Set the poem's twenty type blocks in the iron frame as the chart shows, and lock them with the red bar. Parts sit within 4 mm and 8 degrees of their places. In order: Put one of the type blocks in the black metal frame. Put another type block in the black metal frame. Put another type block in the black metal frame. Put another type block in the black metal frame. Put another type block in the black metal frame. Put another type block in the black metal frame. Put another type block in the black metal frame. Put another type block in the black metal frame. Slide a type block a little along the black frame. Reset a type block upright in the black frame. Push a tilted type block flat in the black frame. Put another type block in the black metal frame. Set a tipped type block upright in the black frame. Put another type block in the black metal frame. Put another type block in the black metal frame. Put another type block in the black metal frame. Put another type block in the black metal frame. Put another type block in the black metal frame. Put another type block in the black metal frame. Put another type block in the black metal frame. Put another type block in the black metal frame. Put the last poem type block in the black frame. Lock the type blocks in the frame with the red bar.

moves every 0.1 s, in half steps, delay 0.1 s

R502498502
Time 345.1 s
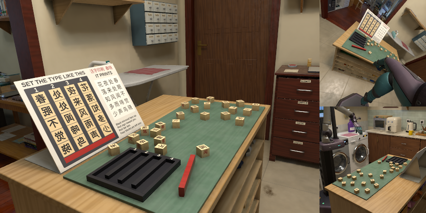C517 R598520354500600500428500569096t515488623i521606624m504606625r487607622l472604602e670425396

Rm500498500
Ri498500500m500481499r500489501l500498501
Ri496500500m500456485r500458494l502476507
Ri495500500m502444462r502436467l506446496
Rm502458456r503448447l507438468
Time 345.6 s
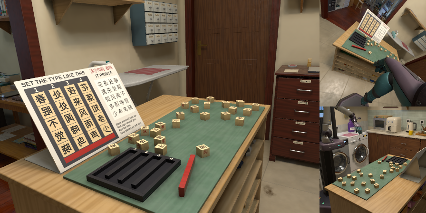C517 R598520354500600500428500569086t515488623i518605624m504574618r487579621l473590608e670425396

Ri498500500m502481468r502475456l504461454
Rl502488462
Rm500498493
Rm500500495r500501495l501500494
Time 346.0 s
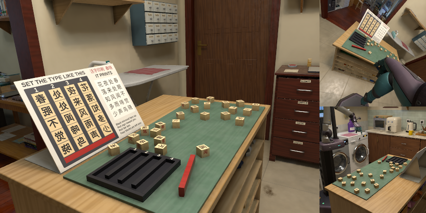C517 R598520354500600500428500569071t515488623i516605624m506544579r490539571l478539563e670425396

Rr500500498l500500498 B503502502
Rr500500498l500500499 B509509506
Rr500500498 B519518512
R496502500r500500498 B528528518
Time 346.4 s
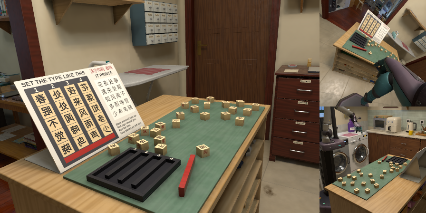C517 R596519353500600500427499569072t515488623i516605624m506544574r490539568l479539560e668425396

B537535524
Rr500501499 B542541528
B546545531
B547547532
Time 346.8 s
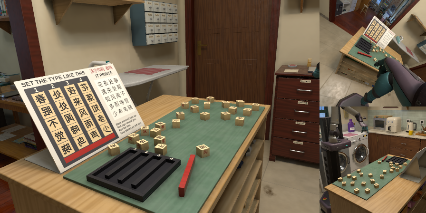C517 R577520346500600500423500563072t515488623i516605624m506544574r490540566l479539560e649425394

B547547531
B545544530
B541540527
B535534523
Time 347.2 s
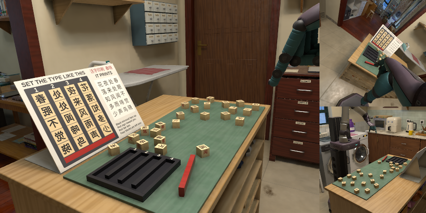C517 R554520335500600500417500556072t515488623i516605624m506544574r490540566l479539560e621425389

B528526518
B519517513
B509508506
hold
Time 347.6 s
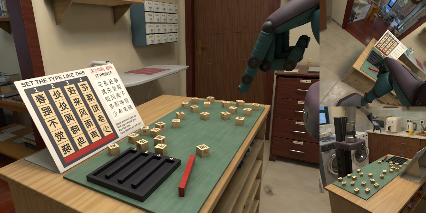C517 R542520329500600500415500552072t515488623i516605624m506544574r490540566l479539560e605425385

hold
hold
hold
R482492520498514496500t500503501i500497501
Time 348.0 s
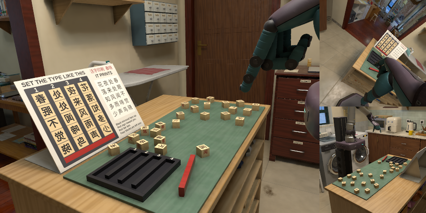C517 R543520329500600500415500552072t515488623i516605624m506544574r490540566l479539560e604425385

R463488545496530490500t500512501i499489501
R425502585494556482500i499489501
R398526617494576476500t500513500i500487500
R380548640494586472500t500511500i500488500
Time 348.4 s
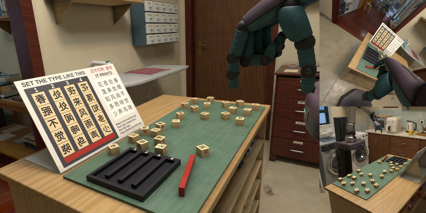C517 R535519337506600497428506569055t515499624i515594625m506544574r490540566l479539560e603425385

R378556648498584472500t500513500i500487500
R382558648500576474500t500514500i500487500
R390558644504566476500t500512500i500489500
R400560637504556480500t500504500i500495500
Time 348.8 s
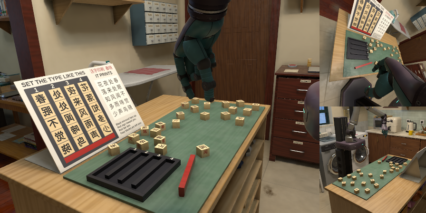C517 R515529362520597489471517594032t515514624i515579625m506544574r490540566l479539560e585430382

R408560633504544484500t500502500i500497500
R416560627504534488500t500502500
R424560623504524492500t500501500i500497500
R432560617504514498500t501509499i501490499m500500498r500500498l500500498
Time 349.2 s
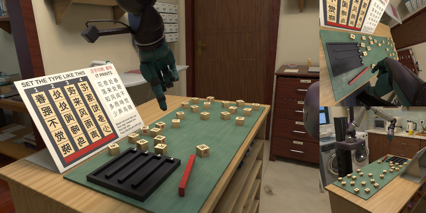C517 R498540385527595484498517599026t515518624i515575625m506544574r490540566l479539560e565440383

R440560615t500503500i500497500m501500500r500499500l501500500
R446560609502494508500t499500500i500502500m500500501r500500501
R454562605502486512500t499497500r500500501l500500501
R461562599502474518500
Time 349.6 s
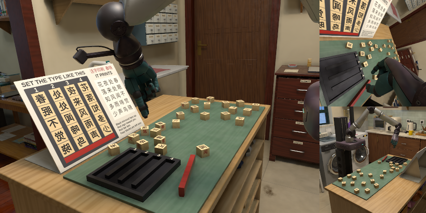C517 R488551405526595485501515599021t515521624i515572625m506543574r490540566l479539559e554449388

R469562596500466522500t500499500e491510540
R477562592502454524500e501500540
R483562586502444528500
R491566580506434530500
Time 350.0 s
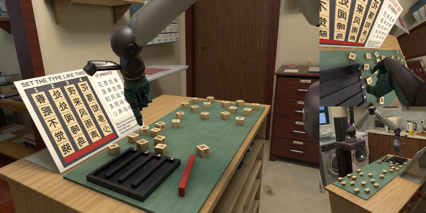C517 R482562422517598490479513597024t515520624i515574625m506544575r490540566l478539560e551452395

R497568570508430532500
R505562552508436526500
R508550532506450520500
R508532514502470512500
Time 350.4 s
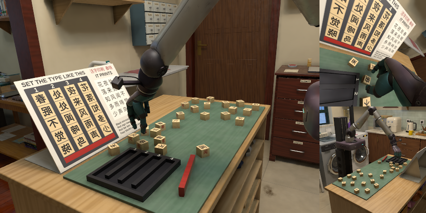C517 R480574434504600499442503582024t515520624i515574625m506544575r490540566l478539560e550452397

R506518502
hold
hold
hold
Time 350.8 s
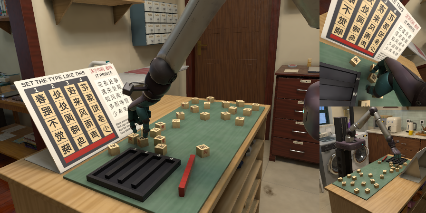C517 R480577435500600500435500576024t515520624i515574625m506544575r490540566l478539560e548455392

hold
R502500500
R502498502500498500500
R502486504500488500500
R504474506500474500500
R504476514500448500500
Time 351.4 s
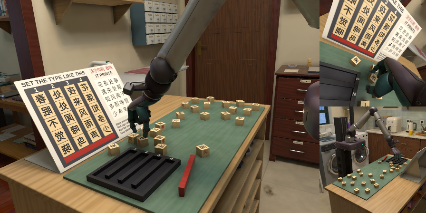C517 R480576436500600500432500574024t515520624i515574625m506544575r490540566l478539560e548454392

R504488520500424500500
R504500524500406500500e486514520
R504504524500400500500e480524532
R504506524500398502500e479530552
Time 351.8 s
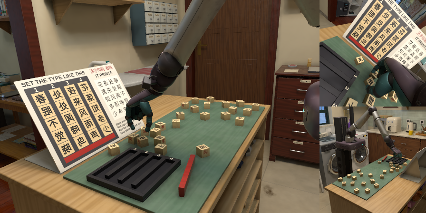C517 R480574439500600500407500537024t515520624i515574625m506544575r490540566l478539560e550453396

R506508526498398502500e479536570
R506512526498398502500e477546576
R506516524498404500500
R506520520498422500500
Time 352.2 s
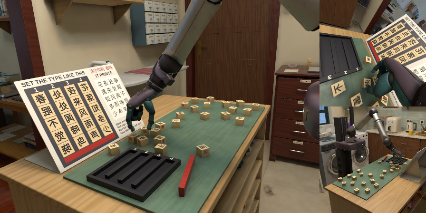C517 R481576443500600500403500477024t515520624i515574625m506544575r490540566l478539560e546458406

R506520514498444500500
R504516508500468500500
R502510504500486500500
R502504502
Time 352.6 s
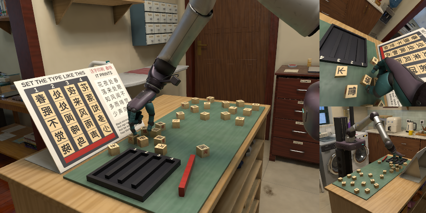C517 R481580445500600500415500448024t515520624i515574625m506544575r490540566l478539560e543466414

hold
R502500500
hold
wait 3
R504496500
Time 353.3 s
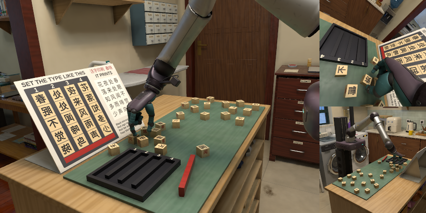C517 R481580445500600500415500447024t515520624i515574625m506544575r490540566l478539560e543467414

hold
hold
hold
R502510502
R502522502
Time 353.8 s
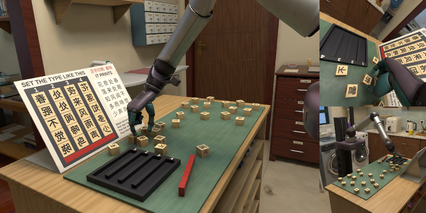C517 R481580445500600500415500447024t515520624i515574625m506544575r490540566l478539560e543466414

R502530502
R502530502
R502522502
R504516502
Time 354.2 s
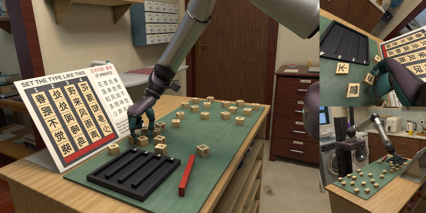C517 R481585445500600500415500447024t515520624i515574625m506544575r490540566l478539560e541469416

hold
hold
hold
R502498498500498500500t500505500i499496500
R504498498
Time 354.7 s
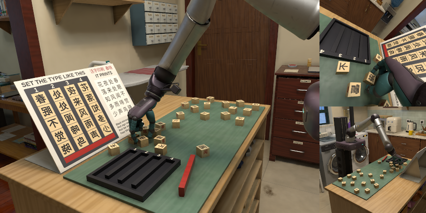C517 R482586446500600500415500447024t515520624i515574625m506544575r490540566l478539560e541471416

Rt500505500i500496500
Rt500504500i500495500
R502498502500498500500t500504500i500495500
Ri500495500
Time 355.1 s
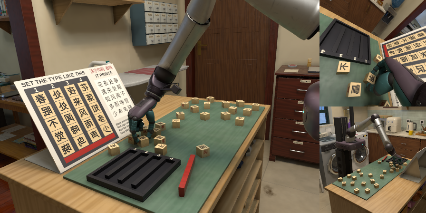C517 R482586445500600500416500446016t515525624i515569625m506543574r490540566l478539560e541471416

Rt500501500i500498500
R502498500t501505499i501494499m500500498r500500499l501500499
R504488500t501510497i502490497m500500497r500500497l501500497
R504474500t501511497i502489497m500500497
R502458500t500512497i501488497m500500497r500500497
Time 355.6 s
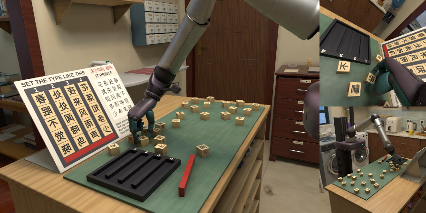C517 R482586445501600500416501446014t515526624i516567626m506544573r490540565l479539559e541471416

R502446498500498502500t501512497m500500497r500500497l501500497
R508446482500492500500m500500497
R515450462500484500500m500500497r500500497
R527464424500472500500m500500497r500501497l500500498
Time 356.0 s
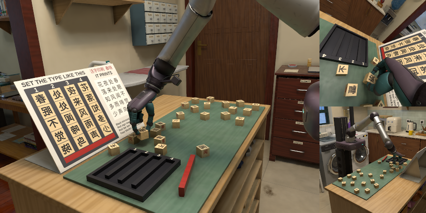C517 R482578445500600500417500445013t515527624i515567625m506544569r490540561l479539555e543466414

R538478393500460500500
R546492369498450500500m500500497r500501497l500501498
R546502367498450500500
R538510391500458500500
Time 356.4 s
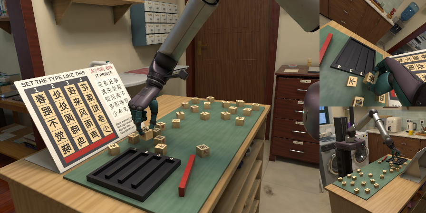C517 R487574428500600500430500429013t515527624i515567625m506544566r490541558l479539553e546459407

R529512424500470500500m500501498r500501499l500501499
R517512460500484498500
R510508484
Rr499501499l500501499
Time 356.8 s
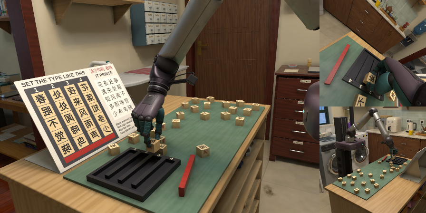C517 R492576413500600501446500416014t515527624i515567625m506544563r490541557l479541552e547457401

hold
R502500500
hold
hold
R502508500504498512500
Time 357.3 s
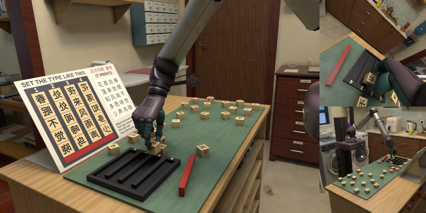C517 R492577412501600500447501415014t515527624i515567625m506545563r490542556l478542551e547457401

R504518500508496522500
R508526498512498528500
R510526498514500526500
R510522496510500518500
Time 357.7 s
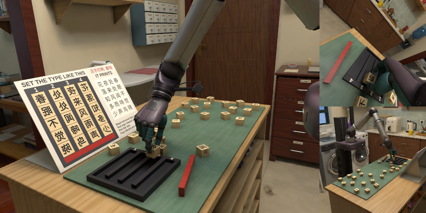C517 R492580412489599505448499415014t515527624i515567625m506545563r490542556l478542551e547457403

R510516498
R508508498500500502500
R508504498498500496500
R502504500492500488500
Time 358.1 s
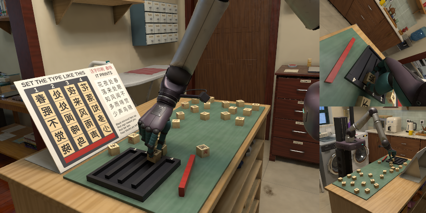C517 R493583412484598508448499415014t515527624i515567625m506545563r490542556l478542551e548456404

R496506504488500478500
R492510508486500476500
R494512510488500478500
R500510510492500486500
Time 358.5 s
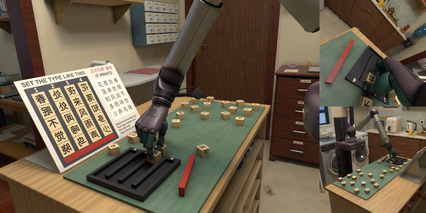C517 R493584412495600502448499415014t515527624i515567625m506545563r490542556l478542551e545460404

hold
R504502504498500498500
hold
hold
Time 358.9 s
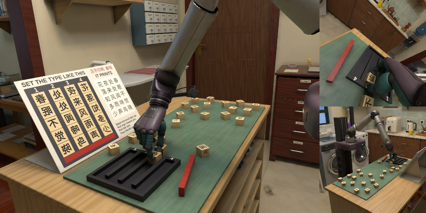C517 R493585413500600499448499415014t515527624i515567625m506545563r490542556l478542551e543463405

Rt500508499i501491498r500501500
R502500502500498500500t500503499i500497499r500501500
Rt500499500i500501500r500499500
R502498502t500497500i500503500r500499500
R504494500t500495500i500505500
R504486500t500494500i500506500m500499505r500499504l500498504
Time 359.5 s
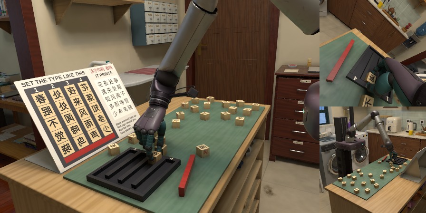C517 R493585413500600499449499414016t515526624i515569625m506545563r490542556l478542551e543463405

R504474500i500504500m500498507l500499503
R504464502m500498508r500499507l501498506
R510458516m500500506l501499503
R523460538500504500500m500501504r500500504
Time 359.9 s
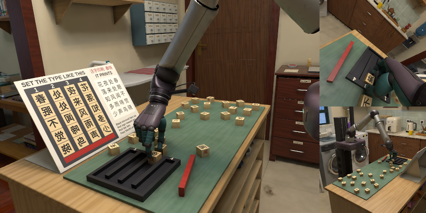C517 R493582413500600499448499414023t515520624i515574625m506543569r490541560l478540554e544461404

R543470573500508500500i500499500m500500502r500500502l500500502
R562484603500512500500m500501502r500500502
R574494625500514500500r500500502
R578498635500516500500l500500502
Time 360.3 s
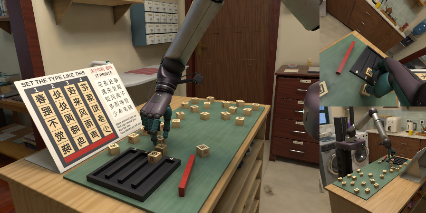C517 R499577423500600499445499416024t515520624i515574625m506543573r490540565l478539558e548457408

R580498637500516500500e519506578
R582498639500514500500
R582498639500514500500
R582498639502514498500l501500500
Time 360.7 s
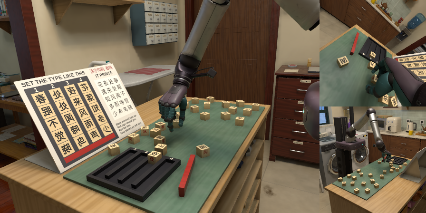C517 R512576447499600499438499422024t515520624i515574625m506544574r490540566l478539559e551458420

R580498637502516500500
R582498637502516500500
R582498637500516500500
R580500637500514500500
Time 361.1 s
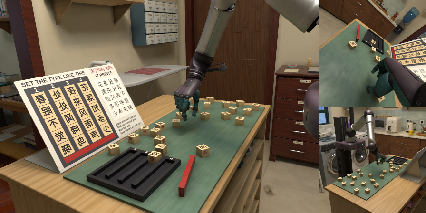C517 R526576470500600500431499428024t515520624i515574625m506544574r490540566l479539559e555462434

R578504633500514500500
R574510627502514500500
R561514601502512498500
R545516571
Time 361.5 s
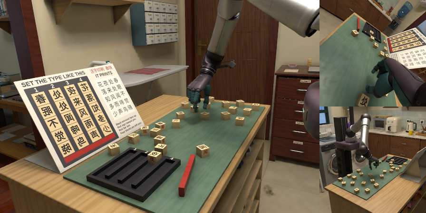C517 R540577494500600499425499434024t515520624i515574625m506544574r490540566l479539559e561470448

R525514538500504500500
R510510514
R502504502
hold
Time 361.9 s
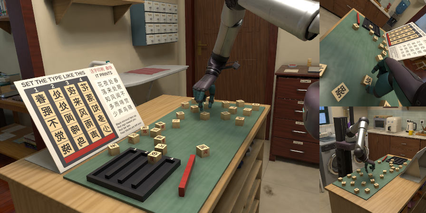C517 R546580503500600499423500437024t515520624i515574625m506544574r490540566l479539559e564475454

hold
hold
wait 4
R498512500502500500500
R496524502
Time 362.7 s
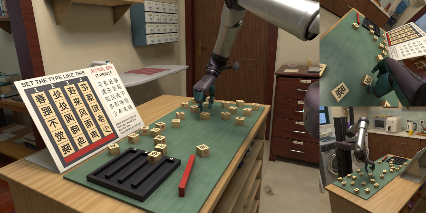C517 R546580503500600500423500437024t515520624i515574625m506544574r490540566l479539559e564475454

R494534502
R498532500
R500524500
R502514498
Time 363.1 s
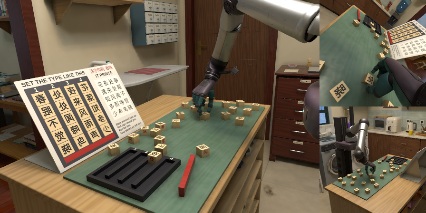C517 R545585504500600500423500437024t515520624i515574625m506544574r490540566l479539559e564479456

R500506500
hold
hold
R502498498
hold
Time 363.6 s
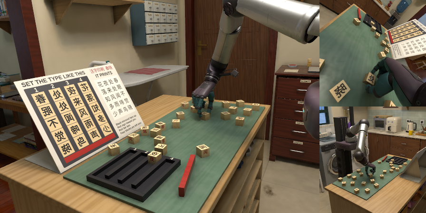C517 R545587504500600500423500437024t515520624i515574625m506544574r490540566l479539559e563480456

Rt500504500i500495500
hold
R502498498500498500500t500504500i500494500
Rt500503500i500494500
Rt500503500i500494500
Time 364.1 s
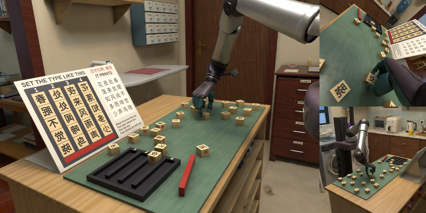C517 R545587504500600500423500436018t515524624i515569626m506544574r490540566l479539559e563480456

R502500500500498500500t500503500i500494500
Rt500502500i500496499
Rt500506499i501493498m500500498r500500498l500500499
R502498498t501511497i502489496m500500497r500500497l500500497
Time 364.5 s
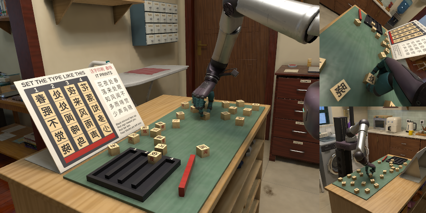C517 R545587504500600500424500436016t515524624i515566626m506544574r490540566l479539559e564480456

R502488498
R502474498t501513497i502489497m500500497r500500497l501500497
R502458498m500500497r500500497l501501498
R500446496m500500497l501501498
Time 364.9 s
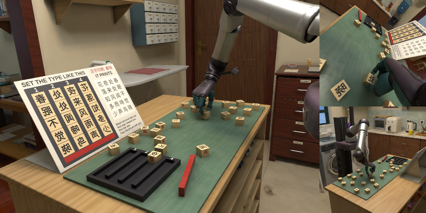C517 R545584504500600500424500436015t515525624i515565625m506544571r490540562l479539556e564479456

R492446484500512500500t501512498i501488497m500500497r500500497l500500498
R478450468500528500500
R457468439500556500500m500500497r500501497l500500498e491424434
R437482413500580500500
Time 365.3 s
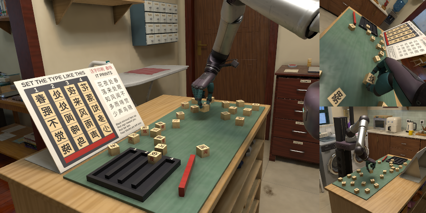C517 R543576501500600500418500443014t515525624i515565625m507544567r490540559l479540554e563472452

R424492393500598500500m500500497r500501498l500501498
R420494385500606500500
R420496383500610500500m500501497r500501498
R420496383500610500500
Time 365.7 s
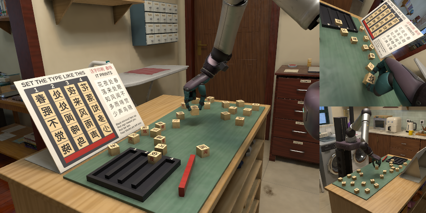C517 R529574484500600500400500497014t515525624i515565625m507544564r490541557l478541552e560457434

R424496385500606500500l500501499
R426496389500602498500e470476344
R430498391500600498500e457502323
R428498393500600498500
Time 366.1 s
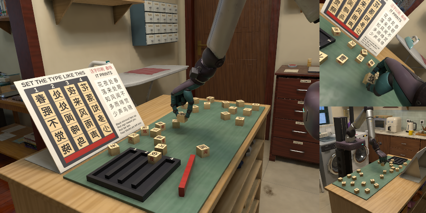C517 R516574464501600499418501557015t515525624i515565625m507545562r490542556l478542551e558448411

R424498391502602500500
R418496387502606500500
R414496383502608502500
R412496381502608502500e474576386
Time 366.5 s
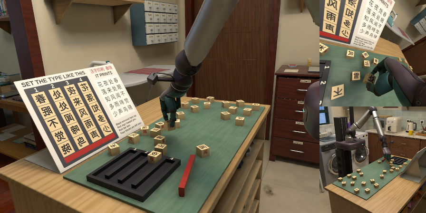C517 R503574446501600499467501594015t515525624i515565625m507545562r490542556l478542551e551453380

R414500381500606500500
R414506385500604500500
R429512401500590498500
R445516425500568498500
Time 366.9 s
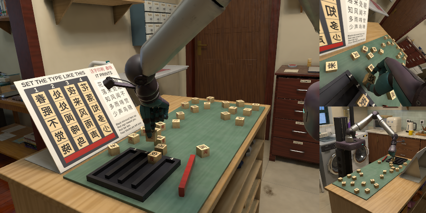C517 R489574426500600500530500595015t515525624i515565625m507545562r490542556l478542551e545466364

R467514454500542500500
R482510480
R494506496
R498502502
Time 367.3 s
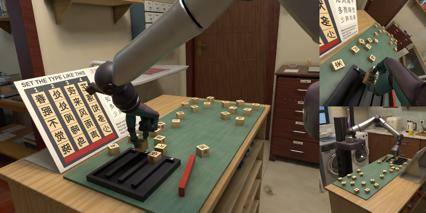C517 R483577418500600500553500585015t515525624i515565625m507545562r490542556l478542551e540477363

hold
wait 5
R502498504
hold
hold
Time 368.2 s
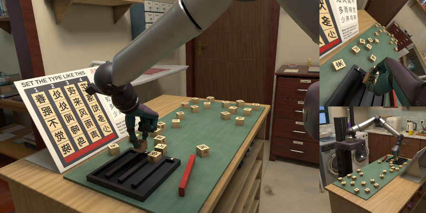C517 R483577418500600500553500585015t515525624i515565625m507545562r490542556l478542551e539478363

hold
R504500500500500502500
R506506502506502510500
R508512504510502520500
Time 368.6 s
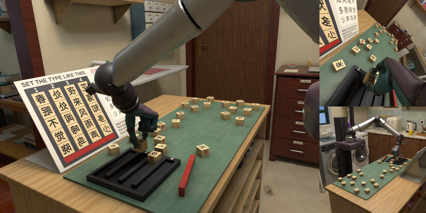C517 R483577418500600500553500585015t515525624i515565625m507545562r490542556l478542551e539478363

R510518504514500526500
R512520500514500526500
R510520498510500518500
R508516498
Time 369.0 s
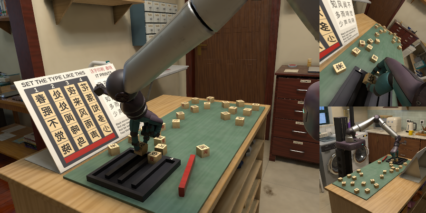C517 R483581419486599508553501585015t515525624i515565625m507545562r490542556l478542551e542478358

R508510498502500502500
R508506498498500496500
R504506500492500488500
R498508504488500480500
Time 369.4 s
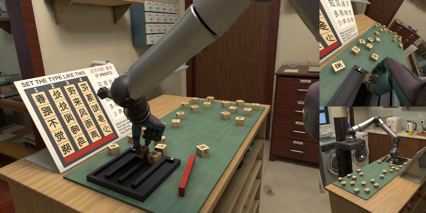C517 R484583418485598509553500585015t515525624i515565625m507545562r490542556l478542551e542479355

R492510508486500476500
R492512508488500478500
R498508508490500486500
R502506508
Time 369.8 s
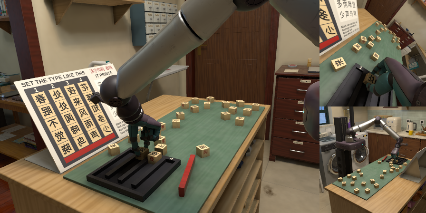C517 R483585419498600501553500585015t515525624i515565625m507545562r490542556l478542551e538481362

R504500506498500498500
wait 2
Ri502490497r499501500
hold
R504500502t501510498i501492498
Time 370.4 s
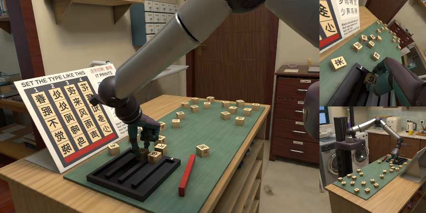C517 R483585420500600500553500585015t515524625i515564625m507545562r490542556l478542551e537482364

Rt500503499i500497499r501500500
R504498502500498500500t500499500i500501500r501499500
Rt500497500i500504500
Rt500496500i500506500
R502492500t500495500i500509500m500499505r500499504l500498504
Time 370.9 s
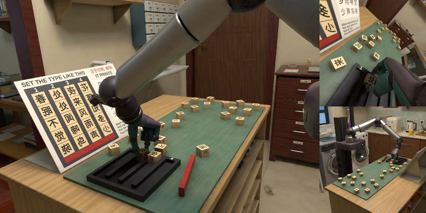C517 R484585420500600500553500585020t515521625i515567625m507545562r491542556l478542551e537482364

R502486500i500506500m500498507l500499503
R502474500t500500499m500498508r499499507l501498506
R504466504t500502500m500500506l501499503
R506458518m500500505r500499504l500500502
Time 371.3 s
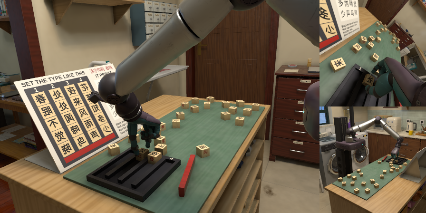C517 R484583420500600500553501585025t515518624i515574625m507543570r490541562l479540555e537481364

R511458538r500500502l500500502
R515470572500502500500r500500502
R522484604500504500500r500500502l501499503
R526494628l500500502
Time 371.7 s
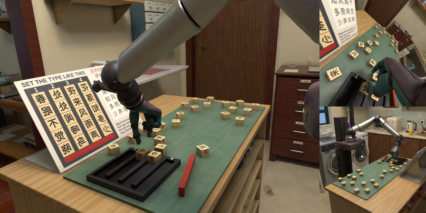C517 R485577427500600500553500585024t515520625i515574625m507543574r490540565l478539558e539476366

R528498636500504500500
R530502636502504500500
R528508628502504500500
R524512604
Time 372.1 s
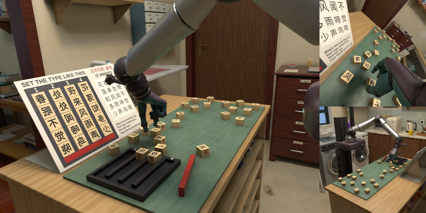C517 R490577450500600500555500583024t515520625i515574625m507543574r490540566l478539560e536477378

R517514574500502500500
R511512540
R506510518
hold
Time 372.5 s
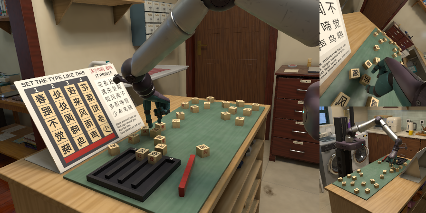C517 R492579463501600500556500583024t515520625i515574625m507543574r490540566l478539560e533479387

hold
R502500500
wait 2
R502510500
R502522500500502502500
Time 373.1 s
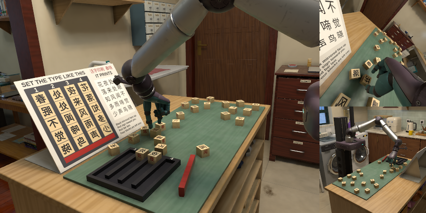C517 R492580463500600500556500583024t515520625i515574625m507543574r490540566l478539560e533480387

R502532500
R502532502
R504524502
R504514502
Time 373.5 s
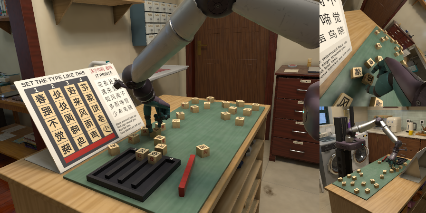C517 R492585463500600500557500582024t515520625i515574625m507543574r490540566l478539560e532483388

R502506500
hold
hold
hold
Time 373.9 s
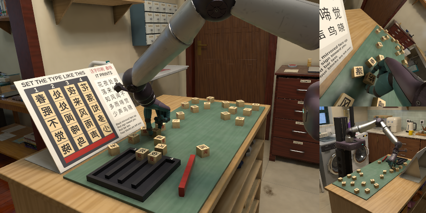C517 R492587463500600500557500582024t515520625i515574625m507543574r490540566l478539560e531484388

R502498500500498500500t500506500i500496500
hold
Ri500496500
Rt500505500i500495500
Rt500505500
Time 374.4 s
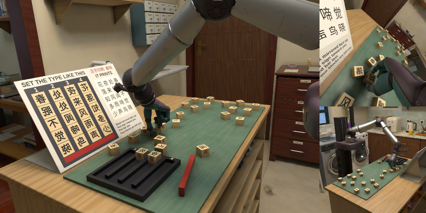C517 R492587463500600500556500583017t515525625i515570625m507543574r490540566l478539560e531484388

R502498500500498500500t500505500i500498500
Rt500504499i500496499
Rt500507498i501492498m500500498r500500498l501500498
R502488502t501511497i502488497m500500497r500500497
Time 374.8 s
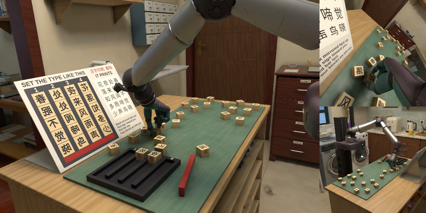C517 R492587463500600500556500583014t515527625i515569626m507543574r490540566l478539560e531484388

R504474502t501511497m500500497l501500497
R504456502t501512497i501488497m500500497r500500497
R504448498500498500500m500500497r500500497l501500498
R504446484500486500500i501488497m500500497r500500497l500500498
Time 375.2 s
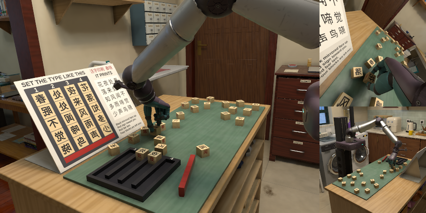C517 R492583463500600500556500583013t515528624i516568625m507543571r490540563l479539557e532482387

R509452462500468500500
R517466426500440500500m500500497r500500497l500500498
R522480394500416500500
R526490372500396500500m500500497r500501497l500501498
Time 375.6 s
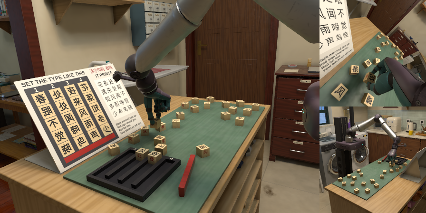C517 R493575457500600500541500591013t515528624i515568625m507543567r490540560l479539555e537472381

R528494362502388500500
R530494360500386500500m500501498l500501498
R530496358500386500500
R530500362500386500500r499501499l500501499
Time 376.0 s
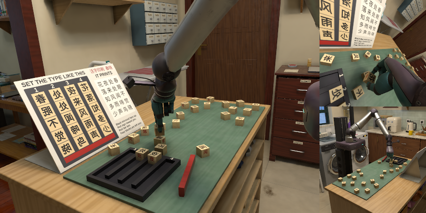C517 R497574434500600500478500598013t515528624i515568625m507543564r491541557l479541552e550458366

R528508368500392500500
R522512394498414502500
R517514426498438502500m500501499r500502499
R509512462498466502500
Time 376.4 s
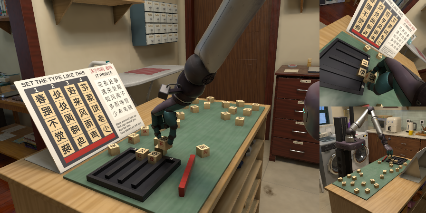C517 R501575411501600501424500565013t515528624i515568625m507544564r490541556l478541551e560452358

R504510484
hold
hold
hold
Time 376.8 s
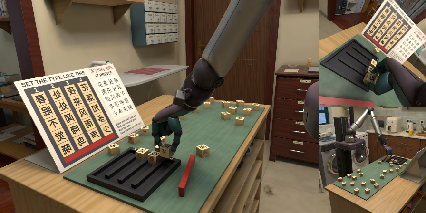C517 R502577406500600500415500553014t515528624i515568625m507545563r490543556l478542551e560453356

hold
R502512500504498510500e495542446
R504522500508498518500e495586400
R506530498514496526500e502620368
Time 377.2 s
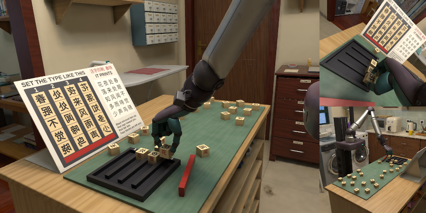C517 R502578406497600501415497552014t515528624i515568625m507545563r490543556l478542551e560454355

R506524496514498526500e512622378
R508520498510500520500e513594416
R508514498
R508510500500500502500
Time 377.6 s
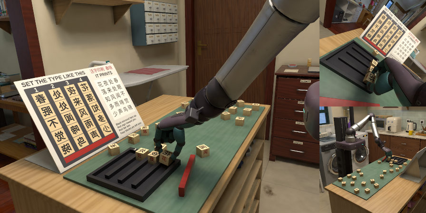C517 R502583406485598508416483551014t515528624i515568625m507545563r490543556l478542551e561473335

R508506498498500496500
R504506500492500486500
R498508504488500478500
R494512508486500474500
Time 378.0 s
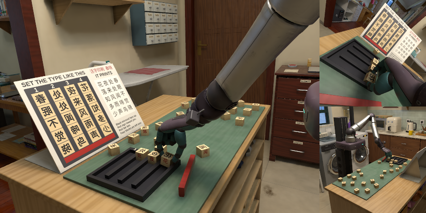C517 R503584405488599506415487551013t515529624i515569625m507545563r490543556l478542551e560474335

R494512510488500478500
R498506508492500486500
R502502506
R502504506
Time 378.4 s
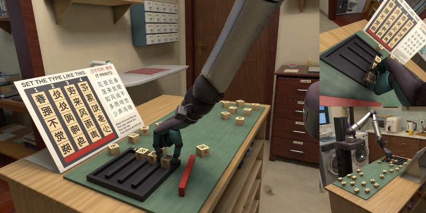C517 R502586407500600499414500552013t515528624i515568625m507545563r490543556l478542551e554463351

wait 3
Rt500506499i501495499
R504502502t500501500i500501500
R504502502500498500500t500498500i500502500
R506502502t500497500i500504500
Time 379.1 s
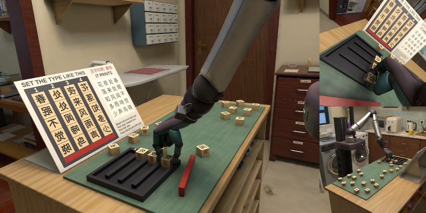C517 R502586407500600499414501552015t515526625i515568625m507545563r490543556l478542551e554462353

R506496502i500503500
R504490502
R502478502
R502468504i499502500
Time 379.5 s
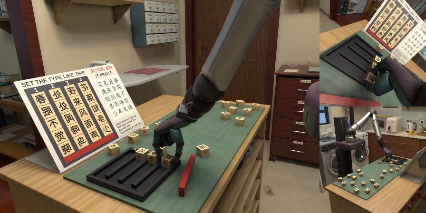C517 R503585407500600499414501551019t515524625i515570625m507545563r490543556l478542551e554462353

R502458518500502500500t500499500i499500500m500500501r500499501l500500501
R501458538500506500500m500499505r500498504
R495468576500512500500m500498507l501498505
R492482610500516500500m499498508r500499507l500499503e471486582
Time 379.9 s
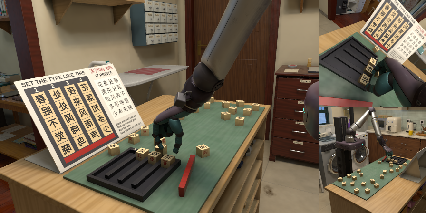C517 R503579411500600499415501552019t515523625i514571625m507544565r490541558l478541552e557455358

R488492634500518500500m499500506r500499505e461498597
R488496644500520500500m500500502r500499504l501498503e462502605
R488496646500520500500m500500502r500500502l501498503e468502612
R490494648502522500500m500500502r500500502l501499503e476500618
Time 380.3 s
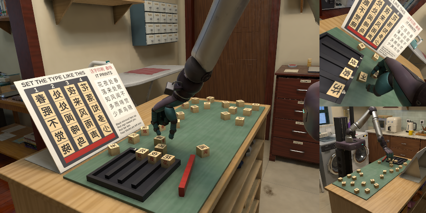C517 R500577433500600499421501561019t515523625i514571625m506543572r490540564l479539557e552453374

R490494648502522500500
R490496646502522502500r500500501l500500501
R490502644502520502500m500501501l500500501
R490508636502518502500
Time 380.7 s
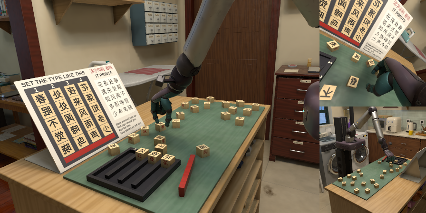C517 R499577459500600500430500571019t515523625i515571625m506543573r490540566l479539559e549453396

R492512612500516500500
R495512580500512500500
R499510542
R500508516
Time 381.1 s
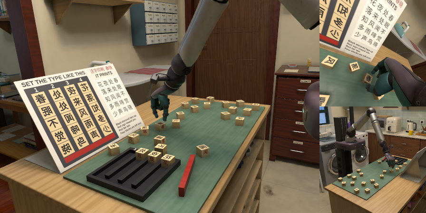C517 R497579477500600500436501577019t515523625i514571625m506544574r490540566l479539559e551456416

hold
hold
hold
R502514502t500497500i501503501
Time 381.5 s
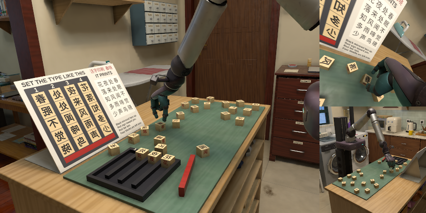C517 R497580478500600500437500577019t515523625i515571625m506544574r490540566l479539559e550458417

R500528502
R500536502i500502500
R500532502
R502522502
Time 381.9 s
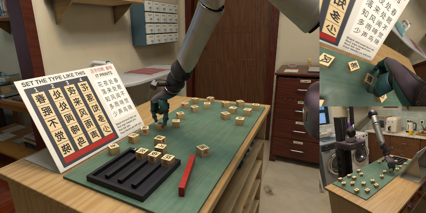C517 R497585479500600500437500577023t515520625i515574626m506544574r490540566l479539559e547461416

R502514500
hold
R502504500
R502500500
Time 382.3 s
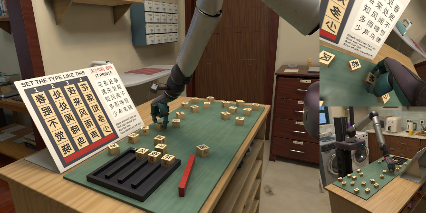C517 R497587479500600500437500577023t515520625i515573625m506544574r490540566l479539559e544464415

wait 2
Rt500506500i500495500
R504498498
Rt500506500i500495500
R502500498500498500500t500505500i500495500
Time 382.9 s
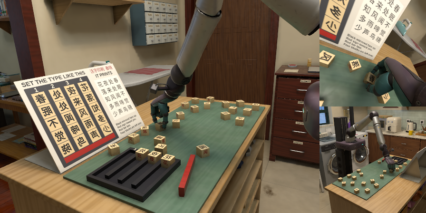C517 R497587479500600500437500577018t515524625i515570625m506544574r490540566l479539559e544465415

R502500500t500505500i500495500
R502498500t500503499i500497499
R502488500t500508498i501493498m500500498r500500498l500501499
R502474500t501512497i502489497m500500497r500500497l501500497
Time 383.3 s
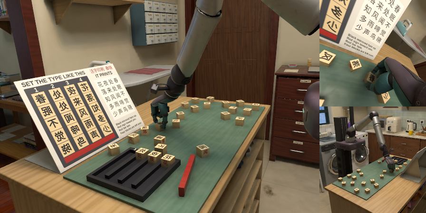C517 R497587478500600500436500577014t515526625i515568626m506544574r490540566l479539559e544464415

R502458500m500500497l501501497
R502448498t501512497i501488497m500500497r500500497
R496446484500510500500i501488497m500500497r500500497l501500498
R487450464500524500500m500500497l500500498
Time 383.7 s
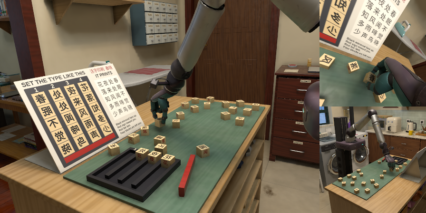C517 R497582478500600500436500577013t515528625i515568625m506544571r490540563l479540556e549459417

R471466426500546500500m500500497r500500497l500500498e489486418
R458482397500566500500e472506392
R448492375500580500500m500500497r500501497l500501498e464522387
R446496367500588500500e463534399
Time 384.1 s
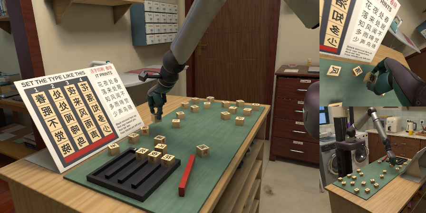C517 R492575468500600500455500589013t515528624i515568625m507544567r490540559l479540554e549455406

R444496363500592500500m500500497l500501498e463546415
R446498361500592500500r499501498e459560429
R446504361500590500500
R450508367498584498500m500501499l500501499
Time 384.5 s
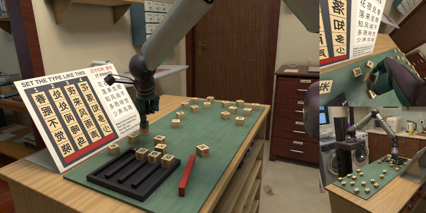C517 R482574446499600500507500600013t515528624i515568625m507544564r490541557l479541552e542462390

R460514391498568498500
R473516422498548498500m500501499r500502499
R487514460498528500500
R496510484
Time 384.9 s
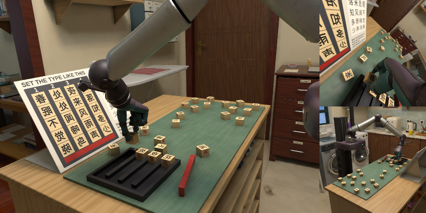C517 R474576426500600501548499588013t515528624i515568625m507545563r490542556l478542551e535475383

R500506498
hold
hold
R502498500
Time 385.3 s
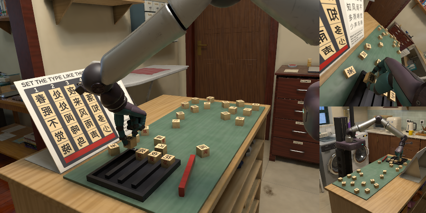C517 R473578424500600500553500585014t515528624i515568625m507545563r490543556l478542551e534478383

hold
R502498500502500502500
R502506500508498510500
R500514500514496520500
R504520498516496526500
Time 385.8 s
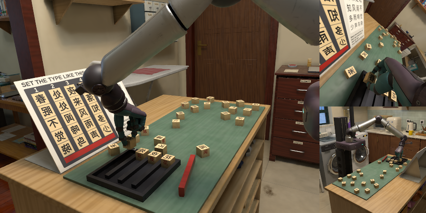C517 R473578424497600502552500585014t515528624i515568625m507545563r490543556l478542551e534478383

R508522496514498526500
R510520498510500518500
R508516498
R508510498502500502500
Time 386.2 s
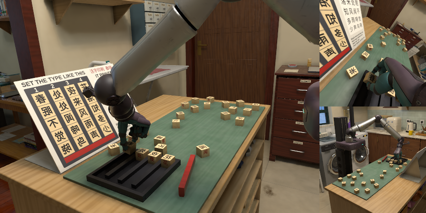C517 R473582424484598510551499586014t515528624i515568625m507545563r490543556l478542551e536476376

R508506498498500496500
R504504500492500488500
R498506504488500478500
R492510508486500476500
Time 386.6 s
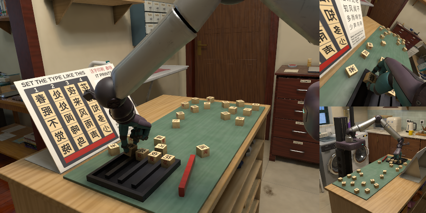C517 R474584423487599508551499586014t515528624i515568625m507545563r490543556l478542551e536477376

R494514508486500478500
R498510508490500486500
R502506508
hold
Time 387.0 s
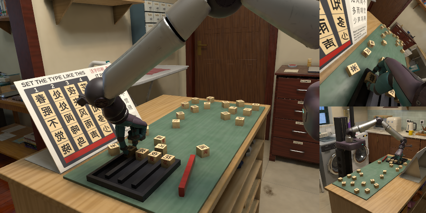C517 R473586424499600501551500586014t515528624i515568625m507545563r490543556l478542551e532483382

R504500504
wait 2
Rt500506499i501494499
Rt500501500i500501500
Rt500498500i500502500
R502498500500498500500t500496500i500505500
R502494500t500493500i500507500m500499503r500499502l500499501
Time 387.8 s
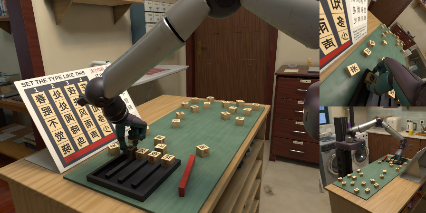C517 R473586425500600501551500586016t515526625i515569625m507545563r490543556l478542551e532483383

R504486500i500507500m500499506r500496504l501497503
R504474500i500503500r500499505l500499504
R502464502500498500500i500499500m500500506r500499503l500499503
R502456510496490494500t500500499m500500506r500500506l500501504
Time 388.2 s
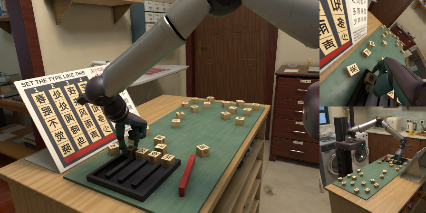C517 R474584425500600501550500586025t515520625i515575625m507544568r490540559l478540553e533482383

R502456520490476486500l501499504
R505464540480452474500r500500505l501499504
R507478554470430468500r500500502
R509488566464416469500
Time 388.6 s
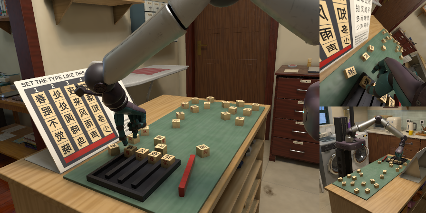C517 R474577427507600496539501592024t515520624i515574625m507544573r490540565l479539558e534477386

R509492570460412477500m500500501e519464598
R511492570460410487500e530458604
R513492570460412495500e538458609
R513494570464412507500e548458611
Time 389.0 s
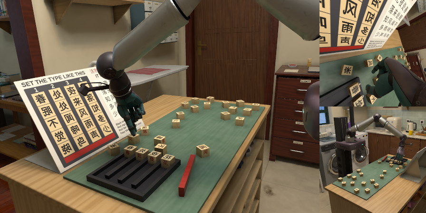C517 R476576438529594482491521597024t515520624i515574625m507544574r490540566l479539559e538471402

R513494568468412514500
R517496568472412524500
R517496568478412530500
R519498568485412538500
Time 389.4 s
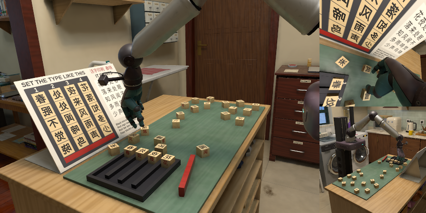C517 R478575450534592480443537573024t515520624i515574625m507544574r490540566l479539559e547464421

R521502566493410542500
R521508564501410548500
R521516560509414550500
R517518548511430544500
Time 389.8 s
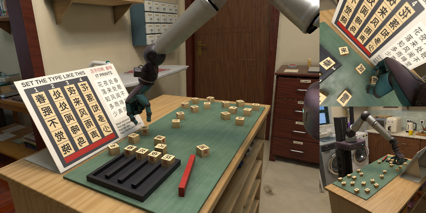C517 R481576462521597489407523529024t515520624i515574625m507544574r490540566l479539559e564464445

R512518534510450534500
R508514518508474520500
R504512506504488510500
hold
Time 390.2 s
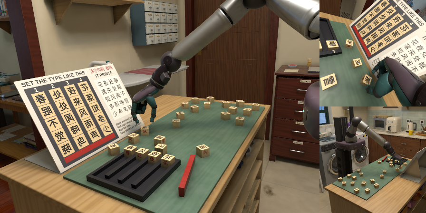C517 R482579469501600500400501496024t515520624i515574625m507544574r490540566l479539559e580475464

hold
hold
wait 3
R502500498
hold
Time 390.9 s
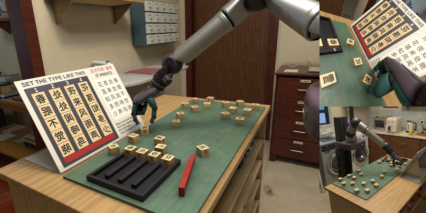C517 R482580469500600500400500495024t515520624i515574625m507544574r490540566l479539559e580476465

hold
R502510498
R502522498498500498500
R502530498
R500530498
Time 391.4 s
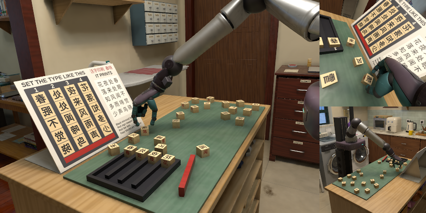C517 R482582469500600500400500495024t515520624i515574625m507544574r490540566l479539559e580477465

R500522498
R500514498
hold
R502502500
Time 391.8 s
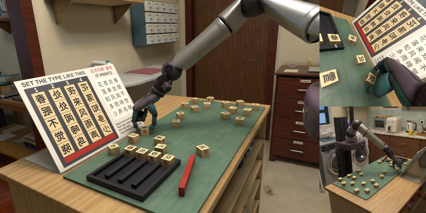C517 R482586469501600499400501495024t515520624i515574625m507544574r490540566l479539559e579480466

hold
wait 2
Rt500504500i500496500
R500498500
Ri500496500
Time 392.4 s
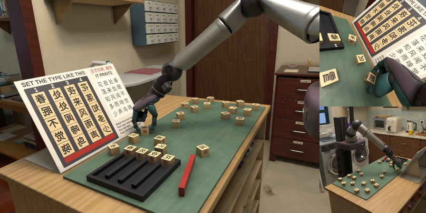C517 R482587469501600499400501495023t515520624i515573625m507544574r490540566l479539559e579481466

R500498500500498500500t500503500i500496500
Rt500503500i500496500
Ri500496500
Rt500503500i500495500
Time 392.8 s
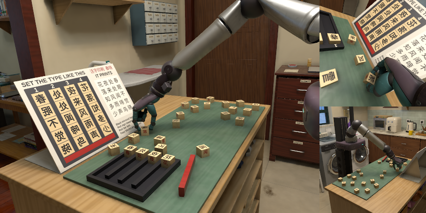C517 R482587469501600499400501494017t515524624i515568625m507544574r490540566l479539559e579481466

R502496500t500501500i500497499
R502488500500498500500t500506499i501494498m500500498r500500498l500500499
R502474498t501510498i502490497m500500497r500500497l501500497
R502458498t501511498
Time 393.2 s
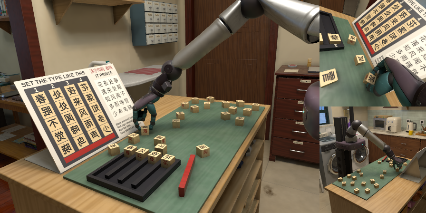C517 R482586469501600499400501493015t515525624i515566625m507544573r490540565l479539559e579481466

R504448496t501511498i501490498m500500497r500500497l501501497
R506446484500504502500m500500497r500500497l501501497
R511452462500510500500m500500497
R519466424500520500500m500500497r500500497l500500498
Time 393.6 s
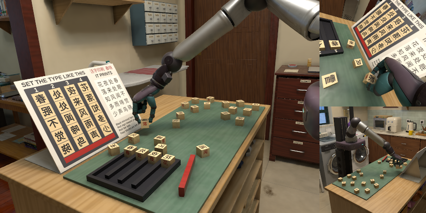C517 R482578468500600499400500494014t515526624i515566625m507544570r490540561l479540555e581476465

R526480392500528500500
R532492372500532500500m500500497r500501497l500500498
R534494369500534500500
R534494369500534500500m500500497l500501498
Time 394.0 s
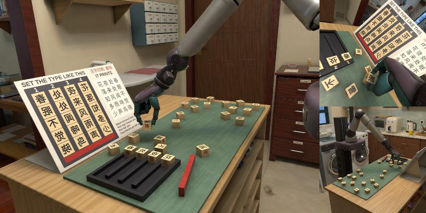C517 R486575449500600499400500510014t515526624i515566625m507544566r490541558l479540553e574458448

R534492369502534500500m500500497r500501498e435436295
R534492367502536500500e451454297
R536494367502536500500e471468302
R536498367502536498500m500501499r499502499l500501500e485484308
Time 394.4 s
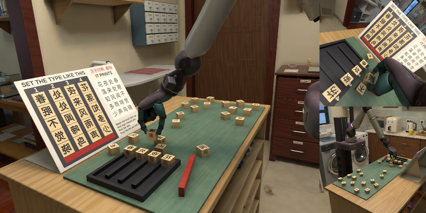C517 R492574426500600499405500531014t515526624i515566625m507544563r490542556l478541551e562446415

R536506365500534498500e495498312
R532510384500530498500e504508334
R527516410500522500500
R517514446502514500500
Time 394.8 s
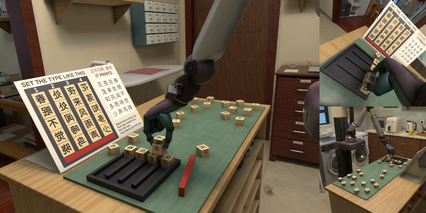C517 R497575404500600499413500549015t515526624i515566625m507545562r490543556l478542551e560444384

R510514474
hold
hold
hold
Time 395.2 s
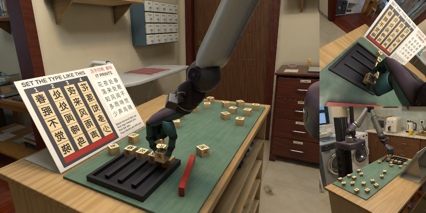C517 R498577400500600500415500553015t515526624i515566625m507545562r490543556l478542551e560446374

R502500500
R504504500504500508500
R506510500508500516500
R508516498512500524500
R510520496514498524500
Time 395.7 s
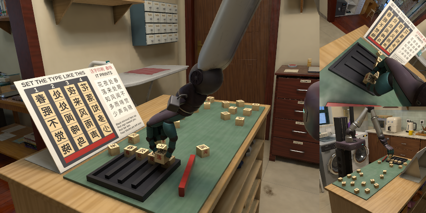C517 R498578399496600502415496553015t515526624i515566625m507545562r490543556l478542551e559447375

R510520494510498518500
R508516494
R508510496500500502500
R508506498496500496500
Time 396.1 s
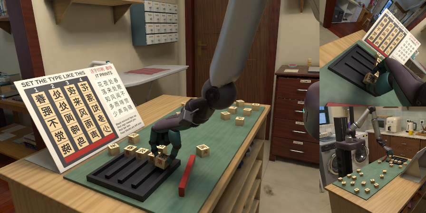C517 R499581399485599508416483551015t515526624i515566625m507545562r490543556l478542551e554450376

R504506502492500488500
R496508506488500480500
R492510508486500476500
R494512508486500478500
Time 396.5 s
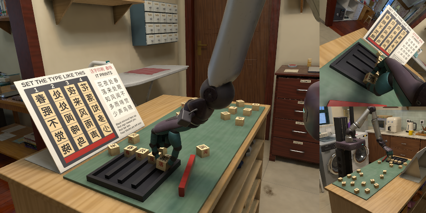C517 R499583399491599504415490552015t515526624i515566625m507545562r490543556l478542551e554450378

R498510508492500486500
R502506506496500492500
R504504504
hold
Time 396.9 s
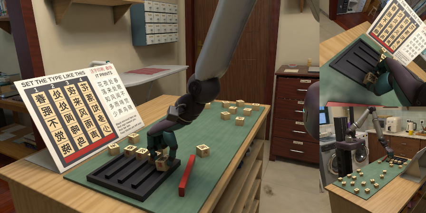C517 R498584400501600498415502552015t515526624i515566625m507545562r490543556l478542551e554450378

hold
hold
R504494502
R504486502
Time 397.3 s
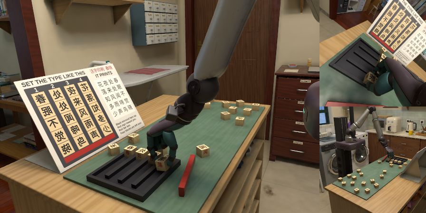C517 R498584400502600498415503552015t516526624i515566625m507545562r490543556l478542551e554450378

R504474502
R504468500500500502500
R504468500
R504474500
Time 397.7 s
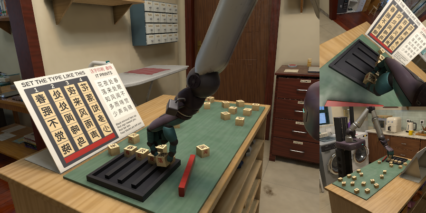C517 R499580400501600498415502552015t515526624i515566625m507545562r490543556l478542551e556448377

hold
hold
hold
Rt500511497
hold
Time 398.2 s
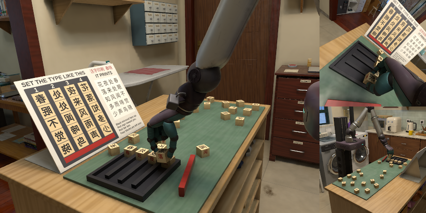C517 R499578400501600498415502552015t515526624i515566625m507545562r490543556l478542551e559446375

hold
hold
R502498502
R502498504
hold
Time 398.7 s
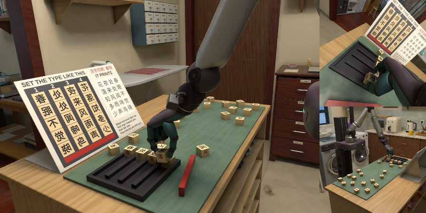C517 R499578400501600498415502552015t515526624i515566625m507545562r490543556l478542551e559446375

hold
hold
R502498498504500508500
R500498498508500516500
R500498496510500522500
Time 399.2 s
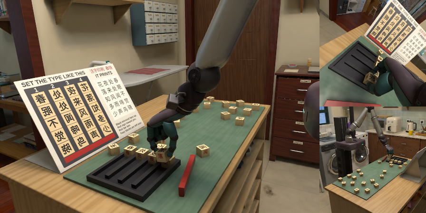C517 R499578400500600499415501552015t515526624i515566625m507545562r490543556l478542551e559446376

R500498496512502524500
R502508496514500526500
R502516498516500528500
R506526498516500528500
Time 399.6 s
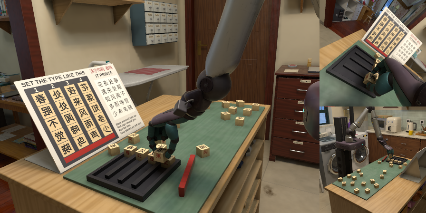C517 R498578400487599506416486552015t515526624i515566625m507545562r490543556l478542551e557448377

R508526496514500526500
R510522496510500518500
R510516496
R508510498500500502500
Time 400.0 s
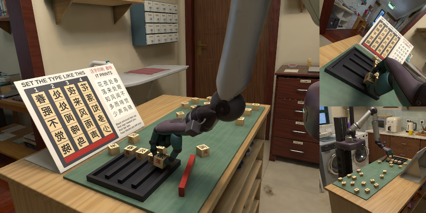C517 R498582400473595515419469550015t515526624i515566625m507545562r490543556l478542551e550456374

R508506498498500496500
R502506500492500488500
R498506504488500480500
R494510508486500476500
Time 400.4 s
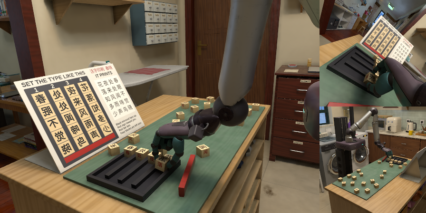C517 R499584399474596514419470550015t515526624i515566625m507545562r490543556l478542551e549457374

R494510508486500478500
R498508508490500486500
R502506508
R504506506
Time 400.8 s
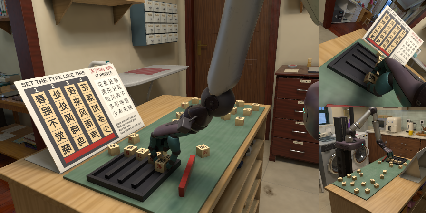C517 R498586400486599506416485552015t515526624i515566625m507545562r490543556l478542551e550454378

hold
R504506502502500500500
Rt498510497
hold
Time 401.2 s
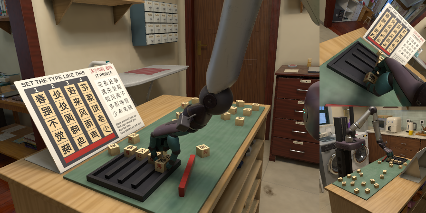C517 R498586400487599505416486552015t516526624i515566625m507545562r490543556l478542551e551453379

Rt498508498i501492498
Rt500503500i501497500
Rt500499500i500501500
R502504502500498500500t500497501i500503500
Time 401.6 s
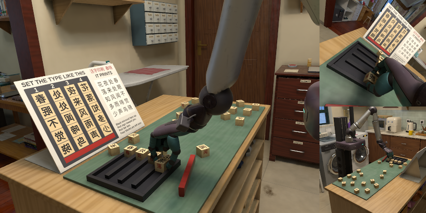C517 R498586400487599505416486552015t516526623i515567626m507545562r490543556l478542551e551453379

R502504502t500494500i500504499
R502498502t499492501i500506500m500499505r500498504l500498504
R504492500t498491501m500498507r500499503l500499503
R504478500t497491501i500502500m499499508r500498507l501498506
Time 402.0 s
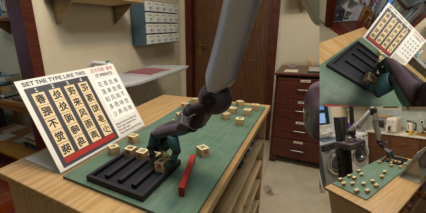C517 R498586401488599505415487552021t517523624i515573625m507544565r490542558l478540553e551453380

R504466504t498495501m499500506r500499504l501500503
R506458520500504500500t499501500m499500505r500500504l500500503
R511458544500510500500t500503500m500500502r500500502l500500502
R517470586500518498500t500504500m500500502r500500502
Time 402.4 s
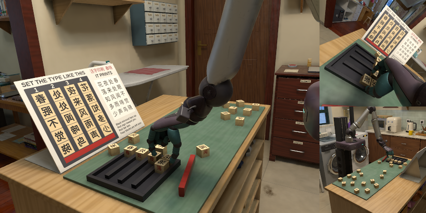C517 R499580402488599505416487552027t515517625i515574625m506543573r490541563l478540557e554450380

R524482622498524496500r500500502
R528492652498530494500t500501500r500500502l501500501
R530496662496534494500r500499501
R532496664498534496500r500499501
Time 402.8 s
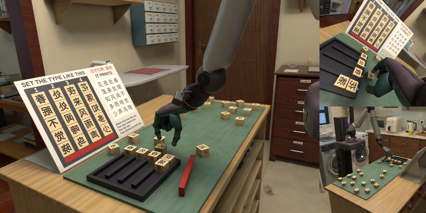C517 R503577423491599506424489564024t515520625i515574625m506543574r490541565l479539559e556446388

R532496664496534496500
R534496666498534496500
R532496666496534496500
R532498666496534496500
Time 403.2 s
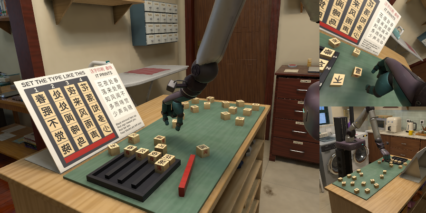C517 R508577451495600505439493579024t515520624i515574625m506543574r490540566l479540559e556447400

R530496664496534496500
R532496666496534496500
R532496664496534496500
R532502662496534498500
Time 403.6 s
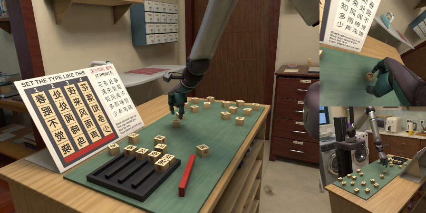C517 R514577480498600502456497590024t515520624i515574625m506543574r490540566l479540559e553452411

R530508652496532498500
R524512622498526498500
R517512588498518498500
R511512546
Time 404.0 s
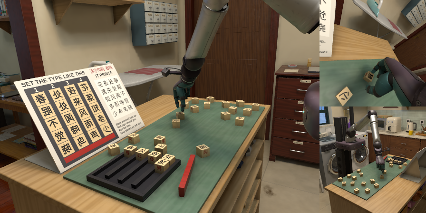C517 R518578504500600500473500596024t515520624i515574625m506543574r490540566l479540559e548462419

R506508520
hold
R502502500
hold
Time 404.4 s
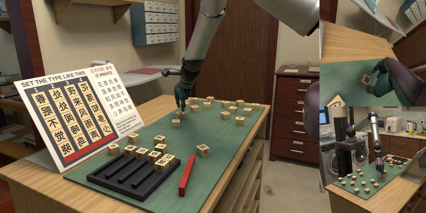C517 R519580508500600500475501597024t515520624i515574625m506543574r490540566l479540559e546466422

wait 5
R502498498
hold
hold
hold
R500512500
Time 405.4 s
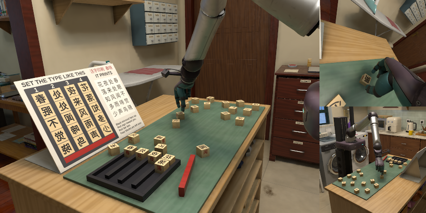C517 R519580508500600500475500597024t515520624i515574625m506543574r490540566l479540559e546466422

R498524500
R498532498500502502500
R500530498
R502522500
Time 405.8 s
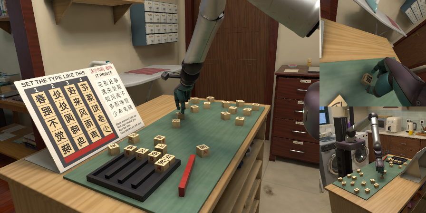C517 R519583508500600500475500597024t515520624i515574625m506543574r490540566l479540559e545468423

R502516500
hold
hold
hold
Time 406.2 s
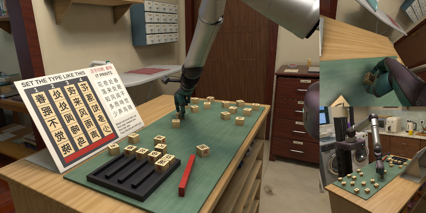C517 R519587508500600500476500597024t515520624i515574625m506543574r490540566l479540559e545470425

R500498498t500505500i500495500
R498498498500498500500
Rt500505500
Rt500505500i500495500
Rt500504500
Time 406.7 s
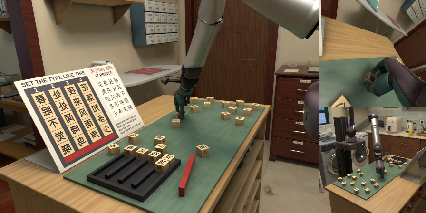C517 R518587508500600500475500597017t515524624i515570625m506543574r490540566l479540559e545470425

R502498500500498500500t500505500i500495500
Rt500503499i500497499
Rt501507498i501493498m500500498r500500498l500500499
R502488498t501511497i502489497m500500497r500500497l500500497
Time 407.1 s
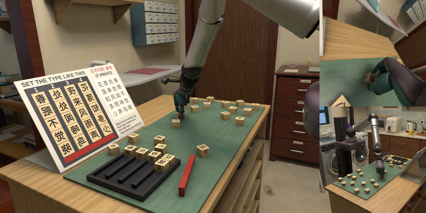C517 R518587508500600500474500597014t515526625i515568626m506543574r490540566l479540559e545469425

R502474498m500500497
R502458498t501511497i501489497m500500497r500500497
R502448498m500500497r500500497l501501498
R494446484500496500500m500500497l501501498
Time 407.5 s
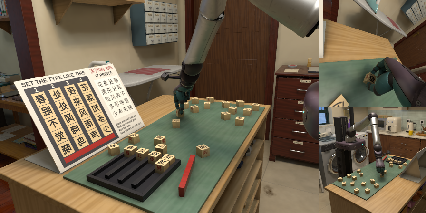C517 R518582508500600500474500597013t515527624i515567625m506543570r490540562l478540556e546467424

R483452464500490500500m500500497r500500497l501501498
R465468429500482500500m500500497l500500498
R446482397500476500500m500500497r500501497l500500498
R436494373500470500500
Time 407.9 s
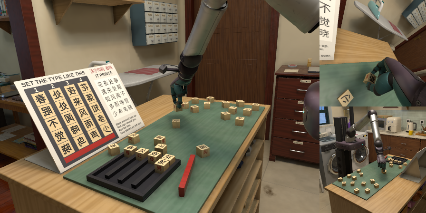C517 R514575500500600500468500595013t515527624i515567625m506543566r490540559l479541553e548461418

R430496365500468500500m500501498r500501498l500501498
R430498363500466500500
R430496363500466500500
R430498363500466500500m500501499r500501499
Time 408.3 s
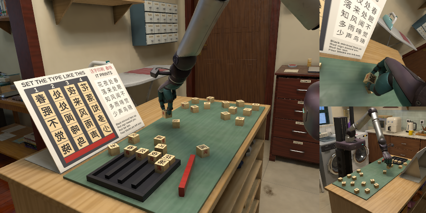C517 R502574477500600500450500587014t515527624i515567625m506544564r490541557l478541551e548456406

R430496361498468500500
R430498363498468500500
R430496363498468500500r499501499
R430496363500466500500
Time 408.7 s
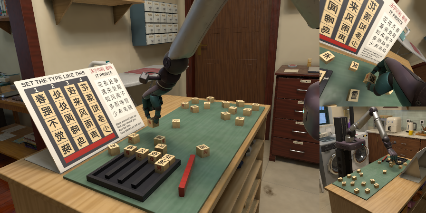C517 R489574453500600500434500576014t515527624i515567625m506545563r490542556l478541551e548455394

R430498363500466500500
R432504365500468500500
R436508373498470500500
R449512399498476502500
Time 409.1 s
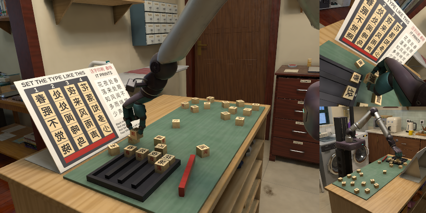C517 R476574430500600500421500561014t515527624i515567625m506545563r489542556l478542551e547456382

R465514429498482502500
R481512462
R492508484
R500504496500498500500
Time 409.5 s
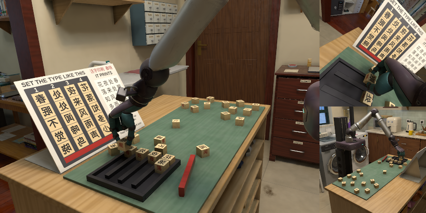C517 R470577418500600499415500553014t515527624i515567625m506545563r489542556l478542551e546459376

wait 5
R504498502
hold
hold
R500506500506502512500
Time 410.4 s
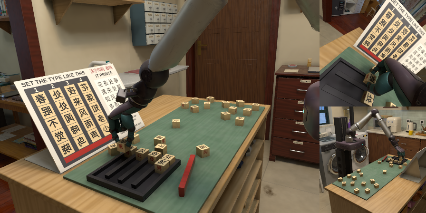C517 R470577418500600500415500552014t515527624i515567625m506545563r489542556l478542551e546460377

R500514496514502522500
R504522492518502526500e490518488
R508522492516500526500e488516496
R510520498510502518500e488514506
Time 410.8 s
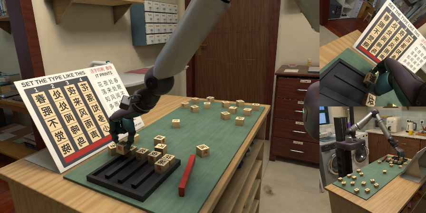C517 R469579417491599506416489552014t515527624i515567625m506545563r489542556l478542551e545461375

R510518500
R508510498500500502500t500511498r500501500
R508506496498500496500
R502504500492500486500
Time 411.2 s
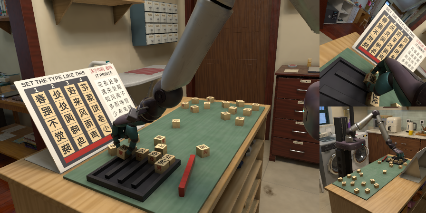C517 R470583417483598510417480552014t515527624i515567625m506545563r490543556l478542551e544463376

R496506504488500478500
R492510506486500476500
R494510508486500478500
R498508508
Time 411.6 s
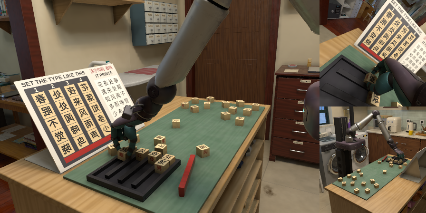C517 R470584417494600505416492553014t515527624i515567625m506545563r490543556l478542551e543464376

R502504508
hold
hold
R504498504500498500500t500508498i501492498
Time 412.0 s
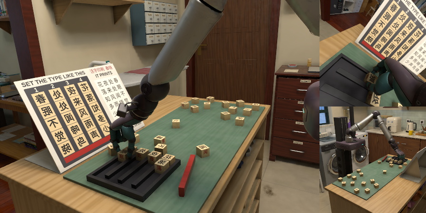C517 R469586418499600500415499553014t515527624i515567625m506545563r490543556l478542551e542465377

Rt500503499i501497499
Rt500499500i500501500
Rt500497500i500503500
R502492500t500495500i500505500
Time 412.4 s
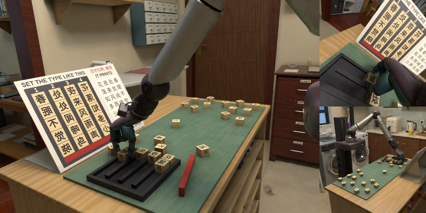C517 R470586418500600500415499553016t515526624i515568625m506545563r490543556l478542551e542465378

R502486500t500493500i500507500m500499505r500498503l500499501
R502474498t500495500i500504500m500500506r500499503l501498505
R506466500t500498500m500500506r500498507l500499504
R516458506500498500500m500500506r500500504l500499503
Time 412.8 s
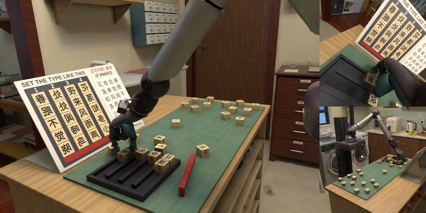C517 R470583418499600500415499553025t515519624i515575625m506545568r490542559l478540554e543463378

R536458513500496500500m500499505r500500504l500500502
R566470527500494498500m500499504r500500502
R595484537500492498500r500500502l501500502
R613500542500490498500r500500502
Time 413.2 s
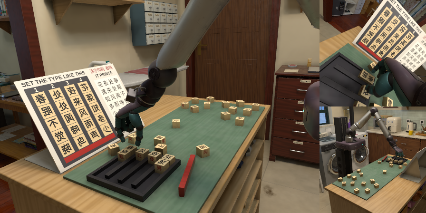C517 R477577420500600501414500551024t515520624i515574625m506544574r490541564l478540557e548456381

R615506540500490500500r500500502l500500502
R592512531498492500500l500500502
R566512521498494500500r500499501
R536512511
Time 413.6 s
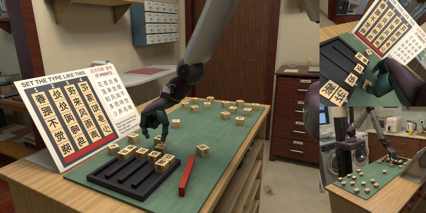C517 R494578427500600500411500546024t515520624i515574625m506544574r490541566l478540559e556447401

R518510506
hold
hold
hold
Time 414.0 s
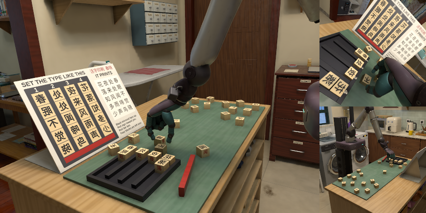C517 R497580428500600500411500545024t515520624i515574625m506544574r490540566l478540559e557447407

hold
R502512500
R500526500
R500534500498498500500
R500532500
R504524502
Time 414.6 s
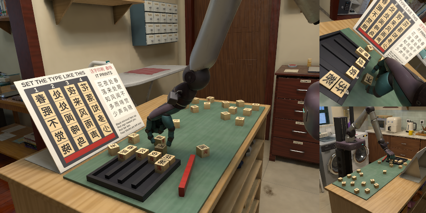C517 R497584427500600500411500545024t515520624i515574625m506544574r490540566l478540559e554450408

R504516500500500500500
hold
hold
hold
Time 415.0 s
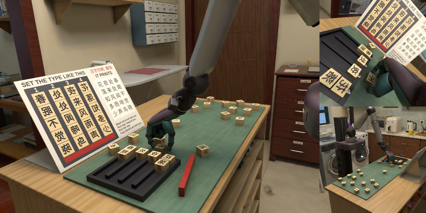C517 R497587427500600499410501544024t515520624i515574625m506544574r490540566l478540559e552452410

Rt500505500i500496500
R502498498
R502498498500498500500t500505500
Rt500504500i500496500
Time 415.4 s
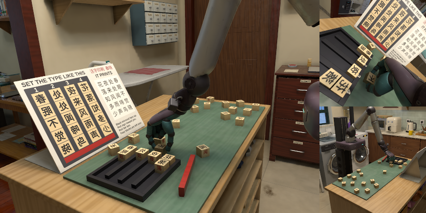C517 R497587427501600499410501544019t515524624i515571625m506544574r490540566l478540559e552452410

Rt500504500
Rt500504500i500497500
Rt500501500i500501500
R502498502500498500500t500504499i500496499r500500499
R502488502t500508497i501491498m500500497r500500497l501500498
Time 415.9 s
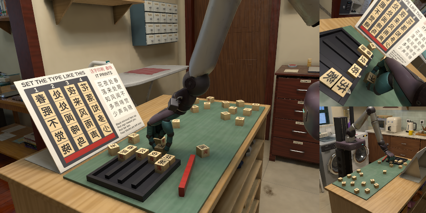C517 R497587427501600499410501544015t515527625i515570625m506544574r490540566l478540559e552452410

R502474500t500511497i501488498
R502458500m500500497r500500497l501500497
R502448498500498500500t501510498m500500497r500500497
R494446494500488500500m500500497l501500498
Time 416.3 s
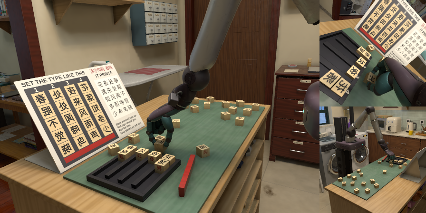C517 R497583427501600499410501543013t515528624i515568625m506544571r490540563l479540557e555450409

R480452486500472500500m500500497r500500497l500500498
R458468473500446500500m500500497l500500498
R437482461498422500500
R425492453498404500500m500500497r500501497l500501498
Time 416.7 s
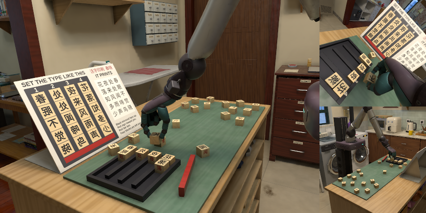C517 R492575424501600500403501524013t515528624i515568625m507544567r490540560l479540554e561445412

R417492451498396500500
R415492451498394502500
R413492451498394502500m500501498r500501498l500501498e492642640
R415496455498396504500
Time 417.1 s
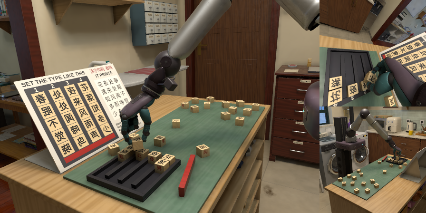C517 R478575415503600501407503463013t515528624i515568625m507544564r490541557l478541553e564458439

R421502455498402502500
R437510463496422502500r499502499
R458514471496444500500
R480514484498468500500
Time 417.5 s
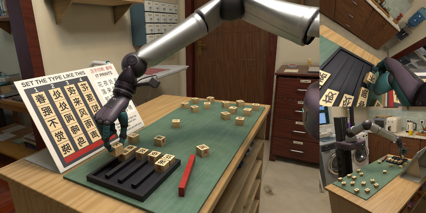C517 R465575409501600501440501420013t515528624i515568625m507545563r490542556l478542551e557483452

R492510492
R500504498
hold
hold
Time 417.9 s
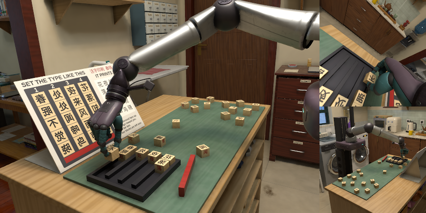C517 R463577407501600500448501415013t515528624i515568625m507545563r489543556l478542551e553490450

R502508502502498514500
R504518502504496526500
R508524500508496532500
R510524498512498528500
R510520496510500518500
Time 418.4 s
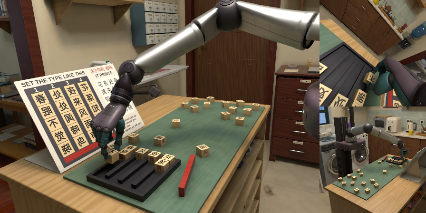C517 R463580407490599503449497414013t515528624i515568625m507545563r489543556l478542551e555490453

R508516498
R508510498500500502500
R508506498496500496500
R504504500492500488500
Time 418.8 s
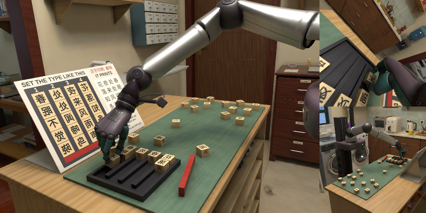C517 R463583407483598507450497414013t515528624i515568625m507545563r489543556l478542551e556489454

R496506502488500480500
R492508504486500476500
R492512504488500478500
R496508504492500484500
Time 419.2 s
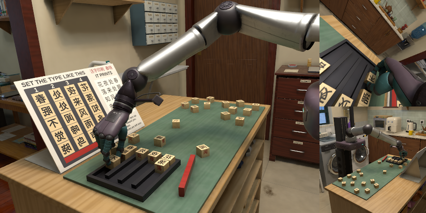C517 R463585407492600501449497414013t515528624i515568625m507545563r489543556l478542551e554494454

R500506502
hold
hold
Rt500507498i501492498
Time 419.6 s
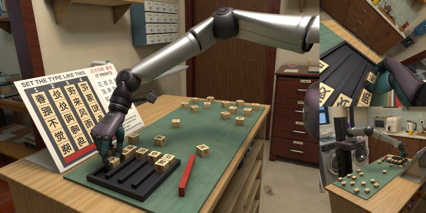C517 R463586407499600497449497414013t515528624i515568625m507545563r489543556l478542551e552497452

Rt500502499i500497499
Rt500499500i500501500
R502502500502500500500t500497500i500503500
R500498498514500492500t500496500i500504500
R498494494530500484500
R496490490542500475500t500497500i500501500m500500501r500499501l500500501
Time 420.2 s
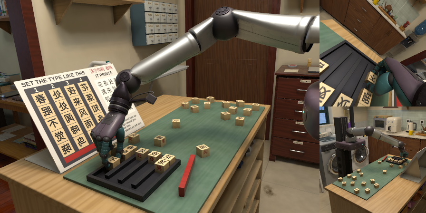C517 R463586407500600499449499414018t515525624i515571625m507545563r489543556l478542551e551496451

R496490490546500473500m500499505r500498504l500499504
R504490506536500479500m500498507l500499503
R514492522t500499500m500498508r500499507l501498505
R522496534508500496500m500500506l501500503
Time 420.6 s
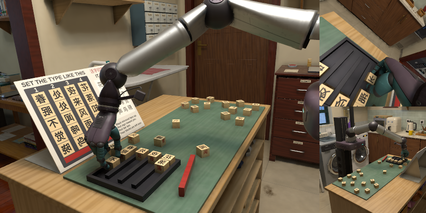C517 R463585407515596523451527417020t515522624i515572625m507544567r490541559l478541554e543487436

R522498534
R516500524t500494501r500500502l500500502
Rt500489503
R508496510496500502500t501484503
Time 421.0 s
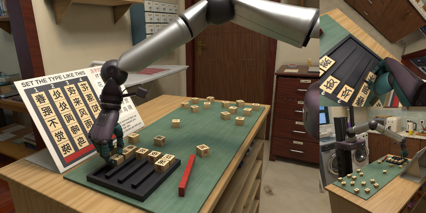C517 R465584411516595526452531418010t515533621i515573625m507543573r490541564l478540557e544485437

R504490506492500506500t501482504r500500501
R504480506492500506500t501479503l501499501
R504472508494502504500t501478503
R500464524492512504500t500478502
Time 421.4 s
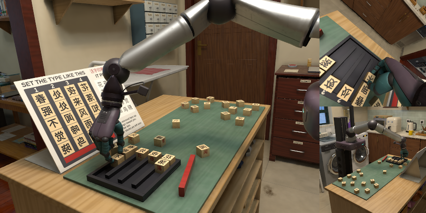C517 R465582411514596523451527417013t515530623i515573625m507543573r490541565l478539559e546484439

R495466546488526508500t500479502
R481480584478550518500t499481501
R474500612472570526500t497483501
R476520614474568528500t493484501
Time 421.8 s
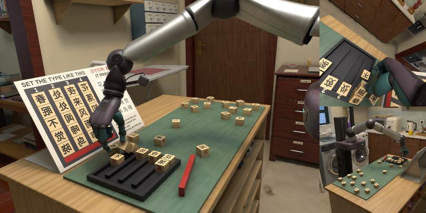C517 R463576416512598515439519423022t521521624i515573625m507543573r490541565l479539559e550481444

R485534594482554522500t490481502
R493530552488530514500t494491500
R496508518496514508500t499509499
Rt501514499
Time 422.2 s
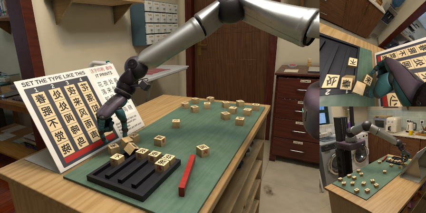C517 R459580432502600500415502447036t513507625i515573625m507543573r490541565l479539559e558485453

R502500500t502511499m500500501
hold
hold
hold
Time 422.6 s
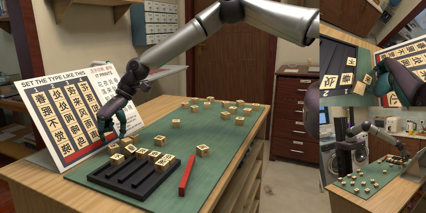C517 R459580432500600500414500449023t515520624i515573625m507543574r490541565l479539559e558485454

hold
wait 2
R502498498
hold
Rr500500501
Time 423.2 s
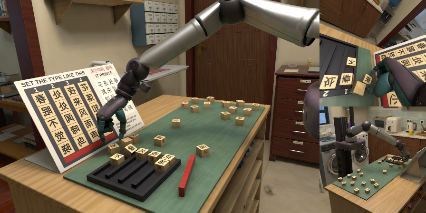C517 R459580432500600500414500449022t515521624i515573625m507543574r490541565l479539559e558485454

hold
hold
R502510500498500500500t500499500i500501500
R500520500
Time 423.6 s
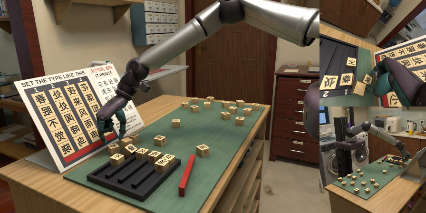C517 R459580432500600500414500449022t515521624i515573625m507543574r490541566l479539559e558485454

R502528500
R502528500
R502522500
R502516500
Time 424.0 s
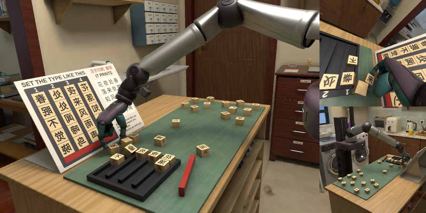C517 R459585432500600499414500448023t515520624i515574625m507543574r490541566l479539559e557488454

hold
hold
hold
R504498500t500504500i500495500
hold
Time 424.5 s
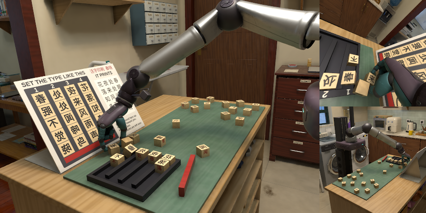C517 R459586432500600499414500448023t515520624i515574625m507543574r490541566l479539559e557490454

R504498500500498500500t500504500i500495500
Rt500504500i500495500
Ri500495500
Rt500503500i500495500
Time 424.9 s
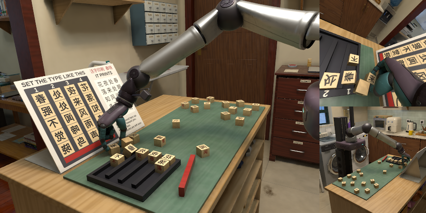C517 R459586432500600499415500448016t515524624i515568625m507543574r490541566l479539559e557490455

R504498500500498502500t501502500i501497499
R504496500t501507499i501493498m500500498r500500498l500501499
R504488502t501511498i502489497m500500497r500500497l501500497
R502474500t501511497m500500497
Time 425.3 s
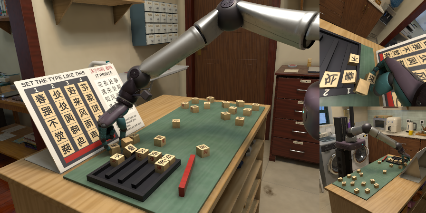C517 R459586432500600500415500447015t515525624i515566625m507543573r490541565l479539559e557490455

R502458500t501512497i502488497m500500497r500500497l501501497
R502446498500502500500m500500497r500500497l501501497
R506446494500512500500m500500497
R510450488500528500500m500500497r500500497l500500498
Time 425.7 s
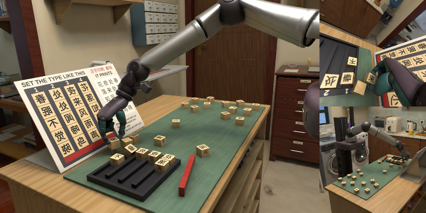C517 R459579432500600500415499448014t515526624i516566625m507544569r490541561l479540555e558486455

R522468478500552498500
R530482470500574498500m500500497r500501497l500500498
R534494468500582500500
R532494470500582502500m500500497r500501498l500501498
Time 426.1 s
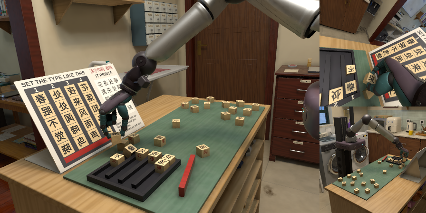C517 R462575428501600499403501477014t515526624i516566625m507544566r490541559l479540553e558471446

R530494474500576502500
R528492476502574500500m500501498r500501498
R528494476502572500500
R526492476502574500500
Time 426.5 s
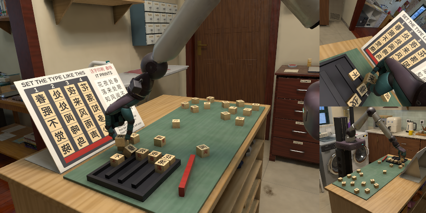C517 R468575423501600498403501523014t515526624i516566625m507544563r490542557l478541551e551455414

R526492474502574500500e489526276
R526492472502576500500e501546286
R530494468502582500500
R533494464502592500500
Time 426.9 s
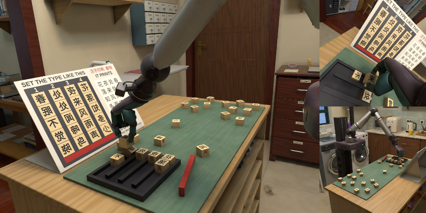C517 R472574418500600498422501563014t515526624i516566625m507545563r490542556l478541551e548457377

R535494459502598500500
R535496455502602500500
R537498455502604498500
R539500457502604498500
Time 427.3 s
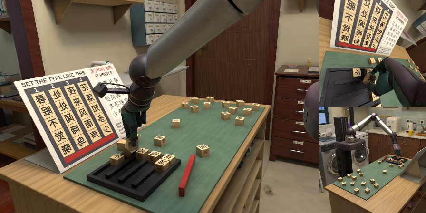C517 R477573412498600499470501595014t515526624i516566625m507545563r490542556l478541551e551472347

R539502459500602496500
R539510459500600498500
R536514465498586496500
R528518474500566496500
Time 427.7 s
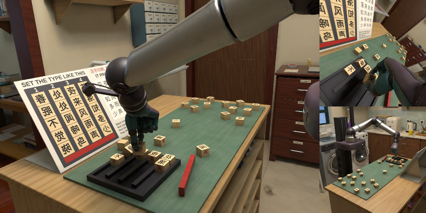C517 R483573405498600500530500595014t515526624i516566625m507545563r490542556l478541551e551485338

R520516484498540496500
R512514492500520498500
R506510496
hold
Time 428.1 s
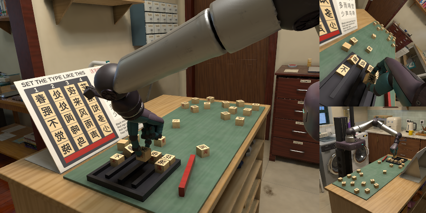C517 R486576402499600501552500586014t515526624i516566625m507545563r490542556l478541551e548490340

hold
Rt502512497i501489497r500501500l500501500
hold
hold
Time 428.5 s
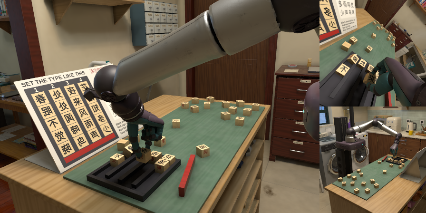C517 R486577402499600501552500585014t515526624i515566625m507545563r490543556l478541551e548490340

R504504504500502506500
R504514508504504516500
R506522508508506524500
R510524502512504526500
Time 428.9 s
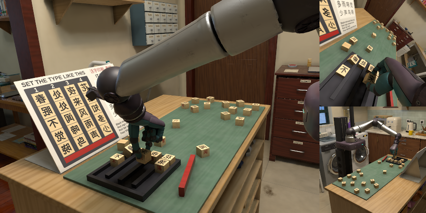C517 R486578402494600502553501585014t516526624i515566625m507545563r490543556l478542551e548490339

R510522498512502520500
R510518496508500512500
R508512498502500504500
R508506498498500498500
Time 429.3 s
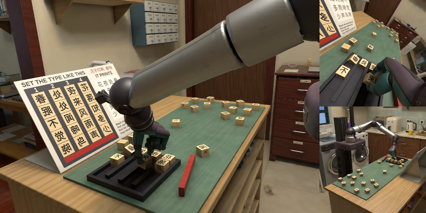C517 R487582402484598508554502584014t516526624i515566625m507545563r490543556l478542551e552493334

R506504500494500490500
R500506502490500482500
R492510506486500478500
R492514506486500476500
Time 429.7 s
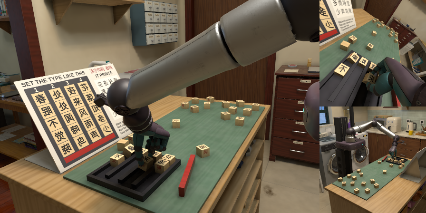C517 R487583402490599504554502584014t516526624i515566625m507545563r490543556l478542551e550493335

R494512506490500482500
R498508502494500490500
hold
hold
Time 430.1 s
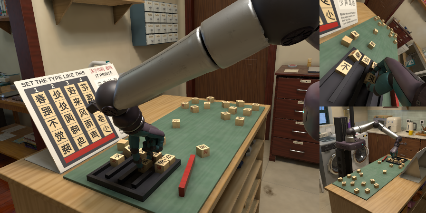C517 R486586403500600499554501584014t516526624i515566625m507545563r490543556l478542551e545495342

Rt500511498
Rt500505499i501495499
Rt500499500i500501500
Rt500498500i500503500
R502500500502500500500t500496500i500504500
R502498498516500492500
R500494496530500482500t500498500i500503500m500500501r500500501l500500501
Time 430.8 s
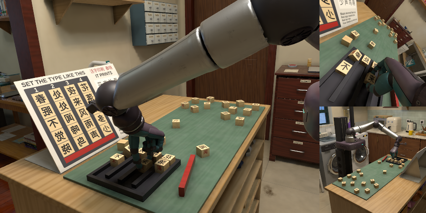C517 R486586402500600498554501584018t516524624i515569625m507545563r490543556l478542551e545495342

R496492490542500475500m500499505r500499502l501498503
R496494492544500473500m500498507r500498506l501497504
R504496504534500480500m500498507r500499504l500499504
R514496518520500488500m499500506r500497504l500499502
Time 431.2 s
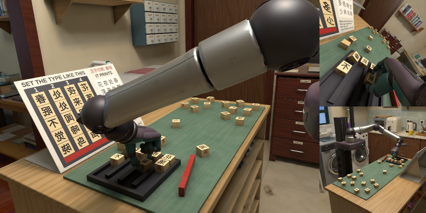C517 R486585402512597519553478582021t515522624i515572625m507543567r490542559l479540554e544505341

R518496528508500496500m499501504r500498503l500500502
R520498528m500501503r500499503
Ri499504501r500501503l500500502
R510500514
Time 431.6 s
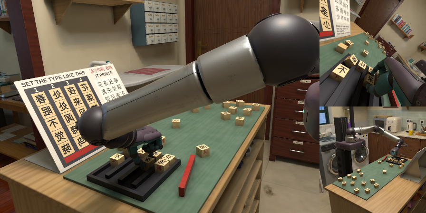C517 R488584405518595527551468579018t515522624i516566624m506543573r490539564l478539557e544509341

R504496508496500502500i499512502l500500502
R502488504492500506500i498515502
R502478504492502506500i498517503l501500501
R504470506i498517502
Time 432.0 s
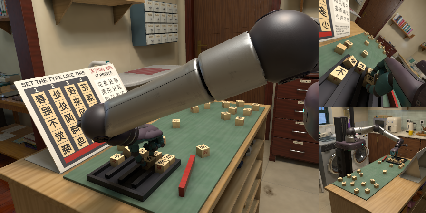C517 R488583406516595526551469580017t515522624i516565624m507543574r490540566l478539559e544507340

R510464520496502502500i499514502
R517460540498500504500i500499500e506476496
R529468576498502506500i501493499
R540484609500502510500i501492499
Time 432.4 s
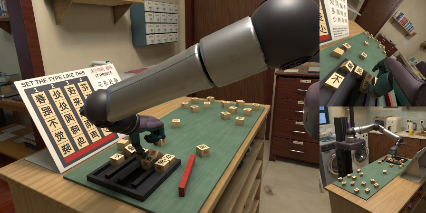C517 R489578409515596523553473580025t515522624i514581626m507543574r490540566l479539559e545502340

R548494633500504510500l500500501
R552498645500504512500i500498500
R554498647500506512500
R554498647500506512500
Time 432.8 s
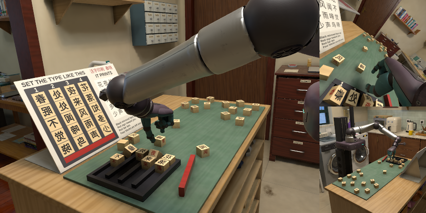C517 R497576430510597522556476579022t515522624i515573625m507543574r490540566l479539560e543498344

R554498647500506512500
R554498647500504512500e463494571
R554498647500504512500
R552498647500504512500
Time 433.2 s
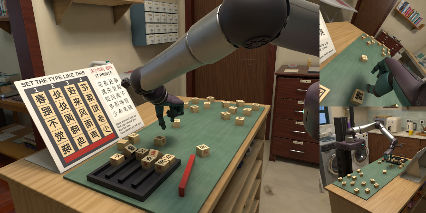C517 R505576455504598521560481578021t515522624i515573625m507543574r490540566l479539560e537496355

R552498649502504512500
R554498649502504512500
R554498647502504514500
R554498645500506514500
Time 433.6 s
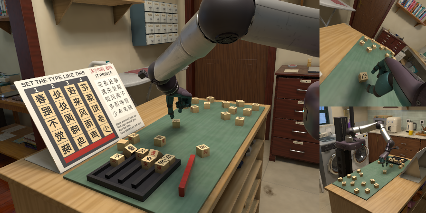C517 R514576480498598522563485576021t515522624i515573625m507543574r490540566l479539560e531494372

R552498645500506512500
R554498647500504512500
R554498647502504512500
R554500647502504512500
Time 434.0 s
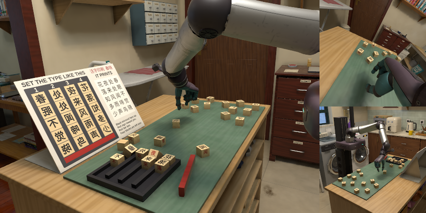C517 R523576506491597522566490574021t515522624i515573625m507543574r490540566l479539560e529492394

R554500647502504512500
R554500647502504512500
R554498647502504512500
R552500645502506512500
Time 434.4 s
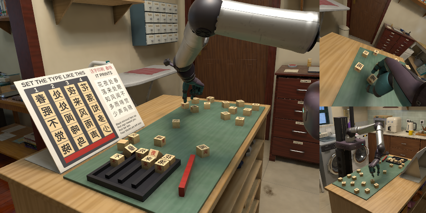C517 R532577531485596523569494572021t515522624i515573625m507543574r490540566l479539560e533492418

R550504643502506514500
R548512635502504512500
R542514607502502510500
R529516576500502506500
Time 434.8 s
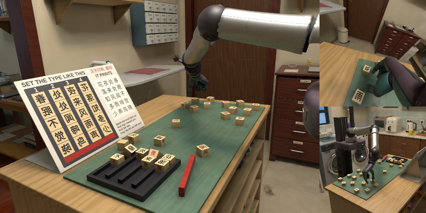C517 R541577556479595524572498570021t515522624i515573625m507543574r490540566l479539560e543497441

R515512538
R506510516
R500506502502500502500
hold
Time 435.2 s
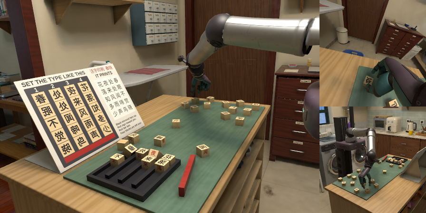C517 R544580567477594524572500569021t515522624i515573625m507543574r490540566l479539560e549502450

hold
hold
R502498498
R502500498t500498500i500501500
R500510498
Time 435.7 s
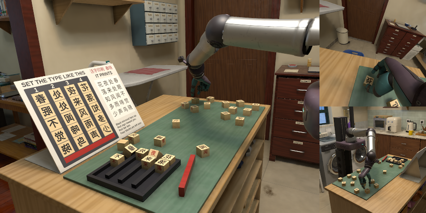C517 R544580567476594525572500569021t515522624i515573625m507543574r490540566l479539560e549502450

R498522498500502500500
R498530498
R500530500
R502522500
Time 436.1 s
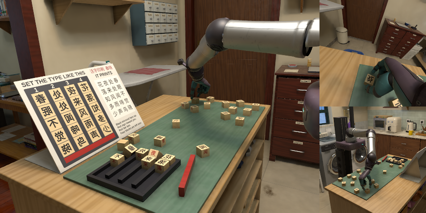C517 R544584567477594525573500569024t515520624i515574625m507543574r490540566l479539560e549505450

R502514498
R500504498
hold
hold
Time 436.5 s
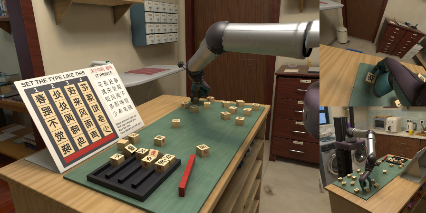C517 R544587567477594525573500569024t515520624i515574625m507543574r490540566l479539560e549507451

hold
Rt500505500i500495500
hold
Ri500495500
R500498498500498500500t500504500i500495500
Rt500504500i500495500
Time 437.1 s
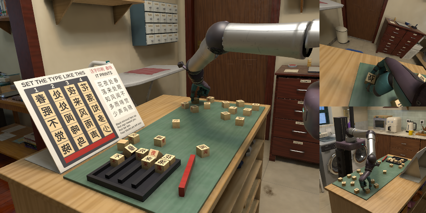C517 R544587567477594525573500569017t515524624i515569625m507543574r490540566l479539560e549507451

Ri500497500
R502498498500498500500i501496499l500500499
Rt500507498i501492498m500500498r500500498l500500498
R502488498t500511497i501488496m500500497r500500497l501500497e498498498
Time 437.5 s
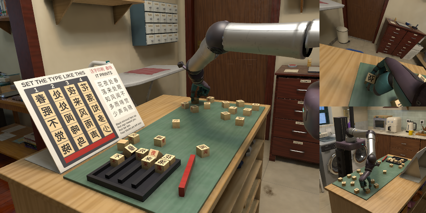C517 R544587567477594525572500569015t515526625i515568626m507543574r490540566l479539560e549507451

R502474498i501489497m500500497e498488496
R502456498t501512497i502488497m500500497r500500497l501500497e496478492
R502446496500498500500m500500497r500500497
R494444482498490496500m500500497l500500498
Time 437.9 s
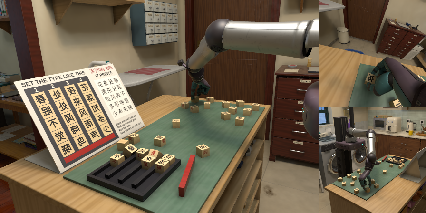C517 R544584566476594524572500570014t515526624i515566625m507544571r491540563l479539557e549505450

R485448462494476492500m500500497r499500497l500500498
R469462426486454484500
R456476397480434478500i501488497m500500497r500501497l500501498
R444488373474422476500
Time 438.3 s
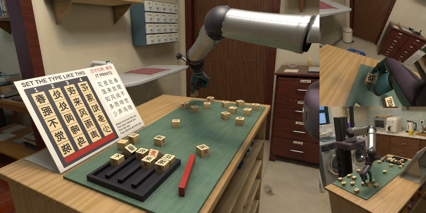C517 R541575561478596518563500578014t515526624i516566625m507544567r490540559l479540554e547494446

R440492363472416480500m500500497r500501498l500501498
R438494359470414484500
R438494359468412488500
R438494359466412494500m500501499r500501499l500501499
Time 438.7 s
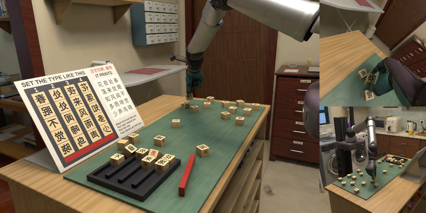C517 R531574537487599494520509598014t515526624i515566625m507544564r490541557l479541552e551473440

R438494361464414499500
R438494361464416503500
R438496359464416507500r499502499
R438498359464418511500
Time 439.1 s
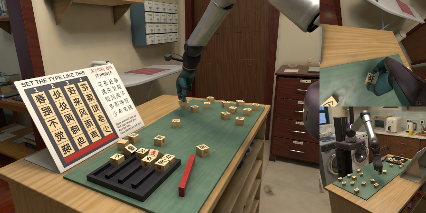C517 R520573512499595470470528591014t515526624i515566625m507545563r490542556l478542551e563460442

R440498357464418515500e537504535
R440500357466418516500
R438500355468418520500
R438500355470418522500
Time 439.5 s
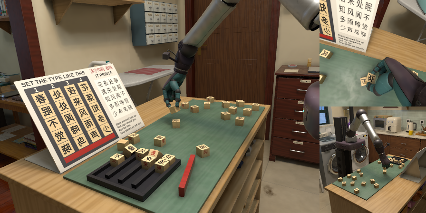C517 R509572487512588454429540558014t515526624i515566625m507545563r490543555l478542551e571459447

R440500355472418524500
R440500355474418526500
R440502353478418530500
R438502351482416532500
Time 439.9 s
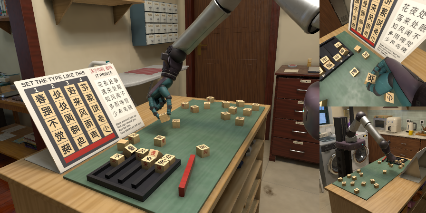C517 R499572462525583450406534510014t515526624i515566625m507545563r490543555l478542551e570465452

R440502351486416534500
R440500349492414534500
R442502349496414534500
R442506351502414534500
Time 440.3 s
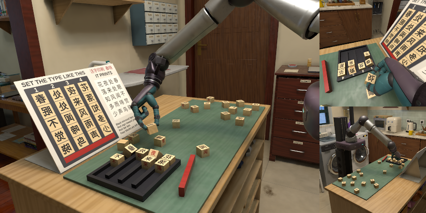C517 R488573436532585458410514459014t515526624i515566625m507545563r490543555l478542551e563474453

R446512359506418534500
R458516385506434528500
R473516418506454520500
R487514456504476512500
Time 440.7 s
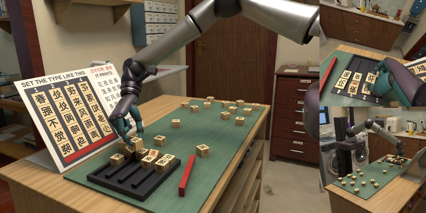C517 R478575413531592477439501421014t515526624i515566625m507545563r490543555l478542551e551481445

R496508482
hold
hold
R502500500500500500500
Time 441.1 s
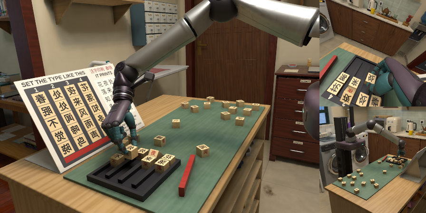C517 R476577407529594482447500415014t515526624i515566625m507545563r490543555l478542551e548483442

hold
hold
R504504504506500510500
R508510504512502522500
R510518502516502528500
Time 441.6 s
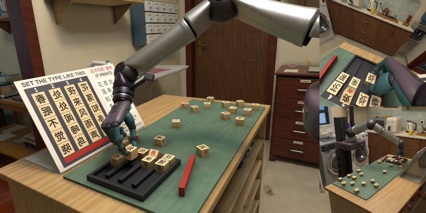C517 R475577407528594482448500415014t515526624i515566625m507545563r490543555l478542551e548483442

R512520498516502526500
R510520498510500518500
R508514496
R508510498500500502500
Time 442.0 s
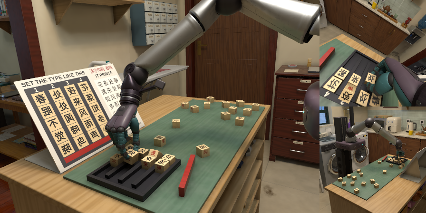C517 R476581408514599491447500415014t515526624i515566625m507545563r490543555l478542551e552478444

R508506496498500496500
R502506500492500488500
R496508504488500480500
R492512506486500476500
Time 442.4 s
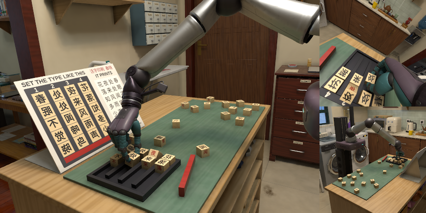C517 R477583407515598490447500415014t515526624i515566625m507545563r490543555l478542551e551480444

R492514506488500478500
R496510504492500484500
R500506502
R502502500498500498500
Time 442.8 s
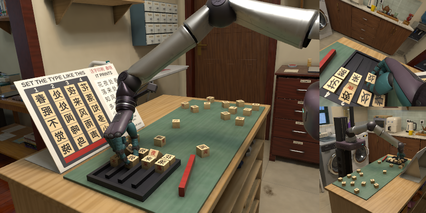C517 R476585408527595483447500415014t515526624i515566625m507545563r490543555l478542551e547488443

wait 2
Rt501508498i501491498
Rt500503499i500497499
Rt500499500i500501500
R502498500502500498500t500497500i500503500
R502496498516500492500t500496500i500504500
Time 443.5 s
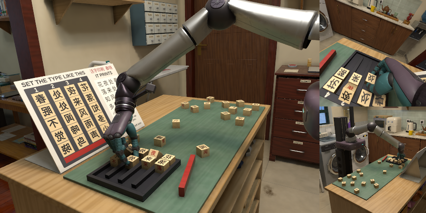C517 R476585408528594482447500415016t515525624i515567625m507545563r490543555l478542551e546489443

R500494494530500484500
R498492490542500475500t500499500i500503500m500500501
R496490490546500473500m500499505r500499502l500499501
R504492504536500479500m500499506r500498506l501498505
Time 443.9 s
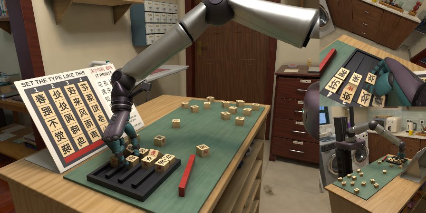C517 R476585408536593494447516416021t515522624i515571625m507545563r490543555l478542551e543485435

R512494520t500499500m499500506r500498504l500498504
R520496534508500496500t500499500m499500506r500498507l501499506
R522498534m500500505
R516498522m500500502r500499505l501500504
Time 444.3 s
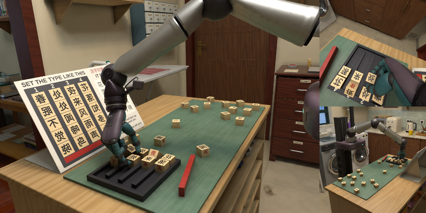C517 R477584410545589509450533420021t515522624i515572625m506544570r490541561l478540556e540482428

R510498510m500500502r500500502
R502492500494500504500
R500484498490500506500
R500476498
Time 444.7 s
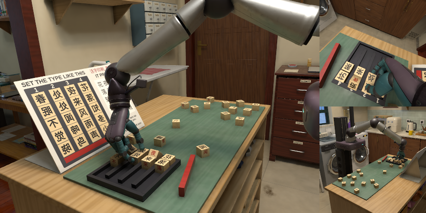C517 R479584413545589509450533420022t515521624i515573625m506543573r490540565l479539559e541481430

R504468502
R516462512498500502500
R534460528498498504500r500500501
R565470557498498506500
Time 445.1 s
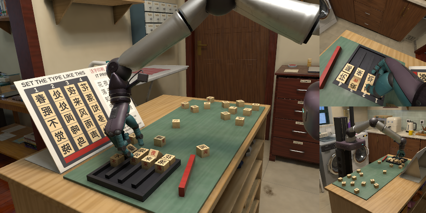C517 R479579413543590505449529419022t515521624i515573625m506543574r490540565l479539559e543478431

R591482581498496508500e567444549
R611494598498496510500
R620498604498496510500
R622498606498496512500
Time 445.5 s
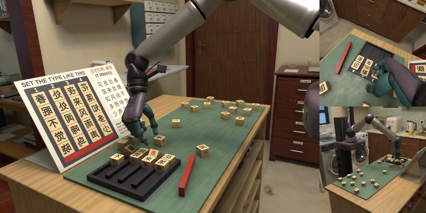C517 R492576425538592505449526418022t515521624i515573625m506543574r490540566l479540559e554469439

R622498606498496510500
R624498606498496510500
R624500606498496510500
R622500606498496512500
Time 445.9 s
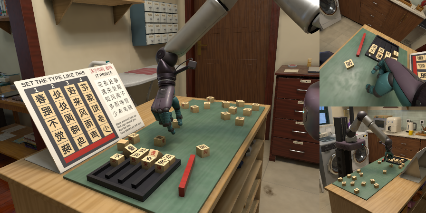C517 R513576443532595505450521416022t515521624i515573625m506543574r490540566l479540559e571462450

R622500606498494512500
R622498606498494510500
R622498606498496510500
R622500604496496510500
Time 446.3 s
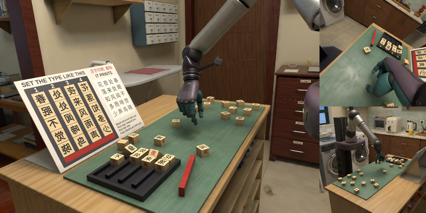C517 R534576461524597505451517415022t515521624i515573625m506543574r490540566l479540559e588459457

R622500604496496510500
R622500604498494510500
R622500606498496510500
R622500604498496510500
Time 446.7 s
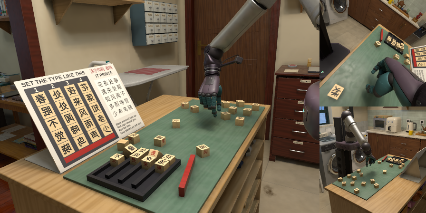C517 R555576479518598504452512413022t515521624i515573625m506543574r490540566l479540559e604461463

R622500604498496510500
R622500604498496510500
R620500604498496510500
R622500606498496510500
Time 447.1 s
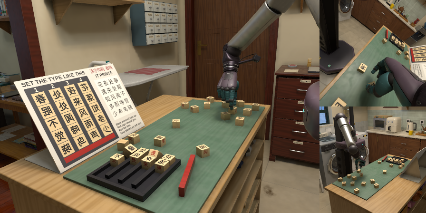C517 R576576498511599503453507412022t515521624i515573625m506543574r490540566l479540559e617466467

R620500604498494510500
R617506602498494510500
R611512596498496510500
R591516577498496508500
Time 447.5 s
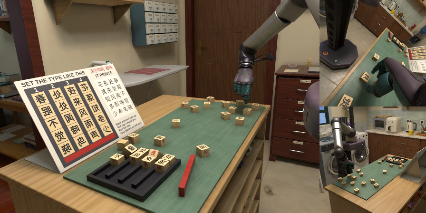C517 R596576516504600501456503410022t515521624i515573625m506543574r490540566l479540559e626477472

R565516553
R534512528500498502500
R514510510
hold
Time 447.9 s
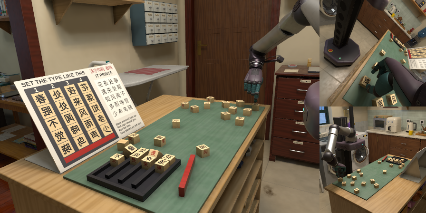C517 R609579527500600500457500410022t515521624i515573625m506543574r490540566l479540559e629490476

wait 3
R500498498
hold
R498498498
R498498496
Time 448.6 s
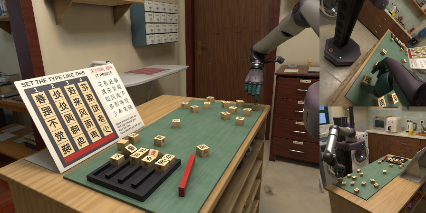C517 R610580527500600500457500410022t515521624i515573625m506543574r490540566l479540559e629491476

hold
hold
hold
R500510498t500498500i500501500
R498520498
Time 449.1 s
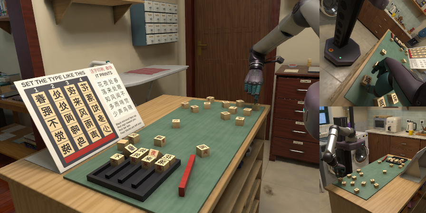C517 R609580527500600500457500410022t515521624i515573625m506543574r490540566l479540559e629490476

R496530498
R498528498
R500522498
R500514498
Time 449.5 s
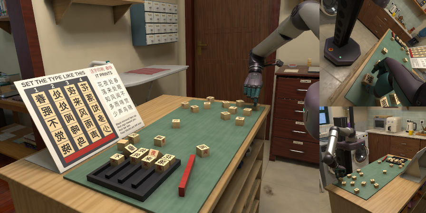C517 R609585527500600500457500410024t515520624i515574625m506543574r490540566l479540559e629493477

hold
R500502498
hold
hold
hold
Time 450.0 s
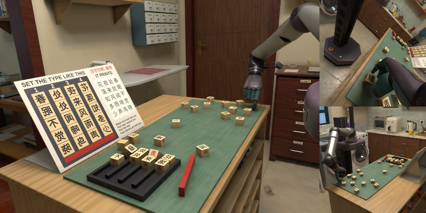C517 R609587527500600500457500410024t515520624i515574625m506543574r490540566l479540559e629495477

Rt500505500i500495500
R502498498500498500500
Ri500495500
Rt500504500i500495500
Ri500495500
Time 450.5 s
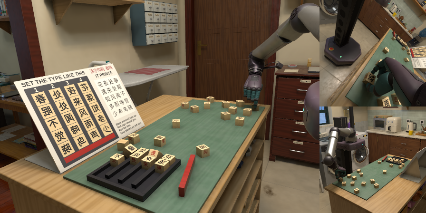C517 R609587528500600500458500409017t515524624i515569625m506543574r490540566l479540559e629495477

R500498498500498500500t500503500i500495500
Rt500502500i500496499r500500499
R500496498t500506499i501493498m500500498r500500498l500500498
R502486498t501511497i502489496m500500497r500500497
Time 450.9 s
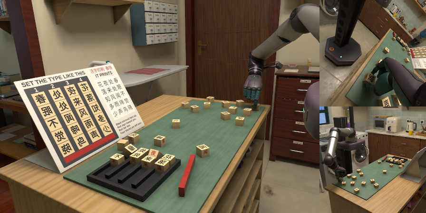C517 R609587528500600500459500409015t515525624i515567626m506543574r490540566l479540559e628495477

R502474498i502490497m500500497r500500497l501500497
R502458496t501513497i501489497m500500497r500500497
R498448494m500500497r500500497l501501498
R484444484498504496500m500500497r500500497l500500498
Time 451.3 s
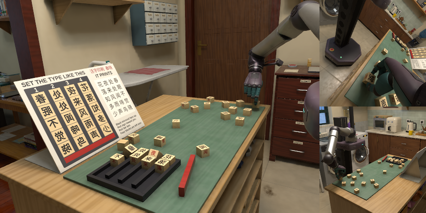C517 R609582527500600500459500409014t515526624i515566625m506544570r490540562l479540556e629493477

R466450470496510492500m500500497r500500497l500500498
R433464445492522482500
R405480421490532476500t501511497m500500497r500501497l500501498
R383488404488538472500
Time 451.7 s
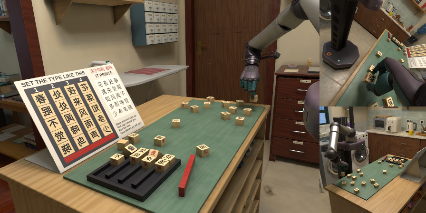C517 R602574522506600496452500413014t515526624i515566625m506544567r490540559l479540554e627484474

R374492396490540472500m500500497l500501498
R374492394492540472500
R374494394496540474500m500501498r500501499l500501498e432438469
R374494394498540476500
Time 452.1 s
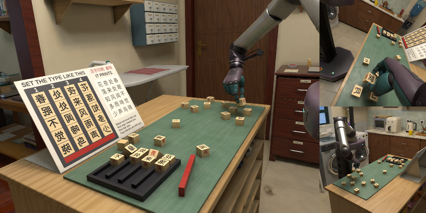C517 R581573504522597487433505426014t515526624i515566625m506544564r490541557l478541552e618472470

R374494394500540478500
R376494392504540480500m500501500r500501499
R376496392506540482500
R376496392508540484500
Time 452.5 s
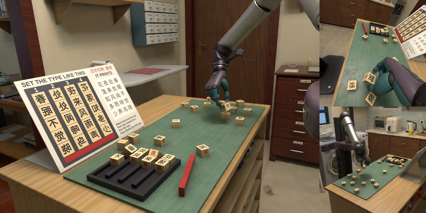C517 R559572486532593481419516444014t515526624i515566625m506545563r490542556l478542551e605463464

R376496394510540486500
R376496394512538490500
R376496392514538492500
R376496392516538496500
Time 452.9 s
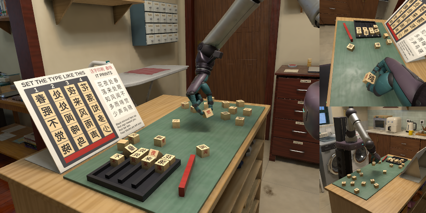C517 R537572468535591479410527465014t515526624i515566625m506545563r490542556l478542551e593456456

R378496392516538498500
R378496392518538500500
R380498392518538502500
R378498392520540506500
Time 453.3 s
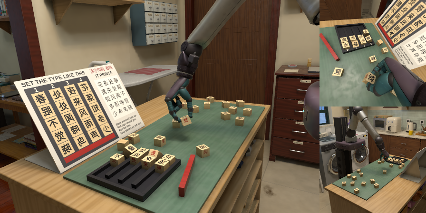C517 R515572450533592480406531489014t515526624i515566625m506545563r490542556l478542551e579450444

R380498392520540508500
R382498394522540512500
R384498394522538514500
R384498396522538518500
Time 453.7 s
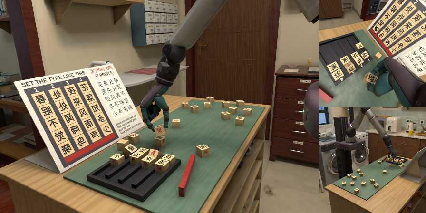C517 R494572432525596484405527516014t515526624i515566625m506545563r490542556l478542551e564448425

R382500394522540520500e429528311
R384504396522540524500
R391510400520538526500
R411512415518530524500
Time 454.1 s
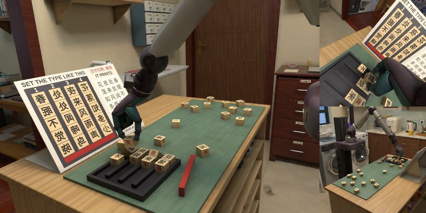C517 R473573414511599492410513541014t515526624i515566625m506545563r490542556l478542551e551452394

R433514437514522520500
R461512465
R484510486504506506500
R498506500
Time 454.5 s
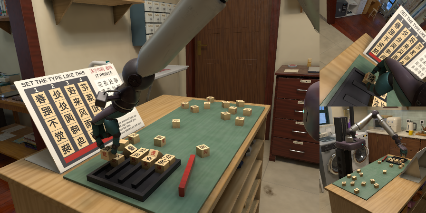C517 R461576404501600499415501552014t515526624i515566625m506545563r490542556l478542551e546463367

hold
hold
Rt500511498r499501500
hold
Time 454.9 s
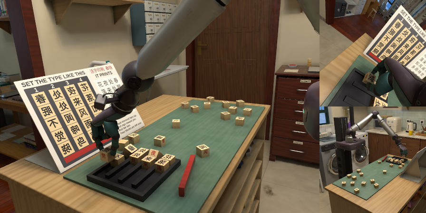C517 R461577404500600500415500553014t515526624i515566625m506545563r490542556l478542551e545465366

hold
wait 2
R504498504
hold
hold
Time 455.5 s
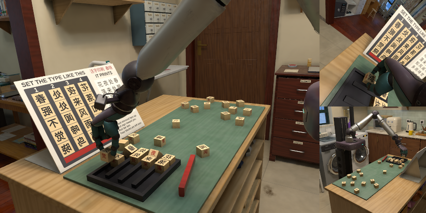C517 R461577404500600500415500552015t515526624i515566625m506545563r490543556l478542551e545465366

R504498500
hold
hold
R504508502504502510500
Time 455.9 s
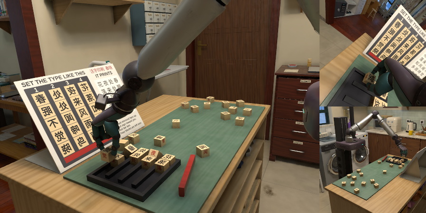C517 R461577404500600500415500552015t515526624i515566625m506545563r490543556l478542551e545465366

R504518502508502520500
R508526500512502526500
R510526496514500524500
R510520498510500518500
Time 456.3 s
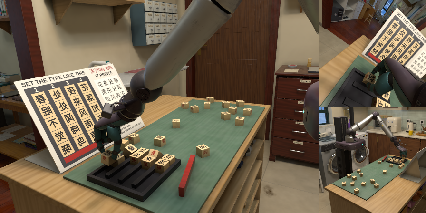C517 R461580404490599505416489553015t515526624i515566625m506545563r490543556l478542551e545468361

R508516498
R508508498500500502500
R508504498498500496500
R504506500492500486500
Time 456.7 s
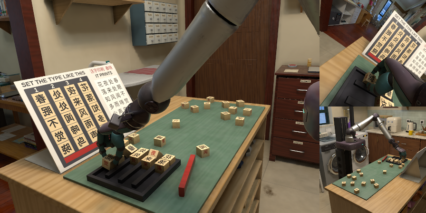C517 R462583404485599508417483552015t515526624i515566625m506545563r490543556l478542551e546473355

R496508504488500480500
R494512508486500476500
R496512510486500478500
R502508512
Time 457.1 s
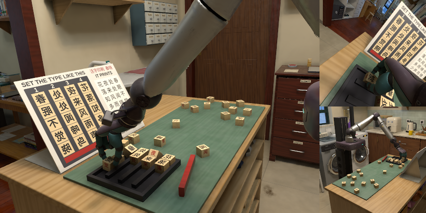C517 R462585404496600501415496553014t515527624i515567625m506545563r490543556l478542551e543470362

R506504512
R506500510498500498500
hold
hold
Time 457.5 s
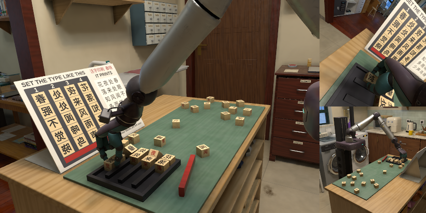C517 R462586406500600498415501553014t515526624i515567625m506545563r490543556l478542551e542469368

hold
Rt501508498i502491498
R504498500500498500500t500503499i500497499
Rt500499500i500501500
Rt500497500i500503500
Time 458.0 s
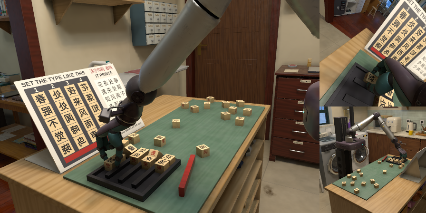C517 R462586406501600498415502553015t515526624i515567625m506545563r490543556l478542551e542469369

Rt500495500i500505500
R504498504t500494500i500506500m500499505r500498503l500498504
R510496514502500500500t500496500i500504500m500498507r501497504l500499503
R518496528m500498507r500499505l501498506
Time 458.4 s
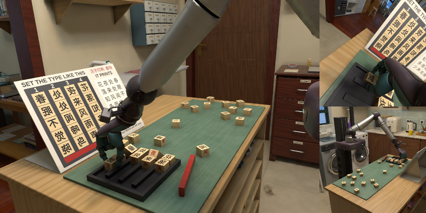C517 R462586406501600498415502553022t514521624i515572625m506545564r490542557l478541551e542469370

R523496536504500500500m500500506r500499503
R522496534504500502500m500500505r500500502l500500503
R516496524r500500502l500500502
Rr500500502
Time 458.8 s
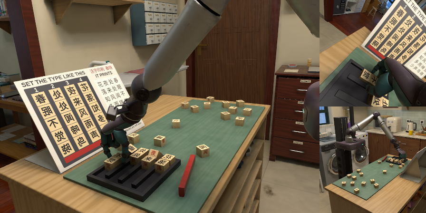C517 R465586411501600500415501553024t514520624i515574625m506543572r490540562l478540557e542467372

Rr500500502
Rr500500502l501500501
Rr500500502
Rt501505500i500495500r500500502l501500501
hold
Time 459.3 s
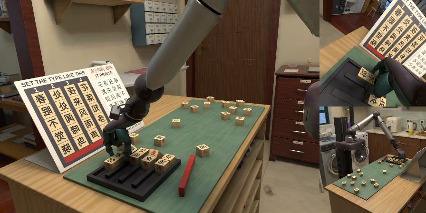C517 R466585413500600500415500553024t514520624i515574625m506543574r490540565l479540559e542467373

R502498500500498500500i500495500
Rt500504500i500495500
Ri500495500
Rt500503500i500495500
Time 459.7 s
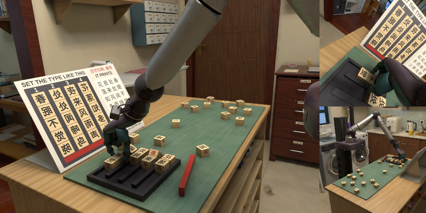C517 R466585412500600501414500552016t515525624i515568626m507543574r490540566l479539559e542467373

R504498502500498500500i500497499
Rt500506499i501493498m500500498r500500498l500500499
R502498500t501511497i502489497m500500497r500500497l500500497
R500498494500502500500m500500497
R494498488t501512497i502488497m500500497r500500497
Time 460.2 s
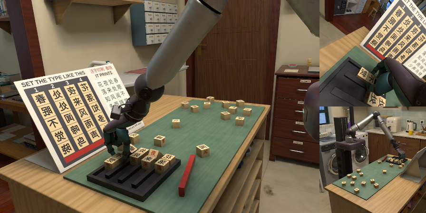C517 R466585413501600501414500551014t515526624i515566625m507543572r490540564l479540558e542466374

R490498478i501488497m500500497r500500497l501501498
R484498468500502500500m500500497l501501498
R479498462m500500497r500500497l500501498
R479498462
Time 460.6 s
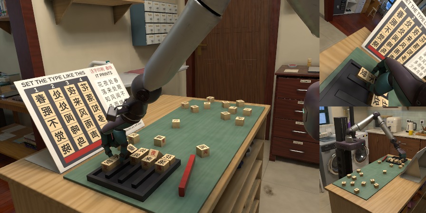C517 R464585409501600501415500552013t515526624i515566625m507543569r490540561l479540555e542468370

R484498470t501511498m500500497r500501497l500500498
R490496478
Rm500500497r500501498l500501498
R500498494
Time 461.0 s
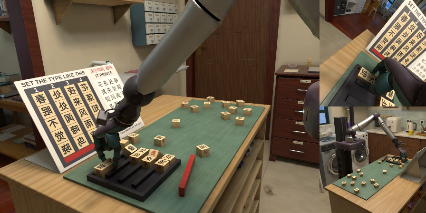C517 R461585404501600501415500553014t515526624i515566625m507543565r490541558l479541553e542471365

hold
Rm500501499r499501499l500500499
hold
Rt501508498i502491498r500501499
Rt500503499i500497499r501500500
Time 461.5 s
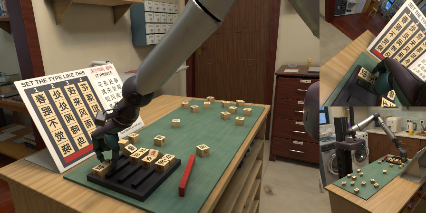C517 R460585403501600501415500553014t515526624i515566625m507544563r490542556l478541551e542471364

Rt500499500i500501500m500499501r501499501l500500501
R502498500500498500500t500497500i500503500r500499501
Rt500495500i500505500
Rt500494500i500506500m500500505r499500503l500500502
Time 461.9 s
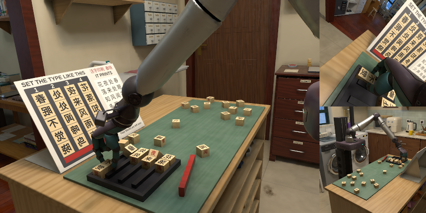C517 R460585403501600501415500552017t515524624i515569625m507543564r490541557l478541552e542471364

Rt500496500m500500506r500499504l501498505
R502490502i500502500m500500506l501499504
R502480502m499500506r500499505
R504462502r500500504l500500502
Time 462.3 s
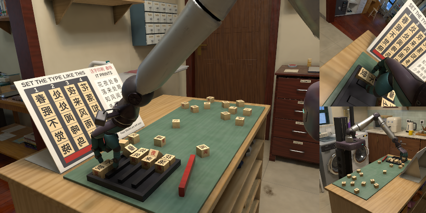C517 R460585403501600501414500552024t515520624i515574625m507543570r490540561l478540556e542471364

R504450502498500502500
R506444504496510502500r500500502l500500502
R510450512494524504500r500500502l500500501
R518466522488548508500
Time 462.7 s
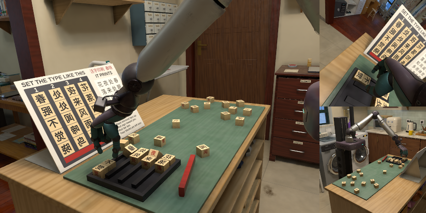C517 R461577403500600499416500554024t515519624i515574625m506543573r490540565l478540558e545466365

R524482532484570514500
R531492540484584518500l501499501
R533496540486590522500
R535496540488592524500
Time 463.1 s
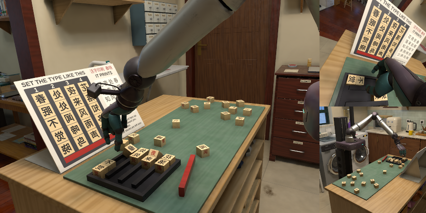C517 R464574409490599493445501583024t515519624i515574625m506543573r490540566l479539559e548469355

R535496538490594526500
R535496538494594528500
R533498536500594528500
R533504536504594526500
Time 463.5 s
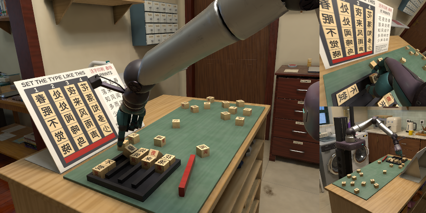C517 R470573415472596499498501600024t515519624i515574625m506543573r490540566l479539559e550483340

R528510532506588524500
R524514528506572520500
R518516520504550514500
R512512512502528508500
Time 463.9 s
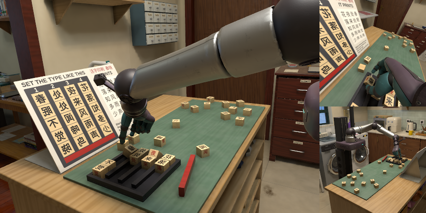C517 R474575421463591519546500589024t515519624i515574625m506543573r490540566l479539559e550501334

R506510506
hold
hold
hold
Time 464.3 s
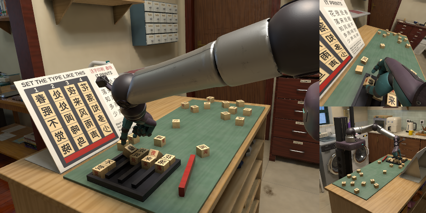C517 R474576422463590523553500585024t515519624i515574625m506543573r490540566l479539559e549505335

hold
R500512500500502496500
R498526500502504494500
R498536500502504494500
R500536500
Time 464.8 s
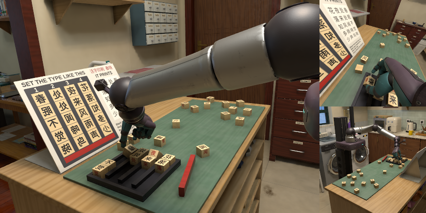C517 R474579422465591524554499584024t515519624i515574625m506543573r490540566l479539559e548506336

R502526502
R502516502
R502506502
hold
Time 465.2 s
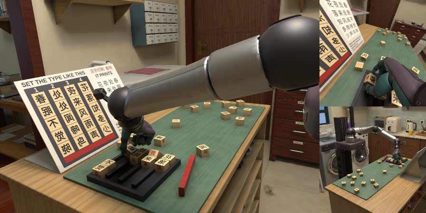C517 R474584423466591524554498584024t515519624i515574625m506543573r490540566l479539559e547510337

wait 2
Rt500505500i500495500
hold
Ri500495500
R504498500500498500500t500504500i500495500
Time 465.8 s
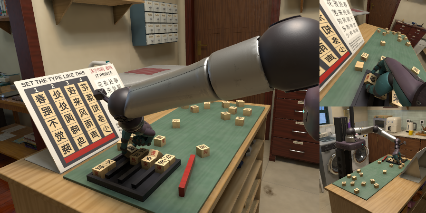C517 R474584423466591524554498584019t515523624i515571626m506543573r490540566l479539559e547510337

Rt500504500i500495500
Rt500504500i500494500
Rt500501499i500497499
R502498500500498500500t501505499i501493498m500500499r500500498l500500499
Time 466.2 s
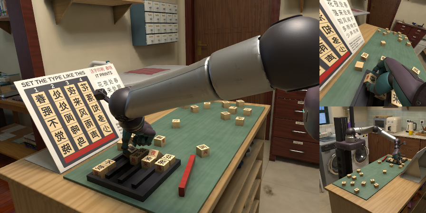C517 R474584423466591524554498584015t515526625i515568626m506543573r490540566l479539559e547510337

R502492500t501510498i502489497m500500497r500500497l500500497
R502482500t501512497l501500497
R502470502t501512497i501489497m500500497r500500497
R502464502t501512497m500500497r500500497l501501498
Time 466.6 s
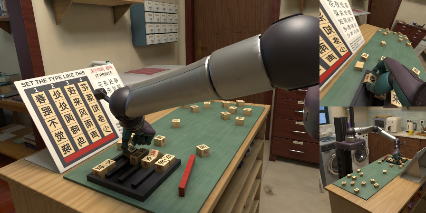C517 R474583422466591524553498585014t515526624i516566625m506543571r490540564l479539557e547509336

R502462502m500500497l500500498
R502466500500498500500m500500497r500500497l500500498e502486498
R502464498498490498500m500500497r500500497l500500498e508476494
R500462496496476494500e510464494
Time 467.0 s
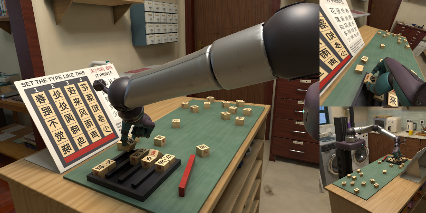C517 R474577423466591524553498585013t515526624i515566625m506543568r490540561l479539555e548506336

R496470494494452488500m500500497r500501497l500501498
R492482492494432482500
R488494490496416478500
R486498488498410476500m500501499r499501499l500501499
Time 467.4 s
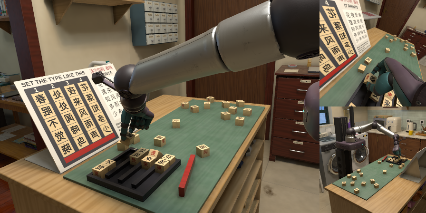C517 R473573421467594512531498595013t515526624i515566625m506543564r491541558l479540552e549497336

R486498486502408476500
R486498484504408476500
R486498484508408476500m500501499r500502499l500501499
R486500482510408478500
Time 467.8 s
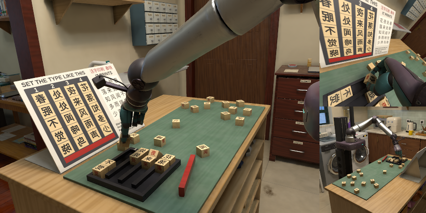C517 R470573418480598497477499597014t515526624i515566625m506544563r490541557l478541551e549479345

R486504482514408480500
R486510482516414482500
R490512484514430488500
R492514488510450492500
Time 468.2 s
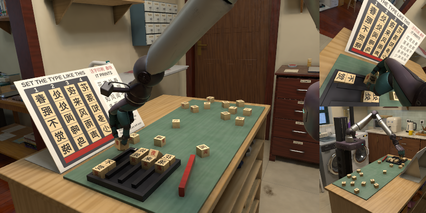C517 R468574415495600497430499571014t515526624i515566625m506545562r490543556l478542551e547464364

R498512494504472496500
R502510498
hold
hold
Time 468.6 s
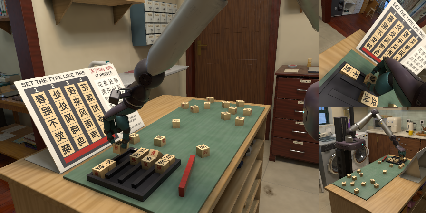C517 R467577413500600500415500553014t515526624i515566625m506545562r490543556l478542551e546461373

hold
R500510500498498488500
R498520498494496478500
R496528500490496472500
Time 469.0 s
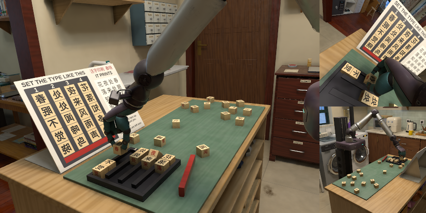C517 R467578413503600500415503553014t515526624i515566625m506545562r490543556l478542551e546461374

R496526504488498474500
R496520504490498482500
R496516504
R496510504
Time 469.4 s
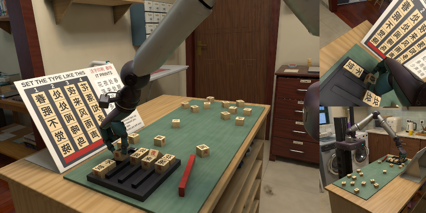C517 R466582413517598493416518551014t515526624i515566625m506545562r490543556l478542551e542465380

R496504502502500504500t500511497
R502504500508500514500
R510508496512500522500
R514510494514500526500
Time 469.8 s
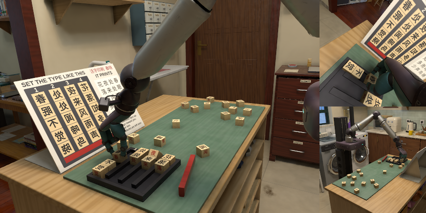C517 R466584414514599495415514551014t515526624i515566625m506545562r490543556l478542551e541466380

R512510496514500524500
R510508498
hold
R504502500
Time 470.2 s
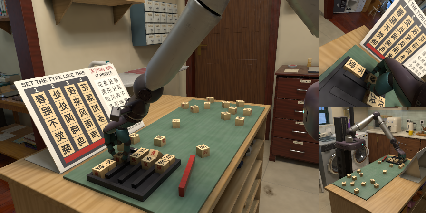C517 R467586413502600503414500551014t515526624i515566625m506545562r490543556l478542551e542467372

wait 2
Rt500509498i501492498
Rt500503500i500497500
Rt500499500i500501500
R502500500500498500500t500497500i500503500
Rt500495500i500505500
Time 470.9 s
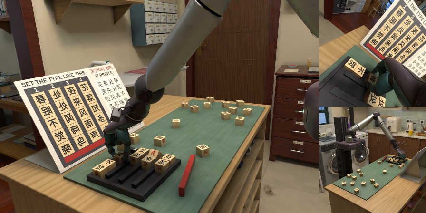C517 R467586413502600503414500551016t514525624i515568625m506545562r490543556l478542551e542468371

Rt500494500i500506500m500499505r500498504l500498503
R496496490t500496500i500504500m500498507r500499503l500499503
R490496480500502500500m500499509r500498507l501498506
R486498474t501500500m500500506r500500504l501499503
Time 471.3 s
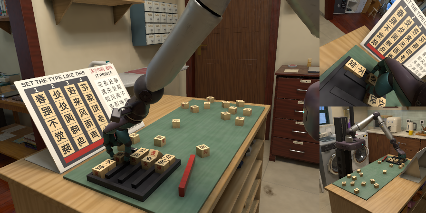C517 R466586412502600503414500550023t514520624i515574625m506543568r490542559l478541553e542468372

R484498478m500500505r500499503
R484500490m500500502r500500502l500500502
R482498502m500500502r500500502
R474498514r500500502
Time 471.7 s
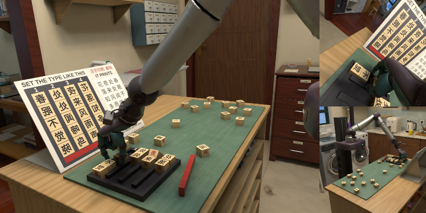C517 R463586409502600503414500551023t515520624i515574625m506543573r490541563l479540557e542470368

R472500520r500500502l500500502
R478500520
R494498520
R512498528l501499501
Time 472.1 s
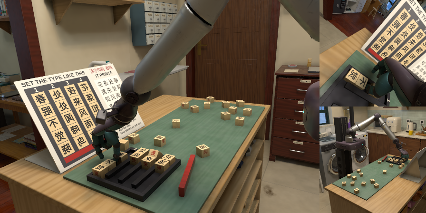C517 R458586412502600503414500551023t515520624i515574625m506543574r490541566l478540559e539472370

R525498540
R529498548r500499500
R529498546
R525498536
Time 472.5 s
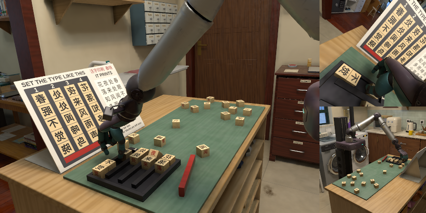C517 R462586418502600503414500551023t515520624i515574625m506543574r490540566l479539560e539470375

R520498528
hold
hold
R500496498
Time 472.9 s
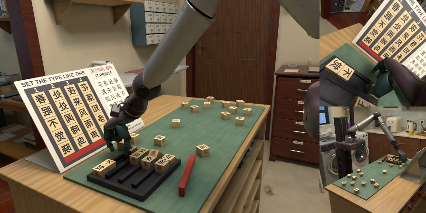C517 R465586423502600503414500551023t515520624i515574625m506543574r490540566l479539560e540468380

R498492494
R498482494
R500470496
R504460500
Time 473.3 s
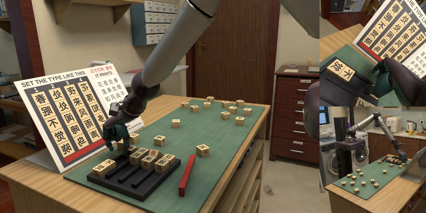C517 R464585422502600503414500551023t515520624i515574625m506543574r490540566l479539560e540468380

R510458500
R528466500500500502500
R548476499500502504500
R574486501500502508500
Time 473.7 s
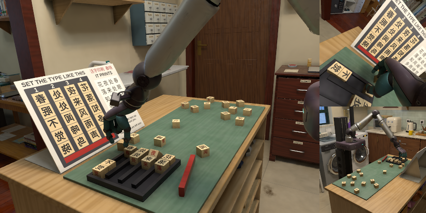C517 R466579422501600503414499551023t515520624i515574625m506543574r490540566l479539560e543463379

R592492503500502510500
R602498503500502510500
R600500503502502508500
R582504503502502506500
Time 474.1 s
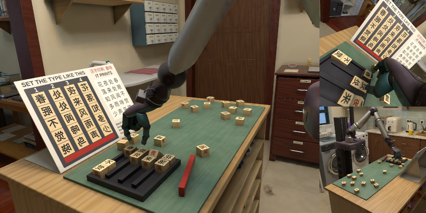C517 R481577422495600504415494552023t515520624i515574625m506543574r490540566l479539560e549455380

R558504501
R534504502500500502500
R516502502
hold
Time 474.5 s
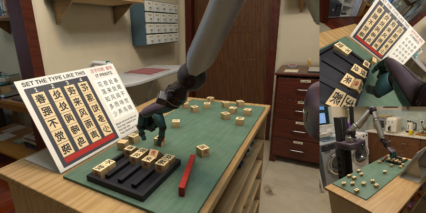C517 R491578422493600505415492553023t515520624i515574625m506543574r490540566l479539560e552452380

hold
hold
R500508498
R500516494
R498520490
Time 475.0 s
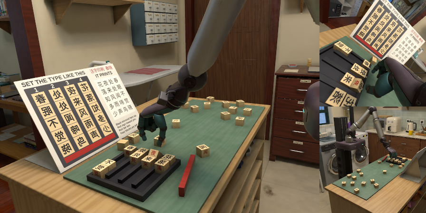C517 R491579422493600504415492553023t515520624i515574625m506543574r490540566l479539560e552452380

R496516486
R492508484
R490502482
R490500480
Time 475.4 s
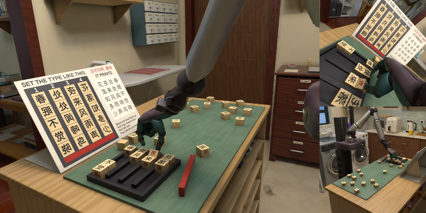C517 R489582419493600504415492553023t515520624i515574625m506543574r490540566l479539560e549455378

R490500480
R490502478
R488502478t500499501
R490502480
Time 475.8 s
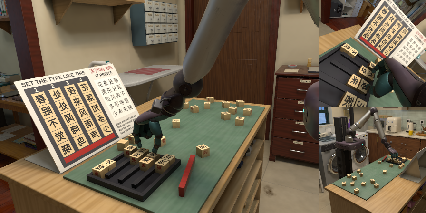C517 R487582416493600504415492553023t516520624i515574625m506543574r490540566l479539560e550456375

R494498484
R498492492
R502484498
R504476506t501499500
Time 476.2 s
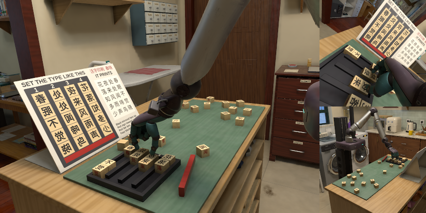C517 R485581413493600504415492553024t514520625i515574625m506543574r490540566l479539560e550457371

R506472508
R506480506t500500499
hold
hold
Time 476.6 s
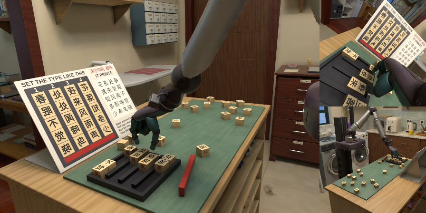C517 R486578414493600504415492553024t515519624i515574625m506543574r490540566l479539560e552454372

hold
R496484522498502500500
R487474546498504498500
R469478592496508496500
R458494627496510494500
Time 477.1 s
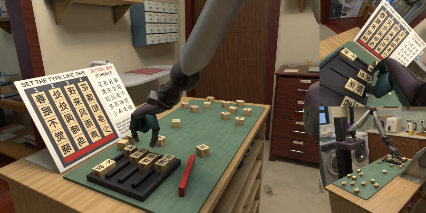C517 R485576417493600504416492554024t515519624i515574625m506543574r490540566l479539560e553453375

R448510653496512492500
R448520655496512492500
R458522629496510494500
R471520592496508496500
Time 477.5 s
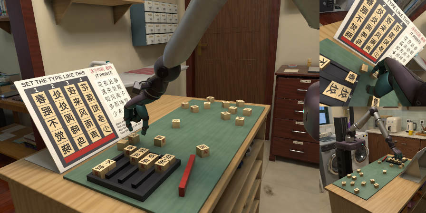C517 R477577440498600502419498559024t515519624i515574625m506543574r490540566l479539560e547456394

R487514548
R496510520
R500504504
hold
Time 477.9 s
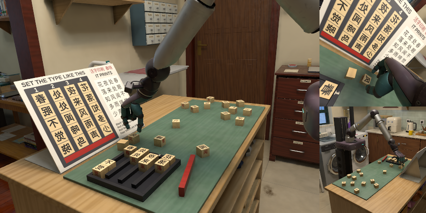C517 R473580452501600500421501562024t515519624i515574625m506543574r490540566l479539560e544461404

hold
hold
R502512500500500502500t500502500i500497500
R502526500t501506500i501493499m500500498r500501499l500501498
R502534500t500501500i500498500m500501500r500501500l500500499
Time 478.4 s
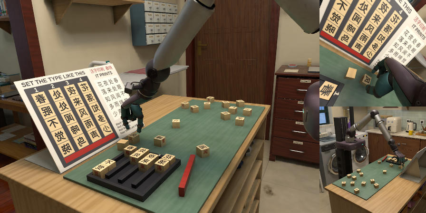C517 R473580452500600500421500562024t515520624i515574625m506543574r490540566l479539560e544462404

R500532500t500505499i500494499m500500499r500500499l500500499
R500522500t500498500i500502500m500500502r500500501l500500501
R502514500i500502500
R502506502
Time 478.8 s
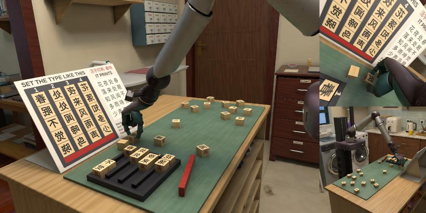C517 R473586452500600500421500562017t515524623i515569625m506543573r490540565l479539559e541466405

hold
hold
R502498500
hold
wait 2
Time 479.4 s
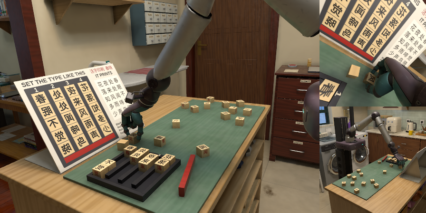C517 R473587452500600500421500562021t515521624i515572625m506543575r490541566l479539560e541466405

Rt500504500i500496500
R504498500
R504498500500498500500
Rt500503500i500496500
hold
Rt500498500i500501500
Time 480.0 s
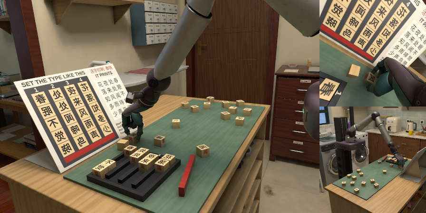C517 R473587452500600500421500561016t515525624i515569625m506543575r490541566l479539560e541466405

R502498500500498500500t500503499i500497499m500500499r500500499l500500499
R502496500t500508498i501492498m500500497r500500497l500500497
R502486500t500511498i501489498l501500497
R502474500i501490498m500500497r500500497
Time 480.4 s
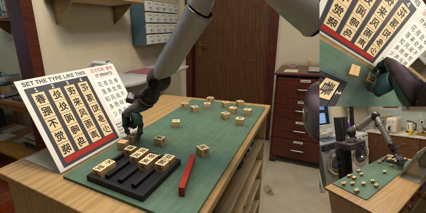C517 R473587452500600500420500560015t515526624i515567625m506543574r490541565l479539559e541466406

R502458500t501510498m500500497r500500497l501501498
R502448498i501490497m500500497l500500498
R506446484m500500497r500500497l500500498
R509450464500498500500m500500497r500500497l500500498
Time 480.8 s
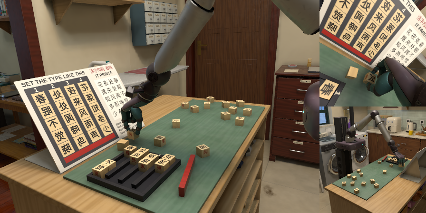C517 R473581452500600500420500560014t515526624i515567625m506543570r490541561l479540555e543462405

R517466428500496500500
R522480396500496500500t501511498m500500497r500501497l500501498
R526492374500494500500
R526494364500494500500m500500497l500501498
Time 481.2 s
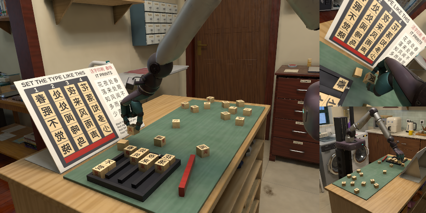C517 R475575442500600500419500559014t515526624i515566625m507543566r491541558l479540553e547456396

R528494362500494500500m500501498r499501499
R528496362500494500500
R528500364500494500500
R526506370500494500500m500501499r500501499l500501499
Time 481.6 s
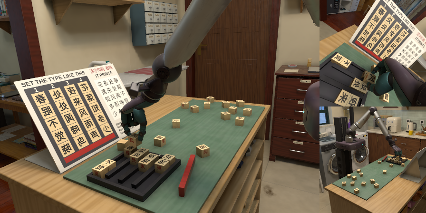C517 R479574418500600500417499556014t515526624i515567625m507544563r490542557l478541551e551454375

R520512396
R515514426
R509514462
R506510484
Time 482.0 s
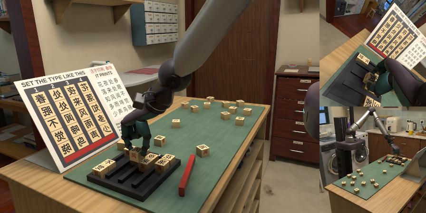C517 R482576398499600501416499554014t515526624i515567625m507545563r490543556l478542551e556457358

hold
R502500500498498500500
hold
hold
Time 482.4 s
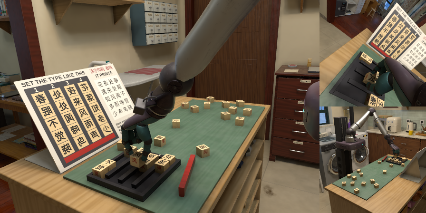C517 R482577396500600500416500554014t515526624i515567625m507545563r490543556l478542551e556458356

R504498500500500500500
hold
hold
R502508500504500510500
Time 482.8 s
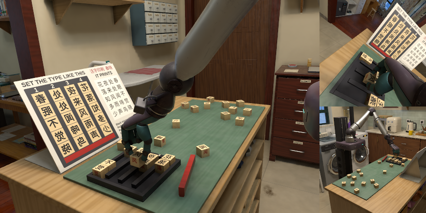C517 R482577396500600500415500553014t515526624i515567625m507545563r490543556l478542551e556457357

R502518500508498518500
R504526496512498524500
R508524496512498524500
R508520496510500518500
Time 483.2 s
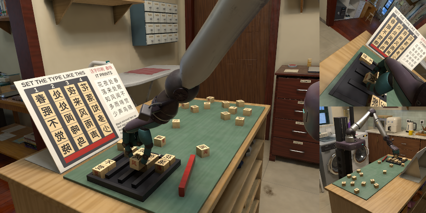C517 R482580396492600504415491553014t515526624i515567625m507545563r490543556l478542551e556461352

R508514498
R508508498502500502500
R508506498498500496500
R504506500492500486500
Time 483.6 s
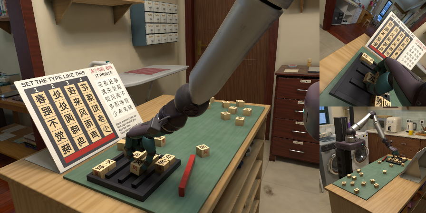C517 R483583395485598508416483552014t515526624i515567625m507545563r490543556l478542551e556467345

R498508504486500478500
R494512510486500476500
R496512512486500478500
R500506514
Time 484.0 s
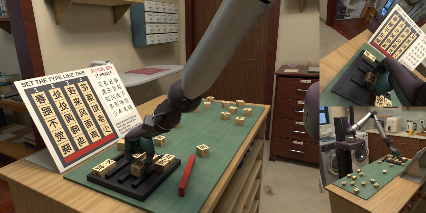C517 R483585396495600502415495553014t515527624i515567625m507545563r490543556l478542551e553463354

R506500516
R512500518498500498500
R514500520
R512500516
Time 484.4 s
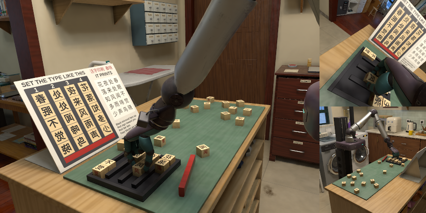C517 R484586398501600498415501553014t515527624i515567625m507545563r490543556l478542551e551461361

R510500514
hold
hold
hold
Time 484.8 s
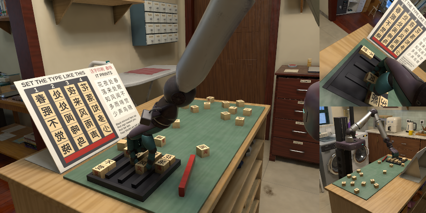C517 R485586400501600498415502553014t515527624i515567625m507545563r490543556l478542551e550460364

Rt500507498i502492498
Rt500502500i501497500
R502500500500498500500t500499500i500501500
R502498500t500497500i499503500
R502492500t500496500i499504500
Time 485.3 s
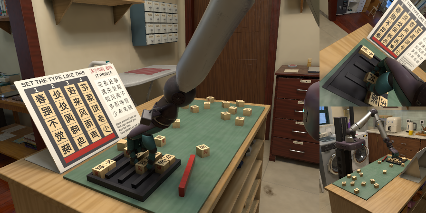C517 R485586400501600498415502553016t515526624i515568625m507545563r490543556l478542551e550460364

R502484502
R502474502t500497500i500502500m500499503r500499502l500499501
R502466504t500498500i500501500m500499506r500497503l501498505
R496460516494498504500i500501500r500498506l500498504
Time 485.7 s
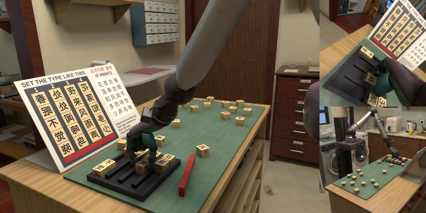C517 R485584400501600498415502552021t515522624i515572625m507545563r490542556l478542551e551458364

R490458534488496508500t500499500m500500506r500499504l501498506
R483468554480494512500i500501500m500500506r500500503
R479480562476494514500r500500502l501499504
R475490566472492514500r500500502
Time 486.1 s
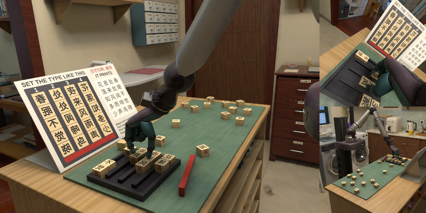C517 R483578404498600492414502550022t515521624i515573625m507544571r490540562l479539557e553452377

R473492566472492516500m500500502r500500502
R473492568470492516500r500500502
R471492570470492516500r500500502
R471494570470492516500r500500502
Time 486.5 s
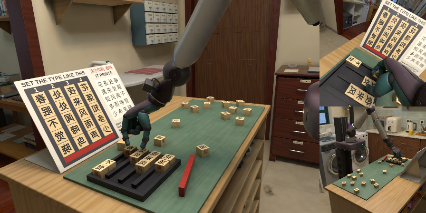C517 R478577415490597477411502546023t515521624i515573625m507544574r490540564l479539559e554451412

R469496574468490516500
R467500580464490517500
R463504591460490519500
R463504593462492519500
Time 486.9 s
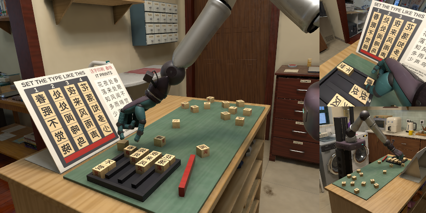C517 R473576427484590459409502540023t515521624i515573625m507544574r490540566l479539559e566465448

R469508580468494516500e588686621
R481508556476496512500e553634565
R490512526e526580530
Re508536510
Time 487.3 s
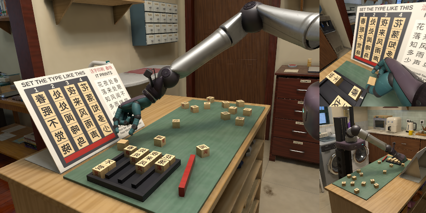C517 R467577440478578442407500536023t515521624i515573625m507544574r490540566l479539559e581495472

hold
hold
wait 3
R502500496
hold
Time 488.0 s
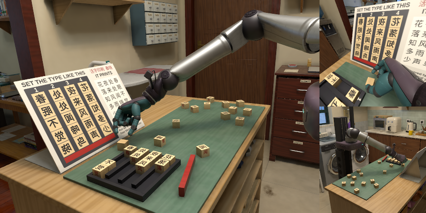C517 R466578441477577440407500536023t515521624i515573625m507544574r490540566l479539559e583499473

hold
hold
R500514498500498500500
R500528498
R500540498
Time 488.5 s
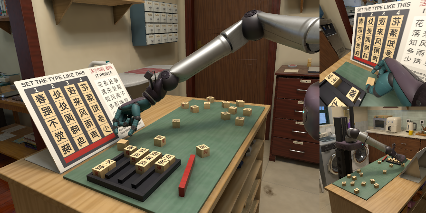C517 R466578441477577440407500536023t515521624i515573625m507544574r490540566l479539559e582499473

R500538500
R502534500
R502526500
R502518500
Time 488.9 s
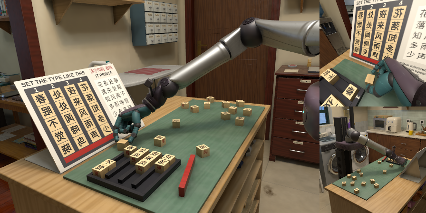C517 R466585441477576440406500535023t515521624i515573625m507544574r490540566l479539559e582505473

hold
R502504498
R502500498
hold
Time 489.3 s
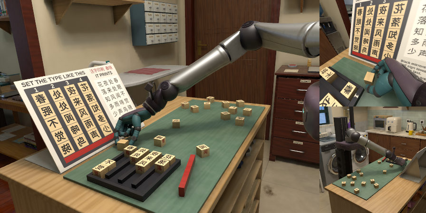C517 R466588441477576440406500535023t515521624i515573625m507544574r490540566l479539559e581507473

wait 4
R500498500
hold
hold
R502498500
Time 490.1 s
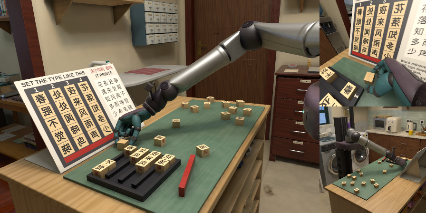C517 R466588441477576440406500535023t515521624i515573625m507544574r490540566l479539559e581507473

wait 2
R502498498502498500500t500505500i500496500
hold
Ri500496500
Rt500504500i500496500
R502498500500498500500t500504500i500496500
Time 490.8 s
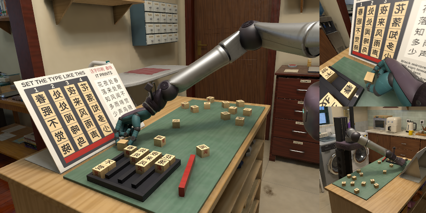C517 R466588441478577440406500535016t515525624i515570625m507544574r490540566l479539559e581507473

Rt500501500i500495500
Rt500503499i501497499m500500499
R502496500t500507498i501493498m500500497r500501498l500501498
R502484500t501512497i502490497r500500497l501500497
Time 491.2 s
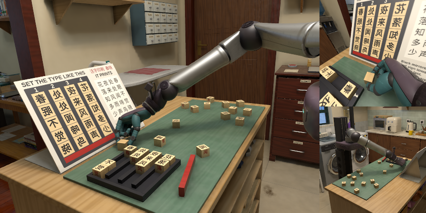C517 R466588441479577440406500534015t515526624i515568625m507544574r490540566l479539559e581508473

R500468498m500500497l501500497
R500448498i501490498m500500497r500500497l501500497
R502434500502498500500m500500497r500500497
R504434502512500496500m500500497l500500498
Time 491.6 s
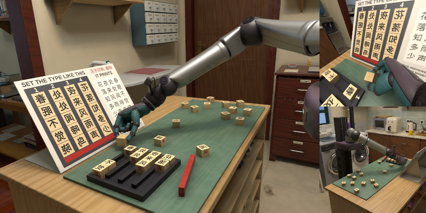C517 R466582441479577440406500534013t515527624i515567625m507544570r490540562l479539556e582504473

R508444502526500492500m500500497r500500497l500500498
R510466502548500483500e439342419
R514484504566500477500m500500497r500501497l500501498e406322365
R514494506574500475500e389328322
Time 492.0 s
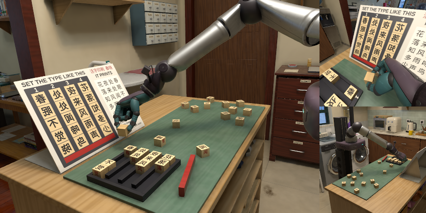C517 R467575442484588455406500533013t515527624i515567625m507544567r491540559l479539553e578485467

R512494508572500477500m500500497e389360296
R512494508566502479500m500501498r499501499l500501499e397402285
R512494508562502479500
R512496508562502479500
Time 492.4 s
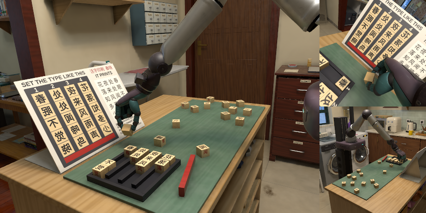C517 R470575445498600493406500534014t515527624i515567625m507545563r490541557l479541552e559460436

R512498508564502477500m500500499r500501499l500501499e429504293
R510500508568500477500e441528313
R512508510576500473500e445558319
R516518512588500469500e443592323
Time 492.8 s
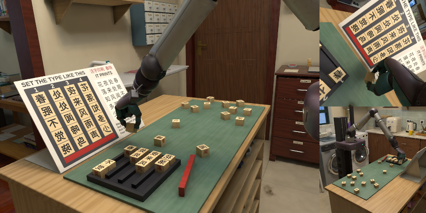C517 R473575447512595530406501535014t515527624i515567625m507545562r490542556l478542551e546458402

R514524510582502473500e452602351
R512524506566500479500e464592397
R508518506540500487500e479564444
R506514504e488538474
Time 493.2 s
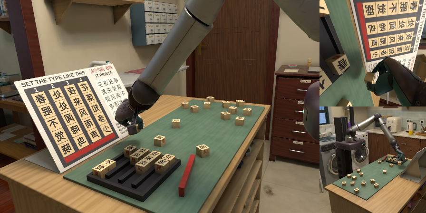C517 R475578450525571566406500535014t515527624i515567625m507545562r490542556l478542551e538472376

hold
hold
hold
hold
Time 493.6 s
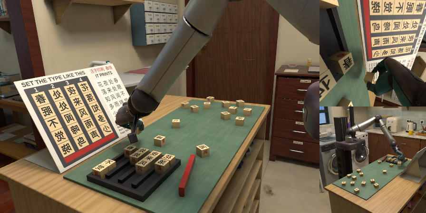C517 R475579451526567570406500535014t515527624i515567625m507545562r490542556l478542551e537476373

hold
hold
R504500502
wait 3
R504514502
R504530504
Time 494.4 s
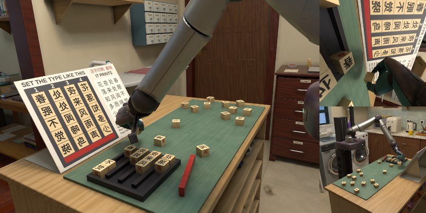C517 R475580451526567570406500535014t515527624i515567625m507545562r490542556l478542551e537477373

R504538504
R502536502
R502526500
R502520500
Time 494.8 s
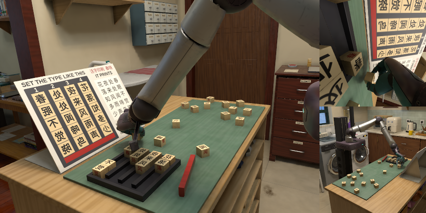C517 R476586451526567570406500535014t515527624i515567625m507545562r490542556l478542551e535481372

R502512500
hold
hold
R502500500
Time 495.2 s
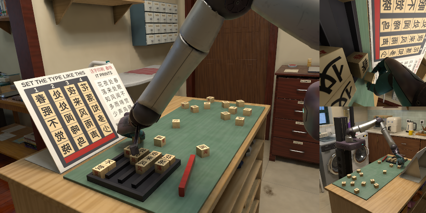C517 R476588451526567570406500535014t515527624i515567625m507545562r490542556l478542551e534484372

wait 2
Rt501505499i501495499
Rt501500500i501500500
Rt500498500i500502500
R504496502t500496500i500504500
R504488502t500492500i500508500m500499503r500499502l500499501
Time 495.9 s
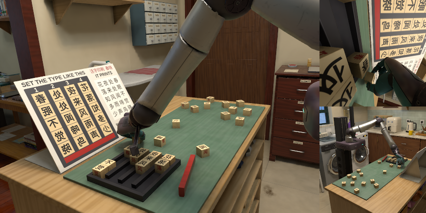C517 R475588451526567570406500535016t515526624i515569625m507545562r490542556l478542551e534484372

R504474502t500492500i500507500m500499507r500497503l501497503
R502456500m500499509r500499506l501498505
R502444500t500498500i500501500r500499504
R502444500m499500505r500500503l500500502
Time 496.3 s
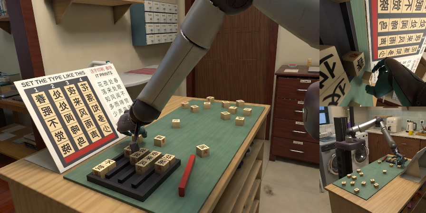C517 R476585451526567570406500535027t515518624i515576625m507543569r490540559l479539554e535481372

R504454500r500500502l500500503
R504470500r500500502
R502482500m500500501r500500502l500500503
Rr500500502
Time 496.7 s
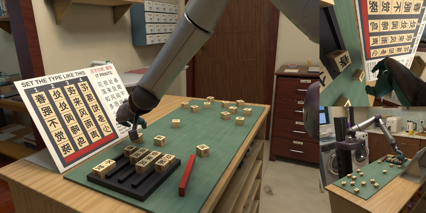C517 R476577451526567570406500535027t515517624i515576625m506543573r490540563l479539557e538474373

R502496502r500500502
hold
hold
R502484502496512504500t500502500i500497500
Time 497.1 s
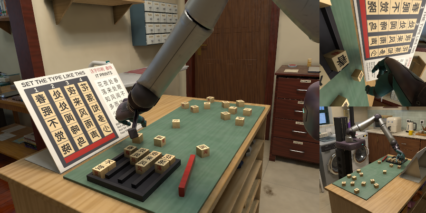C517 R476576451526567570406500535027t515517624i515576625m506543574r490540566l478539559e538474373

R500472504488526506500t500507499i500493499m500500498r500500499l501500499
R498472508478550514500t500502500i500498500m500501500r500500501l501500500
R500486512468568520500t500506499i500495499m500500499r500500499
R500498512464584529500t500498501i500502501m500500502r500500501l500500501
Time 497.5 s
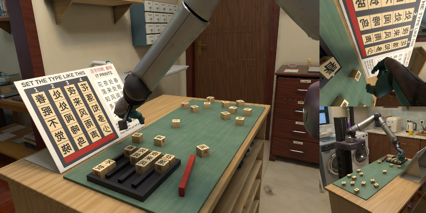C517 R476573452534573558415498552021t515521624i515572625m506544573r490540566l479539559e538470379

R502502512462590535500m500500501
R504504512469592538500
R508504512473592542500
R508504510481592546500e493514538
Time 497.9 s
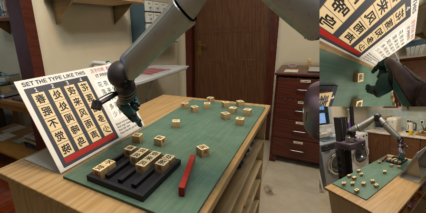C517 R476574452538590521454499589024t515520625i515574626m506543574r490540566l479539560e537471392

R510504510487592548500
R510510508495590548500
R510516506501586546500
R510520504505570536500
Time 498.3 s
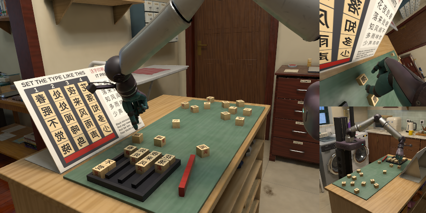C517 R476576453515599499507500600024t515520625i515574626m506543574r490540566l479539560e536473397

R508520502506550526500
R504514502504526514500
R504510502
R502504502500502502500
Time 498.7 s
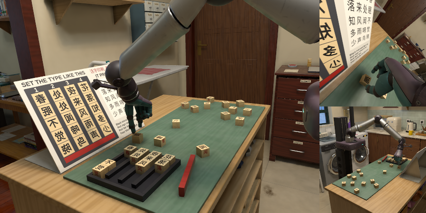C517 R476579453500600500535500594024t515520625i515574626m506543574r490540566l479539560e535476395

hold
hold
R502510500
R502522500500502500500
R502532500
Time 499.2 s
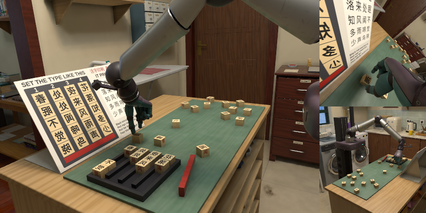C517 R476580453500600500535500593024t515520625i515574626m506543574r490540566l479539560e534477395

R502530500
R502524502
R502514502
hold
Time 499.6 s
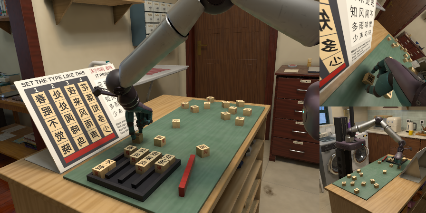C517 R476586453500600500536500593024t515520625i515574626m506543574r490540566l479539560e533480395

R502502500
hold
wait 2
R504498500t500506500i500493500
hold
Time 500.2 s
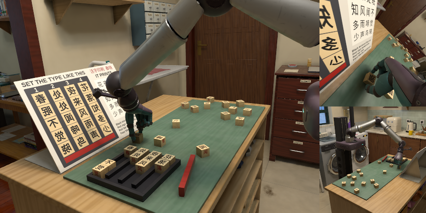C517 R476587453500600500536500593024t515520625i515574626m506543574r490540566l479539560e532481395

R504498500500498500500t500506500i500493500
Rt500505500i500493500
Rt500501499i500496499
R502496500t500505499i500492498m500500499r500500499l500500499
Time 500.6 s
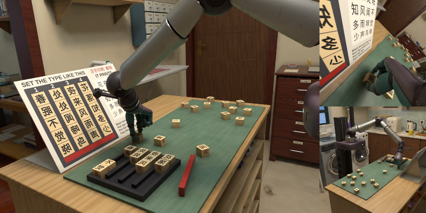C517 R476587453500600500536500593015t515525625i515568626m506543574r490540566l479539560e532481395

R502488500t500510497i501489496m500500497r500500497l500500497
R504474500t501514497i502489497l501500497
R504458500m500500497r500500497
R504446500500498500500i501489497m500500497r500500497l501501498
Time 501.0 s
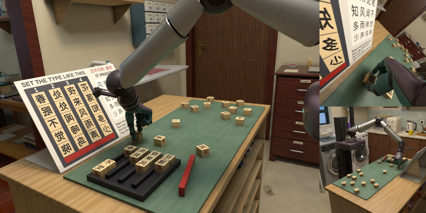C517 R476585453500600500536500593014t515525624i515565625m506544572r490540564l479539557e533480395

R500444496496488496500i501488497m500500497r500500497l500500498
R498448490492472488500m500500497r500500497l500500498
R494464478484448480500m500500497r500500497l500500498
R490478468476426474500
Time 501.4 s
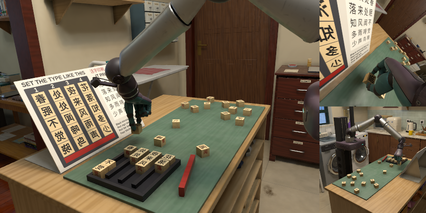C517 R476576452503600498529501596014t515526624i515566626m506544568r490540561l479540555e536474395

R487488462468410474500m500500497r500501497l500501498
R485490458464402479500e529462568
R487492456462402487500
R489492454460402493500m500501498r499501499l500501499
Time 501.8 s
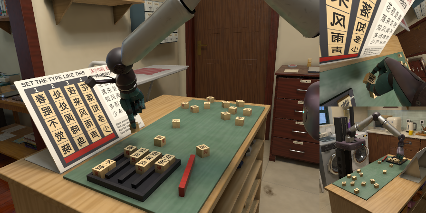C517 R474574446521597487483517597014t515526624i515566626m506544565r491540557l479540552e540467402

R489494454460404501500
R489494454460404507500
R489496454460406515500r500502499l500501499
R491496454462406519500
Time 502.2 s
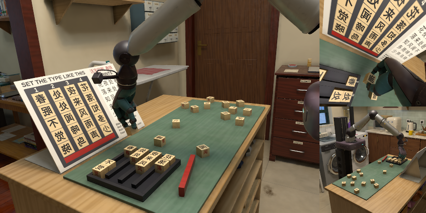C517 R472573437533592481434538565014t515526624i515566626m506545563r490541557l478541552e546462417

R493496454466406524500
R493496452470406528500
R493498452474406532500
R493500450478406534500
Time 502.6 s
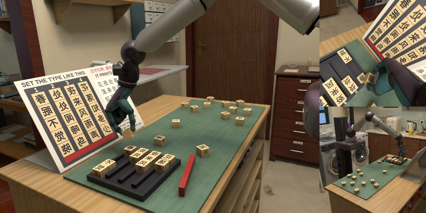C517 R470572429533592481407536511014t515526624i515566626m506545563r490543556l478542551e553466435

R495500450485404538500
R497502450491402542500e521590580
R497508450499402544500
R497514454505406542500
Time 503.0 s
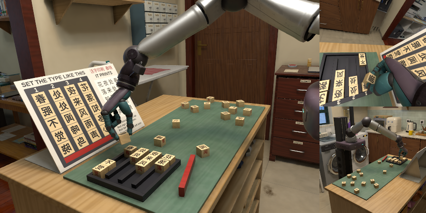C517 R468572421521597489412514454014t515526624i515566626m506545563r490543556l478542551e558478451

R497518462509424536500
R500520472508446526500
R502516484504470514500
R504512492
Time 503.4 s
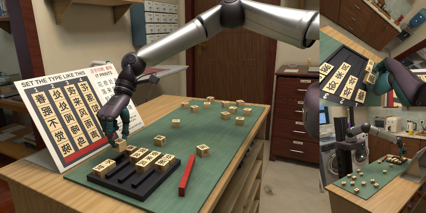C517 R467575414502600499442500419014t515526624i515566626m506545563r490543556l478542551e559489456

hold
hold
hold
R502508500508500510500
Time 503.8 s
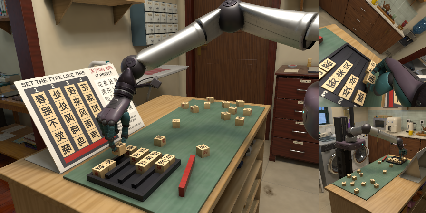C517 R467577413500600499447500415014t515526624i515566626m506545563r490543556l478542551e558491456

R502518498514498518500
R506526496518498526500
R508524494514498526500
R510522496510500518500
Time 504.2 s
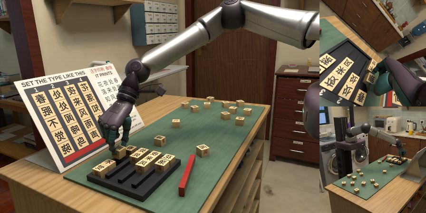C517 R467580413490599507447501415014t515526624i515566626m506545563r490543556l478542551e559489457

R508516496
R508510498
R508506496498500496500
R502506500492500486500
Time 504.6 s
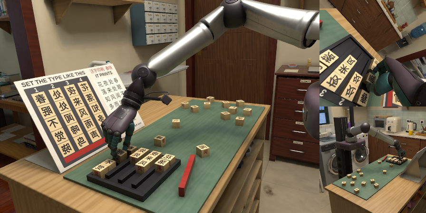C517 R467583413485598510447501415014t515526624i515566626m506545563r490543556l478542551e560488457

R496506504488500478500
R492510506486500476500
R492510504488500478500
R496508502492500486500
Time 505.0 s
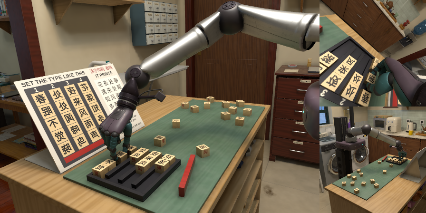C517 R467585413496600504447501415014t515526624i515566626m506545563r490543556l478542551e558493457

hold
R502502500498500498500
hold
hold
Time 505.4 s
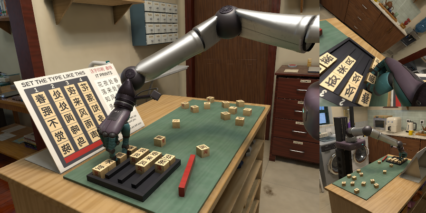C517 R467586413501600501447501415014t515526624i515566626m506545563r490543556l478542551e556496456

hold
Rt500506499i501494499
R502502500500498500500t500501500i500500501
Rt500498500i500502500
R502500502t500496500i500504500
Ri500503499
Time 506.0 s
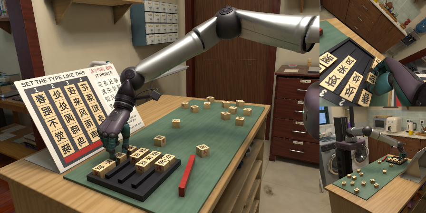C517 R466586413501600500448501415017t515524625i515567626m506545563r490543556l478542551e556497456

R504496502500498500500
R504492502t501500500
R504484500t500501500i500502500m500500502r500499501l500499501
R502476500i500501500m500499506r500499502l501498504
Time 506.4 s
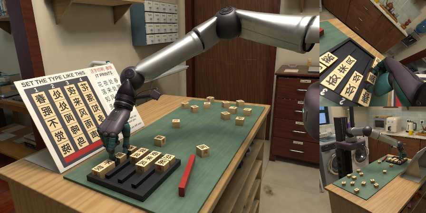C517 R467585413501600500449501414021t515522625i515570625m506545563r490543556l478542551e556497456

R502468500t500501500r500498506l500499503
R502466500m500500506r500499504l501498506
R502464500500502502500m500500502r500497504l500499503
R496462494500514500500m500500502r500498503l500500503
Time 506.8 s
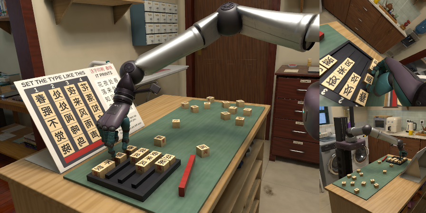C517 R467580413501600500449501414020t515523625i515571625m507544570r490541561l478540556e557494456

R490460488500530500500m500500502r500499503l500500502
R478472474500560500500
R467490462500584500500m500500502
R463502457500596502500m500500502r500501501l501500501
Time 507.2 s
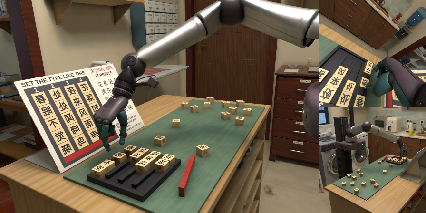C517 R464575411501600500431501428020t515523625i515571625m507544572r490539564l478540558e557486454

R461504457500598502500r500501501
R463502463502594502500m500500502r500501501
R463498465502590502500r500500501l500499501e447424279
R464496467502586504500e457454267
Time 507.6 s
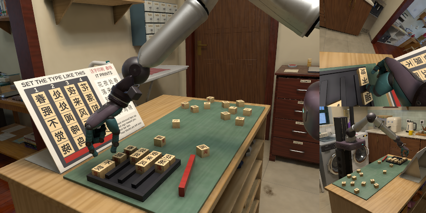C517 R458577403502600499403502477020t515523625i515571625m507543574r490540565l479540559e549468430

R466500466502586504500e465490262
R463504465502588504500e473524262
R465508464502582504500
R470510470504568502500
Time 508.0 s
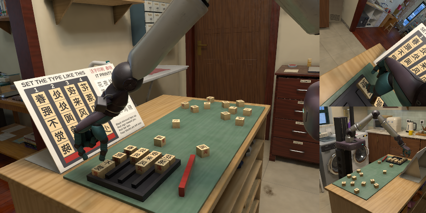C517 R451578398501600499404502528020t515523625i515571625m507543574r490540566l479539560e542463392

R480512480504548502500
R492512490
hold
R502504500
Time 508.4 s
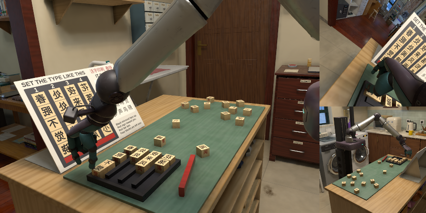C517 R447580394500600500415500553020t515523625i515571625m507543574r490540566l479539560e540471371

R502500500500500500500
hold
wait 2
R502510500
R502522498
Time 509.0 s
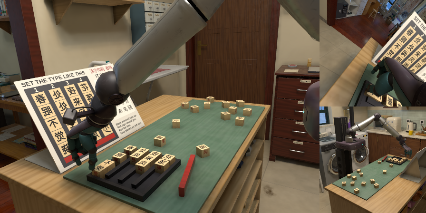C517 R447581394500600500415500553020t515523625i515571625m507543574r490540566l479539560e540472370

R502528498
R502524500
R504514506
R508506512
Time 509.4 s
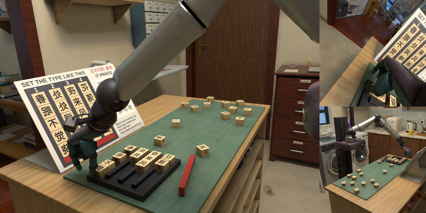C517 R447585394500600500415500553020t515523625i515571625m507543574r490540566l479539560e538475369

R516500524
R522498534
R527498540
R527498540
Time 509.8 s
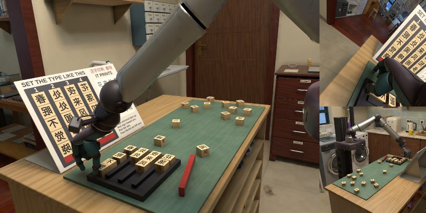C517 R449586397500600500415500553020t515523625i515571625m507543574r490540566l479539560e538474370

R522498534
R518498526
hold
hold
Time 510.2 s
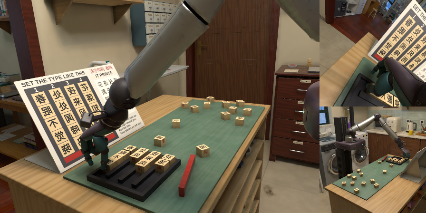C517 R453586403500600500415500553020t515523625i515571625m507543574r490540566l479539560e539472373

R500496498
R498492492
R498480492
R500470496
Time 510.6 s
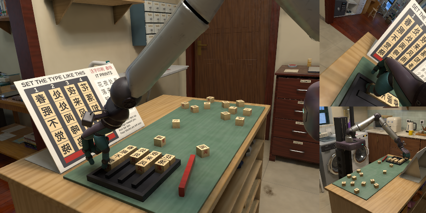C517 R453586403500600500415500553020t515523625i515571625m507543574r490540566l479539560e539472373

R502460500
R502462502
R502470500
hold
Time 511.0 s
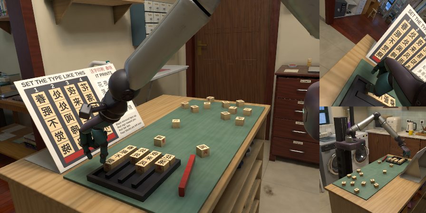C517 R453580402500600500415500553020t515523625i515571625m507543574r490540566l479539560e541468374

hold
hold
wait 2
R520484508500504500500t500497500i500503500
R544472513500510500500
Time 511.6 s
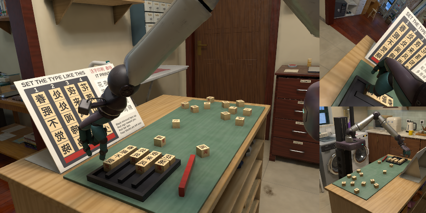C517 R453578402500600500415500553020t515523625i515571625m507543574r490540566l479539560e541467374

R586472525500518500500i500502500
R622486532500524500500
R647498540500530500500
R657502544500534500500
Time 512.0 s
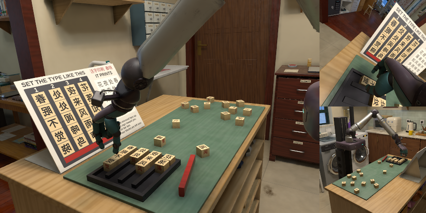C517 R464575406500600500420500560024t515520625i515574626m507544574r490540566l479539560e547461369

R661502544500534500500
R661502546500534500500
R661502546500534500500
R661504546500534498500
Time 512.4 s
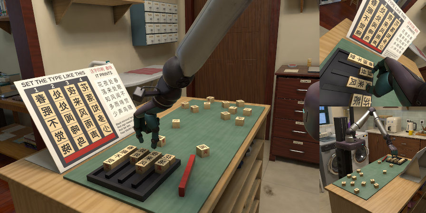C517 R491575413499600500433500574024t515520625i515574626m507544574r490540566l479539560e556456358

R659508544500534498500
R651514542500532498500
R620516532500526500500
R586518525500518500500
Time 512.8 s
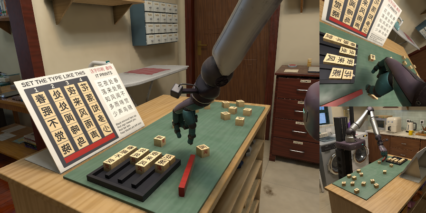C517 R519577420500600500450500586024t515520625i515574626m507544574r490540566l479539560e562455352

R546514513
R522512506
R506506502
hold
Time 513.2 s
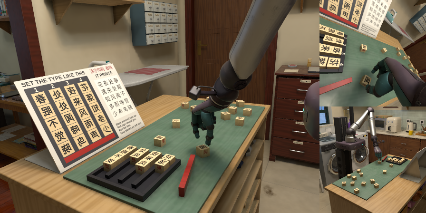C517 R530579423499600500457500590024t515520625i515574626m507544574r490540566l479539560e561457351

hold
hold
R502512502502502498500
R502524502
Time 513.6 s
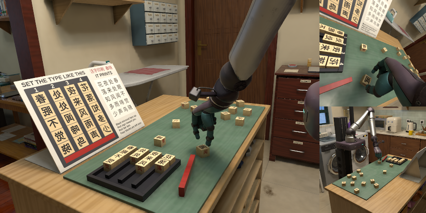C517 R530580423500600500457500590024t515520625i515574626m507544574r490540566l479539560e561457351

R502534500
R504532500
R504524500
R502516502
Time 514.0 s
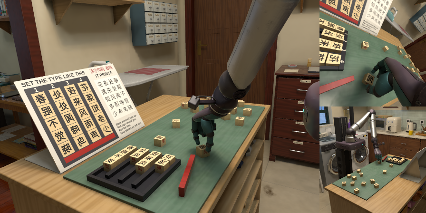C517 R530585423501600501457500590024t515520625i515574626m507544574r490540566l479539560e557462349

hold
hold
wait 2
R502498498t500506500i500494500
hold
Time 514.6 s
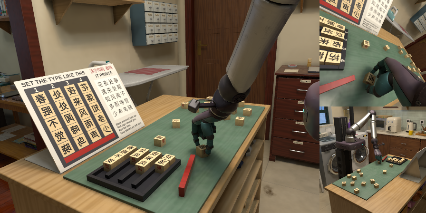C517 R530587423501600501457500590024t515520625i515574626m507544574r490540566l479539560e555464349

Rt500506500i500494500
R502500500500498500500t500505500i500494500
Rt500502500i500497500
Rt500504499i500495499m500500499l500500499
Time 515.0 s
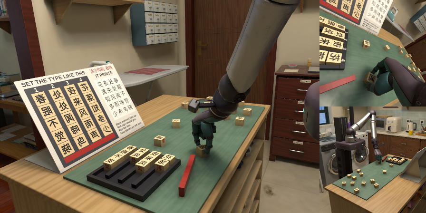C517 R530587423501600501457500590015t515526625i515568626m507544574r490540566l479539560e556464348

Rt501508498i501491498m500500497r500501498l501500498
R502496500500498500500t501512497i502488497r500500497l501500497
R502486500m500500497
R502474500t501513497i502487497m500500497r500500497l501500497
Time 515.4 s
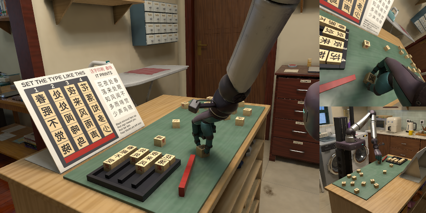C517 R530587423501600501456500590014t515527624i515567626m507544572r490540564l479539558e556464349

R504460502m500500497r500500497
R500448500500502500500m500500497l501500497
R486446496500510500500m500500497r500500497
R464452487500520500500m500500497l500500498
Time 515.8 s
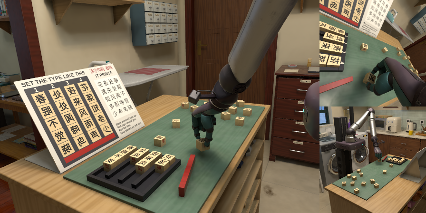C517 R529580423501600501456500590013t515527624i515566626m507544568r491540561l480539555e560458350

R428468471500538500500e520504474
R393482458500554500500m500500497r499501498l500501498e495534464
R369492448500566500500e469562464
R361494444500570500500
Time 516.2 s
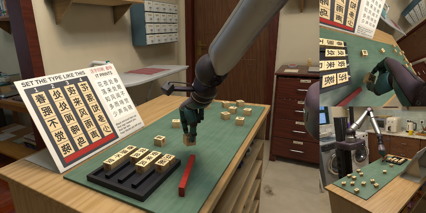C517 R516575418501600501479500598013t515527624i515566626m507544565r490540558l479539552e564457346

R361496442498572500500m500501499r500501499l500501499
R361496444498572500500
R365502444498572500500
R371506448498568500500r500501499l500501499
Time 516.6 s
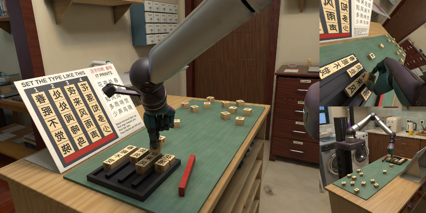C517 R491574408501600500522499598014t515527624i515566626m507545563r490541557l479541551e554472343

R397512457498554500500
R426514471498538500500
R460512485498522500500r499502499
R484510494
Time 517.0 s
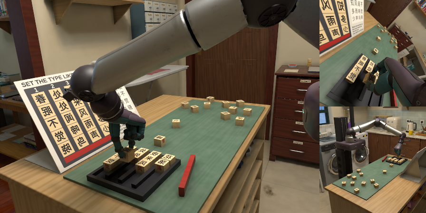C517 R473576401501600500551499586014t515527624i515566626m507545563r490542556l478541551e540488352

hold
hold
hold
hold
R500504500508500512500
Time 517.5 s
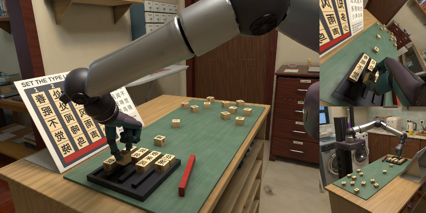C517 R472577401501600499553500585014t515527624i515566626m507545563r490543555l478542550e538491354

R500512500514502522500
R504520496518502528500
R508522496516500526500
R510520496
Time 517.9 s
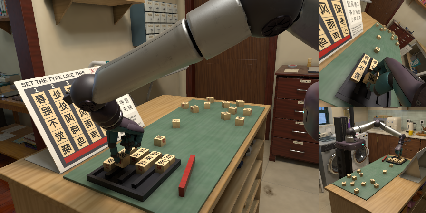C517 R472580401490599507554499584014t515527624i515566626m507545563r490543555l478542550e541492349

R508516498506500508500
R508510498
R508506498498500496500
R504504500492500488500
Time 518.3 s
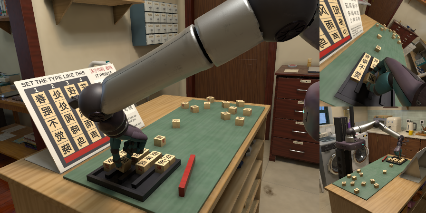C517 R472583400485598511554499584014t515527624i515566626m507545563r490543555l478542550e543493345

R496506504486500478500
R492510506486500476500
R492512508486500478500
R496510504492500486500
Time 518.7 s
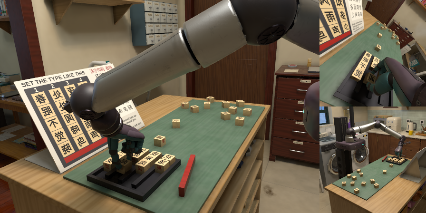C517 R472584400496600504554499584014t515527624i515566626m507545563r490543555l478542550e539495351

hold
R502502500498500498500
hold
hold
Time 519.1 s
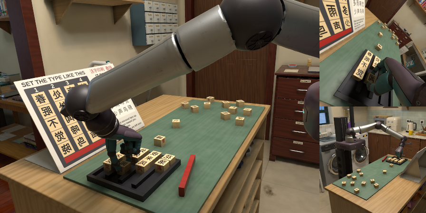C517 R472585401501600501554499584014t515527624i515566626m507545563r490543555l478542550e537497355

hold
Rt501506499i501494499
Rt499500500i500499500
Rt500498500i500502500
R502498500504500498500t500496500i500504500
R500494498520500488500t500495500i500506500m500499503r500499502l500499501
R498490492540500477500m500500506r501496504l501498505
R494488488552500469500t501498500i500502500r500499505l500499504
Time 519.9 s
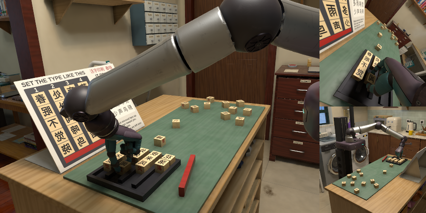C517 R472585401503600504554495584020t515523625i515571626m507544564r490543556l478541551e536499355

R494490488554500469500i500500499m499500506r500499503l501498504
R500492494540500475500i500499499m499499505r500501505l500499504
R506496500t500501500m500499505l501499504
R512496512508500496500m500500502l500501503
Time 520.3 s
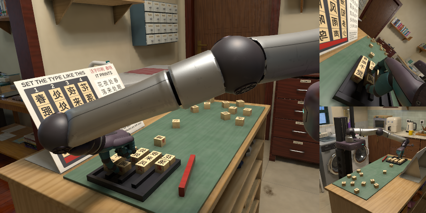C517 R471583400520593532550462578022t515521625i515573625m506544571r490541561l479539556e533518360

R518498526m500500501r500500502l501500502
R522498532l500500501
R522498532m500500501r500499501
R516496522r500499501
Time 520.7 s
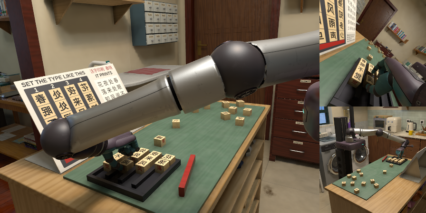C517 R473583403522591535549458576021t515521625i515572625m506543574r490541565l479539559e534517359

hold
R502498500
R498496492498500502500
R498486492
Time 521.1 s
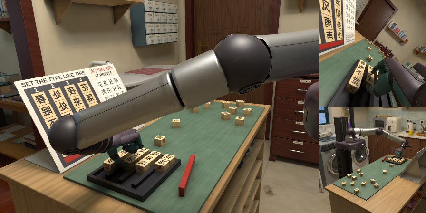C517 R475583406522591535549459577021t515521625i515573625m506543574r490540566l478539560e534515357

R500472496
R502464498
R502462500
R512462510498502500500
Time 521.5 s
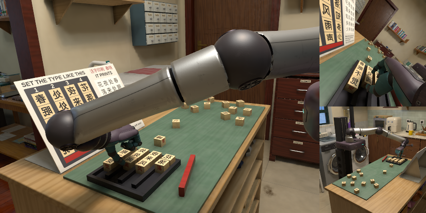C517 R474580405521592534550460577021t515522625i515573625m506543574r490540566l478539560e535513356

R524458526498504502500
R551466555494510504500
R577480583492516506500e518442476
R600494607490520508500e516438486
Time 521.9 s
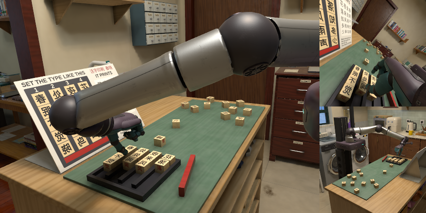C517 R477574408521592532552461576021t515522625i515572625m506543574r490540566l478539560e536505353

R610500616490522508500e510444498
R614502618490522508500
R614502620490522508500
R614502620490522510500
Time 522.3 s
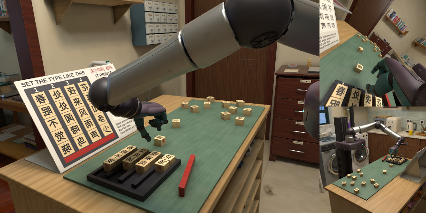C517 R495573426520595524562469572021t515522625i515572625m506543574r490540566l478539560e538495352

R614500620490524510500
R616500620490524510500
R616500620492524510500
R614502620492522510500
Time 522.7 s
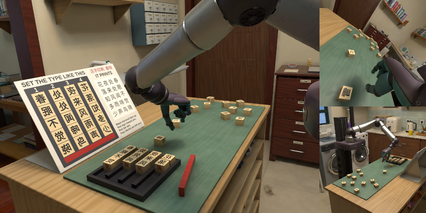C517 R514574447517597515573477564021t515522625i515572625m506543574r490540566l478539560e537487360

R614502618492522510500
R614502618492522512500
R616502618492522512500
R616502618494522512500
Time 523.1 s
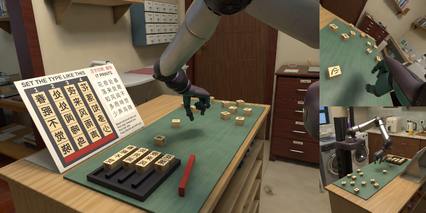C517 R534575467512599508583485554021t515522625i515572625m506543574r490540566l478539560e534481375

R616502620494522512500
R612506618494522512500
R610512614494522512500
R593518595496518510500
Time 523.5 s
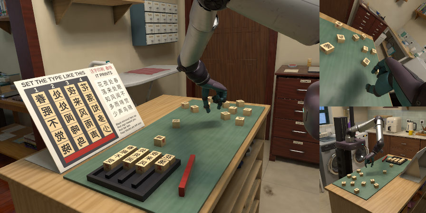C517 R553576487506600502590494543021t515522625i515572625m506543574r490540566l478539560e534478397

R571518571498514508500
R543516541
R520510518500504502500
R506506504
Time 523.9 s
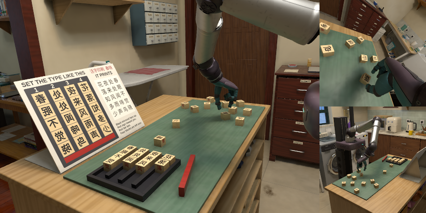C517 R567579501501600500594500534021t515522625i515573625m506543574r490540566l478539560e536479415

R502502500
hold
hold
hold
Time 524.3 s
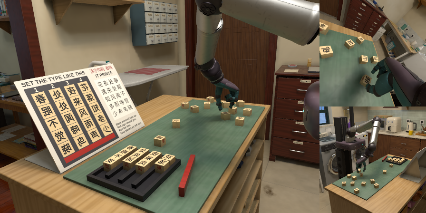C517 R567580501500600500594500534021t515522625i515573625m506543574r490540566l478539560e536479416

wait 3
R500500498
hold
hold
R502498500
hold
R502502500t500498500i500501500
R502512500
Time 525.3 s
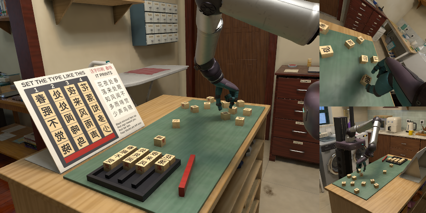C517 R567580501500600500594500534021t515522625i515573625m506543574r490540566l478539560e536479415

R502524498
R502530498
R502530498
R502522500
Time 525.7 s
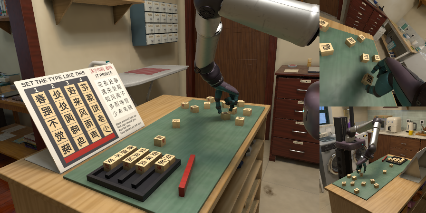C517 R567584501500600500594500534024t515520625i515573625m506543574r490540566l478539560e536481416

R502514500500500502500
hold
hold
hold
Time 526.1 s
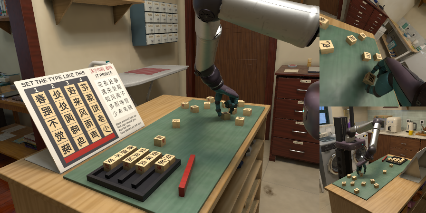C517 R567586501500600500594500534024t515520625i515573625m506543574r490540566l478539560e535483417

Rt500503500i500498500
Rt500506500i500496500
hold
R502498500500498500500t500505500i500496500
Rt500505500i500496500
Rt500505500i500496500
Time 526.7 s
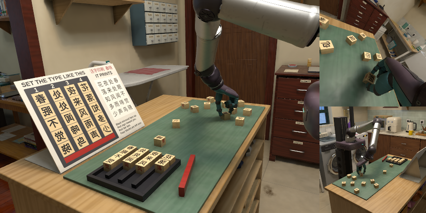C517 R567586501500600500594500534016t515525625i515570625m506543574r490540566l478539560e535483417

Rt500502499i500498499
Rt500506498i500494498m500500498r500500499l500500499
R502488500500498500500t501510497i501490497m500500497r500500497l501500497
R502476500t501511497i501489498m500500497
R502458500m500500497r500500497l501501497
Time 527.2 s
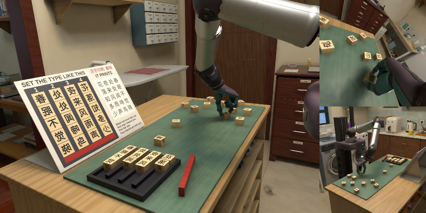C517 R567586501500600500594500535013t515527624i515568625m506544573r490540565l479539558e535483417

R500448496m500500497r500500497l501501497e506474482
R488446486500492500500m500500497
R470452470500482500500m500500497r500500497l500500498
R439468441500464500500m500500497r500500497l500500498
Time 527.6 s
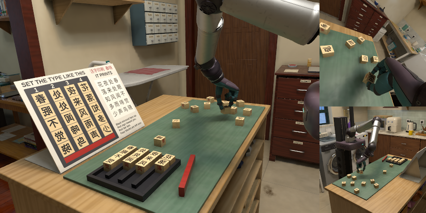C517 R566578501500600500593500537013t515528624i515568625m506544569r490540561l479540555e536478414

R413482415500448500500
R394494396500438500500m500500497r500501498l500501498
R388498388500432500500
R384498386500432500500
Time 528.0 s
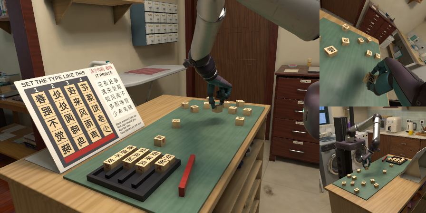C517 R553574488500600500580500560013t515528624i515568625m507544566r490540558l479540553e537471397

R384498386500430500500m500501498r499501499l500501499
R384498388500430500500
R386498388500430500500
R384498388500432500500r500501499
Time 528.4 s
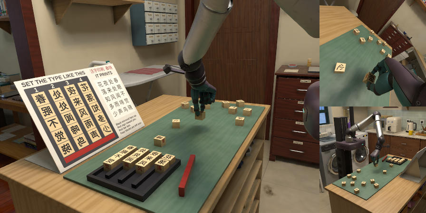C517 R532574469500600500549500587013t515528624i515568625m507544563r490542557l478541551e541466377

R384498388500432500500
R384496388500430502500
R386496388498430502500
R386496388498430502500
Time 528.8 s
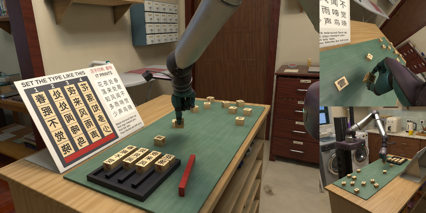C517 R512574449501600500509500600013t515528624i515568625m507545563r490542556l478542551e546464365

R384496388500432500500
R384496388500432500500
R384496386500430502500
R386498388498430502500t500510498i502489497r500501500
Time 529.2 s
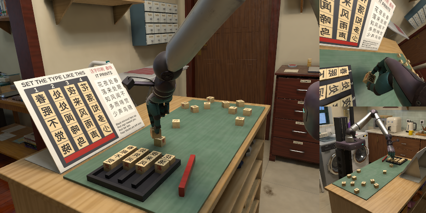C517 R491573430501600500468500595013t515528624i515568625m507545563r490542556l478542551e550462360

R386498388498430502500
R388502392500432500500
R393508398500436502500
R415512417500448502500
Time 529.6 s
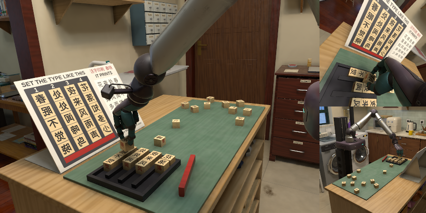C517 R470573411501600500432501573014t515527624i516567625m507545563r490543556l478542551e549462362

R441514441498464502500
R470510468498480502500
R490510490
hold
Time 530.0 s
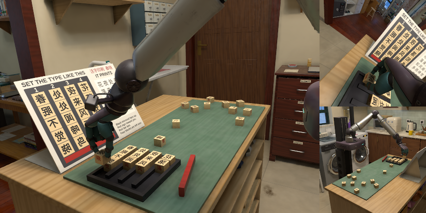C517 R458576399500600500416500554014t515527624i516567625m507545563r490543556l478542551e545464367

hold
R502498502500500500500
R502498500
R502498500
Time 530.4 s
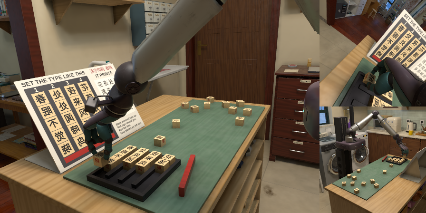C517 R457576398500600500415500553014t515527624i516567625m507545563r490543556l478542551e545465368

R504500500500500502500
R504508502504502510500
R506518502508504520500
R510524498512502526500
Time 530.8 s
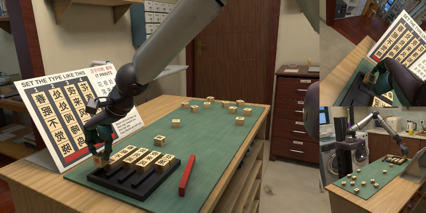C517 R457577399497600501415497553014t515527624i516567625m507545563r490543556l478542551e545465366

R510524494514500526500
R510518496510500518500
R508514498
R508508500
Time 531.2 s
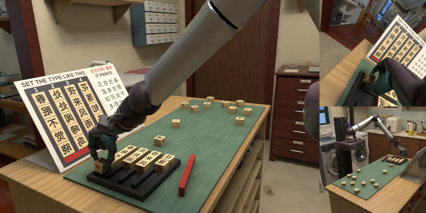C517 R458582398485598508417483553014t515527624i516567625m507545563r490543556l478542551e547475350

R508506498498500496500
R502506500494500488500
R496506504488500480500
R494512508486500476500
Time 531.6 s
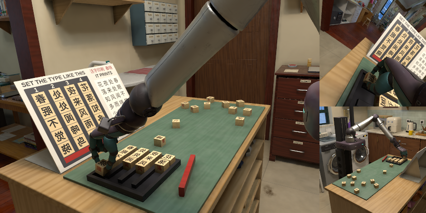C517 R459583398488599506417486554013t515528624i516568625m507545563r490543556l478542551e547476350

R494508510486500478500
R498506508
R502502508494500494500
R504500504498500498500
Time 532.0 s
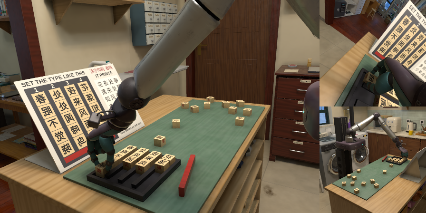C517 R458585399499600499416500554013t515528624i516568625m507545563r490543556l478542551e542470365

R504498504t502510497
hold
hold
hold
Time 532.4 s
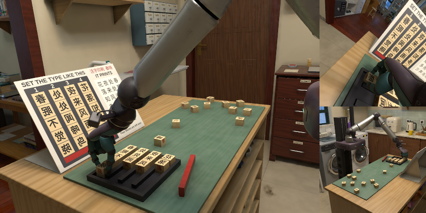C517 R458585399500600498416501554013t515528624i516568625m507545563r490543556l478542551e542470367

hold
R504498502
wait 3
Rt500505499i500495499
R502498502500498500500t499500500i499500500
Rt500498500i500502500
R502496502t500496500i500504500
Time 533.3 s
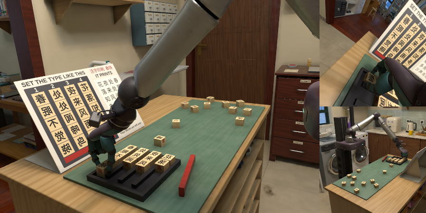C517 R458585399500600498416501554015t515526624i515569625m507545563r490543556l478542551e542470367

R502492500i501504500
R502484500t500496500m500500501
R502474500t500496500i500501500m500499505r500500503l501498503
R504466504i499501500m500500506r500498506l500498505
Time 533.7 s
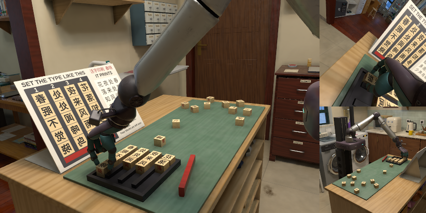C517 R458584400500600498415501553021t515523624i516573625m507545563r490543556l478541551e542469368

R512460518m500500506r500499504l500499504
R521458540500502500500m500500506r500497504l500499502
R537468577500504500500m500499505r500498504l500500502
R552482613500508500500
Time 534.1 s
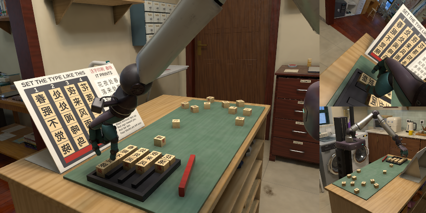C517 R460577403500600499416501554023t515520624i515573625m507544571r490540562l478539556e544464370

R564494637500508500500m500500502
R570498645500508500500r500501502l501500502
R570498647500508500500
R572498647500508500500
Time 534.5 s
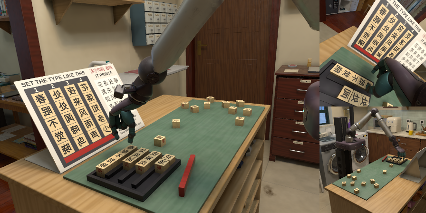C517 R471576426500600499418501558023t515520624i515574625m507543574r490540566l479539558e546458384

R570498649500508500500l500500501
R570498649500508500500
R570498649500510500500
R570498649502510500500
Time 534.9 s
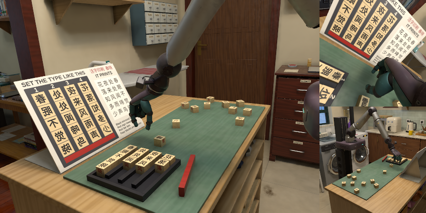C517 R483576452500600499421501561023t515520624i515574625m507544574r490540566l479539559e549454404

R570498647502508500500
R570498647500508500500
R570498649500508500500
R572498649500510500500
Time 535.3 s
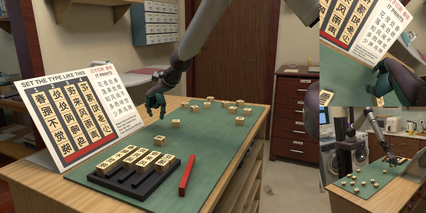C517 R495576477500600499424501565023t515520624i515574625m507544574r490540566l479539559e557454425

R572498649500508500500
R570498647500508500500
R570498647500508502500
R570498647502508502500e597548603
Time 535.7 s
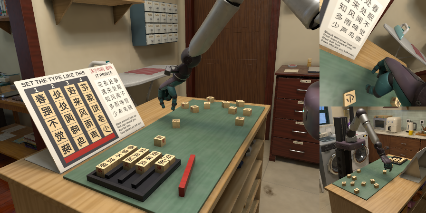C517 R507576503500600499428501569023t515520624i515574625m507544574r490540566l479539559e571457446

R570498647502510500500
R570500647502510500500
R568504643500508500500
R566510635500508502500
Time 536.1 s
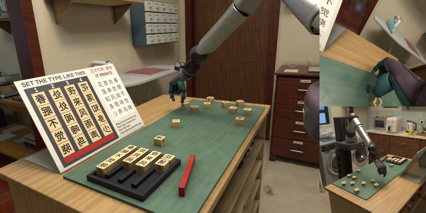C517 R519576528500600500432500573023t515520624i515574625m507544574r490540566l479539559e588466462

R554514609
R537514577502504500500
R519512540502502500500
R508508516
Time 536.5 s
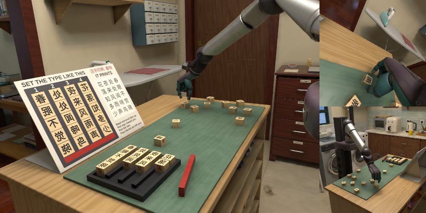C517 R528579547500600499434501575023t515520624i515574625m507544574r490540566l479539559e598479472

R502504502
hold
hold
hold
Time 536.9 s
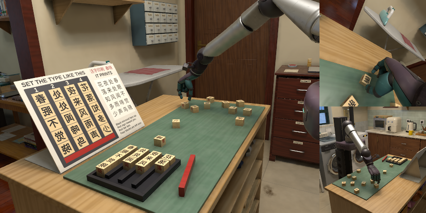C517 R528580548500600500434500575023t515520624i515574625m507544574r490540566l479539559e599481473

hold
hold
R500498494
hold
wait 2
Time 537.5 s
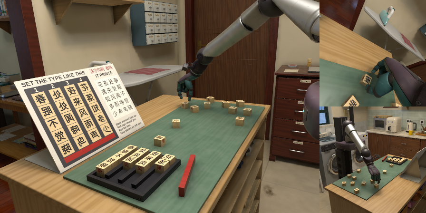C517 R528580547500600500434500575023t515520624i515574625m507544574r490540566l479539559e598481473

R498508496500502500500
R498520496
R498528496
R500530496
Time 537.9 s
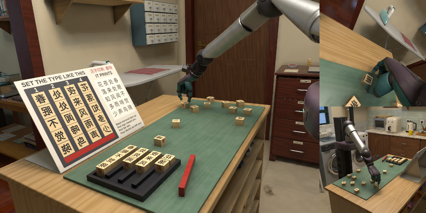C517 R528582547500600500435500576023t515520624i515574625m507544574r490540566l479539559e598481473

R500522498
R500514498
hold
hold
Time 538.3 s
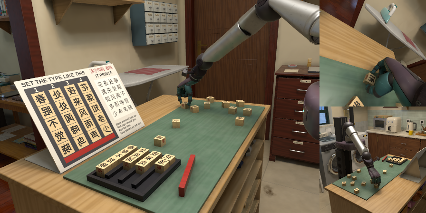C517 R528586547500600500435500576023t515520624i515574625m507544574r490540566l479539559e596484473

hold
R502498498t500504500i500496500
hold
R504498498500498500500t500504500i500496500
Rt500504500i500496500
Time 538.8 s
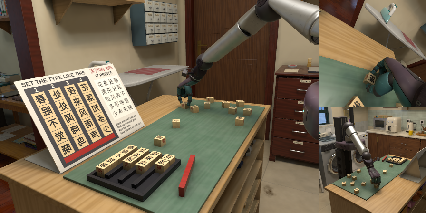C517 R528586547500600500435500576019t515523624i515571625m507544574r490540566l479539559e596484474

Ri500496500
R500498498500498500500t500503500i500496500
Rt500501500i500499500
R500496498t500505499i501495499m500500499r500500499l500500499
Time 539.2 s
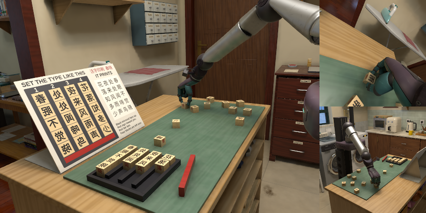C517 R528586547500600500434500575015t515525624i515568625m507544574r490540566l479539559e597485474

R500486498t500509498i501491498m500500497r500500497l500500497
R500474498t501511497i502489497l501500497
R500458498t501511497i501489497m500500497r500500497
R500448494m500500497r500500497l501501498
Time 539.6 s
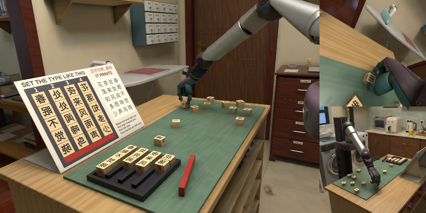C517 R528584547500600500434500575013t515527624i516567625m507544571r490540564l479539556e598484474

R496446478500498500500t501511498m500500497l501501498
R489450456m500500497r500500497l500500498
R477466418500496500500m500500497r500500497l500500498
R466480384500494500500
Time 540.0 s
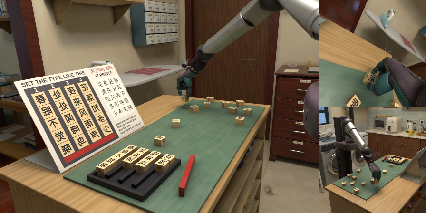C517 R527575543500600500433500574013t515527624i515567625m507544568r490540561l479540554e598477471

R458492359500492500500m500500497r500501497l500501498
R458496349500492500500
R458496345500492500500
R458496343500492500500m500501498r499501499l500501499
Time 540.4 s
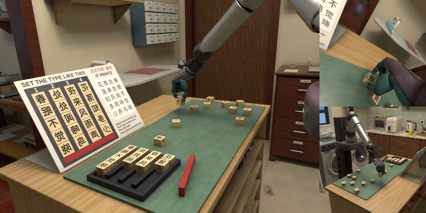C517 R519574520500600500430500571013t515527624i515567625m507544565r491541557l479541552e590463461

R456496345500492500500
R456496345498492498500
R456496345498492500500r500501499
R456496345500492500500
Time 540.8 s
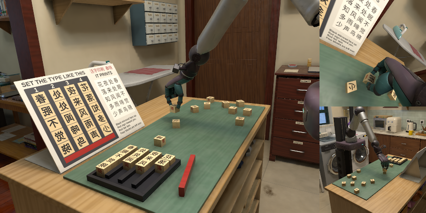C517 R511574493500600500427500568014t515527624i515567625m507545563r490542557l478542551e575452443

R458496345500492500500
R456496347500492500500
R456496347500490500500
R456496347500490500500
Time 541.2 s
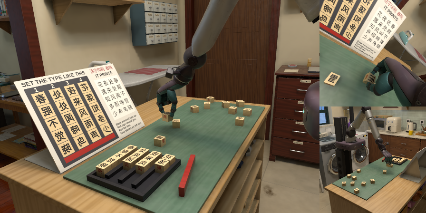C517 R503573466500600500423500564014t515527624i515567625m507545563r490543556l478542551e562448421

R458498345500492498500
R458498345500492500500
R456498345500492500500
R456496347500492500500
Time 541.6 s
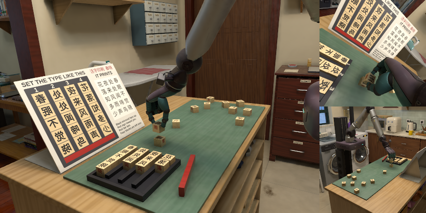C517 R495573440500600500420500560014t515527624i515567625m507545563r490543556l478542551e556447397

R456496347500492500500
R458496347500492500500
R458502349500490500500
R460508357500492500500
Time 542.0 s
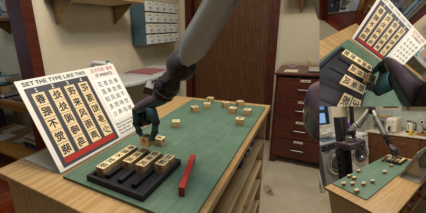C517 R487573413500600500418500557014t515527624i515567625m507545563r490543556l478542551e555450373

R468514384500494500500
R479514418500496500500
R489512456
R498508482
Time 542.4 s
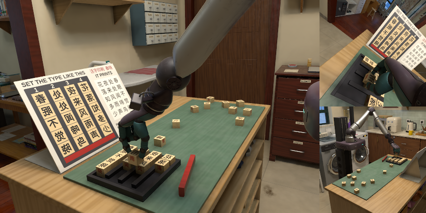C517 R481575394500600500415500553014t515527624i515567625m507545563r490543556l478542551e557456356

hold
R502502500
R502500502
hold
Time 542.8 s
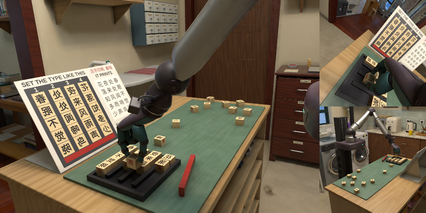C517 R480576393500600500415500553014t515527624i515567625m507545563r490543556l478542551e557458354

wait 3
R504498502
R504498504
hold
R504498502
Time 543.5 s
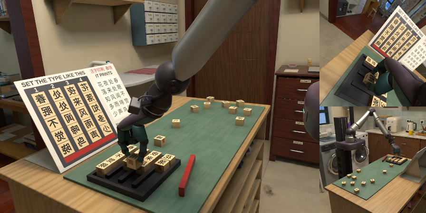C517 R480576393500600500415500553014t515527624i515567625m507545563r490543556l478542551e557458354

hold
hold
R502510500504498510500
R502520500508496518500
R508528498512496524500
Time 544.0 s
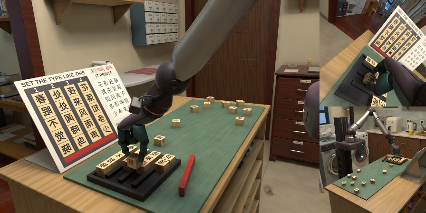C517 R480576393499600501415499553014t515527624i515567625m507545563r490543556l478542551e557458354

R510526496512498524500
R510522496510498518500
R508516498
R508508498500500502500
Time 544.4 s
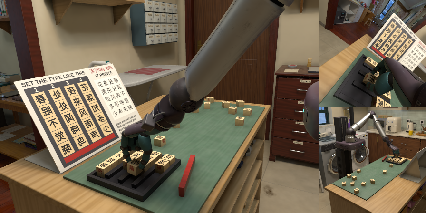C517 R481581393486599508415484551014t515527624i515567625m507545563r490543556l478542551e558467342

R508506498498500496500
R504506500492502486500
R496508506488500478500
R492512510486500476500
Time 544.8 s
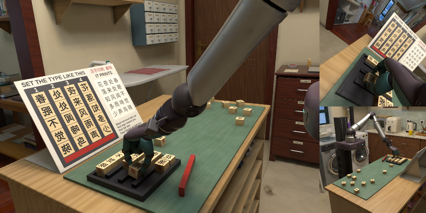C517 R482583392488599507415486551014t515527624i515567625m507545563r490543556l478542551e557468343

R494510510486500478500
R498506508
R502502506
hold
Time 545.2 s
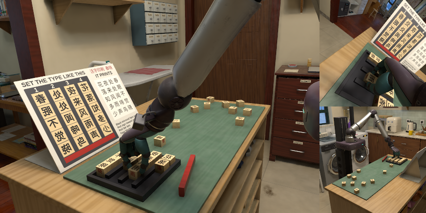C517 R481585393500600499414501552014t515527624i515567625m507545563r490543556l478542551e552462356

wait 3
R502500502
hold
hold
R504500502t500505499i501494499
R504500502500498500500t500501500i500501500
Rt500498500i500502500
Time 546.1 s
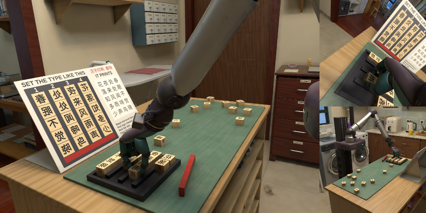C517 R481585394501600498414502552014t515527624i515567625m507545563r490543556l478542551e551462357

Rt500496500i500504500
R502492502t500493500i500505500m500499503r500499502l500499501
R502484500i500505500m500499506r500499504l500500503
R502474500i500502500l500499503
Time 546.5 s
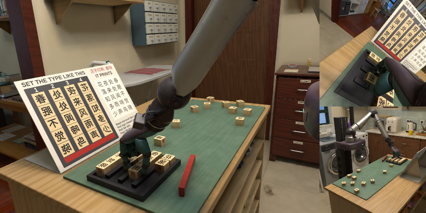C517 R481585394501600498414502551020t515523624i515572625m507544563r490542557l478542551e551462358

R504466504m499500506r500499507l501498506
R510458518502496502500m499500506r500499505
R519456540504492506500r500499505l500500503
R533468578506486510500l500500502
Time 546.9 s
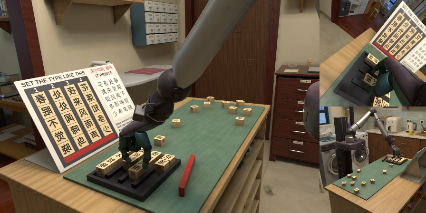C517 R482580395501600499414501551024t515520624i515574625m506543571r490541564l479539557e554458359

R550482611510480514500
R560492637512474516500
R564496645512472514500e486476638
R564496647510472512500e490484644
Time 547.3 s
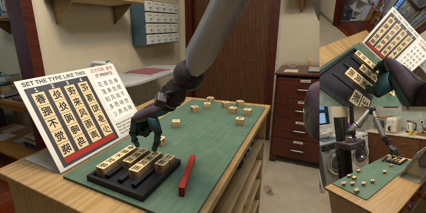C517 R488576411494600504409493541024t515519624i515574625m506543574r490540566l479539559e554451374

R566496647510472510500e496494642
R564496645508472508500e504500640
R566498647508472506500e512506636
R564498647506472504500m500500501e516514630
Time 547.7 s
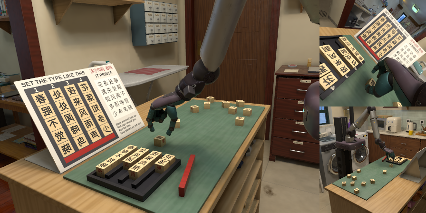C517 R499576437486599509404484524024t515519624i515574625m506543574r490540566l479539559e553449398

R564498649506472502500
R564498649504472500500
R564500649504472496500
R564500649504472494500e515540596
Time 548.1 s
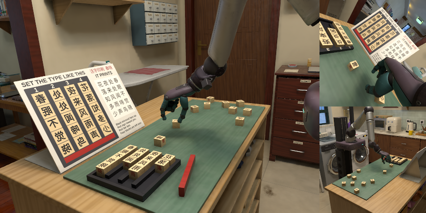C517 R509575463483598510402482507024t515519624i515574625m506543574r490540566l479539559e557452420

R562500649502472492500e509550590
R562500649500472490500e507560588
R562500649498472488500
R562500649496472486500
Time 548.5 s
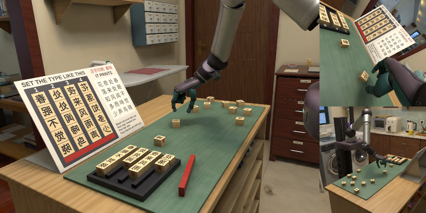C517 R520576489485599509401486490024t515519624i515574625m506543574r490540566l479539559e559460436

R560502649496472486500
R558508645494472484500
R554514639494474484500
R544516611494480486500
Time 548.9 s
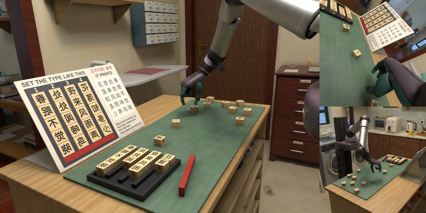C517 R531576514493600504404494474024t515519624i515574625m506543574r490540566l479539559e563474453

R531516578496486490500
R517512540498492494500
R506508516
hold
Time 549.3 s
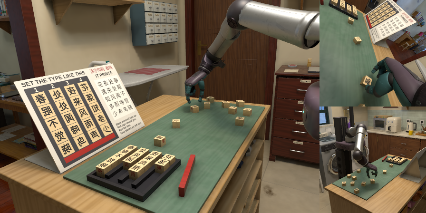C517 R538579530500600500407500464024t515519624i515574625m506543574r490540566l479539559e569491464

R500500498
hold
hold
hold
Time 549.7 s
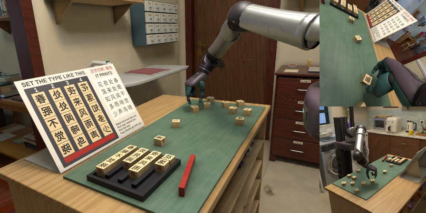C517 R538580531500600500407500464024t515519624i515574625m506543574r490540566l479539559e570492465

hold
R498498494
hold
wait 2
R500498498
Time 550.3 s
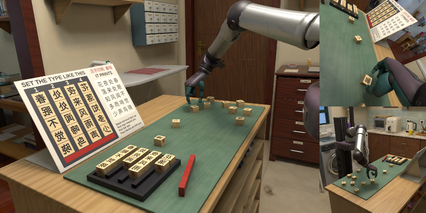C517 R537580530500600500407500464024t515519624i515574625m506543574r490540566l479539559e569491465

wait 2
R500506500
R502516502
R502526502
R502530500
R500524498
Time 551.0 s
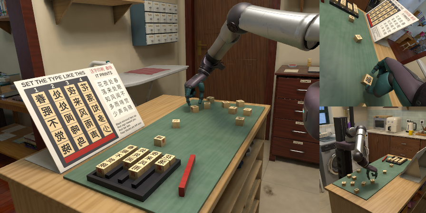C517 R538582531500600500407500464024t515519624i515574625m506543574r490540566l479539559e570493465

R500518498
R500508498
hold
hold
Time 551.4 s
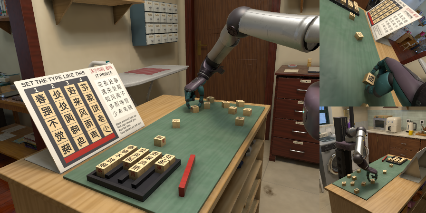C517 R537586531500600500407500464024t515519624i515574625m506543574r490540566l479539559e570496466

hold
R502498498t500505500i500496500
R504498498
Rt500505500i500496500
Rt500505500i500496500
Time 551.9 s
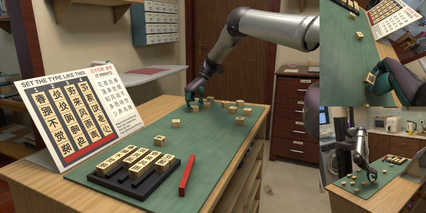C517 R538586531500600500407500464019t515523624i515571625m506543574r490540566l479539559e570496466

Ri500496500
R500498498500498500500t500504500i500495500
Rt500501500i500499500
R500496498t500506499i501495499m500500499r500500499
R502488498t500510497i501491497m500500497r500500497l500500497
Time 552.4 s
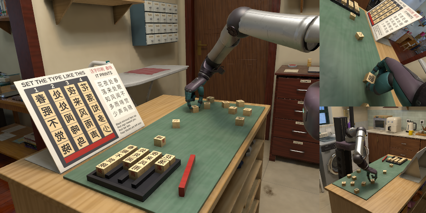C517 R538586531500600500407500463015t516526625i515569626m506543574r490540566l479539559e570496466

R502474498t500512497i501489497l501500497
R502458498t501512497i501488497m500500497r500500497
R500446496m500500497r500500497l501501498
R492446480500498500500m500500497l501501498
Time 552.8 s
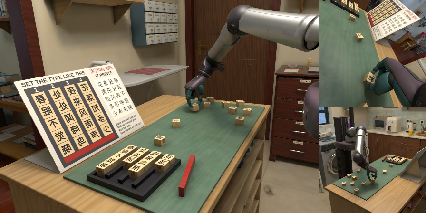C517 R538583531500600500407500463013t515528624i515568625m506543571r490540563l479539556e570494466

R481450460500494500500m500500497r500500497l500500498
R465466427500490500500m500500497r500500497l500500498
R450482397500486500500
R440492375500484500500m500500497r500501497l500501498
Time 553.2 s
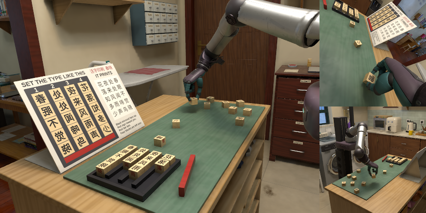C517 R535575526500600500408500461013t515527624i515568625m506543567r490540560l479540554e566486461

R434496365500482500500
R434496361500482500500e455444419
R434496361500482500500m500501498r499501499l500501499e461448421
R434496361500482500500e467452420
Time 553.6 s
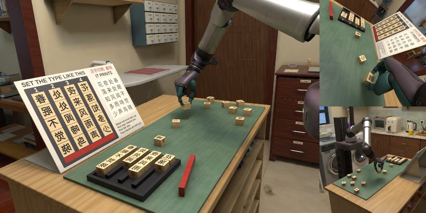C517 R524574504500600500413500452013t515527624i515568625m506543565r490541557l479541552e557475447

R434496363500480500500
R434498361498480500500m500501499r500502499
R434496363498482500500
R434496363498482500500
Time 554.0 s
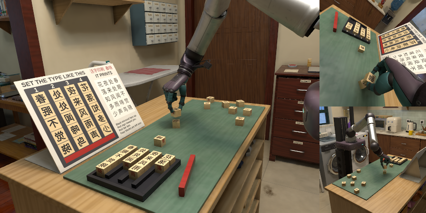C517 R511574480500600500419500442013t515527624i515568625m506545563r490542556l478542551e551467433

R434496363500482500500
R434496363500482500500
R436498363500482500500
R436496361498482500500
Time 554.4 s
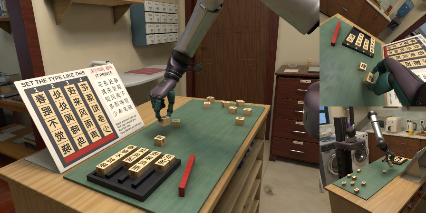C517 R499573456500600500425500433014t515527624i515567625m506545562r490543556l478542551e547463419

R436496363498482500500
R434496363500482500500
R434498363500482500500
R434496365500482502500
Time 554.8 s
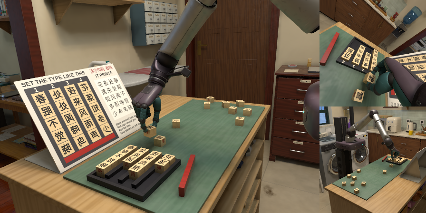C517 R487573432500600500433500426014t515527624i515567625m506545562r490543556l478542551e545461407

R436498365500482502500
R438502367500482502500
R440508373500482500500
R453512399498486500500
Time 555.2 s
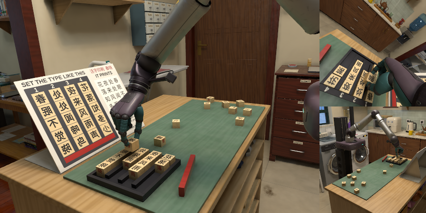C517 R475573409500600500442500419014t515527624i515567625m506545562r490543556l478542551e542463396

R467514428498490500500
R483512462
R496508484
R500504496
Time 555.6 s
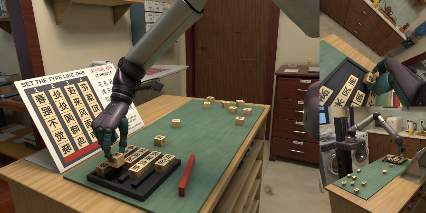C517 R468576394500600499447500415014t515527624i515567625m506545562r490543556l478542551e539467390

hold
hold
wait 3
R504498504
R506498504
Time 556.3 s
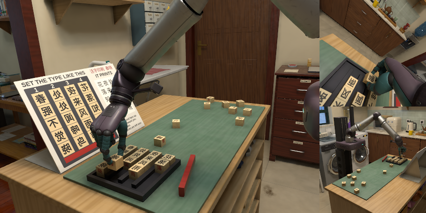C517 R468576394500600499448499415014t515527624i515567625m506545562r490543556l478542551e539468390

hold
hold
hold
R502506502508500510500
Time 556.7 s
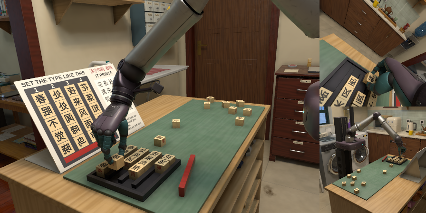C517 R468577394500600499448499415014t515527624i515567625m506545562r490543556l478542551e539467390

R504516502514500518500
R506524500516500524500
R510526498516500524500
R510522498510500518500
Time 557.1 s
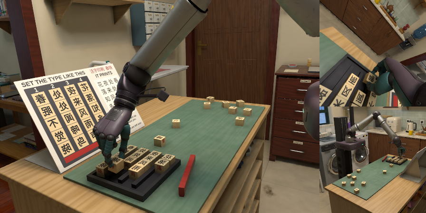C517 R468579394490599506448500415014t515527624i515567625m506545562r490543556l478542551e540466389

R510516498
R508508498500502502500
R508504498498500496500
R502504500492500488500
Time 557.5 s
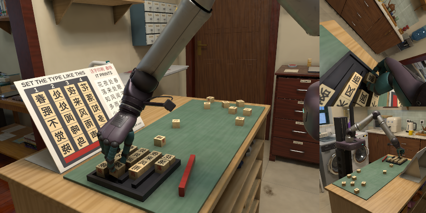C517 R469582394485598510447500415014t515527624i515567625m506545562r490543556l478542551e541465389

R496506504488500480500
R492510508486500476500
R492512508488500476500
R496508504
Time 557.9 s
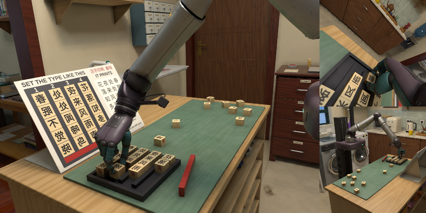C517 R468584394496600503447500415014t515527624i515567625m506545562r490543556l478542551e538469390

R500506504
R504502502498500498500
hold
R502498500
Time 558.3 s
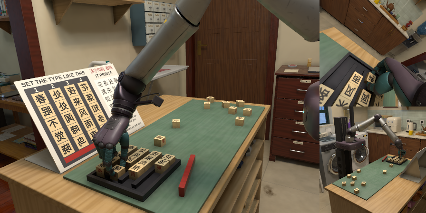C517 R468585395501600500447501415014t515527624i515567625m506545562r490543556l478542551e536473390

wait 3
Rt501509498i501492499
Rt500503499i500497499
Rt500499500i500501500
R502498500504500498500t500497500i500503500
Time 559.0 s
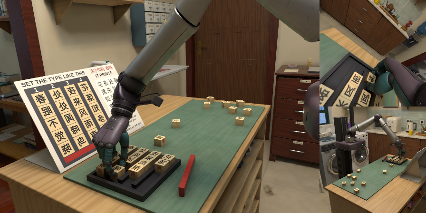C517 R468585395501600500447501415014t515527624i515568625m506545562r490543556l478542551e536473391

R500496496520500488500t500496500i500504500
R498492492540500477500
R496488486554500469500t500497500i500501500m500499503r500498502l500499502
R494488486556500467500m500498507r500499504l501498503
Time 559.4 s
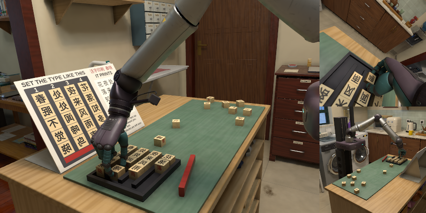C517 R468585395507599509448512416020t515523624i515572625m506545562r490543556l478542551e536474385

R498490492542500475500m500499508r500498507l501498505
R502494502m500499507l500499503
R512496518m500500505r500500504
R518496528m500500502r500500502l500500502
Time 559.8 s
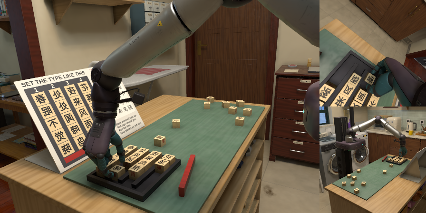C517 R468583394523591534452541422021t515522624i515572625m506543570r490541562l479540556e536479371

R522498532m500501502r500500502
R518498526
R512498518r500500502l500500502e500492512
R506498508m500500501r500499501
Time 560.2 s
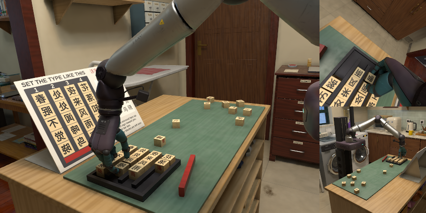C517 R471583398523591535452541423021t515522624i515572625m506544573r490541565l478539557e536477372

R500496498498500502500
R498492494l501500501
R498480492498500502500
R500470496498500502500
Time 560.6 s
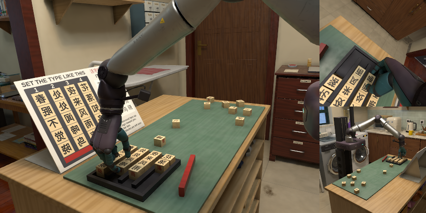C517 R471583399522591534452541422021t515522624i515572625m506543574r490540566l478539559e537476373

R502464500
R506462504
R514460518498504500500
R529460536498506502500
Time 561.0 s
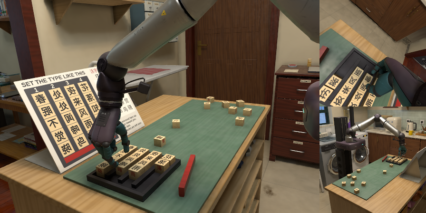C517 R470578398521592533452540422021t515522624i515572625m506543574r490540566l479539559e538473373

R551472571496512504500
R573486601494518504500
R590498625492522506500
R596500633490522506500e517458580
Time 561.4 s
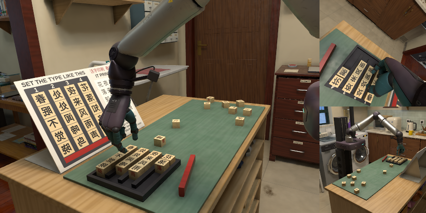C517 R478573408522593530446537424021t515522624i515572625m506543574r490540566l479539559e541466377

R600502635492522506500e517462588
R600502635492522506500e515470590
R600502635492524508500
R600502635492524508500
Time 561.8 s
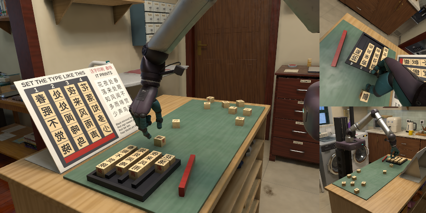C517 R494573431522595522435531431021t515522624i515572625m506543574r490540566l479539559e544459391

R600502637492524508500
R600500637494522508500
R600500637494522508500
R600502635494522508500
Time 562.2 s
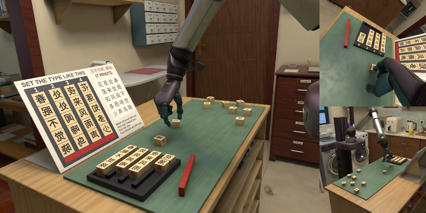C517 R511574454519597515424525439021t515522624i515572625m506543574r490540566l479539559e547457407

R600502635494522508500
R600502635494522510500
R602502635494524510500
R600502635496524510500
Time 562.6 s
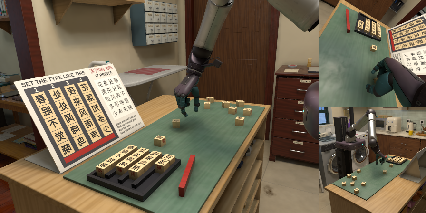C517 R529574477516598509416518449021t515522624i515572625m506543574r490540566l479539559e551460425

R600502635496524510500
R600502633496522510500
R602504633496522510500
R600504633496522510500
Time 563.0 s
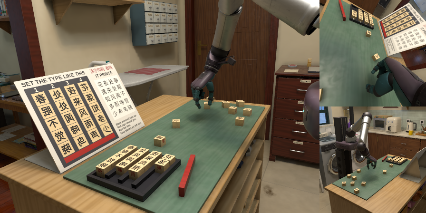C517 R546575500511599504409512461021t515522624i515572625m506543574r490540566l479539559e559466443

R600502633498524510500
R600502633498524510500
R598508629498522510500
R594514621500520510500
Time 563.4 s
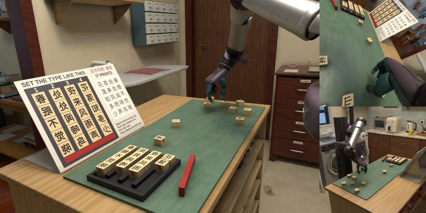C517 R563576523505600501404505474021t515522624i515572625m506543574r490540566l479539559e571476460

R575518597500516508500
R553518567500512506500
R527514536
R510510514502504502500
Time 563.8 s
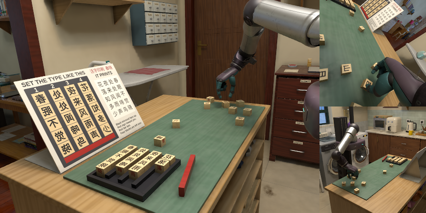C517 R577578541500600499401500484021t515522624i515572625m506543574r490540566l479539559e586489472

R502504502
hold
hold
hold
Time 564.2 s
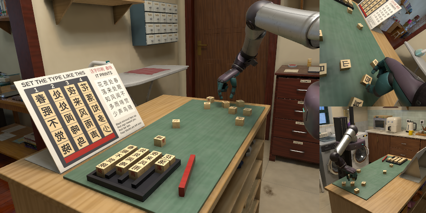C517 R578580543500600500401499486021t515522624i515572625m506543574r490540566l479539559e588491473

hold
hold
R498498494
hold
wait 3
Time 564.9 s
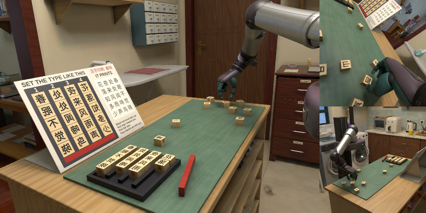C517 R578580543500600500401500486021t515522624i515572625m506543574r490540566l479539559e587491473

R500510498t500498500i500502500
R498520500500500498500
R498530500
R500528500
R502522498
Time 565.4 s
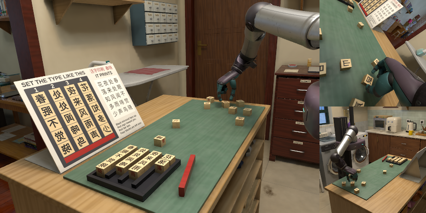C517 R578583543500600500401500486023t515520624i515574625m506543574r490540566l479539559e587493474

R502514498
R500506498
hold
hold
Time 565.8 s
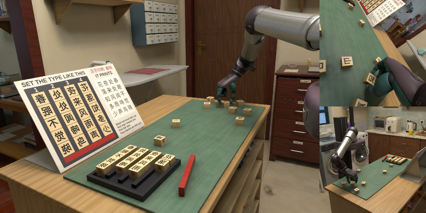C517 R578586543500600500401500486023t515520624i515574625m506543574r490540566l479539559e588495474

hold
R502498498t500506500i500495500
R504498500
Ri500495500
Rt500504500i500495500
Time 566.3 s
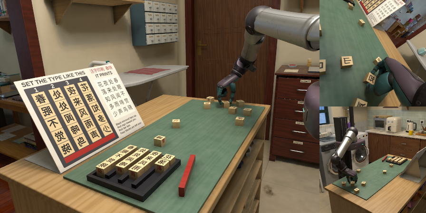C517 R578587543500600500401500486017t515525624i515570625m506543574r490540566l479539559e588495474

R502498498500498500500t500504500i500495500
Rt500500499i500499500
Rt501504499i501495499m500500499l500500499
R500496496t501509498i502491498m500500497r500500497l500500497
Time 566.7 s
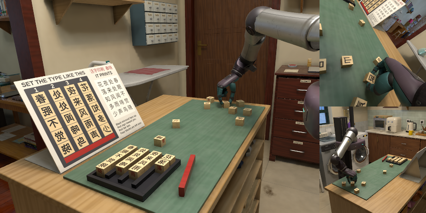C517 R578586544500600500401500485015t515526624i515569626m506543574r490540566l479539559e588496474

R500486496t501512498i502489497
R500474496m500500497r500500497
R500458498t501512497i501488497m500500497r500500497l501501498
R500448496m500500497l501501498
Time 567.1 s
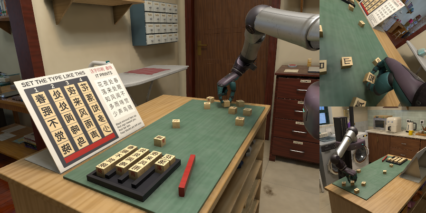C517 R578584543500600500401500485013t515527624i516567625m506544571r490540563l479539557e588495474

R492446482500506500500m500500497r500500497l501501498e490448482
R479450460500514500500m500500497r500500497l500500498e472428466
R459466425500530500500e443404441
R440480393500544500500t501511497m500500497r500501497l500500498
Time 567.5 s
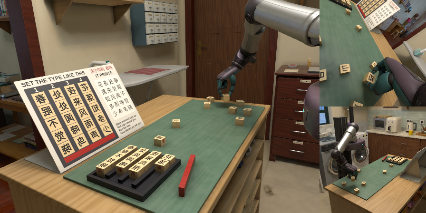C517 R576576540500600500400500490013t515528624i516568625m506544567r490540559l479540554e586486471

R428492367500554500500
R424494357500558500500
R426496353500560500500m500501498r499501499l500501499
R426498353498560500500
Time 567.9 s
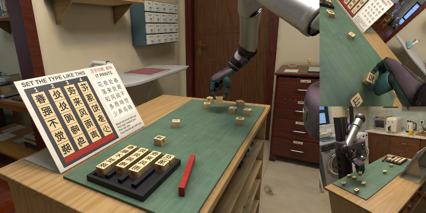C517 R563574518500600500402500522013t515527624i516567625m506544564r490541557l479541552e573467455

R426498353498560500500
R424498353498560500500r500502499l500501499
R424498353500560498500e468442364
R426498353500560498500e464458357
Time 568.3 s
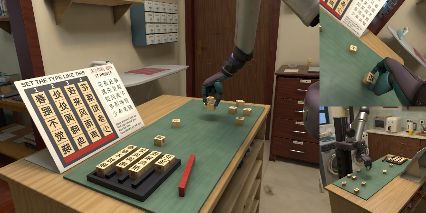C517 R549574494499600500417499555013t515527624i516567625m506545563r490542556l478542551e565452434

R428500357498558498500e458474343
R430498361498558500500e460488335
R430498365500556500500e463504321
R428496365500556500500e471518310
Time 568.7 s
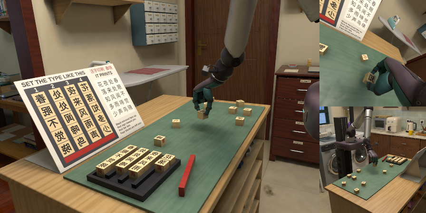C517 R536574469500600499441500581013t515527624i516567625m506545563r490543556l478542551e558447408

R428498365500556500500
R424498361500556500500
R420498357500558502500
R420498355500558500500e524560338
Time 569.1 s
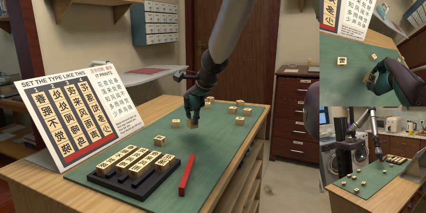C517 R523573446500600500471500596013t515527624i516567625m506545563r490543556l478542551e554451374

R422498355498560500500
R424498357498560500500
R422498357498560500500
R422498357500558500500
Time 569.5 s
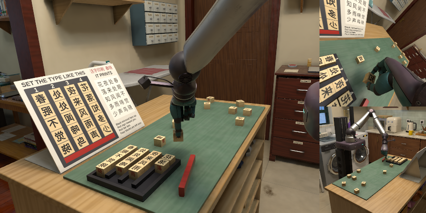C517 R509573421499600499507501600013t515527624i516567625m506545563r490543556l478542551e558461349

R424502357500558498500
R426508363498556498500
R438512385498548500500
R455514417498536500500
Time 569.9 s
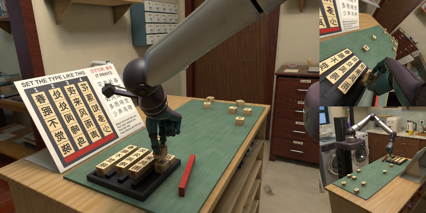C517 R496574396500600500541500591013t515527624i516567625m506545563r490543556l478542551e556473340

R473514452498522500500
R488512480
hold
hold
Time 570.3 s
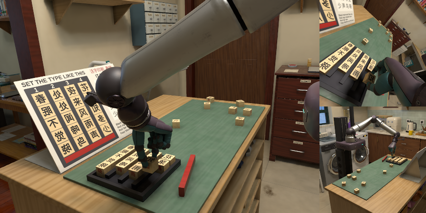C517 R491576388500600500552500585013t515527624i516567625m506545563r490543556l478542551e552480339

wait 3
R502498504
R504498506
hold
hold
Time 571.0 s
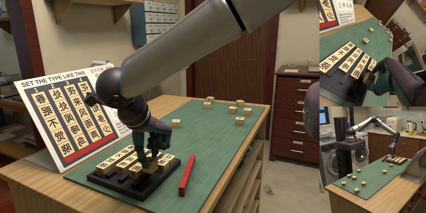C517 R491576388500600499552501585013t515527624i516567625m506545563r490543556l478542551e552480340

hold
hold
R502508502508502510500
R504516502516504520500
R508524498520502526500
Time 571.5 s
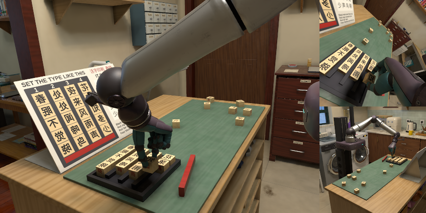C517 R491577389499600500552500585013t515527624i516567625m506545563r490543556l478542551e552480340

R510526496518502526500
R510522496512500518500
R508518498
R508510498500500502500
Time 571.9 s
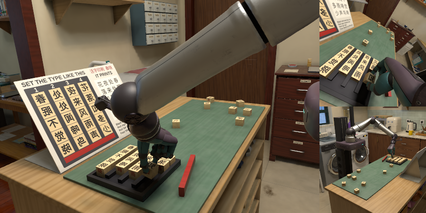C517 R491581389485598511554498584013t515527624i516567625m506545563r490543556l478542551e557485332

R508504498498500496500
R504504500492500488500
R496506504488500480500
R492510508486500476500
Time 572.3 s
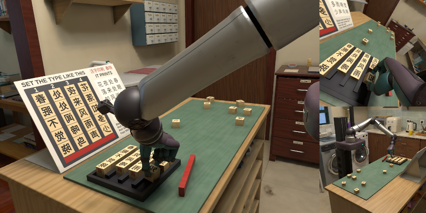C517 R492583388486598511553498585013t515527624i516567625m506545563r490543556l478542551e557485332

R490512508486500478500
R496510504490500486500
R500506502
R502502500498500498500
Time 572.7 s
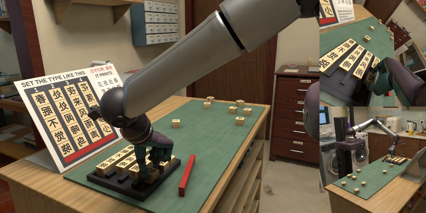C517 R491585389499600503553498584013t515527624i516567625m506545563r490543556l478542551e550486339

hold
hold
hold
Rt500505499i500494499
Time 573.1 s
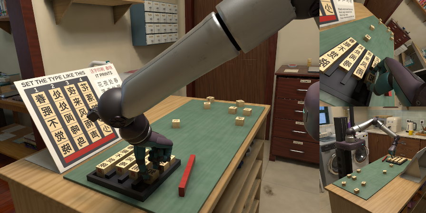C517 R491585389500600502553499585014t515527624i515568626m506545563r490543556l478542551e549486340

Rt500501500i500500501
Rt500498500i500502500
R502498500504500498500t500496500i500504500
R500496496520500488500t500496500i500503499
R498492490540500477500
R496490486554500469500t500498500m500499505r500498504l501498503
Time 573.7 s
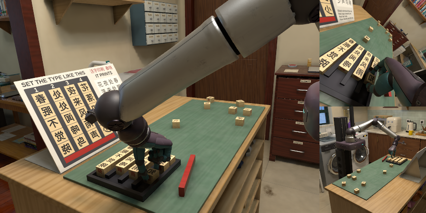C517 R491585389504600508553491584020t515523624i515572626m506545563r490543556l478542551e549488339

R494490486556500467500m500498507r500499504l501497504
R498494494540500475500m500499509r500498507l500499504
R504496504522500488500t500499500m500500506l500499502
R512498518m500501504r500500504l500500502
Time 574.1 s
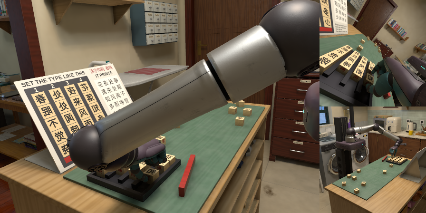C517 R490583388521591535549459577020t515522624i515572625m506543571r490541561l478540555e546505337

R518496526r500500502
R520498530r500500502l500500502
R518498526m500500501r500500502
R514498518r500500502l500500502
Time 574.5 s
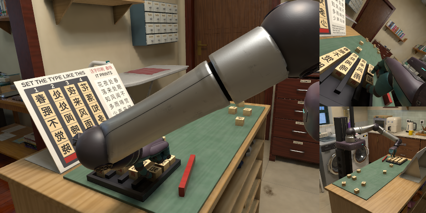C517 R493583392521591537549458576021t515521624i515572625m507544573r490540565l478540557e547505337

R506498508
R500496498498500500500
R496494492496500502500l501500501
R498482492
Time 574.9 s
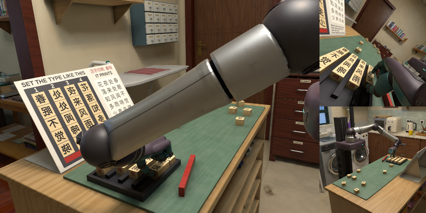C517 R494583393521591536549458577021t515521624i515572625m507543574r490541566l478540558e547504337

R502470496
R502462500l500499501
R504462504
R510460518500504502500
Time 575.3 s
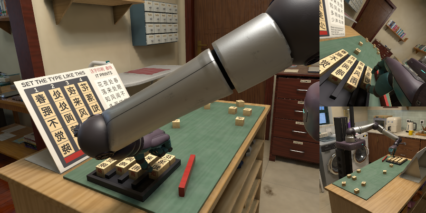C517 R493579392520591535549459577021t515521624i515572625m507543574r490541566l479539560e548501336

R519462540498508504500
R533472580498518508500
R546486615496524510500
R556496639498530514500e477478536
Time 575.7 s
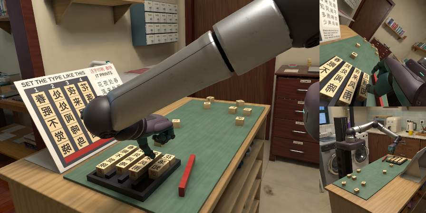C517 R497573401520592533555462574021t515521624i515572625m507543574r490541566l478539560e548495337

R562500649498532514500e471484544
R562500649498532516500
R562500651498532516500
R562500651500532516500
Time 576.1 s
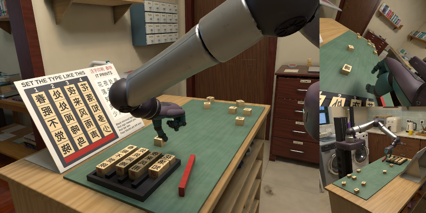C517 R507573426517594528571468563021t515521624i515572625m507543574r490541566l478539560e544492345

R564500651500532514500
R564502649502532514500
R564502649502532516500
R564502651504532516500
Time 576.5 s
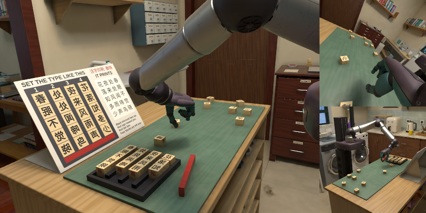C517 R517574451514596525584475548021t515521624i515572625m507543574r490541566l478539560e536490359

R562500649504532516500
R562500649504530514500
R562500649504530514500
R564502649506532514500
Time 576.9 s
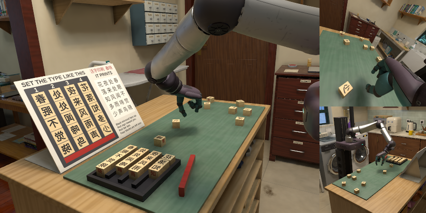C517 R528575477511596525594482530021t515521624i515572625m507543574r490541566l478539560e530491379

R564502649508532514500
R562502649508532514500
R562502649508532514500
R562502649508532514500
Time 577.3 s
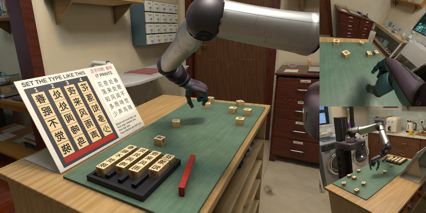C517 R538575503508596527599489511021t515521624i515572625m507543574r490541566l478539560e529494402

R564504647510530514500
R562508645510530512500
R558514637510528512500
R548518609508524510500
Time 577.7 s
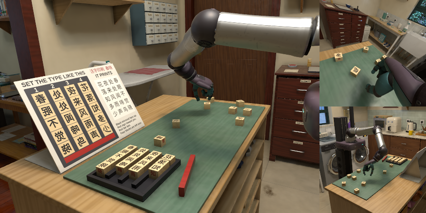C517 R549576529507595531600496491021t515521624i515572625m507543574r490541566l478539560e535500428

R535518577506516506500
R519514540504508504500
R506510516
hold
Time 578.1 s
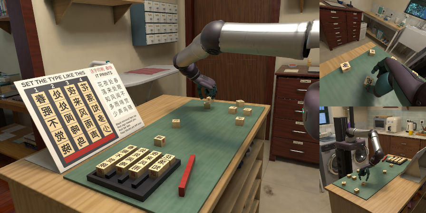C517 R555579542507594533598500481021t515521624i515572625m507543574r490541566l478539560e544506445

R500502498
hold
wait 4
R502498496
hold
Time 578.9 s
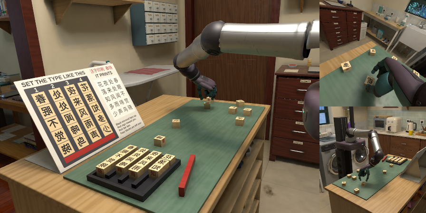C517 R555580542506594534598500482021t515521624i515572625m507543574r490541566l478539560e544507445

hold
hold
hold
R500510496500502500500t500498500i500502500
R500520494500504500500
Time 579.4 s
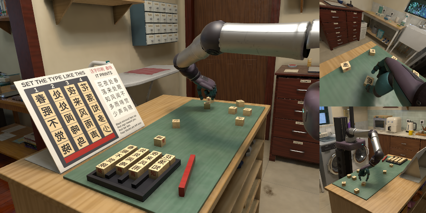C517 R555580542506594534598500482021t515521624i515572625m507543574r490541566l478539560e544507445

R502530494i500501500
R502530498
R502524500
R500514500
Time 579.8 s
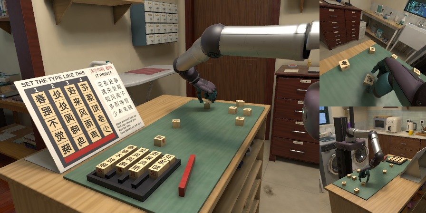C517 R555584541507594533598500480024t515520624i515574625m507544574r490541566l478539560e545509445

R502506498
R502502498
hold
hold
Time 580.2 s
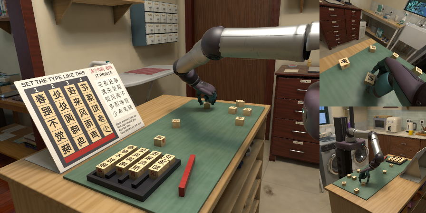C517 R555586541507594534598500480024t515520624i515574625m507544574r490541566l478539560e545511446

Rt500505500i500495500
R502498500
R502498500500498500500t500505500
Rt500504500i500495500
Rt500504500i500495500
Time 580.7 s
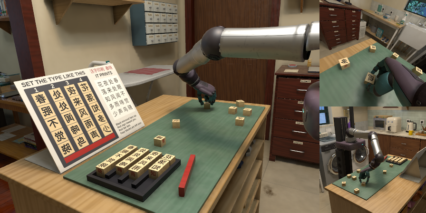C517 R555586541507594533598500480017t515524624i515569625m507544574r490541566l478539560e545511446

Rt500504500i500495500
R502498498500498500500t500503499i500497499l500500499
Rt501507498i501493498m500500498r500500498l500501498
R502488498t501511497i502489497m500500497r500500497l501500497e496502496
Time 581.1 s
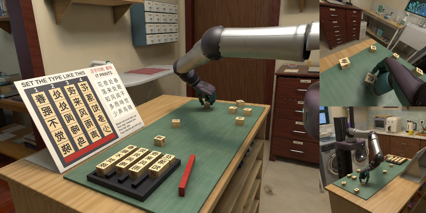C517 R555586541506594533598500481015t515526624i515567626m507544574r490541566l478539559e545511446

R500474500m500500497l501501497
R500458500t501511497i501489497m500500497r500500497
R500446496t501511498m500500497r500500497l501501498
R494444482500492500500m500500497l500500498
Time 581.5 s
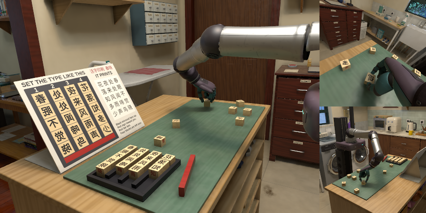C517 R554582541506594533598500482013t515527624i516567625m507544570r490541563l479540556e544509445

R483450462500482500500m500500497r500500497l500500498
R463466429500462500500
R446482397502446500500m500500497r500501497l500501498
R432492373502434498500
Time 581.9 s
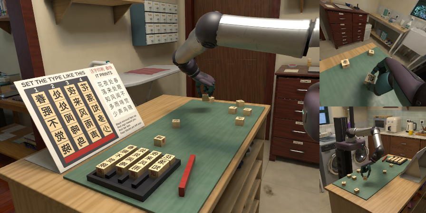C517 R550574534501594534600500496014t515527624i515567625m507544567r490540560l479540554e539501436

R430494363502430498500m500500497r500501497l500501498
R428496361500428498500
R430498363500428500500
R428498365500428500500m500501499r499501499l500501499
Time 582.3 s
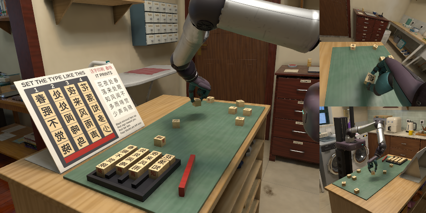C517 R537574511487594532593500537014t515526624i515567625m507544564r490541557l478541552e531488407

R428498365500428500500
R428498365500428500500
R428498365500428500500
R428498367500428500500
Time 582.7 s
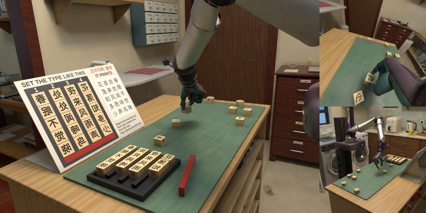C517 R523574487475594524568500573014t515526624i515567625m507545563r490542556l478542551e535477384

R426496367500428500500
R426496367500428500500
R426496367500428500500
R426498369500428500500
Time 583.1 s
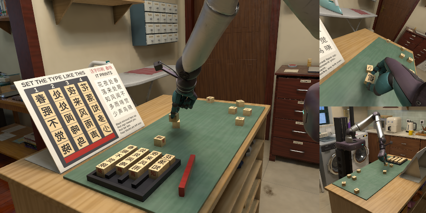C517 R509573464468594511531499595014t515526624i515567625m507545563r490542556l478542551e542468370

R426498369498428500500
R424498369498428500500
R424496367498428502500
R424496367500426502500
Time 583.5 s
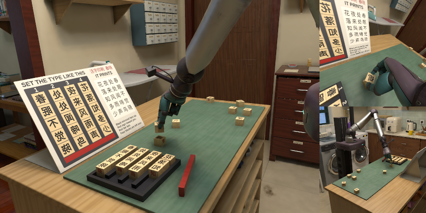C517 R496573440467594496488500599014t515526624i515567625m507545563r490542556l478542551e549461365

R424496367500426502500
R424496369500428500500
R422498369498428500500
R422502371498428500500e489486554
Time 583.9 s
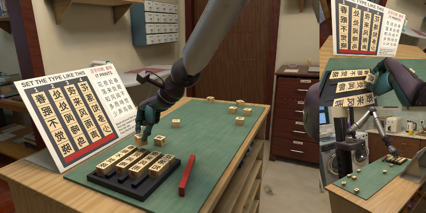C517 R482573417471594482447500585014t515526624i515567625m507545563r490542556l478542551e553455368

R426506377498432502500t500511497r500501500e479496560
R443512401498446500500e475506550
R459514431498462500500e479510542
R479512464500478500500e484512526
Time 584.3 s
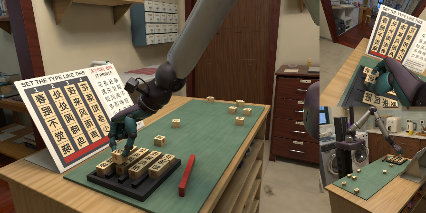C517 R470575396480594472419500559014t515527624i515567625m507545563r490543556l478542551e551454377

R492508486
hold
hold
hold
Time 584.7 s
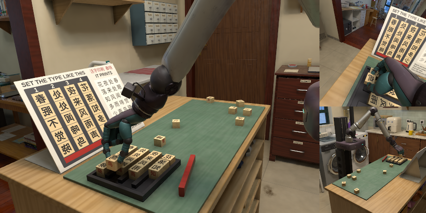C517 R468576393482594471415500553014t514527624i515567625m507545563r490543556l478542551e549455380

hold
hold
R504500504
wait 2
R502498502
hold
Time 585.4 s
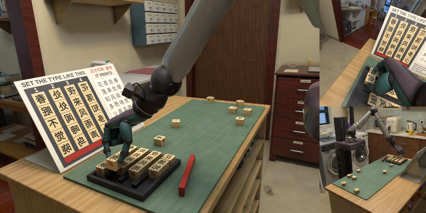C517 R468576393482594471415500553014t514527624i515567625m507545563r490543556l478542551e549455380

hold
R502510502504500510500
R502518502508500520500
R506526498514500528500
R508524496514502528500
R508518498510502520500
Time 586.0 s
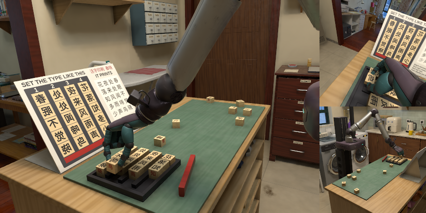C517 R468579394474593475416491553014t514527624i515567625m507545563r490543556l478542551e547461370

R508514500
R506508500500500502500
R508506498498500496500
R504506500492500486500
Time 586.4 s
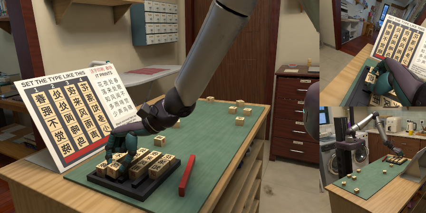C517 R468582393466592479417482553014t514527624i515567625m507545563r490543556l478542551e546467360

R498508504488500478500
R494512508486500476500
R492510508488500478500
R496506506492500486500
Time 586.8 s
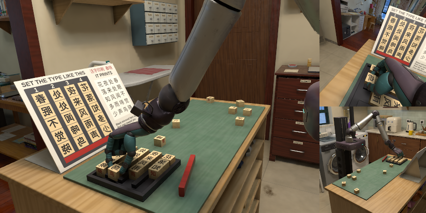C517 R468584393476593474416493554014t514527624i515567625m507545563r490543556l478542551e545464370

R500500506
R504500504
hold
hold
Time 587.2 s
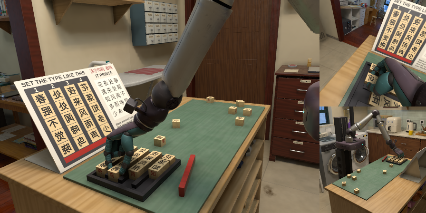C517 R468585394481594471416500554014t514527624i515567625m507545563r490543556l478542551e544462378

hold
Rt501508498i501492498
R502498502500498500500t500503500i500497500
R504498500t500499500i500501500
R504496500t500497500i500503500
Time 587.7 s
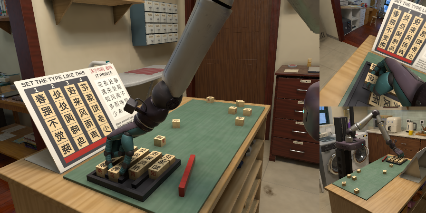C517 R468585394482594470415500553015t514526624i515567625m507545563r490543556l478542551e544462379

R506492500
R504486500
R504476500
R504466502m500499504r500498503l501498502
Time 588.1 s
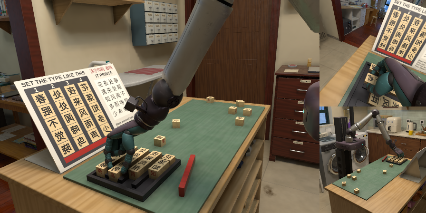C517 R468584394482594470415500553019t514524624i515570625m507545563r490543556l478542551e544461379

R514458514500506500500m500498507r500497504l500499503
R528458532502514500500i500501500m500498507r500498506l501498506
R555468561502528498500m499500506r500500504l500499504
R577484587504540496500m500500502r500500503e525484458
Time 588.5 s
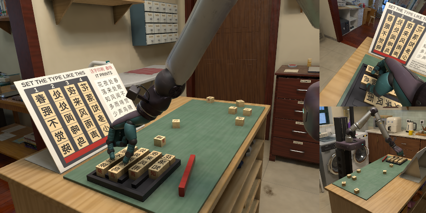C517 R471578397480594472418500557018t514524624i515571625m507543570r490540561l478540555e548456380

R594494607506548494500m500500502r500500502l500500502e519492452
R600496615506552494500t501499500m500500502r500500502e513500454
R602496619506554494500r500500502e508502468
R604498621506556494500r500500502l501500501
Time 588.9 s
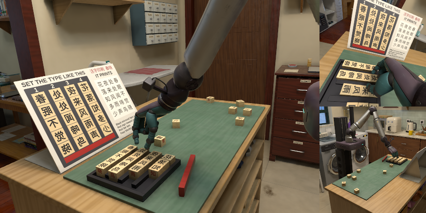C517 R486576415477595480437501578019t515523624i515571625m506543573r490540564l478540558e552454373

R604498619504556494500m500501501
R602498617504554492500m500501501
R602498619504554492500l500499501
R602498619504554492500
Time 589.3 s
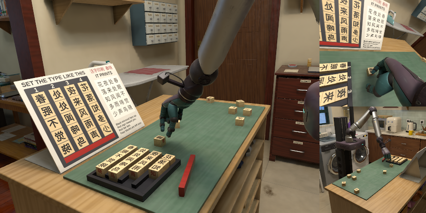C517 R504576436476597490466501594020t515523624i515571625m506543574r490540566l479540559e552454371

R602500621502554492500
R602500619502554492500
R602500619500554492500
R602498619500554492500
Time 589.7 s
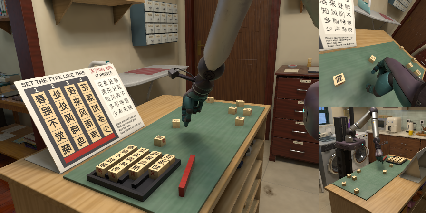C517 R522576457479598499498501600020t515523624i515571625m506543574r490540566l479539559e549456377

R600498619500554490500
R600498621500554490500
R600498619498554492500
R600498619498554492500e485520594
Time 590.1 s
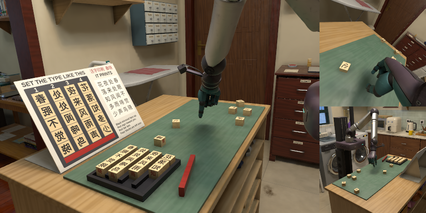C517 R539576477485599504530500595020t515523624i515571625m506543574r490540566l479539559e545458388

R602498621496554492500e489524600
R602498621496554492500e494530604
R602498621496554494500e498536606
R602498619496554494500e504540610
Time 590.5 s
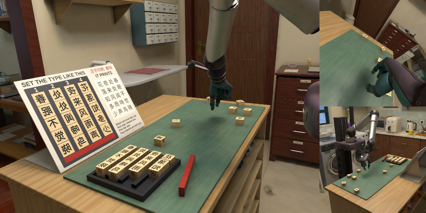C517 R557576498491599506559501581020t515523624i515571625m506543574r490540566l479539559e543462406

R602498621496554494500e510546616
R600500621494554494500
R600500621494554494500
R600500619494554494500
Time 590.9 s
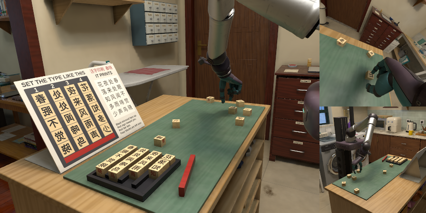C517 R574576519496600505582501557020t515523624i515571625m506543574r490540566l479539559e545469426

R600504617494552496500
R596510611494550498500
R577514589494540498500
R555516563496528500500
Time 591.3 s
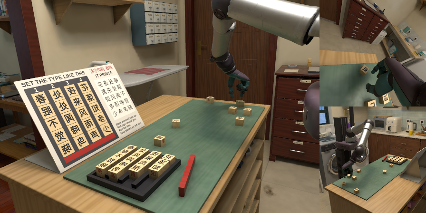C517 R591577538499600501596500529020t515523624i515571625m506543574r490540566l479539559e553482447

R528512534498514500500
R512510512500506500500
hold
hold
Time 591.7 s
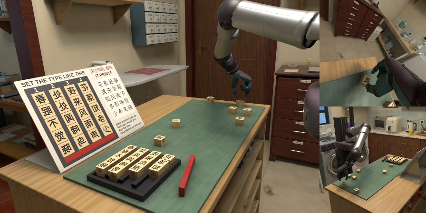C517 R597580545500600499598500520020t515523624i515571625m506543574r490540566l479539559e560489457

hold
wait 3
R500498496
hold
R498498496
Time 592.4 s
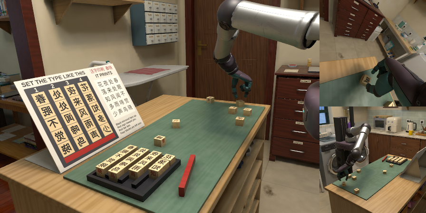C517 R596580544500600500598500520020t515523624i515571625m506543574r490540566l479539559e559490457

hold
R500498498
hold
R502500498t500497500i500502500
R500510500500502500500
R500522500i500502500
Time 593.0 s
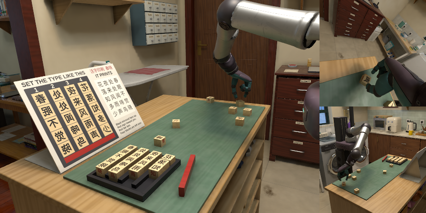C517 R596580544500600500598500520020t515522624i515572625m506544574r490540566l479539559e559489457

R500530500
R502530500
R502522500
R500514500
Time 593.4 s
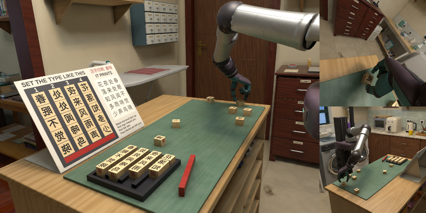C517 R596584544500600499598500519024t515520624i515574625m506544574r490540566l479539559e559493458

R500506498
hold
hold
hold
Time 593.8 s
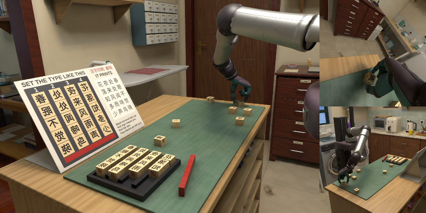C517 R596586545500600500598500519024t515520624i515574625m506544574r490540566l479539559e559494458

Rt500505500i500495500
hold
Ri500495500
Rt500503500i500495500
Rt500503500i500495500
R502498498500498502500i500494500
Ri500497499
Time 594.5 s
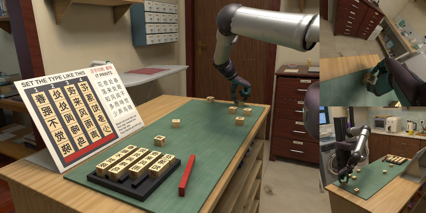C517 R596586545500600500598500519016t515525624i515568626m506544574r490540566l479539559e559494458

R502496498t500507499i501493498m500500498r500500498l500501498
R500488498t501511497i502489496m500500497r500500497l501500497
R500474498i502490497m500500497l501501497
R500458498t501513497i501489497m500500497r500500497l501501497
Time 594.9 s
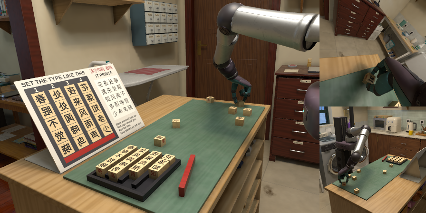C517 R596586545499600499598501520014t515525624i515566625m506544573r490540564l478539558e560493458

R500446496502498500500m500500497r500500497
R492446484500492498500m500500497l500500498
R477452464500486500500t501512497m500500497r500500497l500500498
R451468433500472500500
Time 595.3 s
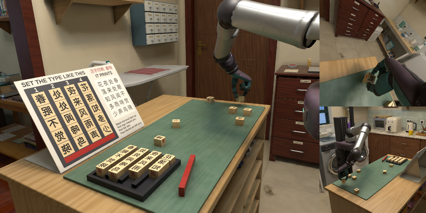C517 R596578544500600500598500521014t515526624i515566625m507544569r490540561l479540555e559488456

R431482405500460500500m500500497r500501497l500501498
R414492383500452498500
R410496375500448498500m500500497r500501498l500501498
R410496371500448500500
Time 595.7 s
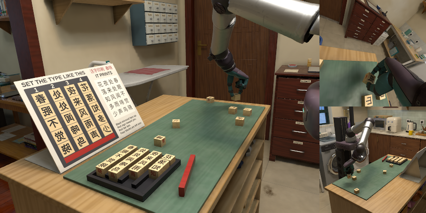C517 R585574530500600500591500541014t515526624i515566625m507544566r490541558l478541552e551476441

R410498371500446500500
R410498373500446500500m500501499r500501499
R408498373500446500500
R410496373498446500500
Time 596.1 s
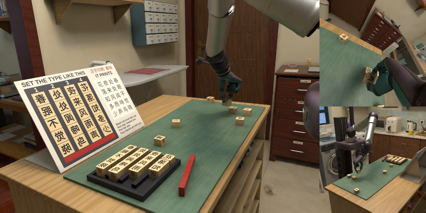C517 R569574509500600500573500568014t515526624i515566625m507544564r490541557l478541551e545466419

R410498373498446500500
R410498373500446500500
R408498375500446500500
R408498373500446500500
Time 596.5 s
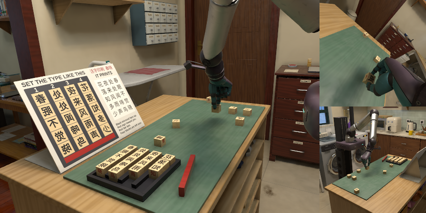C517 R553574487500600500548500588014t515526624i515566625m507545563r490542556l478541551e544460398

R410498375498448500500
R410498373498448500500
R410498375498446502500
R410498375500446502500
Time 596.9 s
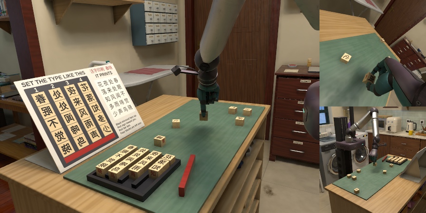C517 R536573465501600500517500598014t515526624i515566625m507545563r490542556l478541551e548457379

R412498375500446502500
R410498375500446500500
R410498373498446500500
R410498375498446500500
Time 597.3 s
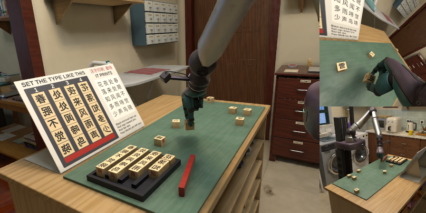C517 R520573443500600500485500599014t515526624i515566625m507545563r490542556l478541551e553456364

R410498373498446502500
R410496375500446502500
R410496375500446502500
R410496375500446500500
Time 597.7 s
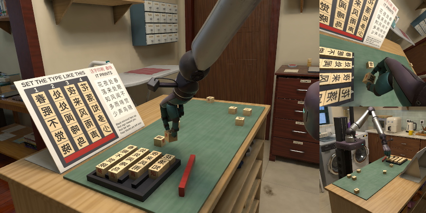C517 R504573422500600500454500589014t515526624i515566625m507545563r490542556l478541551e559455356

R412498375500446500500
R412504377500446500500
R418510383498450502500t500511497i502488497r499501499e486510506
R435514407498460502500e482512508
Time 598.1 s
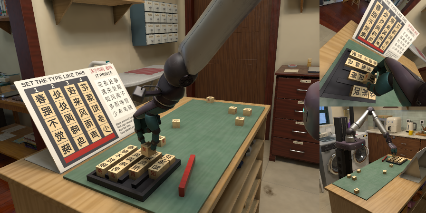C517 R487573400501600501428500569014t515526624i515566625m507545563r490542556l478541551e560455353

R453512435498472502500e482512508
R476510466500484500500
R492508486
hold
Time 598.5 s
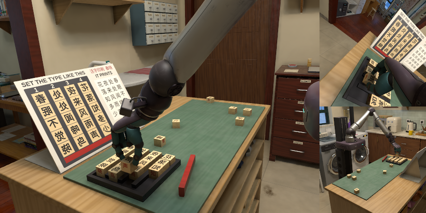C517 R477575387500600500416500554014t515526624i515566625m507545563r490543556l478541551e557457354

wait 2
R502498502
hold
R502498504
hold
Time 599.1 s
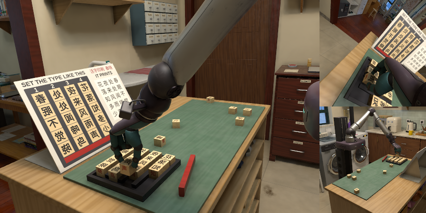C517 R477576386501600500415500553014t515526624i515566625m507545563r490543556l478541551e557458354

R504498504
hold
hold
hold
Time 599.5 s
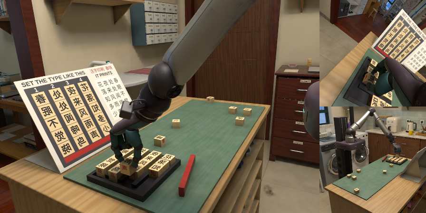C517 R477576387501600500415500553014t515526624i515566625m507545563r490543556l478541551e557458355

R500510502504502510500
R500522502510504520500
R504530498514504526500
R508524496514502526500
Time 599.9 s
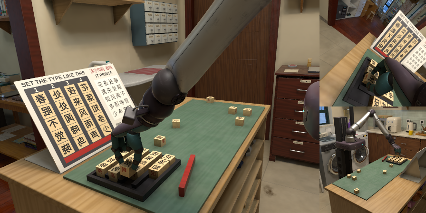C517 R477579387494600504416493554014t515526624i515566625m507545563r490543556l478541551e557462349

R508518496510500518500
R508512498
R506508498500500502500
R508506498498500496500
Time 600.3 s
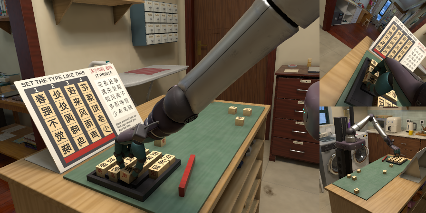C517 R477582387485598509417482553014t515526624i515566625m507545563r490543556l478541551e562476333

R504508502492500488500
R498510506488500480500
R492512508486500476500
R492510508486500478500
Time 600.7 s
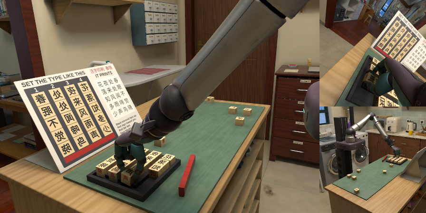C517 R477584387492600504417491554014t515526624i515566625m507545563r490543556l478541551e558471339

R496506506490500486500
R500502506
R504500504
hold
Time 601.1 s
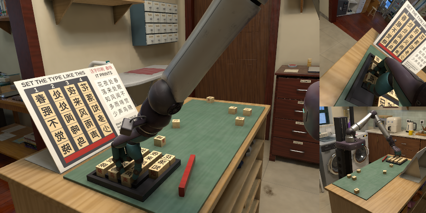C517 R477585388500600499416501555014t515526624i515566625m507545563r490543556l478541551e552465352

hold
Rt501506499i501494499
Rt500501500i500500501
R504500500500498500500t500498500i500502500
R504498500t500497500i500503500
R504494500t500498500
R504486500i500502500
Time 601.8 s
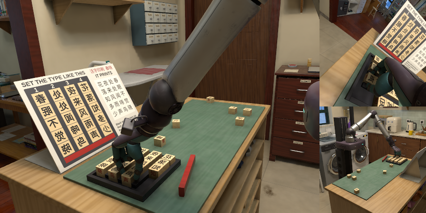C517 R477585388500600499416501554017t515524624i515567625m507545563r490543556l478541551e552465353

R502476500t500501500
R504466504
R510458518t500501500i500501500m500499504r500499504l500500502
R521458540500502500500t500499500m500498507r500499503l500499503
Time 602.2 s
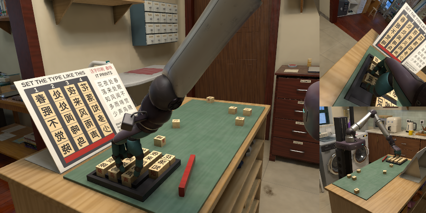C517 R477582388500600499416501554018t515524624i515569625m507545563r490543556l478541551e554462354

R537470575i500501500m500498508r500498507l501498506
R552484607500504500500m500500506r500499504
R562494631500504500500m500500502l500500503
R568496641500506500500m500500502r500500502l500500502
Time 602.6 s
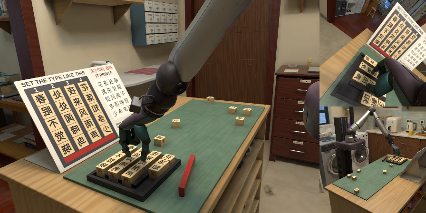C517 R482577398500600499416501555018t515523624i515571626m507543571r490541562l479539556e555456361

R570498643m499500502r500500502
R570498643500506500500e487482592
R570498643r500500502l501500501
R570498645500506500500m500501501
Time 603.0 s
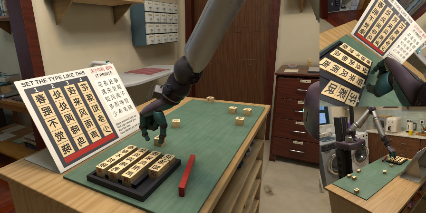C517 R494577423500600499418501557019t515523624i515571626m506543573r490541564l478539558e553451376

R570498645l501500501
R568498643502506500500
R568498643
R570498643500506500500e520500616
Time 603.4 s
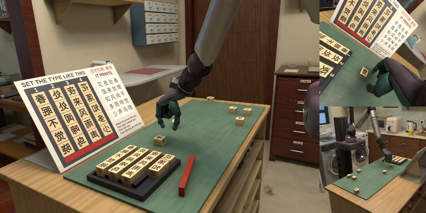C517 R506577448500600499420501560019t515523624i515571626m506544574r490541565l479539559e553449396

R570498645e530502620
R570498643500506500500e536506617
R570498643e542510615
R570498643500506500500
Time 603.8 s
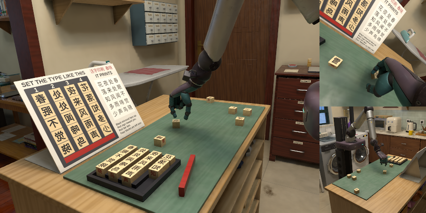C517 R517577472501600499421501562019t515523624i515571626m506544574r490541565l479539559e558449416

R570498643
R568498643500506502500
R568498643e531534582
R568498641502506500500
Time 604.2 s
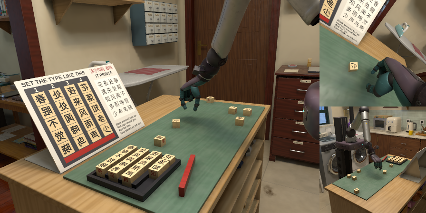C517 R529576497500600499423501564019t515523624i515571626m506544574r490541565l479539559e567452435

R568498641
R568498641502506500500
R570498643
R570498641500506500500
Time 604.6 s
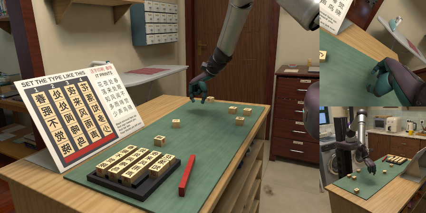C517 R541576522500600500425501566019t515523624i515571626m506544574r490541565l479539559e570460447

R568498641
R566498639500506500500
R566504637
R564510629502506502500
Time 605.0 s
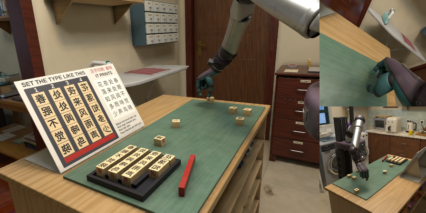C517 R553576547501600499427501568019t515523624i515571626m506544574r490541565l479539559e574473459

R552514603
R535514573
R517510540
R506508516
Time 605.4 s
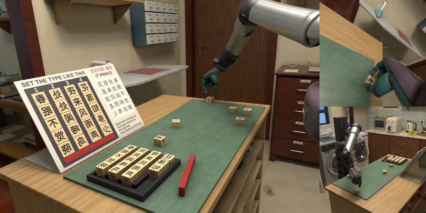C517 R563579566500600499429501570019t515523624i515571626m506544574r490541565l479539559e581489470

hold
hold
hold
hold
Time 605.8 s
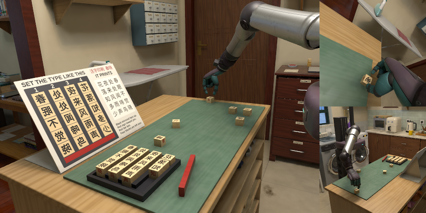C517 R564580569500600500429500570019t515523624i515571626m506544574r490541565l479539559e582492471

hold
hold
R500498494
R500498492
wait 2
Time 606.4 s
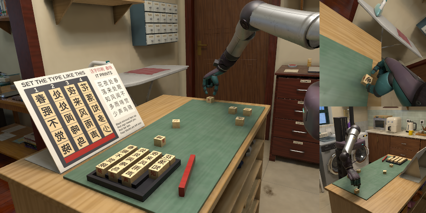C517 R564580568500600500429500570019t515523624i515571626m506544574r490541565l479539559e582491471

hold
R502508500500502500500t501497501i500503500
R502518502
R502528502t500497500
R502528502
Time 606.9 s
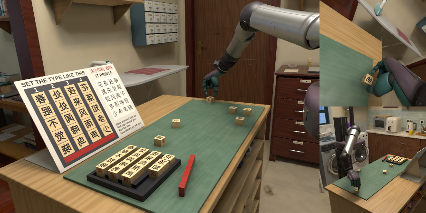C517 R564582568500600500430500571023t515520625i515573626m506544574r490541565l479539559e582492471

R502522500
R502514498
R500506498
hold
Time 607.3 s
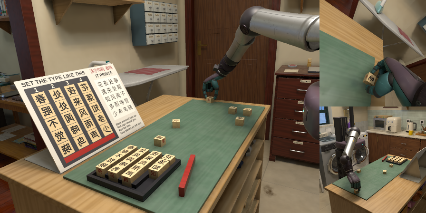C517 R564586569500600500430500571024t515519624i515574626m506544574r490541565l479539559e583496472

hold
hold
Rt500505500i500495500
R502498498
Rt500505500i500494500
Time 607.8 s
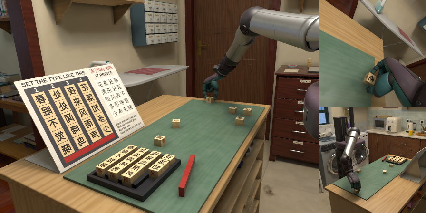C517 R564586569500600500430500571021t515521624i515572626m506544574r490541565l479539559e583496472

Rt500504500i500494500
Rt500504500i500494500
R502496498500498498500t500499500i500498499
Rt500503499i500495498m500500499
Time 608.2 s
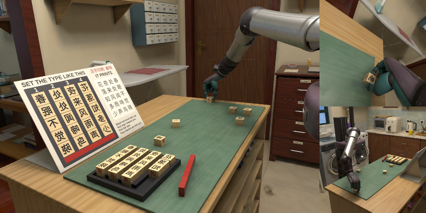C517 R564586569500600500430500571015t515525624i515567626m506544574r490541565l479539559e583496472

Rt501508498i501491497m500500497r500500498l500500498
R500486498t501513497i501490497r500500497
R500474498m500500497l501500497
R500456498m500500497r500500497
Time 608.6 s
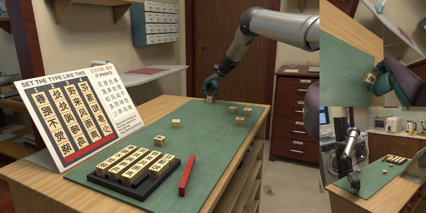C517 R564585569501600499429501570014t515525624i515566625m506544572r490541563l479539558e583496472

R500446494t501511498i501490498m500500497r500500497l501501498e502462492
R494444480m500500497l500500498e494448484
R485450458500498502500m500500497r500500497l500500498e484434472
R471466422500496502500e467418454
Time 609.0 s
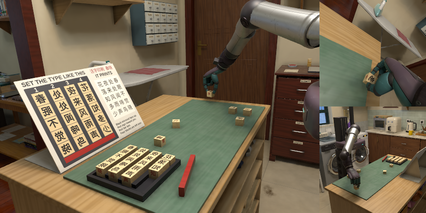C517 R563577568501600500429501571014t515526624i515566625m506544568r490541560l479540555e582490471

R458482391m500500497r500501497l500501498e459408441
R448492367500494500500e461402431
R446496357m500500497r500501498l500501498
R444496353500494498500
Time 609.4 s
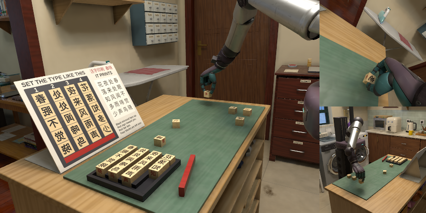C517 R556574549500600500427500569014t515526624i515566625m506544565r490541558l478541553e576474462

R444498353500494500500
R446498353500494500500m500501499r500501499l500501499
R446498353498494500500
R446498353
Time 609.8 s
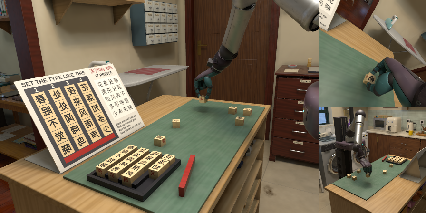C517 R546574524500600501425499566014t515526624i515566625m506545563r490542556l478541551e572460449

R444498353498494500500
R446498355
R446498355500494500500
R446498355500494500500
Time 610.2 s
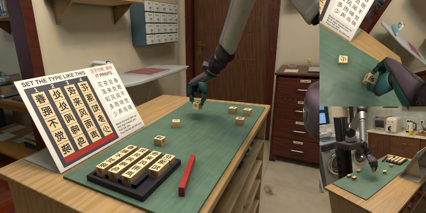C517 R536573499500600500423500564015t515526624i515566625m506545563r490542556l478542551e571450437

R444498353
R446498355498494500500
R446498355e464486393
R446498357500494500500e466492384
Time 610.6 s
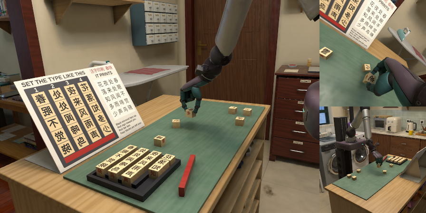C517 R525573474500600500421500561015t515526624i515566625m506545563r490542556l478542551e565445422

R446498355500494500500e468496376
R446496357500494500500t500510497i502489497r500501499
R446496357
R446498357500496500500
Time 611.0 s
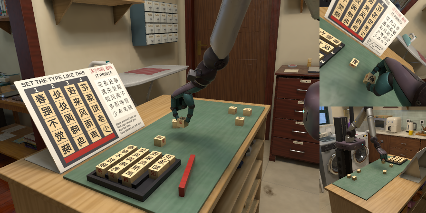C517 R515573449500600500419500559015t515526624i515566625m506545563r490543556l478542551e560444401

R444498355500494500500
R446498355500494500500
R446498355498494500500
R446498355498494500500
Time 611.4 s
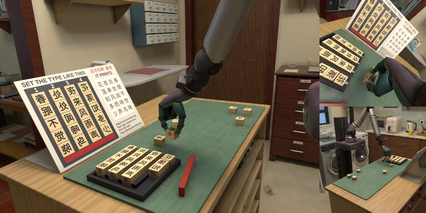C517 R505573424500600500417500556015t514526624i515566625m506545563r490543555l478542551e559445380

R446498357500494500500
R446502359500494500500
R450508367
R460514393500496502500
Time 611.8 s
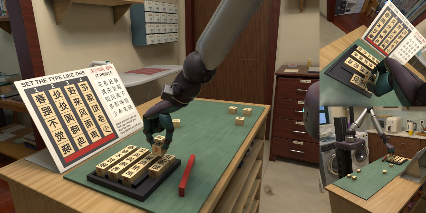C517 R495573399500600500415500553015t514526624i515566625m506545563r490543555l478542551e562449361

R473514422
R487512458
R496508484
R500504498498500500500
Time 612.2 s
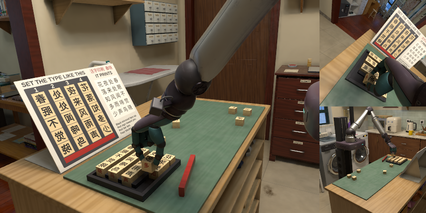C517 R490576386500600500415500552015t514526624i515566625m506545563r490543555l478542551e564455349

R502502502
hold
hold
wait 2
R504498502
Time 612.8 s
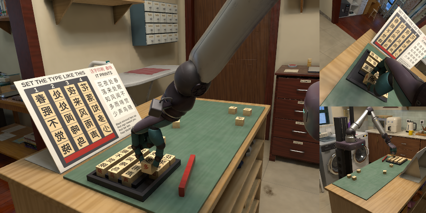C517 R490576386500600499415500552015t514526624i515566625m506545563r490543555l478542551e563455349

R504498504
hold
hold
hold
R502512502506502510500
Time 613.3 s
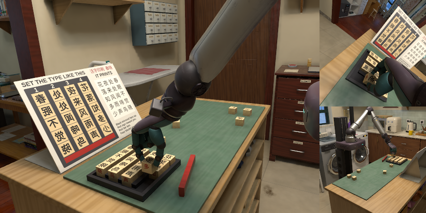C517 R490576387500600499415500552015t514526624i515566625m506545563r490543555l478542551e563455350

R500522502512504520500
R504530500516504526500
R506524496516502526500e538608381
R508520498510500520500
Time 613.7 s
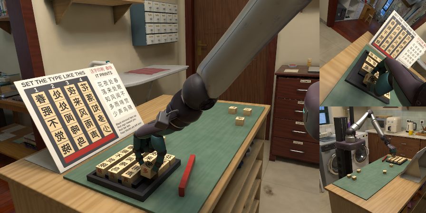C517 R490580387490599506416488553015t514526624i515566625m506545563r490543555l478542551e565464338

R508514498
R508508498500500502500
R508506498498500496500
R502506500492500486500
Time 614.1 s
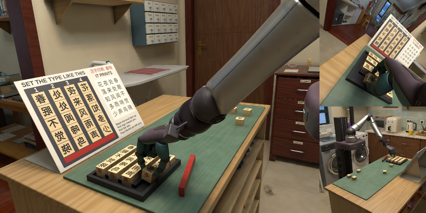C517 R491583387484598509417481553015t514526624i515566625m506545563r490543555l478542551e569474328

R496510506488502478500t502511498i501490497
R494512510486502474500
R494512510488500478500
R498506510492500486500
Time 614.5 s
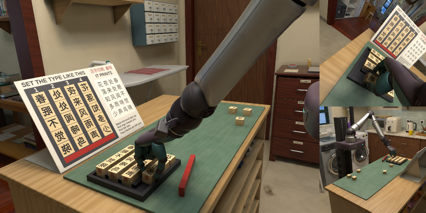C517 R490585387496600503416495554014t515526624i515566625m506545563r490543555l478542551e562467338

R502502508
R504500506498500498500
hold
hold
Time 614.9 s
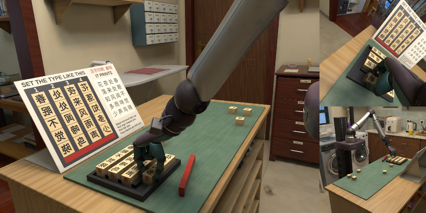C517 R490585388500600500416500554014t515526624i515566625m506545563r490543555l478542551e559463346

hold
Rt500505499i501495499
Rt499500500i499500500
R504500502500498500500t500498500i500502500
R504498502t500498500i500503500
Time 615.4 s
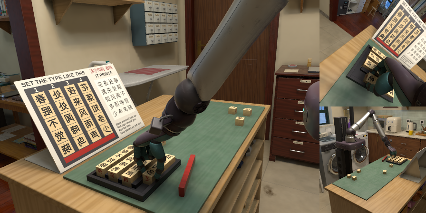C517 R491586388500600500416500554016t515525624i515567625m506545563r490543555l478542551e558463347

R504494500i500502500
R504486500
R502476500i500502500
R504466504i500501500
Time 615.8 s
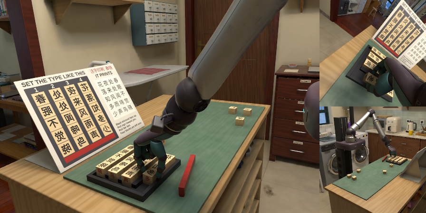C517 R491584388500600500415500553018t515523624i515569625m506545563r490543555l478542551e559462347

R506458518500506500500m500499502r500499501l500499501
R511458540500512500500i500501500m500499506r500499502l500500503
R517468576500524502500m500498507r500499505l500499503
R526484610500534500500m500499507r500499504l501498506
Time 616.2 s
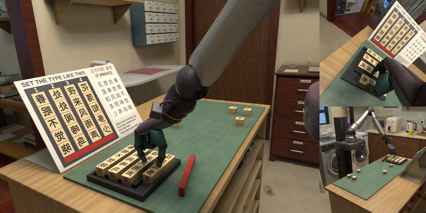C517 R492578392500600500418500557018t515523624i515570625m506544566r490542557l478541553e561457350

R532494634500542500500i500501500m500500502r500498506
R534498644500546500500m500500502r499500504l500500503
R534496648500548500500m500500502r499501503l500500502
R534498648500548500500m500500502r500500502
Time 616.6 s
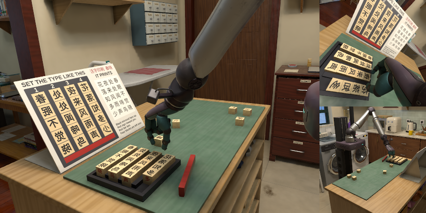C517 R497577414500600500434500575019t515523624i515571625m506543571r490541563l478540558e558456356

R534496648500546500500m500500502
R534498648500546500500m500501502l501500501
R534496648500546500500r500499501l501500501
R536498647502548500500
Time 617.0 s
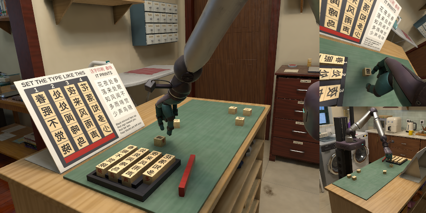C517 R503576440500600499458501591019t515523624i515571625m506543573r490541565l479539559e551457368

R536496647502546500500r500500501
R534498646502546500500e465526583
R534502644500546500500e465530589
R532510636500544500500e467538584
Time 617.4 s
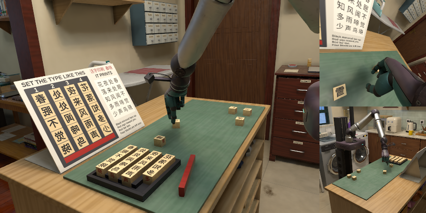C517 R508576465500600500485500599019t515523624i515571625m506544574r490540566l479539560e544461381

R528514610500536500500
R519516578502524500500
R511512542
R506508518
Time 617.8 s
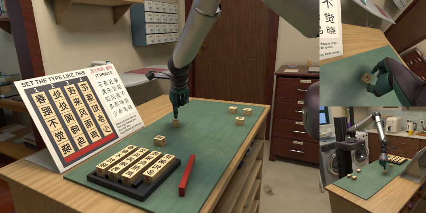C517 R513579483500600500505500600019t515523624i515571625m506544574r490540566l479539560e539467395

R504504504500502500500
hold
hold
hold
hold
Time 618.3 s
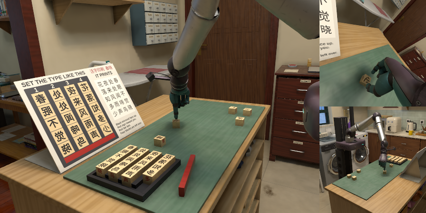C517 R513580484500600500506500600019t515523624i515571625m506544574r490540566l479539560e538469396

R500510500500500502500t500497500i500503500
R500522498500502502500
R500530498
R500530500
R502524500t500499500
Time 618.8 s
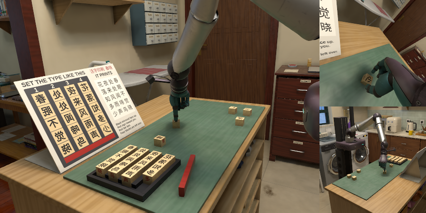C517 R513583484500600500507500600023t515521624i515574625m506544574r490540566l479539560e537471396

R502516502
R502506500
hold
hold
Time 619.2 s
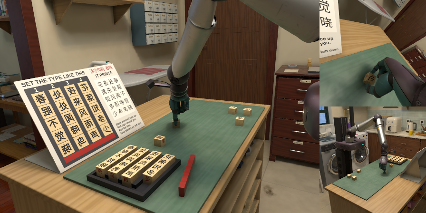C517 R512586484500600500507500600024t515520624i515574625m506544574r490540566l479539560e536474396

hold
Rt500504500i500496500
R504500502
R504500502500498500500t500504500i500496500
Rt500504500i500496500
Ri500496500
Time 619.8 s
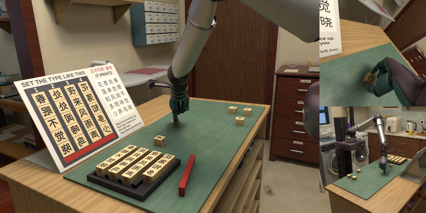C517 R513586484500600500507500600019t515524624i515571625m506544574r490540566l479539560e536474396

R502498500t500503500i500496500
R502498500500498500500t500499500i499500500
R502496500t500504499i500496499m500500499r500500499l500500499
R502486500t500508498i501492498m500500497r500500497l500500497
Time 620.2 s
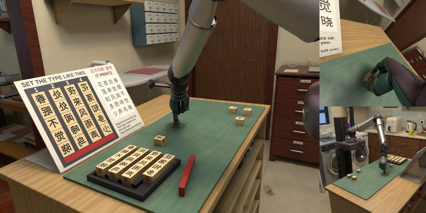C517 R513586484500600500506500600016t515525624i515569625m506544574r490540566l479539560e536473397

R502474502t501511498i502489498
R502458502m500500497r500500497
R502448498t501511498i501490498m500500497r500500497l501501498
R498446480500494500500i501489497m500500497l501501498
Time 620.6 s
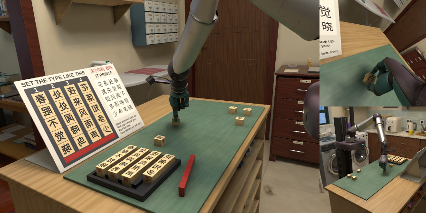C517 R513582484500600500506500600014t515527624i516567625m507544571r490540563l479539557e537471396

R491452458500488500500m500500497r500500497l501501498
R483468418500476500500m500500497r500500497l500500498
R474482384500466500500
R468492356500458500500m500500497r500501497l500500498
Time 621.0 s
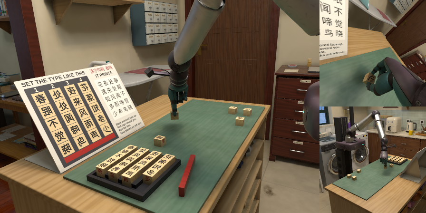C517 R510574475500600500497500600014t515527624i515567625m507544567r490540559l479540554e541464391

R466496346500456500500
R466496344500454500500
R466498344498454500500m500501498r499501499l500501498
R466496344498454500500
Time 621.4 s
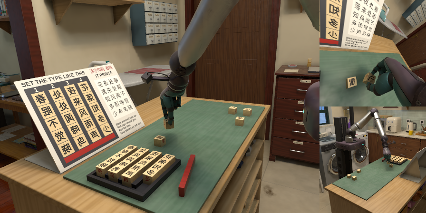C517 R504574449500600501470500596014t515527624i515567625m507544564r491541557l479540552e547459374

R466496342498456500500
R464496343500454502500r500502499
R466496342500454500500
R466496344500454500500
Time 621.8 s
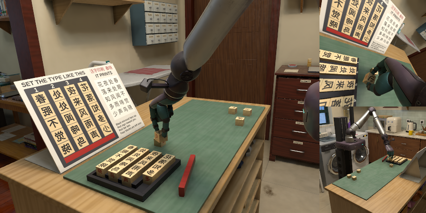C517 R497573422500600500446500584014t515527624i515567625m507545563r490543556l478541551e555456360

R466496344498454500500
R466502346498456500500
R468508354498458500500
R474514382500466500500
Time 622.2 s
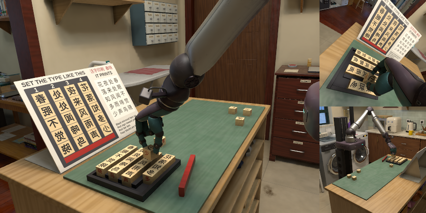C517 R490573395500600500425500566014t515527624i515567625m507545563r490543556l478541551e563455350

R483514416500476500500
R491512456498486500500
R498508482498494502500
hold
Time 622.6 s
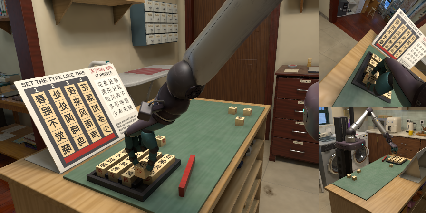C517 R487576381500600500416500555014t515527624i515567625m507545563r490543556l478541551e565457345

hold
R502500502
hold
hold
R500508500506498508500
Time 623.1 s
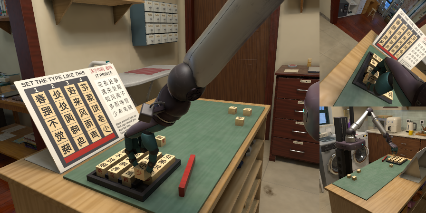C517 R487577381500600499416500555014t515527624i515567625m507545563r490543556l478541551e564458345

R500518500512496518500
R504526498516496524500
R508524496516498526500
R508520496510500518500
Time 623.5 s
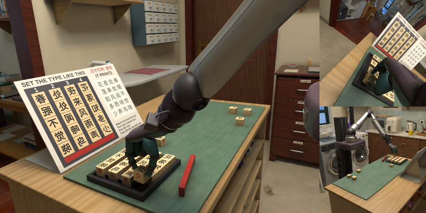C517 R486579381492600505416491553014t515527624i515567625m507545563r490543556l478541551e566466336

R508514498506500510500
R506508498500500502500
R508506498498500496500
R504508500492500488500
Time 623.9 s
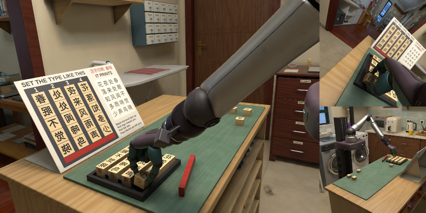C517 R487582381485598510417482552014t515527624i515567625m507545563r490543556l478541551e570476326

R496510506488500480500
R492512510486500476500
R492510508486500478500
R496506508492500486500
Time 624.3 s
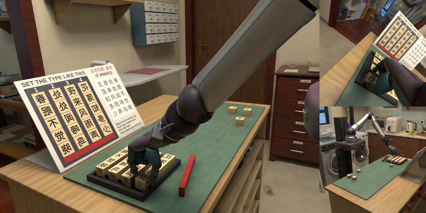C517 R487584381494600504416493553014t515527624i515567625m507545563r490543556l478541551e564468336

R500502506
hold
hold
hold
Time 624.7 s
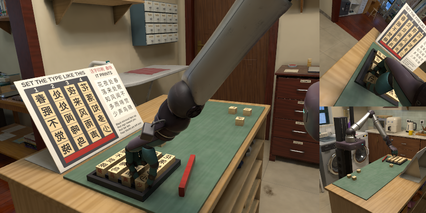C517 R486585381500600500415500553014t515527624i515567625m507545563r490543556l478541551e560464343

Rt501505499i501495499
R504500502t500501500i500500501
R504500502500498500500t500498500i500502500
R506498500t500497500i500503500
R504494500
R504486500
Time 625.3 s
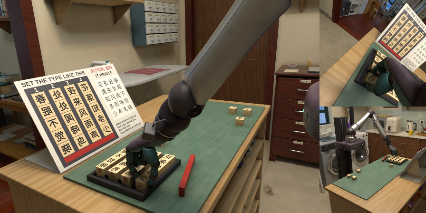C517 R487585382500600500415500552018t515524624i515569625m507545563r490543556l478541551e560464344

R502474500
R504466502m500500501r500499501l500500501
R516458506498496500500m500499505r500498504l500499503
R536460515500492500500m500500506r500499503l501497504
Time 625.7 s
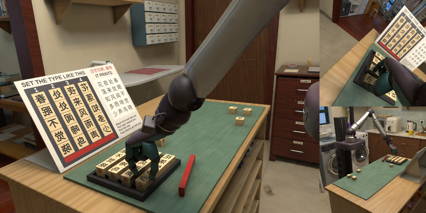C517 R487581382500600500415500552019t515523624i515570625m507545563r490543556l478541551e561461345

R568470529500482500500m500500506r500498506l501498505
R597486541500474500500m500500506r500499504l500499503e526454528
R615500546500470500500r500500504l500500502e516464528
R617510546500470500500r500500503l500500502
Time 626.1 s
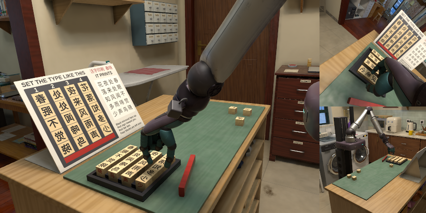C517 R499577387500600500409500542019t516523624i515570625m507544571r490541562l478539556e566453349

R597516539500476500500m499500502
R568516529500482500500r500500502l501500502
R538514515r500500502
R518510508l500500502
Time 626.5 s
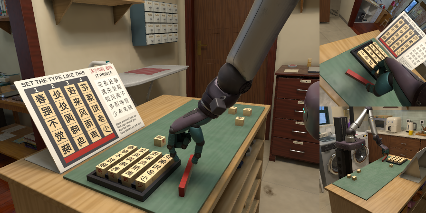C517 R514579392500600500404500529019t516523624i515570625m506544574r490541565l479539558e566451352

R506506502l500500501
hold
hold
hold
R500512500t499505500i499495500
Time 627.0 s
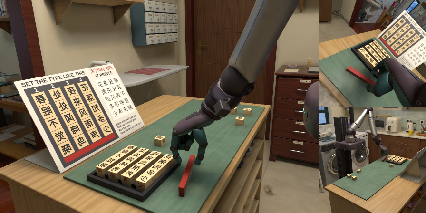C517 R515581393500600500404500529019t516523624i516570625m506544574r490541566l479539560e565452352

R498526500498500500500t500504499i500496499r500500499
R498534500t500504500i500496500r500499500
R500532502t500503499i500496499r500500499
R502524502t500501500i500499500r500499500
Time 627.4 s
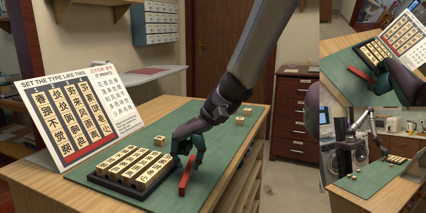C517 R515585393500600500404500529013t515527624i515567625m506544574r490540566l479539560e562455351

R504516500t500503499i500497499r500500499
Rt500497501i500502501r499500500
Rt500502500i500497500
Rt500506499i500493499m500500497r500500498l500500498
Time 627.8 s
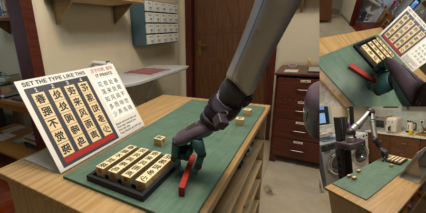C517 R515588393500600499404501529012t515528624i516566625m506544574r490540566l479539560e559459350

Rt500500501i499500500m500499500r500500501l501500500
Rt500498501r500500501
Rt500502501i500498501m500500502l500500501
R502498502t500505500i501496500
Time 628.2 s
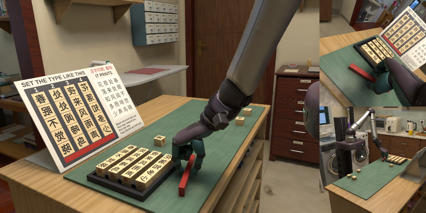C517 R515588393500600499404500529010t515529625i515564625m506543574r490540566l479539559e559459350

Rt500506500i501495500
R502498502500498500500t500506500i501494500
Rt500502499i500498499
R502500502t500506498i500494498m500500499r500500499l501500499
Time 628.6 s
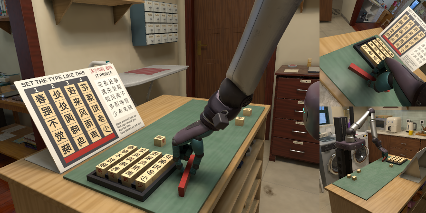C517 R515587393500600499404501528003t515534625i516560626m506544574r490540566l478539560e559459350

R502498502t500510496i501491496m500500497r500500497l501500497
R502488502500498502500t501512496i502489496
R504474500m500500497r500500497
R504458500m500500497r500500497l501501497
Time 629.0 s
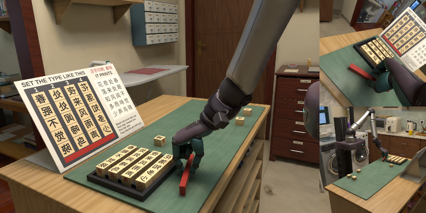C517 R515587393500600500404500527002t515535624i516559625m506544572r490540563l479539557e559458351

R502448500500502500500m500500497
R490446498500514500500m500500497r500500497
R476452496500530500500m500500497r500501497l500500498
R452466493500556500500
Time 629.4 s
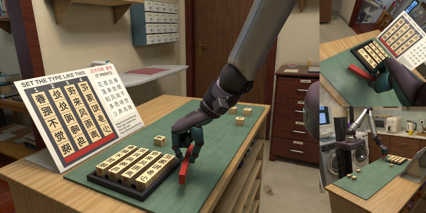C517 R514578393500600500405500531002t515535624i516559625m506544568r490540560l479540554e565451354

R432480487500580500500m500500497r500501497l500500498
R416490483498598500500e513572402
R408494477498606500500m500500497r500501498l500501498e495594404
R406496479498610500500e473606424
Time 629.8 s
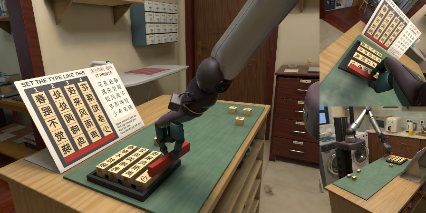C517 R502575391500600499430501571002t515535624i516559625m506544565r490541557l479540552e570454344

R408496479500610500500e451612449
R408496479500610500500t502511497m500501499r500501499l500501499
R410496481500608498500
R412502483500606498500
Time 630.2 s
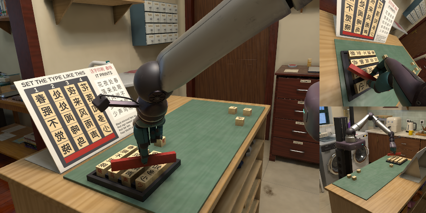C517 R485574387499600499488501599002t515535624i516559625m506545563r490542556l478541551e563472334

R418508485498600498500
R434512489498582500500
R454514493498560500500
R476512496498534500500
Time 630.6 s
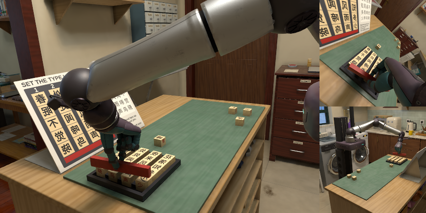C517 R471576385499600500543500590002t516535624i516559625m506545563r490542556l478542550e546491343

R492510500
hold
hold
hold
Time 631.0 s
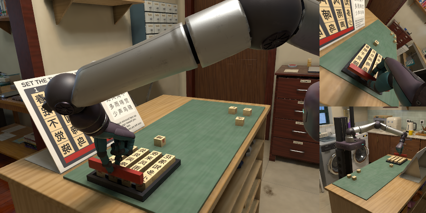C517 R469578384499600500553501585002t516535624i516559625m506545563r490542556l478542550e540496348

R498500504502502496500
R494504504504506494500
R494512504
R498518502
R504518504
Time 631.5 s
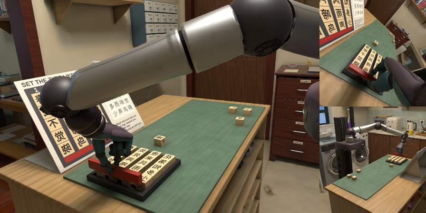C517 R468579385502600501555498584002t516535624i516559625m506545563r490542556l478542550e538500351

R506516504
R508510508502500502500
R510506508502500506500
R510506506504500510500
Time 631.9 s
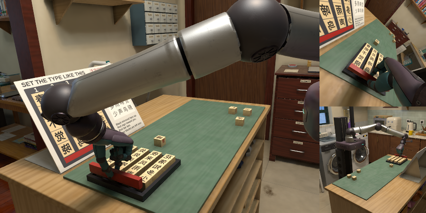C517 R468582386502600501555498584002t516535624i516559625m506545563r490542556l478542550e538501351

R510506500506500510500
R510506496506500508500
R510506496
R506510500498500496500
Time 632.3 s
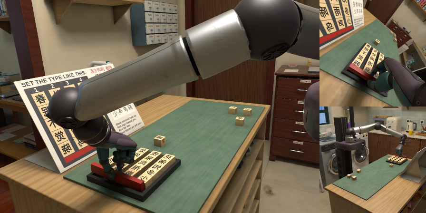C517 R469583386497600505555498584002t516535624i516559625m506545563r490542556l478542550e540500348

R500514502494500492500
R498516504494502490500
R498512502494500492500
R500506502
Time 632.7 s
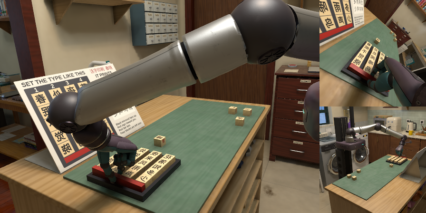C517 R469586386500600503555498583002t516535624i516559625m506545563r490542556l478542550e539502350

R502504502498500498500
hold
hold
Rt501508498i501492498r500501500
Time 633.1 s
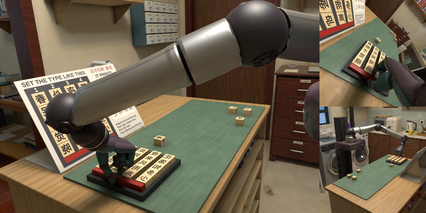C517 R469586386502600501555498583002t516535624i516559625m506545563r490542556l478542550e537503351

Rt500503499i500497499
R504502500500498500500t500499500i500501500r500499500
Rt500496500i500503500r500499500
R504500500t500494500i500505500
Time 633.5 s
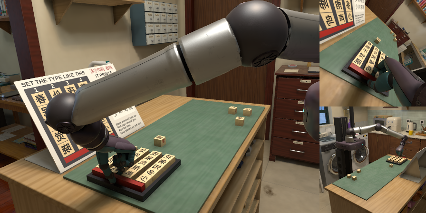C517 R469586386502600501555498584003t516535624i516561625m506545563r490542556l478542550e537503351

R502496500t500481500i500518500m500498503r500499504l501498502
R502492500t500465499i500533499m500499503l501498505
R502484502t500470499i500536497m500499508r500499507l500499504
R504476502t499485500i499517499m500499507l500499506
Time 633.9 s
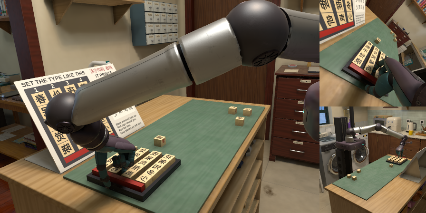C517 R469586386502600501555498584039t516510625i516585625m506544566r491541559l479540554e538503351

R504468502t499499500i499501500m500500506r500500502
R504460500i499492502m500500504r500500502l501499504
R500450504500498500500r500500502
R494442518500490500500
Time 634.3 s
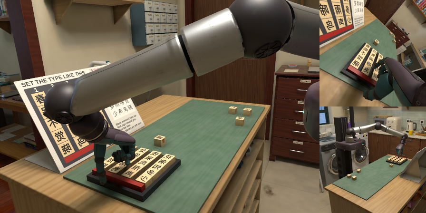C517 R469580386502600501554498584048t515504624i515591625m506543573r491541564l479539559e538500351

R485436538500478500500r499500502
R469432574500458502500
R454432607500440502500e502454516
R442432633500428502500
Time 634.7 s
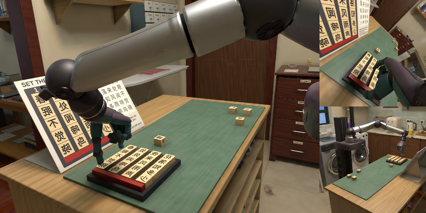C517 R465570394501600501540499592047t515504624i515589626m506543574r490540566l479539559e539493351

R438432643500422502500
R436436643500422502500
R440444637500426502500
R452462611500440502500
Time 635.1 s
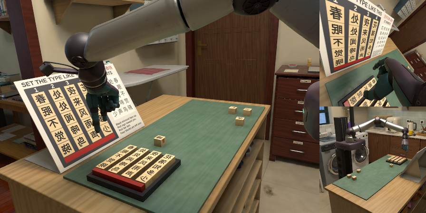C517 R455559418501600500496500600047t515504624i515589626m506543574r490540566l479539559e539483359

R467478578500456502500
R483492542500476504500
R494500518
R500502504500496502500
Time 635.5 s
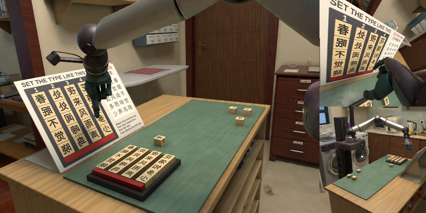C517 R449555431500600500472500596047t515504624i515589626m506543574r490540566l479539559e537478370

R502502502
hold
hold
hold
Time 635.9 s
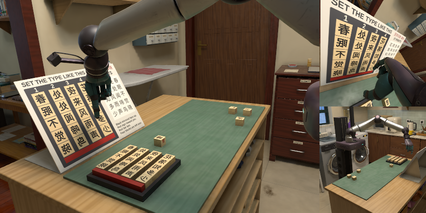C517 R449556431500600500471500596047t515504624i515589626m506543574r490540566l479539559e537478370

hold
hold
hold
hold
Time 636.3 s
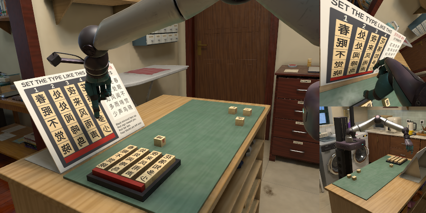C517 R449556431500600500471500596047t515504624i515589626m506543574r490540566l479539559e537478370

hold
hold
hold
hold
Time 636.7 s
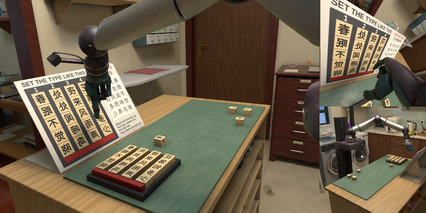C517 R449556431500600500471500596047t515504624i515589626m506543574r490540566l479539559e537478370

done
